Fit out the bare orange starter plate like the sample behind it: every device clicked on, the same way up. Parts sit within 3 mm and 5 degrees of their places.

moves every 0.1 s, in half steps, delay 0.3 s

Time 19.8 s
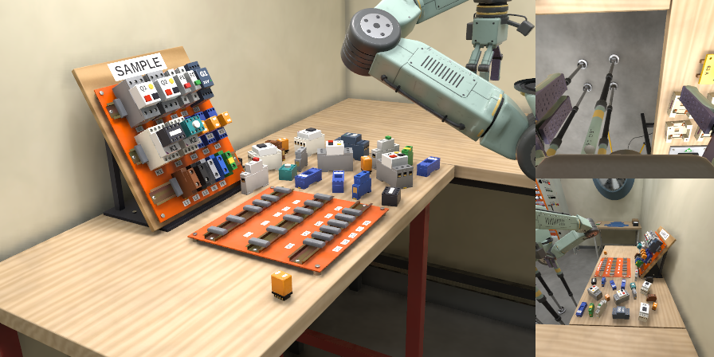C520 R616571572500600500558500582120e545538524

hold
B505499501
B518495504
B533491507
B544489509
B547488510
B541489509
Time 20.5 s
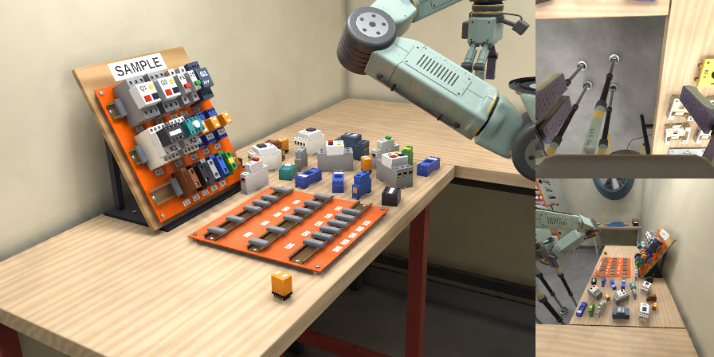C520 R613571575500600500557500582120e542538526

B528493506
B511497502
hold
hold
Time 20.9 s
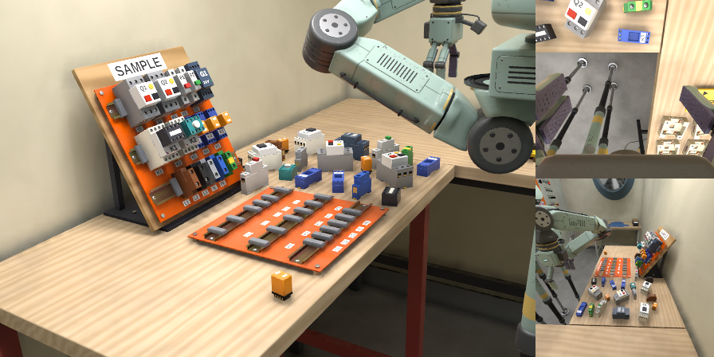C520 R596571589500600500555500584120e528538538

hold
hold
hold
hold
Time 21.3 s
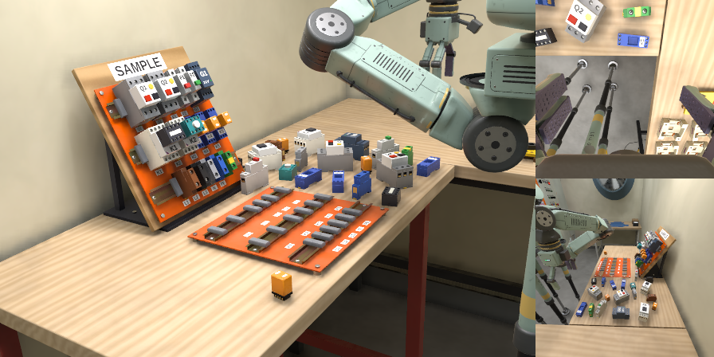C520 R596571589500600500555500584120e526538539

R497496511500512500460
R494492523500526500460
R493502526500530500460
R493518522500534500460
R495536516500546500460
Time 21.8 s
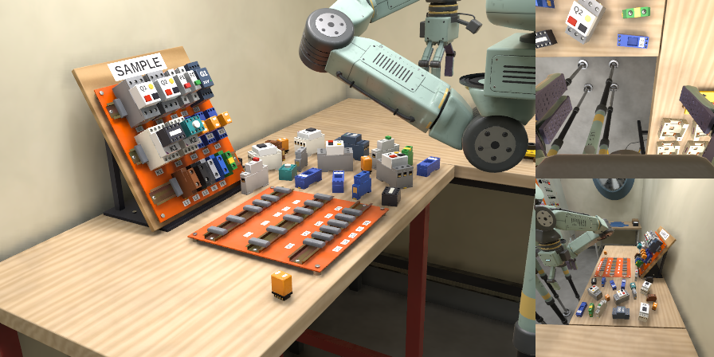C520 R595571590500600500558500582120e526539540

R496550513500558500460e489540517
R497560508500566500460e489526501
R497562504501570502463e489516492
R499562503502572499500e487528496
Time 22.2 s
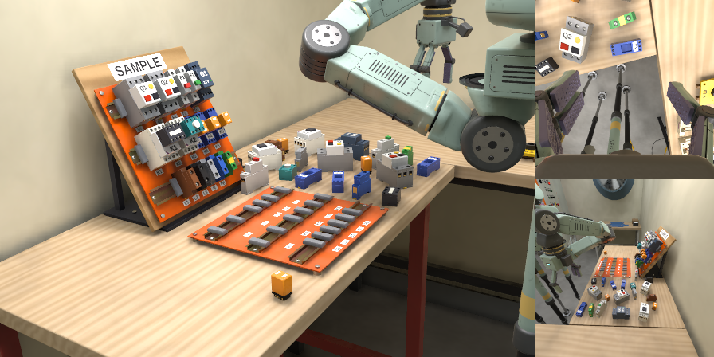C520 R594574595500600500578500562093e525546547

R499562503500572500500e489524497
R499564503500572500500e490532503
R499560503500568500500e489530501
R501560502500566500500e489522497
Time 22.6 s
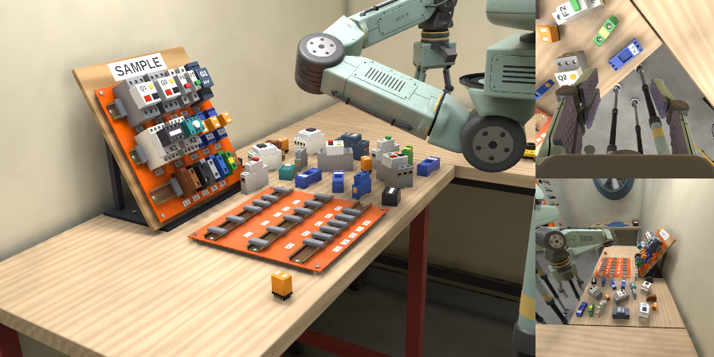C520 R594588596500600500599500515056e522552547

R500556500500560500500e491528500
R500550500502550499500
R498542501502538499500
R500524500500522500500
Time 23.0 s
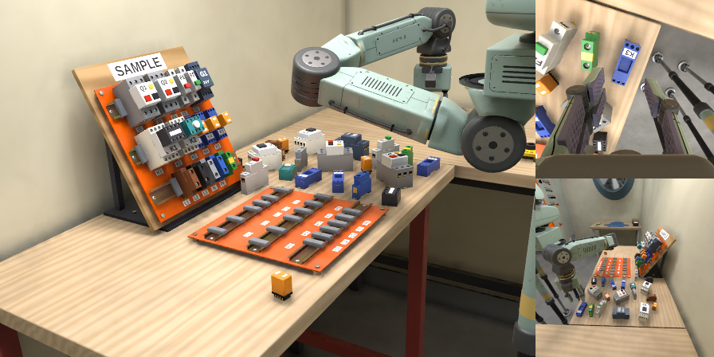C520 R593601597500600499593500463047e520557547

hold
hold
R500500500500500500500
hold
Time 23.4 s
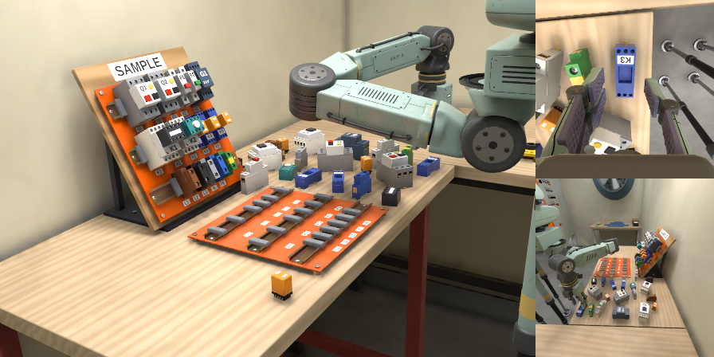C520 R593610597500600500578500438047e519565548

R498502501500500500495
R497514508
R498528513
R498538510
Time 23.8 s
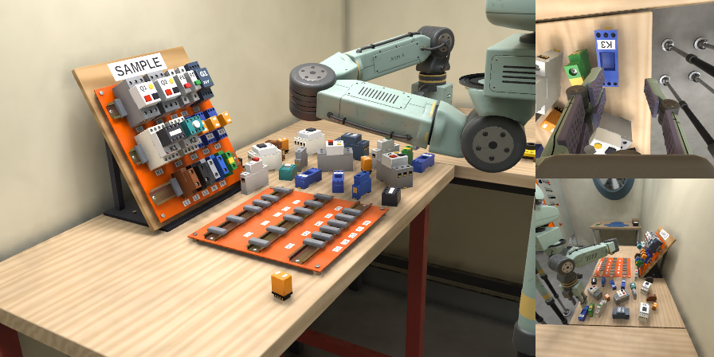C520 R593610597500600500578500437047e519565548

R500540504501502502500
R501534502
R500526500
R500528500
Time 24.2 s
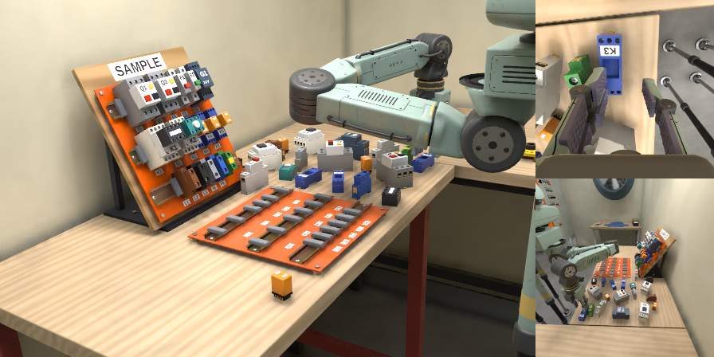C520 R593616599500600500578500438042e519568549

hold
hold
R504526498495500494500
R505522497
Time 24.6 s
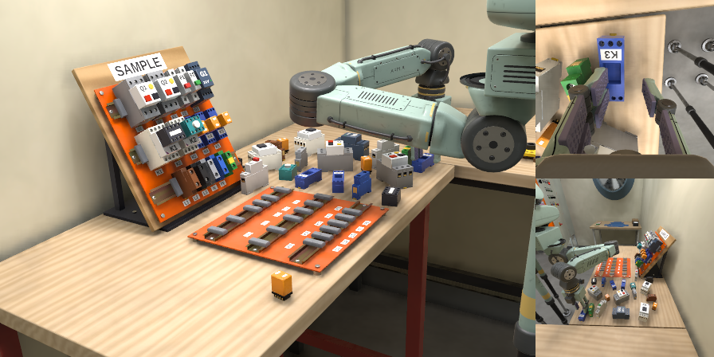C520 R592618599497600502578503437042e519569549

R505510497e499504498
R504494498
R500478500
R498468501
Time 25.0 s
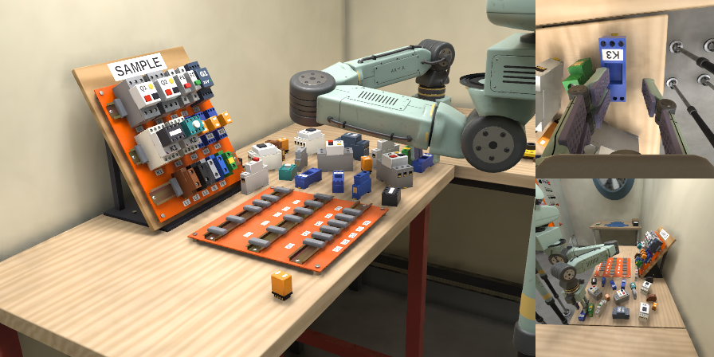C520 R592618599497600503578504437041e519568549

R500476500
hold
hold
hold
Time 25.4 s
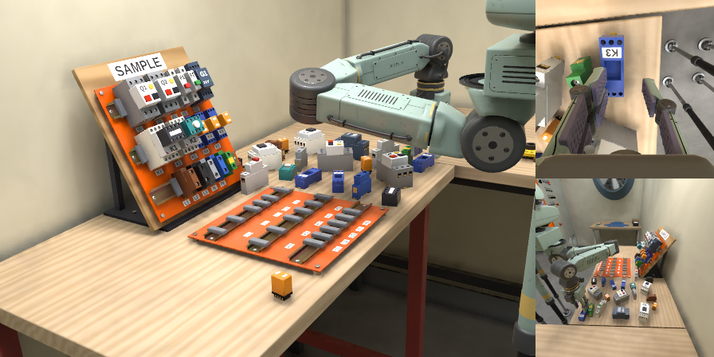C520 R593614599499600500578501437042e519567549

R500480500
R500464500500504500500
R500472500502522499500e502482495
R499488503501544497500e501476488
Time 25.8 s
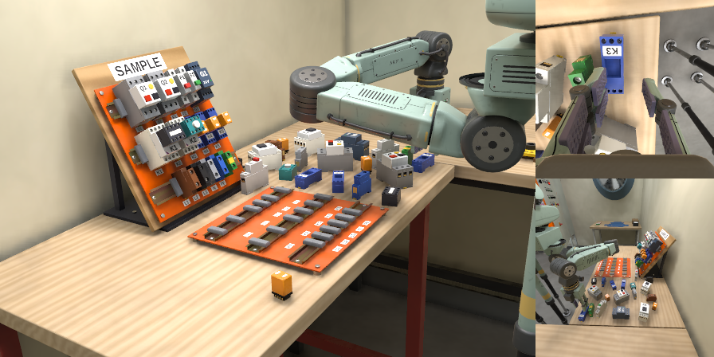C520 R593613599500600500578500437042e519566549

R500496504501558497500e500492496
R502496508503564496500
R502498508503568496500e499522507
R502500508501568497500e500498500
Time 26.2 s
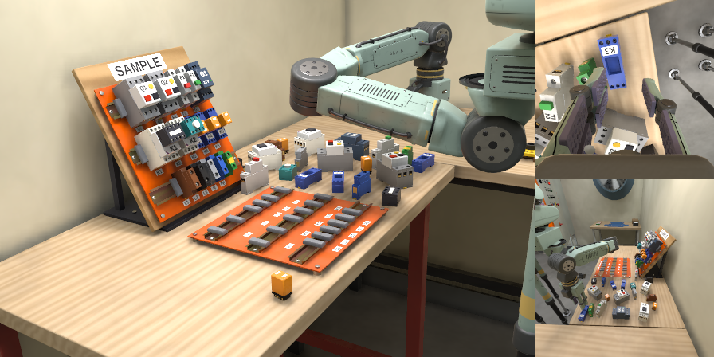C520 R593608600501600501562500421042e519562548

R503498505501568497500e500498500
R503498505500568496500
R502500508500568496500e501508506
R502502508500568496500e504490503
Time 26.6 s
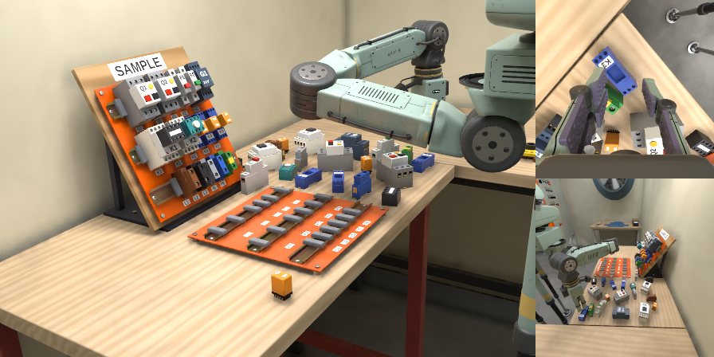C520 R593607601504600501515500401042e519564548

R500500504500568496500e504504507
R500500504498568496500e505500509
R501500506498568496500e507488510
R503500505499570498500e509490513
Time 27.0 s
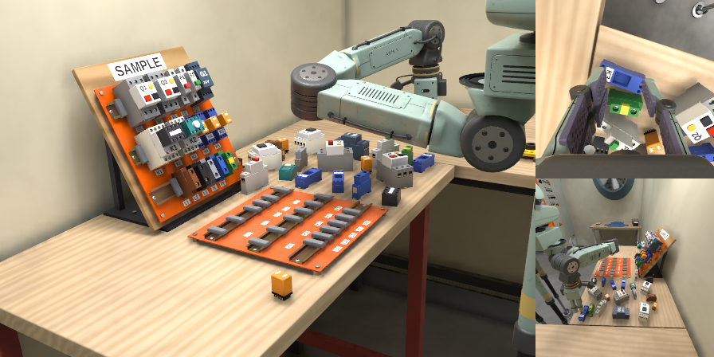C520 R594607603507600497464500407042e520565550

R501500506499568498500e512486514
R501502506496570497500e512484514
R501500506496568497500e513474511
R501502506497568499500e513484516
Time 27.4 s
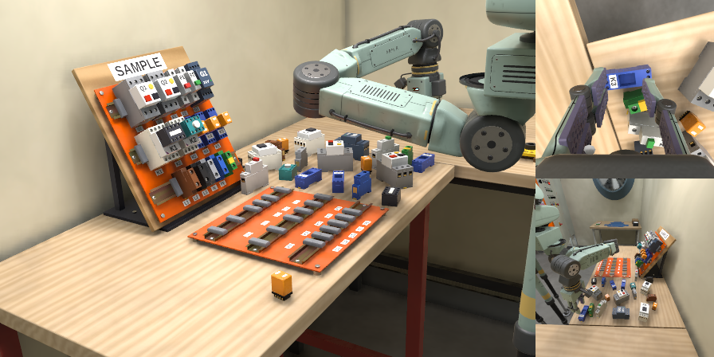C520 R594607604506600492423500436042e521564552

R501502506497568499500e515484517
R501502506497570499500e515484515
R501502506496568500500e515492519
R499504507496566502500e514502522
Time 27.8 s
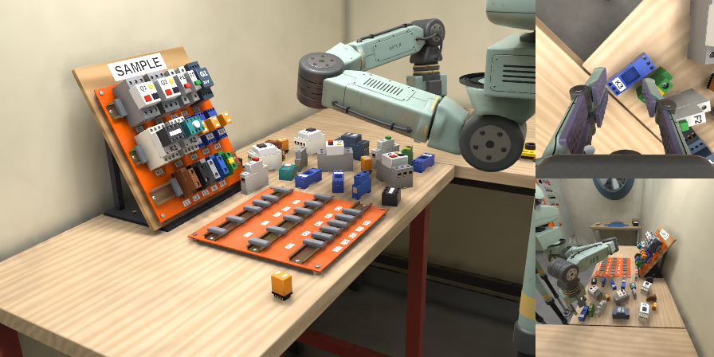C520 R594607605502599487401500483042e524560555

R501506506498564501500e514484513
R499506503498556501500e511482508
R500504500498548501500
R500506500498536501500
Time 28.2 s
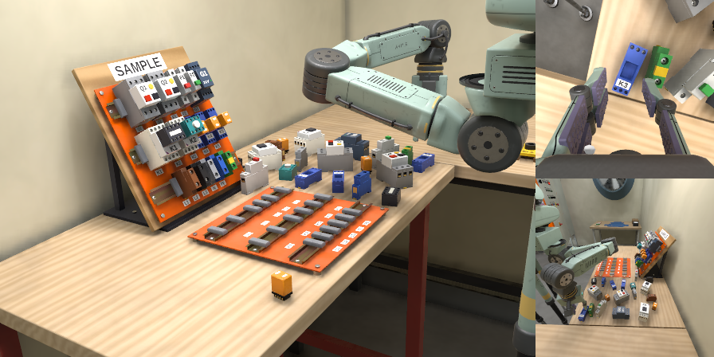C520 R594608607495599485406500534042e527559559

R500504500498520501500
hold
hold
R499504503496500505492
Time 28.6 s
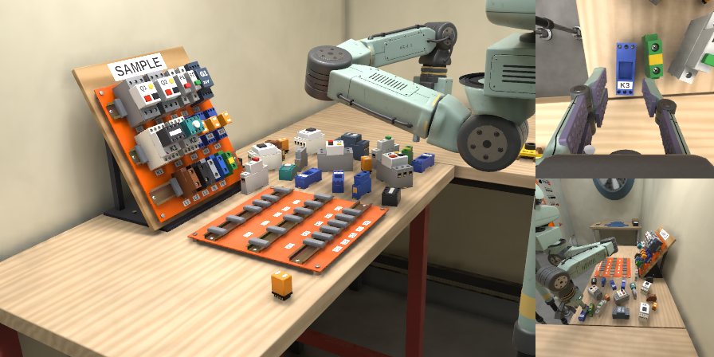C520 R594609607490598486421501562042e528558561

R499508503489500510500e519488519
R503514501484500513500e526490529
R503522501484500513500e528498533
R501534502489502510500e521508527
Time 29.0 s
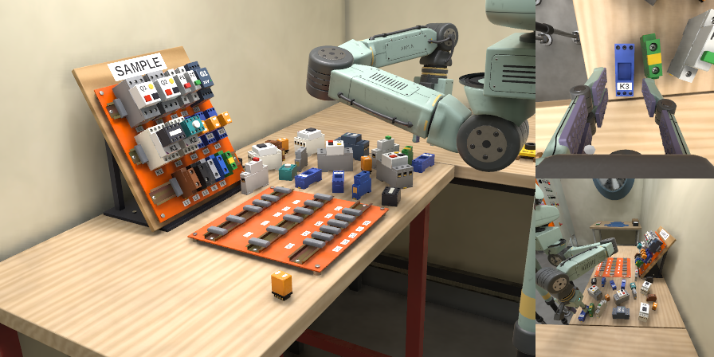C520 R594610607487598483422500563039e529558562

R501542502494502505500e509516518
R502538499
R500530500
R500518500
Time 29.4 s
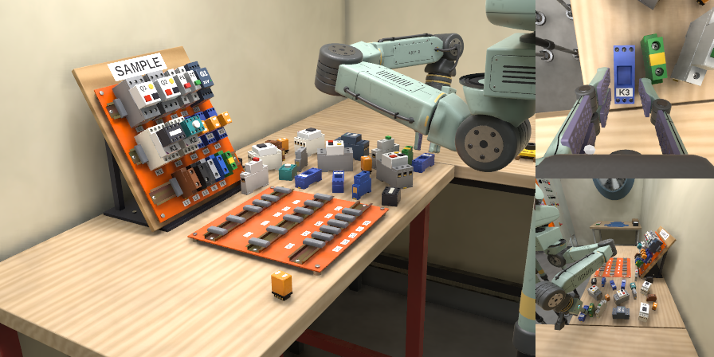C520 R594616608479594474423500563034e535558569

hold
hold
hold
R500500500500500500466
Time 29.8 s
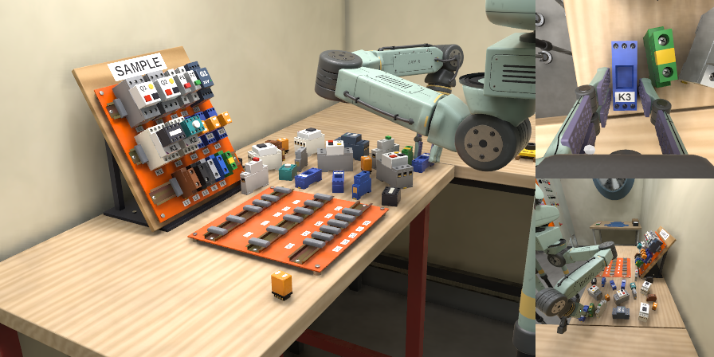C520 R594621607479594474423500563034e535561570

hold
hold
hold
hold
hold
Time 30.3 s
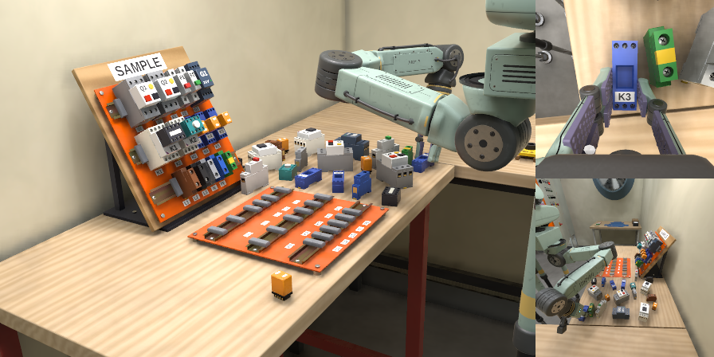C520 R594621607479594474423500563027e535561570

hold
hold
hold
hold
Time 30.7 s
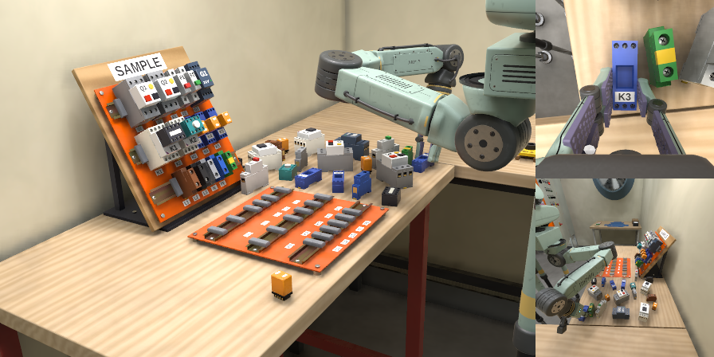C520 R594621607479594474423500563026e535561570

R500488500
R500466500
R500444500e505468493
R500428500e509458491
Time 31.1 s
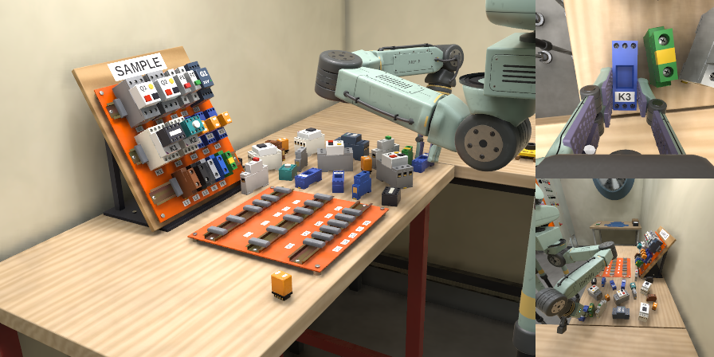C520 R594621607479594474423500563026e535561570

R495428494500488500500e501462484
R485444483500468500500e488470472
R471462470498450501500e474476455
R461476460498436501500e462480436
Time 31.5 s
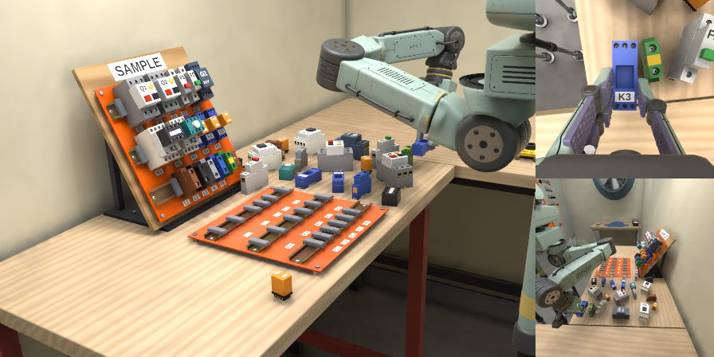C520 R594608607479594474422500563026e536555569

R457482452500430500500e455482422
R454486452500430500500e455484413
R455492453497432499500e460484410
R455494453497428499500e465484403
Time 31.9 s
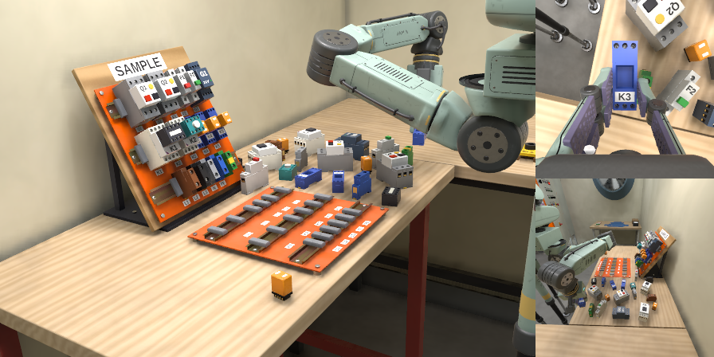C520 R588600600491594468404500527026e530550559

R458494454500428500500e471484398
R459494456500428500500e470506399
R460496458499430498500e471524405
R458498459497428499500
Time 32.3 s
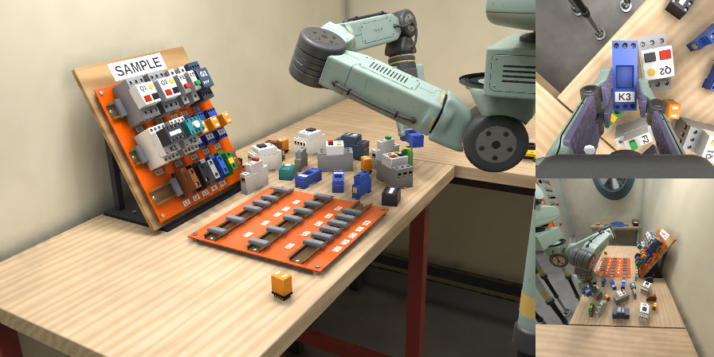C520 R578599590509594467404500474026e521546539

R458496459498430501500e487518398
R459496460500430500500e491526396
R460498462500430500500e502516395
R459500460498430501500e517498390
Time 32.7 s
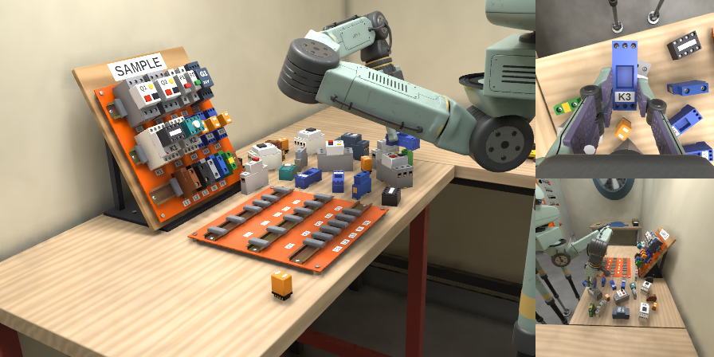C520 R569598580525594477431500427026e516548516

R461500460498432501500
R462500461500432500500e521524401
R461500464499432498500
R461500464499434498500
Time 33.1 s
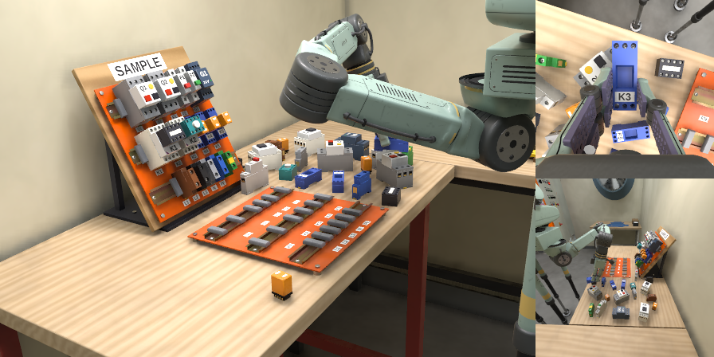C520 R560598572533594493477500403026e516551492

R463500463498434501500e551492408
R463500463498434501500e559484410
R460500462500432500500e565486417
R457500461500430500500e571486420
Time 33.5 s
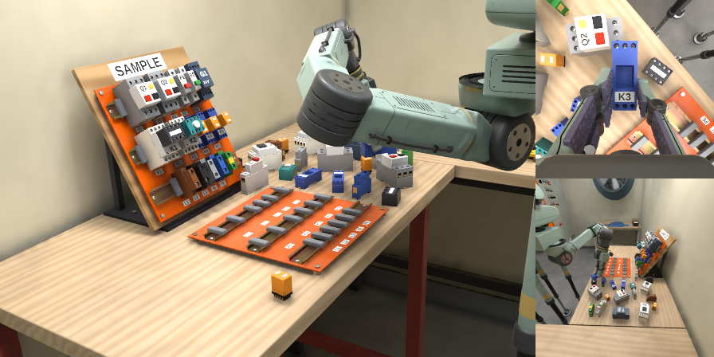C520 R552598564533594510529500404026e523555471

R459502460500430500500e574484430
R456502460500430500500e565500439
R455504458500430500500e559514444
R455504458500430500500
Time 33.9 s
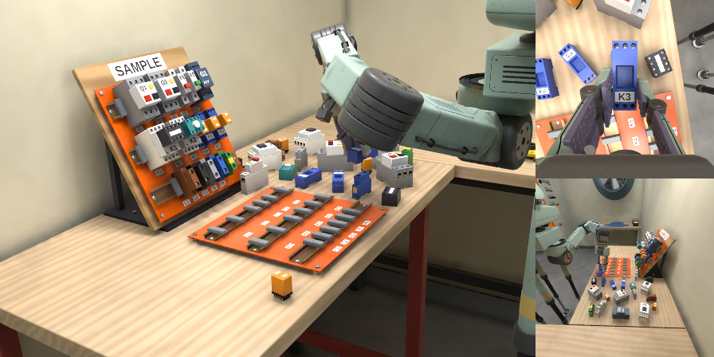C520 R543598555523594525573500432026e537552452

R455504458498430501500
R455506458498430501500
R455508456500430500500e555494471
R454510454500430500500e546500476
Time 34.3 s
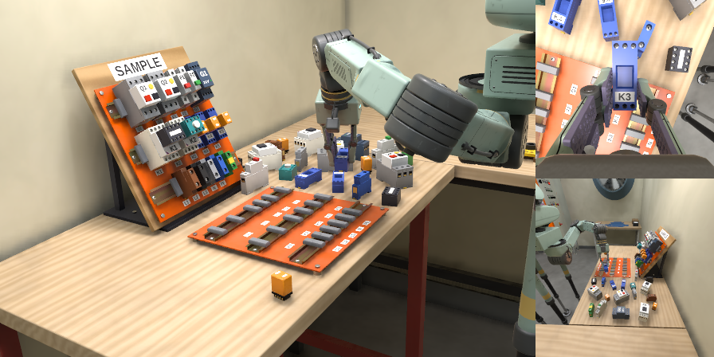C520 R533599546507594534598500480026e552552440

R454514454500430500500e534508482
R455516453498430501500e532496488
R456522455498432501500e522496491
R461528460500438500500e511502494
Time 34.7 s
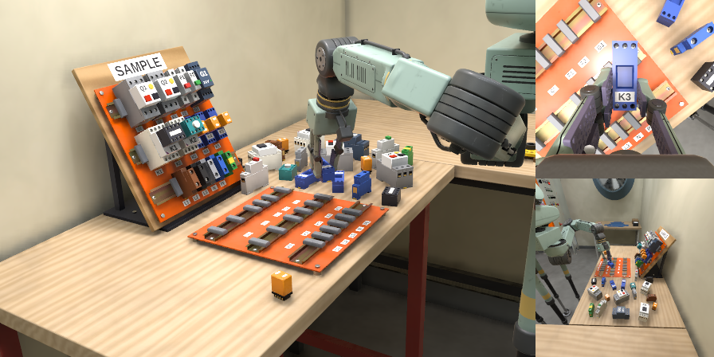C520 R523601536489594533595500533026e564550433

R471530470500448500500e501506497
R481530481500458500500e490516498
R491522491500474500500e487518500
R497512499e493508499
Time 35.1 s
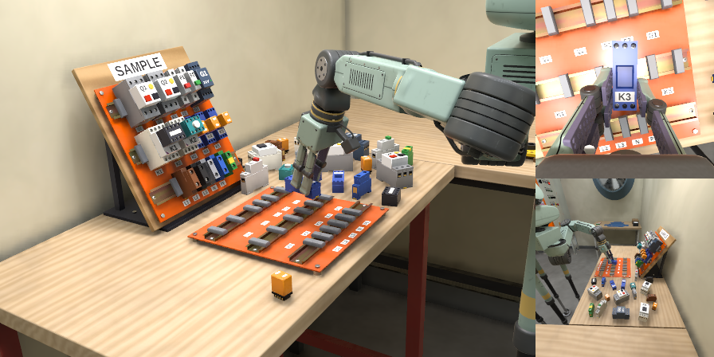C520 R514606527475594523568500573026e569551431

R500502500500498500500e498500501
hold
hold
R503512501
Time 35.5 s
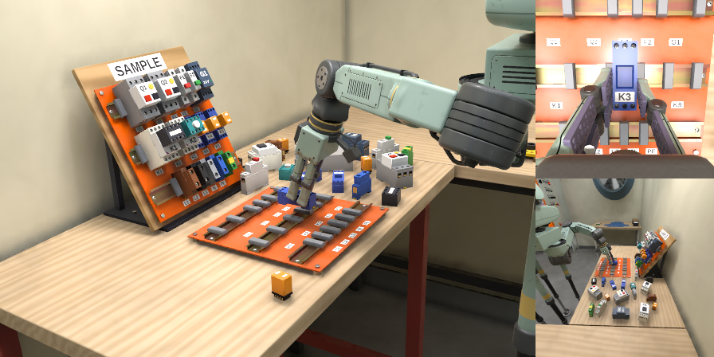C520 R512610525472594519555500583026e567553431

R503524501500498500500
R503528501
R503526501
R500522500
R500518500
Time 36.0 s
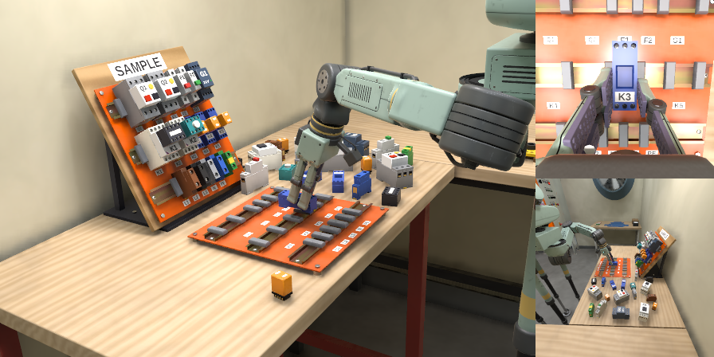C520 R512612525472594519555500584026e567554431

R500510500
hold
hold
R500514500
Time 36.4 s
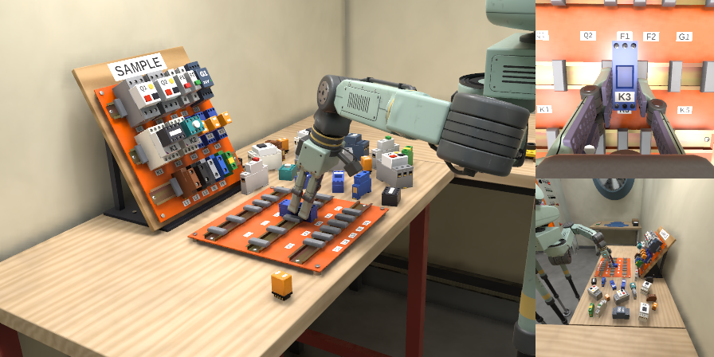C520 R512617525471594519554500584026e566556431

R500522500
R500528500
R498532501
R498534501
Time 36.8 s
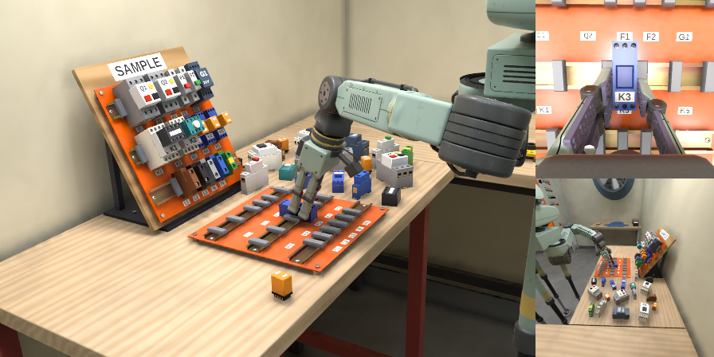C520 R512617525470594519554500584026e566556430

R498532501
R498522501e496500502
R498510501
R498502501
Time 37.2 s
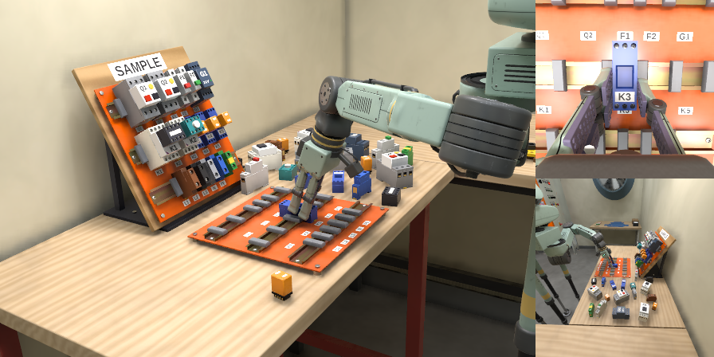C520 R512617525470594519554500584026e566557430

R500498500
hold
hold
R498498501499500498531
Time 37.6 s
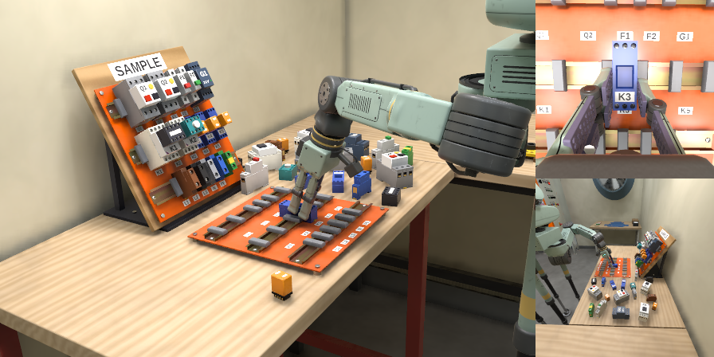C520 R512617525471594519554500584026e566556430

hold
hold
hold
hold
hold
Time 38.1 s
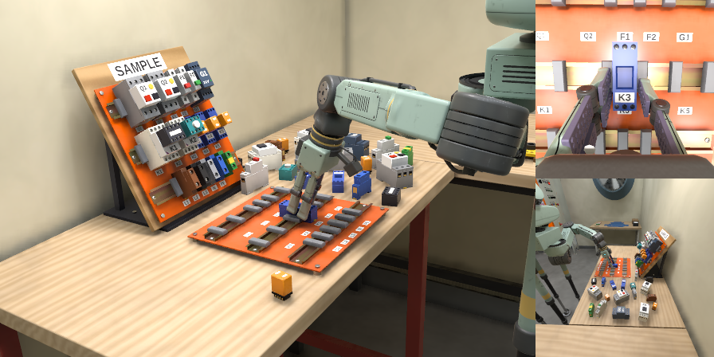C520 R512617525471594519554500584036e566556431

hold
hold
R501480502500506500500
R503458505500514500500
R508446520498530496500
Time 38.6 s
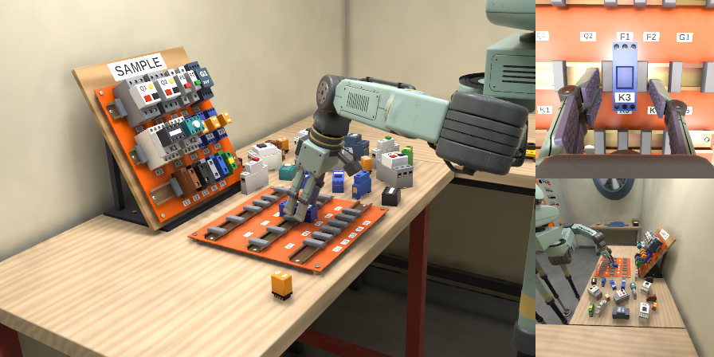C520 R512617525472594518554500584057e566556431

R512444541495550494500e461492520
R517452563493562495500e435490536
R522464577493568495500e419494549
R525476582493570495500e412498560
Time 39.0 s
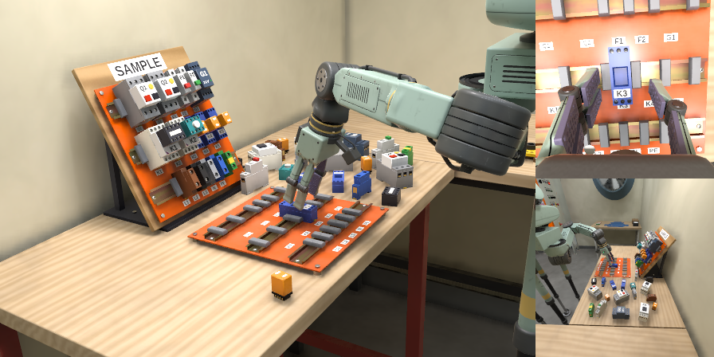C520 R513609527475594521564500577057e565555431

R525484582491570496500e410498570
R525488582490570498500e412498578
R523492578491570500500e420500580
R520496573493566499500e430502582
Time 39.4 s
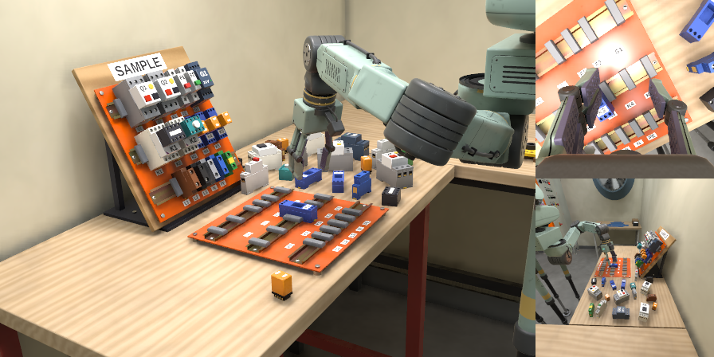C520 R518601542490596524593500537057e549554441

R519498571494564501500e438502584
R518500565493558504500e449500579
R518500561493556504500e455500578
R518500561495556503500e459502582
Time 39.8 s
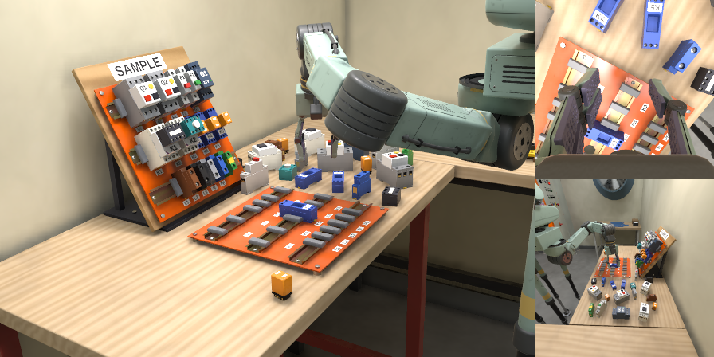C520 R522599559503598519599500485057e531553459

R517500563496558505500e464504587
R519500571495562507500e467502596
R522502577495566507500e473500604
R522502581495568507500e480502608
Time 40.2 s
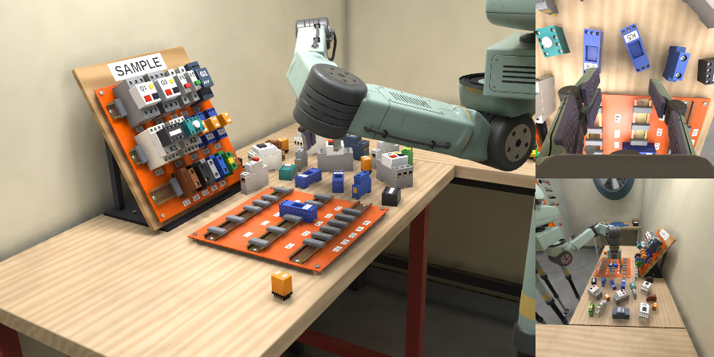C520 R526599573508599511583500444057e520553477

R524502585496570509500e487502608
R523502583498564510500e495502598
R520502577500560509500e500504590
R517504568501550506500e503506575
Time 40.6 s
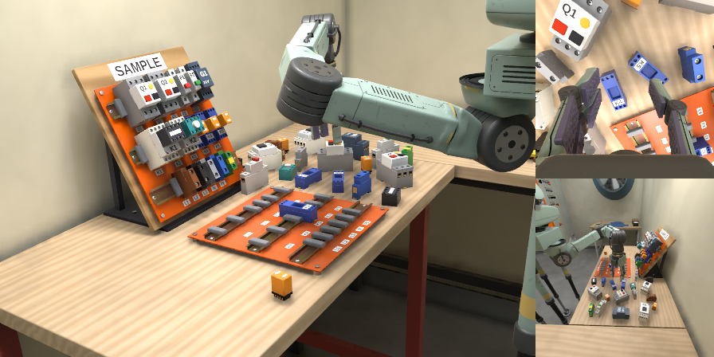C520 R531599590507600503546499411057e514554500

R513506550501536506500e504504552
R508504528502520504500
hold
hold
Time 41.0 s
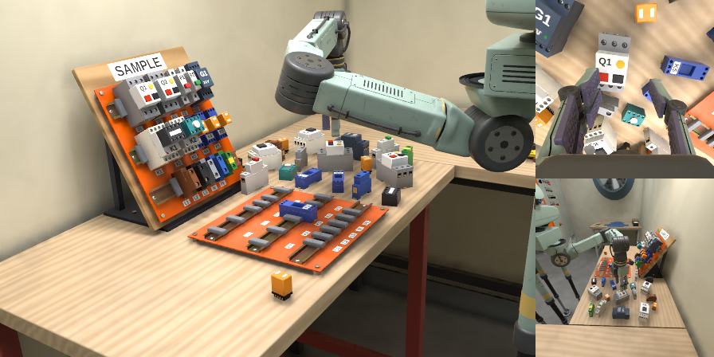C520 R535600607502600499503499400057e514554521

hold
R499518498500500500508
R499536498
R500544500
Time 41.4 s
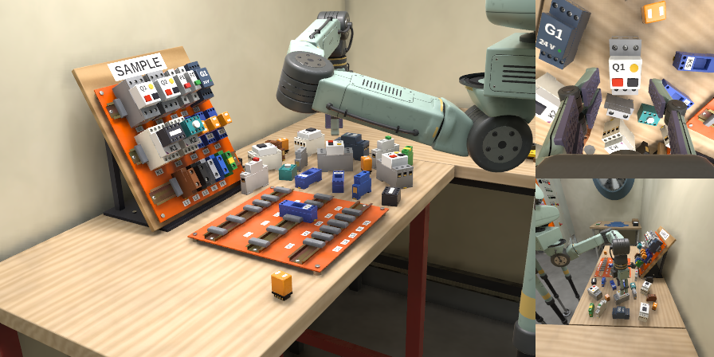C520 R536600610500600500494500400057e514555524

R500542500e495516496
R500536500
R499526498
R502514499
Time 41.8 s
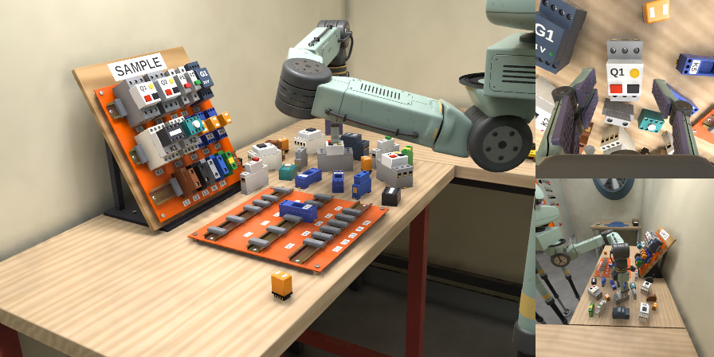C520 R536606610500600500494500400065e513558524

R500504500
hold
R500500500
R500500500500500500460
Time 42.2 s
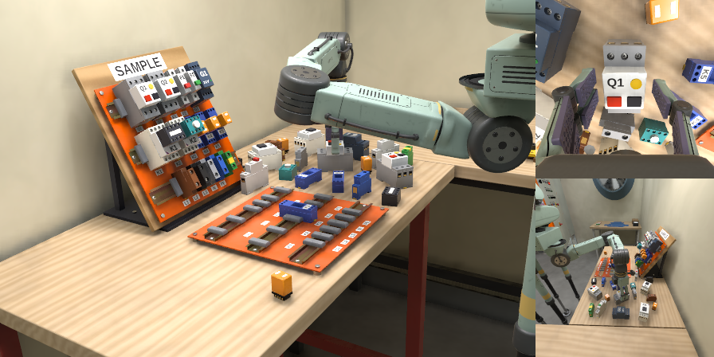C520 R536612610500600500494500400065e513561523

R500500500500502500460
R500500500500500500460
R500500500500500500460
R500500500500500500460
R500500500500500500460
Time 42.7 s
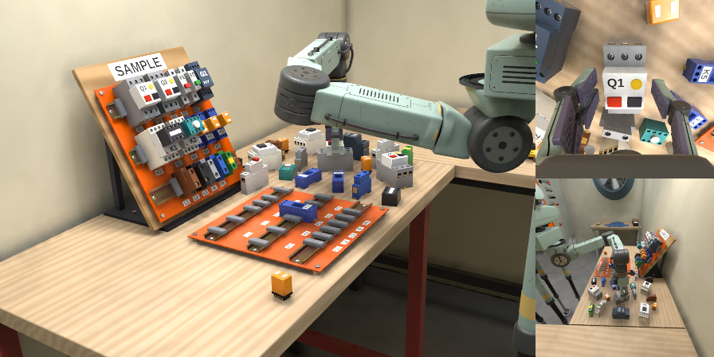C520 R536612610500600500493500400060e512561523

R500500500500500500490
R500500500500500500490
R500500500500500500490
hold
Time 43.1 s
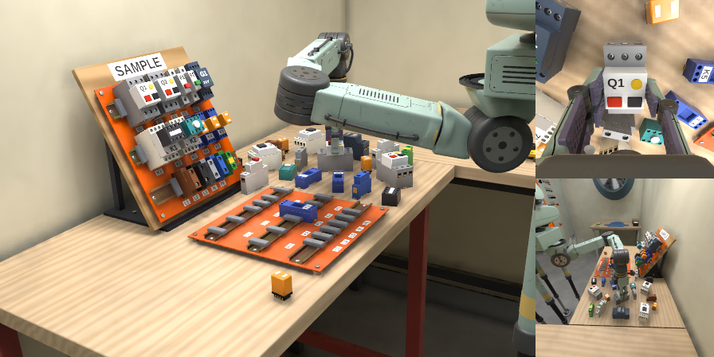C520 R536612610500600500493500400045e512561523

hold
hold
R500496500
R499478498500494500500
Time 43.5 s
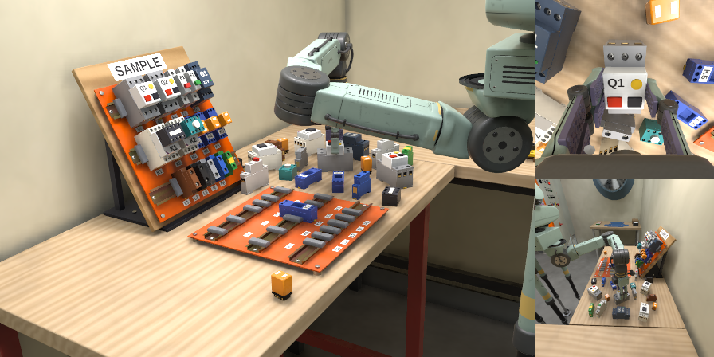C520 R536612610500600500493500400044e512561523

R496458493500486500500
R483450475500472500500e505466470
R468452456500460500500
R455462435500448500500
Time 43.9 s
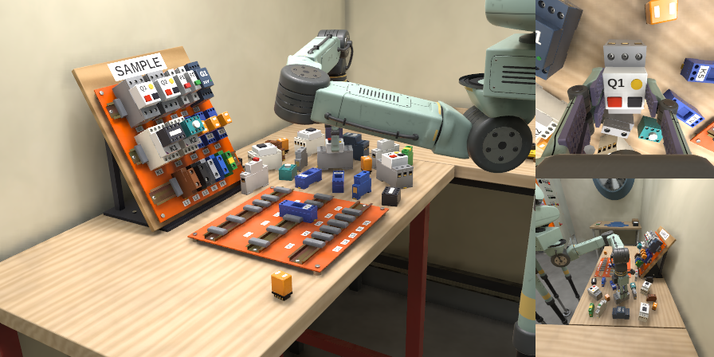C520 R536609610500600500497500400044e513560523

R445474420500436500500e505480410
R441488413500432500500e510482402
R439494414500432500500e514486407
R441498418499432498500e518488414
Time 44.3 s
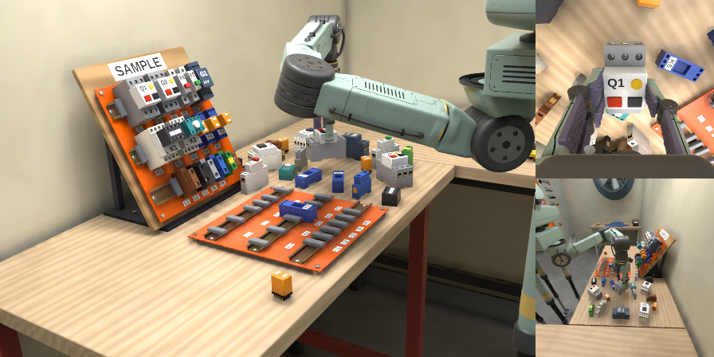C520 R528600599500600500530500405044e513554513

R440498416497430499500e523486418
R444498419498430501500e525490426
R445498420500430500500e528490429
R444500419500430500500e532488431
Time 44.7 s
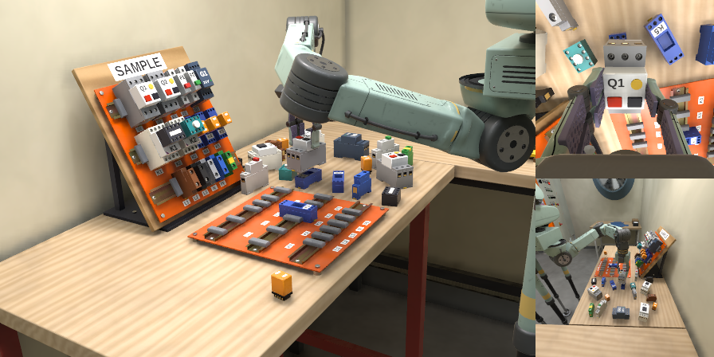C520 R515600580500600501574500433044e516551492

R444498419498430501500e531490439
R444498419498430501500e532488445
R441498418500430500500e534488448
R441498418500432500500
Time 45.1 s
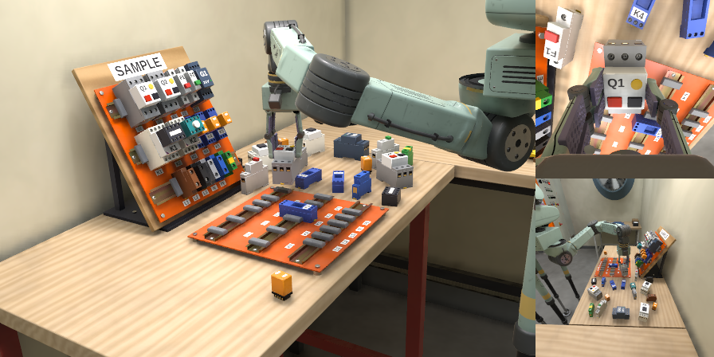C520 R503600562500600501598500480044e523549476

R440498416500432500500e521518458
R439498413500430500500e519522459
R439500414500432500500e521508467
R444500419498440501500e522498473
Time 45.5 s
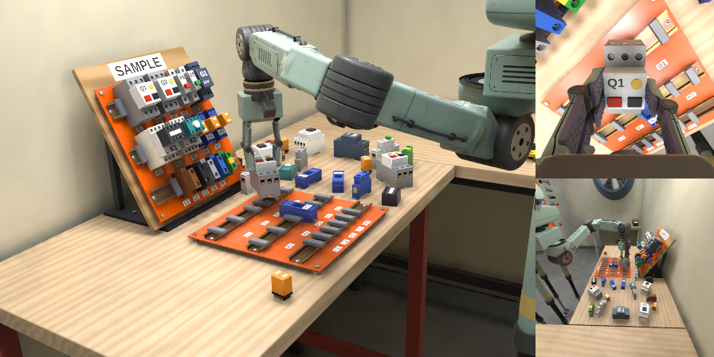C520 R490599544500600500595500533044e530547464

R452502430498450501500e518496482
R462504445498462501500e511498487
R472504460500472500500e507500492
R484502479500486500500
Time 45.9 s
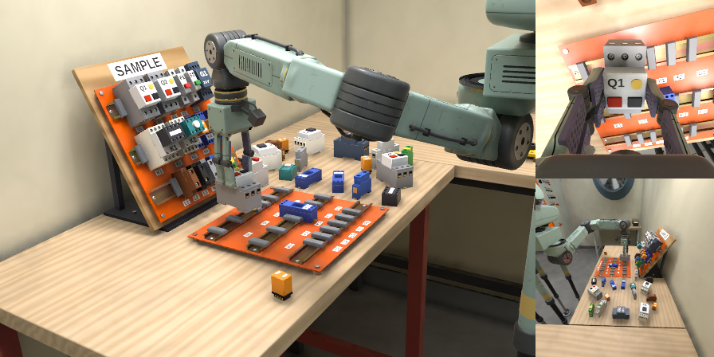C520 R478600526500600500568500573044e534550457

hold
hold
hold
R501512502500500500500
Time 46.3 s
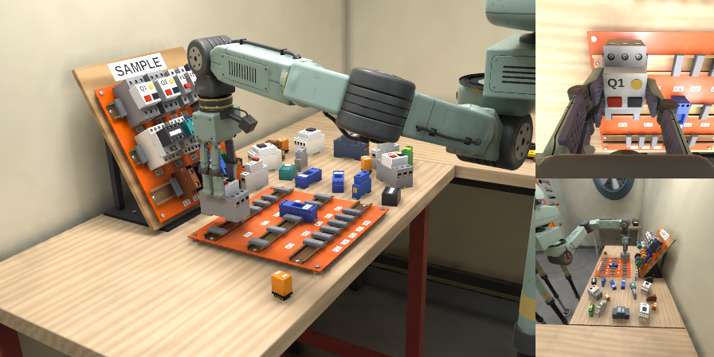C520 R472601518500600500555500584044e536550455

R501524502
R501528502
R500524500
R500522500
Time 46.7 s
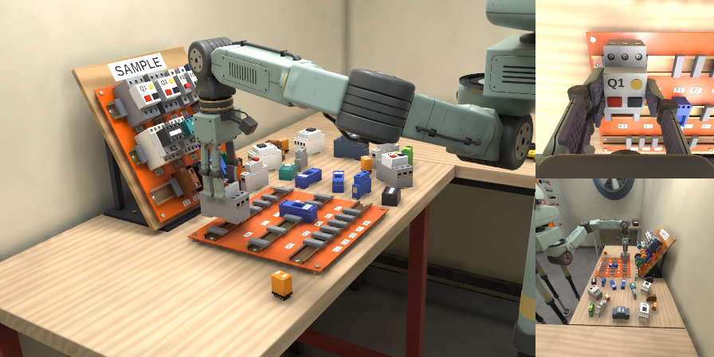C520 R473603519500600500555500584044e536551454

R500516500
R500508500
hold
hold
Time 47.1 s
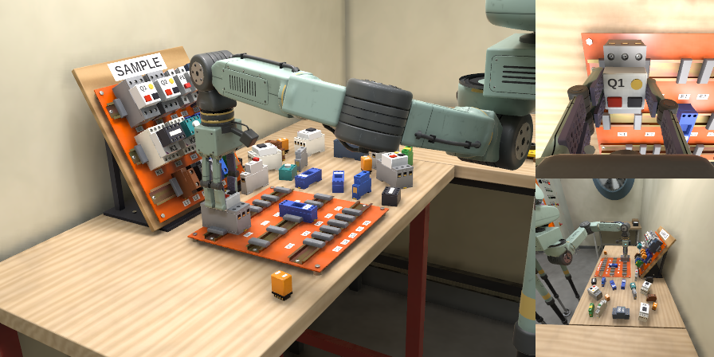C520 R473608519500600500555500584044e535554454

R498516501
R499526503e499506498
R498534501
R498540501
R499540503
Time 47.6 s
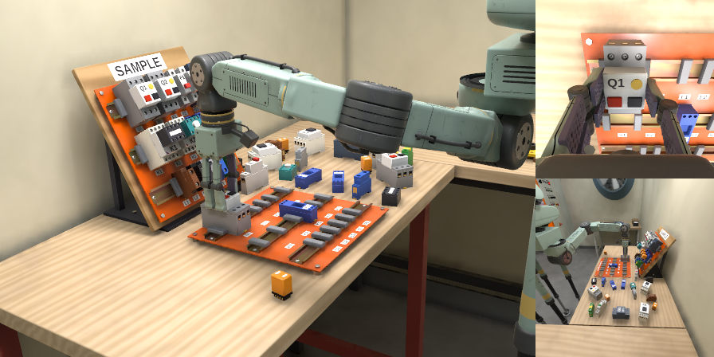C520 R473608519500600500555500584044e535554454

R499538503
R499524503
R499508503
R499502503
R499496503
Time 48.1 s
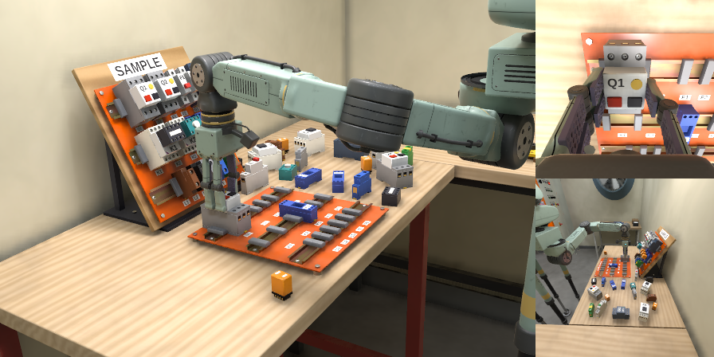C520 R473608518500600500555500584044e535554454

hold
hold
R499498503500500500521
hold
hold
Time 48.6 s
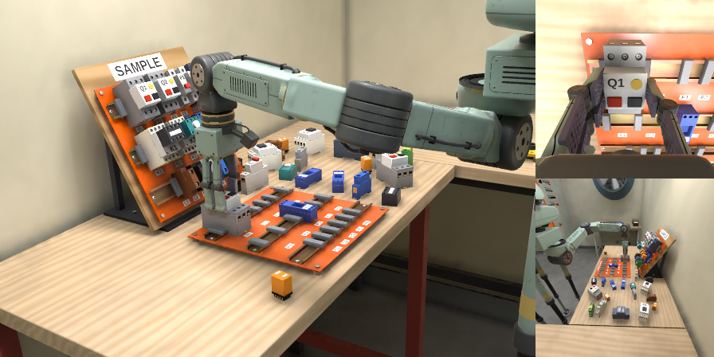C520 R473608518500600500555500584044e535554453

hold
hold
hold
hold
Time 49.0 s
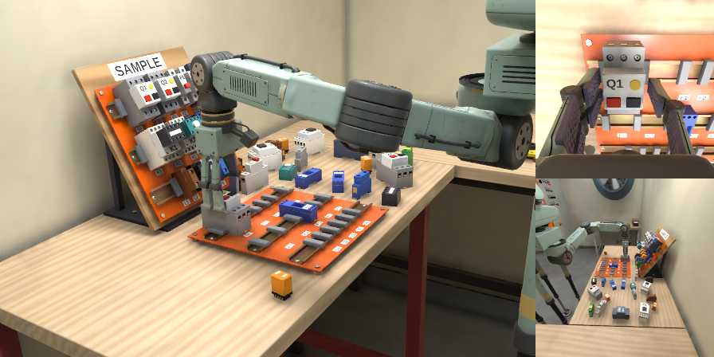C520 R472608519500600500555500584059e535554454

hold
R500480500e504486503
R502462499e505476506
R509462504
R517472511500502500500
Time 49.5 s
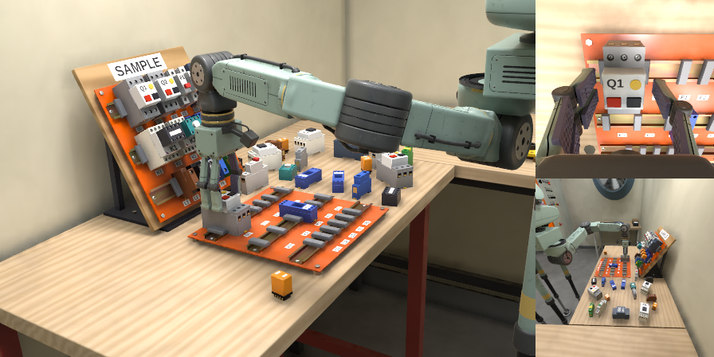C520 R473608519500600500555500584065e535554454

R535484524500506500500
R557490536500510500500
R573496545500512500500e510486497
R585496555499514498500e509482500
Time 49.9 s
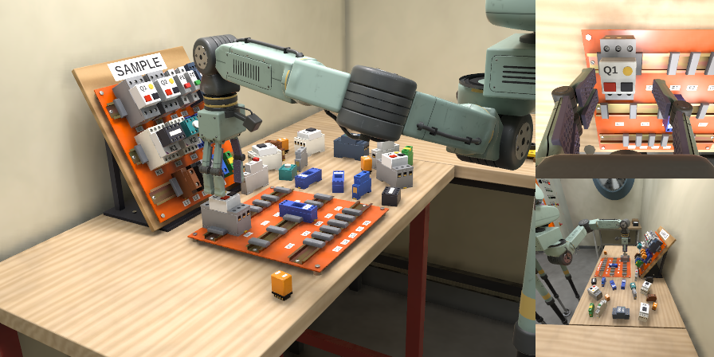C520 R475600521499600500556500583065e536550454

R589498557501516497500
R593498562502518499500e485518506
R590500559502518499500e479522511
R591500558501518497500e481506519
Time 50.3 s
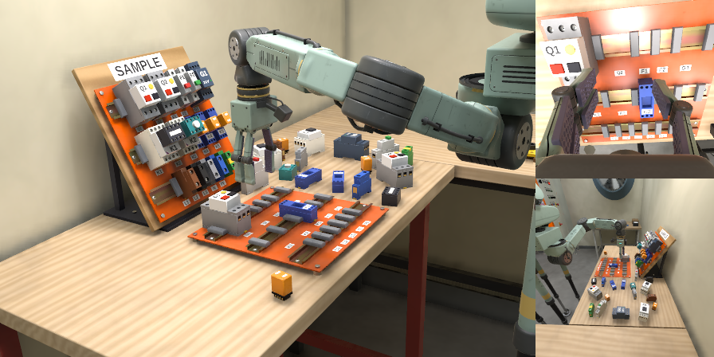C520 R492599531499600499564501577065e538547454

R584500553499516498500e483492524
R575500549499516498500e484488526
R566500544501514497500e485488528
R562500542502512499500e482494530
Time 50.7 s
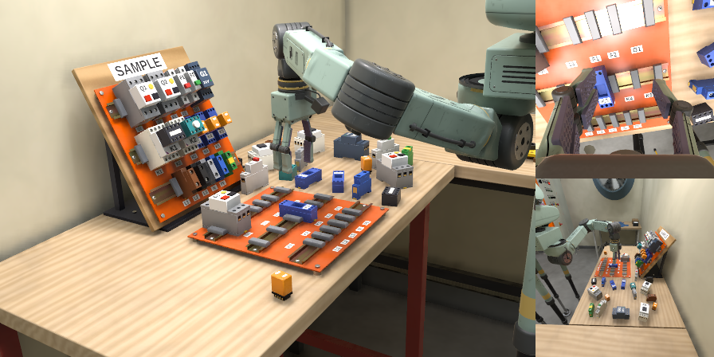C520 R512599544499600500573501568065e535549456

R571500546502514499500e464516539
R579500551501516497500e460514553
R583502556499518498500
R589502557500518500500e464498578
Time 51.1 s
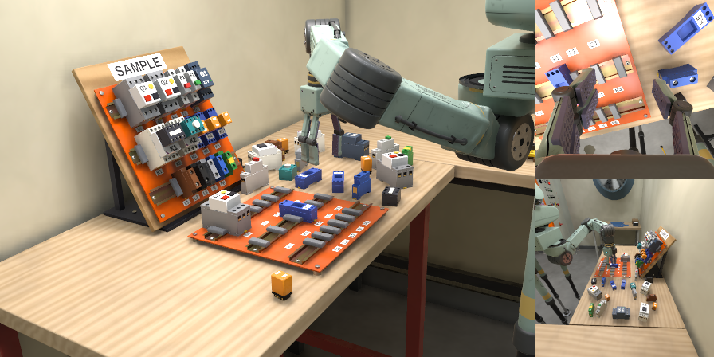C520 R527599553499600500580501560065e532546463

R592500560502518499500e459508589
R592500560501518497500e465500597
R589502557501516497500e466510608
R580504550500512500500e477506602
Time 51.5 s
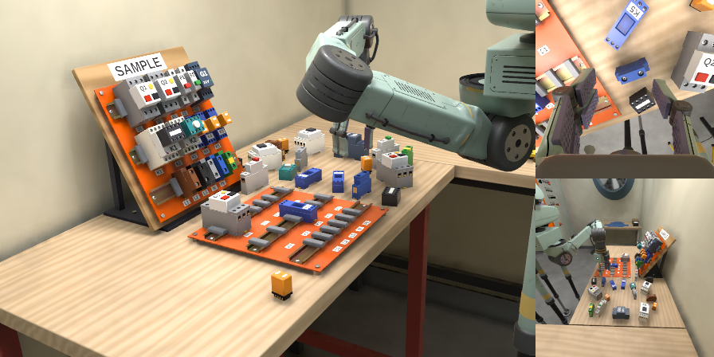C520 R546599566499600500587501549065e523547477

R567506542502510499500
R548506531502508499500
R526502516
R507500505
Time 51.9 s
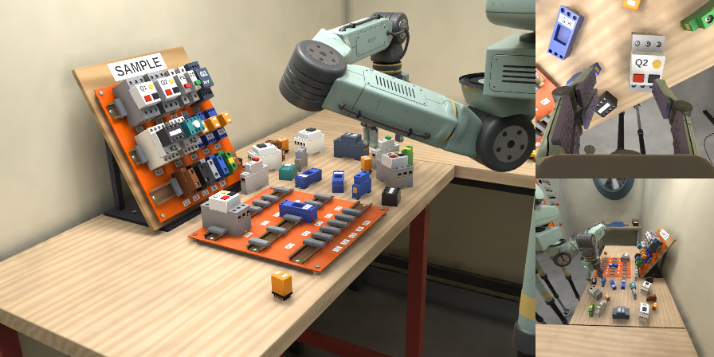C520 R564600578499600500592501539065e517547499

hold
hold
R500518500
R501536502
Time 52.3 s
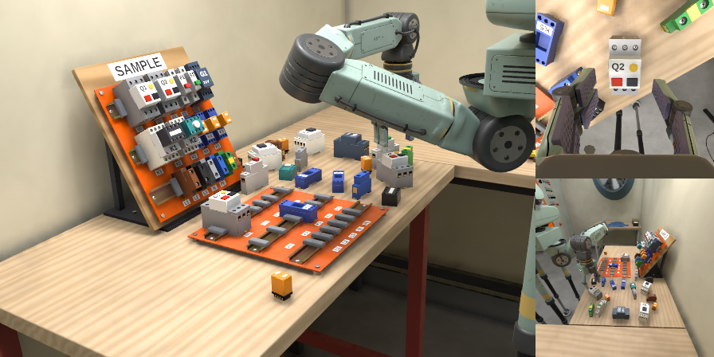C520 R569600581499600500593500537065e517546507

R498544501
R500542500
R502536499
R500528500e498506501
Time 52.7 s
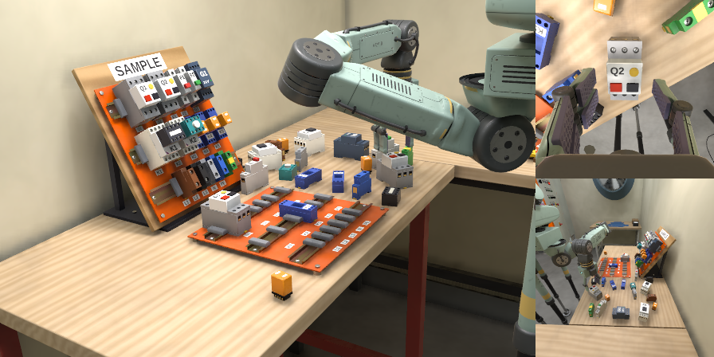C520 R569605581500600500593500537065e516547508

R500514500
hold
hold
R500500500500502500460
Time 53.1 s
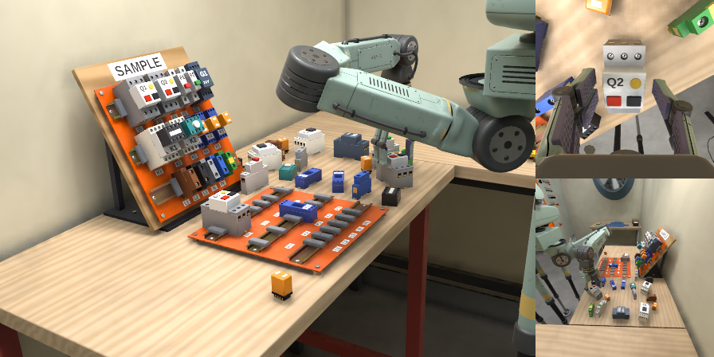C520 R569612581500600500593500537065e515550508

R500500500499502498460
R500500500499500498460
R500500500500498500460
R500500500501500502460
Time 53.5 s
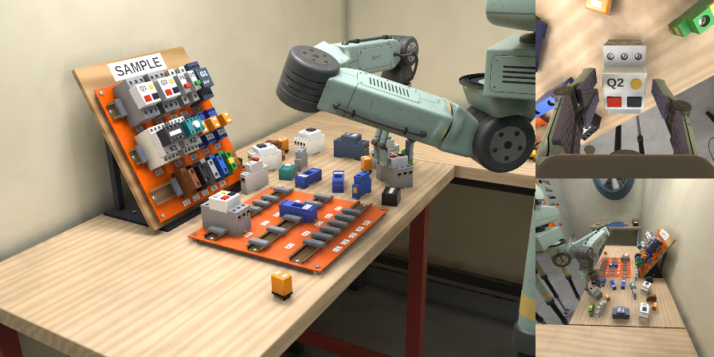C520 R569612581500600500593500536062e515550508

R500500500500500500490
R500500500500500500490
R500500500500500500490
hold
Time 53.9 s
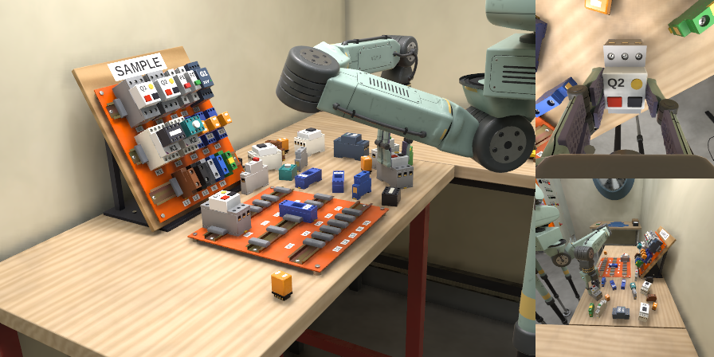C520 R569612581500600500593500536045e515550508

hold
hold
hold
R500496500
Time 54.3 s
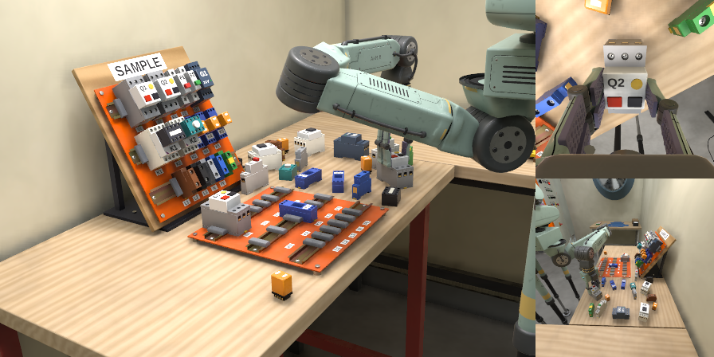C520 R569612581500600500593500536044e515551508

R498480501
R495458498500496500500
R484442490500492500500
R468434483500490500500e512478458
R447440471500488500500
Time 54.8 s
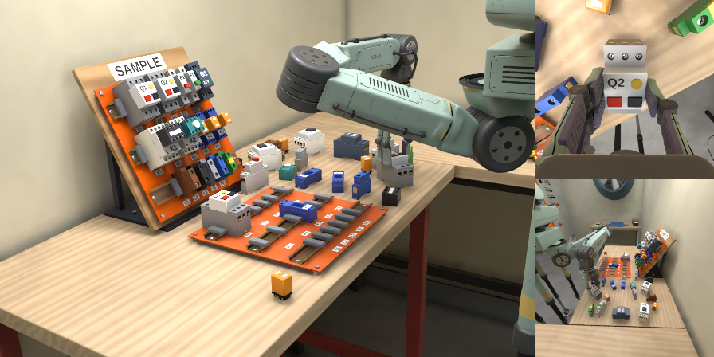C520 R569611581500600500593500536044e515550508

R430454460500486500500
R417474453500484500500
R411486450498482501500
R411494450498482501500e517520424
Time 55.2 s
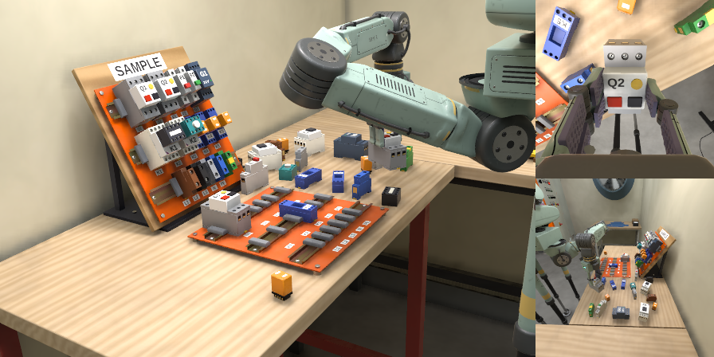C520 R562598577500600500590500543044e517547499

R411498450498482501500
R408500449499482503500e521518433
R409502451499482503500e534492435
R409500451500480500500e537486440
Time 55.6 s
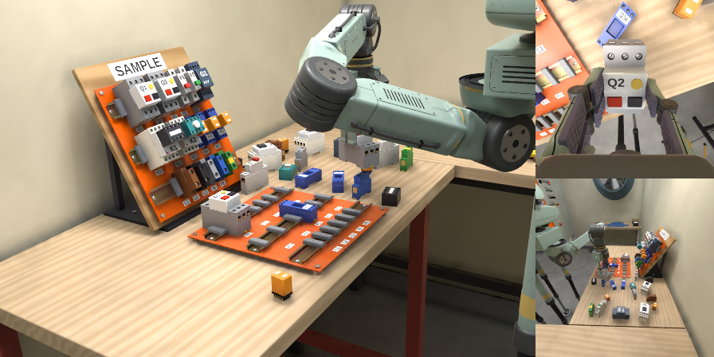C520 R543594566501600500584499554044e519552481

R408498449500480500500e527502452
R411500450499482503500e517512464
R411500450499484503500e515512472
R411498450498484501500e515504476
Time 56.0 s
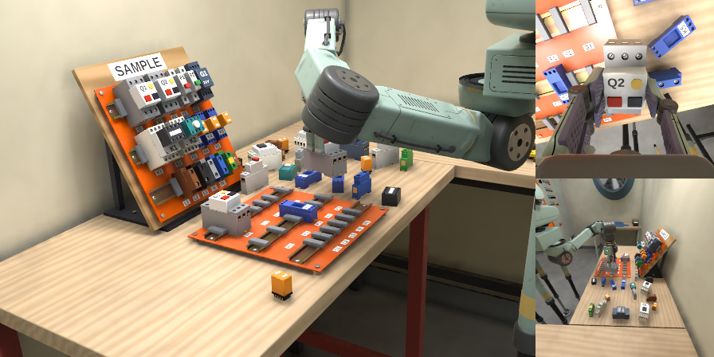C520 R523594555501600500576499566044e526553467

R411500450500482500500e522478482
R410504452499484503500e519476485
R418506455499486503500e507496492
R430512462501488502500e498510496
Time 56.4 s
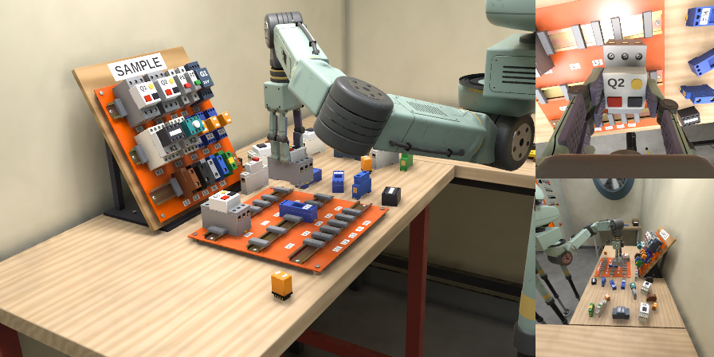C520 R504594544501600500567499575044e529556460

R444518471501490502500e498512496
R467526484499494503500
R486528494498496501500
R496518500
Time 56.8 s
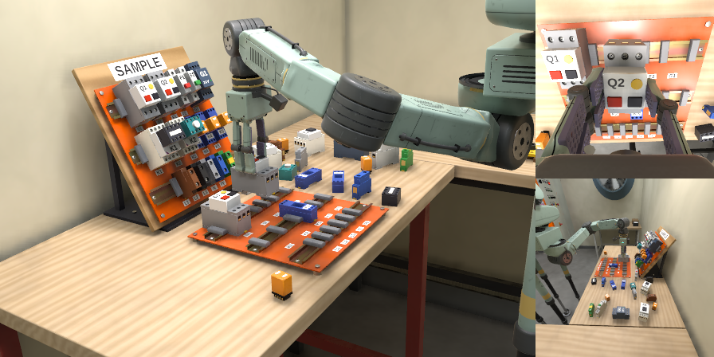C520 R486596534501600500558499582044e531554458

hold
hold
hold
hold
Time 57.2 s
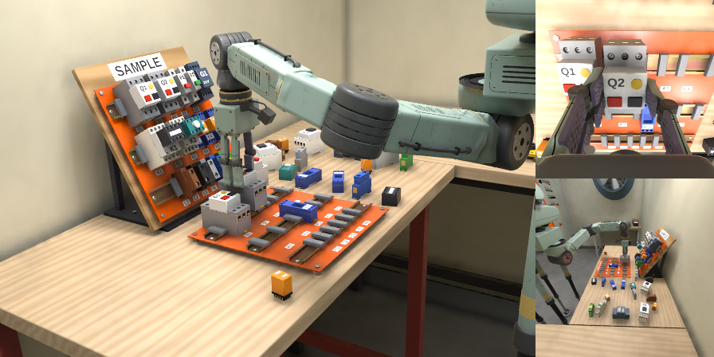C520 R481601531500600500555500584044e530557458

R500510500
R500522500
R500528500
R500526500
R500520500
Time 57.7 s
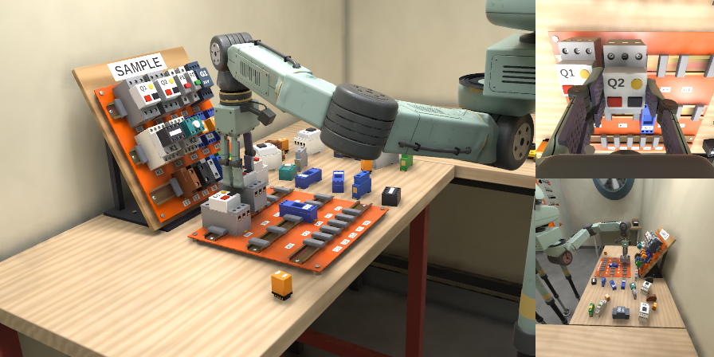C520 R481602531500600500555500584044e530557458

R500516500
hold
hold
R498516501e501504497
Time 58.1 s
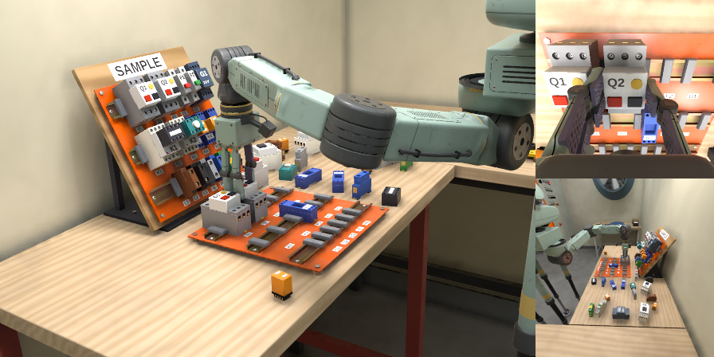C520 R481608531500600500555500584044e530561457

R498526501e501506497
R498534501e500512496
R498542501e499520494
Re498518496
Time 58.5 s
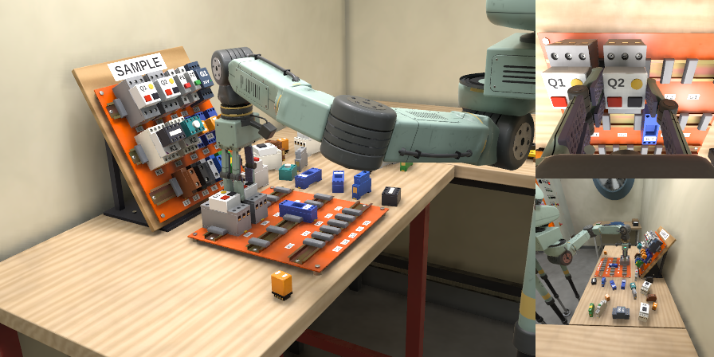C520 R481608531500600500555500584044e530561457

R498538501500500500500
R498524501
R498510501
R498502501
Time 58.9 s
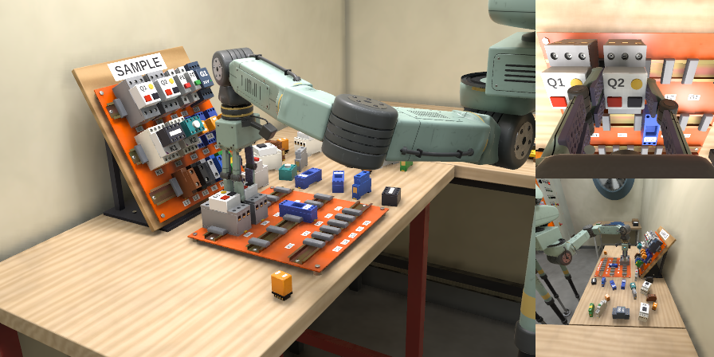C520 R481608531500600500555500584044e530561457

R499498503
R499496503
hold
hold
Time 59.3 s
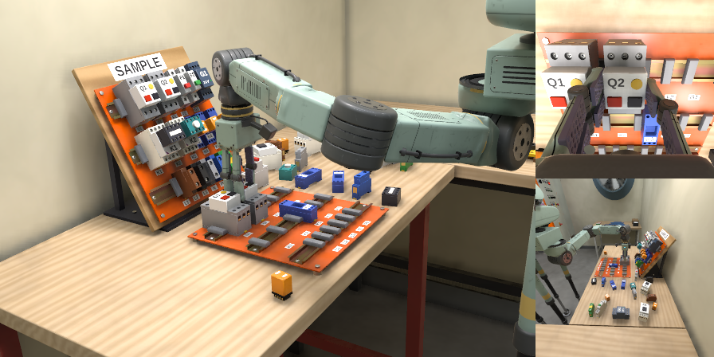C520 R481608531500600500555500584044e530561456

R498498501500500500510
R498498501500500500504
hold
hold
R499492498
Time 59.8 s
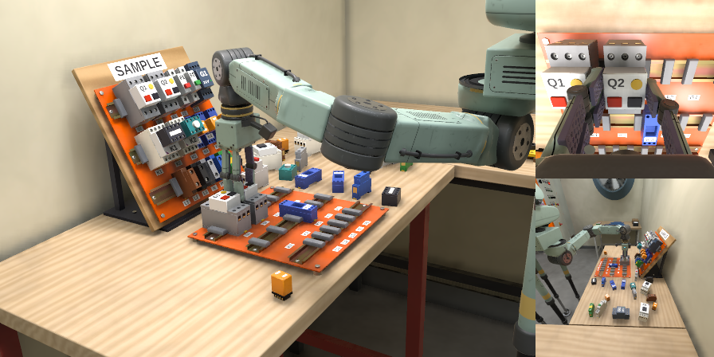C520 R481608531500600500555500584048e530561456

R499476498
R499462498e503476505
R501458502e504472507
R501466502
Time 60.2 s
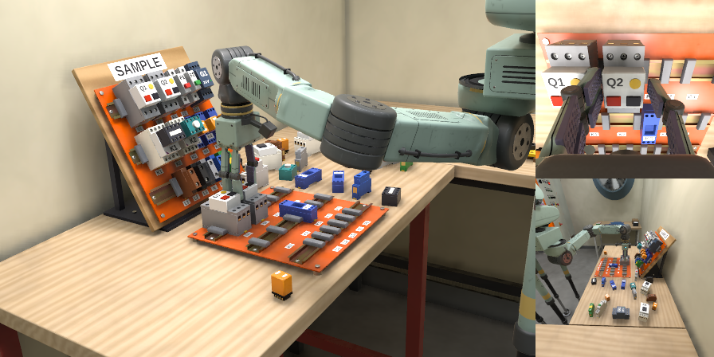C520 R481607531500600500555500584052e530561457

R500484500
hold
hold
hold
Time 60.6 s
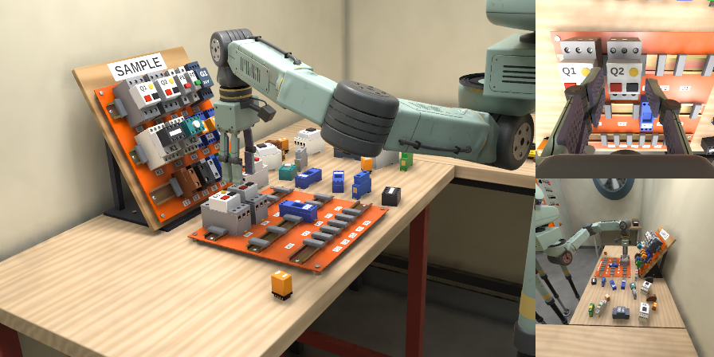C520 R481599531500600500555500584048e531556458

hold
R501486515500486500490
R503472532500468500500
R506466551500452500500
R507468566500442500500e487458548
R509476579500434500500e485456558
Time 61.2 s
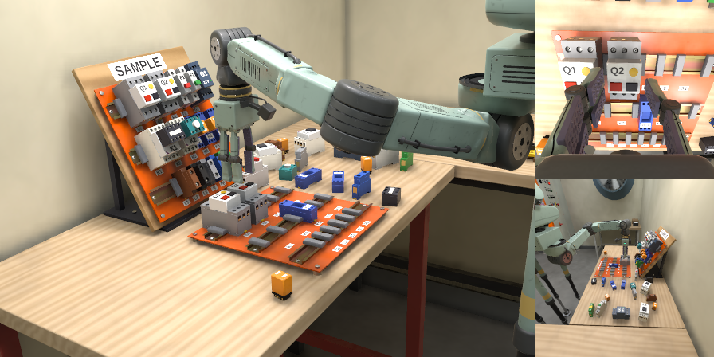C520 R481598532500600500551500586048e530555459

R510486585500430500500e483464563
R509494586500430500500e475486565
R509496590500428500500e470500568
R511504589503428501500
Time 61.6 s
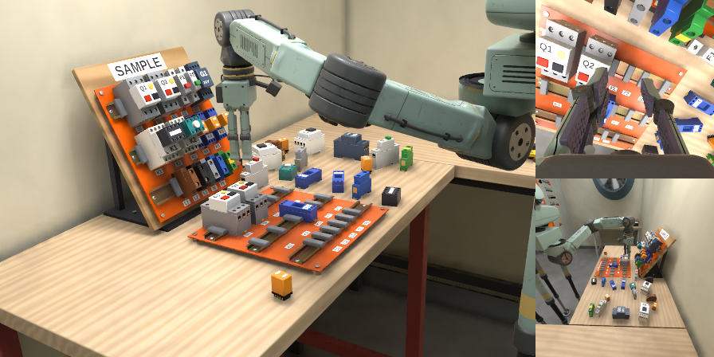C520 R483591546500600500511500599038e527547469

R510510588501430502500e476504567
R509520579500436500500e476518562
R505530565502446499500
R503536546503460501500
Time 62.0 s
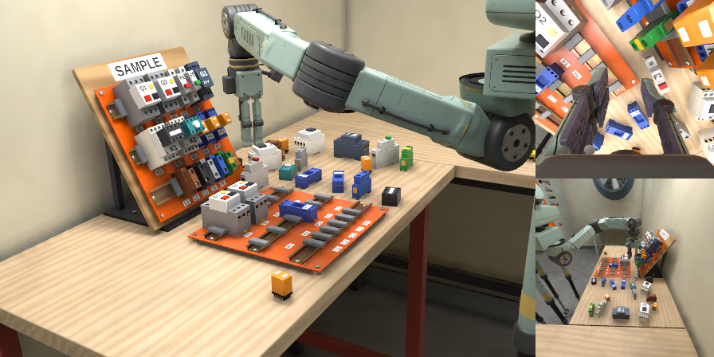C520 R485591566500600500459500591038e521544484

R502532526501474502500
R502520512
hold
hold
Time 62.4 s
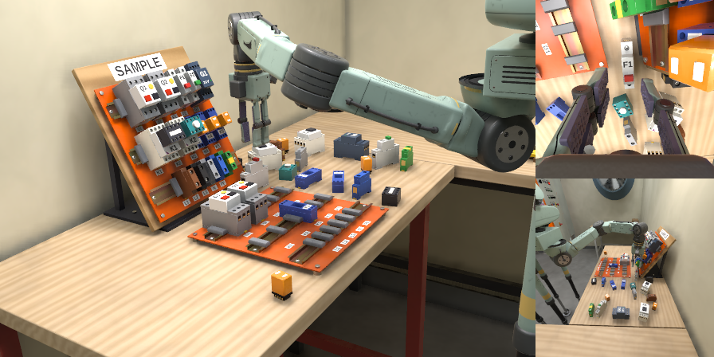C520 R486597580500600500426500567038e517547496

hold
hold
R497520499500498500500
R497538499
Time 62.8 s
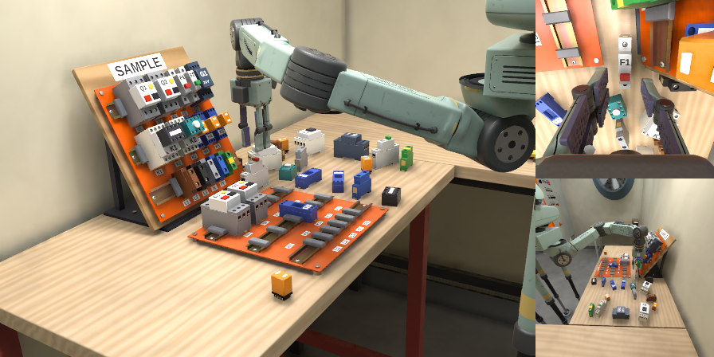C520 R486599582500600500423500564038e517548497

R500546500
R500546500
R502540499e495514496
R500530500e498506496
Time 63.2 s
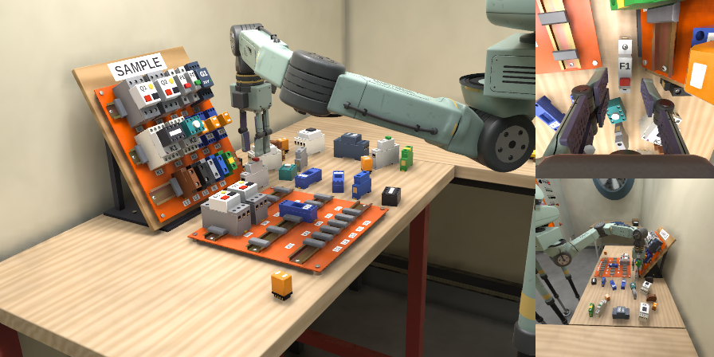C520 R486603581500600500422500563038e516550497

R500514500
hold
hold
R500500500500500500462
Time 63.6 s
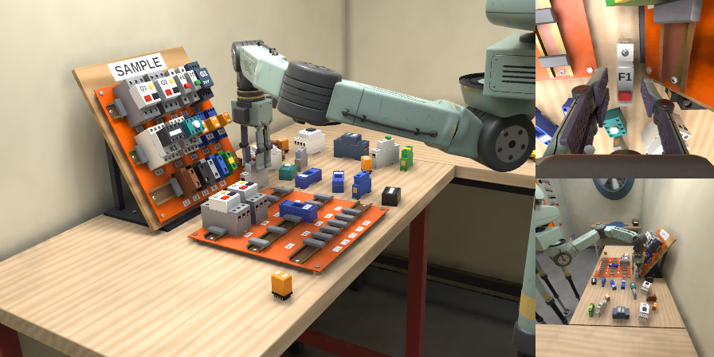C520 R486612581500600500422500563038e515554496

hold
hold
hold
hold
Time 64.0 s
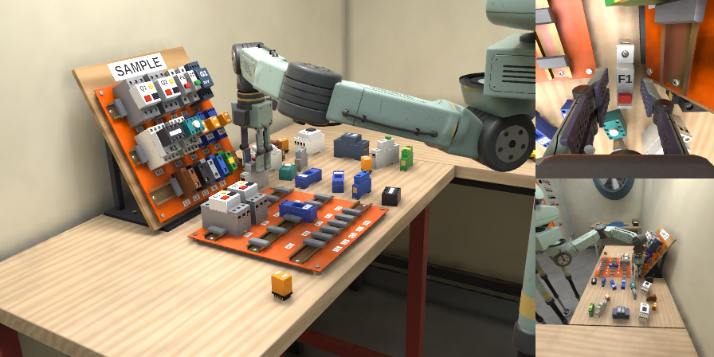C520 R486612581500600500422500563035e515554496

hold
hold
hold
hold
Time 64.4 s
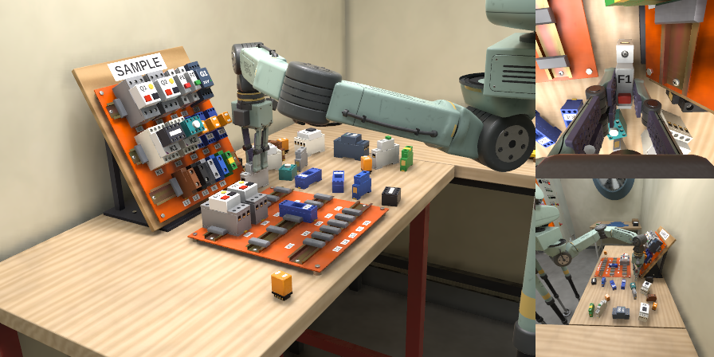C520 R486612581500600500422500563018e515554496

hold
hold
hold
R503498501
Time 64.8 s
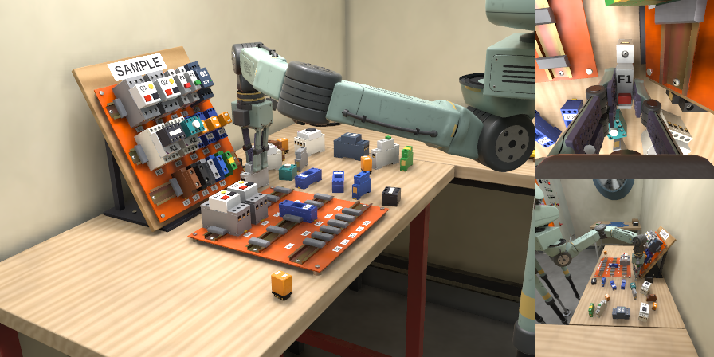C520 R486612581500600500422500563017e515554496

R509486504500504500500
R518470504500508500500
R523458497500516500500
R521452484500528500500
R513458468500544500500
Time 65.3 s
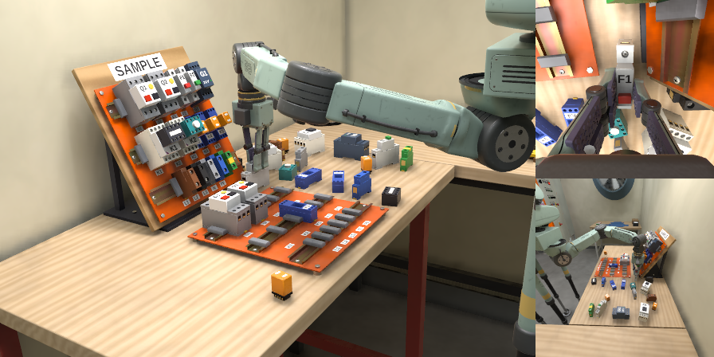C520 R487611582500600500423500564017e515553496

R504468451500556500500e512496458
R498480440499562498500e512506449
R496486432499566498500e512512444
R495494430500568500500e512520442
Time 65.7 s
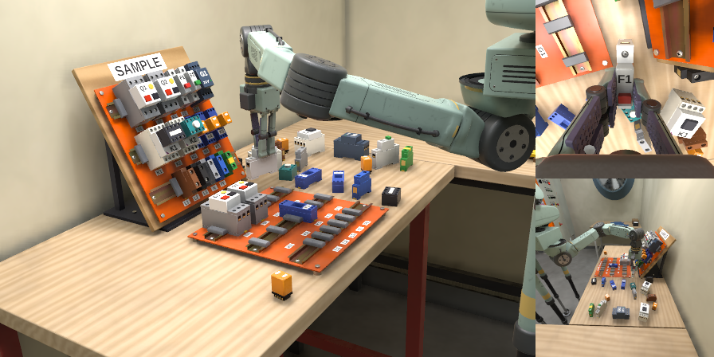C520 R491602578499600500439499579017e517551492

R494498429498568501500e515522442
R495500430497566499500e515524447
R495502430499568498500e517526446
R495504430500564500500e523516445
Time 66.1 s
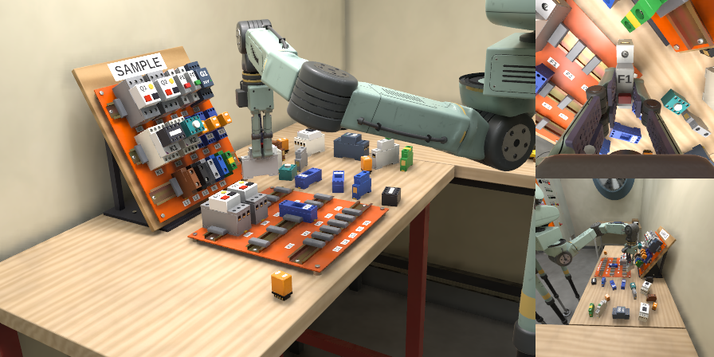C520 R490599564500600501484499599017e519553479

R496506437500556500500e530494450
R496508450498544501500e524492465
R497508463498532501500e516504474
R499506480500518500500e507508487
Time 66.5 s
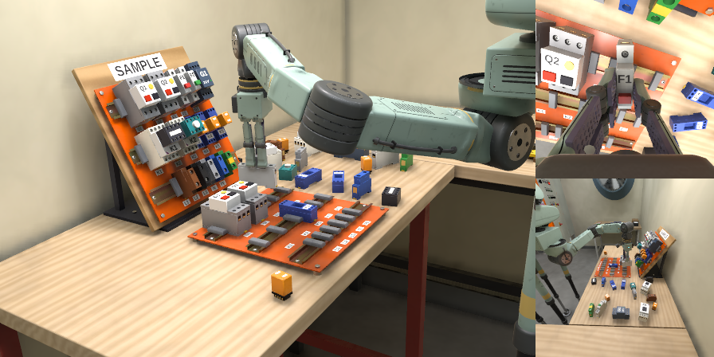C520 R489599549500600501532499595017e524558467

hold
hold
hold
R497512499
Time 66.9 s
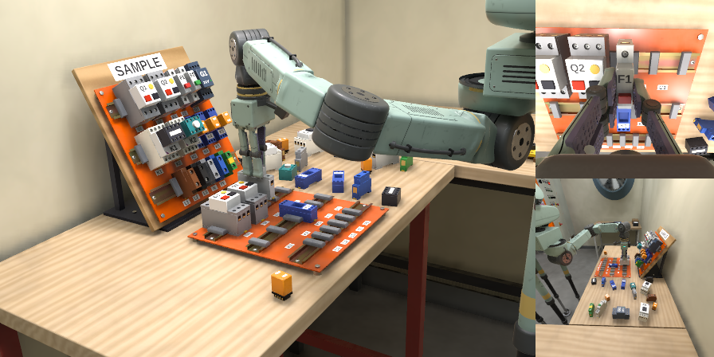C520 R489601541500600500555500584017e528558461

R496524500
R498530501
R501526502
R500522500
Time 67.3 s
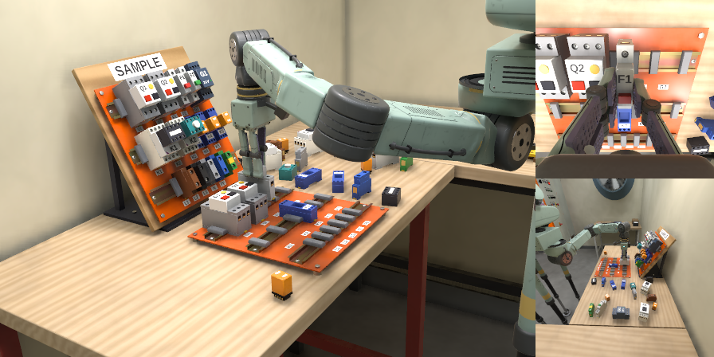C520 R489602540500600500555500584017e528559461

R500518500
R502510499499500498500
R498506501
hold
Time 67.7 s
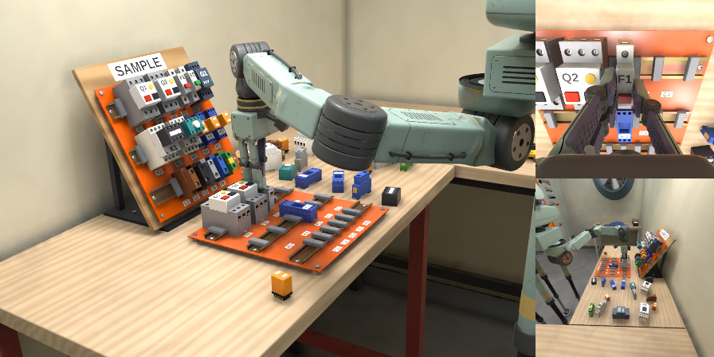C520 R488608541499600501555500584017e527562460

hold
R500514500
R500520500
R500526500e499508498
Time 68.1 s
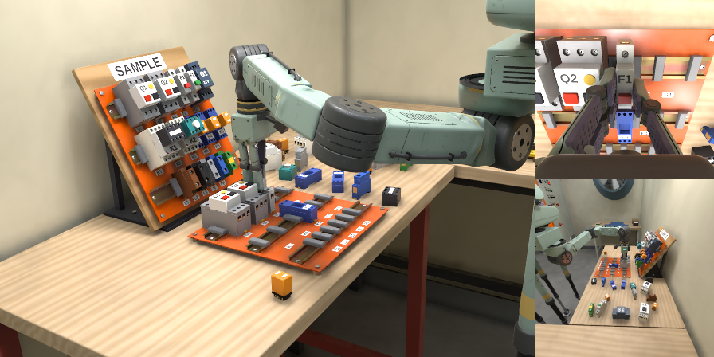C520 R488608541500600500555500584017e527562460

R498530501e499506498
R498530501
R498528501
R498518501
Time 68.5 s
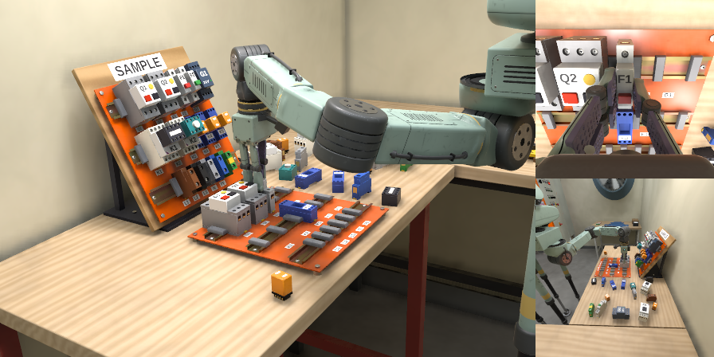C520 R489608540499600500555500584017e527562460

R498508501
R500502500
R498498501
hold
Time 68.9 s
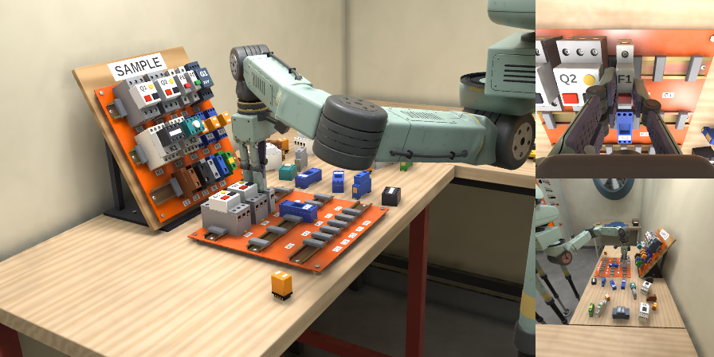C520 R488608541500600500555500584017e527562460

R498496501
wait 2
R498498501500500500510
R498498501500500500505
hold
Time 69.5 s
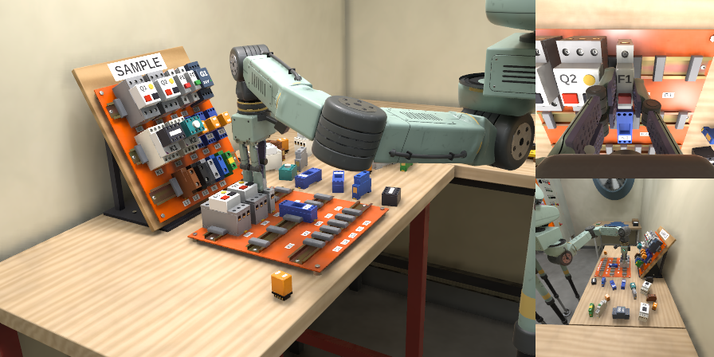C520 R488608541500600500555500584017e527562460

hold
R499492498
R499476498
R499462498
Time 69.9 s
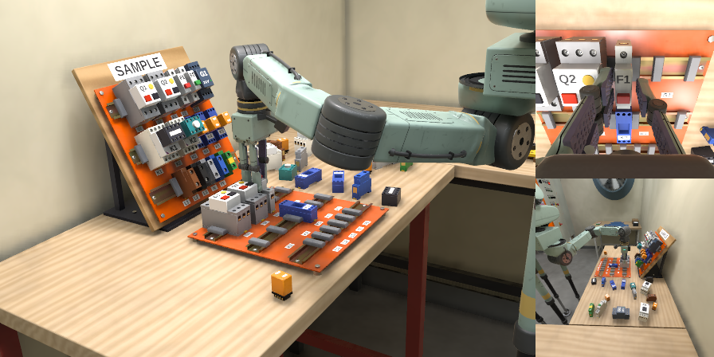C520 R488608541500600500555500584027e527562460

R501456497
R500466500e505478504
hold
hold
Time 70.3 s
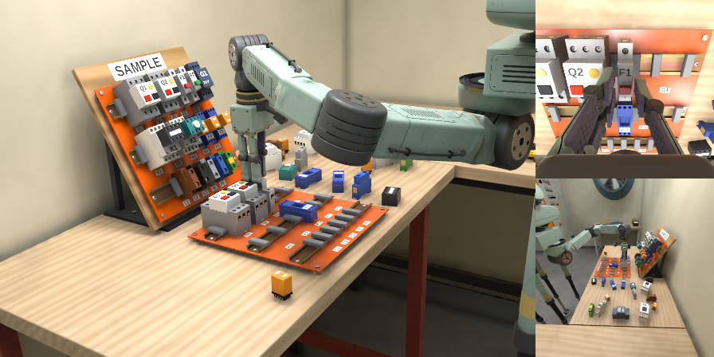C520 R488602540500600500555500584022e527560461

hold
R500500500
R504500503500502500516
R516496514500510500500
R533494528500520500500
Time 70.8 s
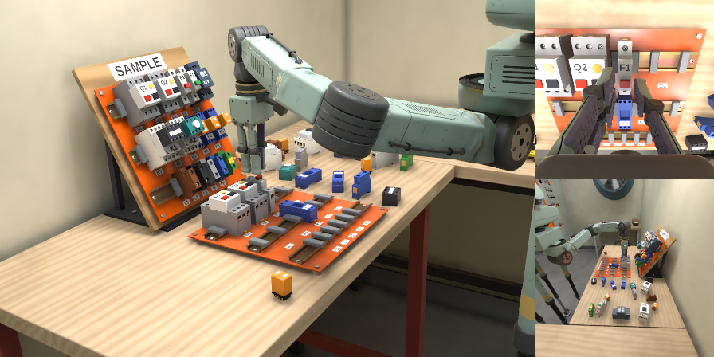C520 R488599541500600500555500584022e528557461

R551494546500530500500
R564496557500540500500e484496529
R572498564500548500500e480496535
R574500565500550500500e477500542
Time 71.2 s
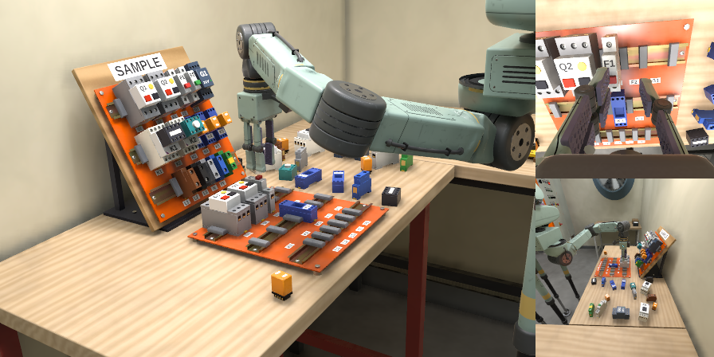C520 R493598545500600500563500577038e527557463

R575500567501552497500e474502550
R575500567501554497500e474502554
R575500567500556500500e474500563
R578500568500558500500e473502570
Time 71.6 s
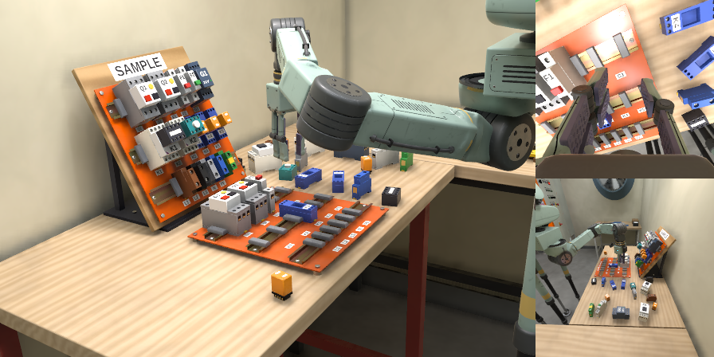C520 R509598559499600500587501550038e522557470

R575500567499558498500e476502571
R575500567501558497500e480502583
R576500568502558499500e483502583
R575500567502556499500e487502588
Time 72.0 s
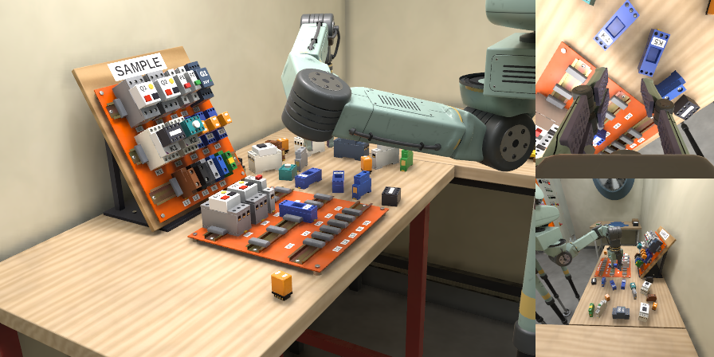C520 R526598574499600500600501509038e517557484

R578502568500556500500e493500594
R576502568500556500500e499500598
R576500568502554499500e503504597
R574500565502552499500e511500594
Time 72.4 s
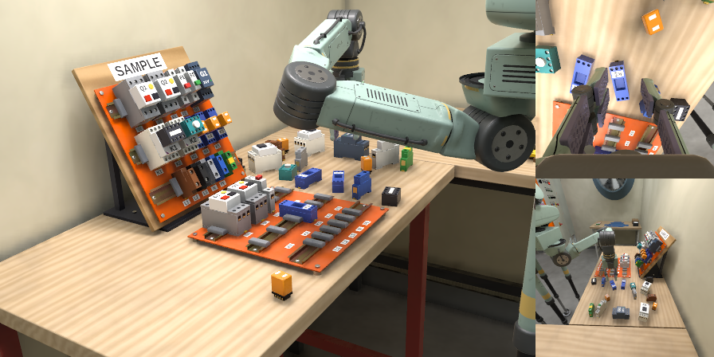C520 R542598588500600500594500466038e513556503

R573502561502548499500
R564502557500540500500
R551506546500532500500
R537508532502522499500
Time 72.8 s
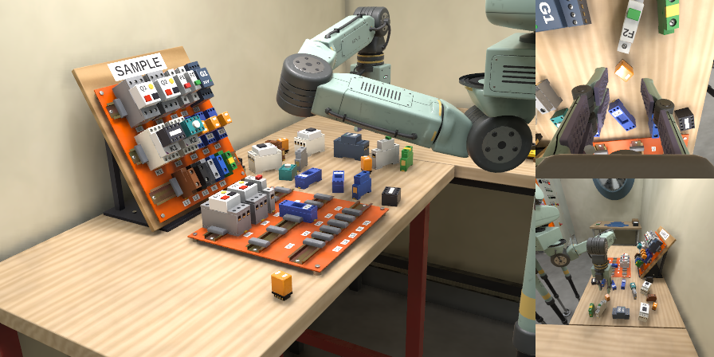C520 R559598603500600500573500431038e514556525

R520504517
R505500506502502499500
hold
R497500499500500500500
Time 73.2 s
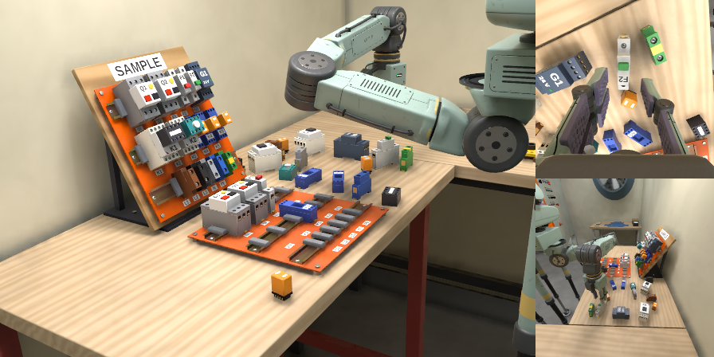C520 R569599612500600500556500417038e518557540

R500504500
R500518500
R500536500500502500500e495510496
R500546500
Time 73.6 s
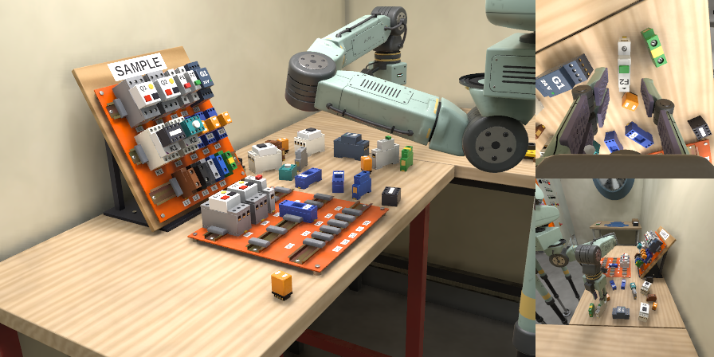C520 R569599612500600500556500417038e518558541

R500546500
R500538500
R500528500
R500516500
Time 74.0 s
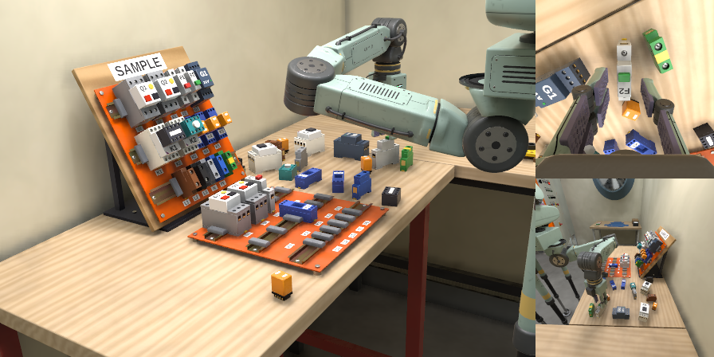C520 R569607612500600500555500417038e517560541

hold
hold
hold
R500500500500500500462
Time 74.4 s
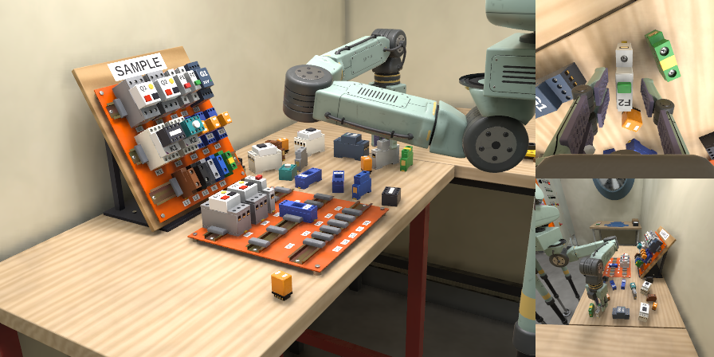C520 R569612612500600500555500417038e516564541

hold
hold
hold
hold
hold
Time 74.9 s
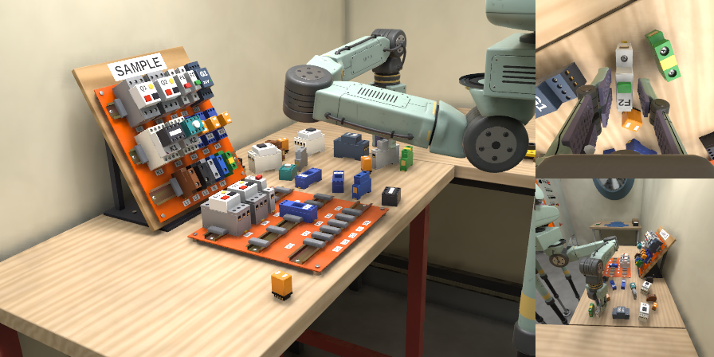C520 R569612612500600500555500417027e516564541

hold
hold
hold
hold
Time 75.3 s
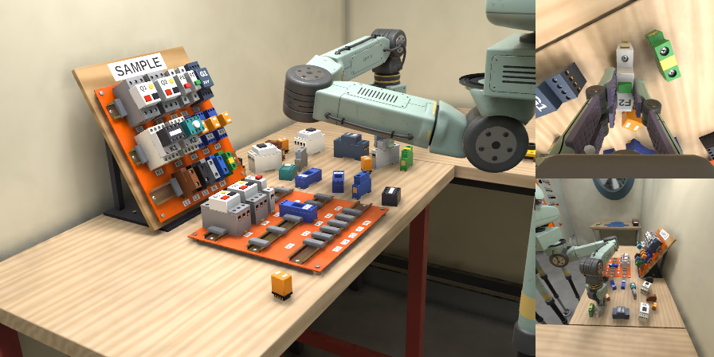C520 R569612612500600500555500417018e516564541

hold
hold
R500488500
R500466500
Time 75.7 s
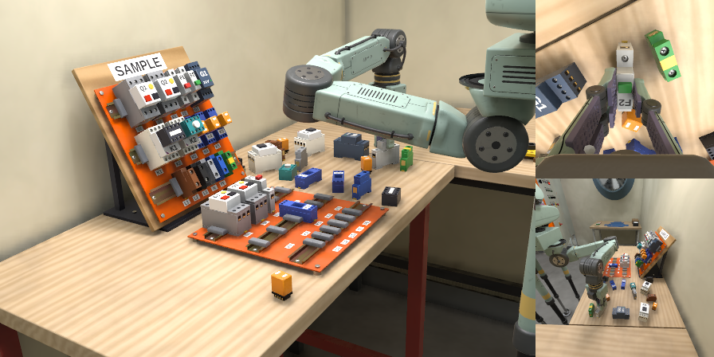C520 R569612612500600500555500417017e516564541

R499446498
R498442496500502500500e507468496
R486448490500508500500
R466460473500516500500e491484462
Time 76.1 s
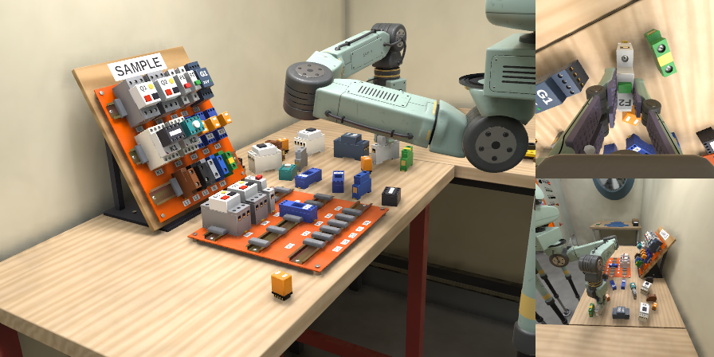C520 R569607612500600500555500417017e516562541

R445476454500522500500e485478429
R428488440500530500500e481488408
R419496432500534500500e483498398
R414500430498536501500e488500396
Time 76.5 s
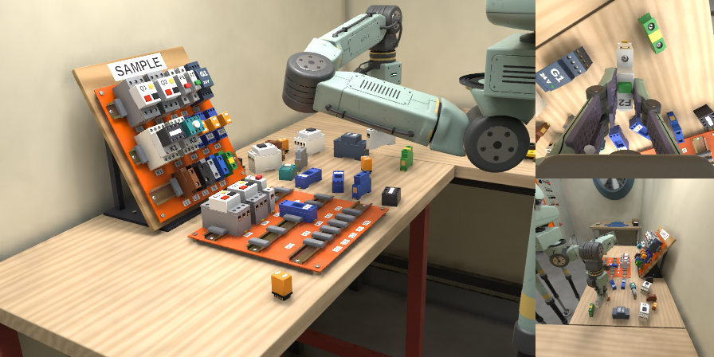C520 R564597608500600500548500412017e516557536

R416500429498538501500e498494397
R416500429498540501500e503498397
R413500428500540500500e509498401
R414500430500540500500e514502409
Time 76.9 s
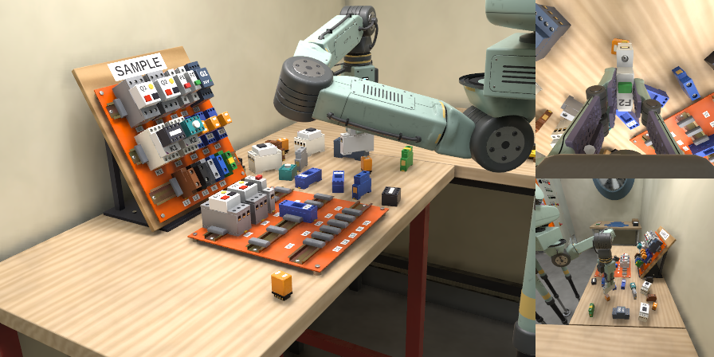C520 R547597593500600500524500403017e513556515

R414500430498540501500e520496413
R413500428498540501500e524496420
R416498429498540501500e526492425
R414500430501538502500e527496434
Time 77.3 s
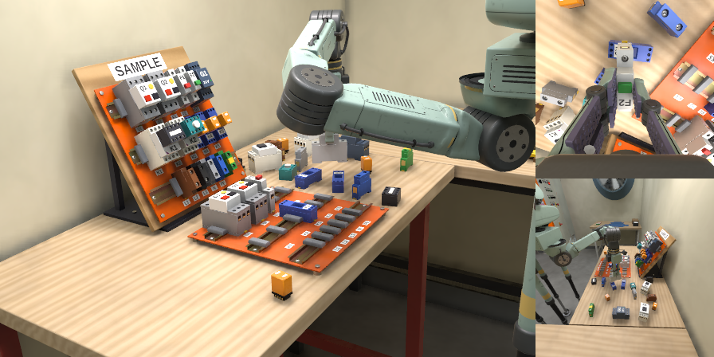C520 R528597578501600501494501400017e515556493

R414500430501536502500e522508443
R417502433498534501500e521504453
R426502440498530501500e522492464
R440502450499524503500e516496471
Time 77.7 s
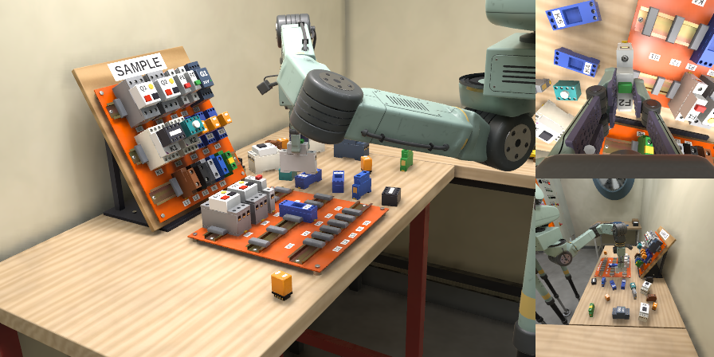C520 R509597562500600501466501406017e520555476

R459510465501518502500e508510480
R477520483e502514490
R491520496498504501500
R497510499
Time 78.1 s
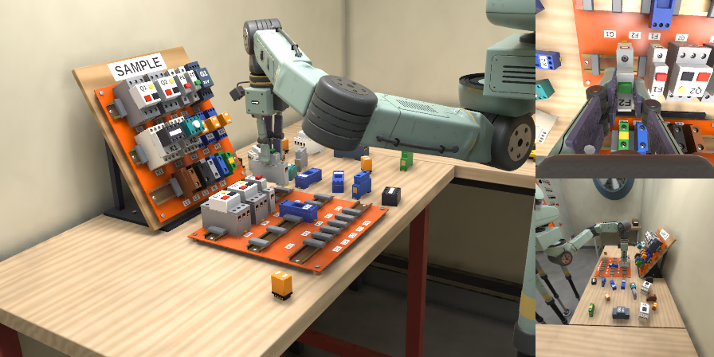C520 R494597550500600500447500415017e524556467

R502502499500500500500
hold
hold
R500510500
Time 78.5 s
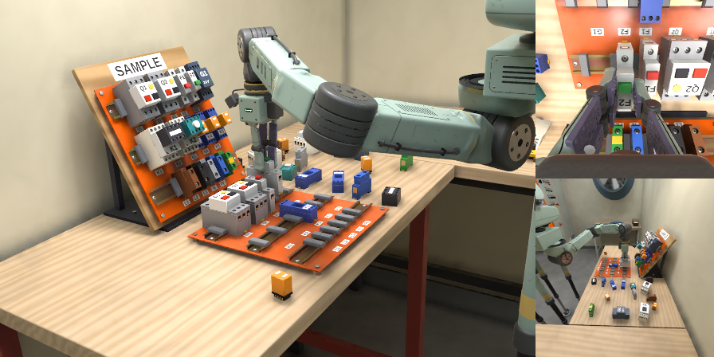C520 R492601548500600500445500417017e524558466

R500522500500498500500
R500528500
R501528502
R501524502
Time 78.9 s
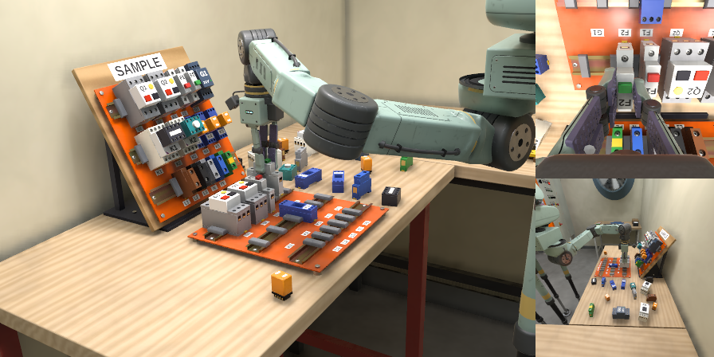C520 R492602548500600500445500416017e524559466

R500516500
R498510501
hold
hold
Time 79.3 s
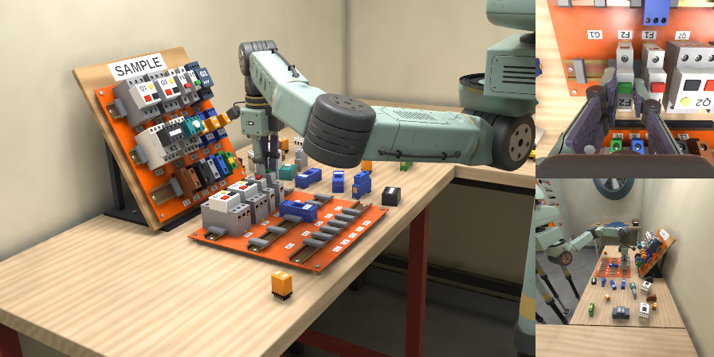C520 R492608548500600500446500416017e524562465

R500512500e500500500
R500520500e501502497
R500524500
R500528500
R500530500
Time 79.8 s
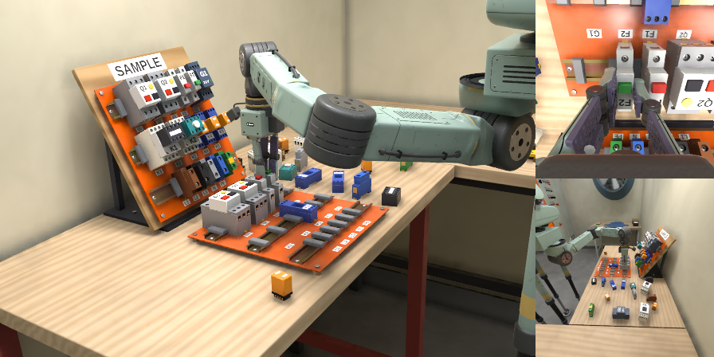C520 R492608548500600500446500416017e524562465

R500528500
R500518500
R500508500
R500502500
R500498500
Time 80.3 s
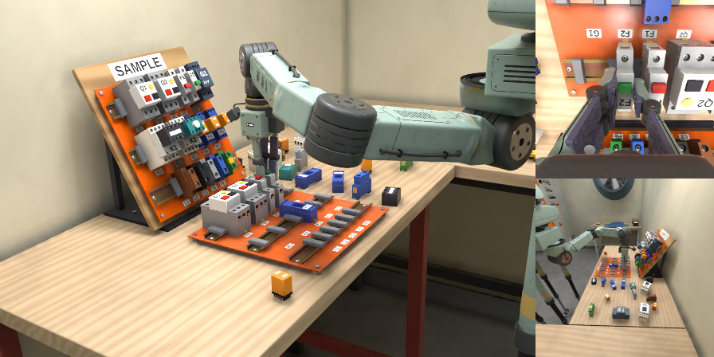C520 R492608548500600500446500416017e524562465

hold
R500496500
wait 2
R500498500500500500510
R500498500500500500505
hold
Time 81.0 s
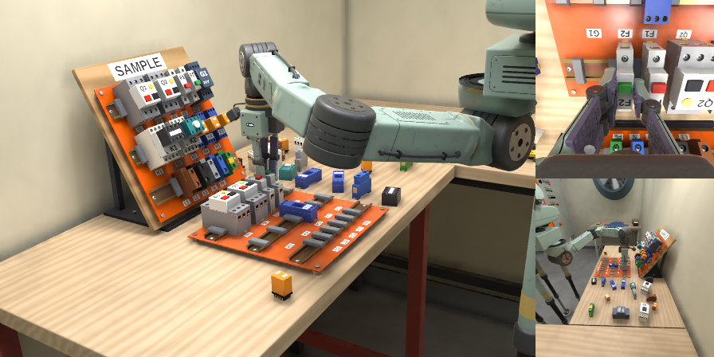C520 R492608548500600500446500416017e524562465

R500500500
R500490500
R500474500
R500460500e503478505
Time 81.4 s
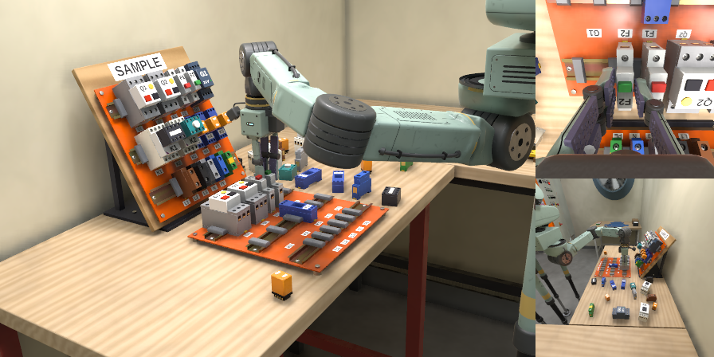C520 R492608548500600500446500416022e524562465

R500454500e505468509
R500462500
hold
R501498502
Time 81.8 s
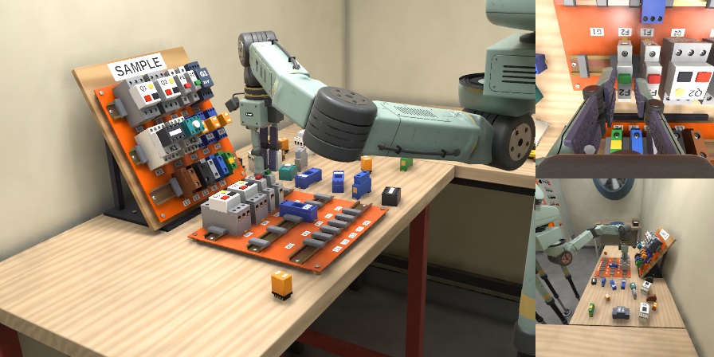C520 R492602548500600500446500416022e524560465

hold
hold
R514498518500500500534
R528496540
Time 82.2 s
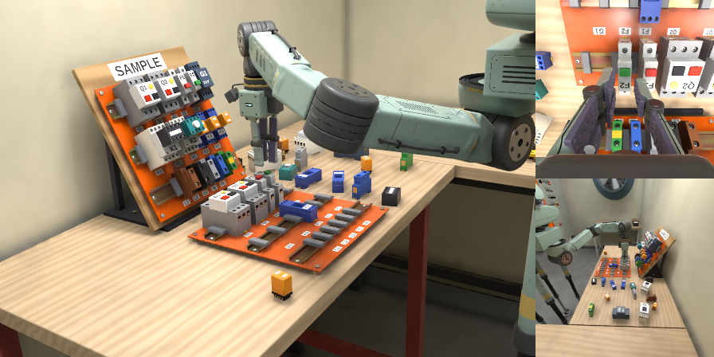C520 R492598548500600500446500416022e525557466

R542494564e483486541
R553496576e480480553
R560498584e479480563
R561500587e479482572
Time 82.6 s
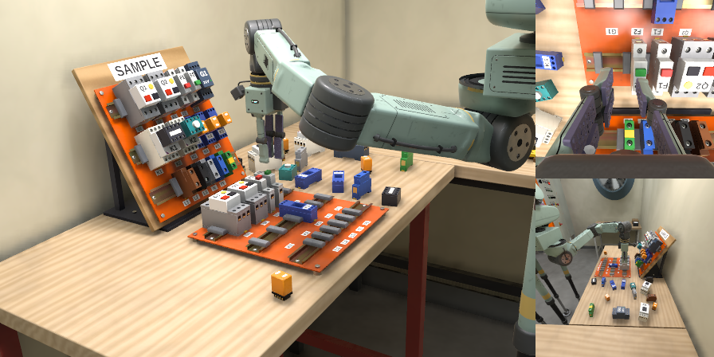C520 R496597554500600500446500416030e523556469

R560500588e481484575
R560498588e484484578
R560498588e488484581
R562500589e491486586
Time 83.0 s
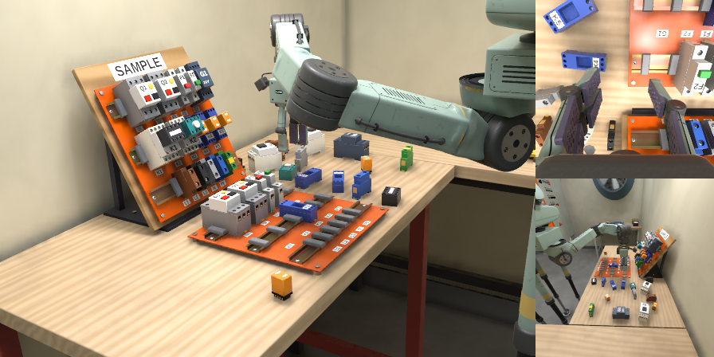C520 R509597573499600500446499416056e519552482

R562502589e495488590
R560502588e501488588
R561500590e505490592
R562502589e511494594
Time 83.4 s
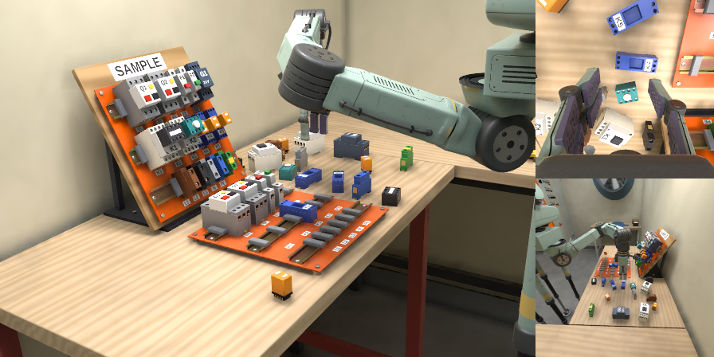C520 R523597592500600499446499416056e516548501

R561506587e513502595
R558506585502502499500e510526596
R557510583
R550516573
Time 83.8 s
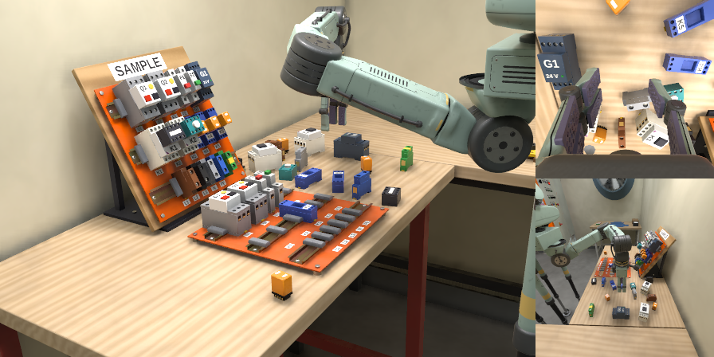C520 R536597612500600499446499416056e517546522

R539518557
R525520534
R511514517
hold
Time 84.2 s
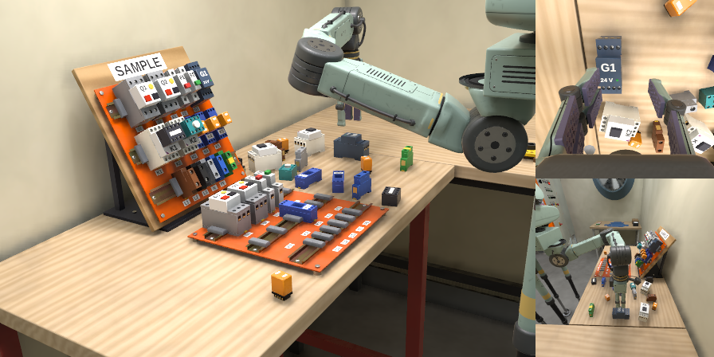C520 R548600629500600500445500417056e521551542

R500500500
hold
R500502500
R500516500e499500498
R499530498
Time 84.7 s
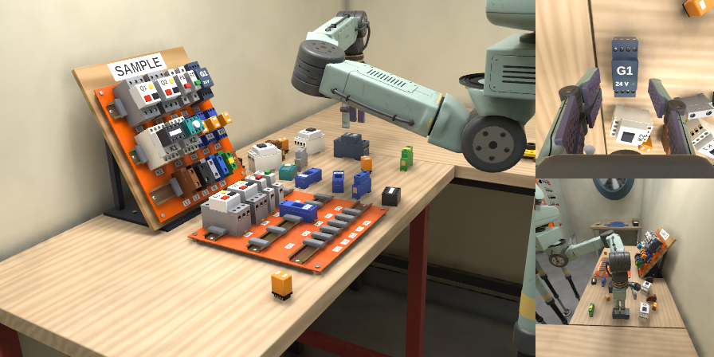C520 R550602632500600500445500416056e522552547

R499536498
R500538500
R500532500
R499522498
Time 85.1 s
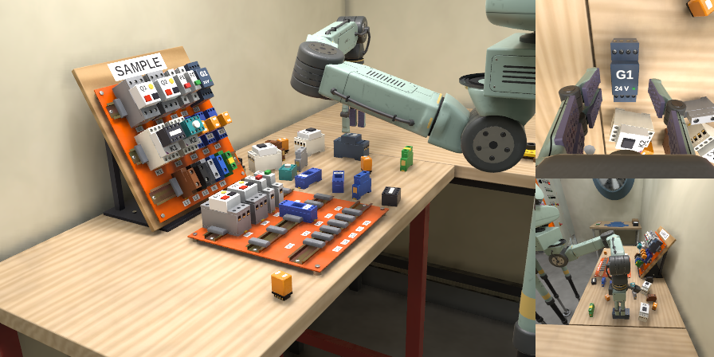C520 R550606632500600500445500417056e522553547

R500512500
R500504500
hold
hold
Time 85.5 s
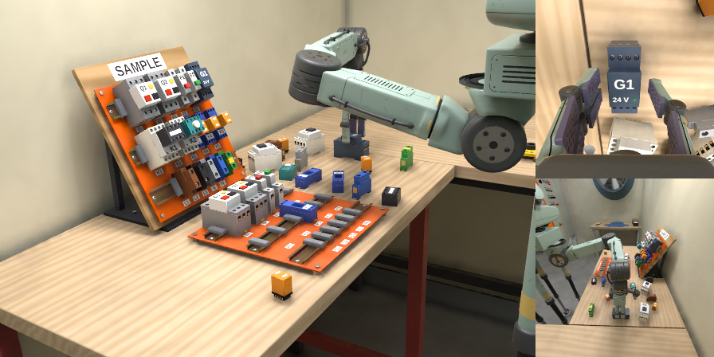C520 R550613632500600500445500416056e520557547

R500500500500500500460
R500500500500500500460
R500500500500500500460
R500500500500500500460
R500500500500500500460
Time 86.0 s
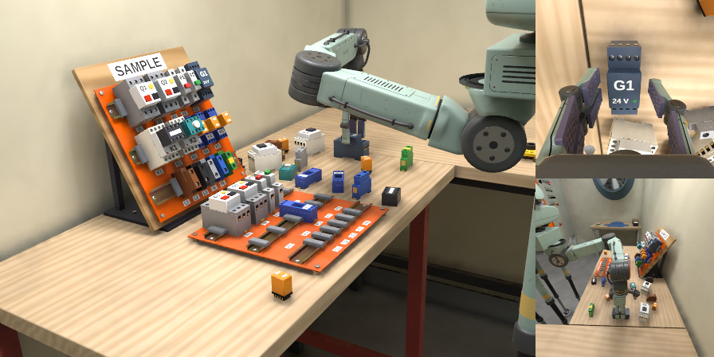C520 R550613632500600500445500416055e520557547

R500500500500500500464
hold
hold
hold
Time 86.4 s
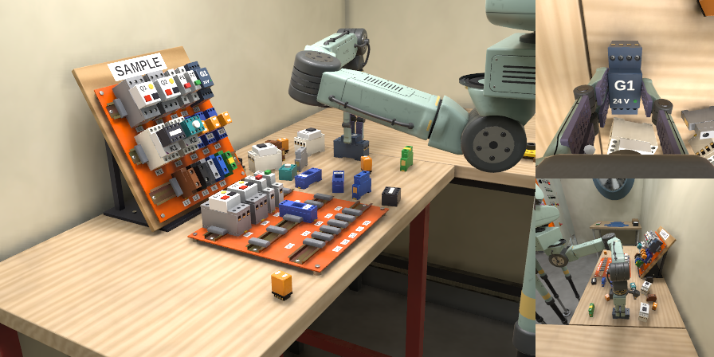C520 R550613632500600500445500416036e520557547

hold
hold
hold
R500488500500494500500
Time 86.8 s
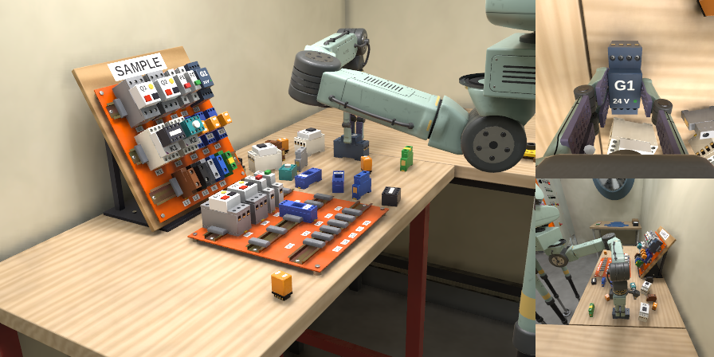C520 R550613632500600500445500416035e520557547

R496470497500486500500e506478499
R491454487500472500500e505464484
R477446469500454500500e498460462
R466454452500438500500e493464447
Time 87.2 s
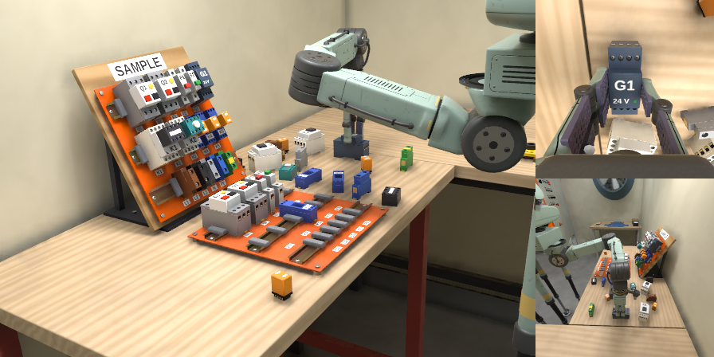C520 R550612632500600500447500415035e520557547

R461468442500430500500e484486439
R459478438499428498500e479504439
R457484439497428499500
R457488439497428499500
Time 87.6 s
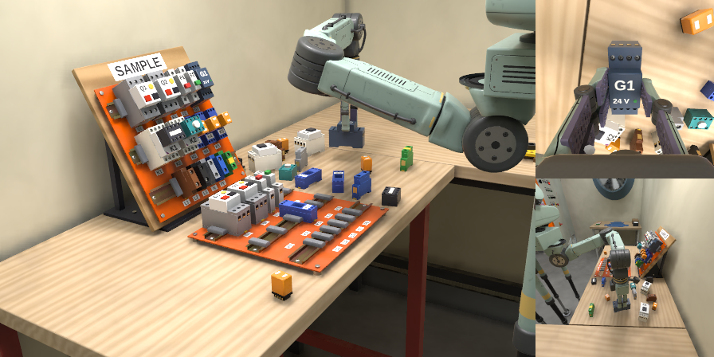C520 R545602626500600501477501403035e520549539

R461490442500430500500
R459494443500428500500e492502437
R459496443498428501500e494504440
R460498444497430499500e500494439
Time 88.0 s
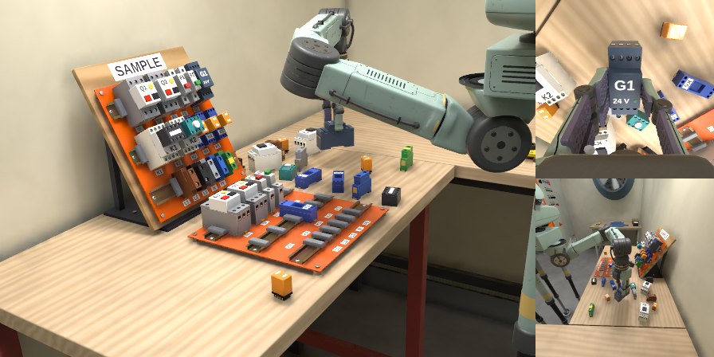C520 R536598613500600500530500405035e517548525

R464496449500436500500
R468498451500438500500
R468498451500440500500e497514452
R465500451499438498500
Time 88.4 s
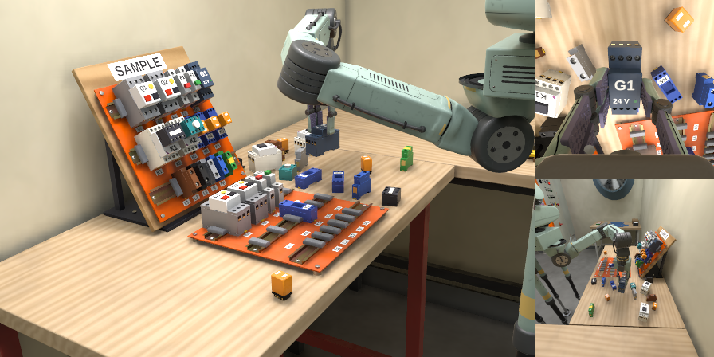C520 R527597600500600500575500434035e516548511

R461500446497432499500
R459500443498430501500
R461500442500430500500
R460500440500428500500e511510443
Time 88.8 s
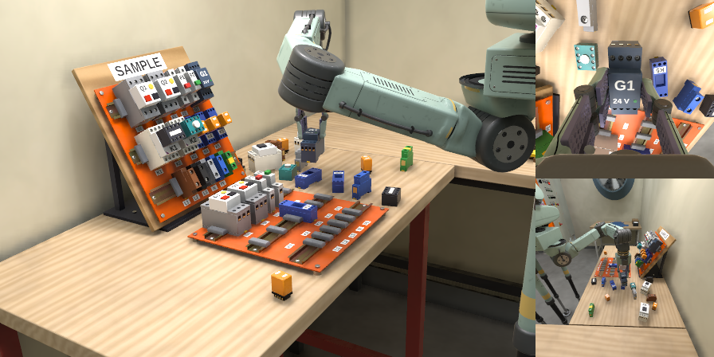C520 R520597589500600501597500475035e516549499

R456500437498428501500e512512444
R456500437498428501500e519498445
R456500437500432500500e525488449
R459502443500440500500e523490454
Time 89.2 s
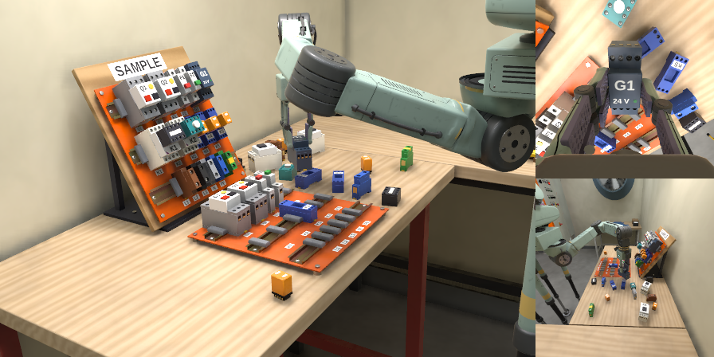C520 R511597576500600500596500529035e519548487

R465502451500450500500e520492465
R475508466498464501500e514496475
R487520480498482501500e506504486
R496522493500494500500e501506493
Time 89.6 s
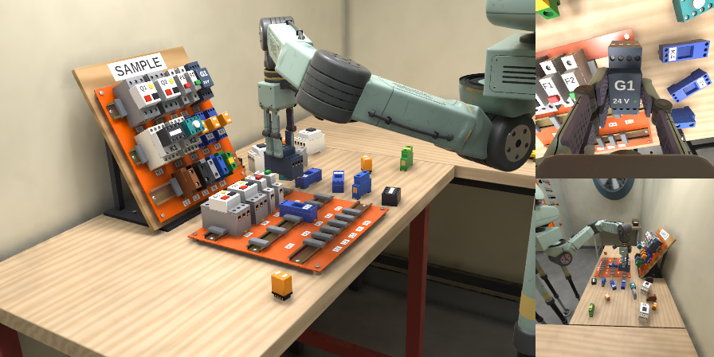C520 R501598563500600500569500572035e523548475

R499510498500498500500
hold
hold
R500500500
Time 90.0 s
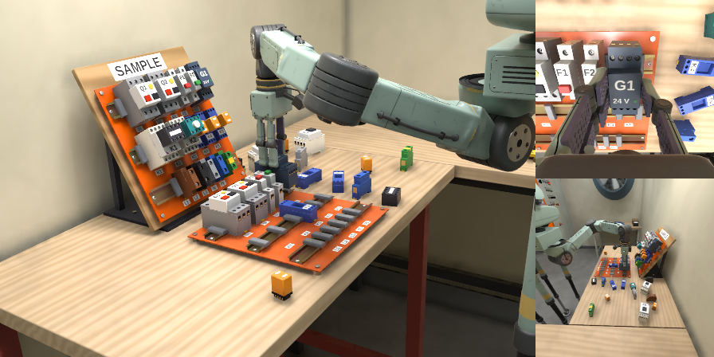C520 R498601557500600500555500583035e525548472

R500506500
R497516499
R497524499
R500528500
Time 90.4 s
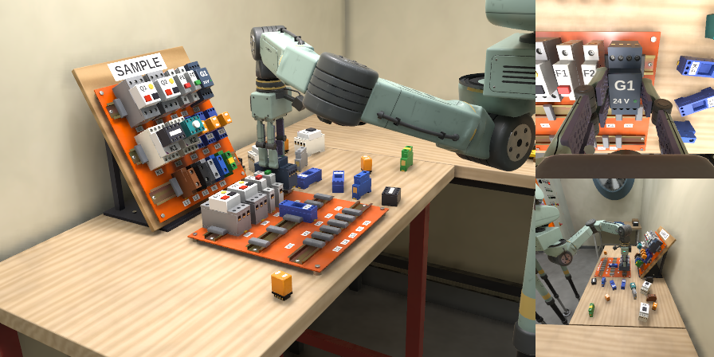C520 R498602557500600500555500584035e525548472

R500524500
R500520500
R500518500
hold
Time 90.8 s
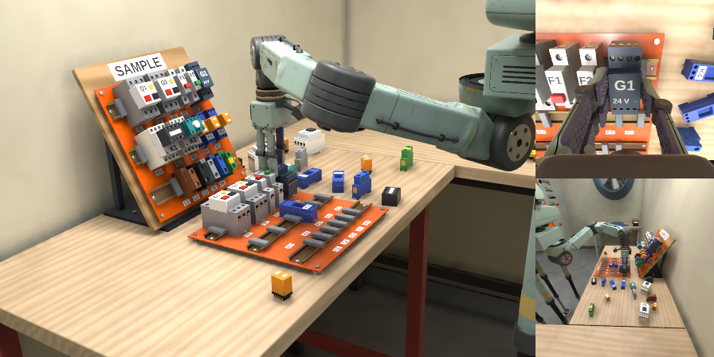C520 R498607557500600500555500583035e524550471

hold
R500506500
R500496500
R500494500
hold
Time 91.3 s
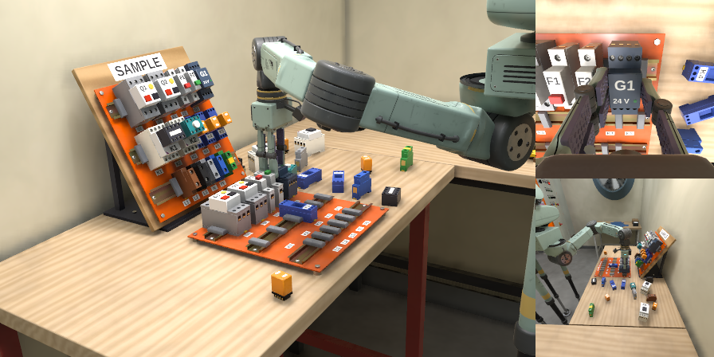C520 R498607557499600499555501583035e524551472

R500502500e502494499
R500510500e502496499
R500514500
R500512500
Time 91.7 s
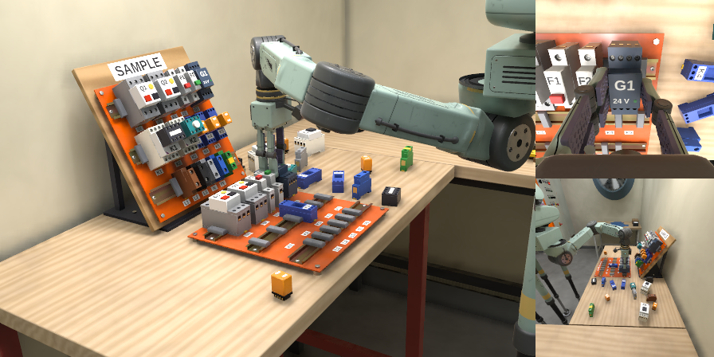C520 R498606557500600500555500583035e524551471

R500506500
hold
R500504500
hold
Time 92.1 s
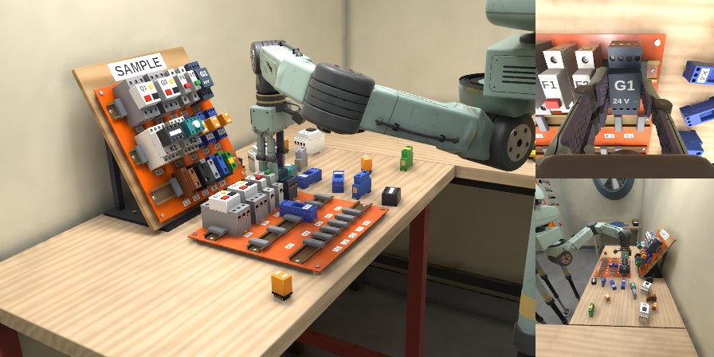C520 R498609557500600500555500583035e524551471

hold
R500512500
R500520500
R500526500
R500532500
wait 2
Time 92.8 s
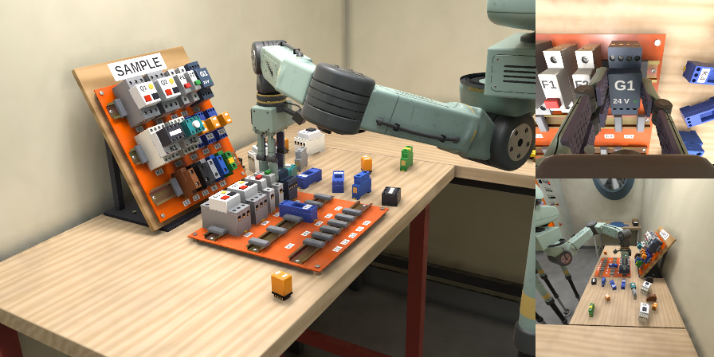C520 R498609557499600500555500584035e524551471

R500518500
R500506500
R500500500
R500496500
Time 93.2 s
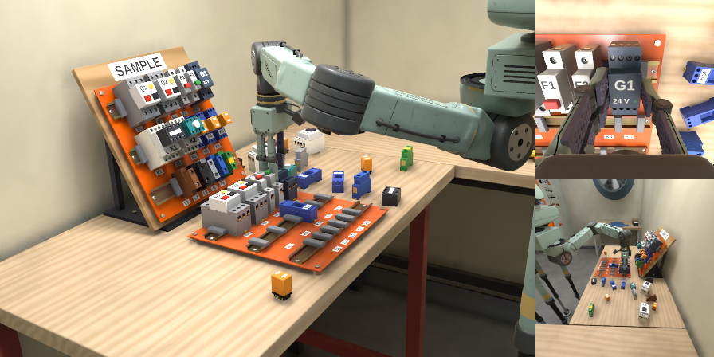C520 R498609557500600500555500584035e524552471

R500494500
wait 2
R500494500500500500510
R500494500500500500505
hold
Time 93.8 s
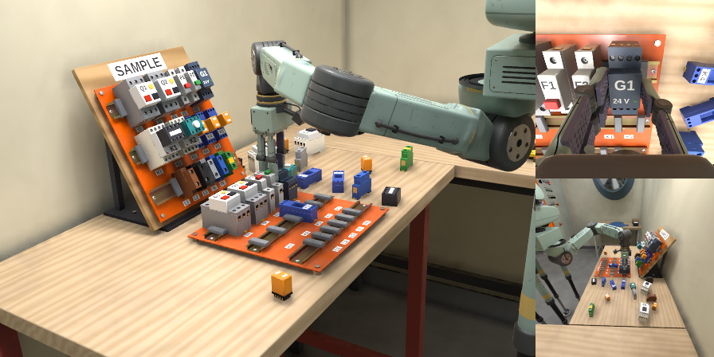C520 R498609557500600500555500584035e524552471

hold
hold
hold
hold
hold
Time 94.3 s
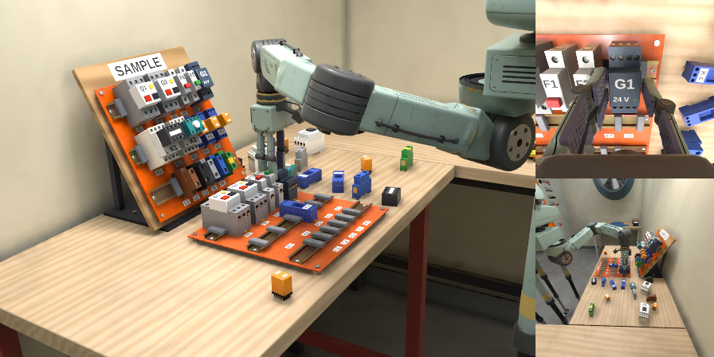C520 R498608558500600500555500584040e524552471

R500482500e505486502
R500462500e508478503
R502452499e506480503
R504454503500506500500e504482507
R510472515499518498500e498490513
R519488528500532500500e489502522
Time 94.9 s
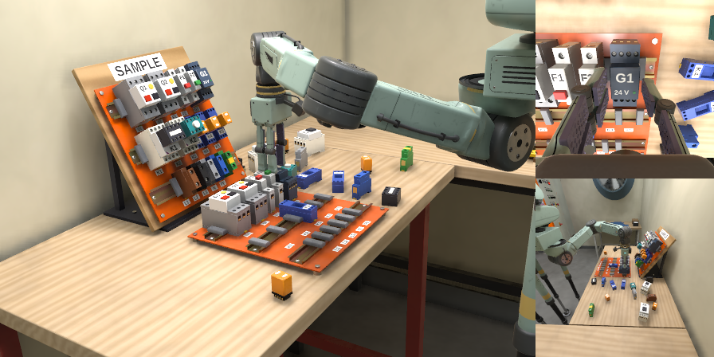C520 R498603557499600500555500584040e525549471

R527496538500548500500e483510527
R531498542500558500500e479512533
R532500544500560500500e480512535
R528500540500556500500e482512534
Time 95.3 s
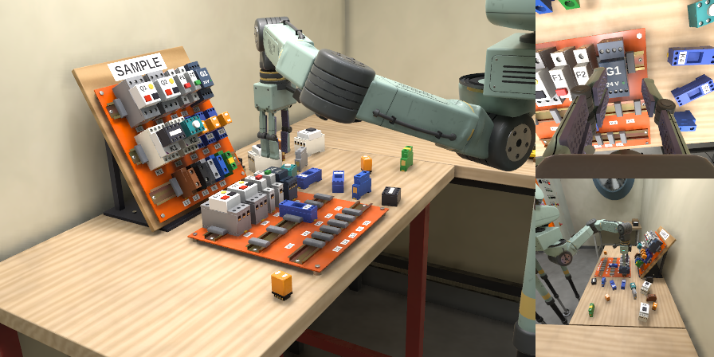C520 R501597562500600500569500572040e524547474

R525500534500552500500e484512531
R523502531500546500500e485514528
R526506536500552500500e484516533
R528510540500560500500e484518538
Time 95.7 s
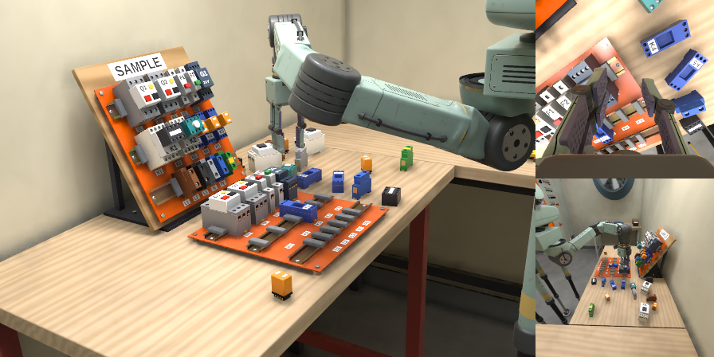C520 R507597571500600500593500536040e520550481

R529518543500566500500e482524539
R528528540500568500500e482528539
R524540533500568500500e483534532
R517548523500562500500e486538521
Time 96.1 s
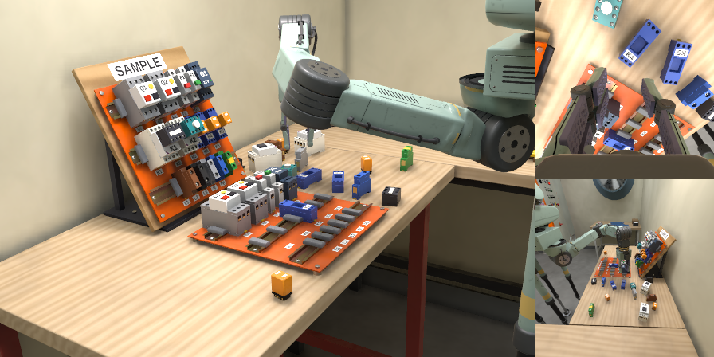C520 R513599579500600500600500495040e517553489

R511546512502550499500e490536512
R505536506502536499500e493530504
R501518502500520500500e496514502
hold
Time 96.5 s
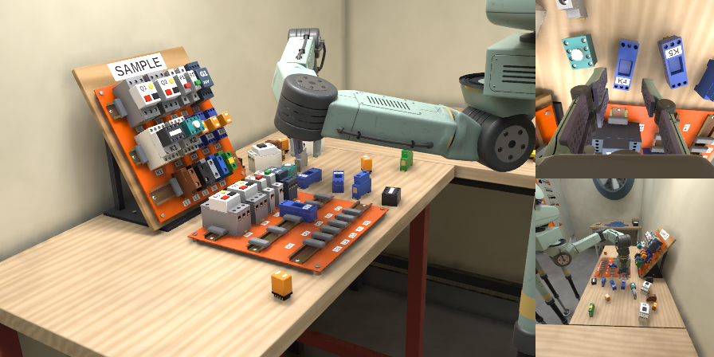C520 R518608585500600500586500448040e513560496

R500500500
hold
R500502500500500500507
R500516500
R500530500
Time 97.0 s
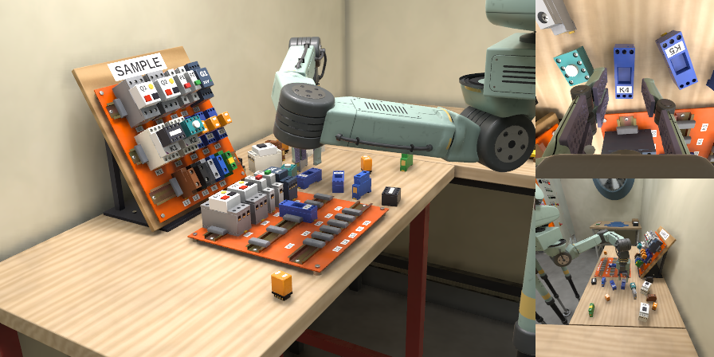C520 R518611586500600500578500438040e512564496

R500536500
R500534500
R500528500
R500522500
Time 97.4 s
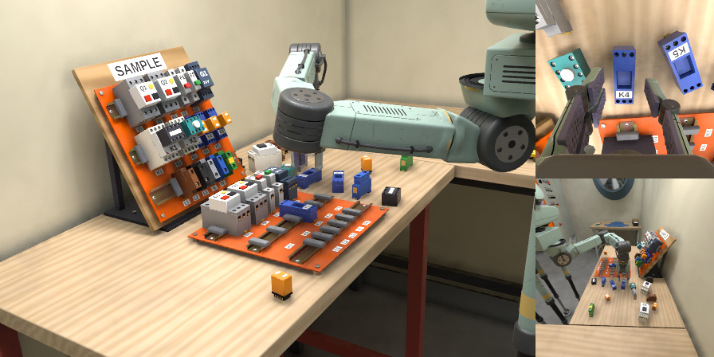C520 R518616586500600500578500438047e512566496

R500514500
hold
hold
hold
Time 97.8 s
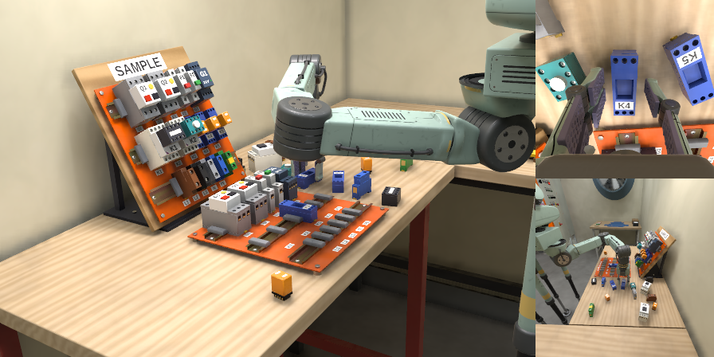C520 R518621586500600500578500438047e511569496

R500500500500500500460
R500500500500500500460
R500500500500500500460
R500500500500500500460
R500500500500500500464
hold
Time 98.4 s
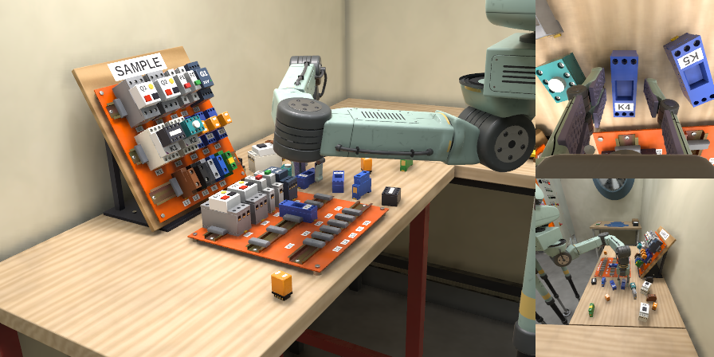C520 R518622586500600500578500438043e511570496

hold
hold
hold
hold
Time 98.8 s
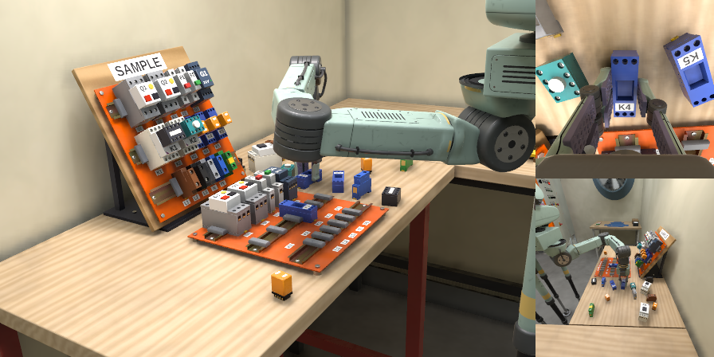C520 R518622586500600500578500438027e511570496

hold
hold
R502488499500496500500e503484496
R503470496500490500500
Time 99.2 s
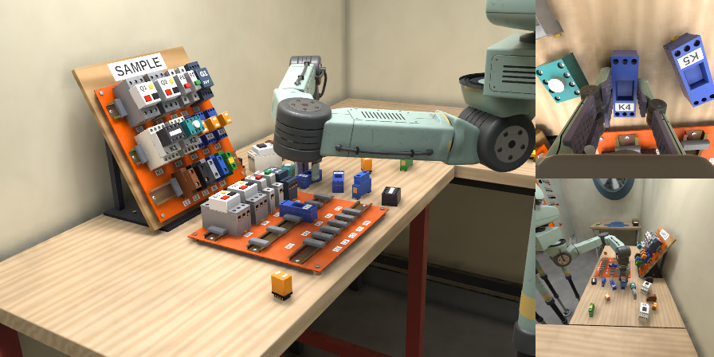C520 R518622586500600500578500438026e511570496

R507460483500478500500
R516458462500460500500
R525464444500446500500
R527472432499436498500e525468431
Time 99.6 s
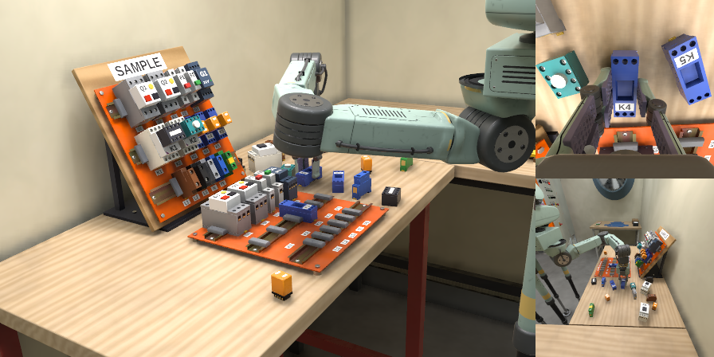C520 R518619585500600500580500441026e512567496

R526482425499434498500
R523488423499432498500
R516492431499436498500
R510496436499442498500e537482433
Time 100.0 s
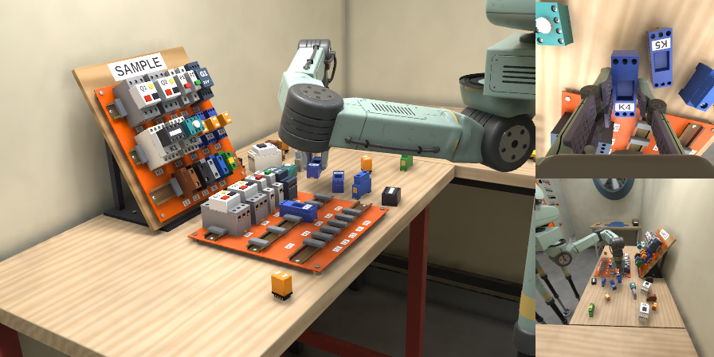C520 R523611574499600500597501475026e515561485

R505498445499452498500e536482443
R500500453500458500500
R493500452500456500500
R484500443499450498500
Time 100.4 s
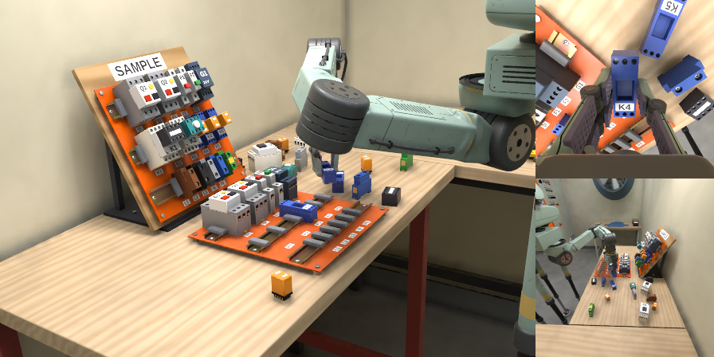C520 R527609559500600500597500522026e523557469

R473500440499446498500e546490446
R461502443500446500500
R458504454498452501500
R460506467498462501500
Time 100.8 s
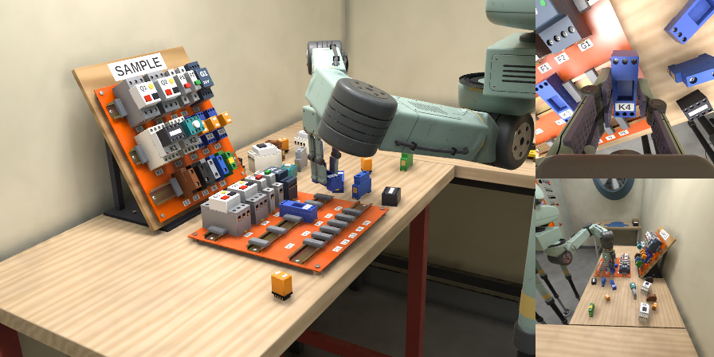C520 R525609547500600500584500555026e531556457

R472504481498476501500
R487502493500490500500
hold
hold
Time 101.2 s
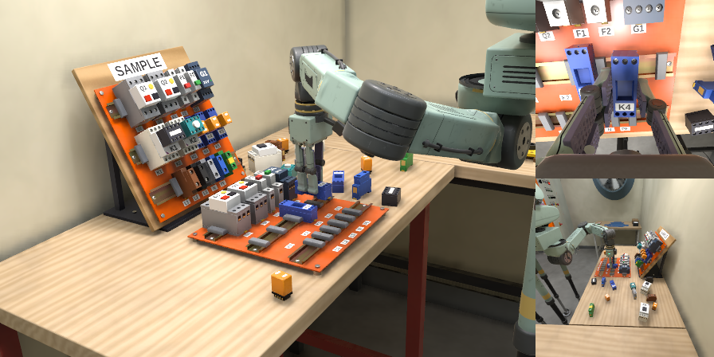C520 R517610537500600500559500581026e538555449

R500500500
R500506500
R500518500500498500500
R498526501
R498526501
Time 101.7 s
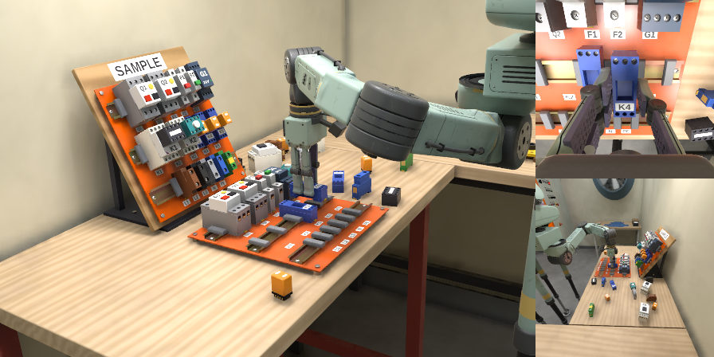C520 R515610536500600500555500583026e539555449

R500524500e499504498
R500520500
R500514500
hold
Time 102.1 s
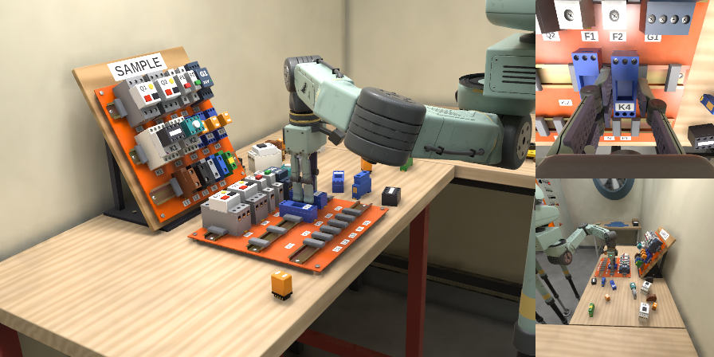C520 R515615536500600500554500584026e538557449

hold
R500514500
R500522500
R500528500
R500534500
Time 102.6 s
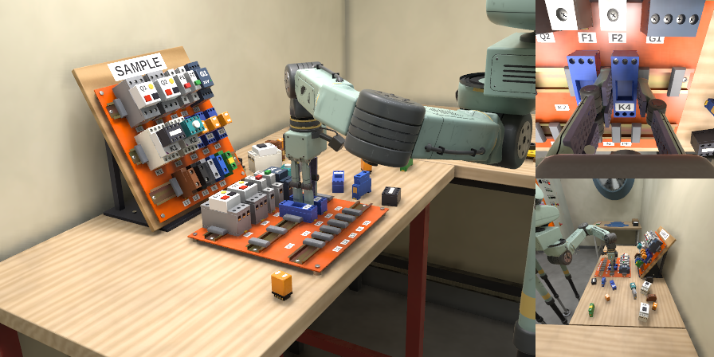C520 R515617536500600500554500584026e538557449

hold
hold
R500520500
R500508500
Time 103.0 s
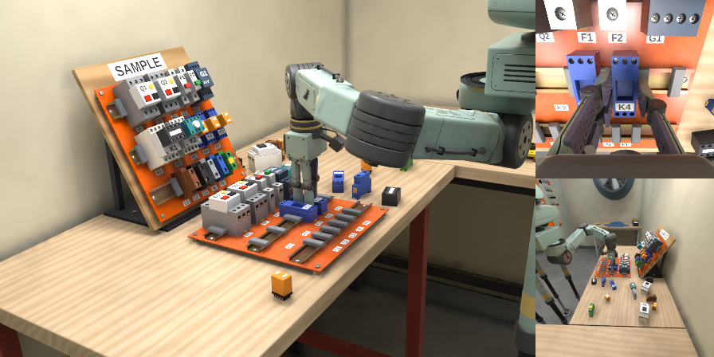C520 R515618536500600500554500584026e538558449

R500502500
R500498500
hold
hold
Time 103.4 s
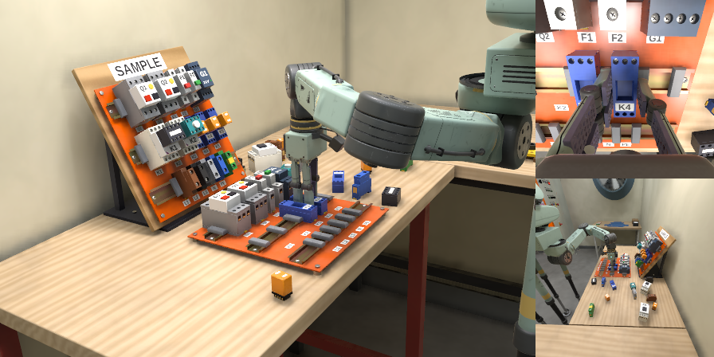C520 R515618536500600500554500584026e538558449

R500496500500500500510
R500496500500500500505
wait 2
R500496500
R500484500
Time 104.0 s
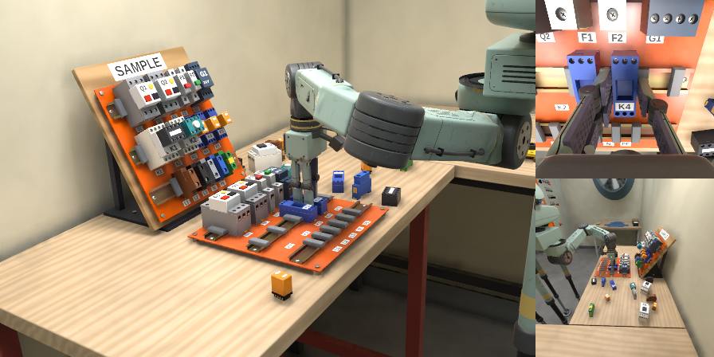C520 R515617536500600500554500584031e538558449

R500472500e505482502
R500468500
R498474501
R500488500
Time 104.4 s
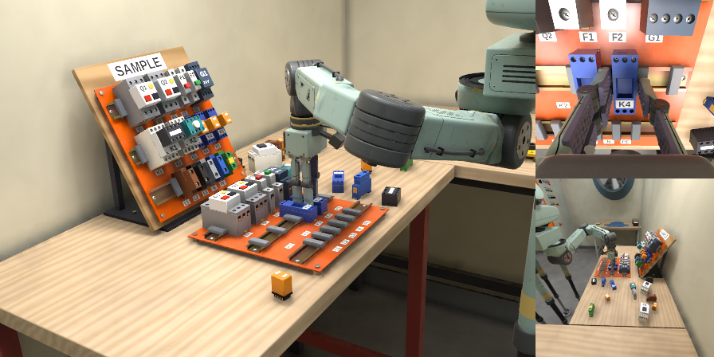C520 R515615536500600500554500584031e538557449

hold
hold
hold
R507496514500510500516
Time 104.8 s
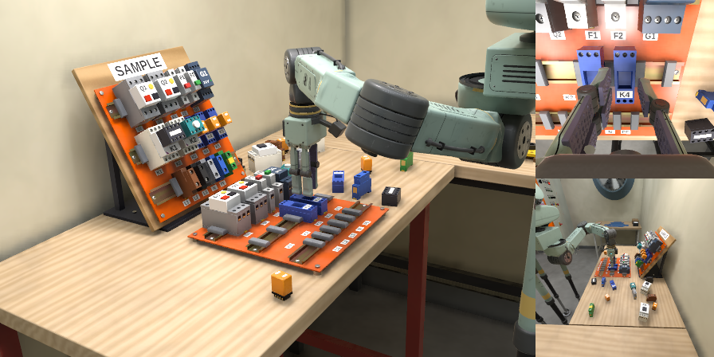C520 R515610536500600500554500584031e539554449

R515492533500522500500
R526494554500538500500
R534498570500552500500e454500555
R538500577500562500500e451498566
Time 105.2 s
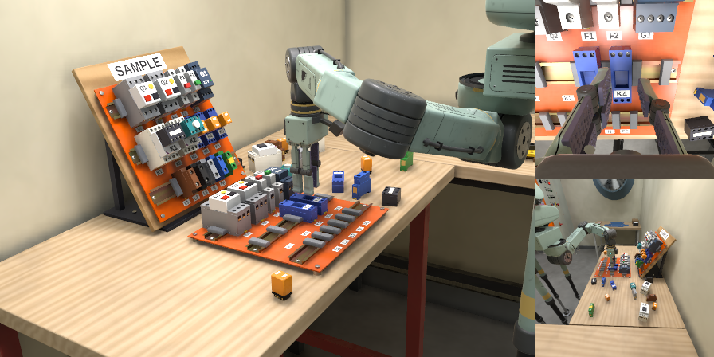C520 R516610538500600500558500581033e538554450

R540500581500566500500e449504574
R540500581502566499500e450510578
R539500579502566499500e456510579
R538502577500562500500e459508582
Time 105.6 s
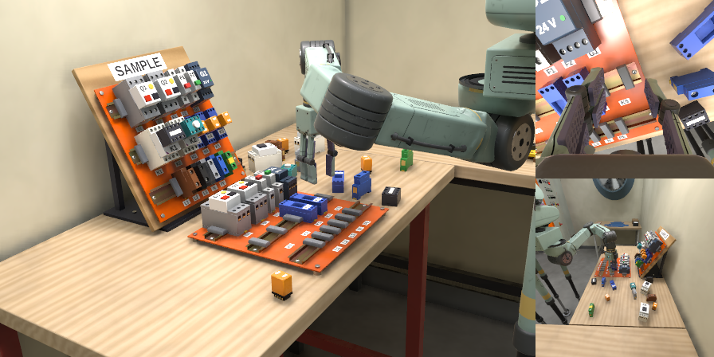C520 R523609553500600500586500551047e529554461

R533504568500554500500e468506577
R526510554502542499500
R519514537502528499500
R509508518500514500500
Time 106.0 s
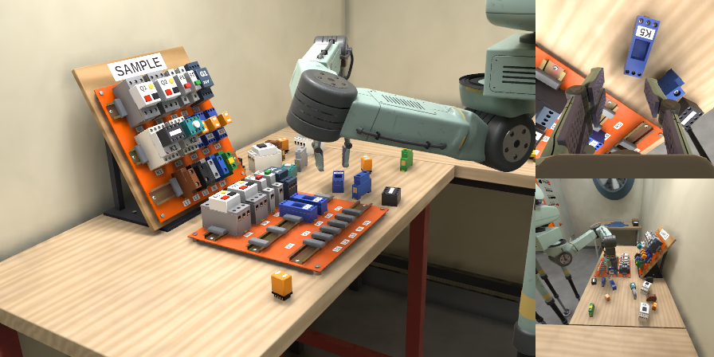C520 R532609571500600499600500505047e519556480

R503502505
hold
hold
hold
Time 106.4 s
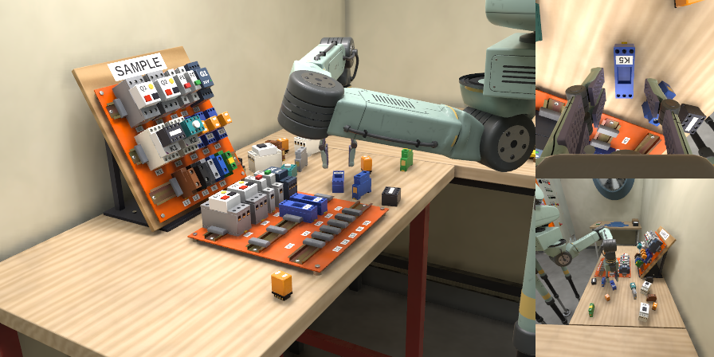C520 R535611577500600499599500487047e515558490

R500514500
R500530500
R500538500
R500536500
R500528500
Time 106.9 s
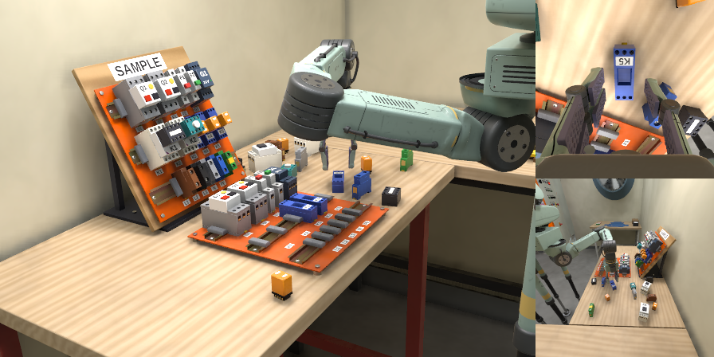C520 R535613577500600500599500487047e515558490

R500520500
R500512500
R500504500
hold
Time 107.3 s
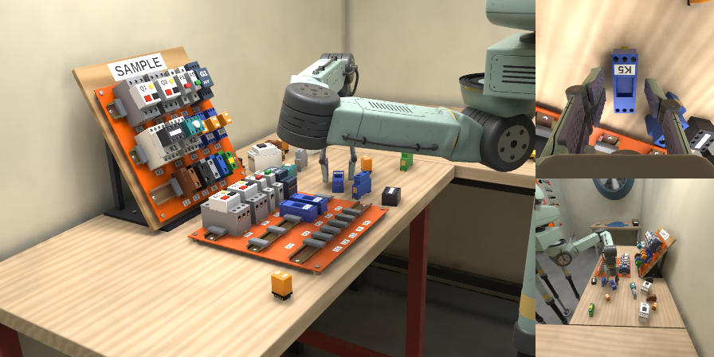C520 R535620577500600499599500487047e514562490

hold
R500500500503500501460
R500500500501500502460
R500500500500500500460
R500500500499500498460
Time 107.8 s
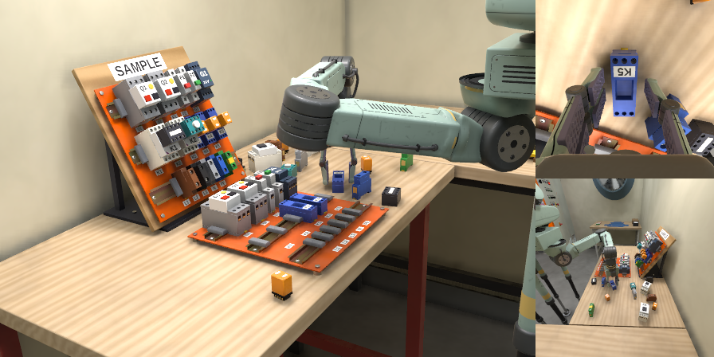C520 R535621577500600500599500487047e513563490

Re502494499
hold
hold
hold
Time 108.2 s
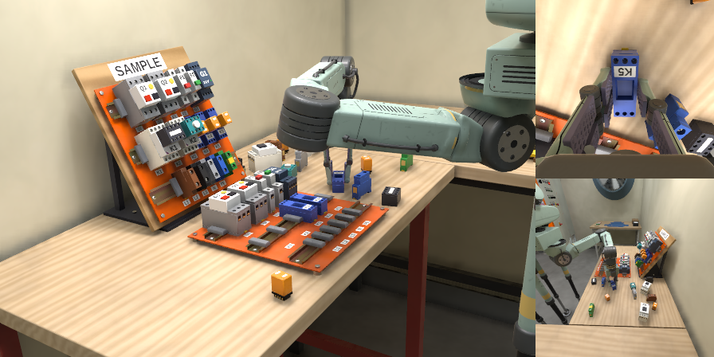C520 R535621577500600500599500487027e514563489

hold
hold
hold
hold
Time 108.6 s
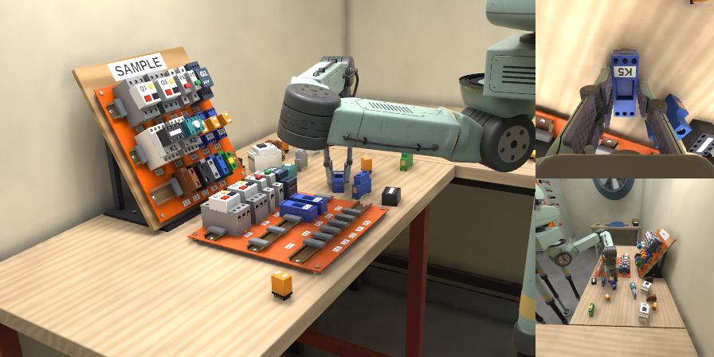C520 R535621577500600500599500487026e514562489

R500492500500504500500
R500476500500510500500
R498464496500524500500
R494462488500542500500
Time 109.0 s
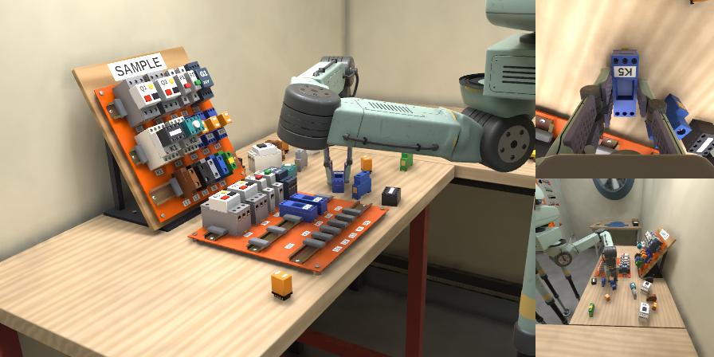C520 R535621577500600500599500487026e514562489

R490464480500556500500e504502478
R487470471500564500500e506508472
R486478464500566500500e506520468
R484486461500566500500e513504460
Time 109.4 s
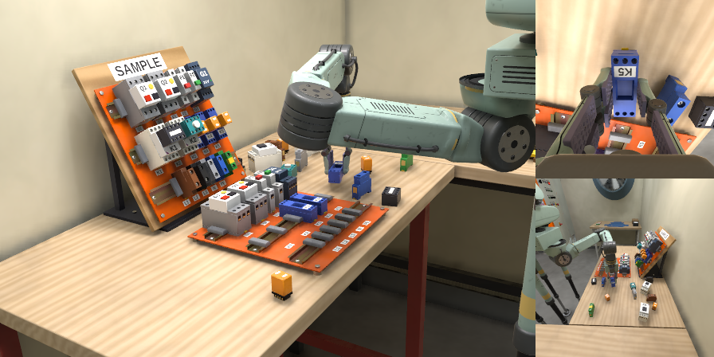C520 R534614576500600500593500463026e514562488

R482490462498566501500e516490458
R483494464498566501500e513504464
R484498465500562500500e515506463
R485500467500556500500e518494461
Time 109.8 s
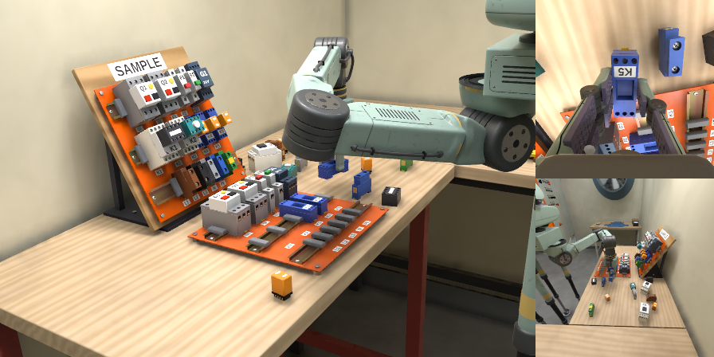C520 R531609568500600500564500423026e516564481

R488498468500554500500e516498467
R487500466498558501500e516500467
R483502464498562501500e522494459
R480500458500564500500e523502458
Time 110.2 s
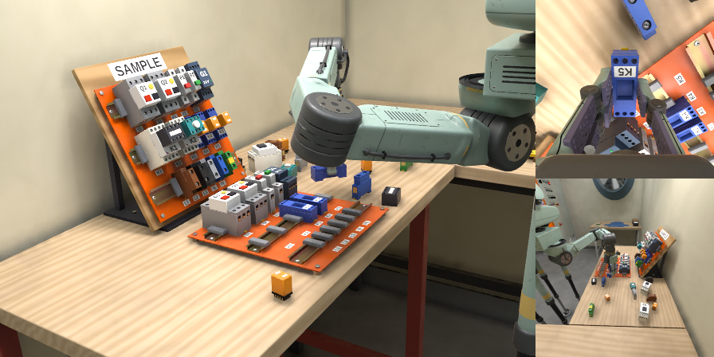C520 R528609560500600500524500403026e520564472

R481500460500562500500e526496459
R482502462500558500500e524500465
R485504467498550501500e516512471
R489506474500538500500e515508476
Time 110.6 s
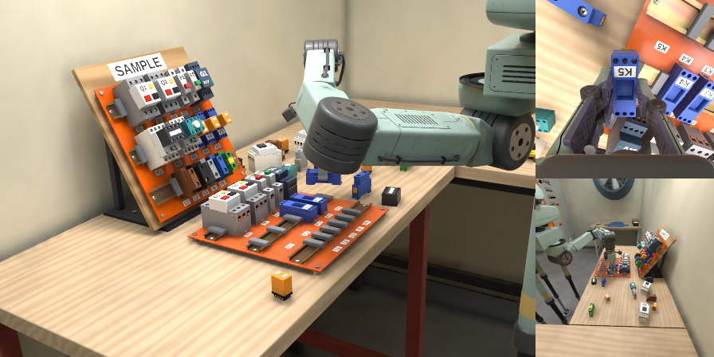C520 R524609552500600500479500402026e524564464

R493506483500526500500e513498482
hold
hold
hold
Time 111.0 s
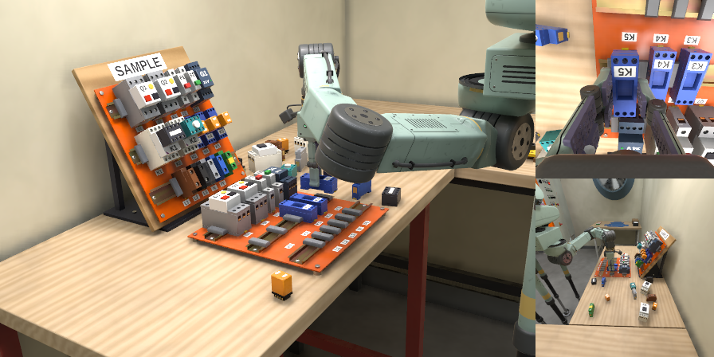C520 R521610545500600500447500415026e528565457

R497512499
R497524499500502500500
R499528498
R500526500
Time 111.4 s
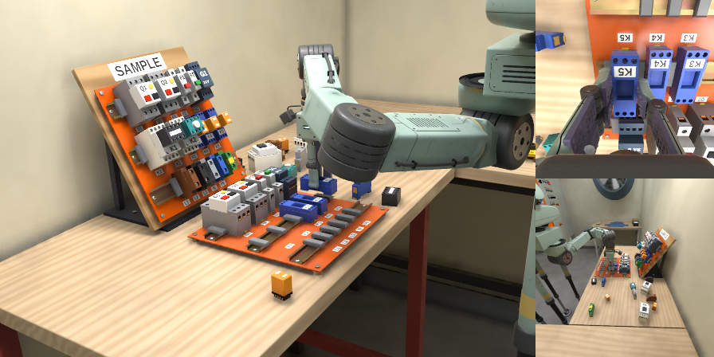C520 R521610545500600500445500416026e529565456

R500522500
R500520500e501506497
Re503504496
hold
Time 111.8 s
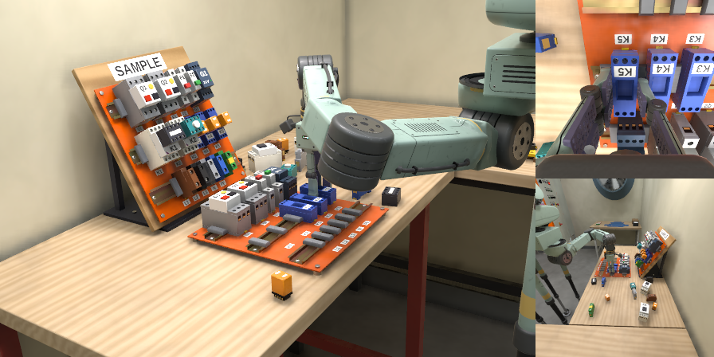C520 R521615545500600500445500417026e529568456

hold
R500508500
R501496502
R501494502
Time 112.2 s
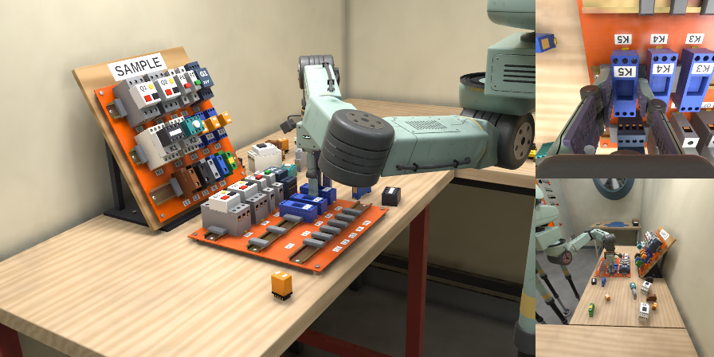C520 R521615545499600499445499417026e529567456

hold
R500504500
R500512500
R500516500
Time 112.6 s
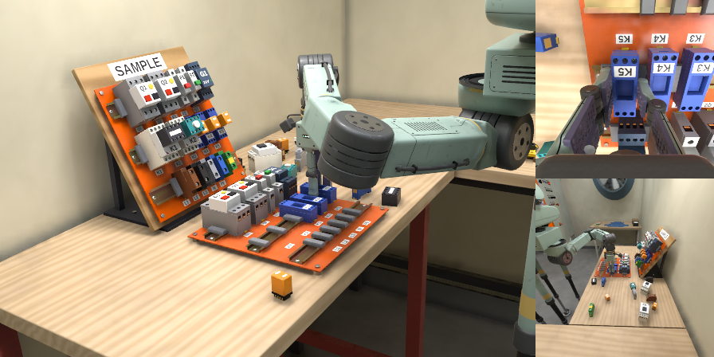C520 R521615545500600500444500417026e529567456

R498516501
R496512502
hold
hold
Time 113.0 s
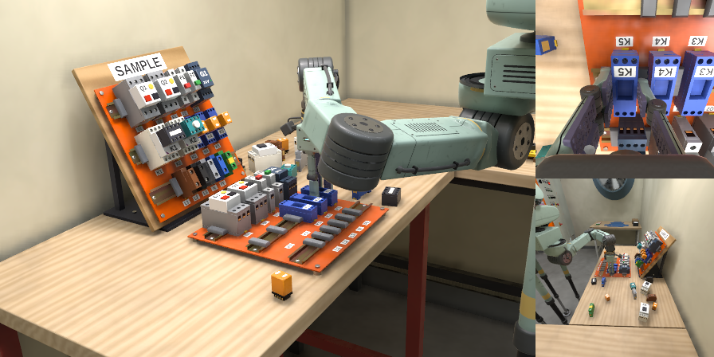C520 R521617545500600500445500417026e529568456

R500510500
R500518500
R500524500
R500530500
hold
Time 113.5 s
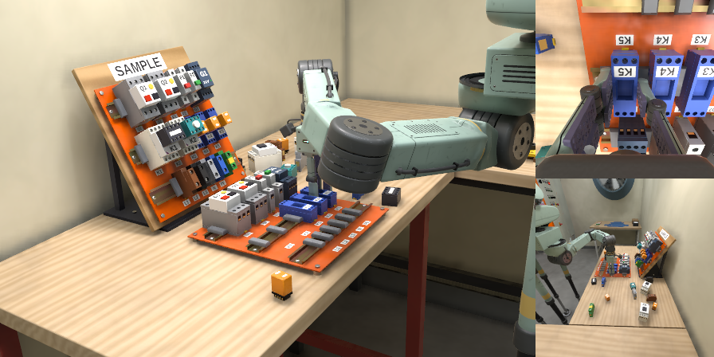C520 R521618545500600500445500417026e529569456

R500528500
R500518500e503502496
R500508500e504494498
R500502500
R500498500
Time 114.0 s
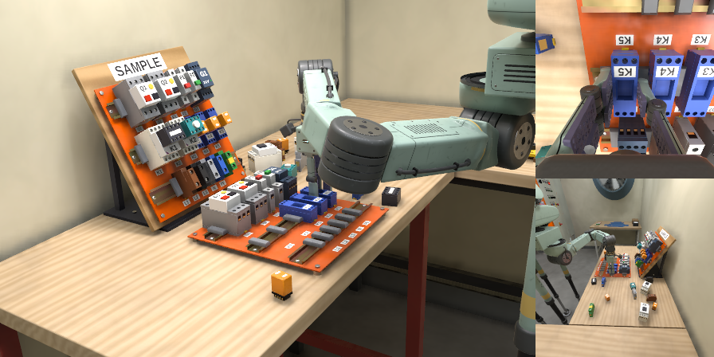C520 R521618545500600500445500417026e528569456

R500496500
hold
hold
R500496500500500500510
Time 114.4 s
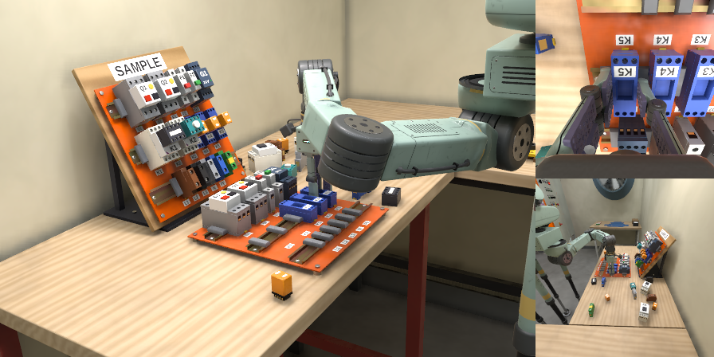C520 R521618545500600500445500417026e529568456

R500496500500500500505
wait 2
R500496500
R500484500
R500472500
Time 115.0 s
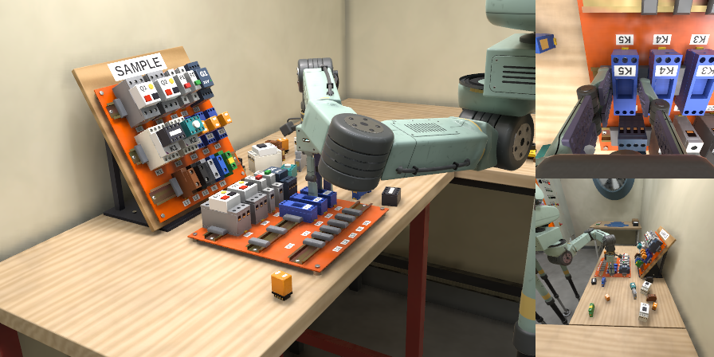C520 R521617545500600500445500417031e529568456

R500468500
R500474500
hold
R500498500
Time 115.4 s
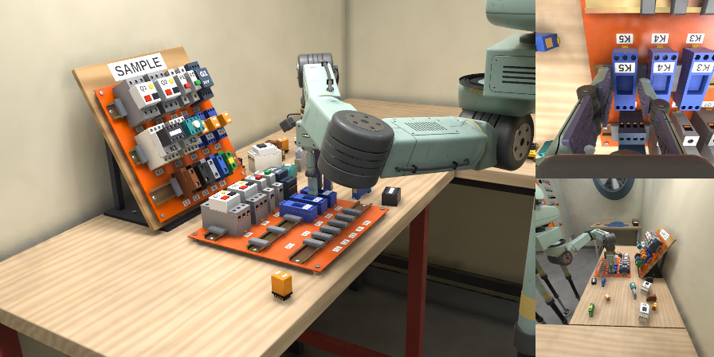C520 R521614545500600500445500417031e529567456

hold
hold
R497480511500492500534e497480511
R489462526500484500500e490462528
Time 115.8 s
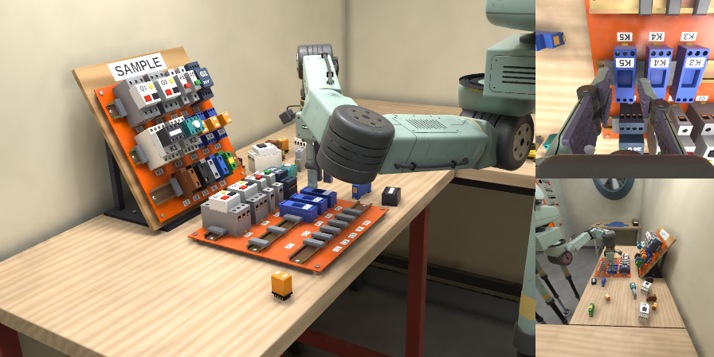C520 R521610545500600500445500417031e529565456

R478460552500476500500e478454552
R469466575500468500500
R463476589500462500500
R460486593500462500500
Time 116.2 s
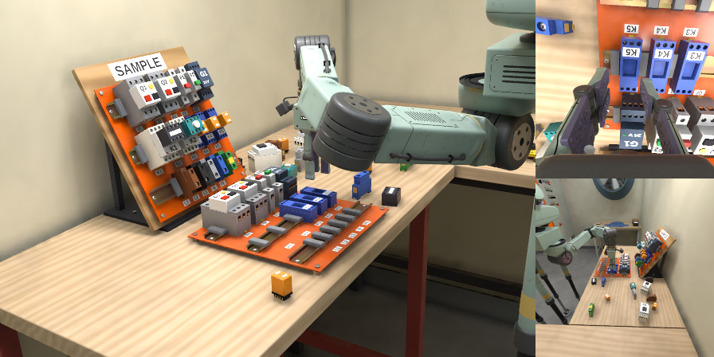C520 R519605549500600500451500413040e528561459

R463492589501464502500e475472585
R467496583501466502500e482474577
R473498568501470502500
R475500560501472502500
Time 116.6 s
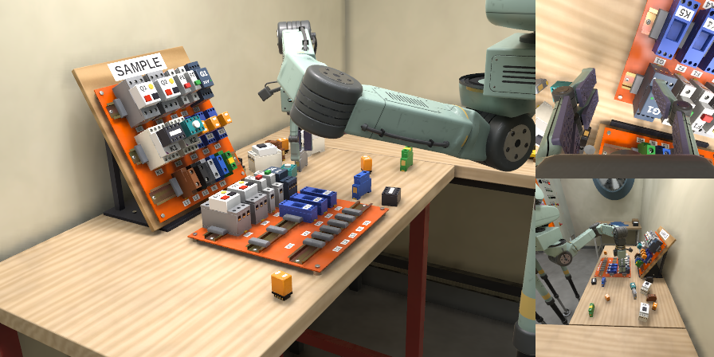C520 R511600568501600500477500403065e520554477

R472500564501472502500
R468500573501468502500e492492572
R465502584501464502500e495494581
R462502592503462501500e496500592
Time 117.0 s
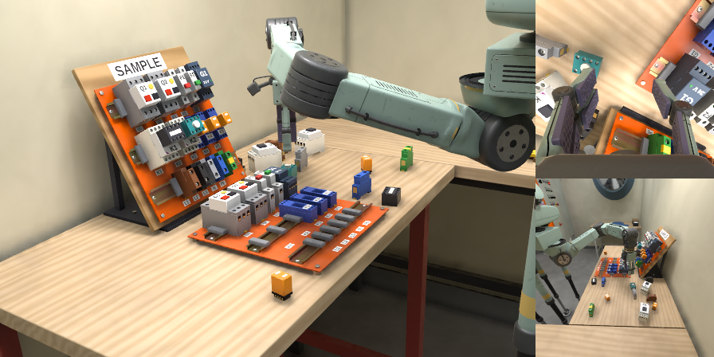C520 R505600583500600499500499400065e517550493

R462504592501466502500e501504597
R465504584501470502500e506506589
R473506566501476502500e507508571
R479506550501482502500e507508553
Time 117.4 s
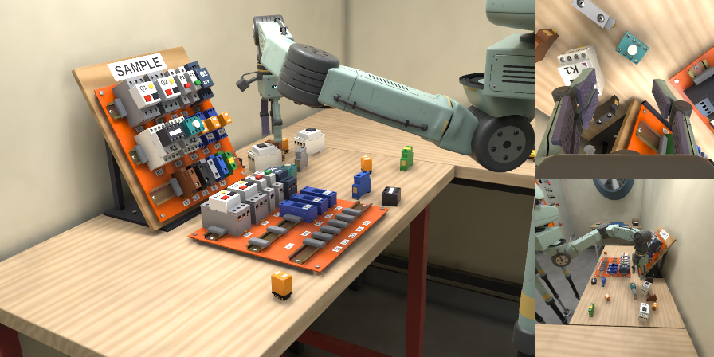C520 R497600602501600500527500404065e515549512

R487504527501490502500
hold
hold
hold
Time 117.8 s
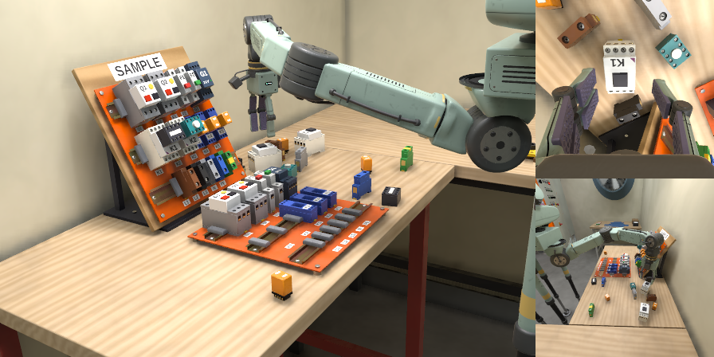C520 R492601615500600499542499409065e517551529

R499520503
R499538503
R498546501
R500542500
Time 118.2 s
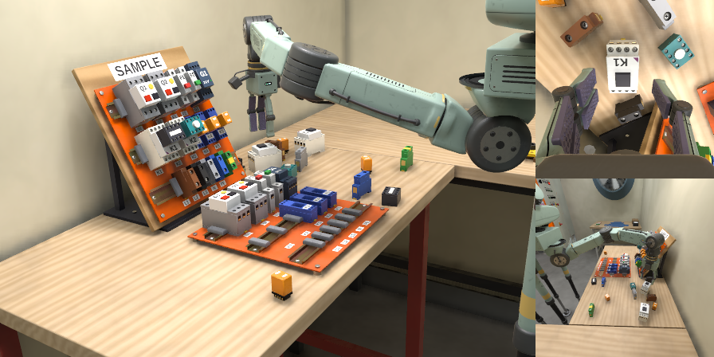C520 R491601616500600500542500409065e517551530

R500536500e496512493
R500528500
R500514500
R500506500
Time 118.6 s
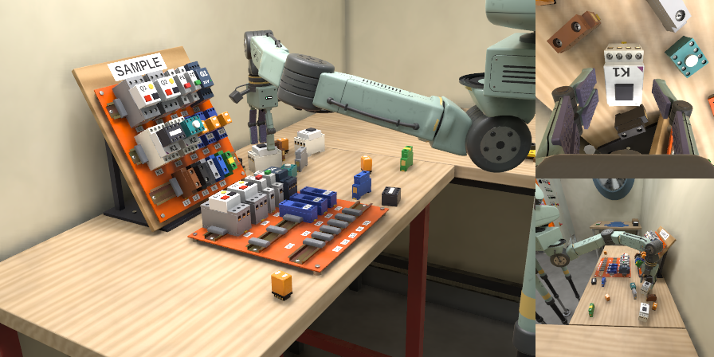C520 R491611616500600500542500409065e515556529

hold
hold
R500500500500498500460
R500500500500498500460
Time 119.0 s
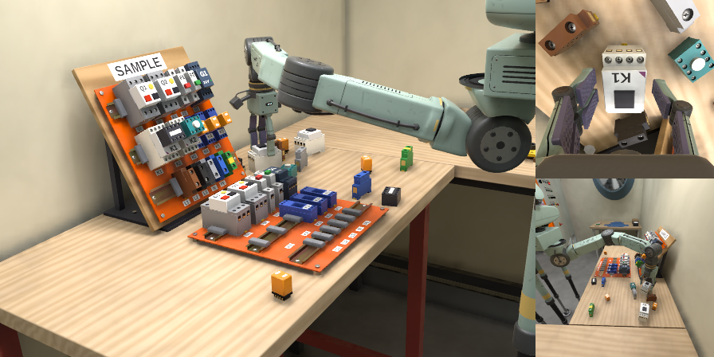C520 R491614616500600500542500409065e515557529

R500500500500500500460
R500500500500500500460
R500498500500500500460
R500500500500500500490
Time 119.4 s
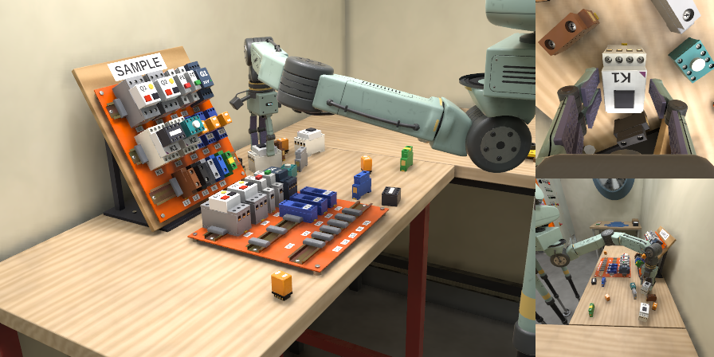C520 R491614616500600500543500410054e515557529

R500500500500500500490
R500500500500500500490
hold
hold
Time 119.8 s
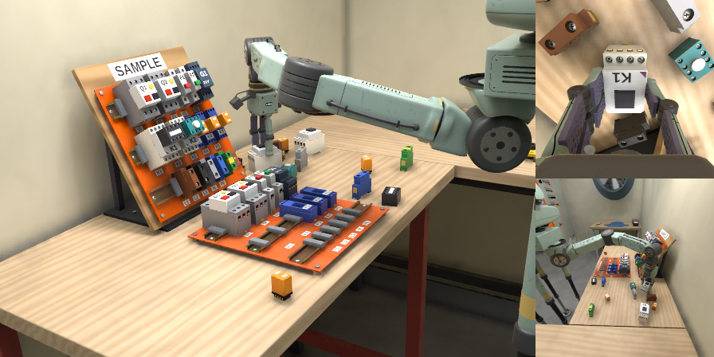C520 R491614616500600500543500410045e515557529

hold
hold
R500496500
R501478497500502500500
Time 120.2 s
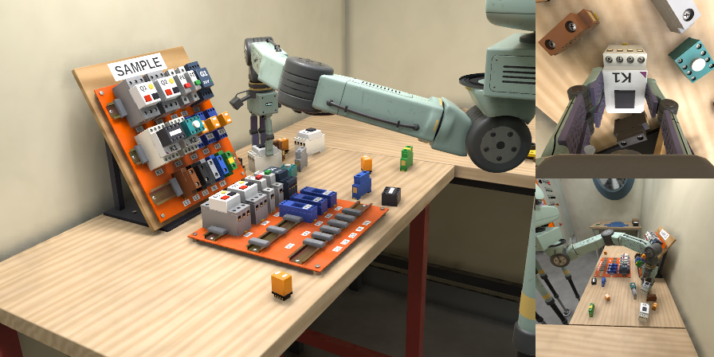C520 R491614616500600500543500410044e514557529

R500454496500506500500
R501434484500510500500e508468489
R502422470500514500500e509460477
R500422448500520500500e506462456
R501430428500522500500e504466435
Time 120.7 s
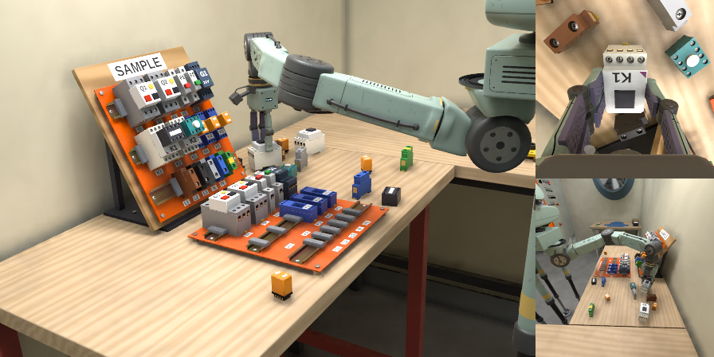C520 R491609616500600500541500409044e515555529

R502446413500522500500e503474419
R504458403499524498500e505482410
R504470399499524498500e507488406
R501478398499524498500e512494406
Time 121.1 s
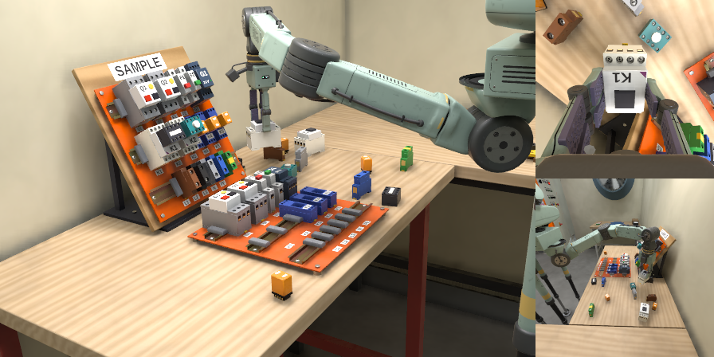C520 R491593605499600500529500404044e516547519

R502484395499524498500e514500407
R502488400499524498500e516506410
R502492409499522498500e517508421
R501496420497520499500e518510432
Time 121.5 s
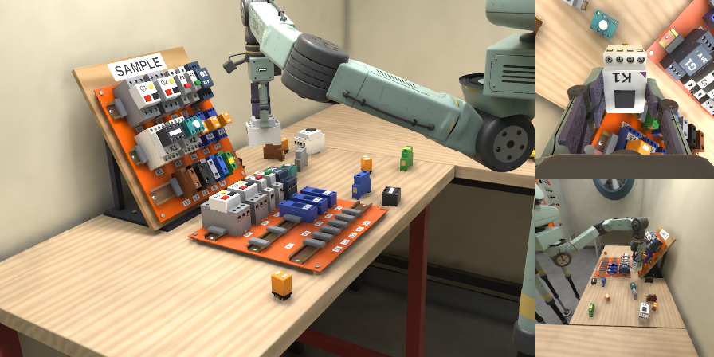C520 R492586584500600501511501401044e518544499

R501500428498518501500e518512439
R501500425500518500500e521514437
R501500420499520498500e523518436
R502502413499522498500e528520433
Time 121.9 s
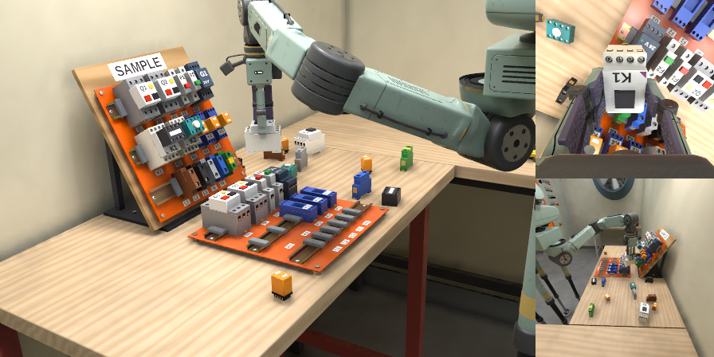C520 R492584564500600500494500400044e522546481

R502504409500522500500e534524431
R503506402500522500500e549510425
R501510398499522498500e559498427
R502514395497524499500e556512430
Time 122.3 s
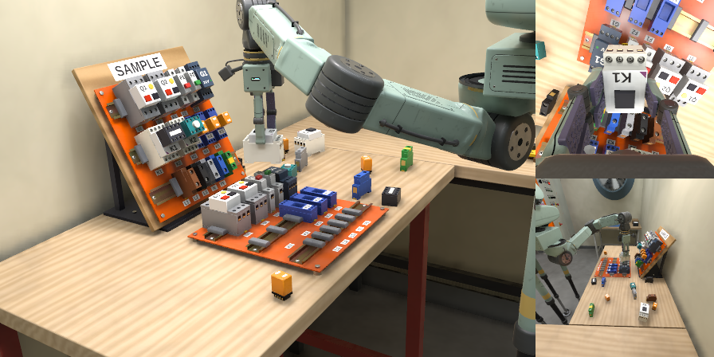C520 R493585546500600500479500402044e527550466

R502524400498524501500e553526434
R502530404500522500500e563510440
R502540418499518498500e557510450
R502546438500516500500e537528463
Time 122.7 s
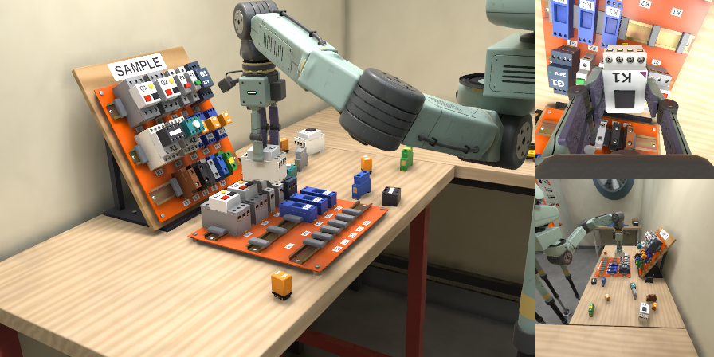C520 R493588524500600500462500408044e539553450

R500548462500514500500e522534473
R501540479500510500500e510526486
R501524493
hold
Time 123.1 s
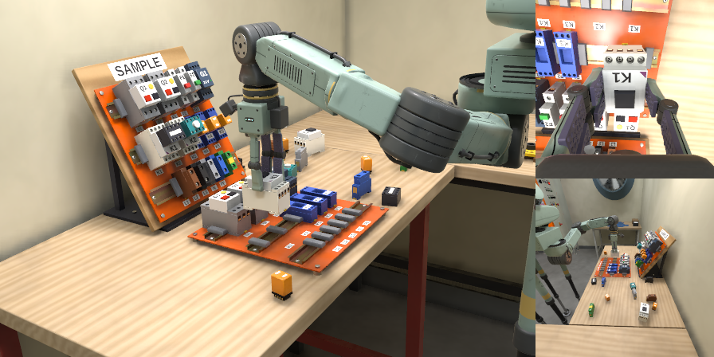C520 R494596506500600501449500414044e550557439

hold
hold
R500510500
R498522501
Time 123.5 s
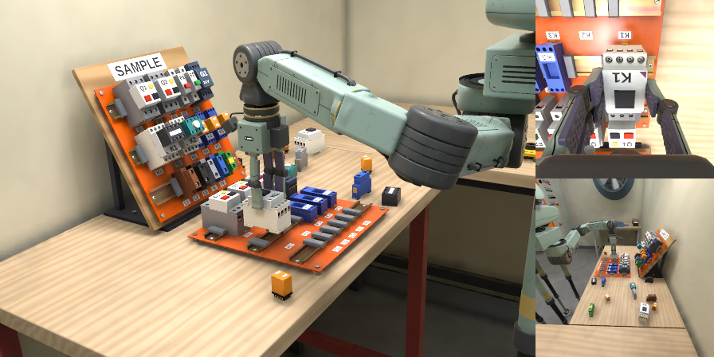C520 R494602503500600501445500417044e552561436

R498528501
R501526502
R500520500
R500516500500498500500
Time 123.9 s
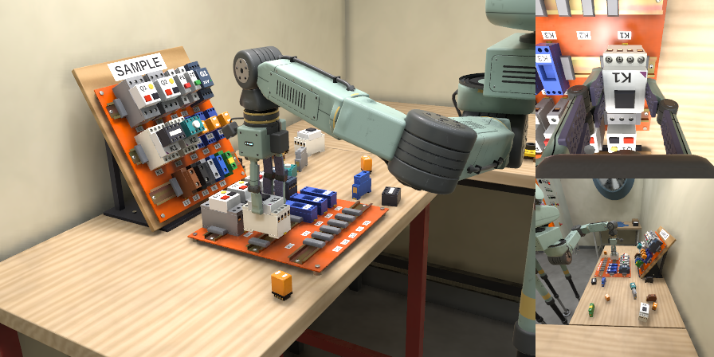C520 R493606503500600501445500416044e552563436

hold
R500504500500500500500
Re504496498
hold
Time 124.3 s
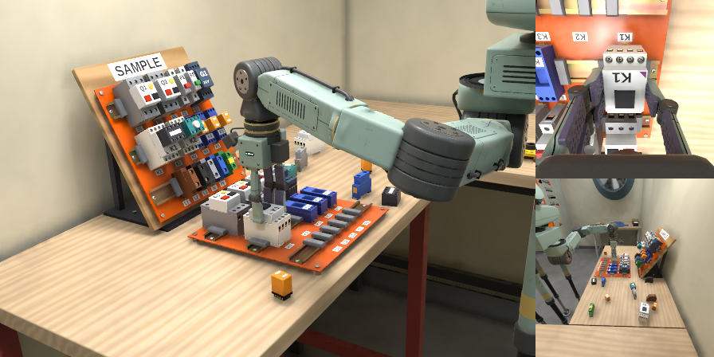C520 R494609503500600500446500416044e551565436

hold
R500514500
R500524500
R498532501
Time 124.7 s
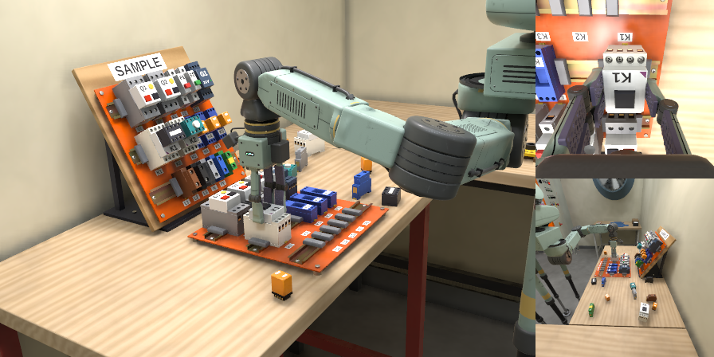C520 R494609503500600500446500416044e552565436

R498540501
hold
R498536501
R498522501
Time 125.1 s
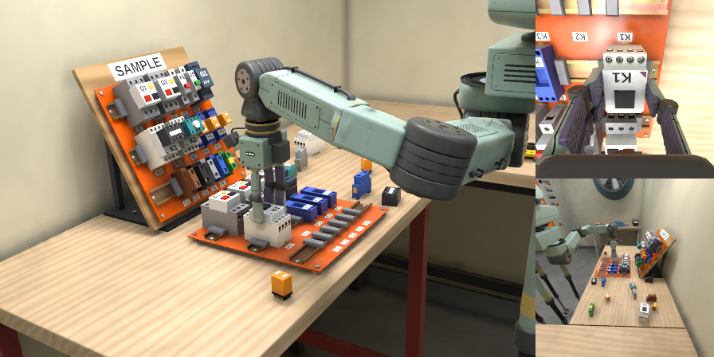C520 R494610503499600500446500416044e551565436

R498508501
R498502501e504494498
R498496501
hold
hold
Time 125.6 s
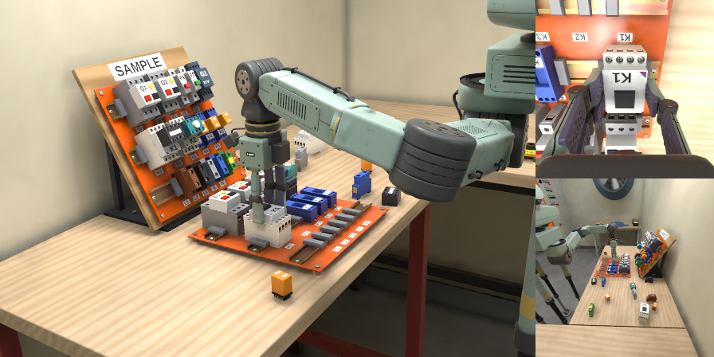C520 R494610503499600500446500416044e551566436

R498496501499500498520
hold
hold
hold
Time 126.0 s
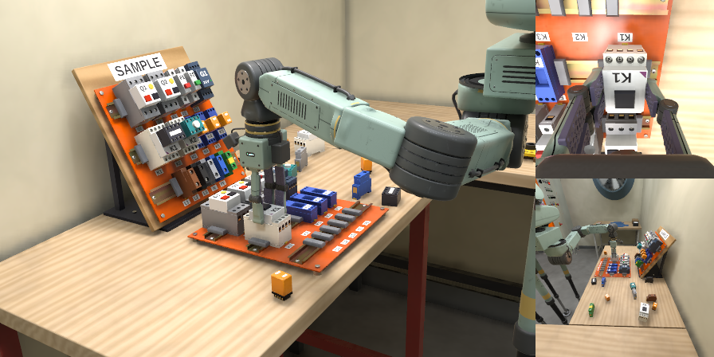C520 R494610503499600500446500416044e552565436

hold
hold
hold
hold
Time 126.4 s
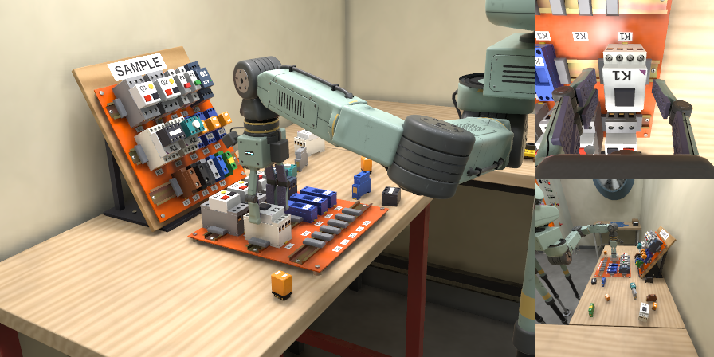C520 R493609504500600500446500416065e551564436

R500482500
R500464500
R501458506500498500500
R505464518500496500500e495472512
R510474540500490500500
R512480562500484500500
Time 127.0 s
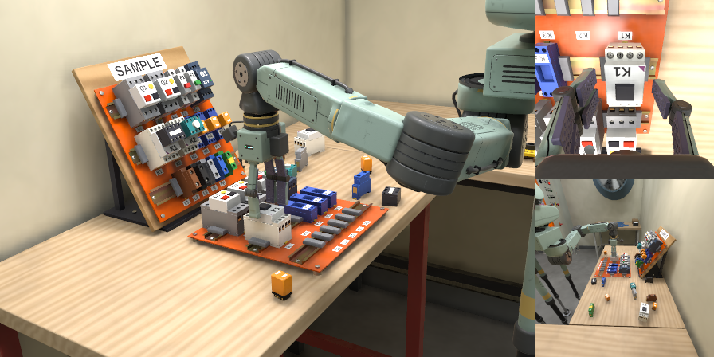C520 R494605504500600500446500416065e551563437

R516486582500480500500e463472537
R519488596500478500500e458464549
R522492603500476500500e454464558
R522494603502474499500e455468560
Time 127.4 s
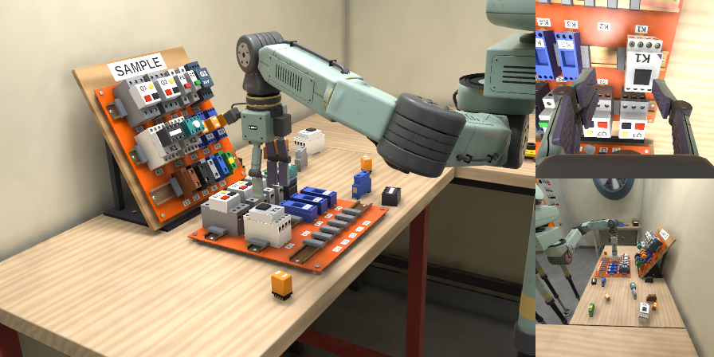C520 R495599512500600500452500412065e547557441

R522494606502472499500e456466566
R520496603500472500500e456474571
R520498603501472502500e447500575
R522498606503470501500
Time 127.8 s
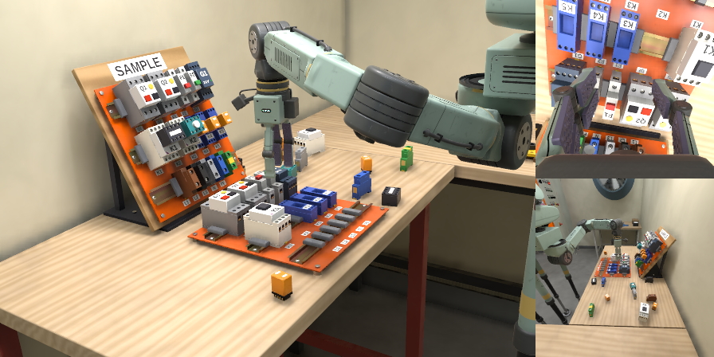C520 R500597534500600500469500405065e538549453

R521500600502470499500e454506580
R520500594500474500500e457512581
R518500590501474502500e466504578
R516500582503476501500e481490571
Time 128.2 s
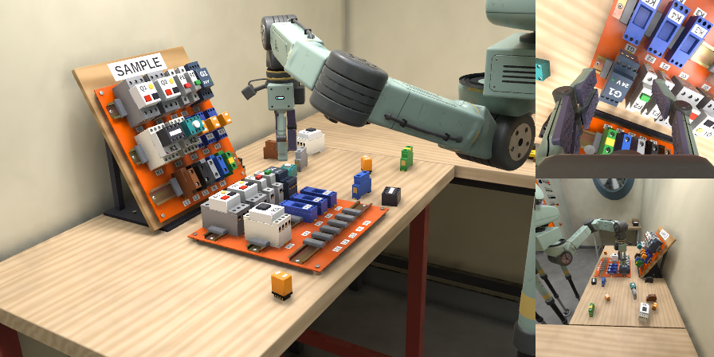C520 R504596557500600500490500400065e527546470

R516498578502478499500e482494570
R517500584502476499500e476514580
R519502592501474502500e480512587
R520502598501472502500e492498592
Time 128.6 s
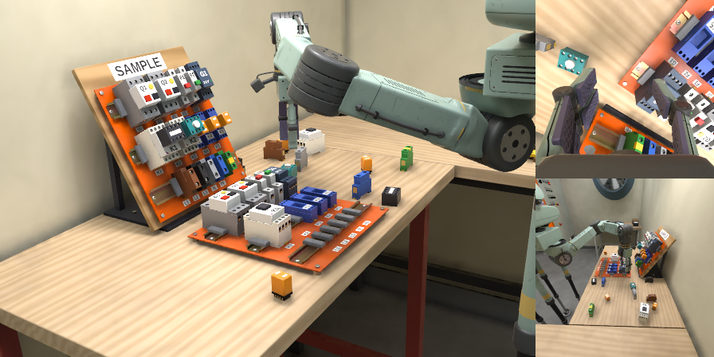C520 R508596576500600500510500400065e520546487

R522500603501472502500e500490599
R522502603500472500500e507492600
R521504604502472499500e512496600
R521504604503472501500e518500599
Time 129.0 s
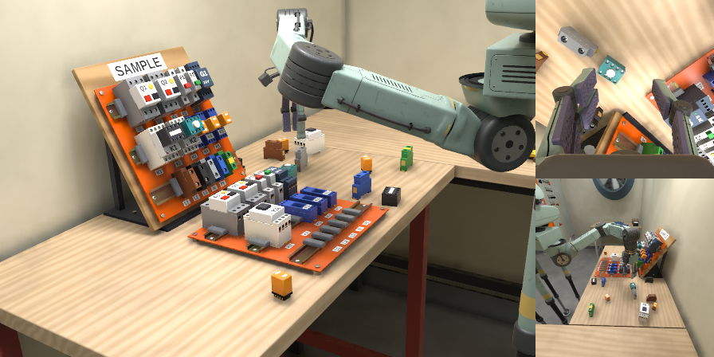C520 R512596596500600500529500404065e516547507

R521504604501472502500e523504601
R521506604501474502500e530508601
R520508598503478501500e533510593
R517512588503480501500e534514582
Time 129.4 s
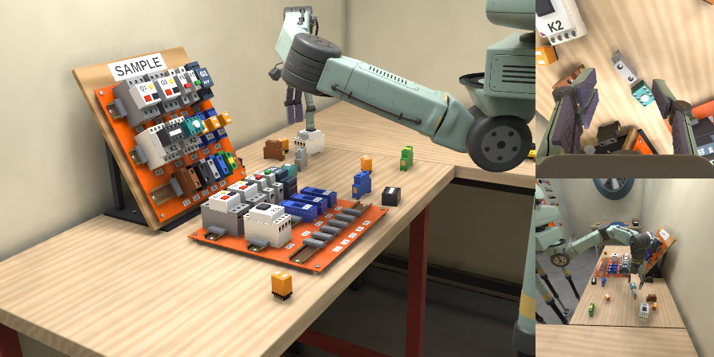C520 R517597619501600499549499413065e518547529

R513516568503484501500e527514565
R509518547501488502500
R503512523
R499502507
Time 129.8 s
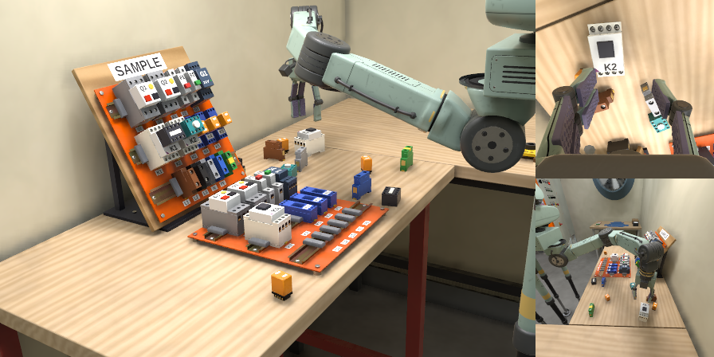C520 R521598640501600499564499423065e525549551

hold
hold
R498520501
R498538501
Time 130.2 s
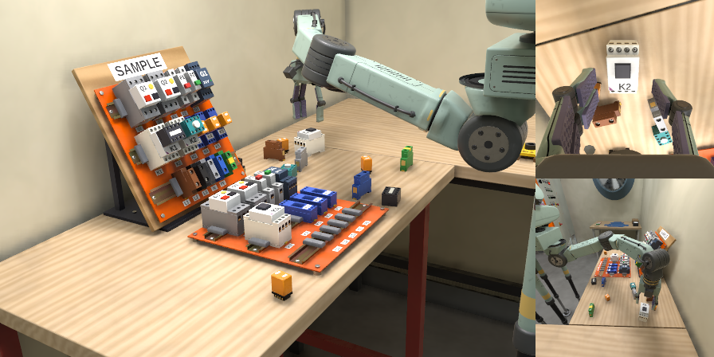C520 R523601646500600499568500427065e528551557

R498546501
R500542500
R500538500e494512497
R500528500
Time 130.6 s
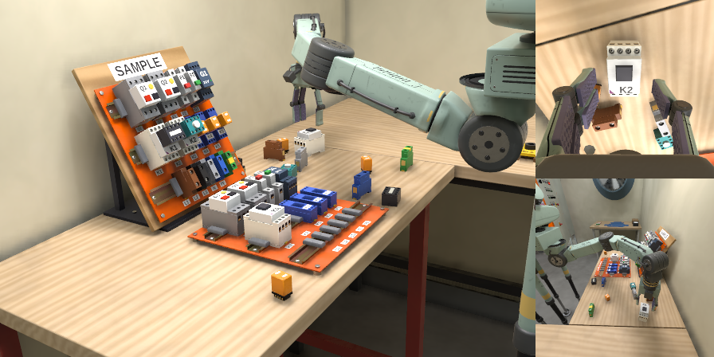C520 R522605647500600500568500427065e527553557

R500514500
hold
hold
hold
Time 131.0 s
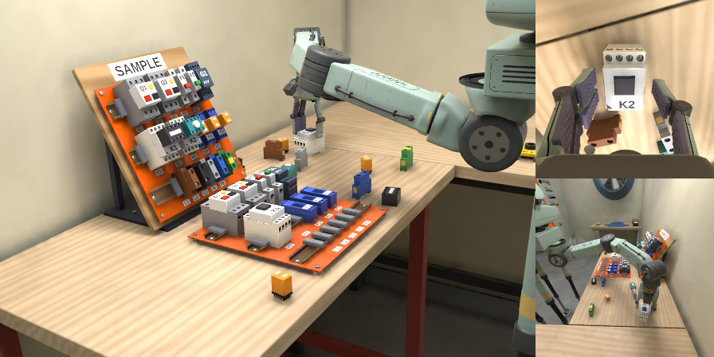C520 R522613647500600500568500426065e526556557

R500500500502500499460
R500500500500500500460
R500500500500500500460
R502500499500500500460
R500500500500500500460
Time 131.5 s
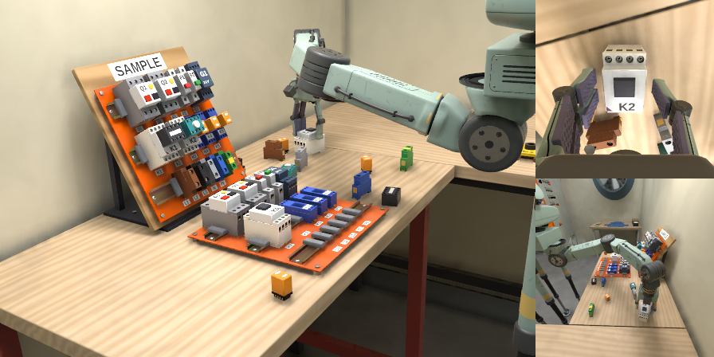C520 R522613647500600500568500426063e526557556

R500500500500500500490
R500500500500500500490
R500500500500500500490
hold
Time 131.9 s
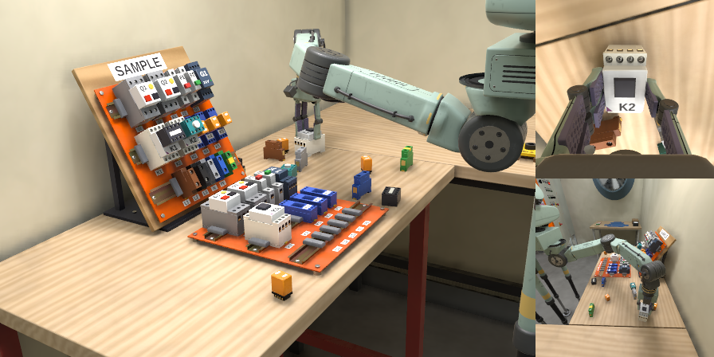C520 R522614647500600500568500426045e526557556

hold
hold
hold
R499488498500498500500
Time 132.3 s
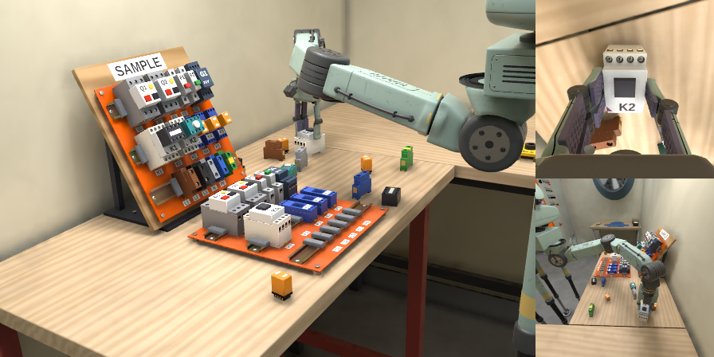C520 R522614647500600500568500426045e526557556

R501470497500496500500
R502450483500488500500
R506436461500480500500e494458463
R507440435500472500500
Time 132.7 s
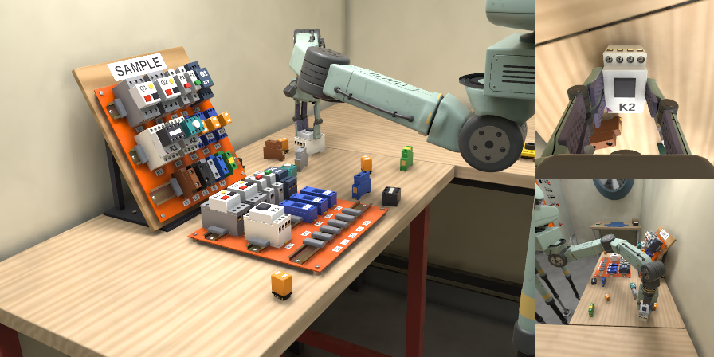C520 R522613647500600500568500427044e526556556

R507450415500468500500e472476420
R508464403499464498500
R506474400499464498500e471494405
R505478398499462498500e473502406
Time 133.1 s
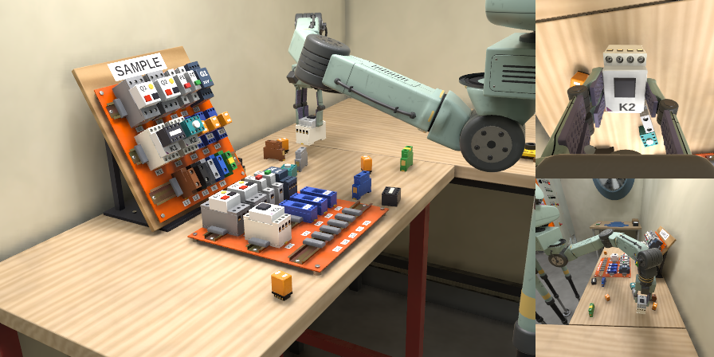C520 R523601639499600500578501437044e524549548

R504482394499460498500e480498402
R501486394499460498500e492488398
R499488394497460499500e502482400
R496492396497458499500
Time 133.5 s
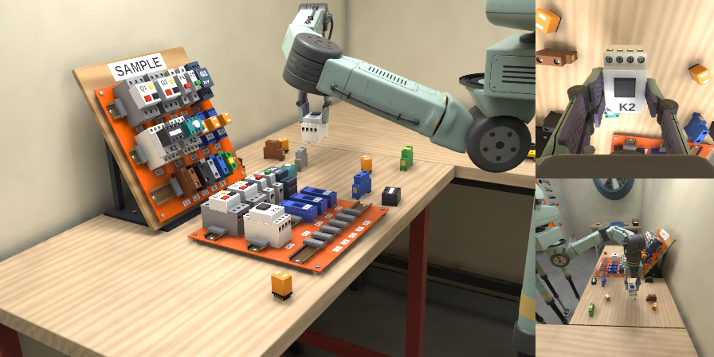C520 R525595617499600501592501461044e518547527

R494494397499458498500e500516405
R492496403499460498500e502524409
R489498413499466498500e511512418
R488498421499468498500e520502422
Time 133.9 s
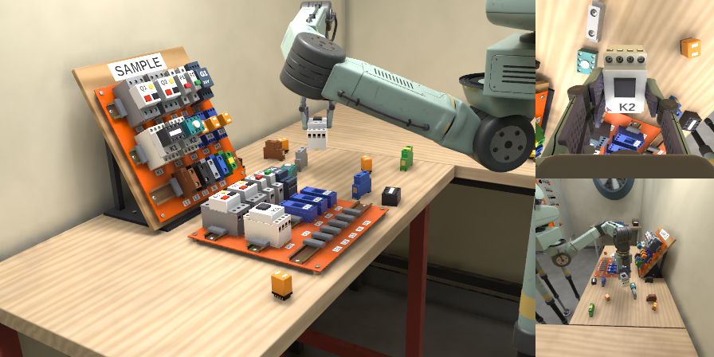C520 R525593594499600500600501490044e517544505

R488498425499470498500e524500424
R485500420499468498500e528500424
R481500413500466500500e536502418
R477500408500462500500e543506414
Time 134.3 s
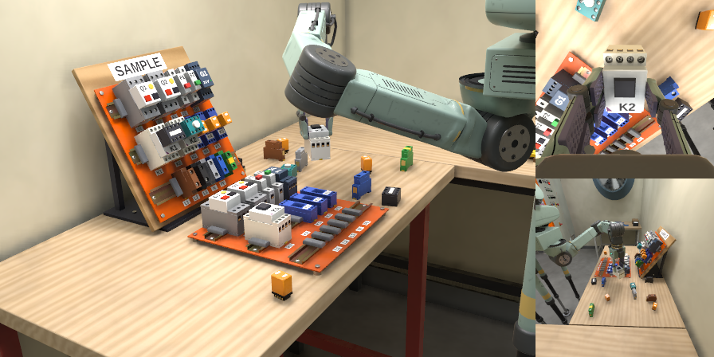C520 R522592575500600501598500518044e520548486

R473500401500460500500e549510413
R468502399497460499500e552508419
R465506399497462499500e558504425
R463508402500464500500e563498431
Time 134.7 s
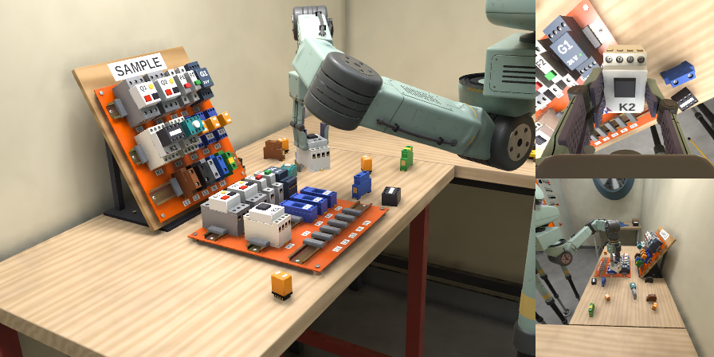C520 R519593556500600501591500542044e527549467

R459510404500464500500e561502439
R459514413498466501500e547510453
R461520426498472501500e536514465
R470526446498478501500e524514476
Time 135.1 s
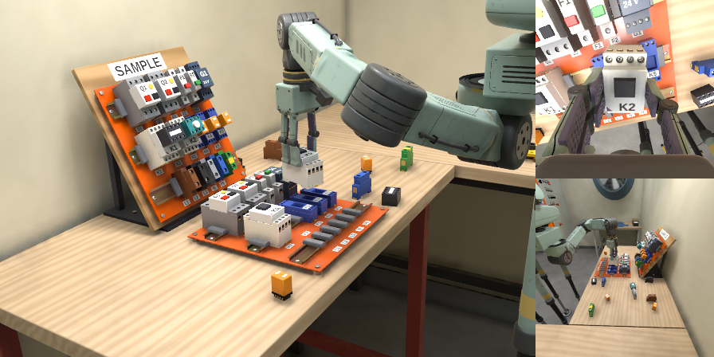C520 R511594535500600501575500567044e540550450

R481530467500484500500e512516485
R491524487500492500500e505508493
hold
R500500500
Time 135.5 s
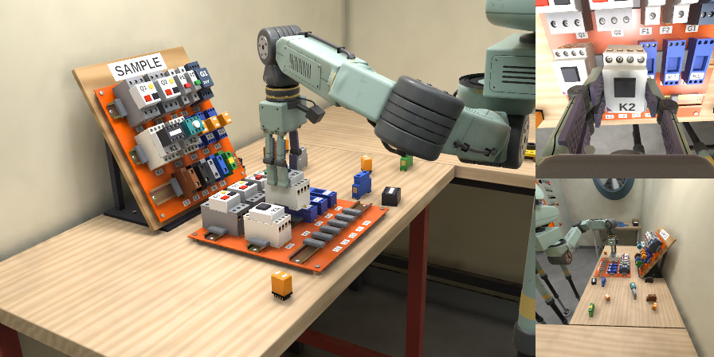C520 R503599518500600500558500581044e549553441

hold
hold
R500510500
R500522500
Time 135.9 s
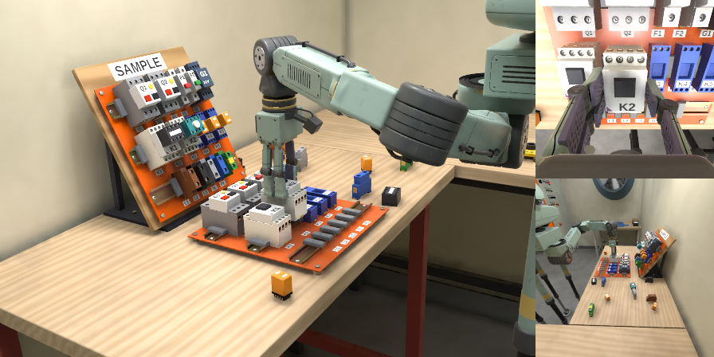C520 R502602516500600500555500583044e549554440

R500528500
R498526501
R500522500
R500516500
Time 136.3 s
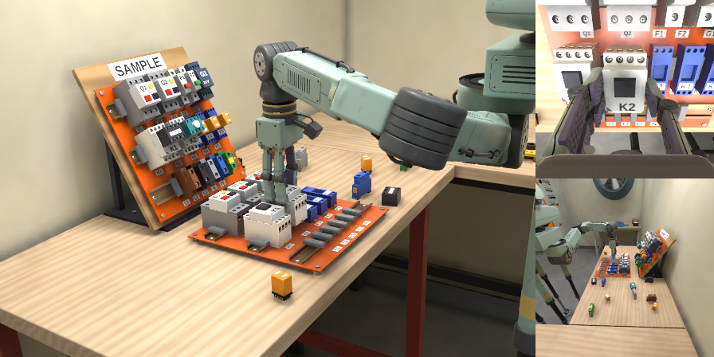C520 R502605516500600500555500583044e549556440

hold
hold
R500514500
R500524500
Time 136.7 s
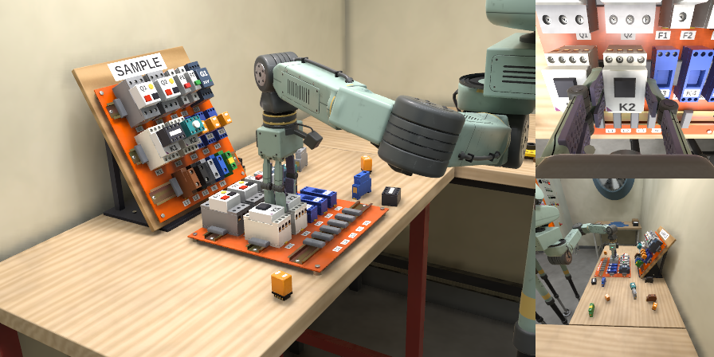C520 R502609516500600500555500583044e549558440

R500532500
R498538501e500514496
R498540501e499512498
R498536501
R498522501
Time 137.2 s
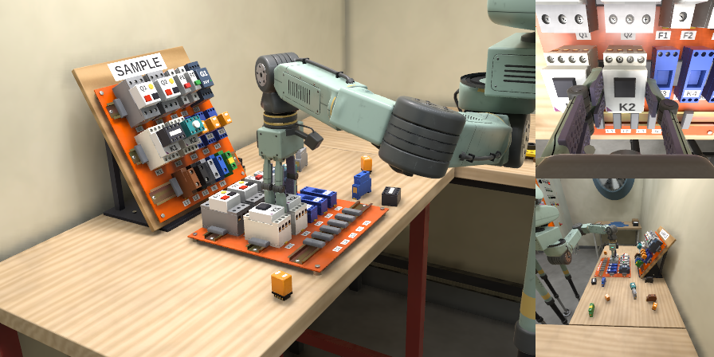C520 R502610516499600500555500583044e548559440

R498508501
R498502501
R498496501
hold
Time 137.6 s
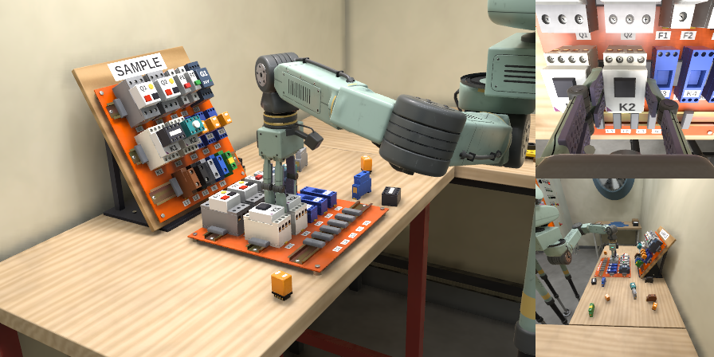C520 R502610516499600500555500583044e549558440

hold
R498496501500500500510
R498496501500500500504
hold
R500500500
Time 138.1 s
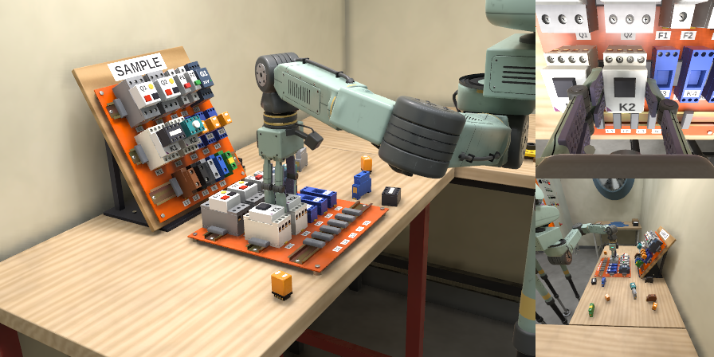C520 R502610516499600500555500583044e549558439

hold
hold
R502482499
R500462500e503478505
R500456504e501470511
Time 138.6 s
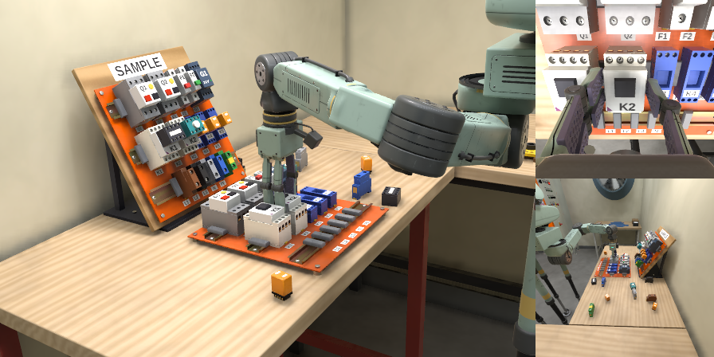C520 R502609516499600500555500583049e549558440

R500460513
R497472533
R497482556
R497488581499498498500
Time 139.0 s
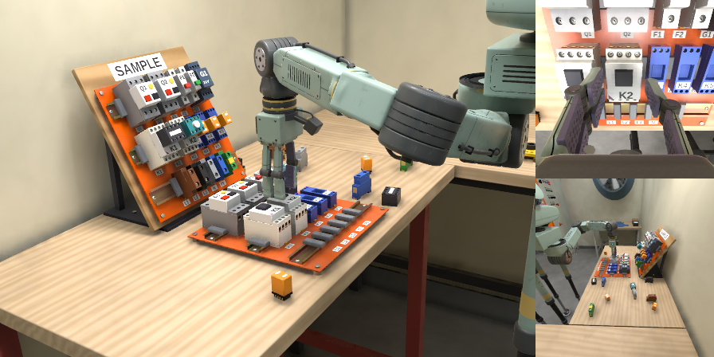C520 R502602517499600500555500583049e549554441

R497490594e443476568
R496492606e443474577
R496496606e447478580
R496496608e440502583
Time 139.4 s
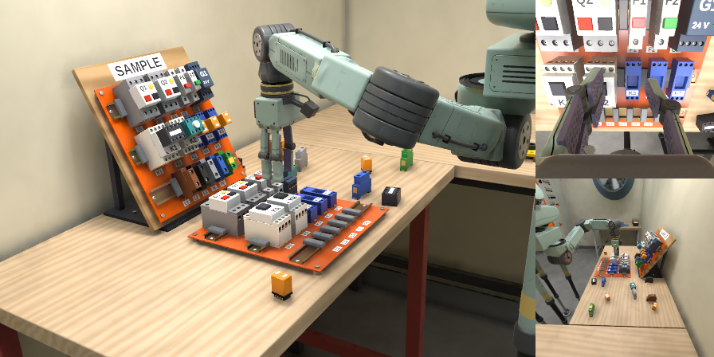C520 R501598531500600500554500584049e542550448

R496498606503498501500e440520583
R496500604
R495500595
R497498585
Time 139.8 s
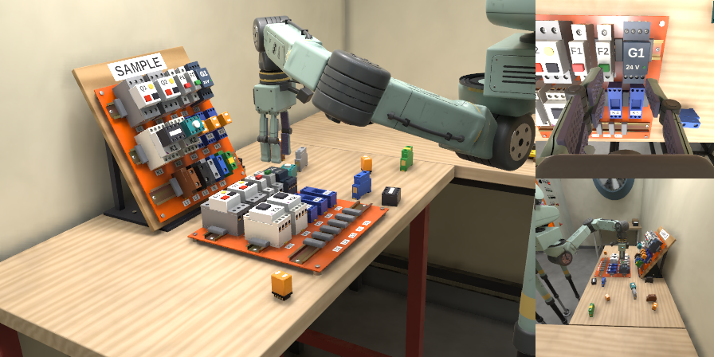C520 R500596554501600499554500584049e529547467

R497500581
R496502579501498502500e484494574
R496500579e489492574
R497500590e489496587
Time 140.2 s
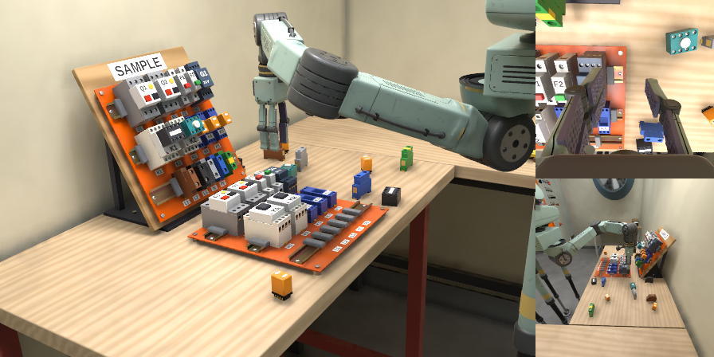C520 R499596575501600500554500584049e519548485

R497504598
R496506606
R496508608
R496510608501498502500e510510610
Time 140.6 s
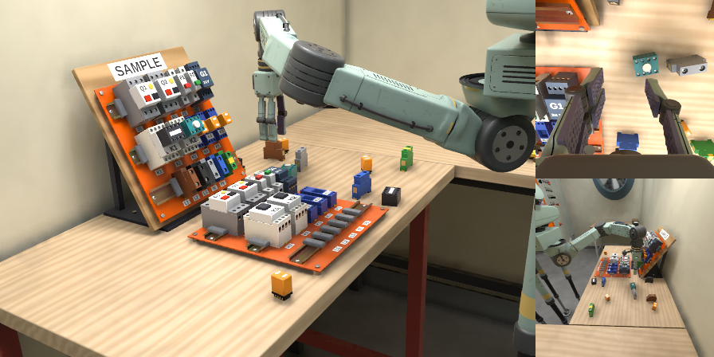C520 R499596593500600500553500585049e516547503

R496512604e517510606
R496516601e522518603
R495524590e524524594
R496530565e519524567
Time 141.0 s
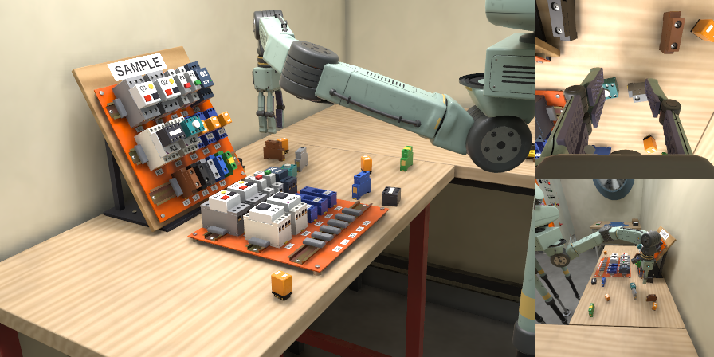C520 R498598617500600499552500585049e516550527

R496532540e510520537
R496522518
R498508505
hold
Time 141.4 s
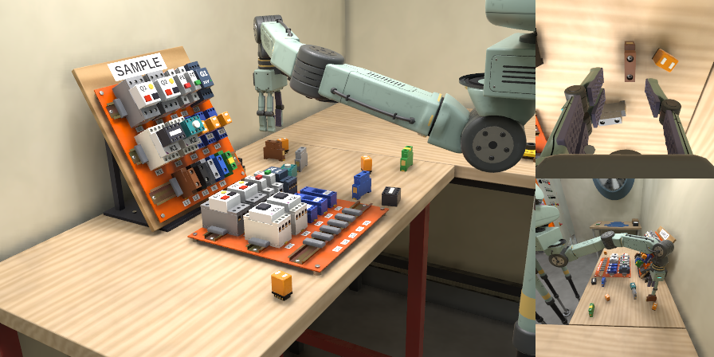C520 R497603634500600499552500585049e522554547

hold
R500516500500498500487
R500532500
R500540500
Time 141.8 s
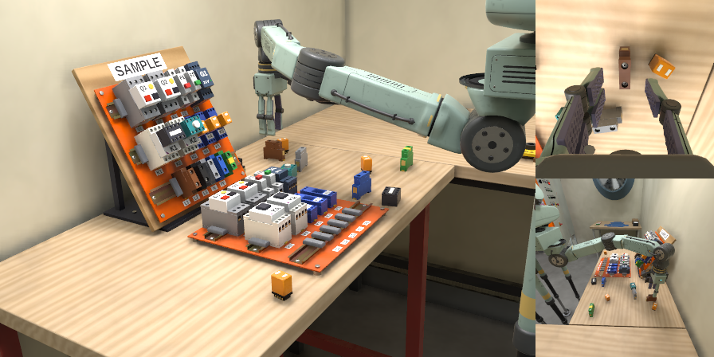C520 R497605636500600500552500585049e522556549

R500540500
R500532500
R500524500
R500512500
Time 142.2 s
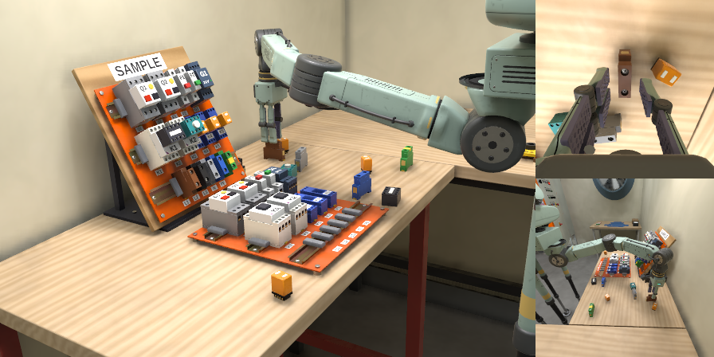C520 R497612636500600500551500586036e521559549

R500504500
hold
hold
R500500500500500500464
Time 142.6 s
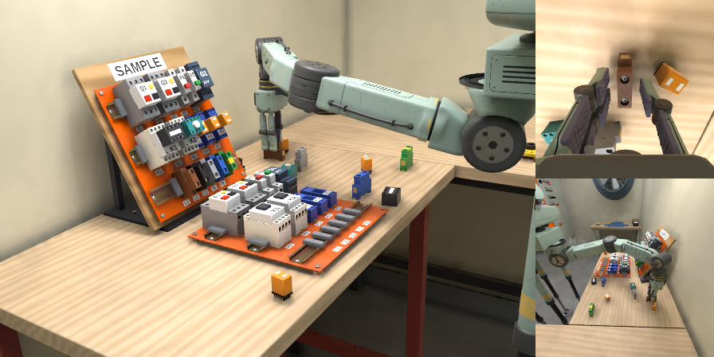C520 R497616636500600500551500586036e520562548

hold
hold
hold
hold
hold
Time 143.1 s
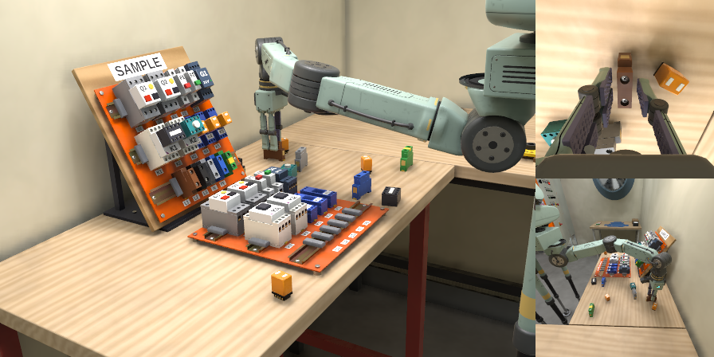C520 R497616636500600500551500586025e520562548

hold
hold
hold
hold
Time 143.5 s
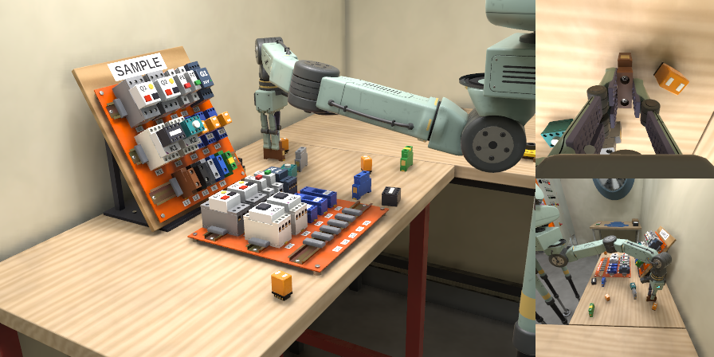C520 R497616636500600500551500586015e520562548

hold
hold
R502488499e503488501
R502464499e507476501
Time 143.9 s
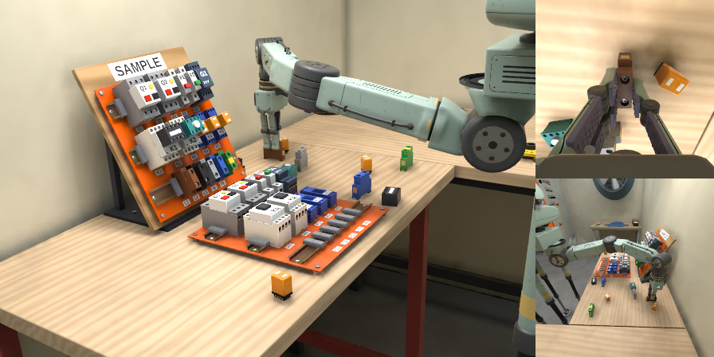C520 R497616636500600500551500586015e520562548

R502440487e504468491
R504424469e499462471
R507424444e491458448
R509430423e487456423
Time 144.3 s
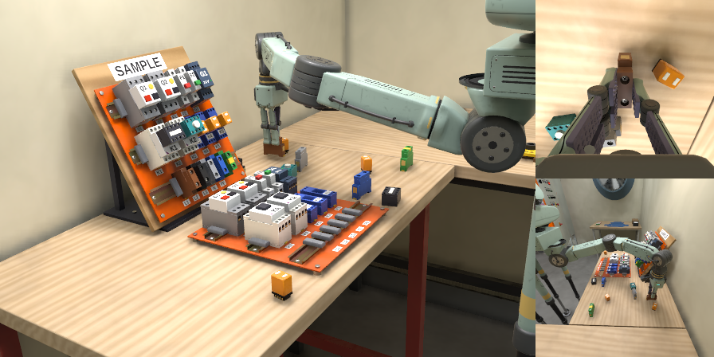C520 R497611635500600500551500586015e520559548

R513444408499502498500e485464406
R514458398e488468398
R515468391e493474391
R515476391e498480393
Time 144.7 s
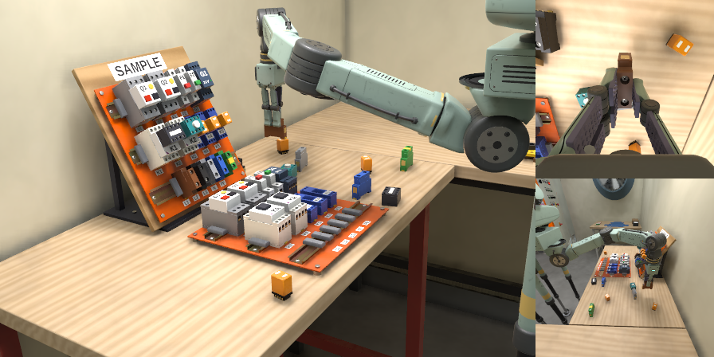C520 R499596622499600501551500586015e519550537

R514482389e503486390
R515488391499502498500e509490392
R516492392e513496396
R515494395e520500399
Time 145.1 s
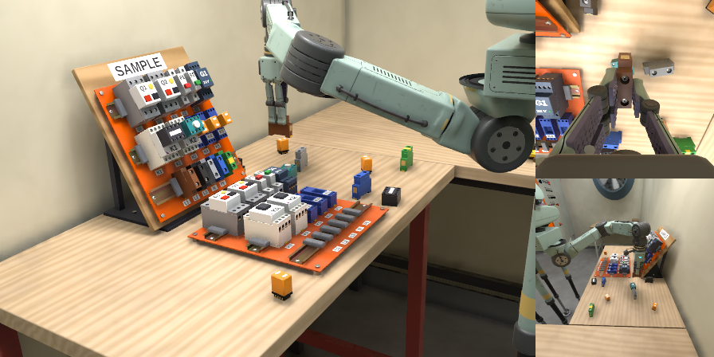C520 R503589599499600501552500585015e517544513

R513496400e522506407
R512498410e524506417
R512500415499502498500e527508423
R511502413e530512423
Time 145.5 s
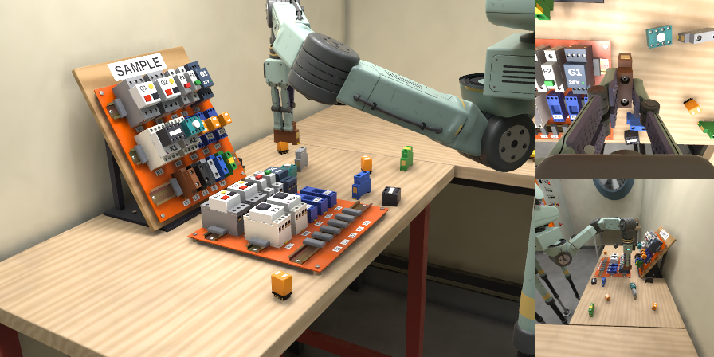C520 R506588576499600501553500585015e520543490

R513502408e534516419
R514504398e544520412
R515506391e554526409
R516508388499502498500e559532410
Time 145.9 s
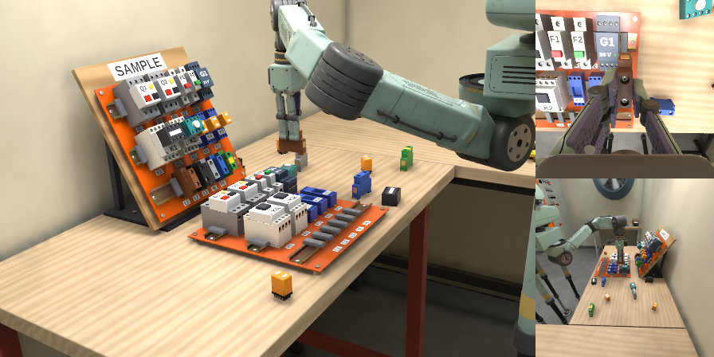C520 R509588556499600501553500585015e527545472

R515510391e566528418
R515514391e587508421
R517520390e594512424
R515524391e597514431
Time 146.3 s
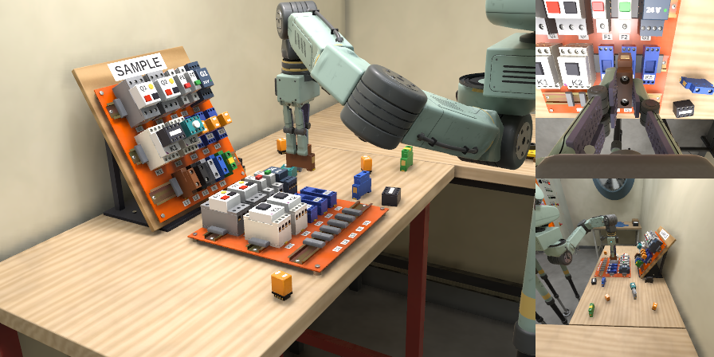C520 R512589533499600501554499584015e538551452

R513534400497502499500e593510445
R511544413e580524454
R509548439e554536465
R504548464500500500500e530532480
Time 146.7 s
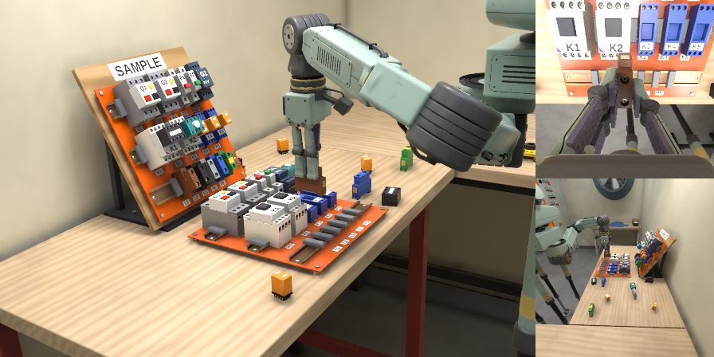C520 R515594509500600501554500584015e558554435

R502534486e512522489
R500514496e503510496
R500502500
hold
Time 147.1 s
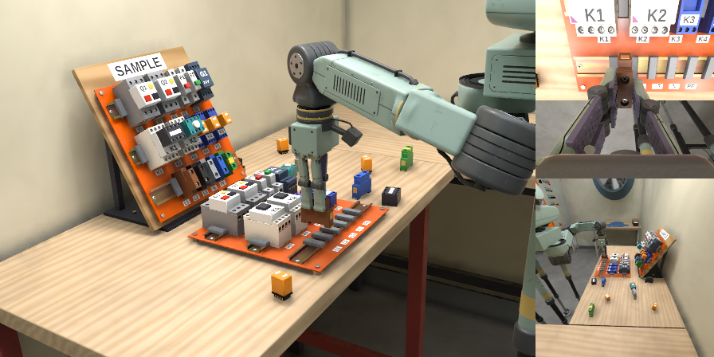C520 R517604497500600500555500584015e571561427

hold
R500512500
R499524498500498500500
R499528498
R500526500
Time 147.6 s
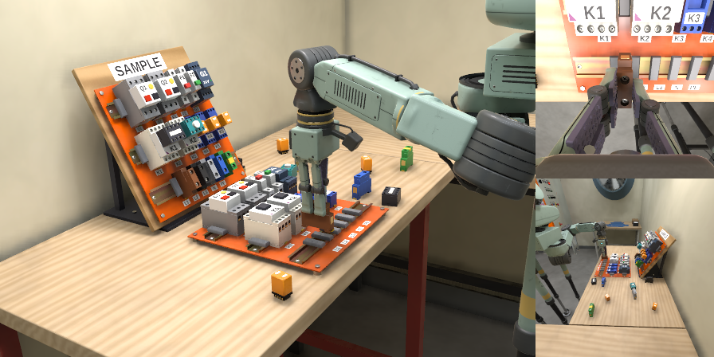C520 R517605497500600500555500584015e571562427

R501522502
R500518500
hold
R500506500
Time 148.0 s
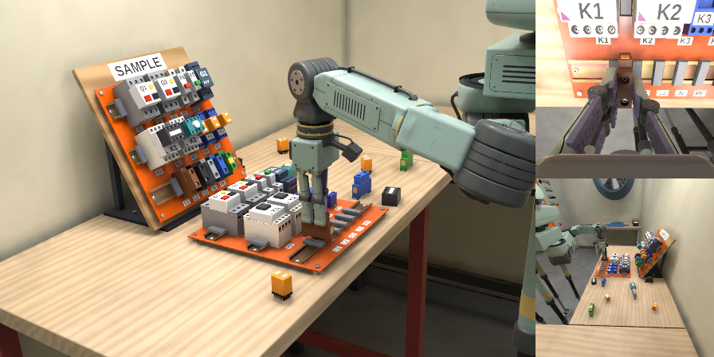C520 R517610497500600500554500584015e571565426

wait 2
R500512500
R500518500
R500524500
R500528500e502506499
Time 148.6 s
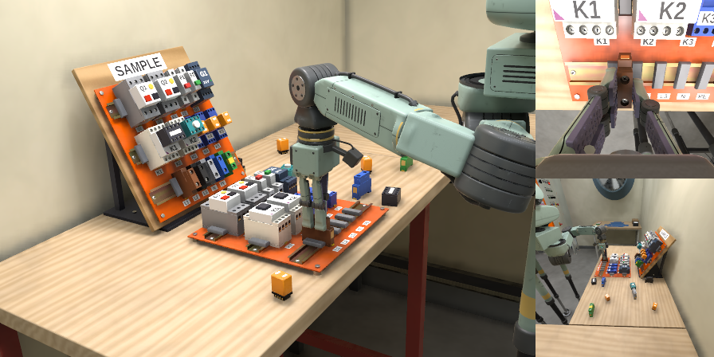C520 R517612497500600500554500584015e571566426

hold
hold
R500518500
R500508500
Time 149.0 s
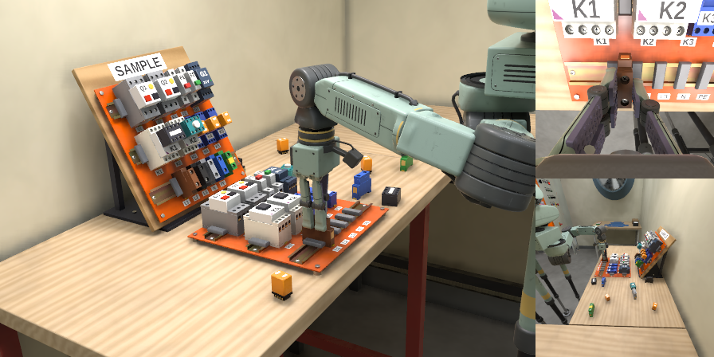C520 R517613497500600500554500584015e571566426

R500502500
R500498500
hold
hold
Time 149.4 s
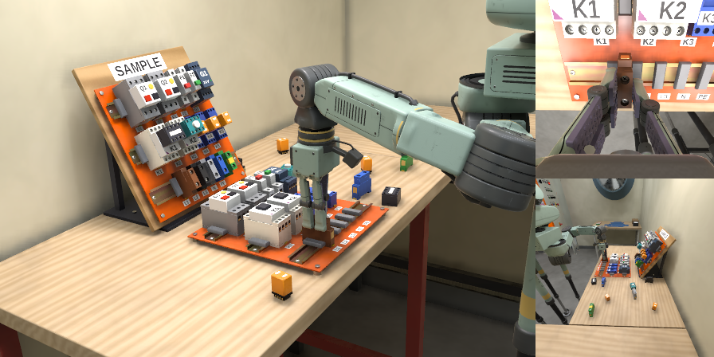C520 R517613497500600500554500584015e571566426

R500498500500500500521
hold
hold
hold
hold
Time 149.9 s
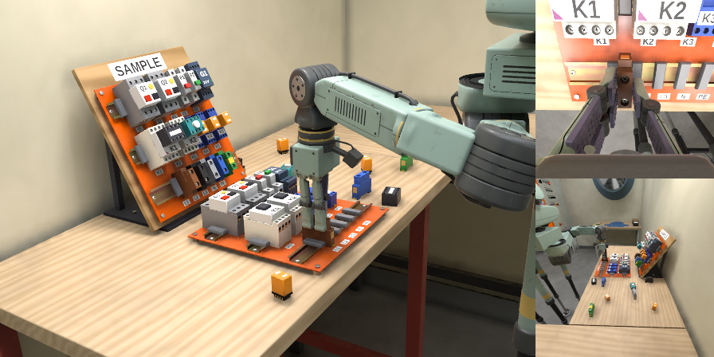C520 R517612497500600500554500584019e571566426

hold
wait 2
R500482500
R498462501
R498460505500502500500
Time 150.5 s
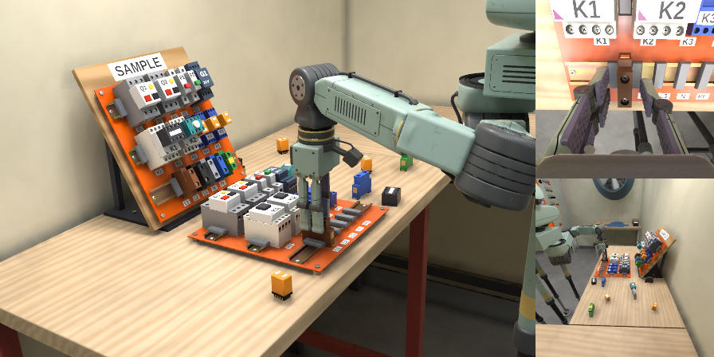C520 R517612497500600500554500584036e571566426

R499466516500506500500
R499476537500512500500e471476518
R501484558499518498500e452476525
R499488580500524500500e434478537
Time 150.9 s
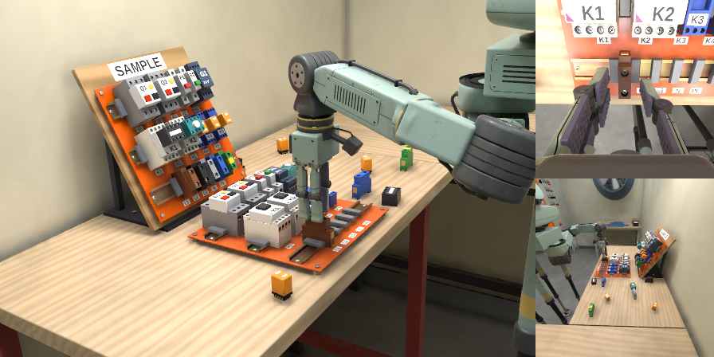C520 R517606498500600500555500584036e571563427

R497490594500530500500e420480546
R499494602500532500500e413480559
R497496603500534500500e416482564
R497496603502536499500e420484571
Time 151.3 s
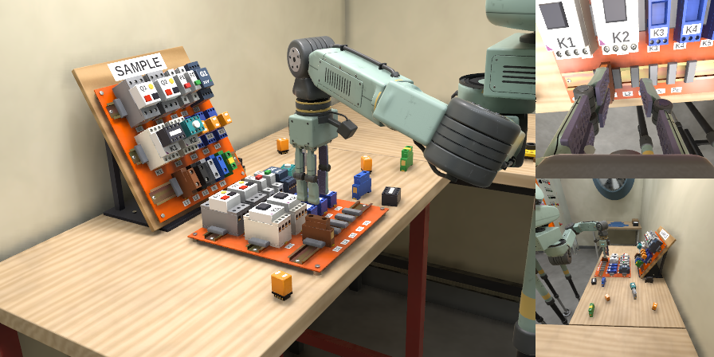C520 R517602510500600500565500576036e561558432

R500498604502536499500
R498498600503536501500
R497500594501534502500
R499500584501530502500e450492573
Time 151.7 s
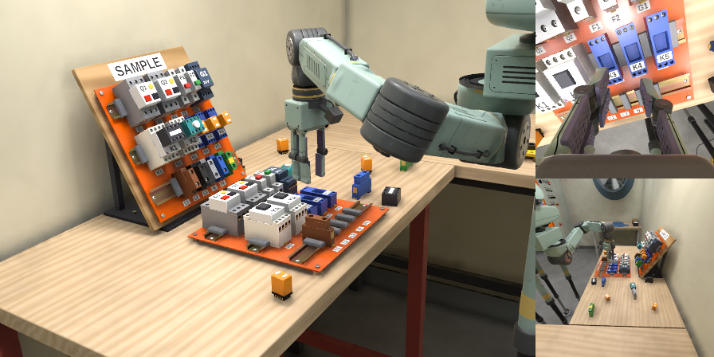C520 R516600532500600499582500557036e542553447

R499500575502528499500e461492568
R498500573502528499500
R498500578501528502500
R500502586501530502500
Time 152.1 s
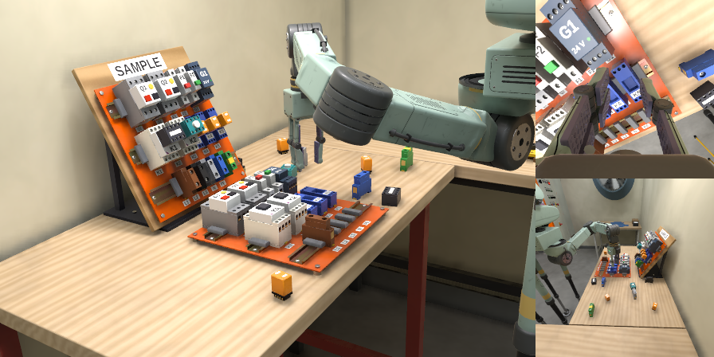C520 R516600553500600499594500534036e528552464

R499502598503534501500e466502595
R497502603502536499500e472502598
R499502606500538500500e476506605
R497506603501536502500e483510601
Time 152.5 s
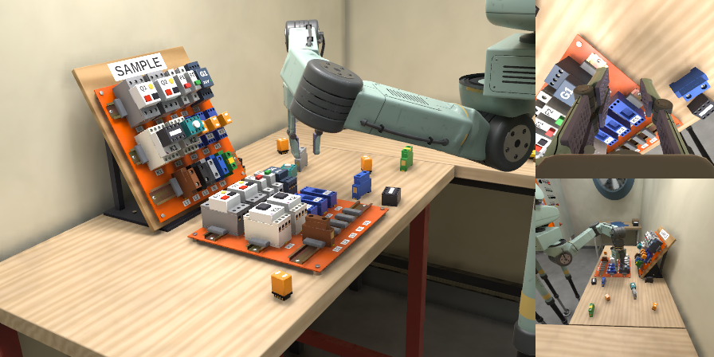C520 R516600570500600500599500512036e519552481

R496508601501532502500e490510598
R498510596503528501500e495512590
R498512587503526501500e500512581
R498516564501520502500
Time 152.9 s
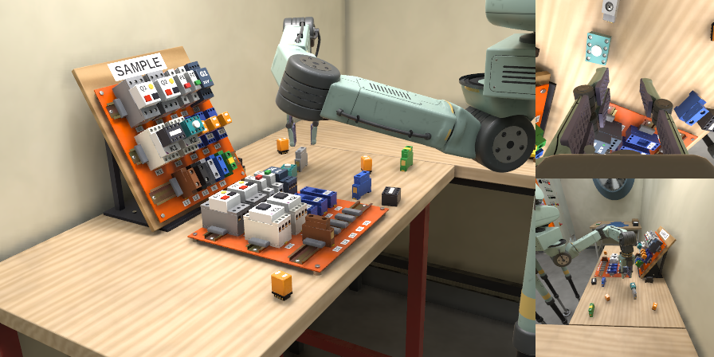C520 R515601593501600499599499484036e514553504

R498518544501514502500
R498512522503508501500
R498504505
hold
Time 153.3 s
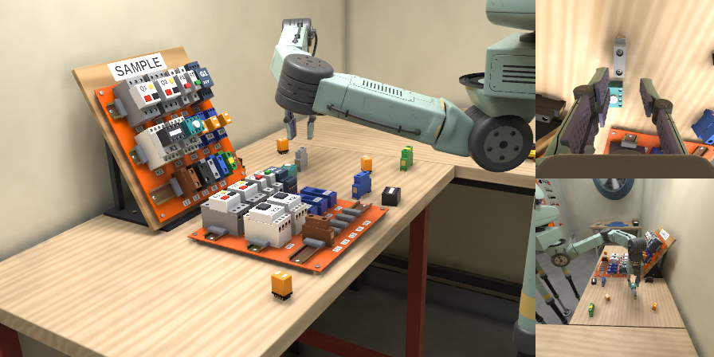C520 R515604612500600499594499466036e514556523

hold
R500516500
R500532500500498500500
R500540500
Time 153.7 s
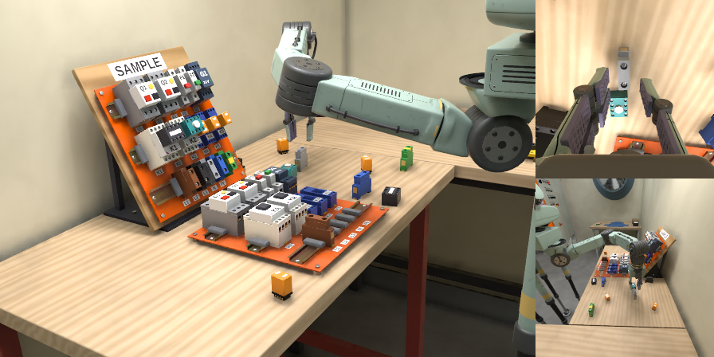C520 R515605614500600500593500463036e514557525

R500540500e496514502
R500532500
R500524500
R500514500
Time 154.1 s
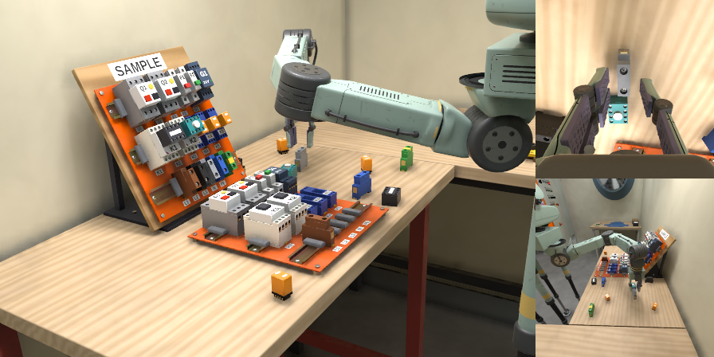C520 R515611614500600500593500463036e513560524

hold
hold
R500500500500500500464
hold
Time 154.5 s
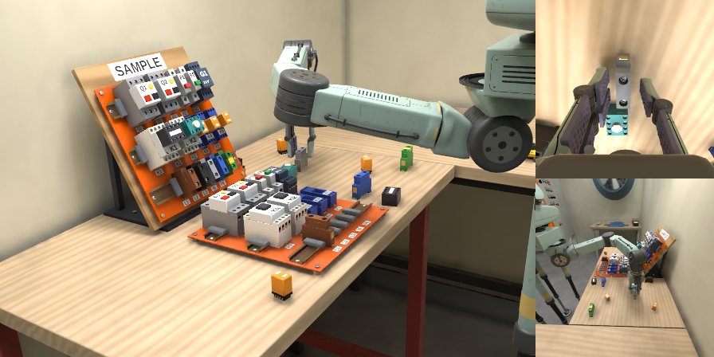C520 R515616614500600500593500463036e512562524

hold
hold
hold
hold
hold
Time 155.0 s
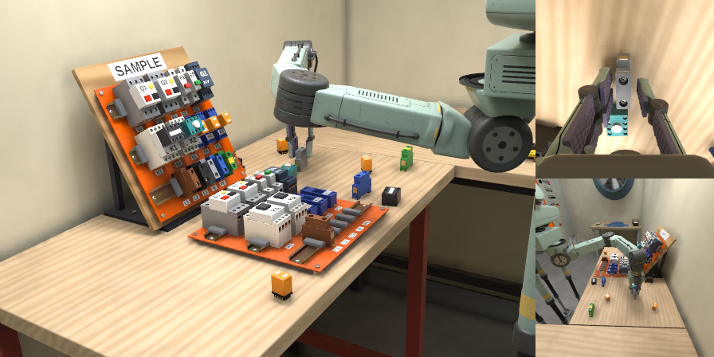C520 R515617614500600500593500463025e512562524

hold
hold
hold
hold
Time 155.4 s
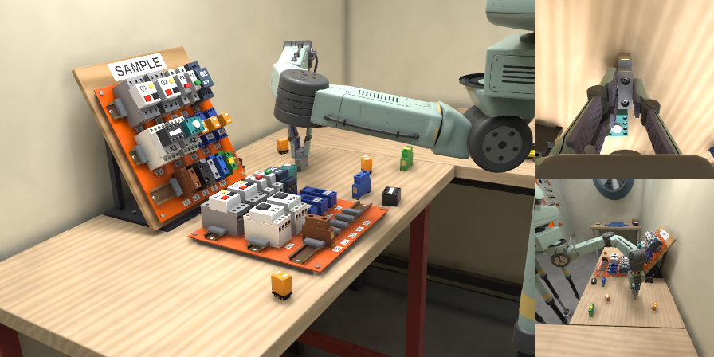C520 R515617614500600500593500463015e512562524

hold
R500496500
R499476498500496500500
R501456493500492500500
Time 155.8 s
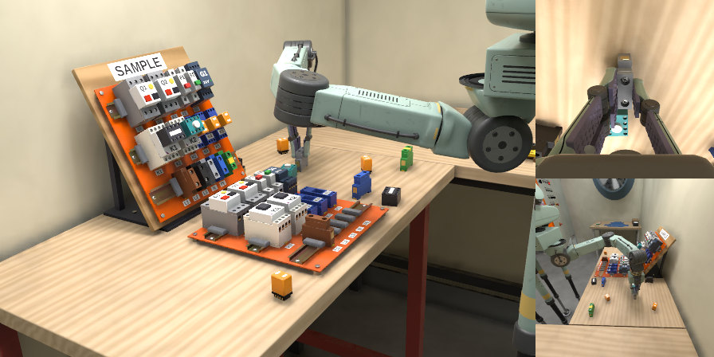C520 R515617614500600500593500463015e512562524

R503442476500484500500e507462478
R505438453500476500500
R508448424500468500500
R510466402499464498500
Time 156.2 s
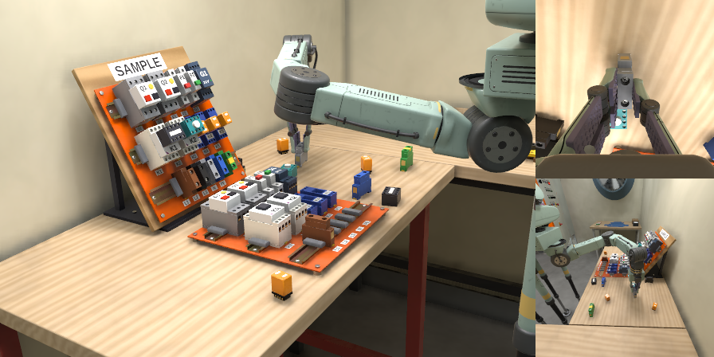C520 R515612614500600500594500466015e513560524

R511482395499464498500e510480398
R512494392499462498500e517482394
R512500390497460499500
R510500389497458499500
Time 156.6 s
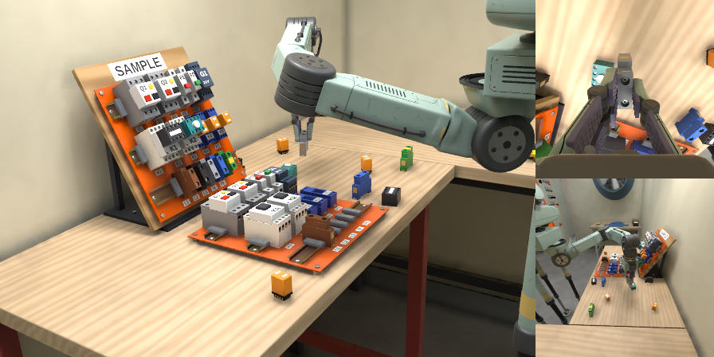C520 R517601598499600501599501488015e514553508

R510500389499458498500e538494392
R512500390499458498500e546496390
R512500390499458498500e555498397
R511502388499458498500e564502394
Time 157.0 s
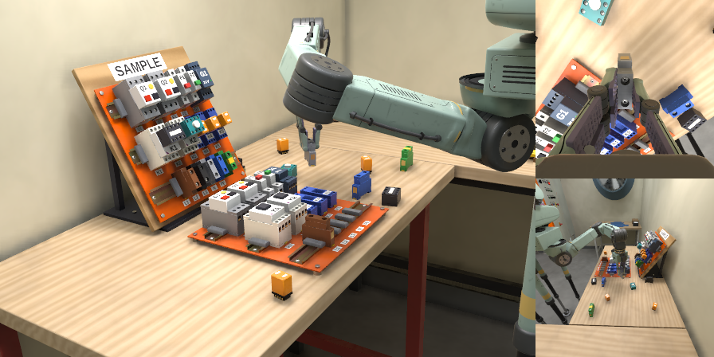C520 R519600575499600500598501518015e519550485

R511502388499458498500e572506399
R511500388499458498500e579510405
R511502388499460498500e587516407
R512504390499462498500e592518416
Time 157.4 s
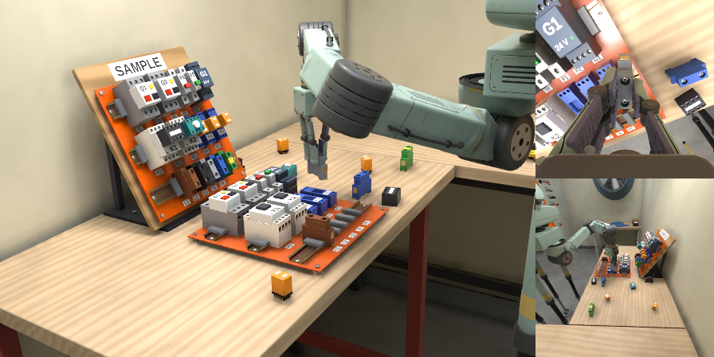C520 R522600551499600501588500548015e531550461

R510508398499466498500e591520428
R507512410499472498500
R506520434497478499500
R505524457498484501500
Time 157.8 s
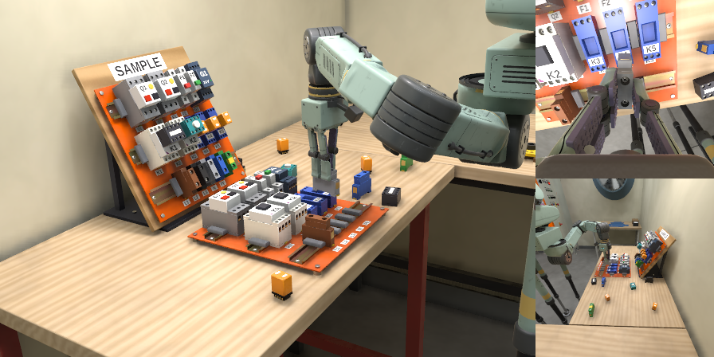C520 R524600526500600501569500572015e550553440

R502518478
R499506494500498500500
hold
hold
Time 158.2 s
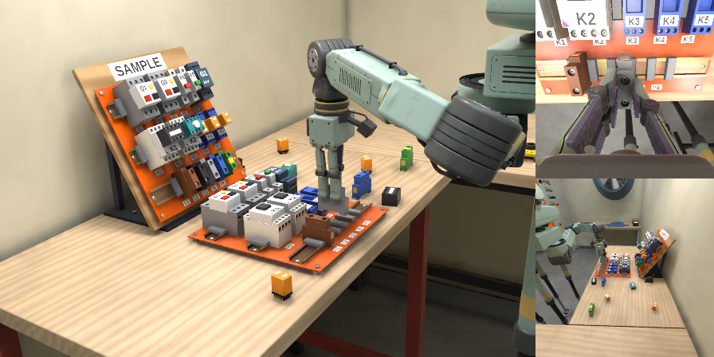C520 R526604511500600500556500583015e564559431

R498512501
R498524501500498500500
R498530501
R500526500
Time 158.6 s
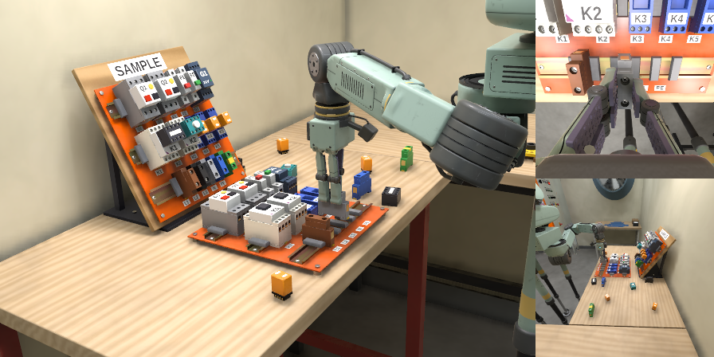C520 R526605511500600500555500584015e565559430

R501522502
R500518500e502502499
R500512500
hold
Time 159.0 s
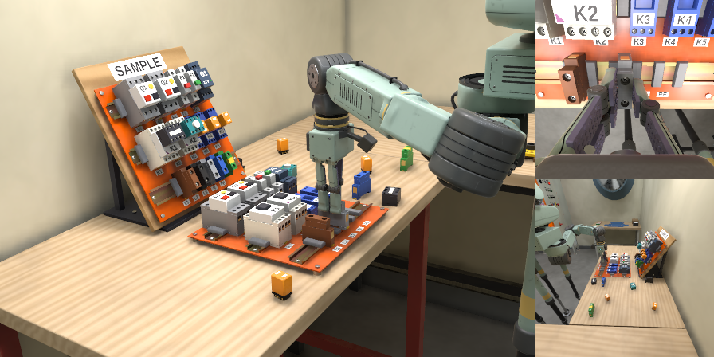C520 R526611511500600500554500584015e564562430

hold
R497514499
R500518500
R500524500
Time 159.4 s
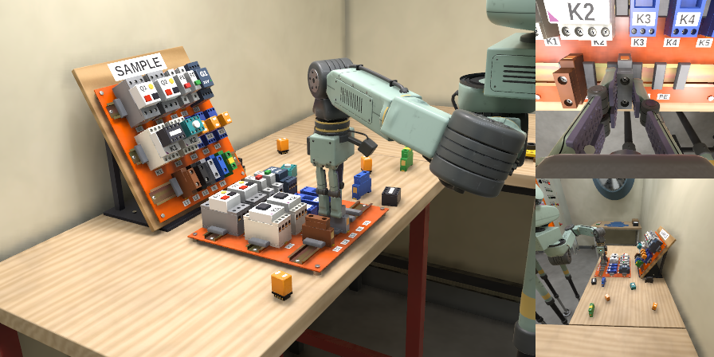C520 R526612511500600500554500584015e564562430

R498528501
R498528501
R498526501
R498518501
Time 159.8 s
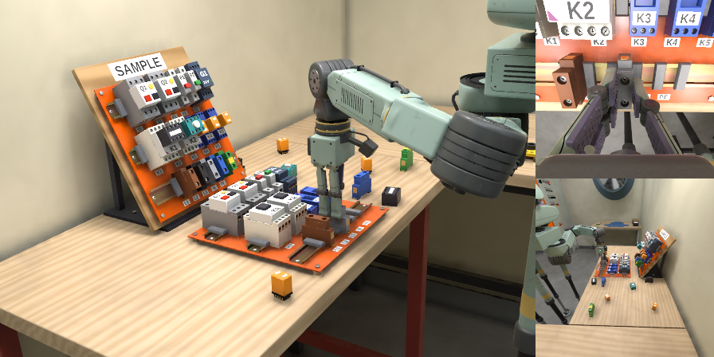C520 R526613511500600500554500584015e564562430

R498508501
R498502501
R498498501
hold
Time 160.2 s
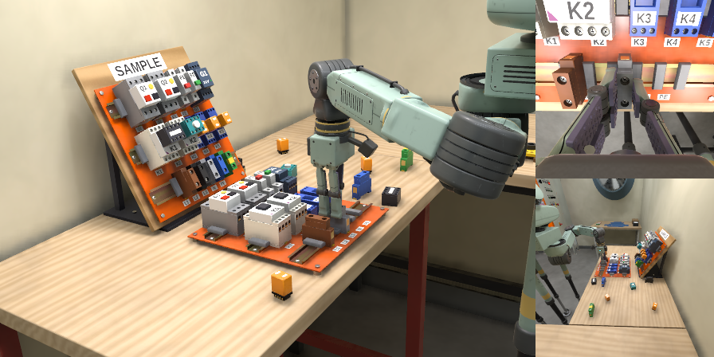C520 R526613511500600500554500584015e564562430

hold
R498498501500500500527
hold
hold
hold
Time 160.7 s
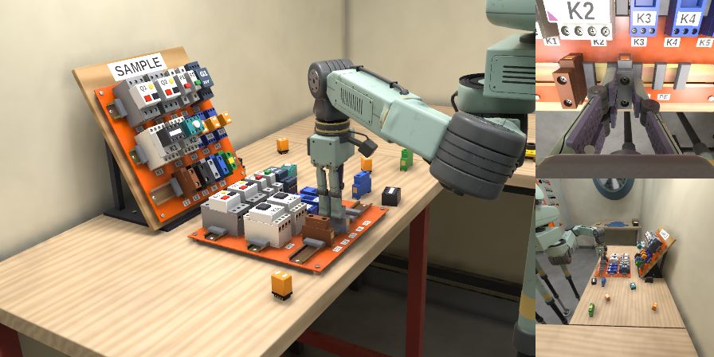C520 R526613511500600500554500584015e564563429

hold
hold
hold
hold
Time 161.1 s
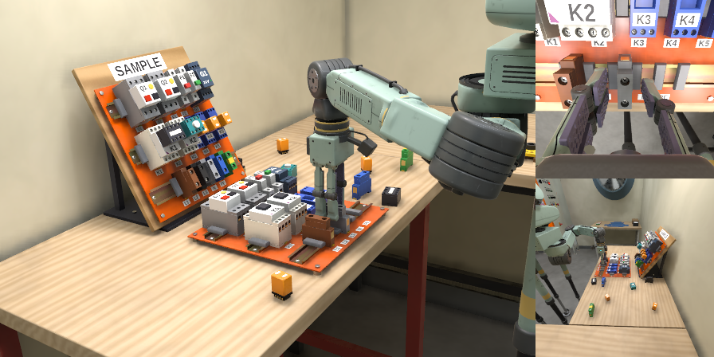C520 R526612511500600500554500584042e564562430

R500478500
R499460498
R494458488500502500500e512480501
R488468472
R477476451500504500500e537486490
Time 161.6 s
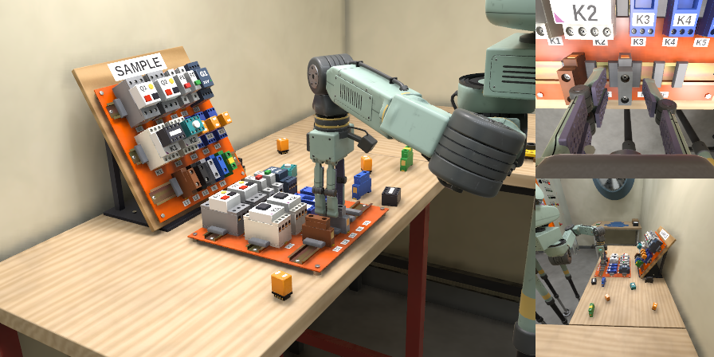C520 R526609511500600500554500584042e564562430

R466484430500508500500e552482487
R460490419500510500500e546500485
R460496419500510500500e539500489
R465498428498508501500e536484495
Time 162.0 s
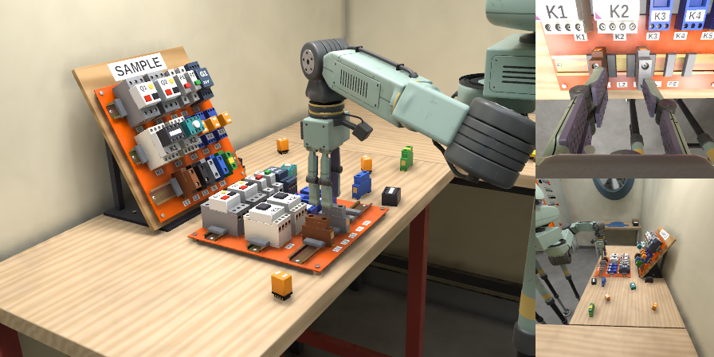C520 R522602503500600500557500582042e569558429

R471498441498506501500e526486498
R475500448498506501500
R471502445498506501500
R465504433498508501500
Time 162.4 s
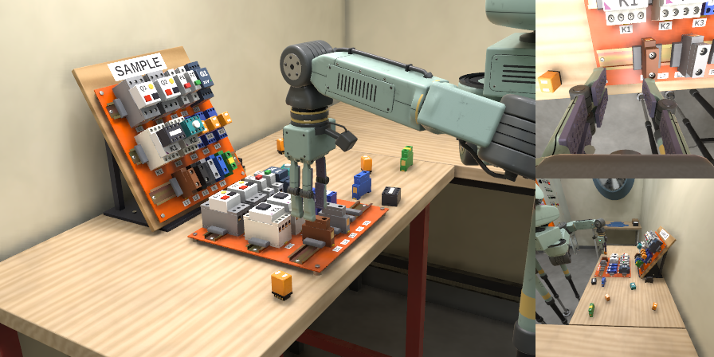C520 R514601486500600501562499578042e579557426

R461506421500510500500e514498497
R460512419500510500500e517478502
R462518423498508501500e509494500
R472526442498506501500e503512496
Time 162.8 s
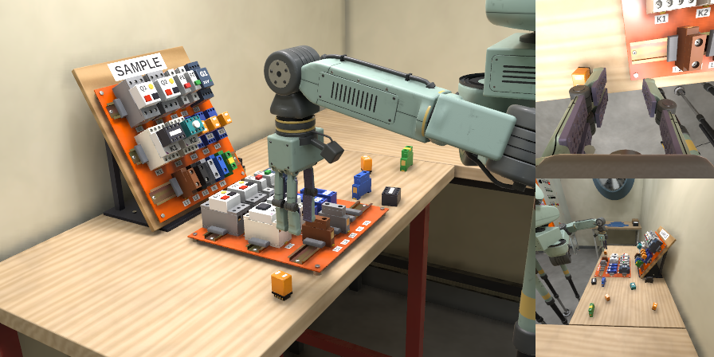C520 R507602473500600501566499575042e581560425

R481528465498504501500
R492518484
R498506496
R500502500
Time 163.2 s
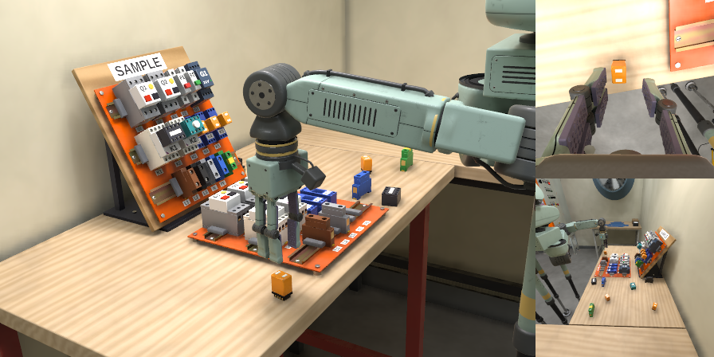C520 R500606458501600501571499571042e582559425

hold
R498504501
R501518502500498500500
R501532502500494500500
R500540500
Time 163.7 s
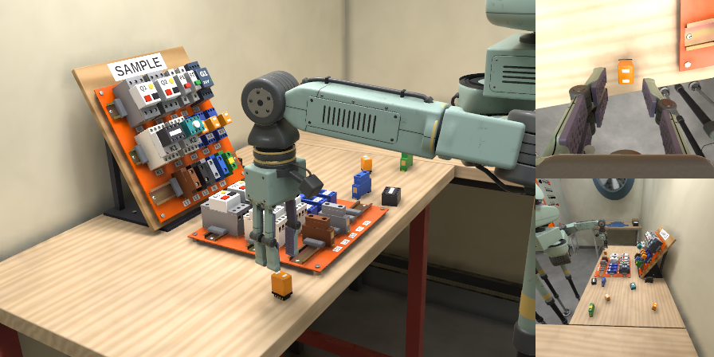C520 R499608457500600500571500571042e582560424

R500542500
R501536502
R500526500e505506497
R500514500
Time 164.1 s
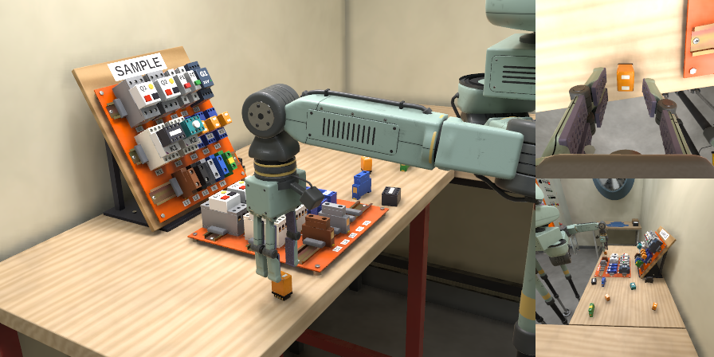C520 R499614457500600500569500573042e582563424

hold
hold
hold
R500500500500500500460
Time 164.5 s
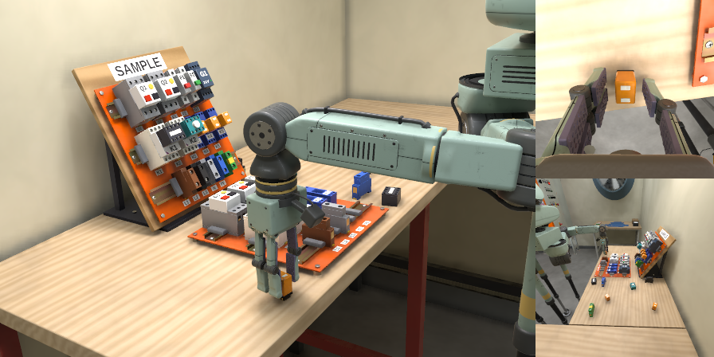C520 R499620457500600500569500573042e583566423

R500500500500500500460
R500500500500500500460
R500500500500500500464
hold
hold
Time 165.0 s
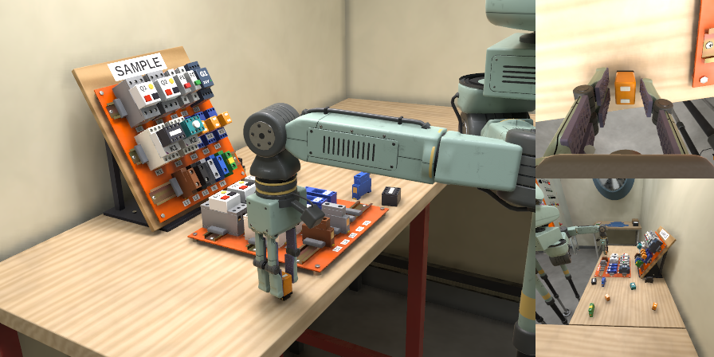C520 R499620457500600500569500573033e583566423

hold
hold
hold
hold
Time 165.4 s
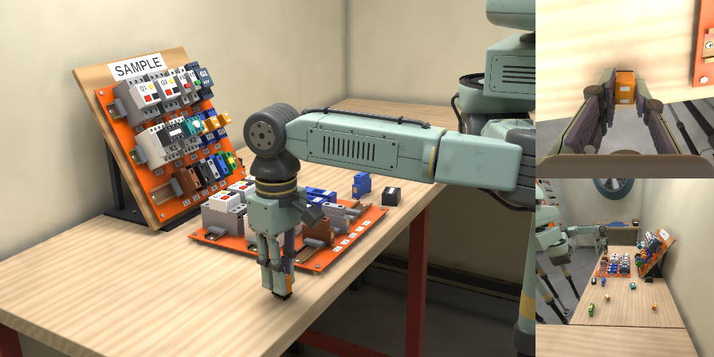C520 R499620457500600500569500573021e583566423

hold
hold
R500486500
R500466500500498500500
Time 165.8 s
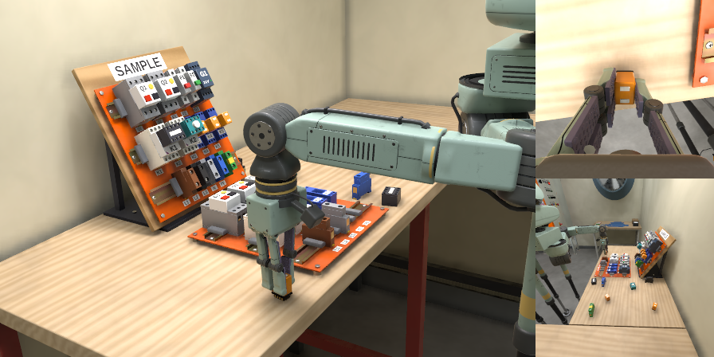C520 R499620457500600500569500573020e583566423

R502440508
R502422521500496500500e494460510
R504416543500494500500e488450515
R510422567500494500500e482450518
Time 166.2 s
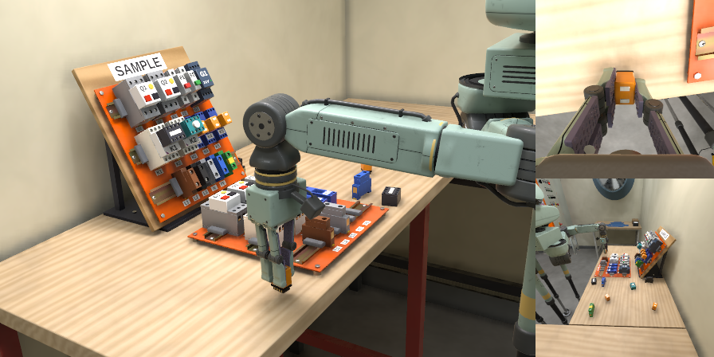C520 R499615457500600500568500573020e583564423

R513440586502494499500e476456519
R514458596502494499500e469460523
R512476593502494499500e468468521
R512488584500494500500e467476519
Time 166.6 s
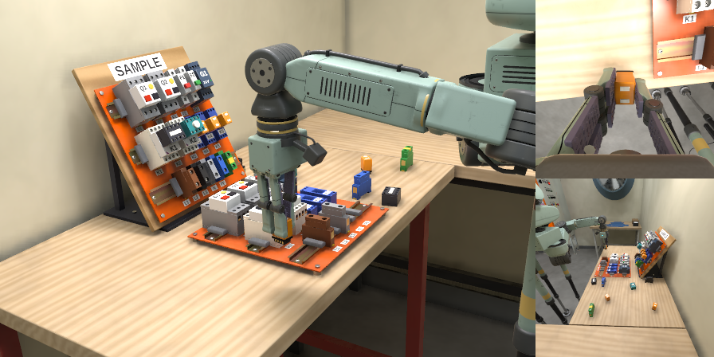C520 R501598469499600500565501576020e580555426

R512494575500494500500e469482518
R509498565502496499500e464504512
R508500568502496499500e454516511
R511504578502496499500e452502521
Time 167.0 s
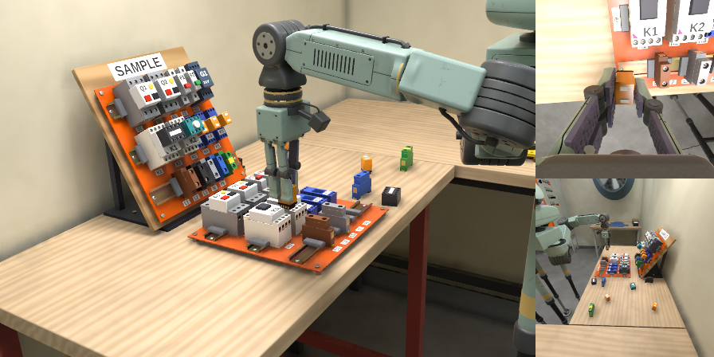C520 R504593488500600499562501579020e573547431

R513506590500494500500e451482532
R514510601500494500500e437496535
R514520596502494499500e427514538
R511530587e437512535
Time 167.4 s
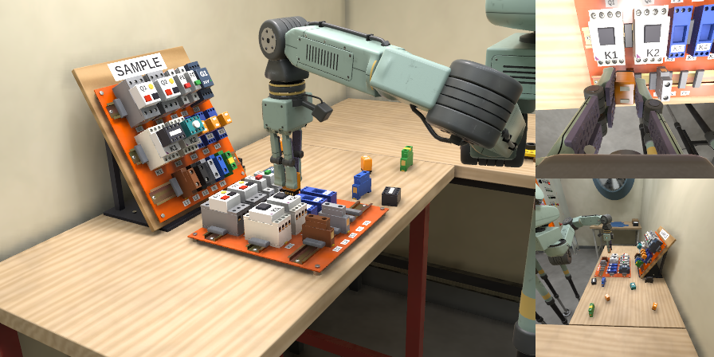C520 R506593505500600500559500581020e564547435

R507536562501496502500
R505538531
R502532512
R501516502502500499500
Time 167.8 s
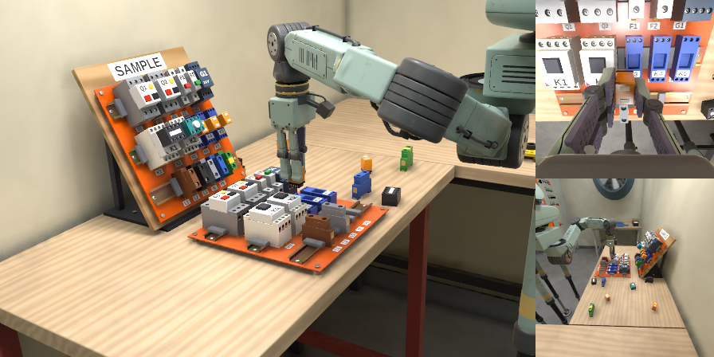C520 R509598525500600500556500583020e550547443

hold
hold
hold
R497514499
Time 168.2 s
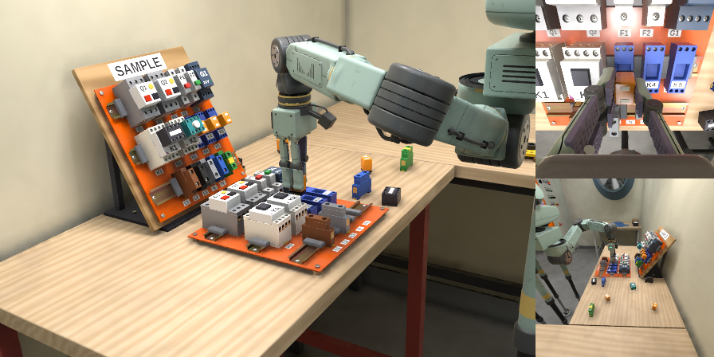C520 R509603527500600500555500584020e546549445

R497530499500498500500
R500532500
R502526499
hold
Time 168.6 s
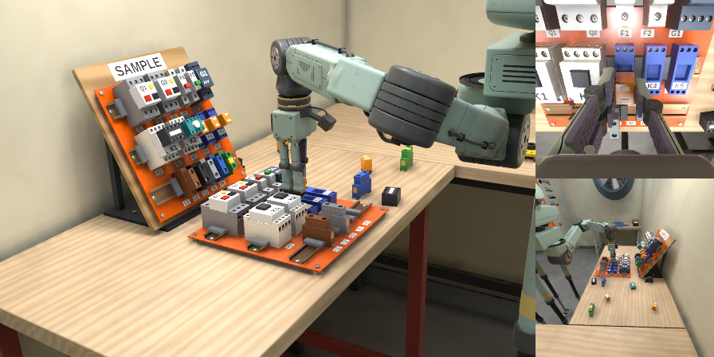C520 R509605527500600500555500584020e546549445

R500506500
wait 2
R500518500
R500530500e499506498
R500536500
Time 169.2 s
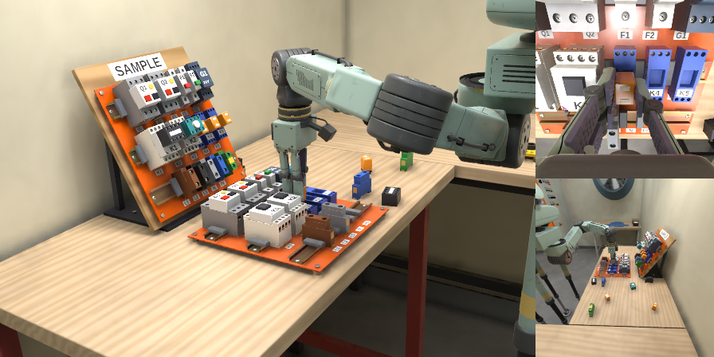C520 R509609527500600500554500584020e546552444

R500538500
hold
R500530500
R500520500
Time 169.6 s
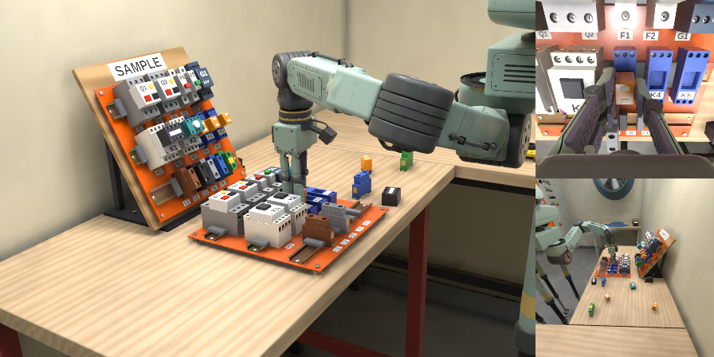C520 R509611527499600500554500584020e545552444

R500508500
R500500500
R500496500
hold
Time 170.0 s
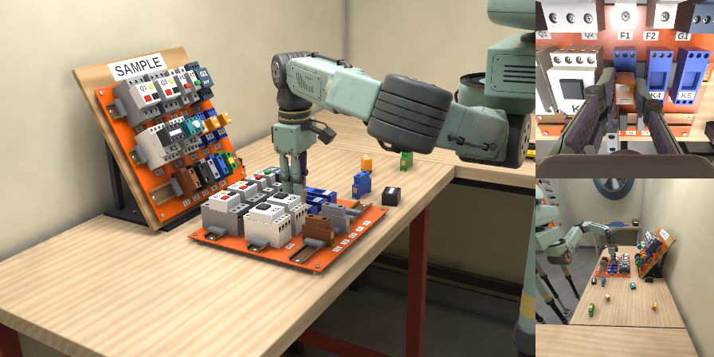C520 R509611527500600500554500584020e545552445

hold
R500496500500500500510
R500496500500500500505
hold
hold
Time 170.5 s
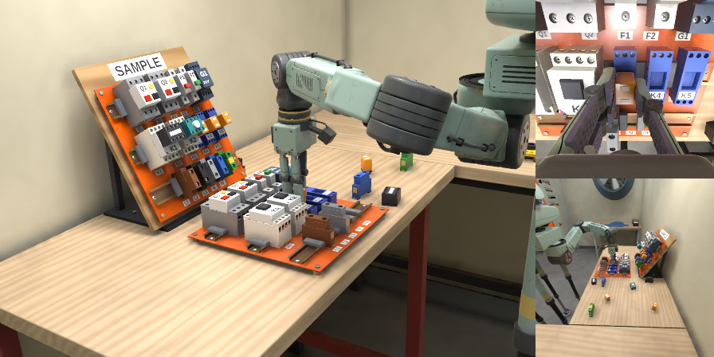C520 R509611527500600500554500584020e546552444

R500492500
R502474499
R502460499e508480503
R500454500e507478505
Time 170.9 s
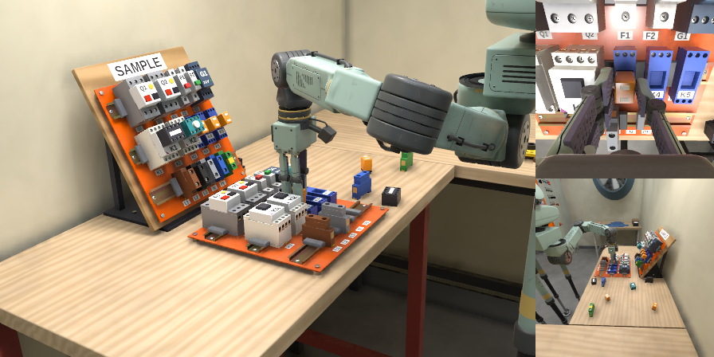C520 R509610527500600500554500584026e546552444

R500464500e506482503
R500482500
hold
hold
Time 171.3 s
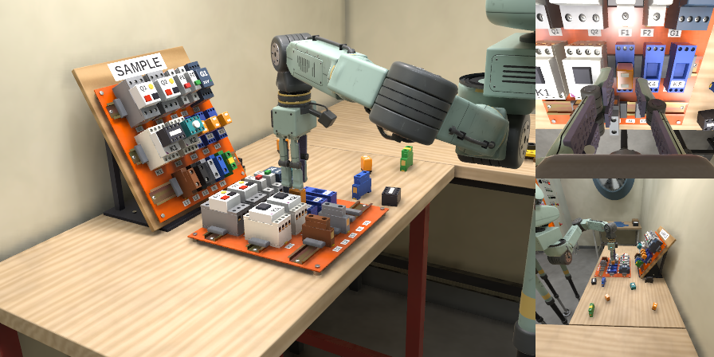C520 R509601527500600500554500584026e547548445

R510498520500506500516
R525496539500512500500
R537496558500518500500e457518529
R546496571500522500500e445520542
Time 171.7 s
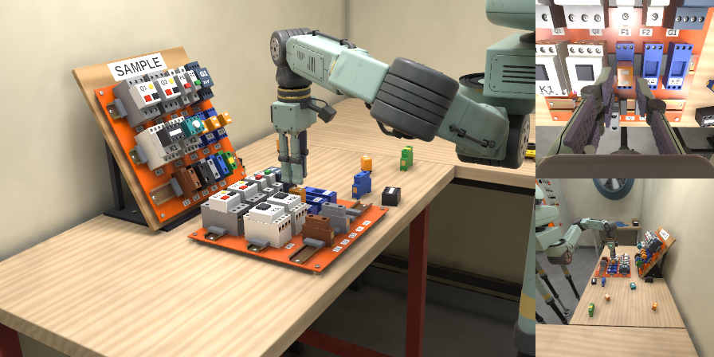C520 R509600527500600500555500584026e547547445

R552498581500526500500e445502556
R556498586500530500500e450488564
R554500582500530500500e455486569
R550500578502528499500
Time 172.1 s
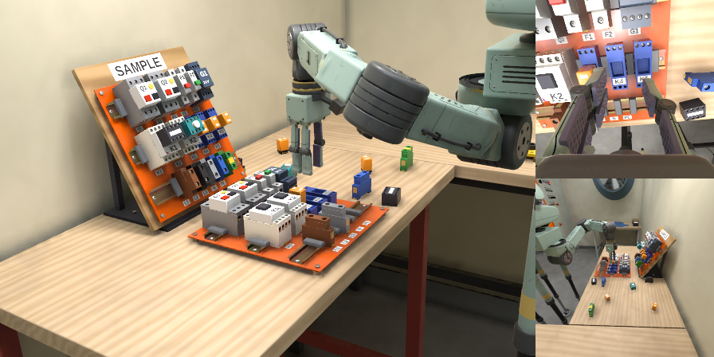C520 R518599541500600500566500575042e539549452

R543500565502524499500e453516565
R536500556502522499500e455526562
R536502556502520499500
R538502559500522500500
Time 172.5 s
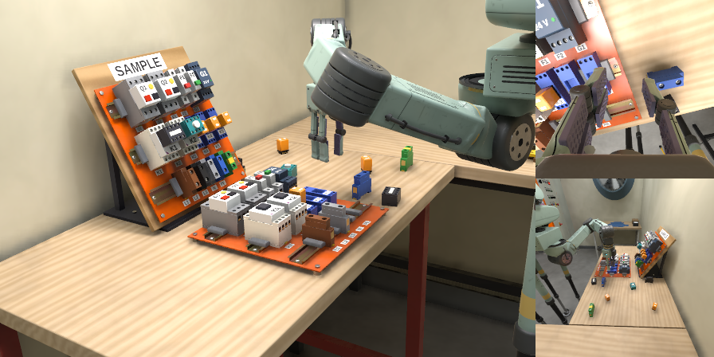C520 R529599558499600500581501559042e529546467

R545502569500526500500
R551504580500530500500e477490593
R555508584502530499500e482490600
R555512584502528499500e487496600
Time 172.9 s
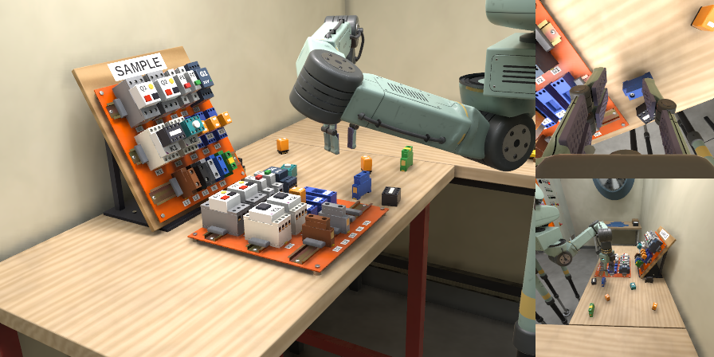C520 R538599571499600500590501544042e521549481

R550518578500526500500e483522601
R543524570500524500500e482542595
R531530547502518499500
R519532528502514499500
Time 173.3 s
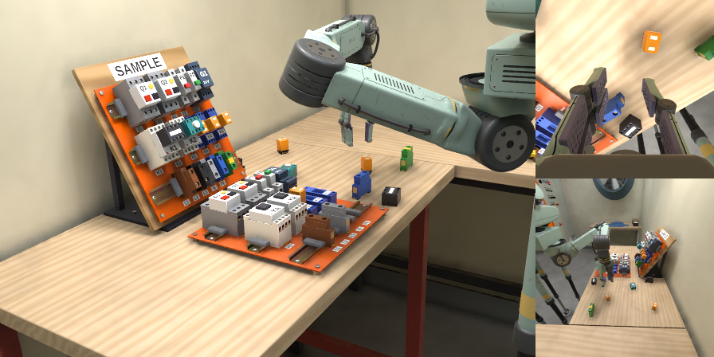C520 R549601589500600500597500524041e516547503

R509520513
hold
R500500500
R500500500
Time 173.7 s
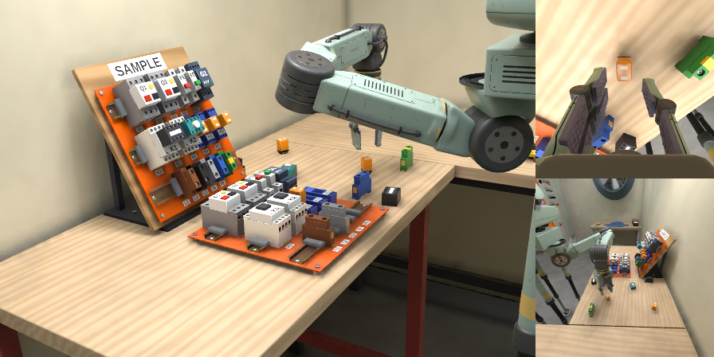C520 R555607599500600499599500511042e514554519

R500504500
R498518501500496500500
R497532499500492500500
R498540501
R498544501
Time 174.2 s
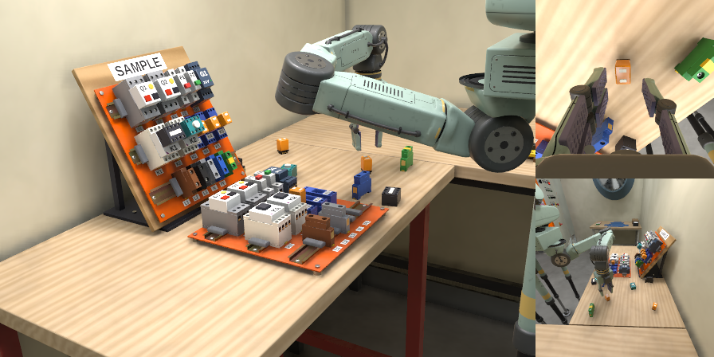C520 R556608599500600500599500511041e514554519

R500536500
R502526499e497508499
R500512500e500500500
Re500496496
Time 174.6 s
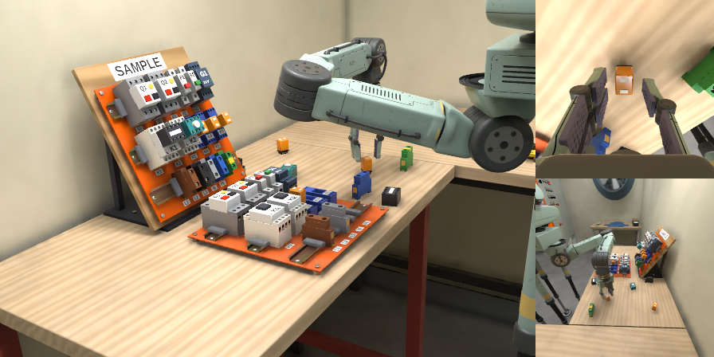C520 R555616599500600500599500514042e513558519

R500500500
hold
R500500500500500500460
R500500500500500500460
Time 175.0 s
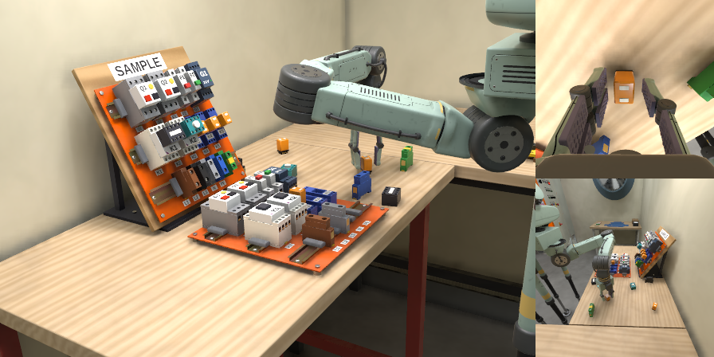C520 R555620599500600500599500514042e512559519

R500500500500500500460
hold
hold
hold
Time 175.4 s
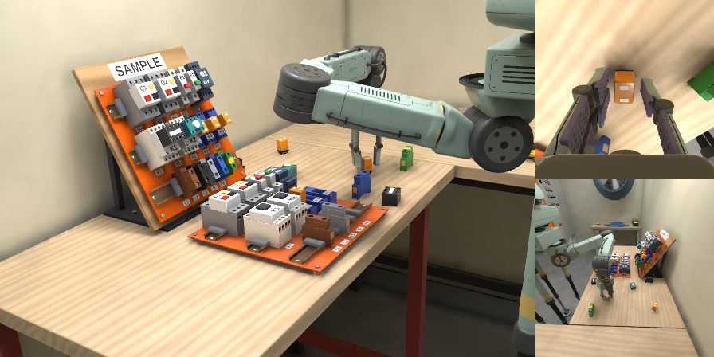C520 R555620599500600500599500514034e512559519

hold
hold
hold
hold
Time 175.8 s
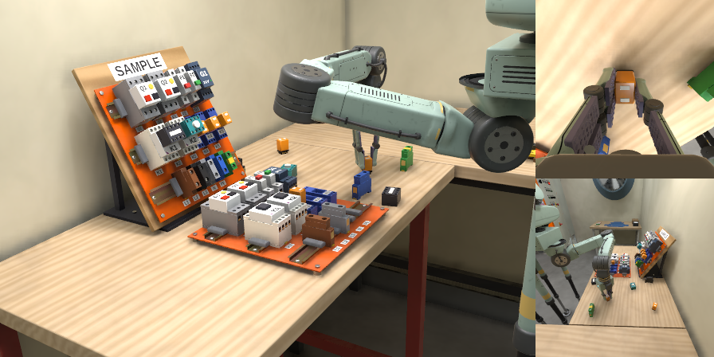C520 R555620599500600500599500514021e512559519

hold
hold
R500496500
R499478498500496500500
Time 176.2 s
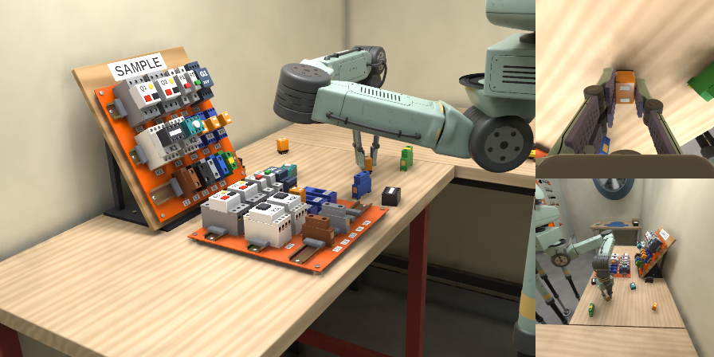C520 R555620599500600500599500514020e512559519

R497458495500492500500
R488444481500484500500
R477440465500476500500
R462446441500470500500e508472424
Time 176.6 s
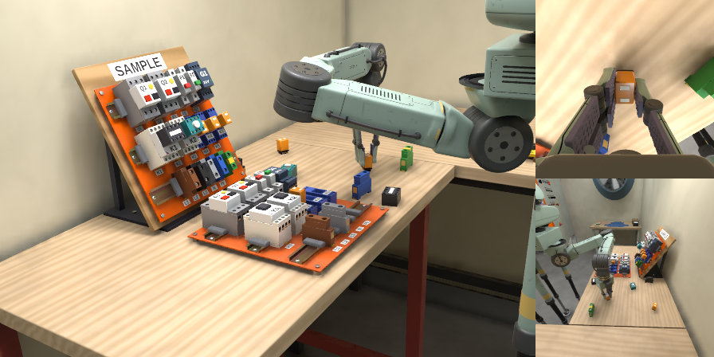C520 R555617599500600500599500516020e513558519

R452460426500468500500e511478404
R449474420500466500500
R451486424497466499500
R460496437497472499500
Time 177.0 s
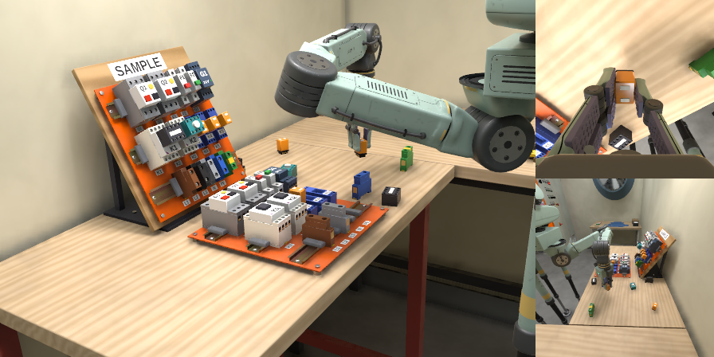C520 R549605589500600501594500534020e514553509

R465498446498476501500
R470500450498478501500e519498441
R466500448500476500500e523500436
R460500435500472500500e529506426
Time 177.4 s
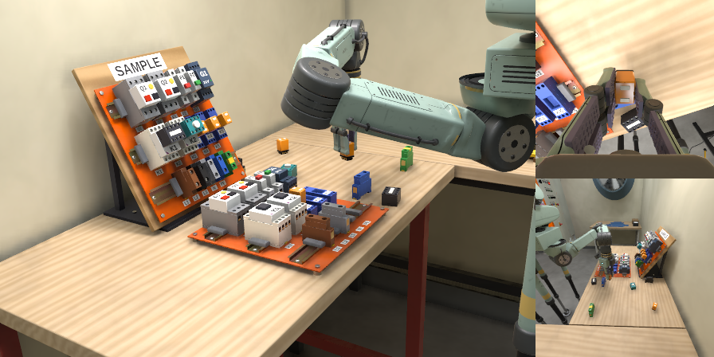C520 R539602574500600500583500555020e517553488

R453502423500470500500e536512418
R451502424500470500500
R455502431498474501500
R463504442498478501500
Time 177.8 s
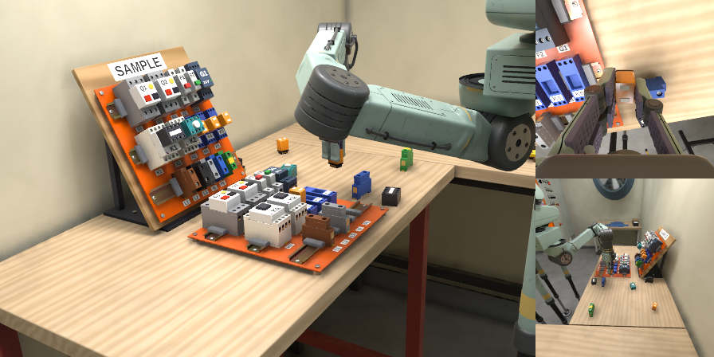C520 R531602561500600501571500571020e522553474

R474506459500484500500
R487504480
hold
R500500500498500501500
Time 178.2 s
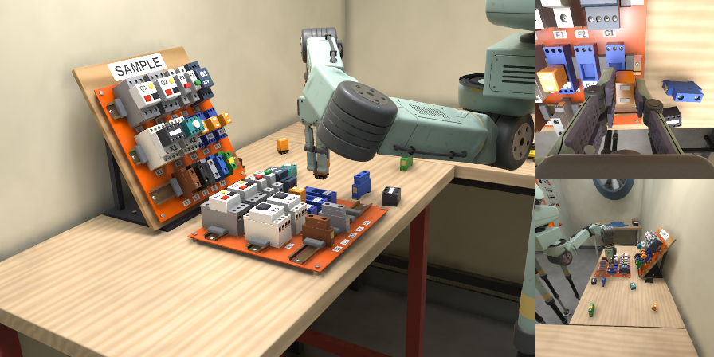C520 R522603547500600501557499583020e530557459

hold
R500502500
R498510501
R498520501e501504497
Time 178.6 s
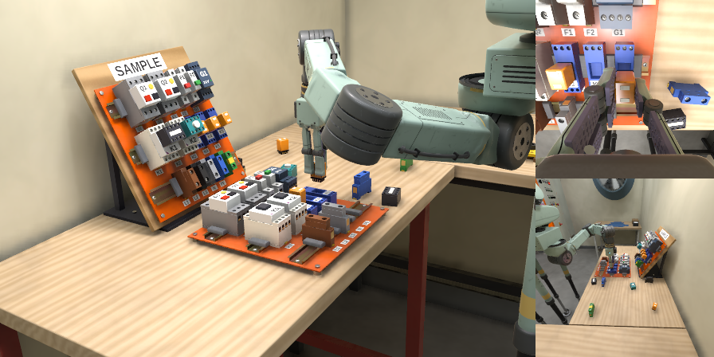C520 R521603545500600500555500584020e531558456

R500524500
R500522500500498500500
R500518500
R500516500
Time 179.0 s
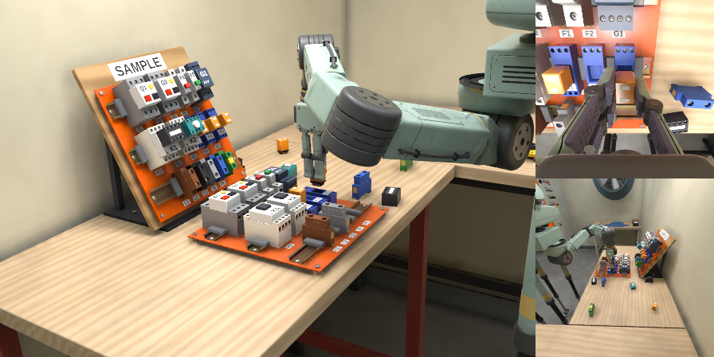C520 R521606545500600500555500584020e531558456

hold
R500506500
hold
hold
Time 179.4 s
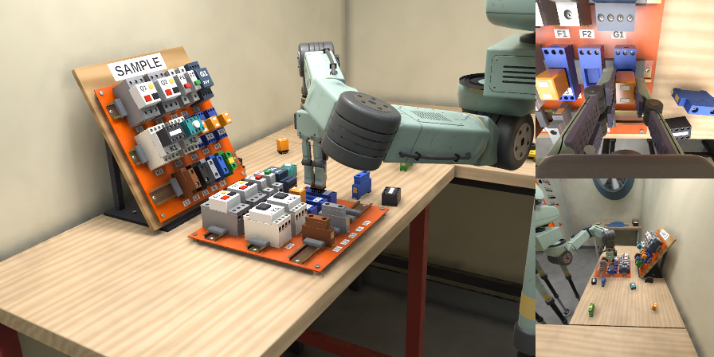C520 R521609545500600500554500584020e531560456

R500518500
R500530500
R500534500
R500536500
R500534500
R500532500
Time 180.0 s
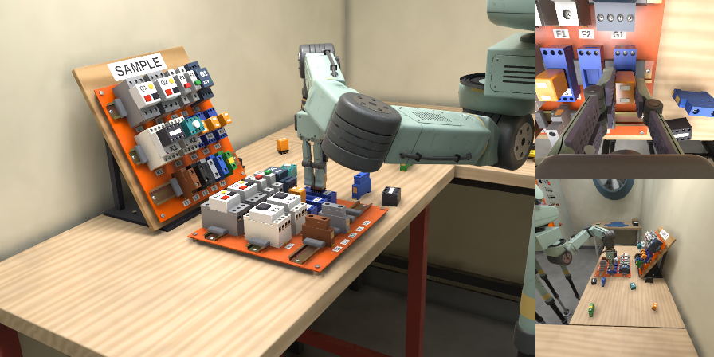C520 R521610545499600500554500584020e531561456

R500520500
R500508500
R500502500
R500498500
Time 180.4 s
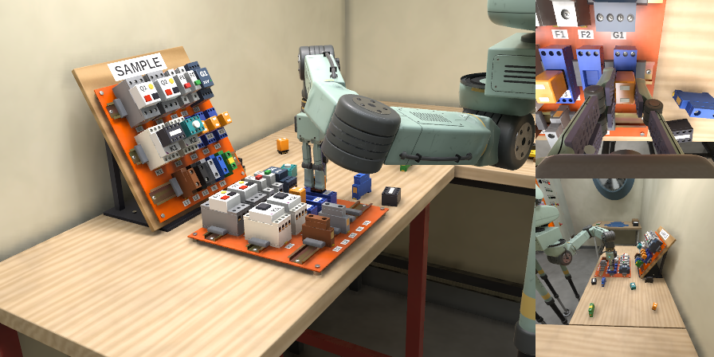C520 R521611545499600500554500584020e530561456

hold
R500496500
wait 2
R500496500500500500531
hold
R500498500
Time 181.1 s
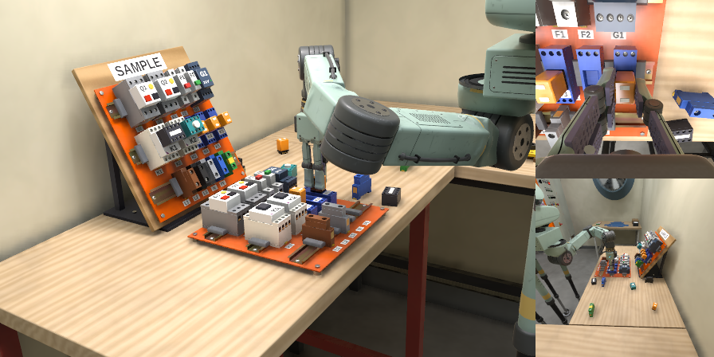C520 R521611545500600500554500584020e530562456

hold
hold
hold
hold
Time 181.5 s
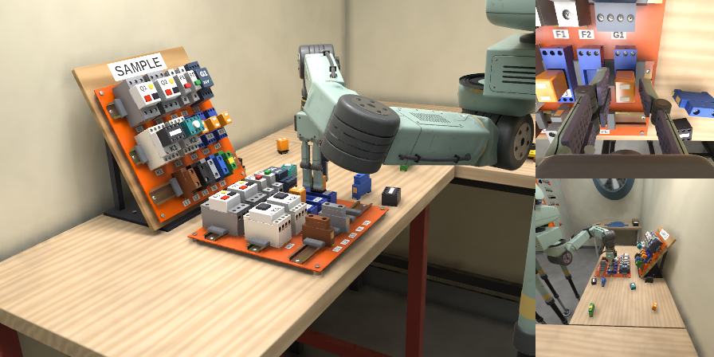C520 R521610545499600500554500584038e531561456

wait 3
R498478505500498500512e501480506
R497456515
R491454534500496500500
R484468556499492498500
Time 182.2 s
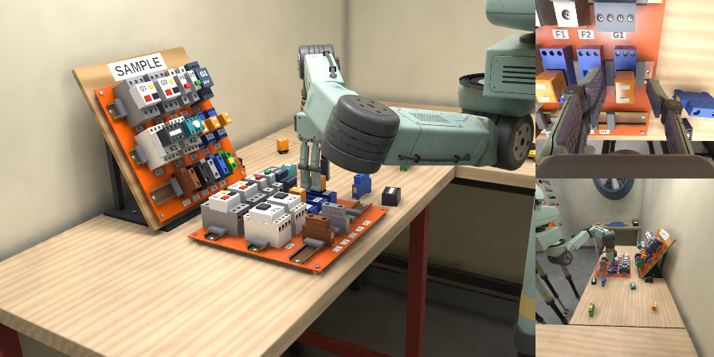C520 R521610545500600500554500584052e530561456

R477482577499490498500
R474494593500490500500e461476586
R473500600501490502500e465478593
R471502601501488502500e469486595
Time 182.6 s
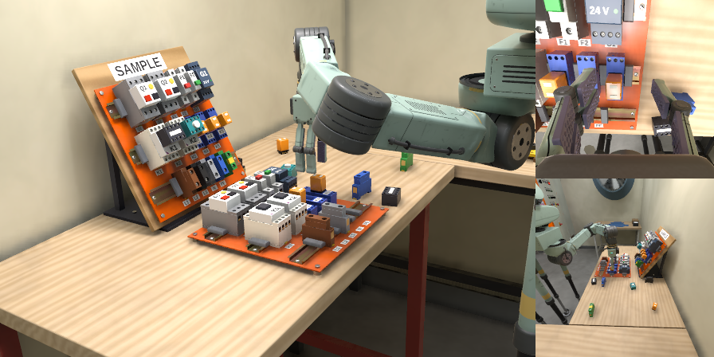C520 R519602552500600500551500586064e527555464

R470506602503488501500e472494598
R471510601501488502500
R472518594501490502500
R476528585501492502500
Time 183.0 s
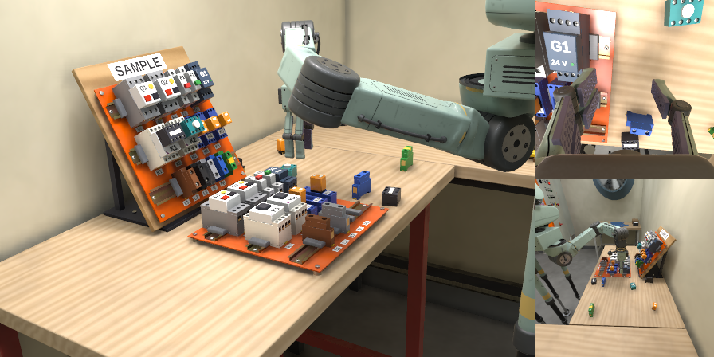C520 R513601573500600499544500590063e519550484

R483536558503492501500
R489538535
R495526512e497506508
Re500496500
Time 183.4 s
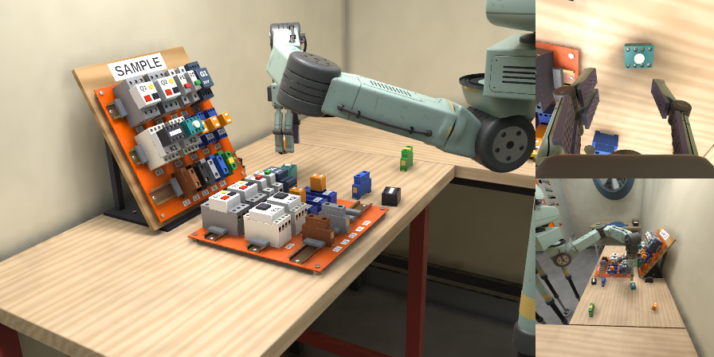C520 R507604594501600499537501593063e514552504

R500500500
hold
R500504500
R500518500
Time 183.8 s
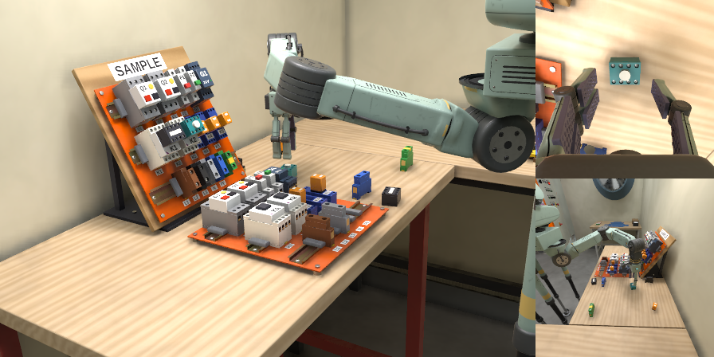C520 R506610598500600500535500594064e513554508

R500536500
R500546500
R500546500
R500536500500498500500
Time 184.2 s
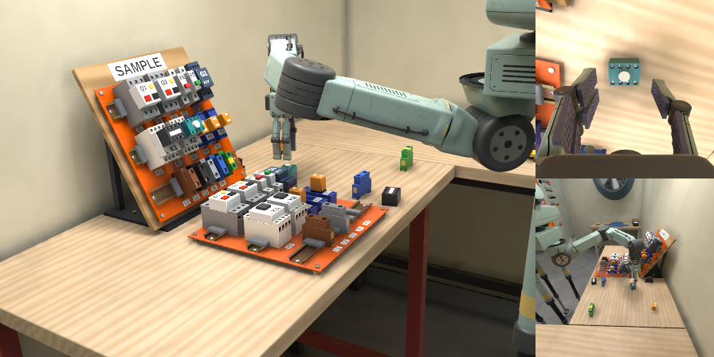C520 R506611598500600500535500594063e513555508

R500526500
R500516500
Re502494499
hold
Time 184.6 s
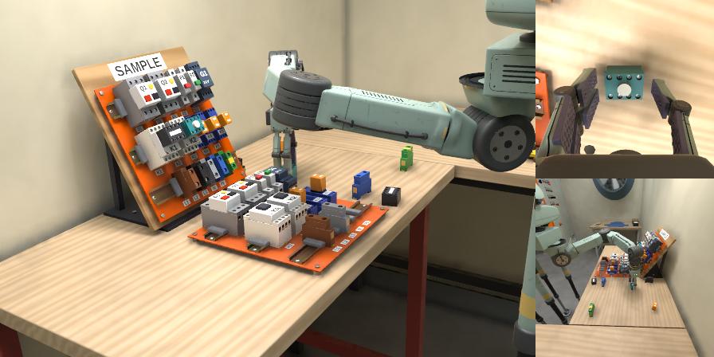C520 R506620598500600500534500594064e512560508

hold
R500500500500500500460
R500500500500500500460
R500500500500500500460
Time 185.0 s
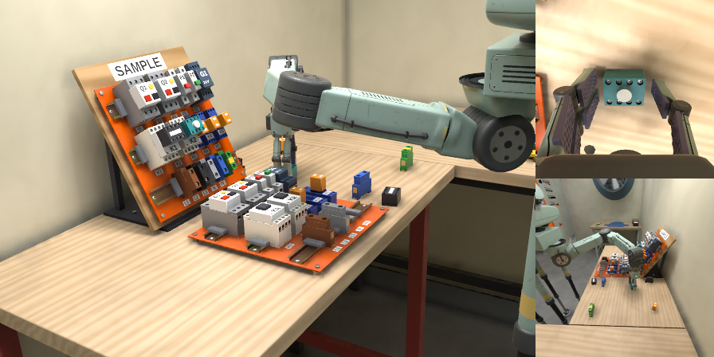C520 R506623598500600500534500594064e512560508

R500500500500500500460
R500500500500500500460
R500500500500500500490
R500500500500500500490
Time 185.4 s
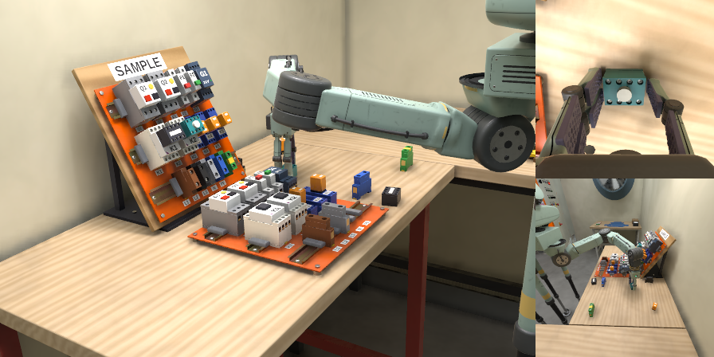C520 R506622598500600500534500594048e512560508

R500500500500500500490
hold
hold
hold
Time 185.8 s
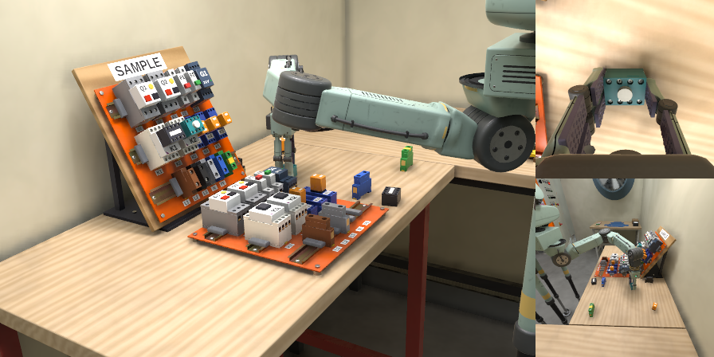C520 R506622598500600500534500594043e512560508

hold
R500496500
R500478500500502500500
R501456497
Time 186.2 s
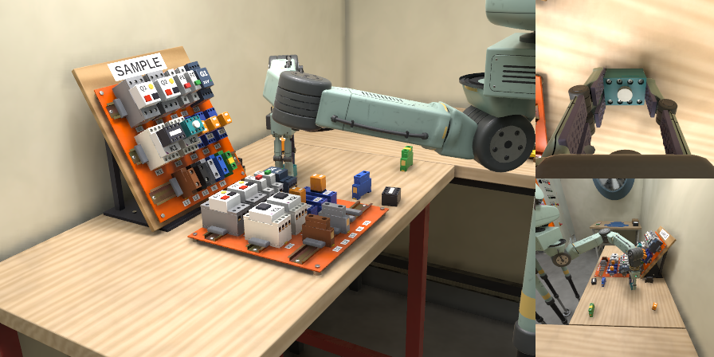C520 R506622598500600500534500594043e512560508

R500436487500504500500
R498424474e512464480
R497422454500506500500e516458462
R496428437500508500500
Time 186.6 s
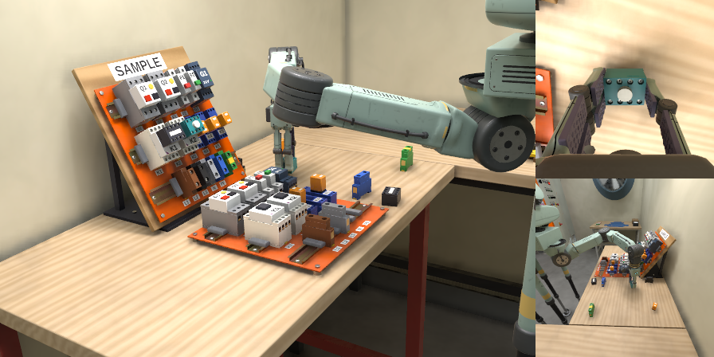C520 R506616598500600500535500594043e512558508

R494442420499508498500
R494456406499508498500
R494474402497506499500e524496413
R494484406497506499500e527498418
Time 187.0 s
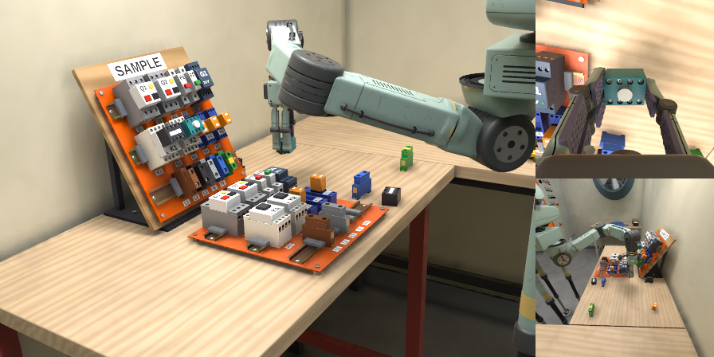C520 R505600587499600501540499592043e515550499

R495492417499506498500e526504428
R496496428499506498500
R495500435498506501500
R494500437498504501500
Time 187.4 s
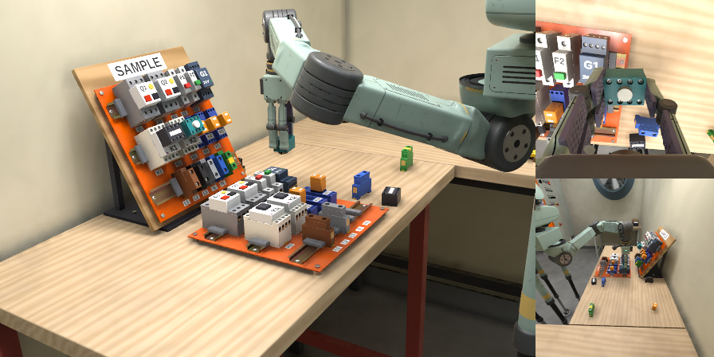C520 R504594566500600501544500590043e521549481

R494500429499504498500
R494500415499506498500e537516433
R495502403500508500500e547518426
R494502402500508500500e559504427
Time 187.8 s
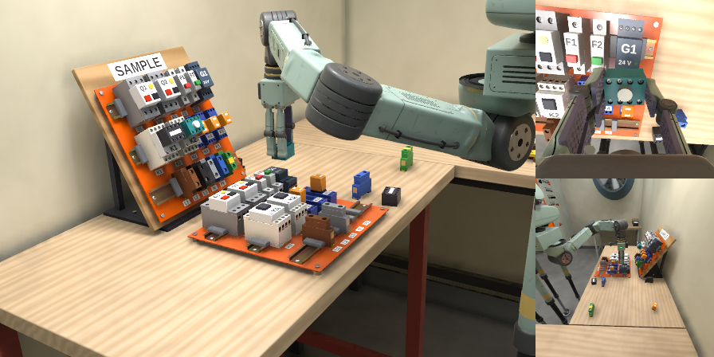C520 R503594551500600500548500588043e526552468

R494502406497506499500e562488438
R494502415497504499500e556494448
R497504434500504500500e540508461
R497506454
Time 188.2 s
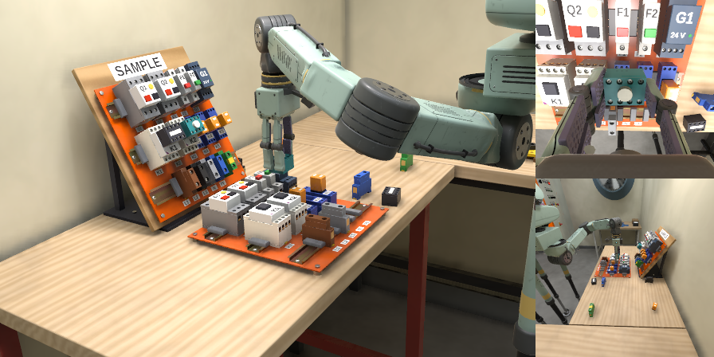C520 R501594530500600501553499585043e536555452

R499504476
R500500491
hold
hold
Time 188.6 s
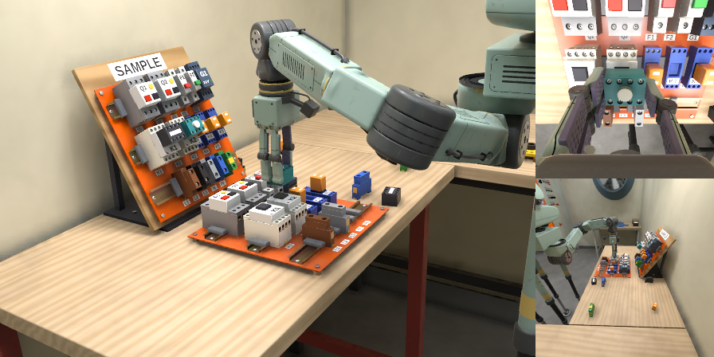C520 R501595517500600501555499584043e546556443

R498512501
R498524501
R500530500
R500526500
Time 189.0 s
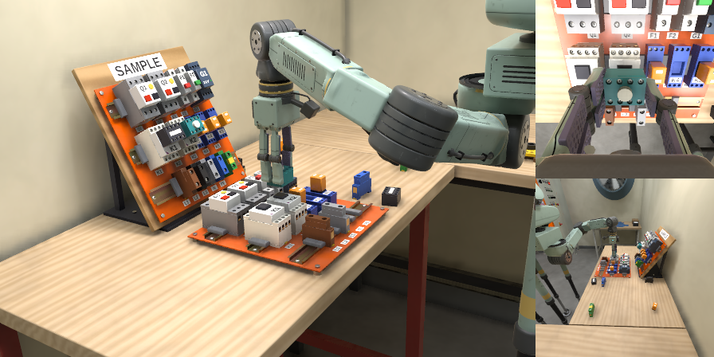C520 R501595517500600500555500584043e546556442

R500522500
R500516500
R500510500
hold
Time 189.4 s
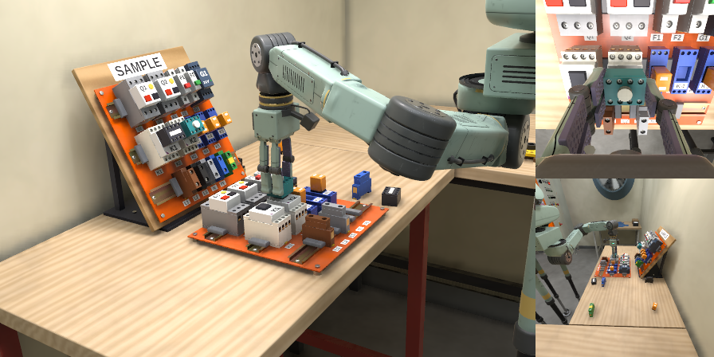C520 R500601517500600500555500584043e546559441

hold
R500514500
R500520500e502502499
R500528500
R500530500
R500532500
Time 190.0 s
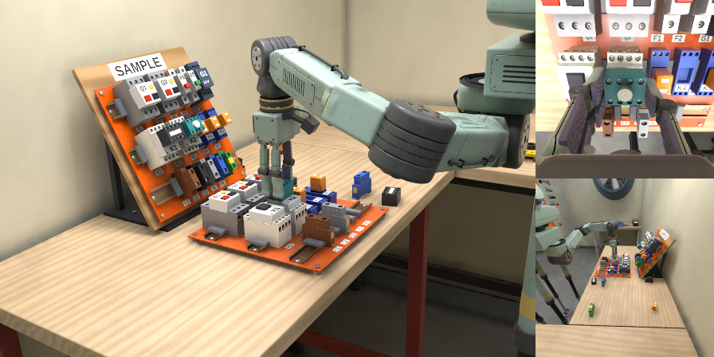C520 R501602517500600501555500584043e546560441

R500530500
R500520500
R500508500
R500502500
R500498500
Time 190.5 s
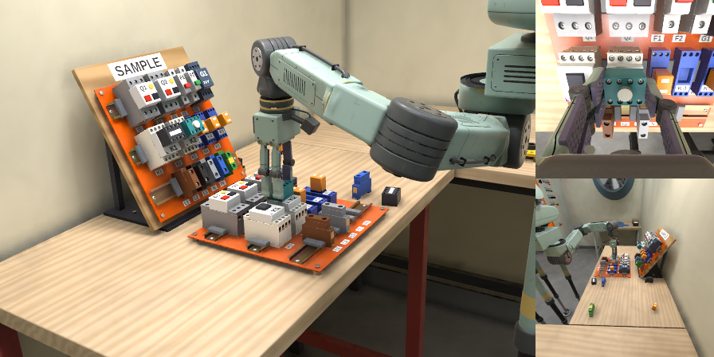C520 R501603517500600501555500584043e546560441

hold
hold
R500498500500500500521
hold
hold
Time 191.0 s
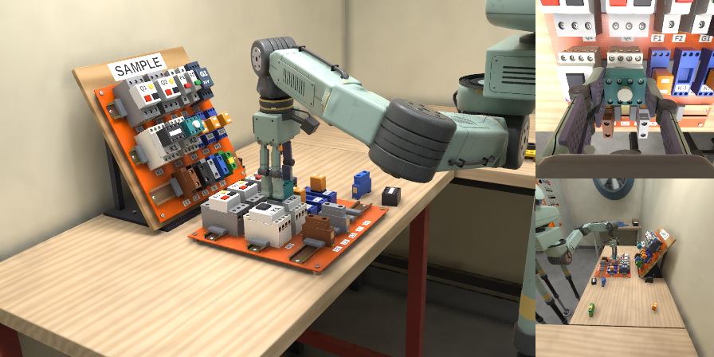C520 R501603517500600500555500584043e546560441

hold
hold
R500500500
hold
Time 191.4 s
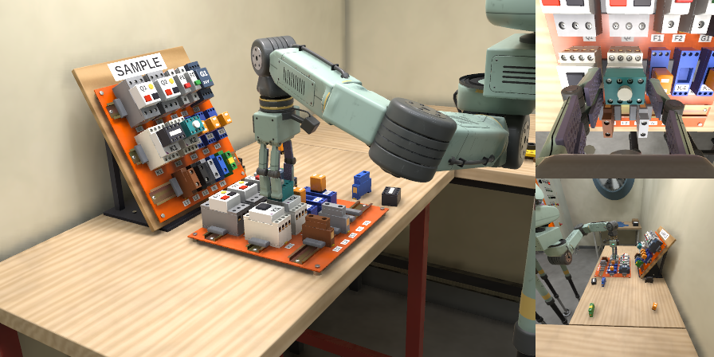C520 R501602517500600500555500584057e546560441

hold
R506484503499506498514
R513466507495512496500
R525456518495518494500
R537458532494524492500e483466527
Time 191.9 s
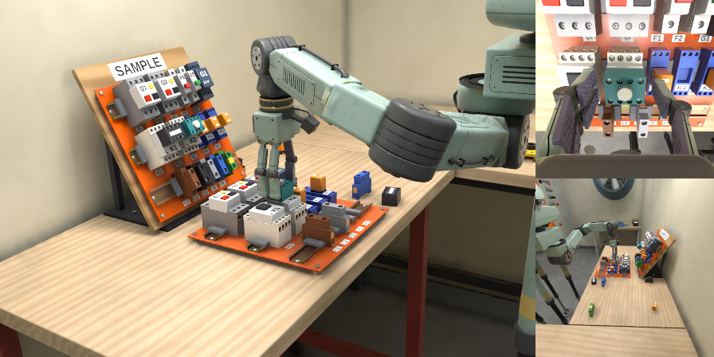C520 R501602517500600500555500584064e546560441

R543466548493528490500e471464540
R539474558490530489500e460470553
R531482572488534490500e447474571
R521488584488536490500e440474588
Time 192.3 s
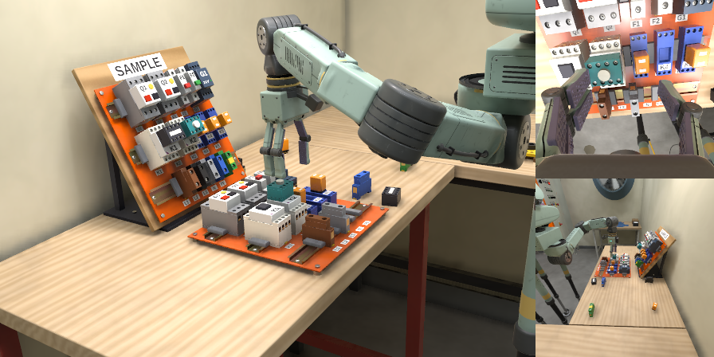C520 R507593522505600496567500574078e543554445

R505494592486540490500e434478607
R491496599484544490500e433486623
R479498603483546493500e441490634
R469500604483546493500e456486640
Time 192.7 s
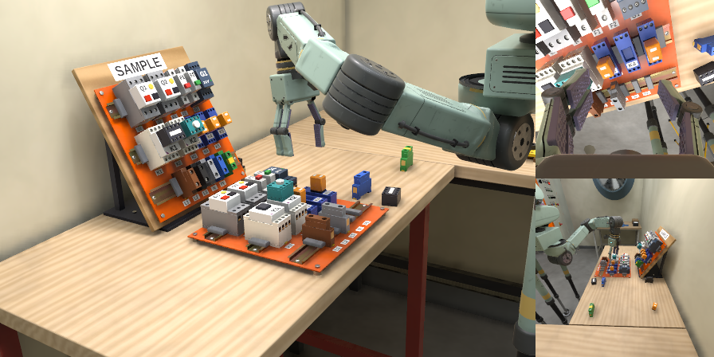C520 R513589539509598485584500554078e532548460

R461500602482548496500e478472640
R454500598481548499500e499460636
R449500597480548501500e512460636
R444500592481546503500e520470629
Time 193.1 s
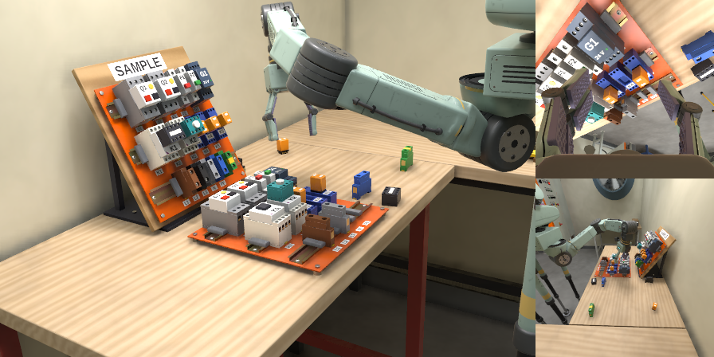C520 R508589562508594468598499522078e520545489

R441500594482548505500e526484628
R438502593483548507500e527500621
R436506590484546508500e524518611
R436512585485542510500e523532601
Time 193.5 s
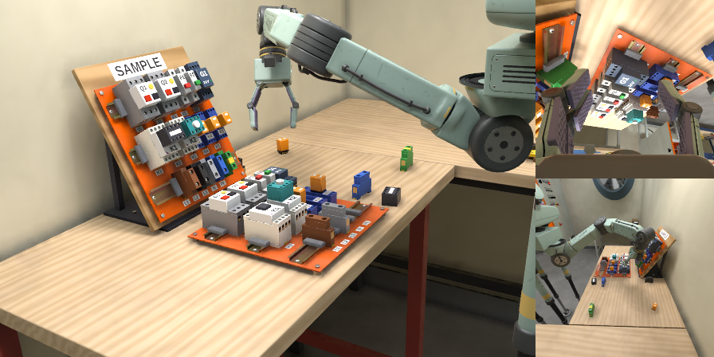C520 R497588583495588453599499486078e521538520

R444522570487536509500e519536580
R453530556490532507500e514534561
R463546542493526508500e505530536
R472560528495520507500e497532520
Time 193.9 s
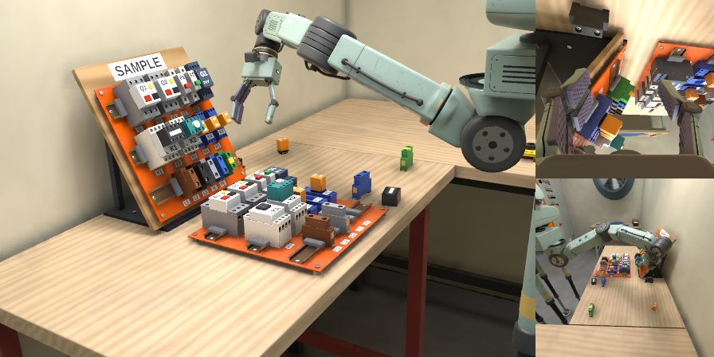C520 R484590602475581447590499456078e527541546

R482574514496514505500e489532506
R493576504499506503500e487528498
R497564499
R500548500
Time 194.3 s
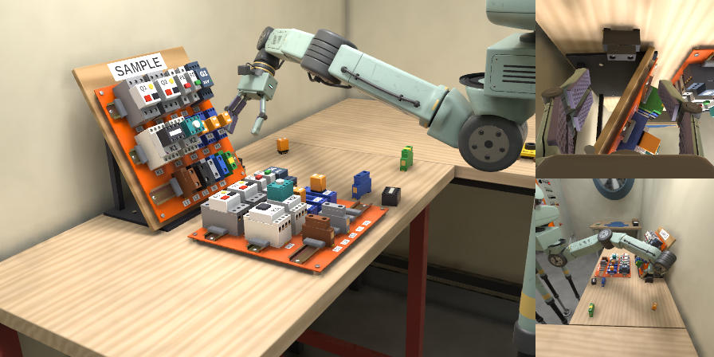C520 R477601610463577448581499441078e529549556

R500526500
hold
hold
hold
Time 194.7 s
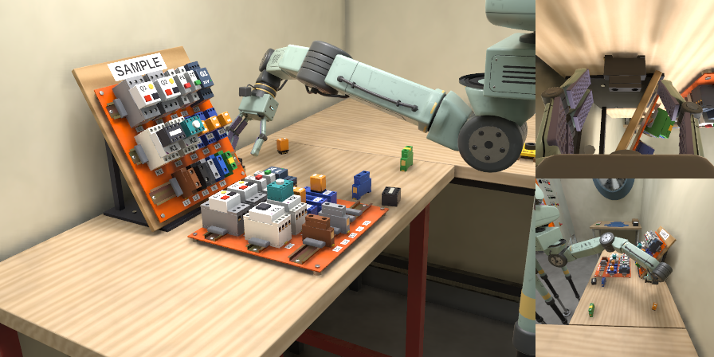C520 R477613611461576449580500440078e526555556

R493514490
R488526481500502500500
R484532479
R486530482
R489526483
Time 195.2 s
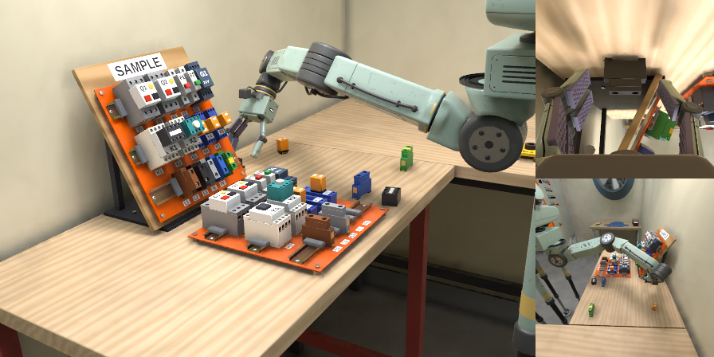C520 R476614610461577449580500440078e526555555

R491518487
hold
R499502498
R500500500
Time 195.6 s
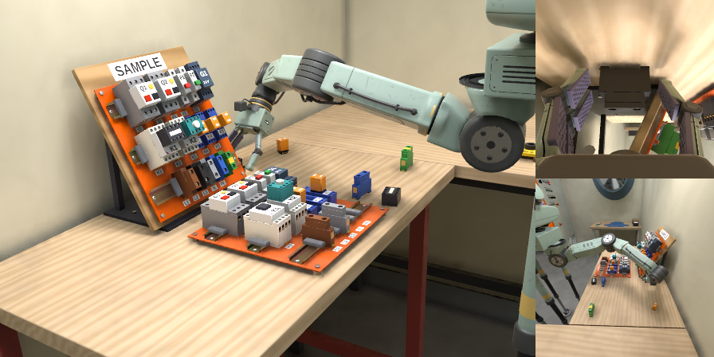C520 R473621606461577449579500439078e523558552

hold
R500500500500500500460
R500500500500500500460
R500500500500500500460
R500500500500500500460
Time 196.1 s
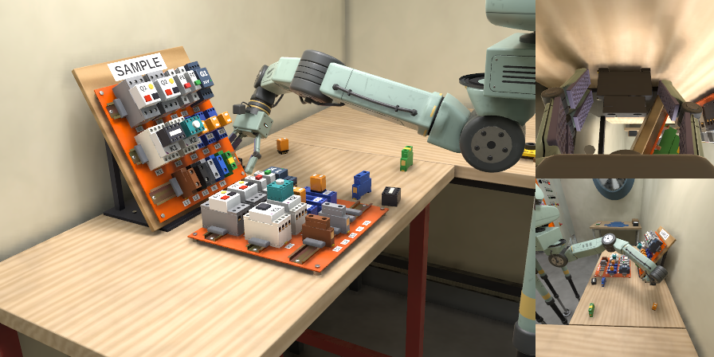C520 R473622605461577449579500439078e522558551

R500500500500500500460
R500500500500500500490
R500500500500500500490
R500500500500500500490
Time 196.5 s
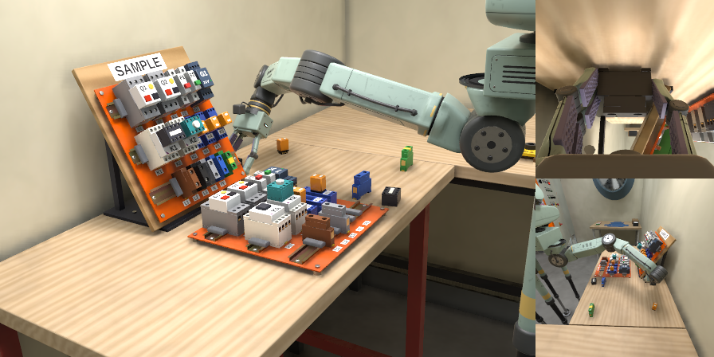C520 R473622605461577449579500439060e522558551

hold
hold
hold
hold
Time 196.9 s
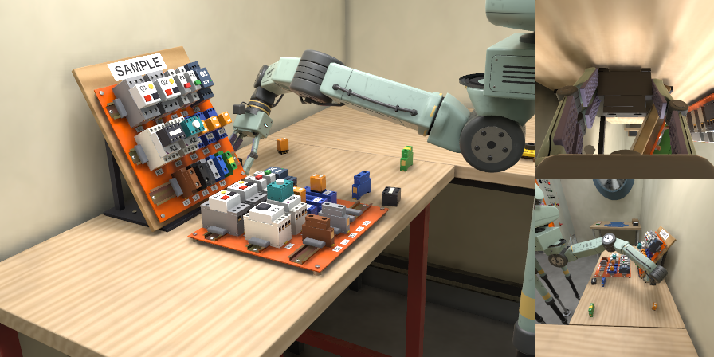C520 R473622605461577449579500439059e522558551

R501498502
R505486509
R512474519e513486516
R522470529e518486527
R529476539e522496534
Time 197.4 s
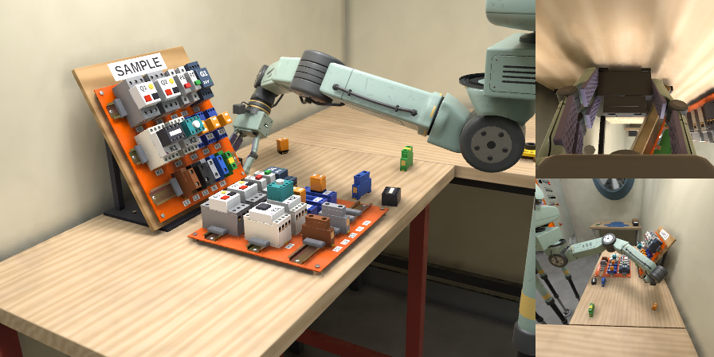C520 R473622605461577449579500439059e522558551

R531490542
R527504538
R518516527
R511524517
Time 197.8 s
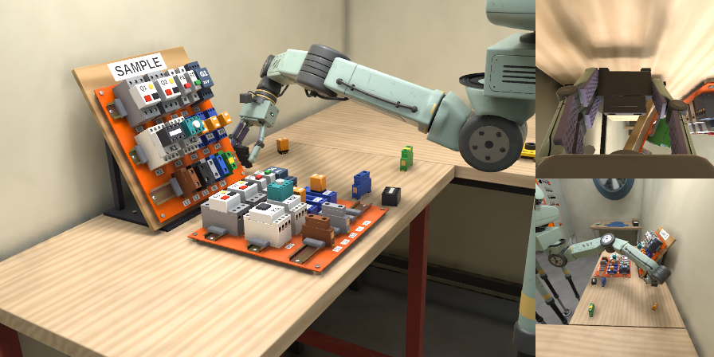C520 R478616612461577449579500439059e526556556

R504524507
R501520502
R500510500
hold
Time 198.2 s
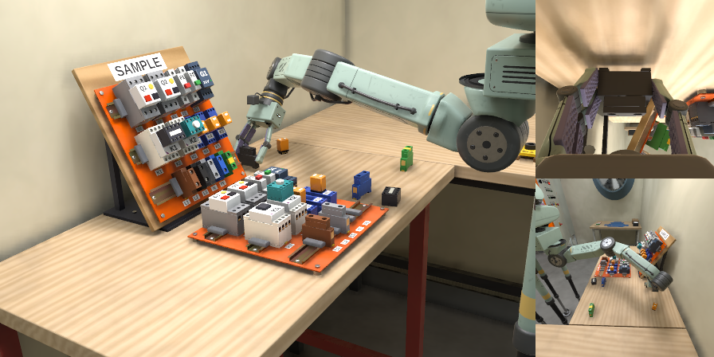C520 R481620617461577449579500439059e528560562

hold
R500500500500500500519
hold
hold
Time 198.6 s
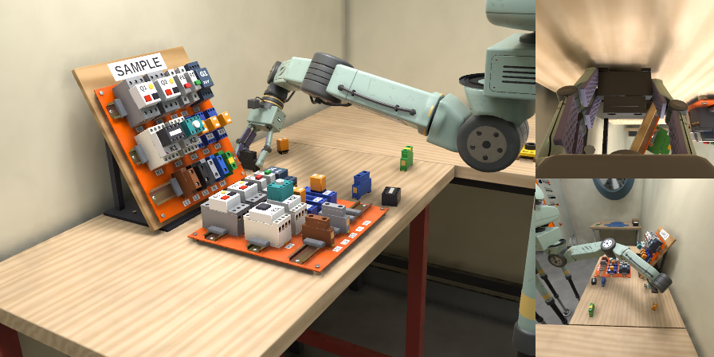C520 R481622617461577449579500439059e528561562

hold
hold
hold
hold
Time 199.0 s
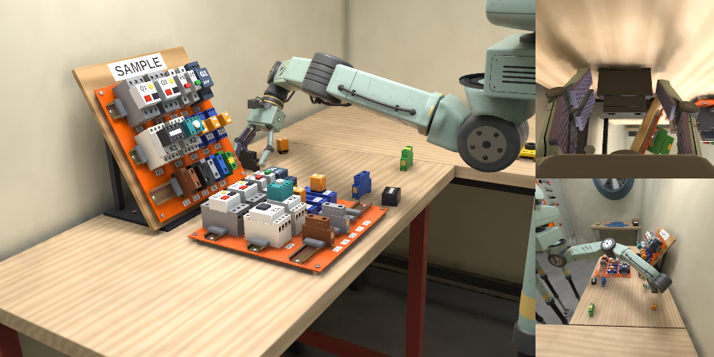C520 R481622617461577449579500439078e528561562

hold
R502498499
R505488504
R506474508
R509462513
R509456513e517478511
R511460512
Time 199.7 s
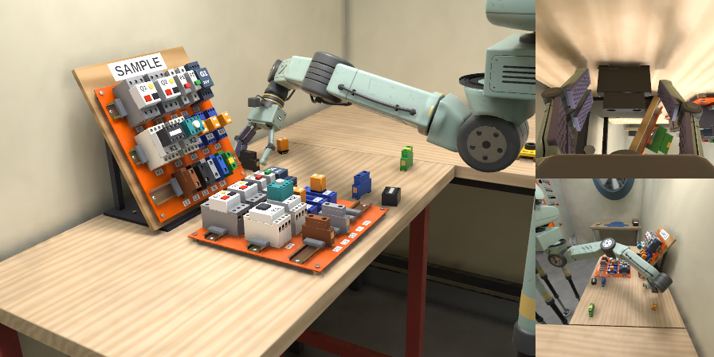C520 R482620618461577449579500439078e528561562

R508466511
R503482505
hold
R500500500
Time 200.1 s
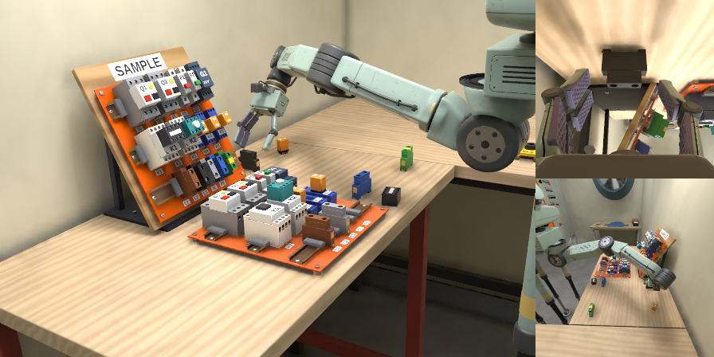C520 R484611621461577449579500439078e531557565

hold
R502500499500498500460
R504492495505486497460
R510482493512472494460
R516480487518458491464
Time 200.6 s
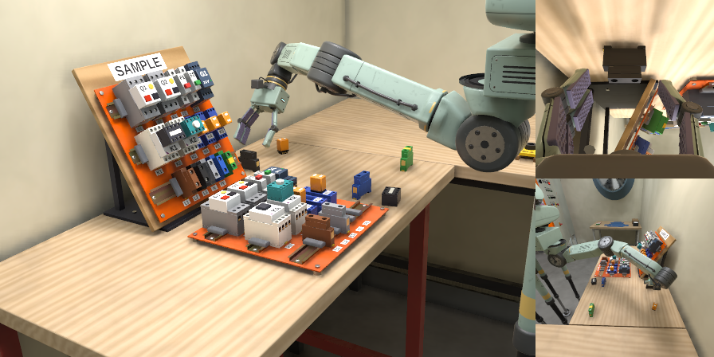C520 R484610621461577449579500439078e532556565

R524482481520448490500
R526488477522444491500e481490467
R526490475526440493500e470482448
R523492475525444496500e465482437
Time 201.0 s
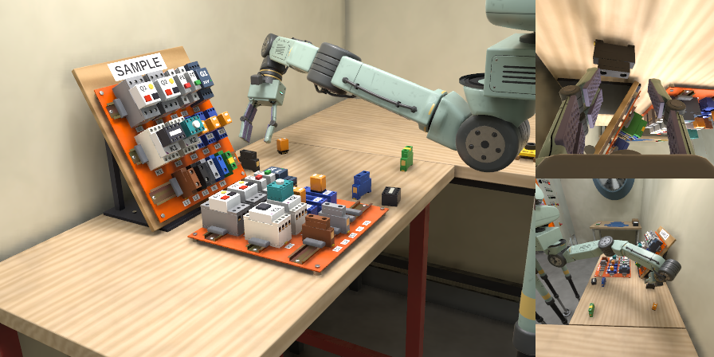C520 R487606619477583450592501460051e532557565

R519494476521450498500e467484436
R509496482518458500500
R500498487516466501500
R488502495517464502500
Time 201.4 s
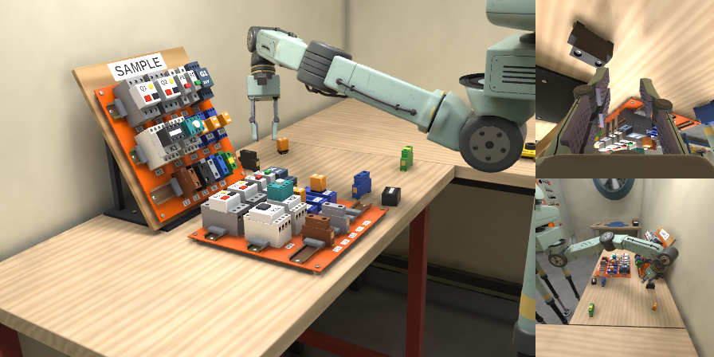C520 R492604614500592461600501501036e526554555

R477502503519456506500
R469502509521448509500e488496468
R466502513523444510500e489492465
R466504513522446511500e490494464
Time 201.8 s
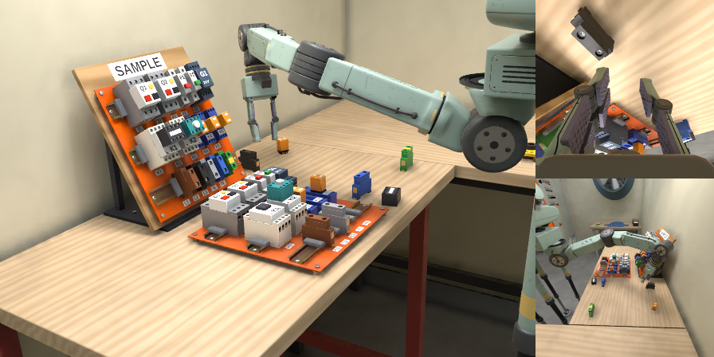C520 R491604612508596475595501530036e521552544

R469504514518452513500e493494470
R472504512514460513500
R480504508510470511500
R488502506505482506500
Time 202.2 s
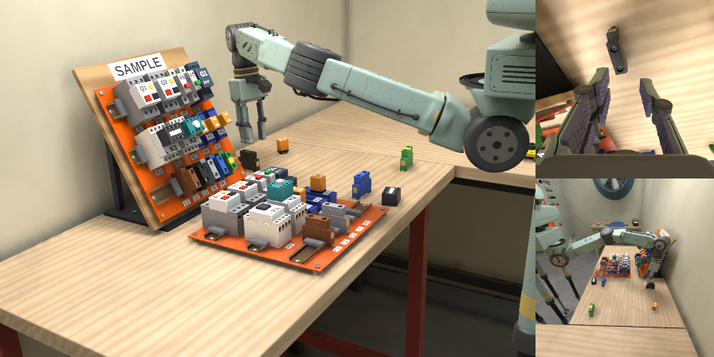C520 R484605614506600493575500566036e519551537

hold
hold
hold
R500518500500500500500
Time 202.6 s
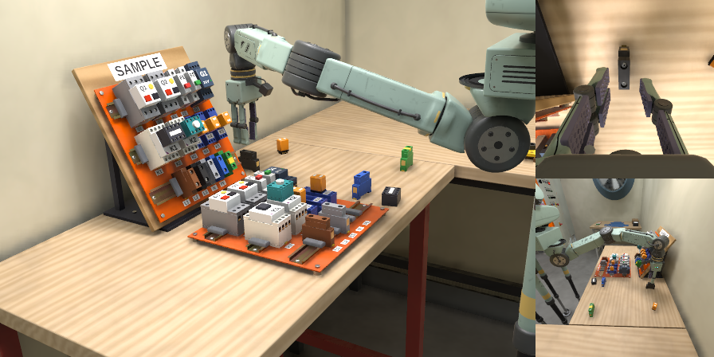C520 R480605616500600500561500579036e518550534

R498534501500498500500
R497542499
R499538498
R500532500e496508497
R501524502
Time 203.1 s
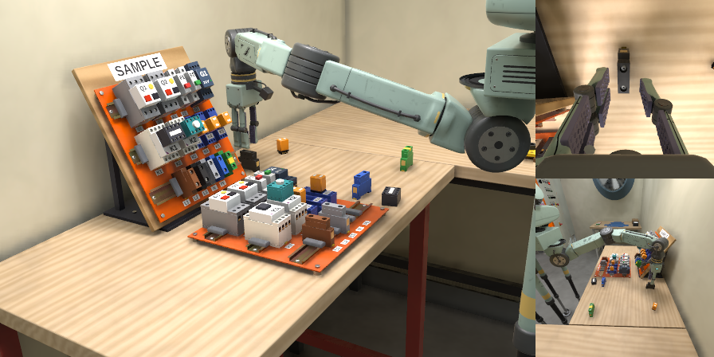C520 R480609616500600500561500579036e517552534

R501512502
hold
hold
hold
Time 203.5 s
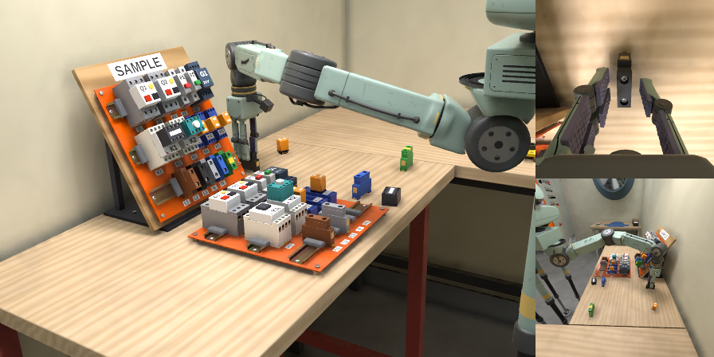C520 R480616616500600500561500580036e516555533

R500500500500500500464
hold
hold
hold
hold
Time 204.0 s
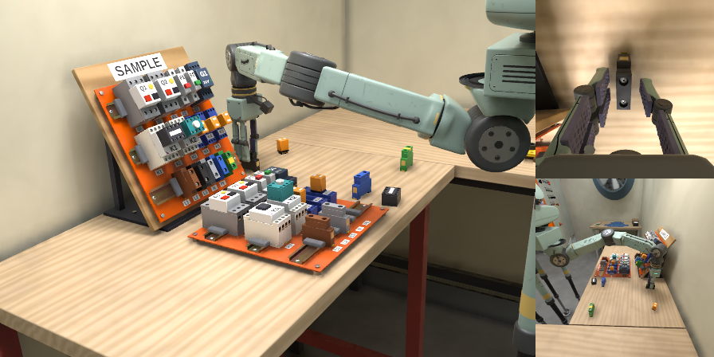C520 R480617616500600500561500580034e516555533

hold
hold
hold
hold
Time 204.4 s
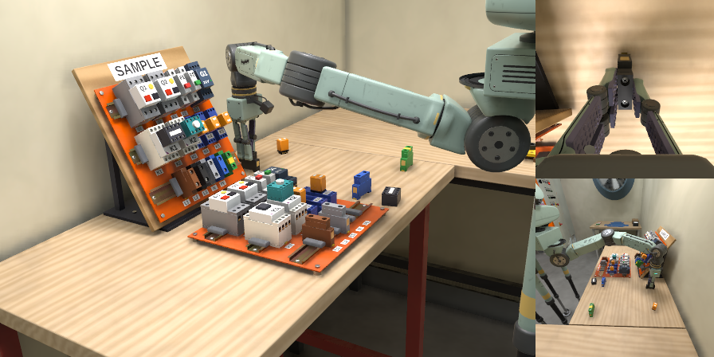C520 R480617616500600500561500580016e516555533

hold
hold
hold
R499496498
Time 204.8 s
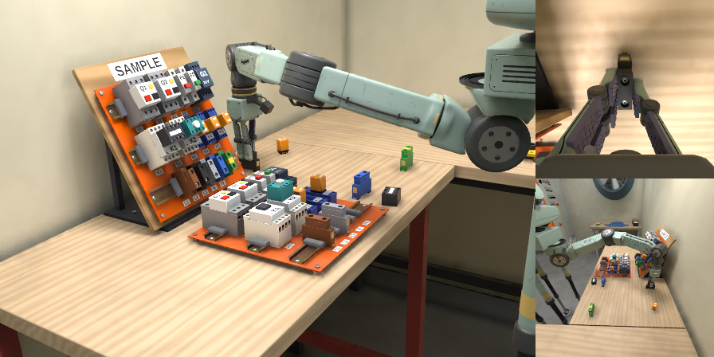C520 R480617616500600500561500580015e516555533

R501478497500506500500
R503456494500516500500
R515438476500532500500
R526430455500548500500
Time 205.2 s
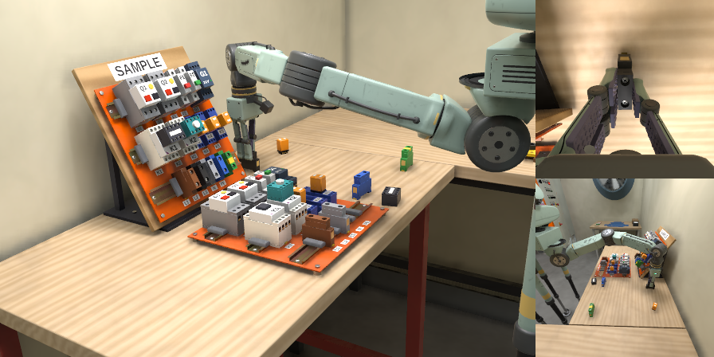C520 R480616616500600500561500579015e516555533

R537438433500558500500e495478421
R546450420499562498500
R548462410499568498500
R550470406499570498500e505488401
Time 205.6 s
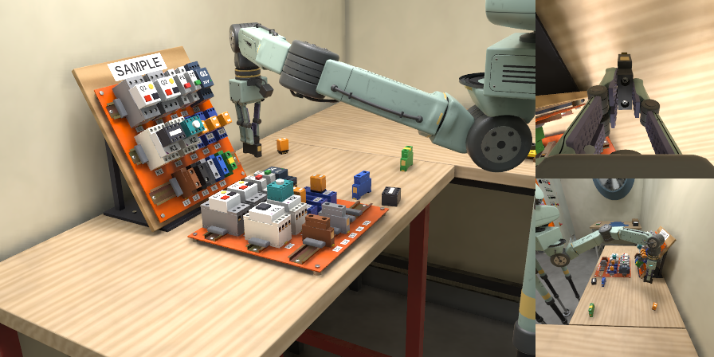C520 R484602609499600500581500559015e517549527

R550480406497572499500e508494403
R549484404497574499500e511502404
R546488406498572496500e514512407
R545490404498572496500e517520408
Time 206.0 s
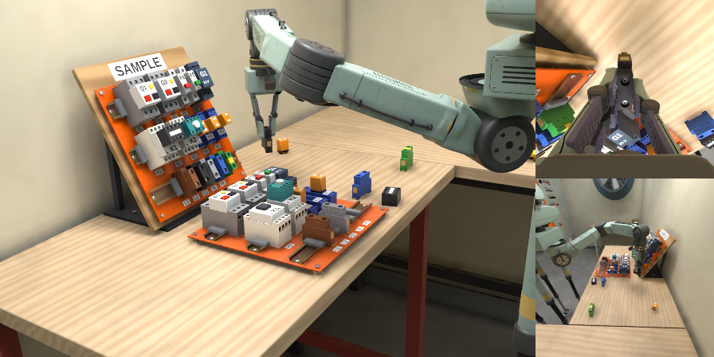C520 R495595590499600501599501512015e517546505

R542494404499572498500e521524410
R539496405497572499500e529516413
R539498403497574499500e532526414
R538500404498572496500e539524414
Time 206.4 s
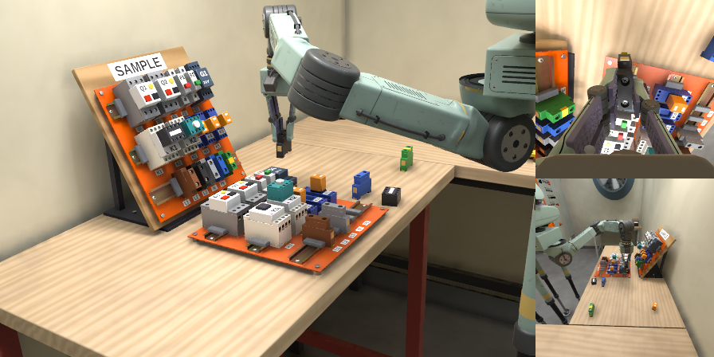C520 R505592569499600501591501459015e520548484

R533502399498574496500e554514409
R530500398499574498500e564510410
R531500396499574498500e579502409
R528500393499572498500e594492412
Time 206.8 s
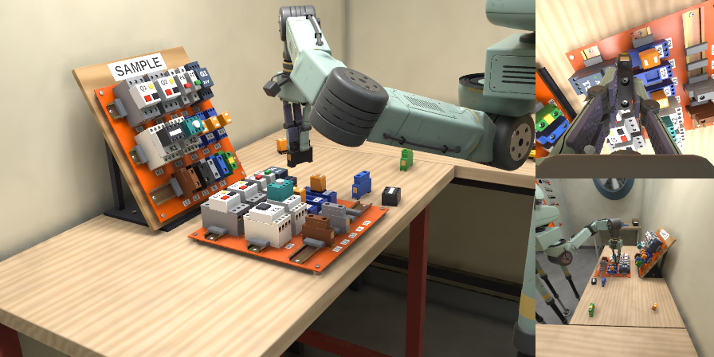C520 R513592548499600500556501417015e527553464

R522500396497568499500e597494422
R517502399497566499500e593506431
R512504410499558498500e587504446
R507512427499548498500e577502458
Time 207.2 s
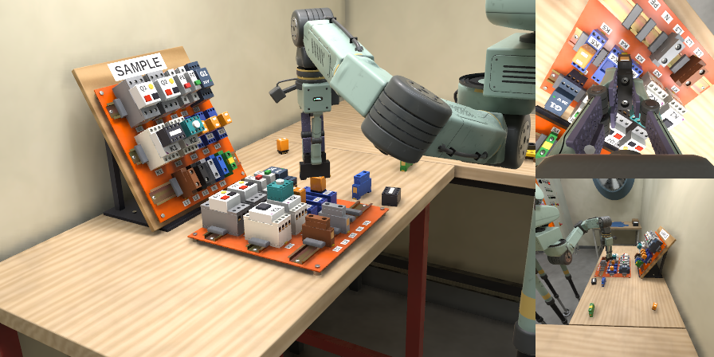C520 R519592525499600501505501400015e545554444

R504534446500542500500e550524470
R499554464500540500500e523550475
R500556482500532500500e506548486
R501546493498522501500
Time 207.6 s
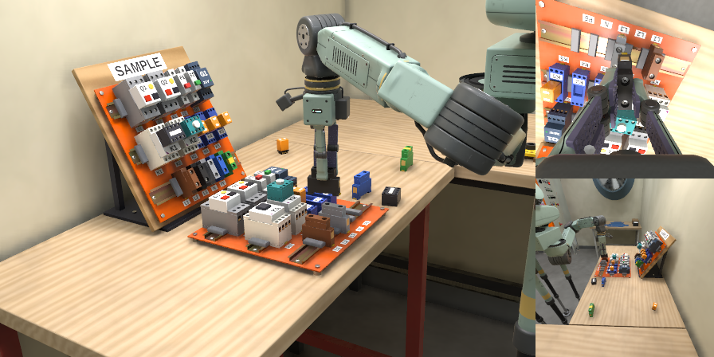C520 R521594507500600500465500406015e563555432

R502526499498512501500
R501508502
hold
hold
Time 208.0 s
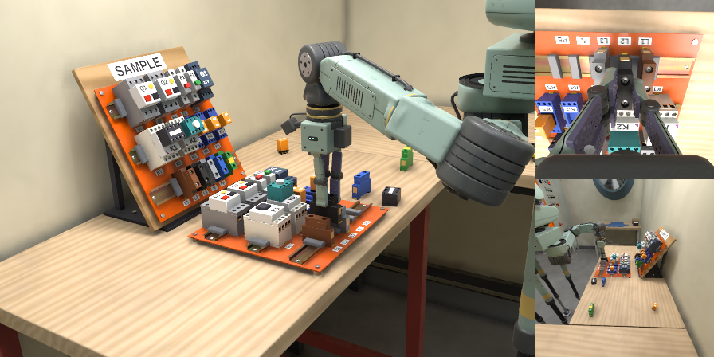C520 R522605504500600500445500416015e566564428

R498512501
R498524501
R500528500
R500526500
R500524500e502508499
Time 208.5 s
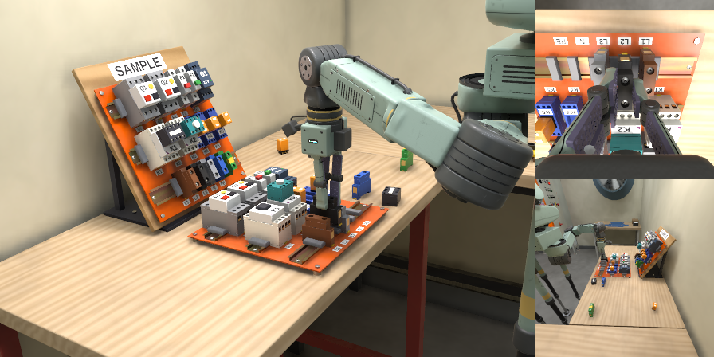C520 R521606504500600500445500416015e566566428

R500516500e504502498
R500510500
R498506501
hold
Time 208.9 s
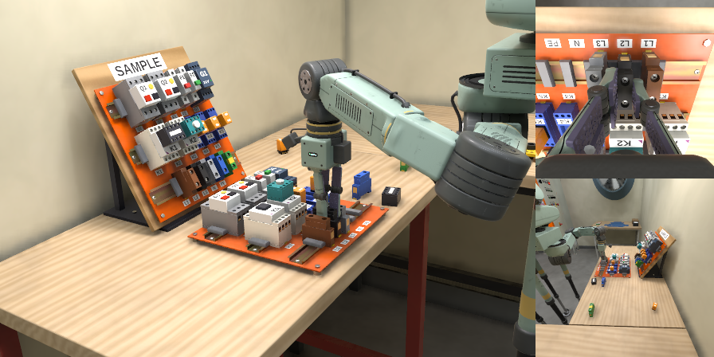C520 R521612504500600500445500416015e566569428

hold
R498512501
R498518501
R498522501
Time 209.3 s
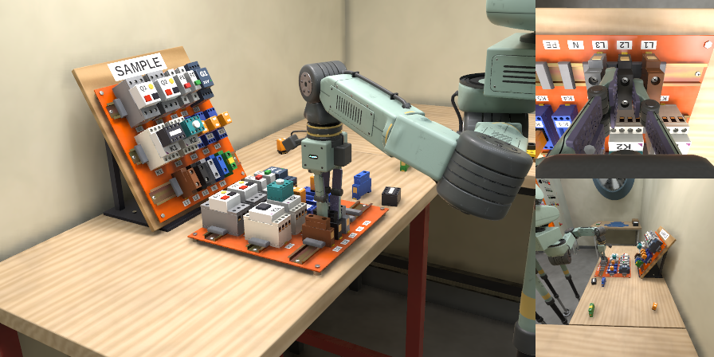C520 R522612504500600500445500416015e566569428

R498528501
hold
hold
R498518501
R498508501
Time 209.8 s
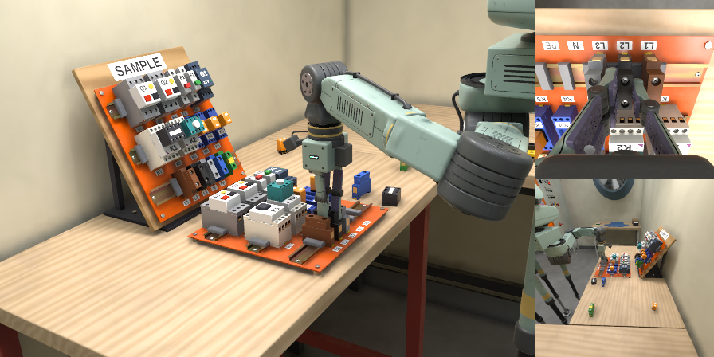C520 R522613504499600499445499416015e566569428

R497502499
R497498499
hold
hold
R498498501502500499510
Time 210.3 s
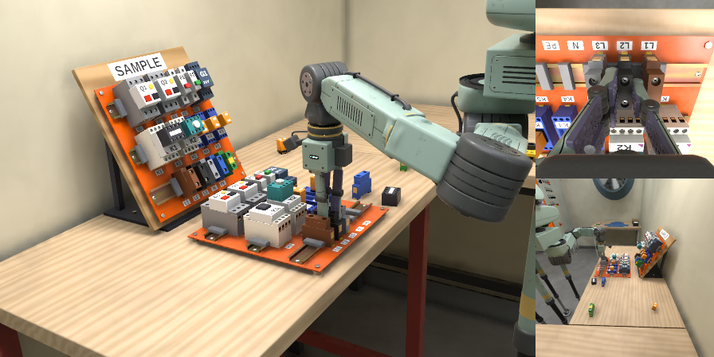C520 R522613504499600499445499416015e566569427

R498498501502500499505
hold
hold
R500500500
hold
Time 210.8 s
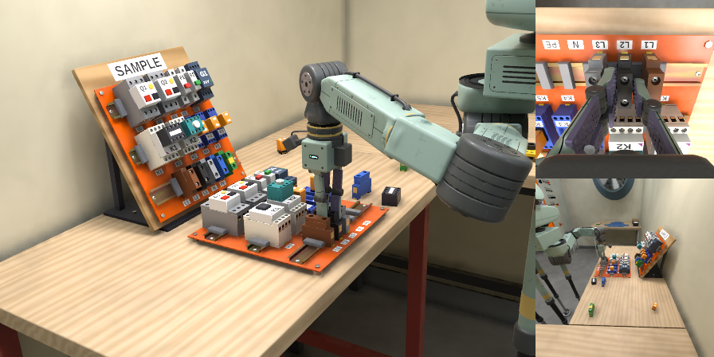C520 R521612504500600500445500416020e566570427

hold
R500488500e503486501
R500474500
R500464500
R500458500
R500458500
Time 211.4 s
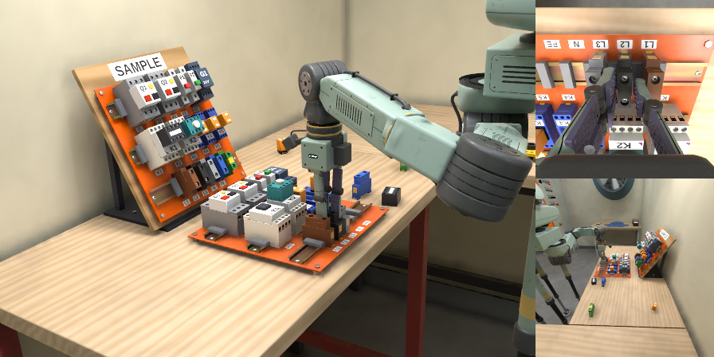C520 R521611504500600500445500416020e566568427

R500462500e499474507
R500478500
hold
hold
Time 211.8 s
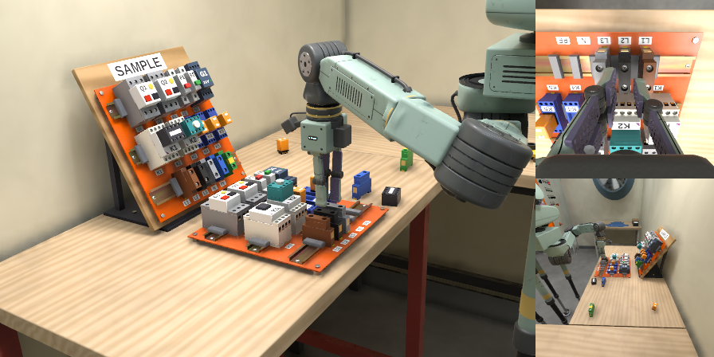C520 R521603504500600500445500416020e566565428

hold
R508498520500488500516
R519494544500472500500
R528494567500458500500e476444528
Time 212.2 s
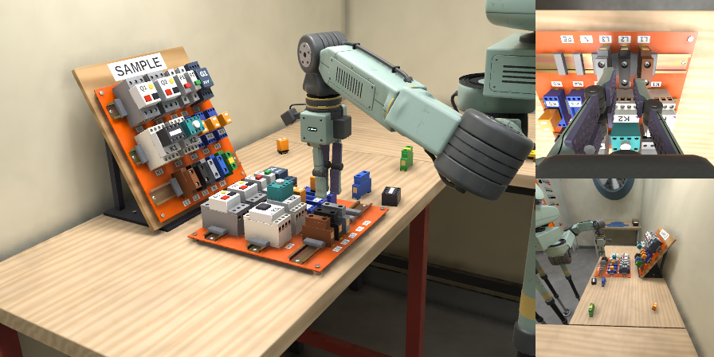C520 R521600504500600500445500416020e566562429

R535496581500446500500e473428539
R539498588500438500500
R537500584502438499500e449458549
R531500572502446499500e436494542
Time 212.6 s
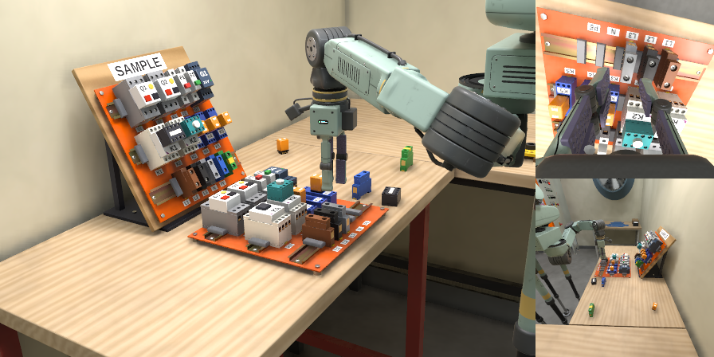C520 R526599515500600500467500406036e563556432

R525500561502454499500e434514539
R525502557502456499500e436516542
R526502559500454500500e442504548
R532504574500446500500e439488565
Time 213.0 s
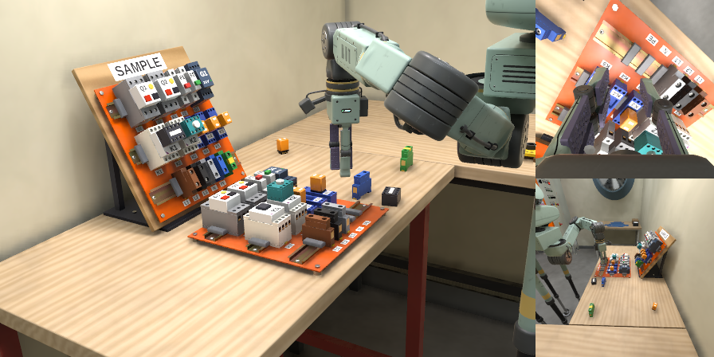C520 R533599532500600499509499400036e552546442

R535506585502438499500e433490583
R536512587502438499500e426506593
R534518579502444499500e430522591
R526526559500454500500e446526573
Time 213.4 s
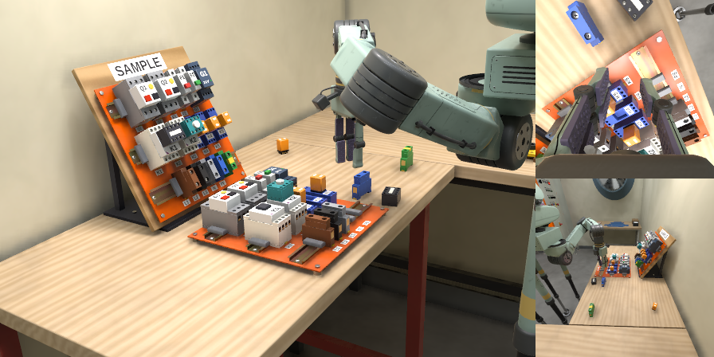C520 R540599547500600499546499411036e538546454

R517528536501468502500e471514544
R508520516503484501500e492504515
hold
hold
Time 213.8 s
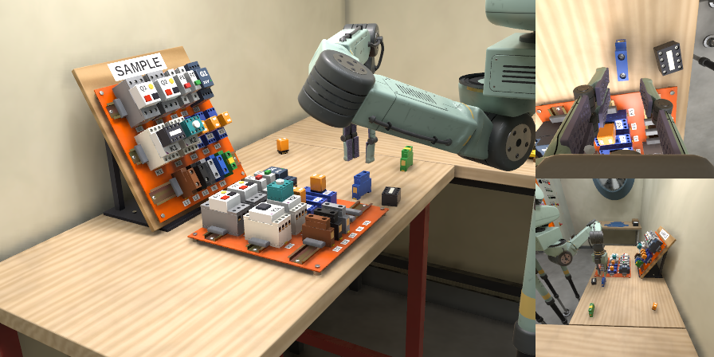C520 R546604562500600499576499434036e524548474

hold
R501516502
R501532502
R500540500
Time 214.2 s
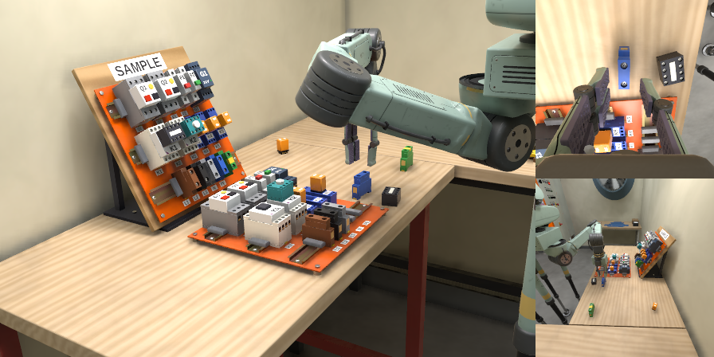C520 R547606563500600500578500438036e523549476

R500538500
R500532500
R500524500e498504501
R500514500
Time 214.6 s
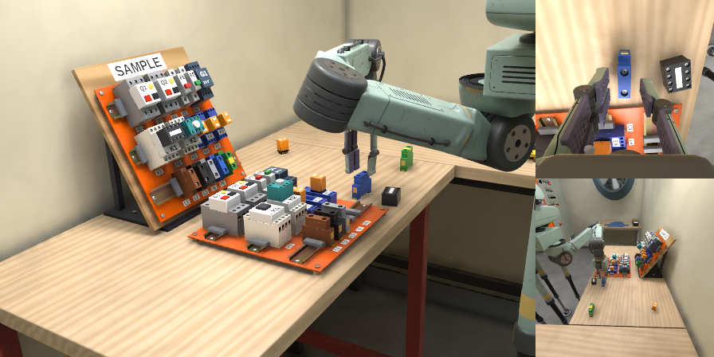C520 R547612563500600500578500438036e522551476

hold
hold
hold
R500500500500500500464
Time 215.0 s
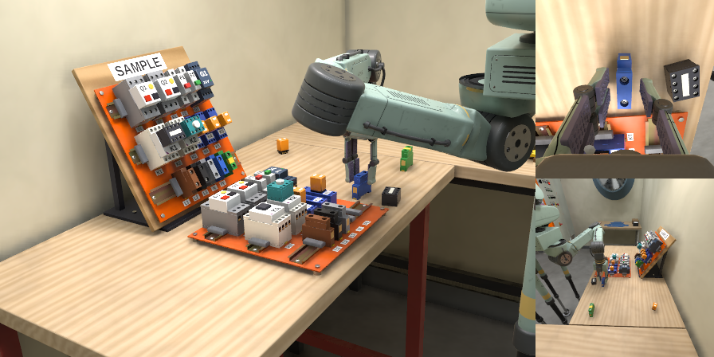C520 R547617563500600500578500438036e521553477

hold
hold
hold
hold
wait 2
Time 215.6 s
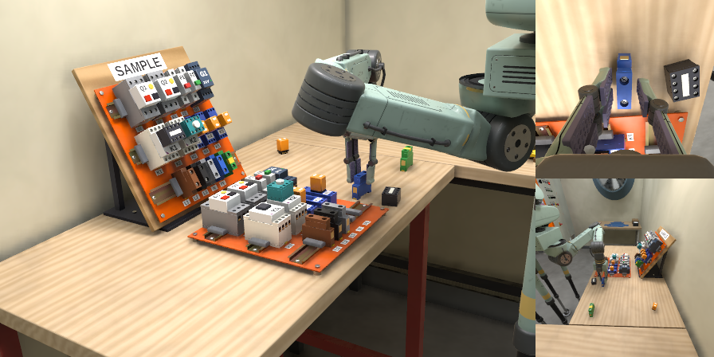C520 R547617563500600500578500438025e521553476

hold
hold
hold
hold
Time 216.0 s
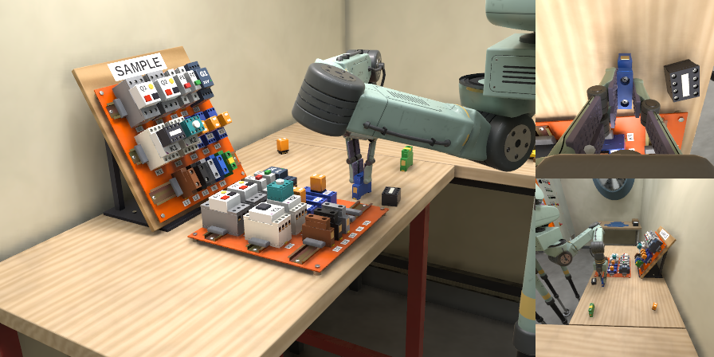C520 R547617563500600500578500438015e521553476

hold
R500488500500496500500
R499470498500488500500
R495456487500474500500
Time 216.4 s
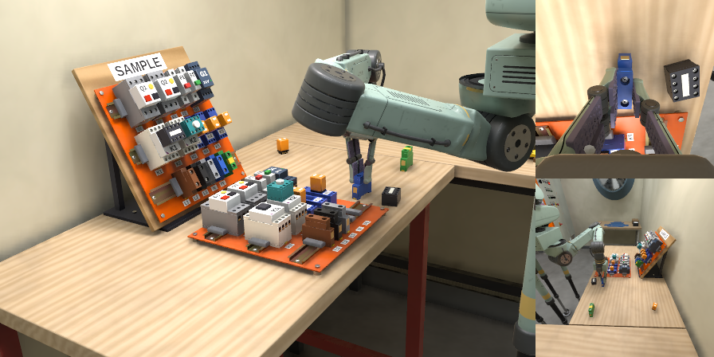C520 R547617563500600500578500438015e521553476

R489452470500456500500e517500464
R482458453500442500500e526506446
R477470440499436498500e543494430
R476480433499434498500e557486423
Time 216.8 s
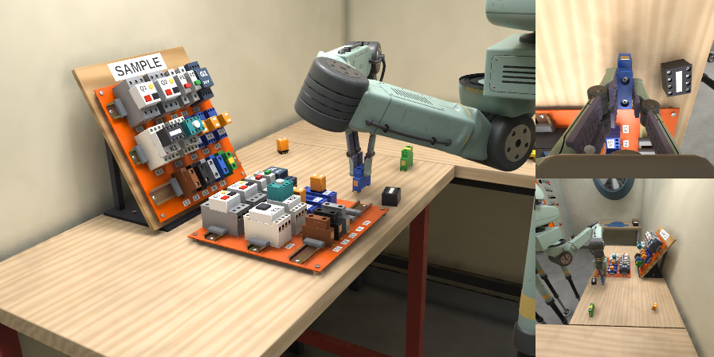C520 R547611562500600500584500446015e523550475

R477488435500434500500
R478496446498442501500
R482498453497452499500
R484498456499456498500e547490460
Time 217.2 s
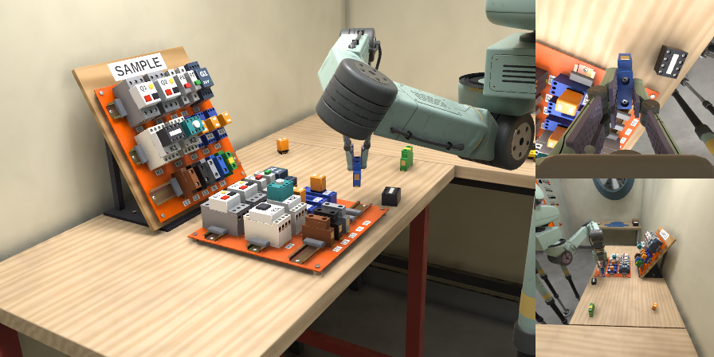C520 R542604550500600501600500490015e532550460

R483500455500454500500
R479500448498448501500
R477502438498440501500
R476502433500438500500e573494455
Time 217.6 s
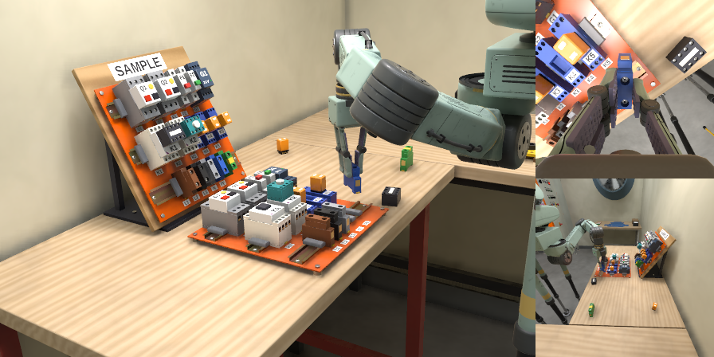C520 R538603539500600500596499530015e543548448

R478502437500444500500e571492463
R481504451500456500500
R487510466498470501500
R492510480498482501500
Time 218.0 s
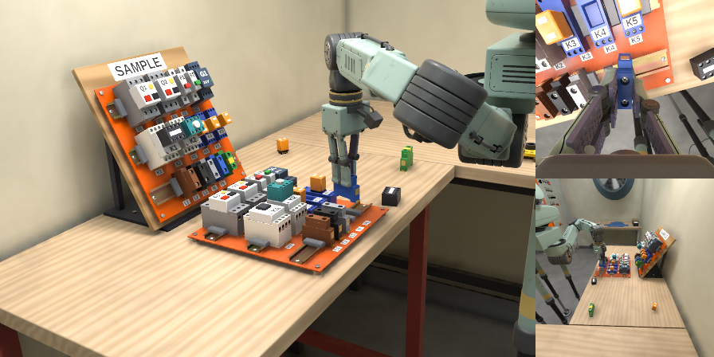C520 R533603526500600500575500567015e557547438

R498506492
hold
hold
hold
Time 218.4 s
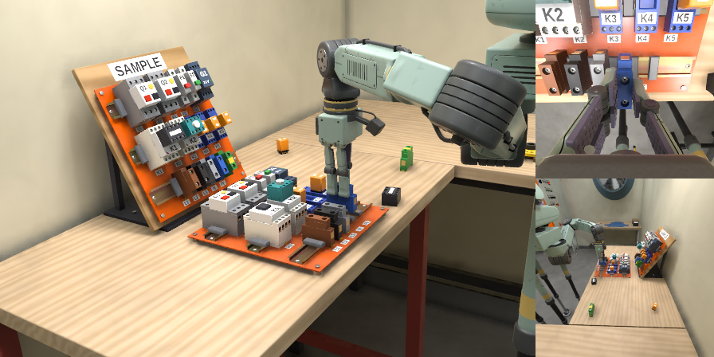C520 R530605518500600500555500583015e565547434

R498512501
R498524501
R500528500
R501526502
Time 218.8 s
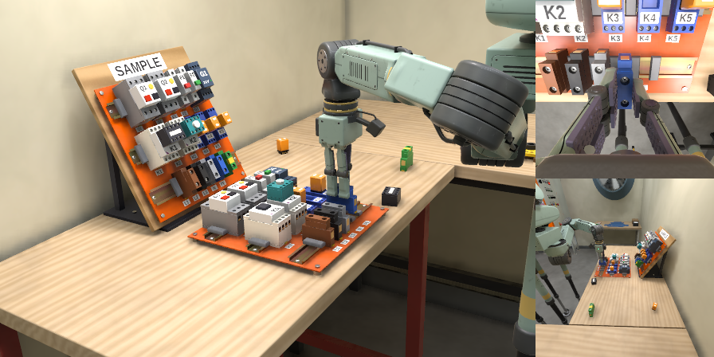C520 R530606517500600500555500584015e565547434

R501522502e499502498
R500518500500498500500
R500510500
hold
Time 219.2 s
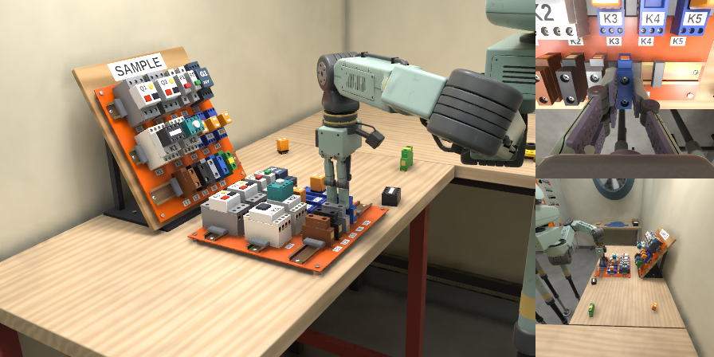C520 R530612518500600500555500584015e564550434

hold
R500512500
R500518500
R500524500
R500528500
R498528501
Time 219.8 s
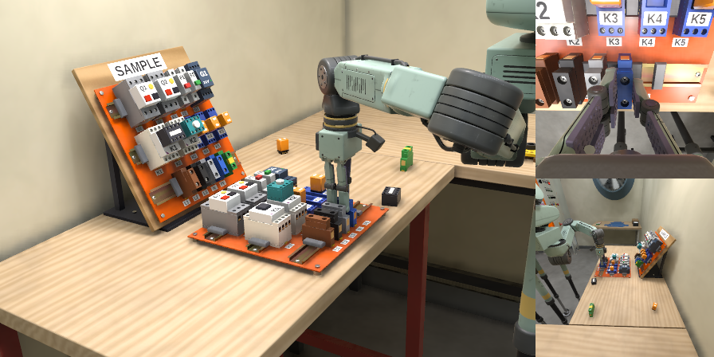C520 R530612518500600500554500584015e564549434

R500526500
R500518500
R500508500
R500502500
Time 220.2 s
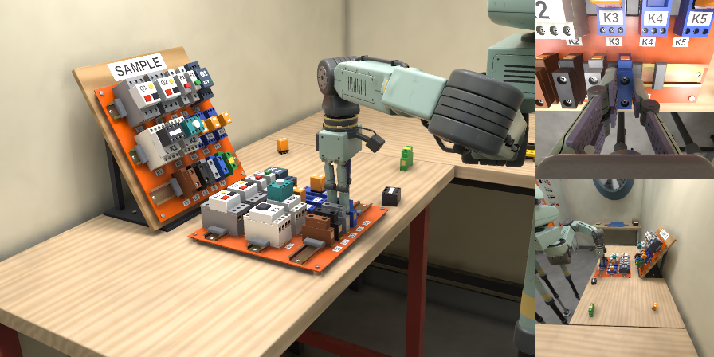C520 R530613517500600500554500584015e564550434

R500498500
hold
hold
R498498501500500500510
R500498500500500500505
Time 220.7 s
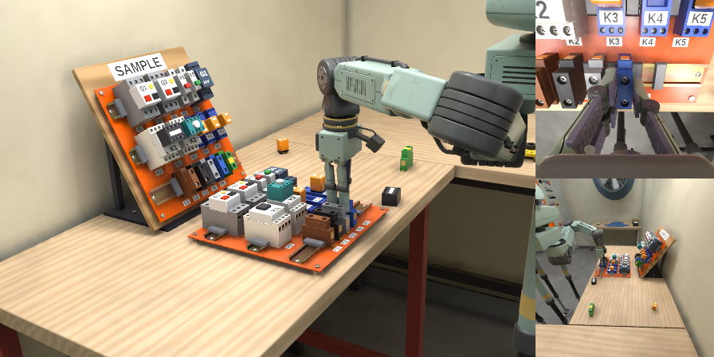C520 R530613517500600500554500584015e564550434

R500498500
hold
R500492500
R500480500
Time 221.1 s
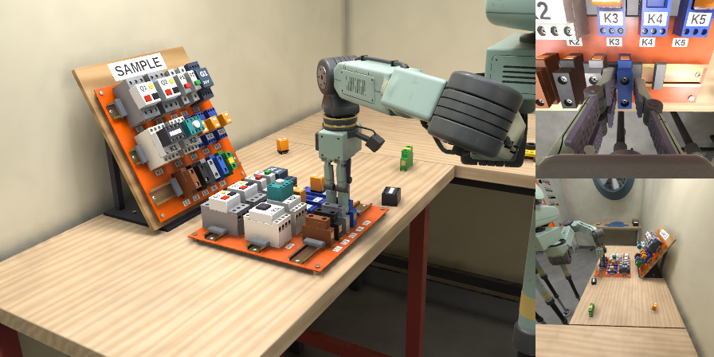C520 R530612517500600500554500584020e564550433

R500468500e506484503
R500464500e502492504
R500470500e496506500
hold
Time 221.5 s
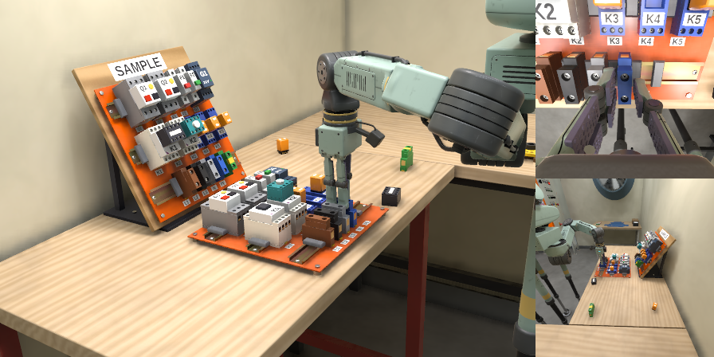C520 R530609518500600500554500584020e564550434

hold
hold
hold
R497492520500496500522
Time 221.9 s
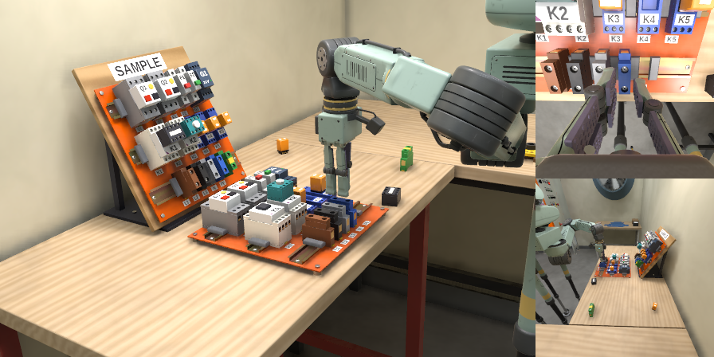C520 R530604518500600500554500584020e564549434

R491482543500492500500e450492529
R485482571500486500500e417498548
R480486592500482500500e396504568
R479492603500478500500e398494585
R478494609500476500500e404498593
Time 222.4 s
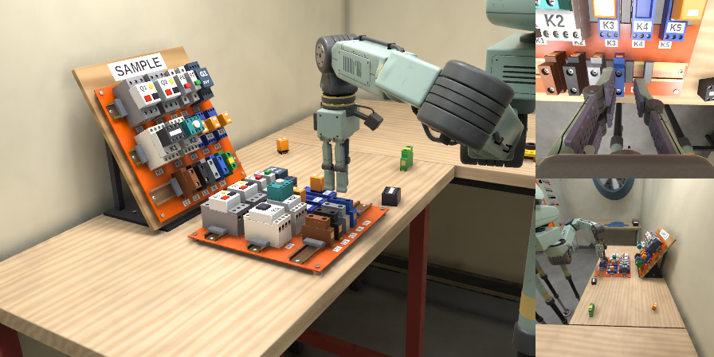C520 R529602522500600500552500586025e559548437

R478494609501476502500e416498598
R479496610501476502500e420508602
R478498609501474502500e435502604
R479498606503474501500e446506600
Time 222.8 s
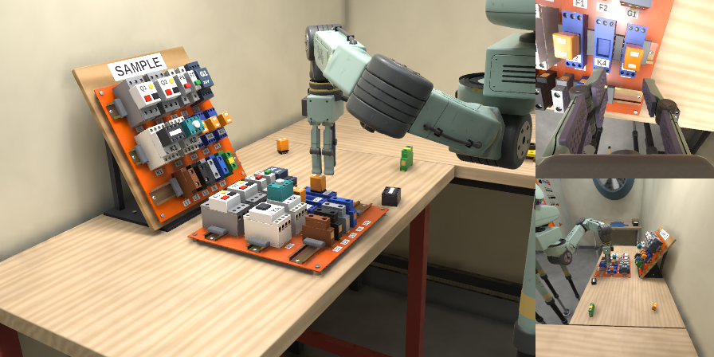C520 R525600543500600499538500593042e537547454

R479498603503474501500e453514599
R480500596503476501500
R480502587501478502500
R482500582501480502500
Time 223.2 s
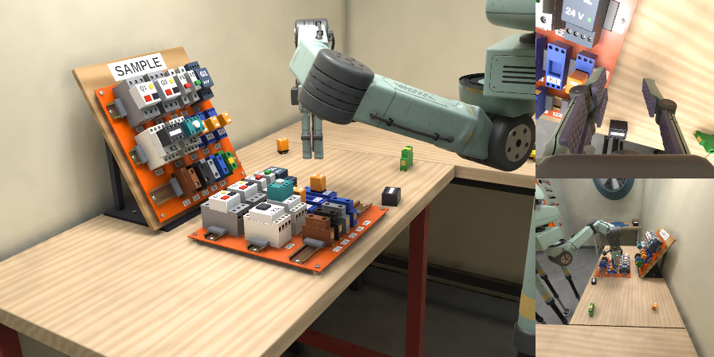C520 R520599567500600499519501598042e522548478

R482500586503478501500
R480500592503478501500
R478502600501476502500e499494598
R476504605501474502500e506496603
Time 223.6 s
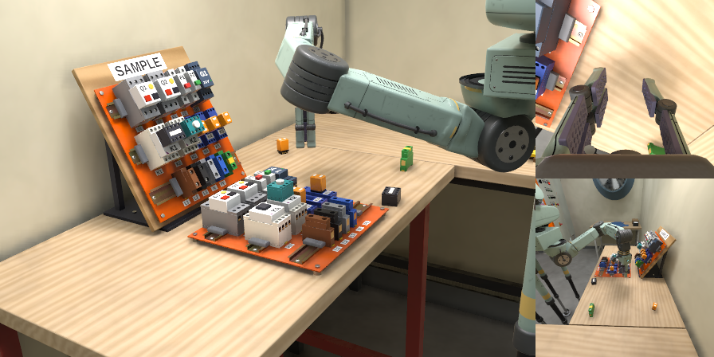C520 R516599587500600499502501600042e517548498

R477504607503474501500e510506605
R476506610503474501500e516512609
R474510610501476502500e524516611
R475512608501476502500
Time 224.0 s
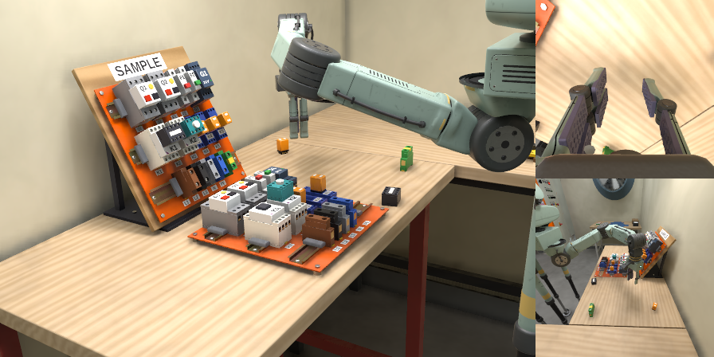C520 R512600609500600499484501599042e516547519

R478516600501478502500
R478522593504480503500
R482528570504486503500
R486530543501490502500
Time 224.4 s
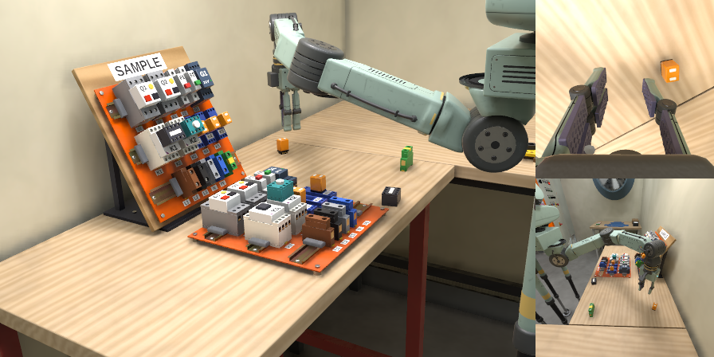C520 R507602633501600499466501594042e521551545

R491518521501494502500
hold
R497500499
hold
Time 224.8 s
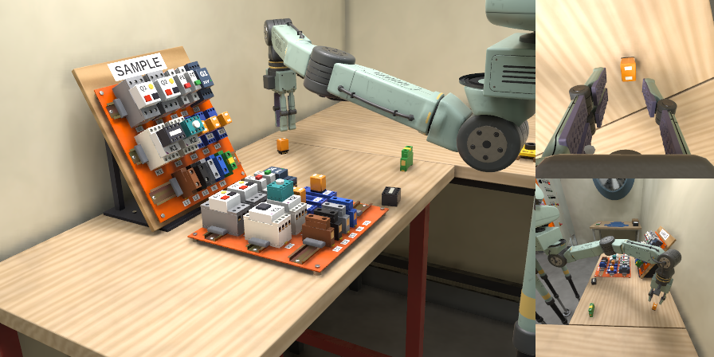C520 R504607648501600499455501589042e530558563

R499502498
R498512496500494500500
R498526496500488500500
R499540498500490500500e492508489
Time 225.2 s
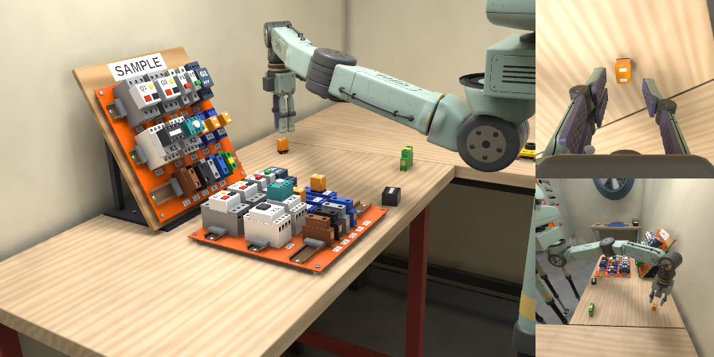C520 R503608649500600500454500589042e530559564

R499546498500494500500e491512491
R500540500
R500532500
R500516500
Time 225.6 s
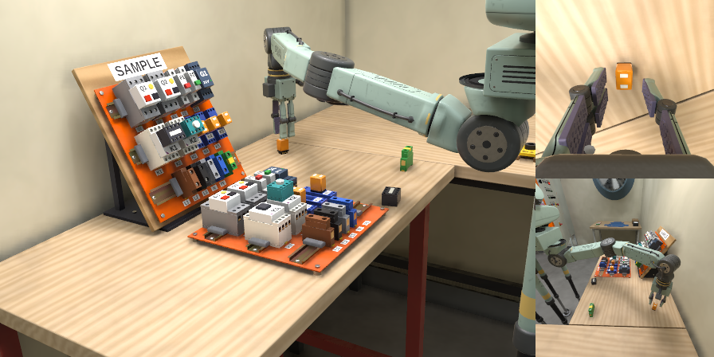C520 R503613649500600500449500586042e529560562

hold
R500500500
hold
R500500500500500500460
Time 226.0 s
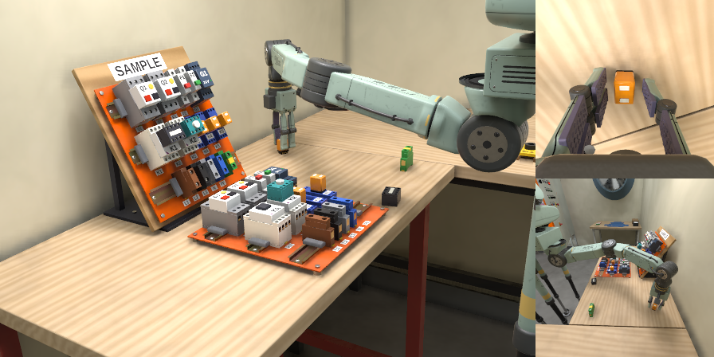C520 R503620648500600500448500585042e527563562

R500500500500500500460
R500500500500500500460
R500500500500500500462
hold
hold
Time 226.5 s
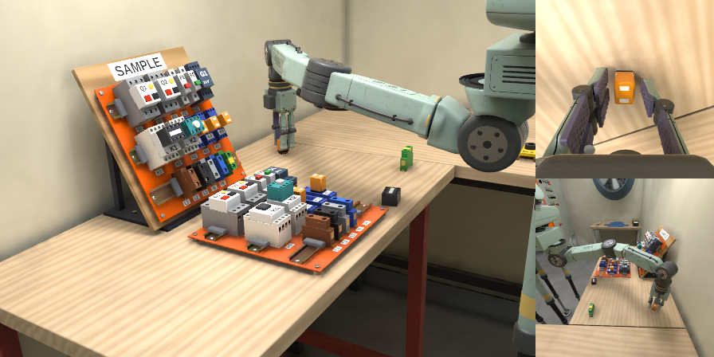C520 R503620648500600500448500585035e527563562

hold
hold
hold
hold
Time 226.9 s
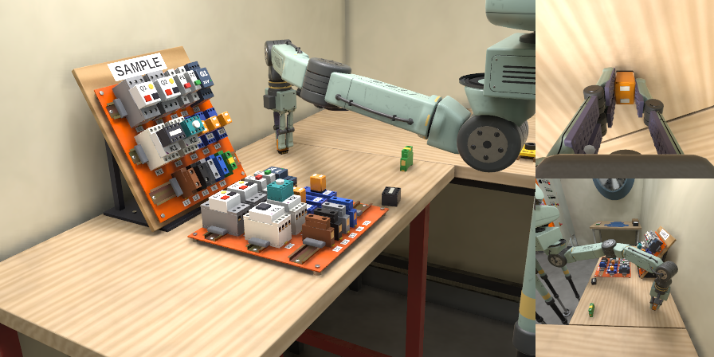C520 R503620648500600500448500585021e527563562

hold
hold
R500496500
R501478497500502500500
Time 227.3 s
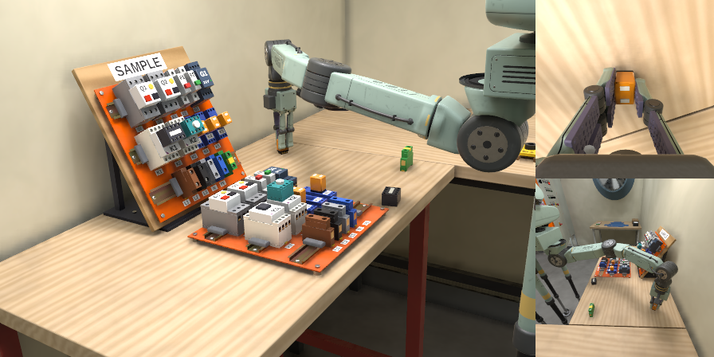C520 R503620648500600500448500585020e527563562

R502456495500506500500
R501436481500512500500
R503428462500518500500
R506428438500522500500e476452433
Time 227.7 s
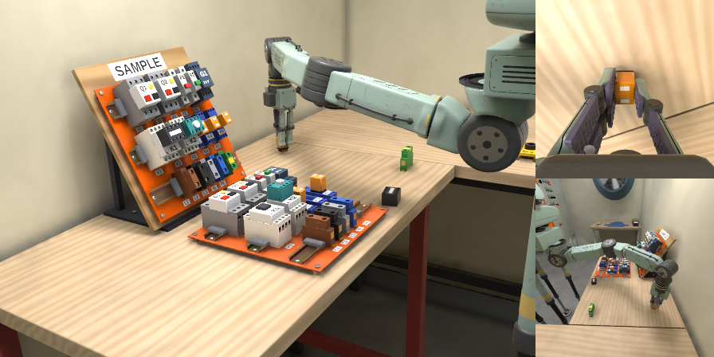C520 R503617648500600500449500586020e527562561

R508440419499524498500e471452414
R510454407499526498500e469462401
R512466401499528498500e471472398
R511478400499528498500e478480397
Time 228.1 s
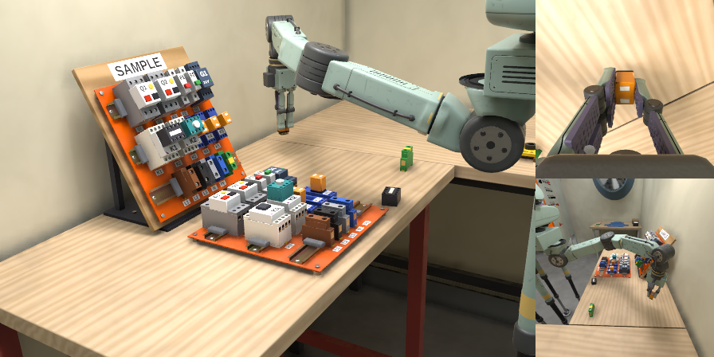C520 R504602638499600500461499592020e524554553

R510484393499528498500e482484392
R512488392497530499500e487490394
R511492395496530497500e493496400
R512498392498530496500e498502397
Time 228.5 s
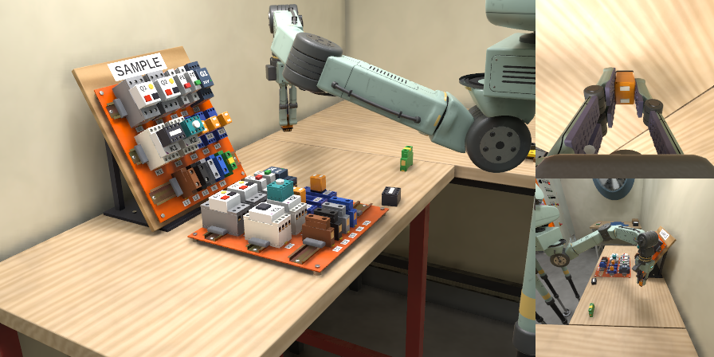C520 R507595616499600501481499598020e518547530

R511500391499530498500e504506394
R510500393499528498500e508510399
R511500395497528499500
R512500392497530499500
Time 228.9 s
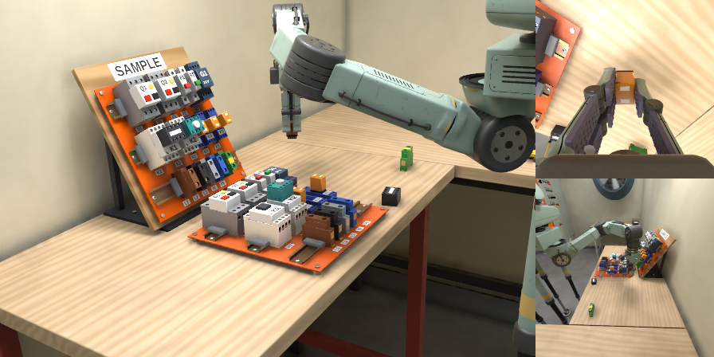C520 R509593593499600501504499600020e517545506

R512500392499530498500
R510502393499528498500e531526403
R510502393499526498500e537528406
R512502397499526498500e543526410
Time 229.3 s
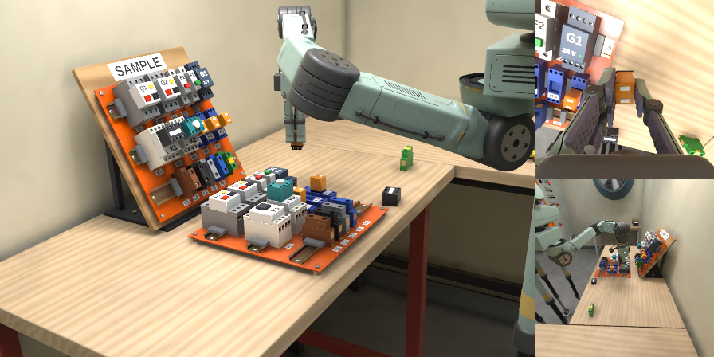C520 R512593570499600501526500597020e520548484

R510506402497524499500e557504414
R508520421497520499500e552502430
R506532443499516498500e533522451
R501542468499512498500e516530469
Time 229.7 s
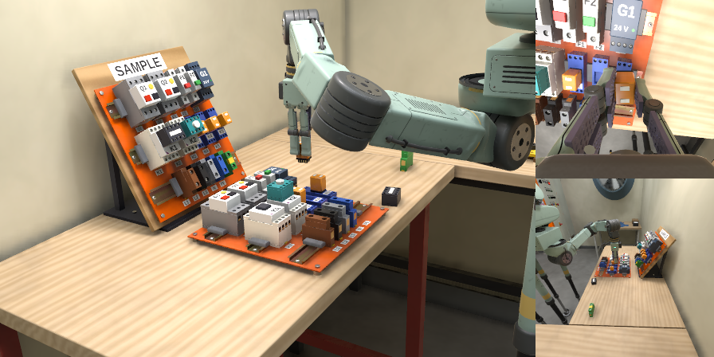C520 R514594547499600501544500590020e528554463

R500542487499508498500
R501526497
R500508500500502500500
hold
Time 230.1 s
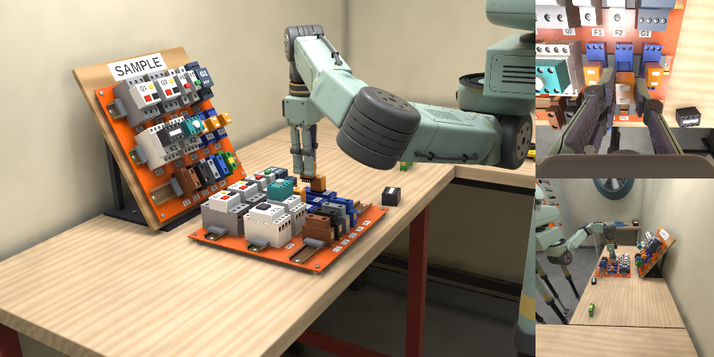C520 R515601536500600500554500584020e536558451

R500500500
R500502500
R500510500
R498520501
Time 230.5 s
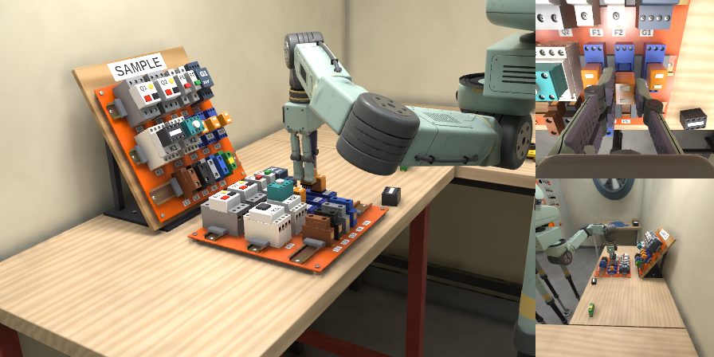C520 R515603536500600500555500583020e536560450

R498524501
R498524501
R500520500
R499514498
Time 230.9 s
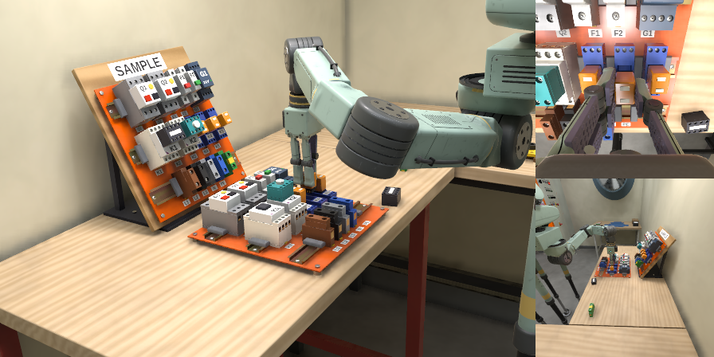C520 R515606536500600500555500584020e536561450

R500508500
hold
hold
R500520500
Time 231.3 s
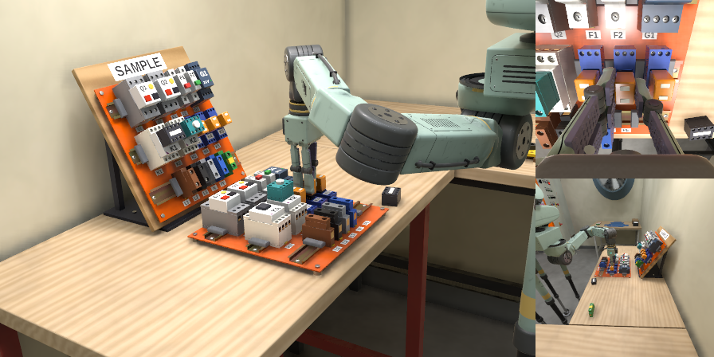C520 R515609536500600500555500584020e535563449

R500532500
R500534500
R500532500
R500534500
R500532500
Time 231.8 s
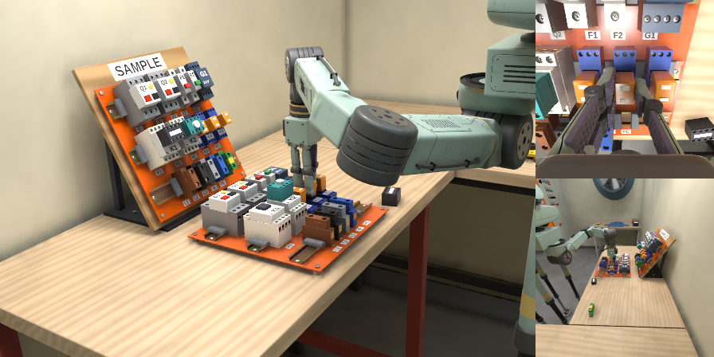C520 R515611536500600500555500584021e535564449

R500522500
R500510500e504496498
R500504500
R500498500500500500500
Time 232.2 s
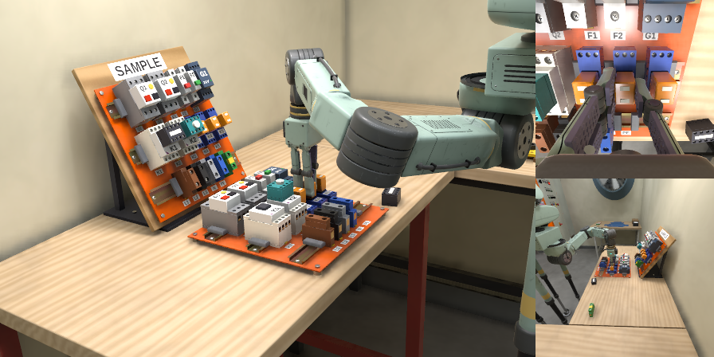C520 R515611536500600500555500584020e535565449

hold
hold
R500498500500500500512
hold
hold
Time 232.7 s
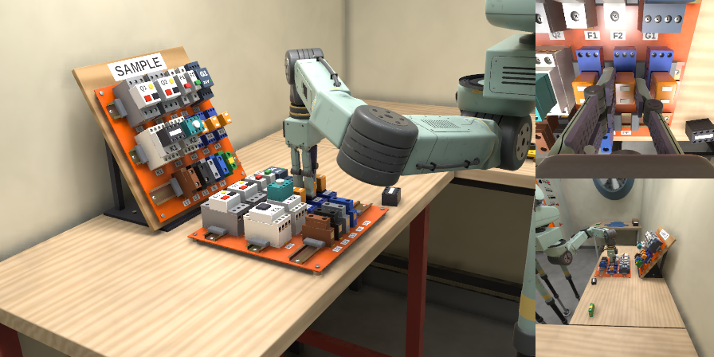C520 R515611536500600500555500584020e536564449

hold
hold
hold
R500482500
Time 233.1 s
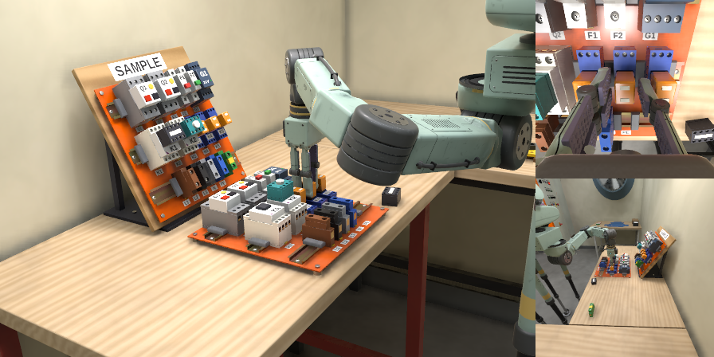C520 R515610536500600500555500584033e536564449

R500462500
R502448499
R505444497
R519458488e516476492
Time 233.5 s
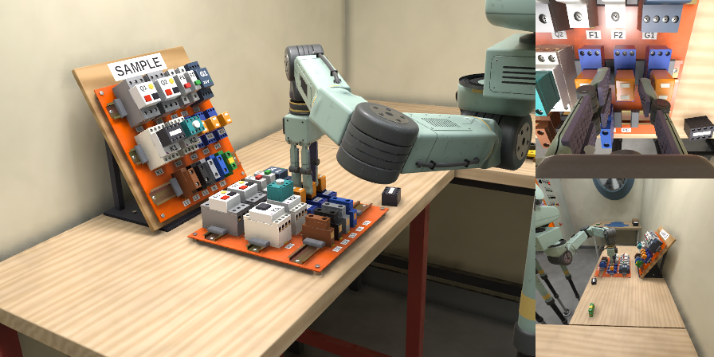C520 R515608536500600500555500584033e536563449

R532476479e535466477
R534494475e544464472
R532504479e535482477
R520506487e518498486
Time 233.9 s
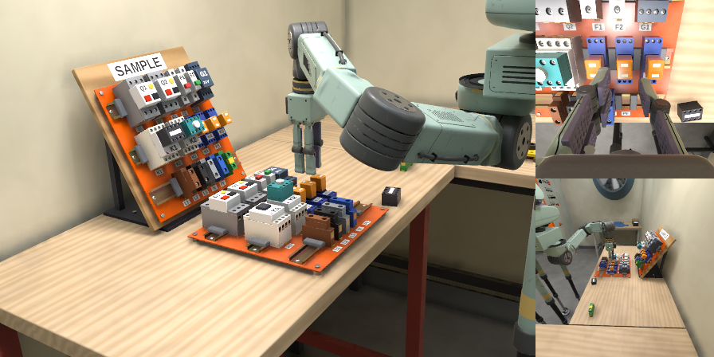C520 R518598534500600500555500584033e537558449

hold
hold
hold
B498501501
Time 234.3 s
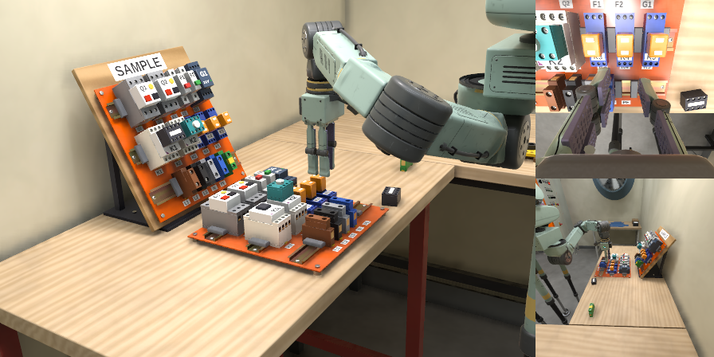C520 R523598531500600500555500584033e545553444

B490503510
B477507525
B464511538
B459513543
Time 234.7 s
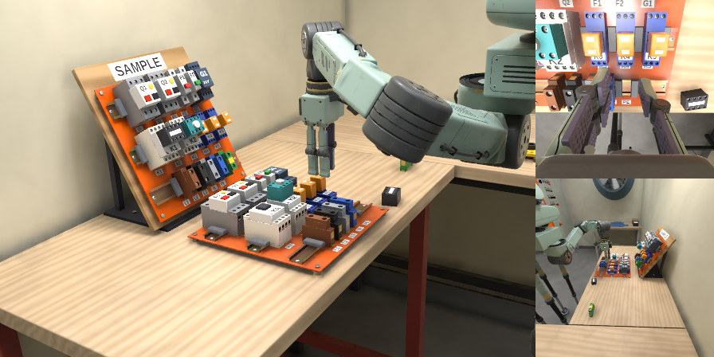C520 R523598530500600500555500584033e545554444

B463511539
B476507525
hold
hold
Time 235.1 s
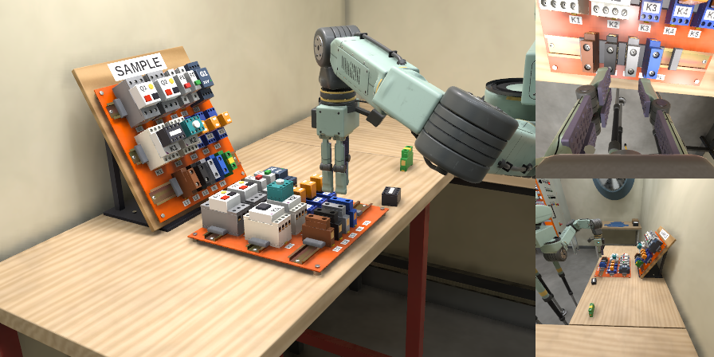C520 R529598503500600500545500590033e558553423

hold
hold
hold
hold
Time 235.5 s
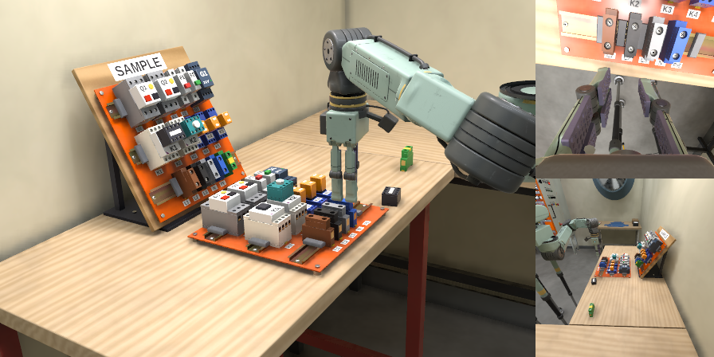C520 R531598497500600500542500591033e565554414

R511498519500500500531
R525494542
R538494565500498500500
R545496580e458458551
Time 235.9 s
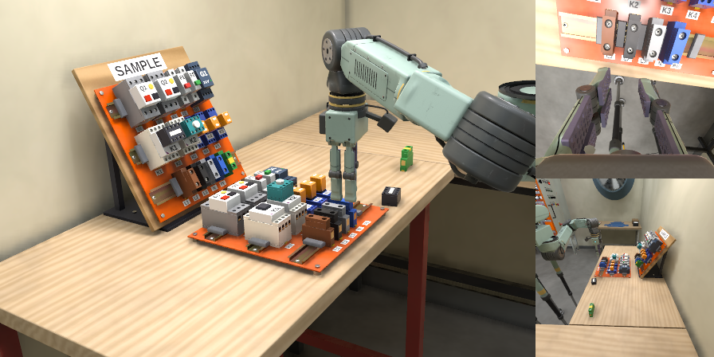C520 R531598497500600500542500591033e565554415

R547498581500498500500e446474557
R545500575e438494560
R538500565502498499500e450494556
R530500555e456500549
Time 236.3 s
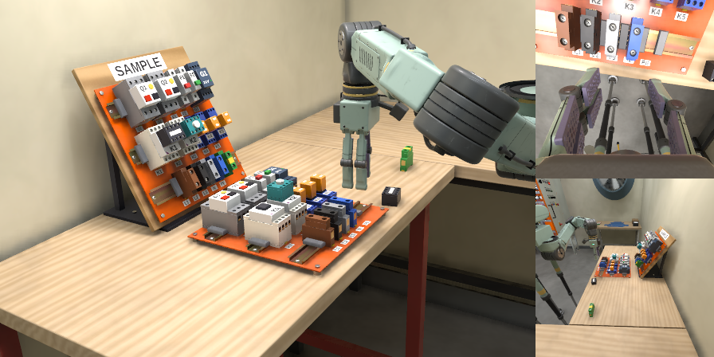C520 R540597512499600499541501591061e558547422

R532502556502498499500e450508556
R537504563e452500568
R543512576499498498500e444502587
R548522583e434520603
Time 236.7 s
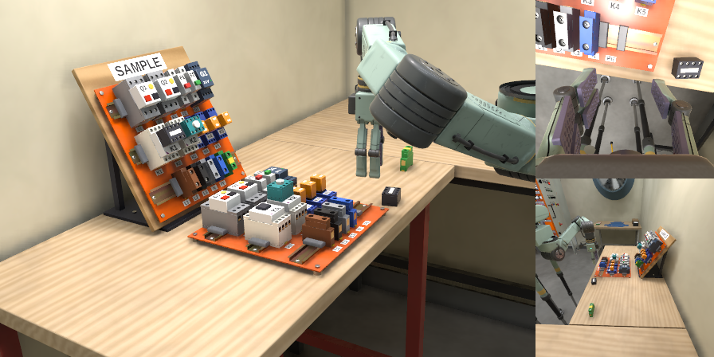C520 R548597526499600500540501592064e546545435

R544538578502498499500e440534601
R537550563
R525552540502498499500
R511546519
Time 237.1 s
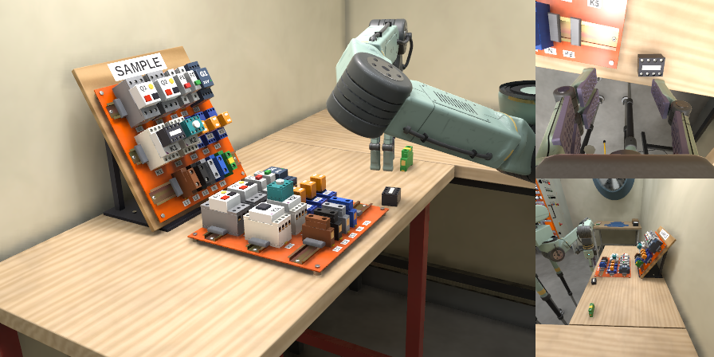C520 R557600543500600499539501592064e533547454

R502528506
R500510500
hold
hold
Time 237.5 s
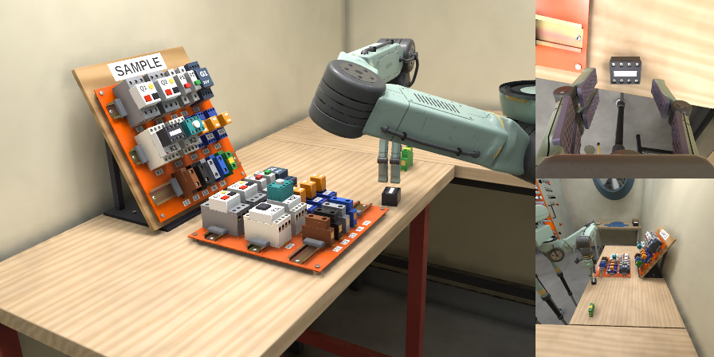C520 R562611550500600499537500593064e527551467

R498516501
R499534503
R501540502
R500538500
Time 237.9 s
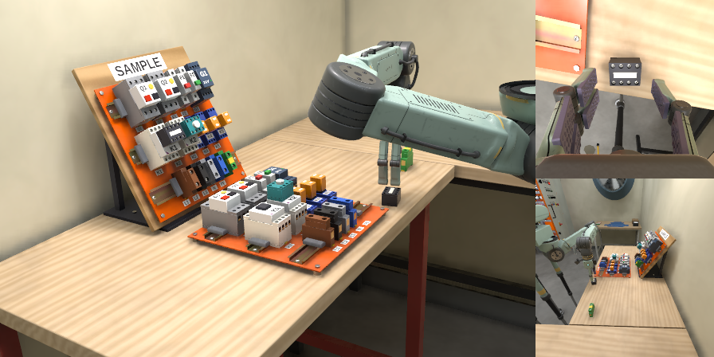C520 R562612550500600500537500593064e527551467

R499532498
R500524500e499502503
R500512500
R500504500
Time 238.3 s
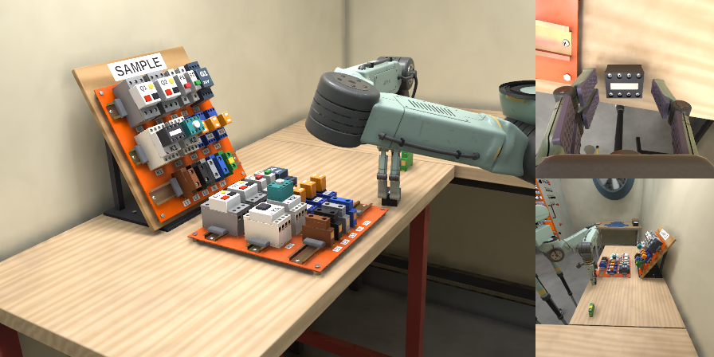C520 R562620551500600500537500593064e525555468

hold
hold
R500500500501500502460
R500500500501500502460
R500500500500500500460
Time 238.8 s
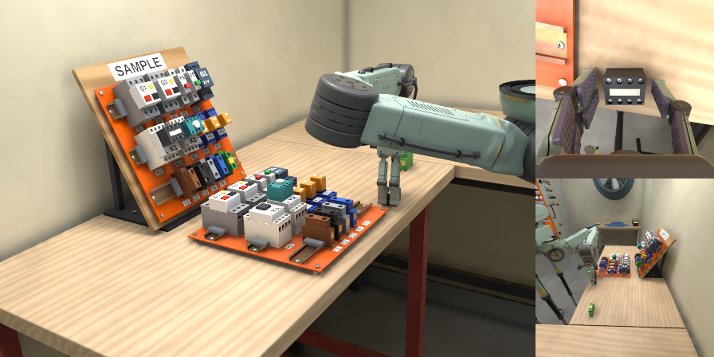C520 R562623551500600500537500593064e525555468

R500500500499500498460
R500500500500500500460
R500500500500500500490
R500500500500500500490
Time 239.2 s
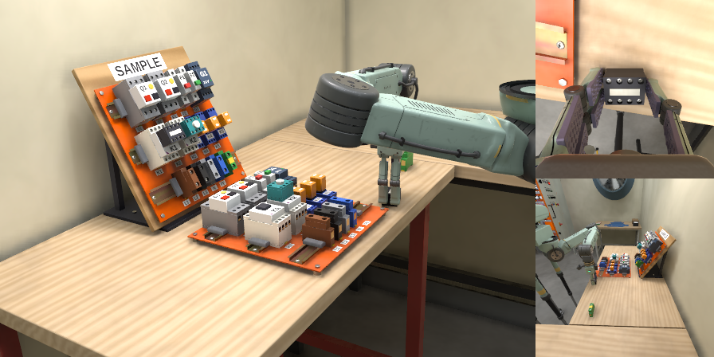C520 R562623551500600500537500593045e525555468

R500500500500500500490
hold
hold
hold
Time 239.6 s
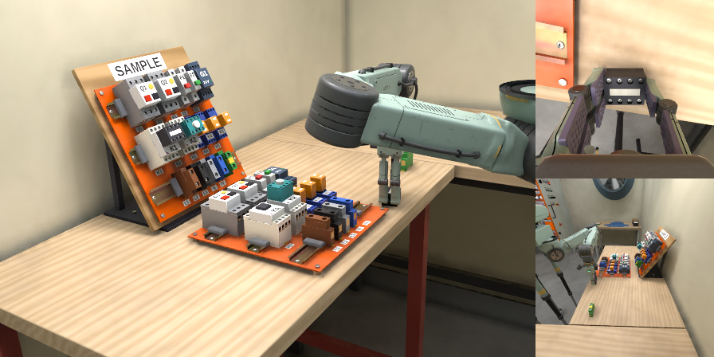C520 R562623551500600500537500593043e525555468

hold
R500488500
R500468500
R495446498
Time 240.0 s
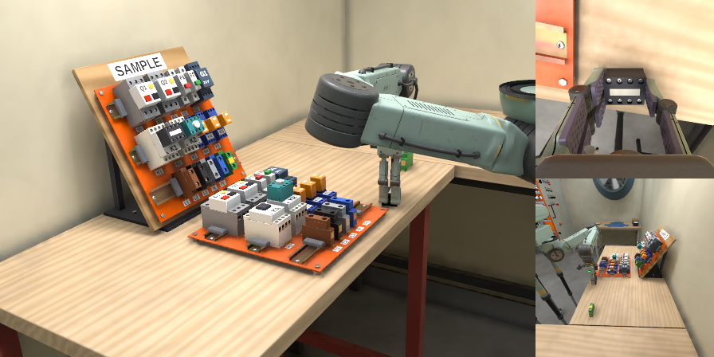C520 R562623551500600500537500593043e525555468

R489428493500502500500
R480420486500506500500
R464416476498506501500
R448422465498506501500e521488452
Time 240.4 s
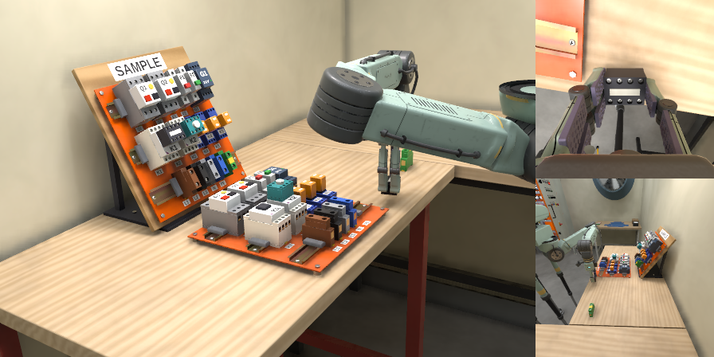C520 R561614550500600501538500593043e526553467

R436436457499506498500e521500446
R425450450500506500500
R418466448498506501500
R421478449498506501500e523506450
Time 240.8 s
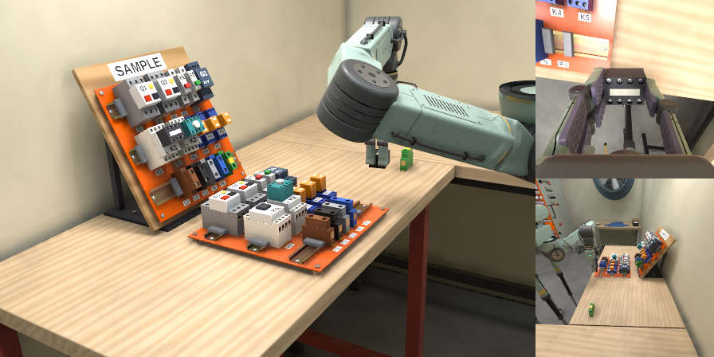C520 R552597544500600500542500591043e530550459

R426488452498506501500e532488451
R435494455499504503500e527492461
R444498462499504503500e514508472
R445500464500504500500e517500475
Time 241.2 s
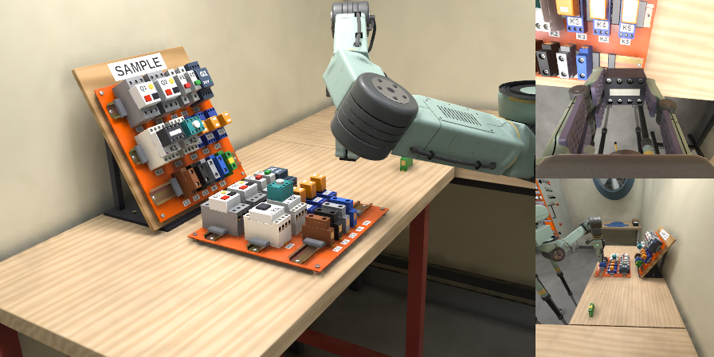C520 R535590533501600500546499589043e534553447

R443500463500504500500e525484474
R434500457501504502500e521494476
R425502450501506502500e510514480
R417506444498506501500e504522482
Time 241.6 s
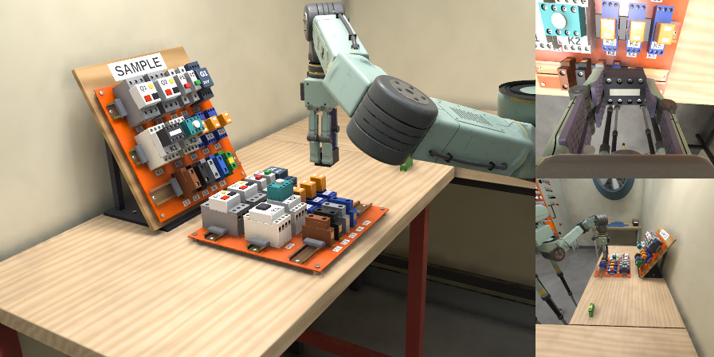C520 R523589525501600500549500587043e539552440

R418508446498504501500e510500486
R426510452499504503500e517484488
R434512457499504503500e510492492
R451516468e501508496
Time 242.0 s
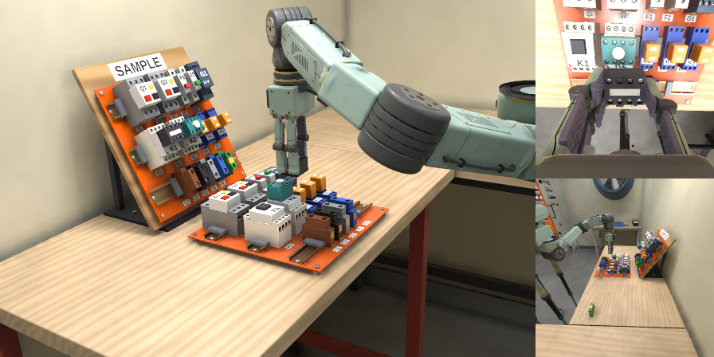C520 R506590513501600500552499585043e542554435

R470522481501502502500e498514494
R487520492
hold
hold
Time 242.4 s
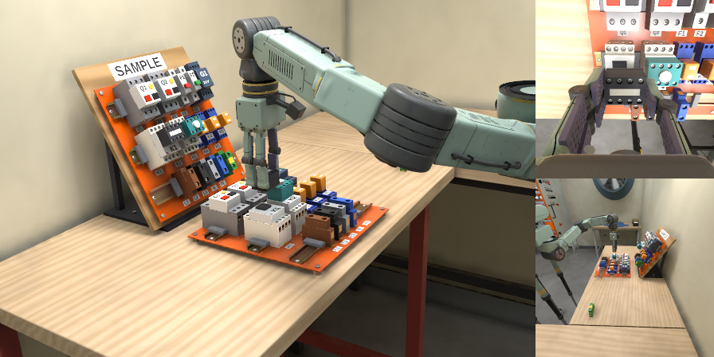C520 R493593505500600500554500584043e543553433

hold
hold
hold
hold
hold
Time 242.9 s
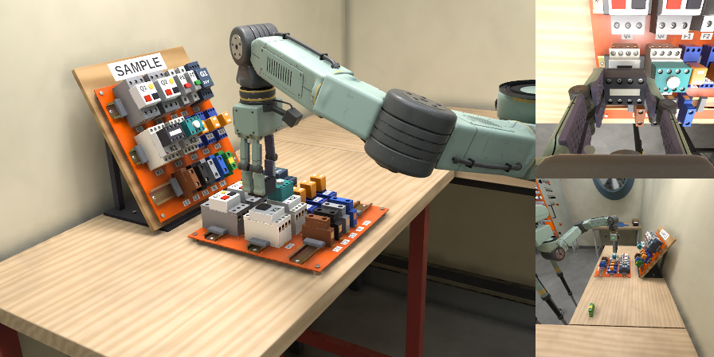C520 R492595504499600500555500584043e543555432

hold
R500510500
R502522499
R502528499
R500526500
R500520500
R500516500
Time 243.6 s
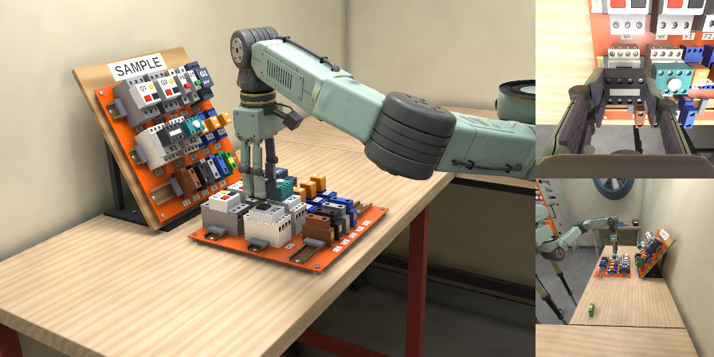C520 R493597504500600500555500584043e543556432

hold
hold
hold
R501508502
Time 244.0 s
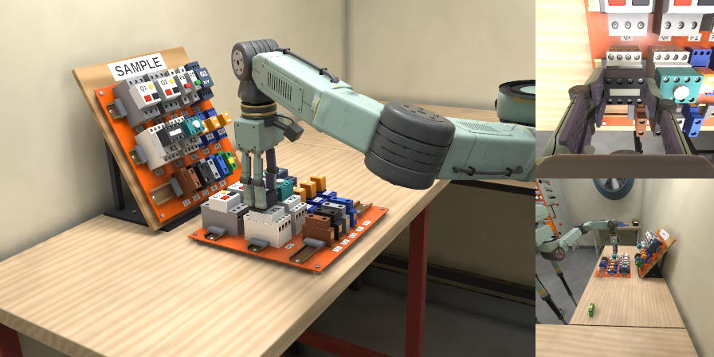C520 R492602504499600500555500584043e543559431

R501516502
R499522503499500498500
R499526503e500504500
hold
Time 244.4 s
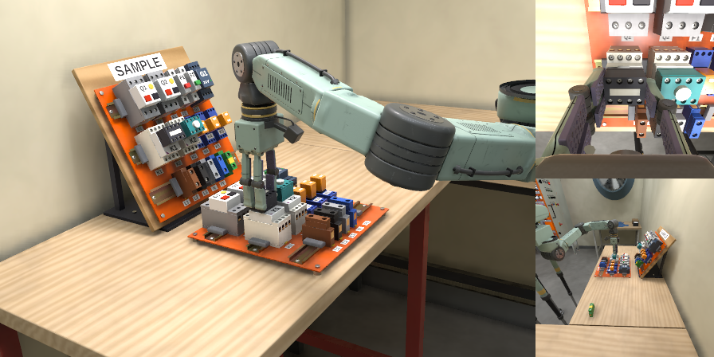C520 R492602504499600500555500584043e543559431

hold
R501516502
R501506502
R501500502
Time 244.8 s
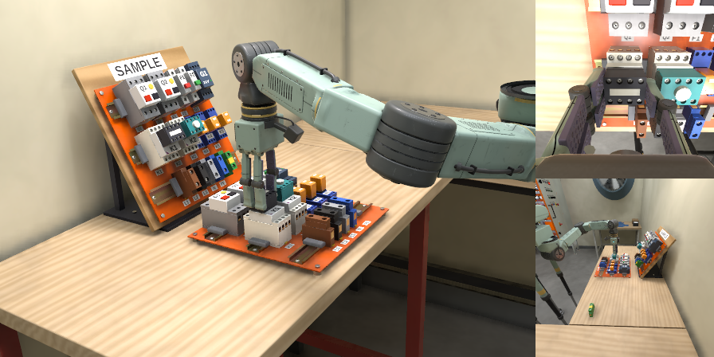C520 R492602504499600500555501584043e543558431

R501496502
hold
hold
hold
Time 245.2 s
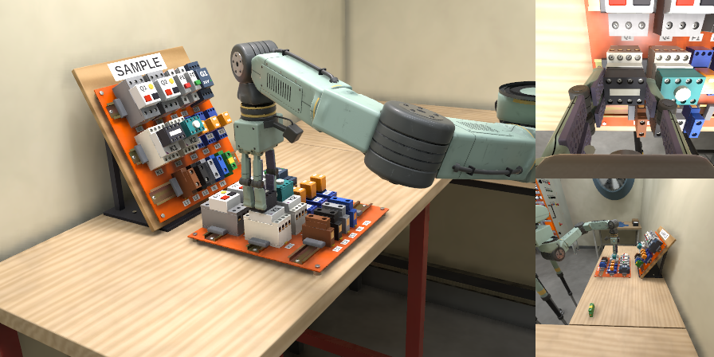C520 R492602504500600500555500584043e543558432

R501510502
R501522502
R501528502
R499534503
hold
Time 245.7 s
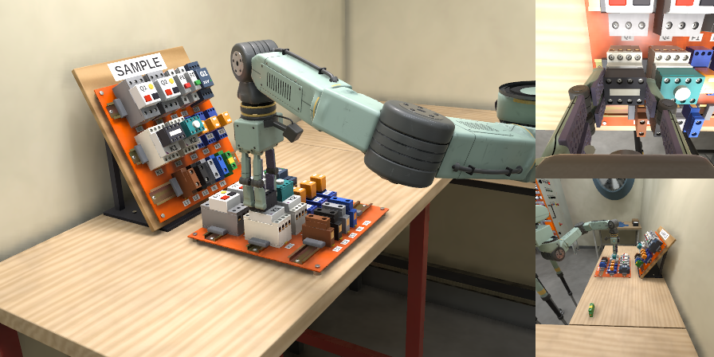C520 R492602504500600500555500584043e543558432

hold
R501518502
R501506502
R501498502
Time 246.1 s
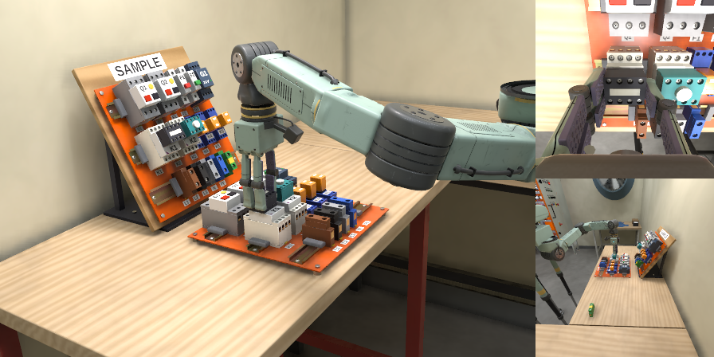C520 R492603504500600500555500584043e543559431

R501494504e501490502
hold
R501492504
hold
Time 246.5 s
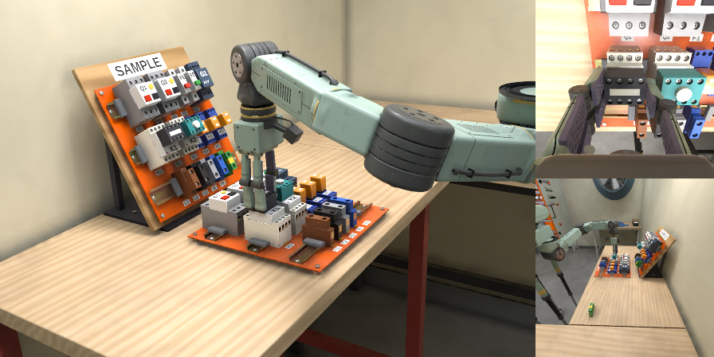C520 R492603504500600500555500584043e543559431

hold
R499506503
R499518503
R499526503
R499532503
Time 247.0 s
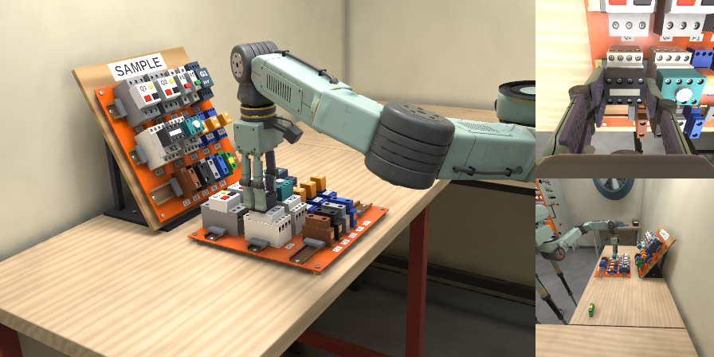C520 R492603504500600500555500584043e543558431

R499534503
R499532503
R499520503
R499508503
R499502503
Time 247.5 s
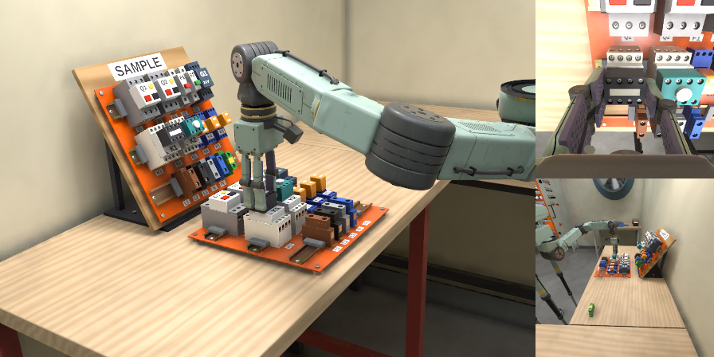C520 R492603504500600500555500584043e543559431

R499496503
hold
hold
R499496503500500500510
R499496503500500500505
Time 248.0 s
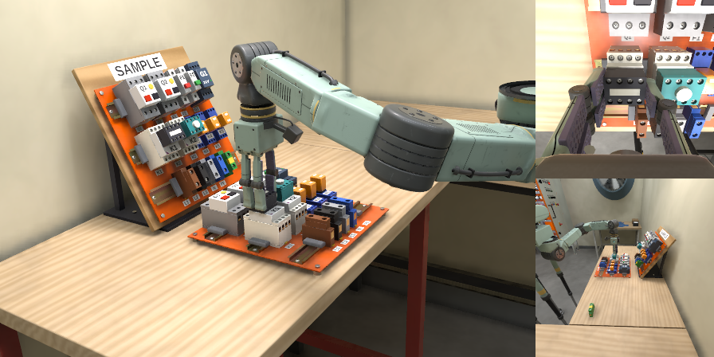C520 R492603504500600500555500584043e543559431

hold
hold
hold
hold
hold
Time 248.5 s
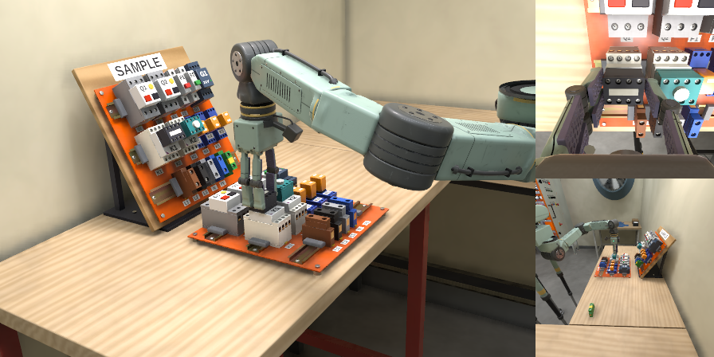C520 R492602505500600500555500584048e543559432

hold
R500482500e503484503
R502462499e505474507
R506458504500502500500e503478508
R508466512500504500500e499484509
R521480524500508500500e495488510
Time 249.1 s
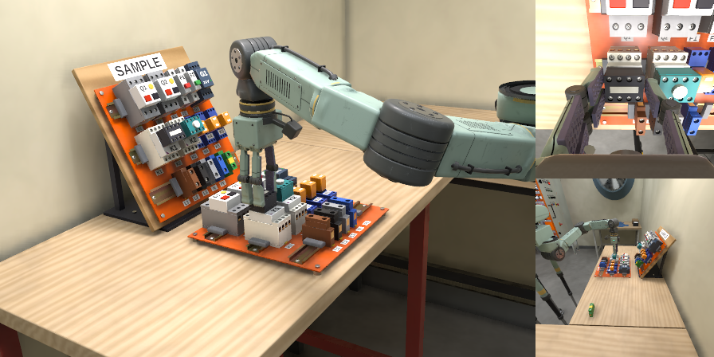C520 R492599505500600500555500584048e543558432

R537490540500514500500e492492513
R552498558500522500500e488494519
R561500572500526500500e481494530
R568500578500530500500e476494536
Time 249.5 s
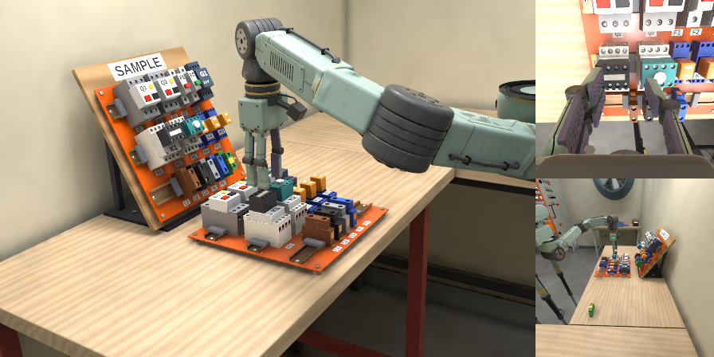C520 R496593508500600500558500581048e543554434

R569500577500532500500e474494541
R573500581499532498500e472492548
R570500579501532497500e472492554
R571500581502536499500e472494560
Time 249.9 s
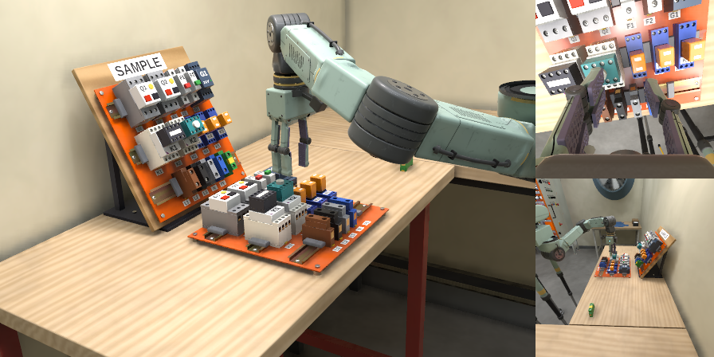C520 R509593524499600500574501567048e539552439

R569500577500534500500e472494565
R571500581500536500500e473494573
R571500581502536499500e476492578
R570502579501536497500e480494581
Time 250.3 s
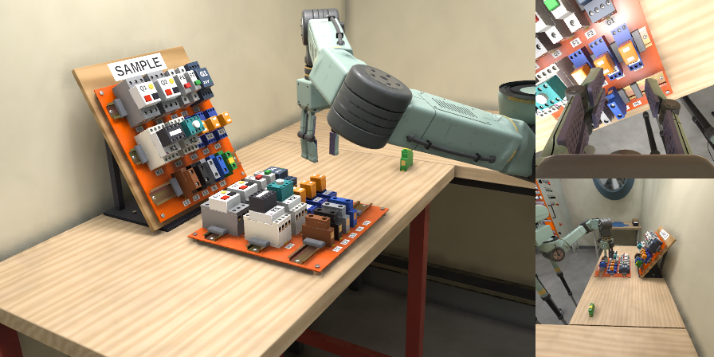C520 R525593541499600500589501546048e533550451

R571502581501536497500e482494589
R570502579500536500500e487494591
R570502579500536500500e492494594
R570504579502534499500e497498594
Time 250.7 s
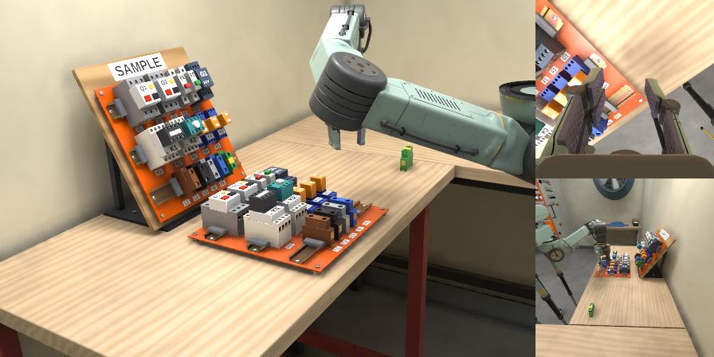C520 R540593559500600500598500521048e528548469

R570506579502534499500e502500597
R569508577502534499500e508502597
R569510577502534499500e515504597
R568514580502532499500e521506596
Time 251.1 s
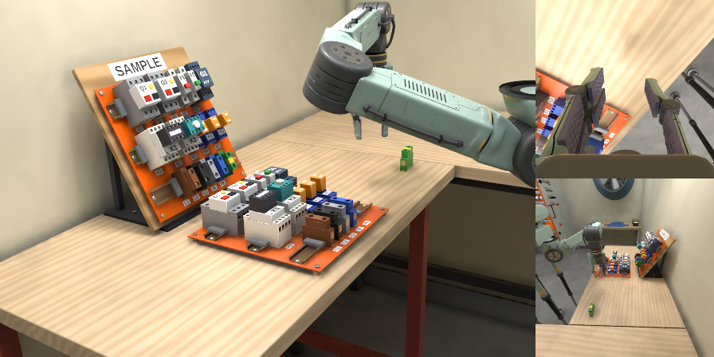C520 R556594576500600500600500494048e526547490

R568518578500530500500e525510595
R566524572500528500500e527514588
R553532562502524499500e525516572
R539538544502520499500
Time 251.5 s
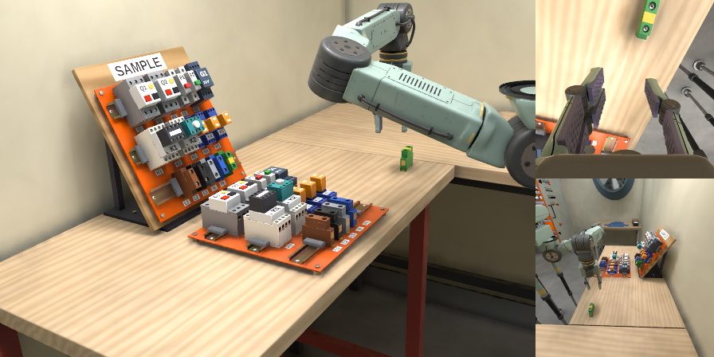C520 R571596594500600500595500469048e529547512

R522538526502514499500
R508522512502508499500
R501508502
hold
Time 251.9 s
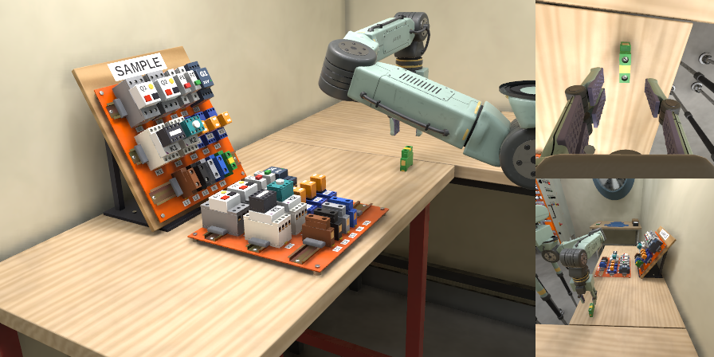C520 R582603606500600499588500453048e535551529

hold
R497516499500498500488
R497532499
R499540498
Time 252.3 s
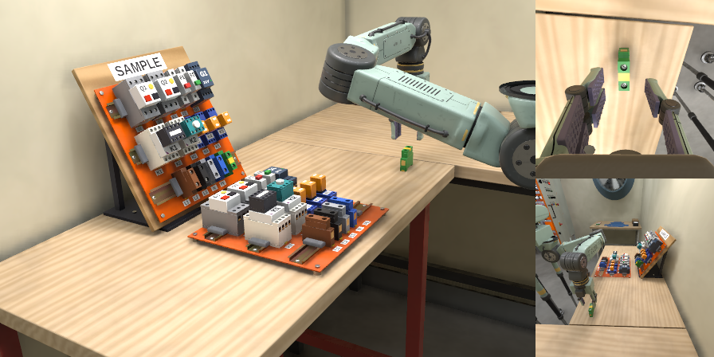C520 R582605606500600500587500451048e535553530

R499538498
R499534498
R500524500e497504499
R500514500
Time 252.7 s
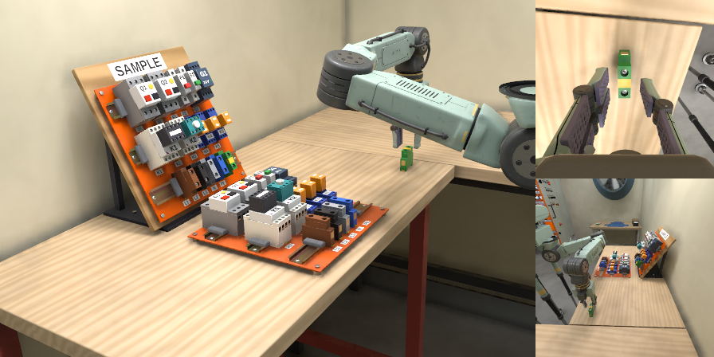C520 R582612606500600500588500452036e534556530

hold
hold
hold
R500498500500500500464
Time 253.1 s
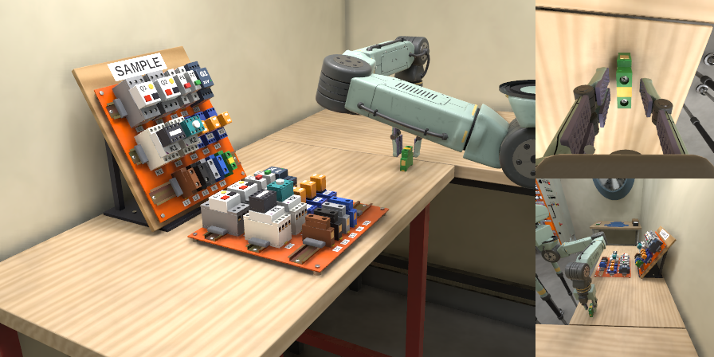C520 R582617606500600500588500452036e533558530

hold
R500500500
hold
hold
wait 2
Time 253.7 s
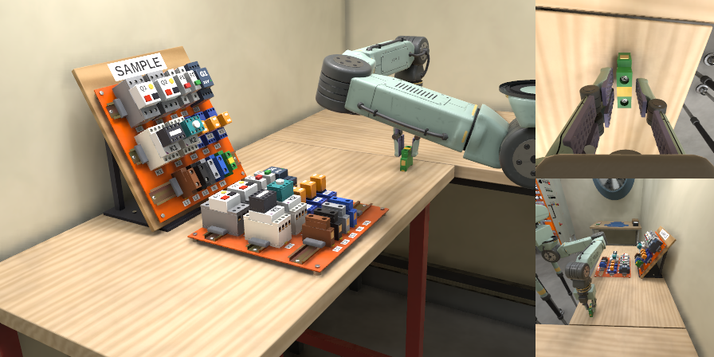C520 R582616606500600500588500452022e533558530

hold
hold
hold
hold
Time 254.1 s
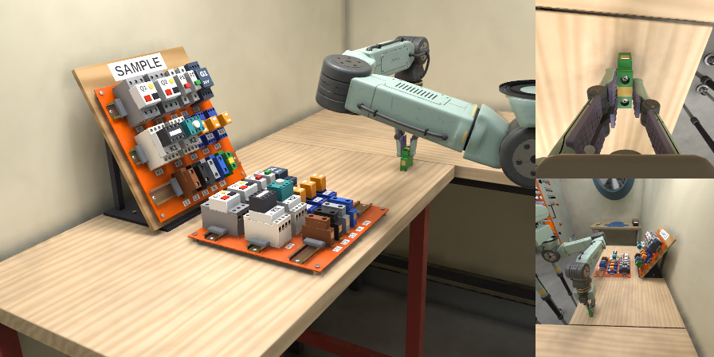C520 R582616606500600500588500452015e533558530

hold
R499490498500498500500
R499470496500494500500
R490456482500486500500
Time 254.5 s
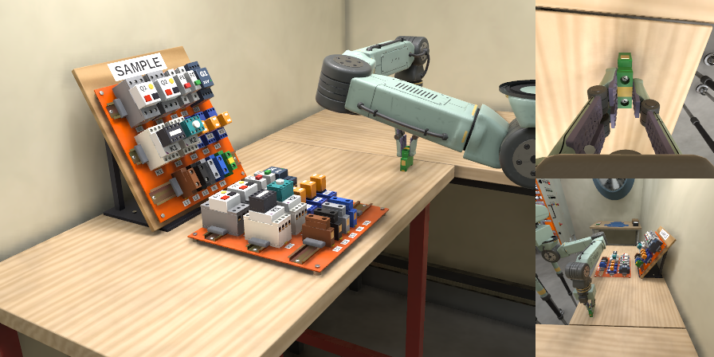C520 R582616606500600500588500452015e533558530

R475454458500476500500
R462460435500466500500e478468425
R453470419500458500500e476470407
R447480410500454500500e476478396
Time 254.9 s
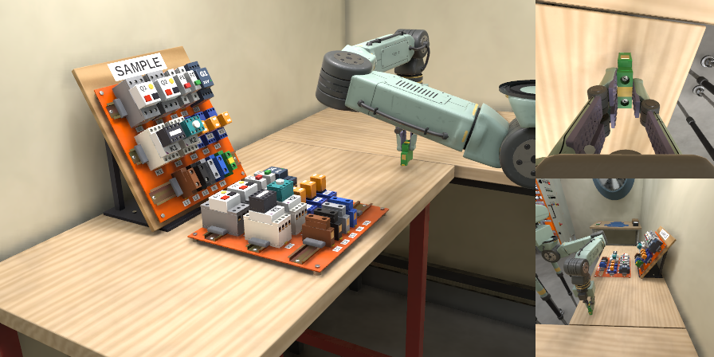C520 R581611604500600500590500457015e533555528

R444486405497450499500e478484389
R447492408497450499500e485488391
R451496415498454501500e487508403
R456498422498458501500e485532414
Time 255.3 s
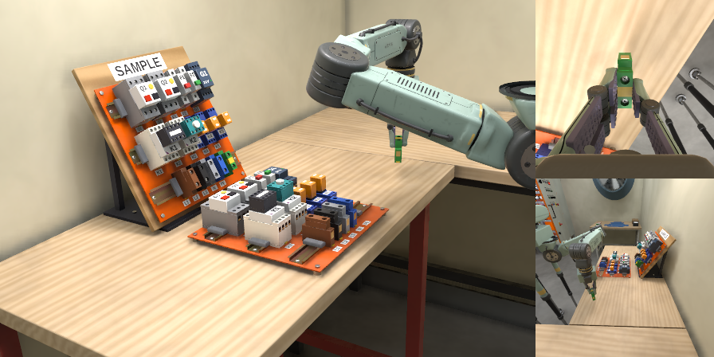C520 R571604588500600501599501485015e527549508

R462498435499464498500e493524426
R461500437497466499500e503506425
R460500434498464501500
R457500426500460500500
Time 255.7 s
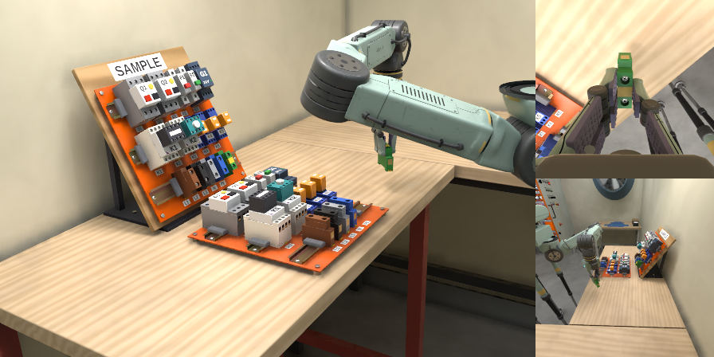C520 R561603569500600501598500520015e524551487

R451500413500454500500
R446502407498452501500e536500390
R447502408498452501500
R448502412498456501500e550494402
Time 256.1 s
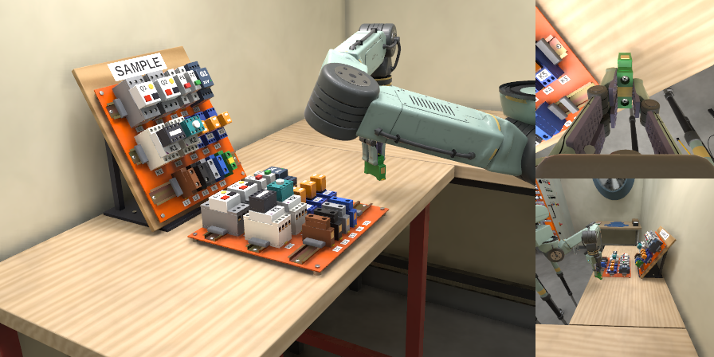C520 R552603554500600501589500546015e526553468

R453502421500464500500e552492418
R464504439500472500500e541498441
R477510459498482501500e525506462
R486512477498490501500e512506481
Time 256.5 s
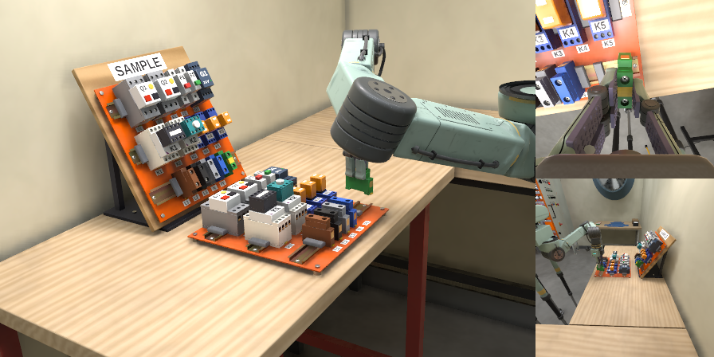C520 R541603534500600501567500574015e535553445

hold
R499500498
hold
hold
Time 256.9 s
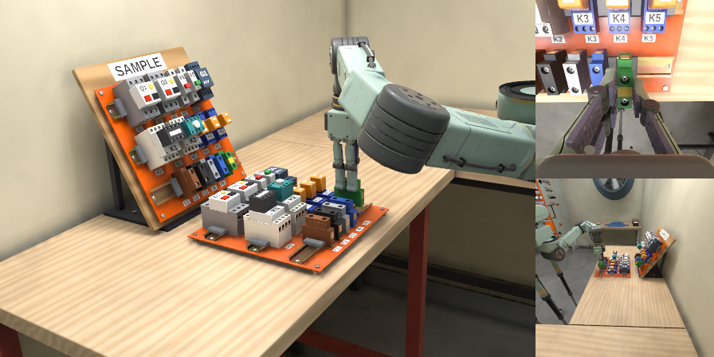C520 R535605524500600500555500583015e542554435

R498512501
R498524501
R501528502
R500526500
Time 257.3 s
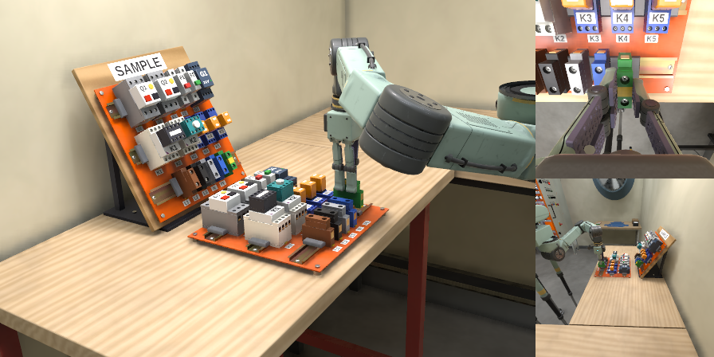C520 R535605524499600500555500584015e542554434

R500522500
R500518500
R498508501
hold
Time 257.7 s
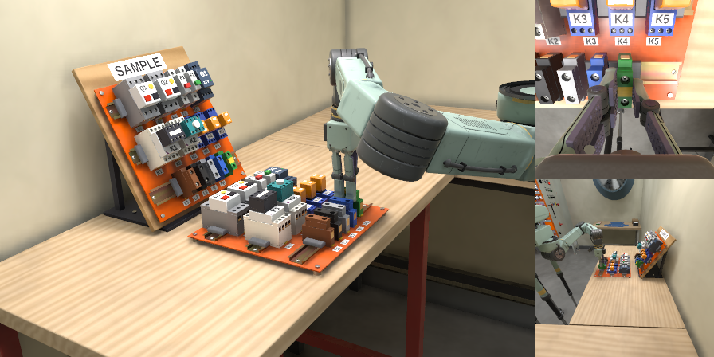C520 R535611524500600500555500584015e541557434

hold
R498512501
R498518501
R498524501
R498528501
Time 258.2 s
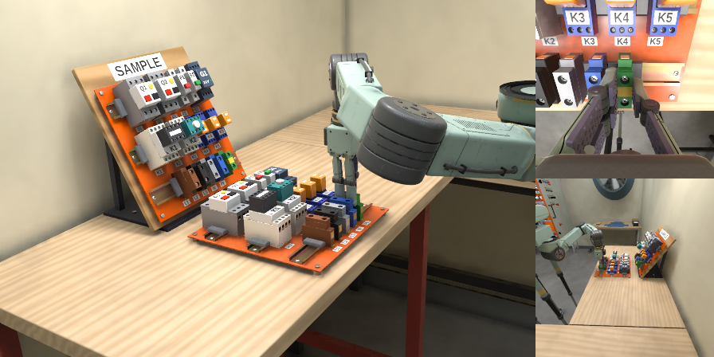C520 R535612524500600500555500584015e541558434

hold
R498526501500500500500
R498518501
R499508503e502494499
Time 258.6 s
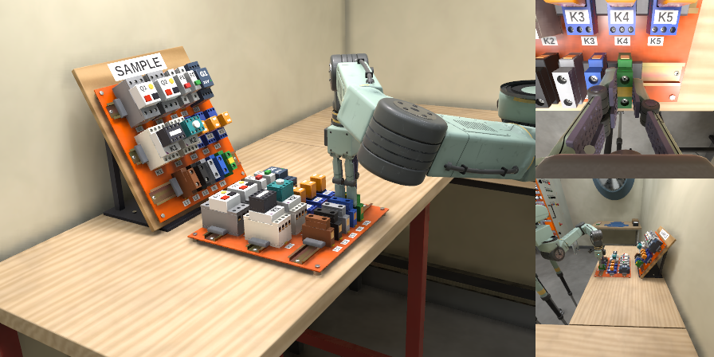C520 R535613524500600500555500584015e541558434

R499502503
R499498503
R498496501
hold
hold
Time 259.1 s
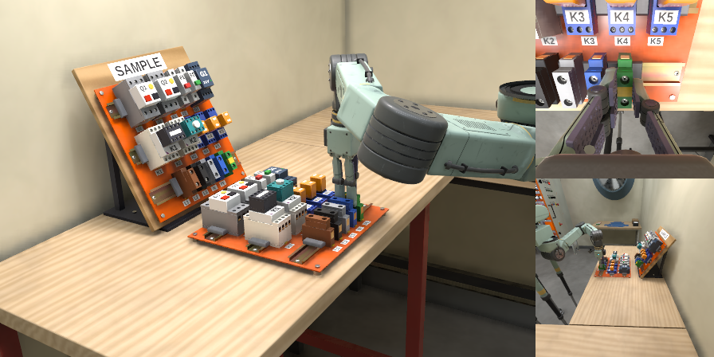C520 R535613524500600500555500584015e541557434

R499496503500500500510
R499496503500500500505
hold
hold
R500494500
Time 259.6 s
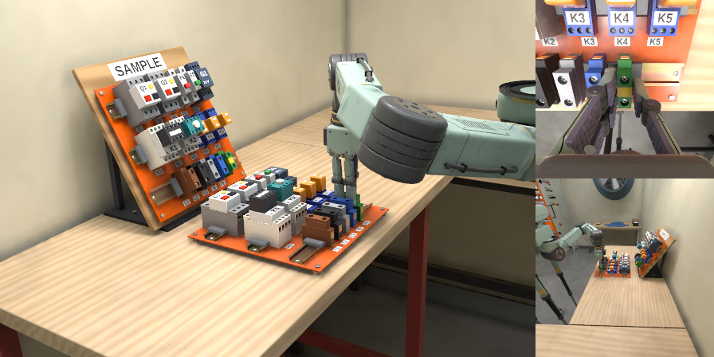C520 R535612524500600500555500584020e541557434

R500484500
R500482500
hold
hold
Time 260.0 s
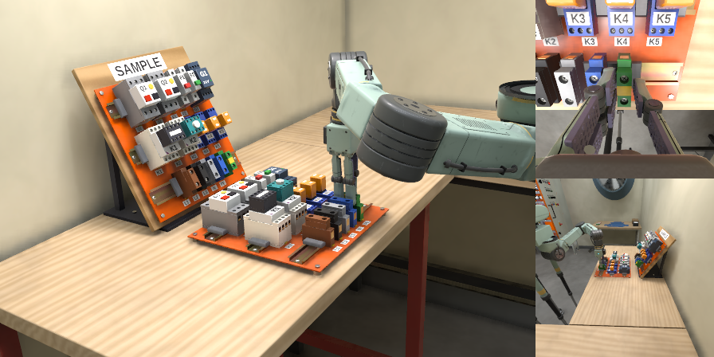C520 R535611524500600500555500584020e541557434

hold
hold
R500484500500500500540
R500468500500500500540
R500454500500500500540
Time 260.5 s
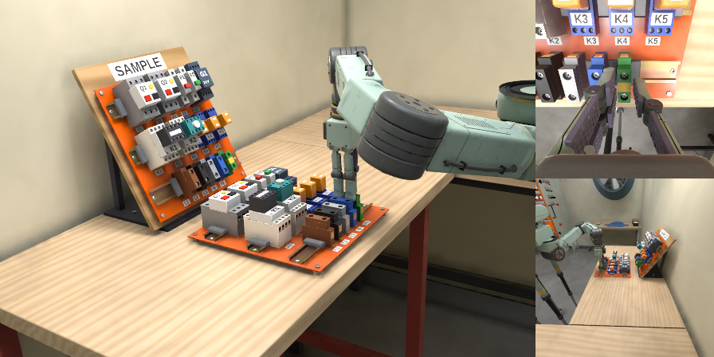C520 R535609524500600500555500584020e541556434

R503444501500500500540
R506434504500500500540e510464509
R512428509500500500540
R519440512500500500540
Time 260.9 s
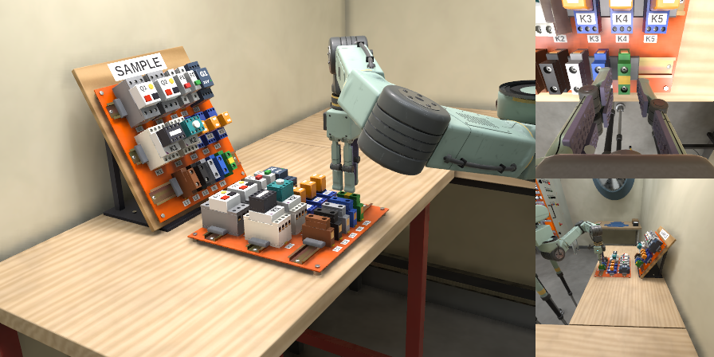C520 R535603524500600500555500584033e542554435

R527456518500500500540
R536476525500500500540
R540492529500500500540
R536504525499500498534
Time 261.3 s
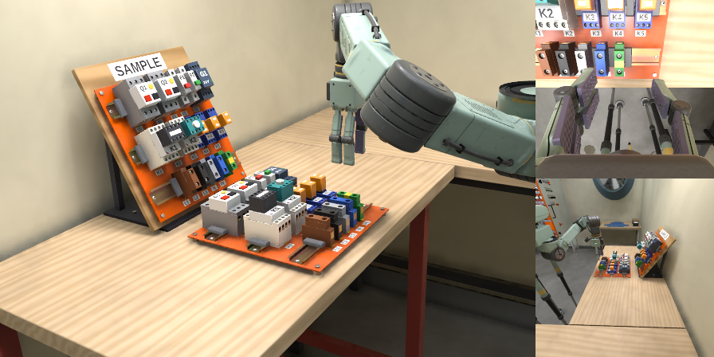C520 R537589526500600501555500584068e543547437

R528508520
R514506510
hold
hold
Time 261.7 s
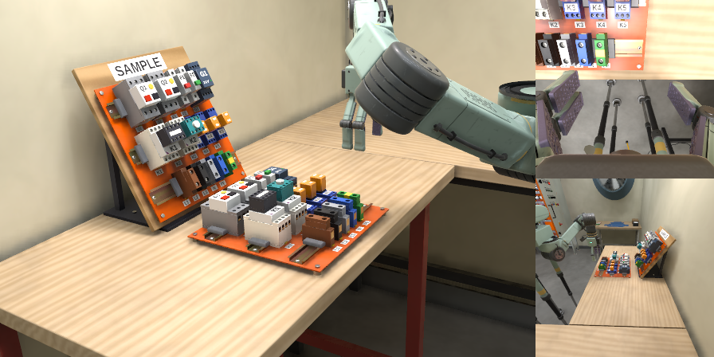C520 R545586532500600500555500584103e542542443

R500502500
hold
R500500500
hold
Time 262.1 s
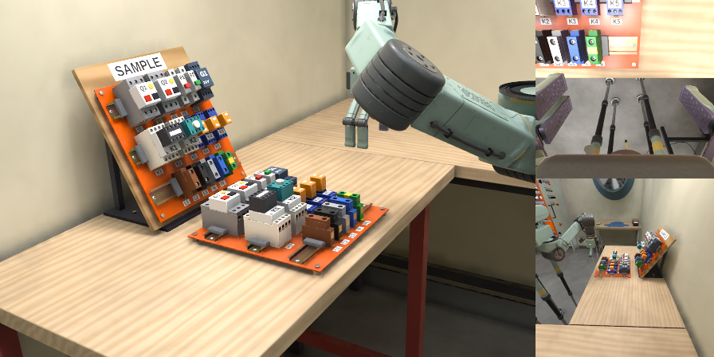C520 R547587533500600500555500584120e541542444

hold
hold
hold
hold
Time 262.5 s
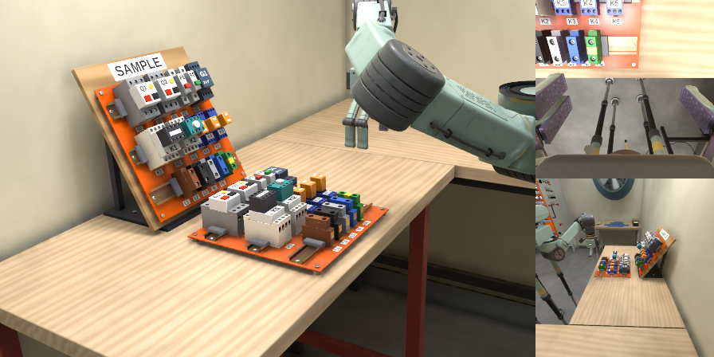C520 R547587533500600500555500584120e541542444

hold
hold
hold
hold
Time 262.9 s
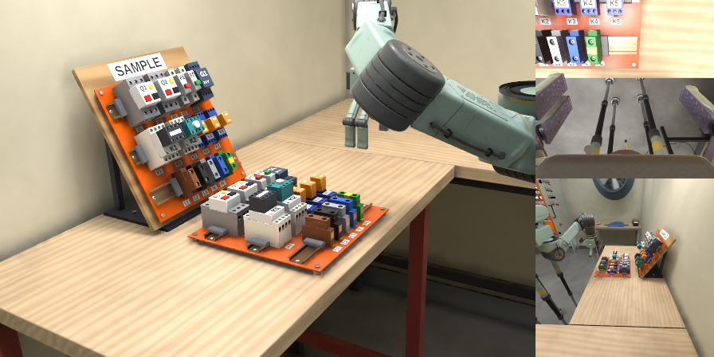C520 R547587533500600500555500584120e541542444

done
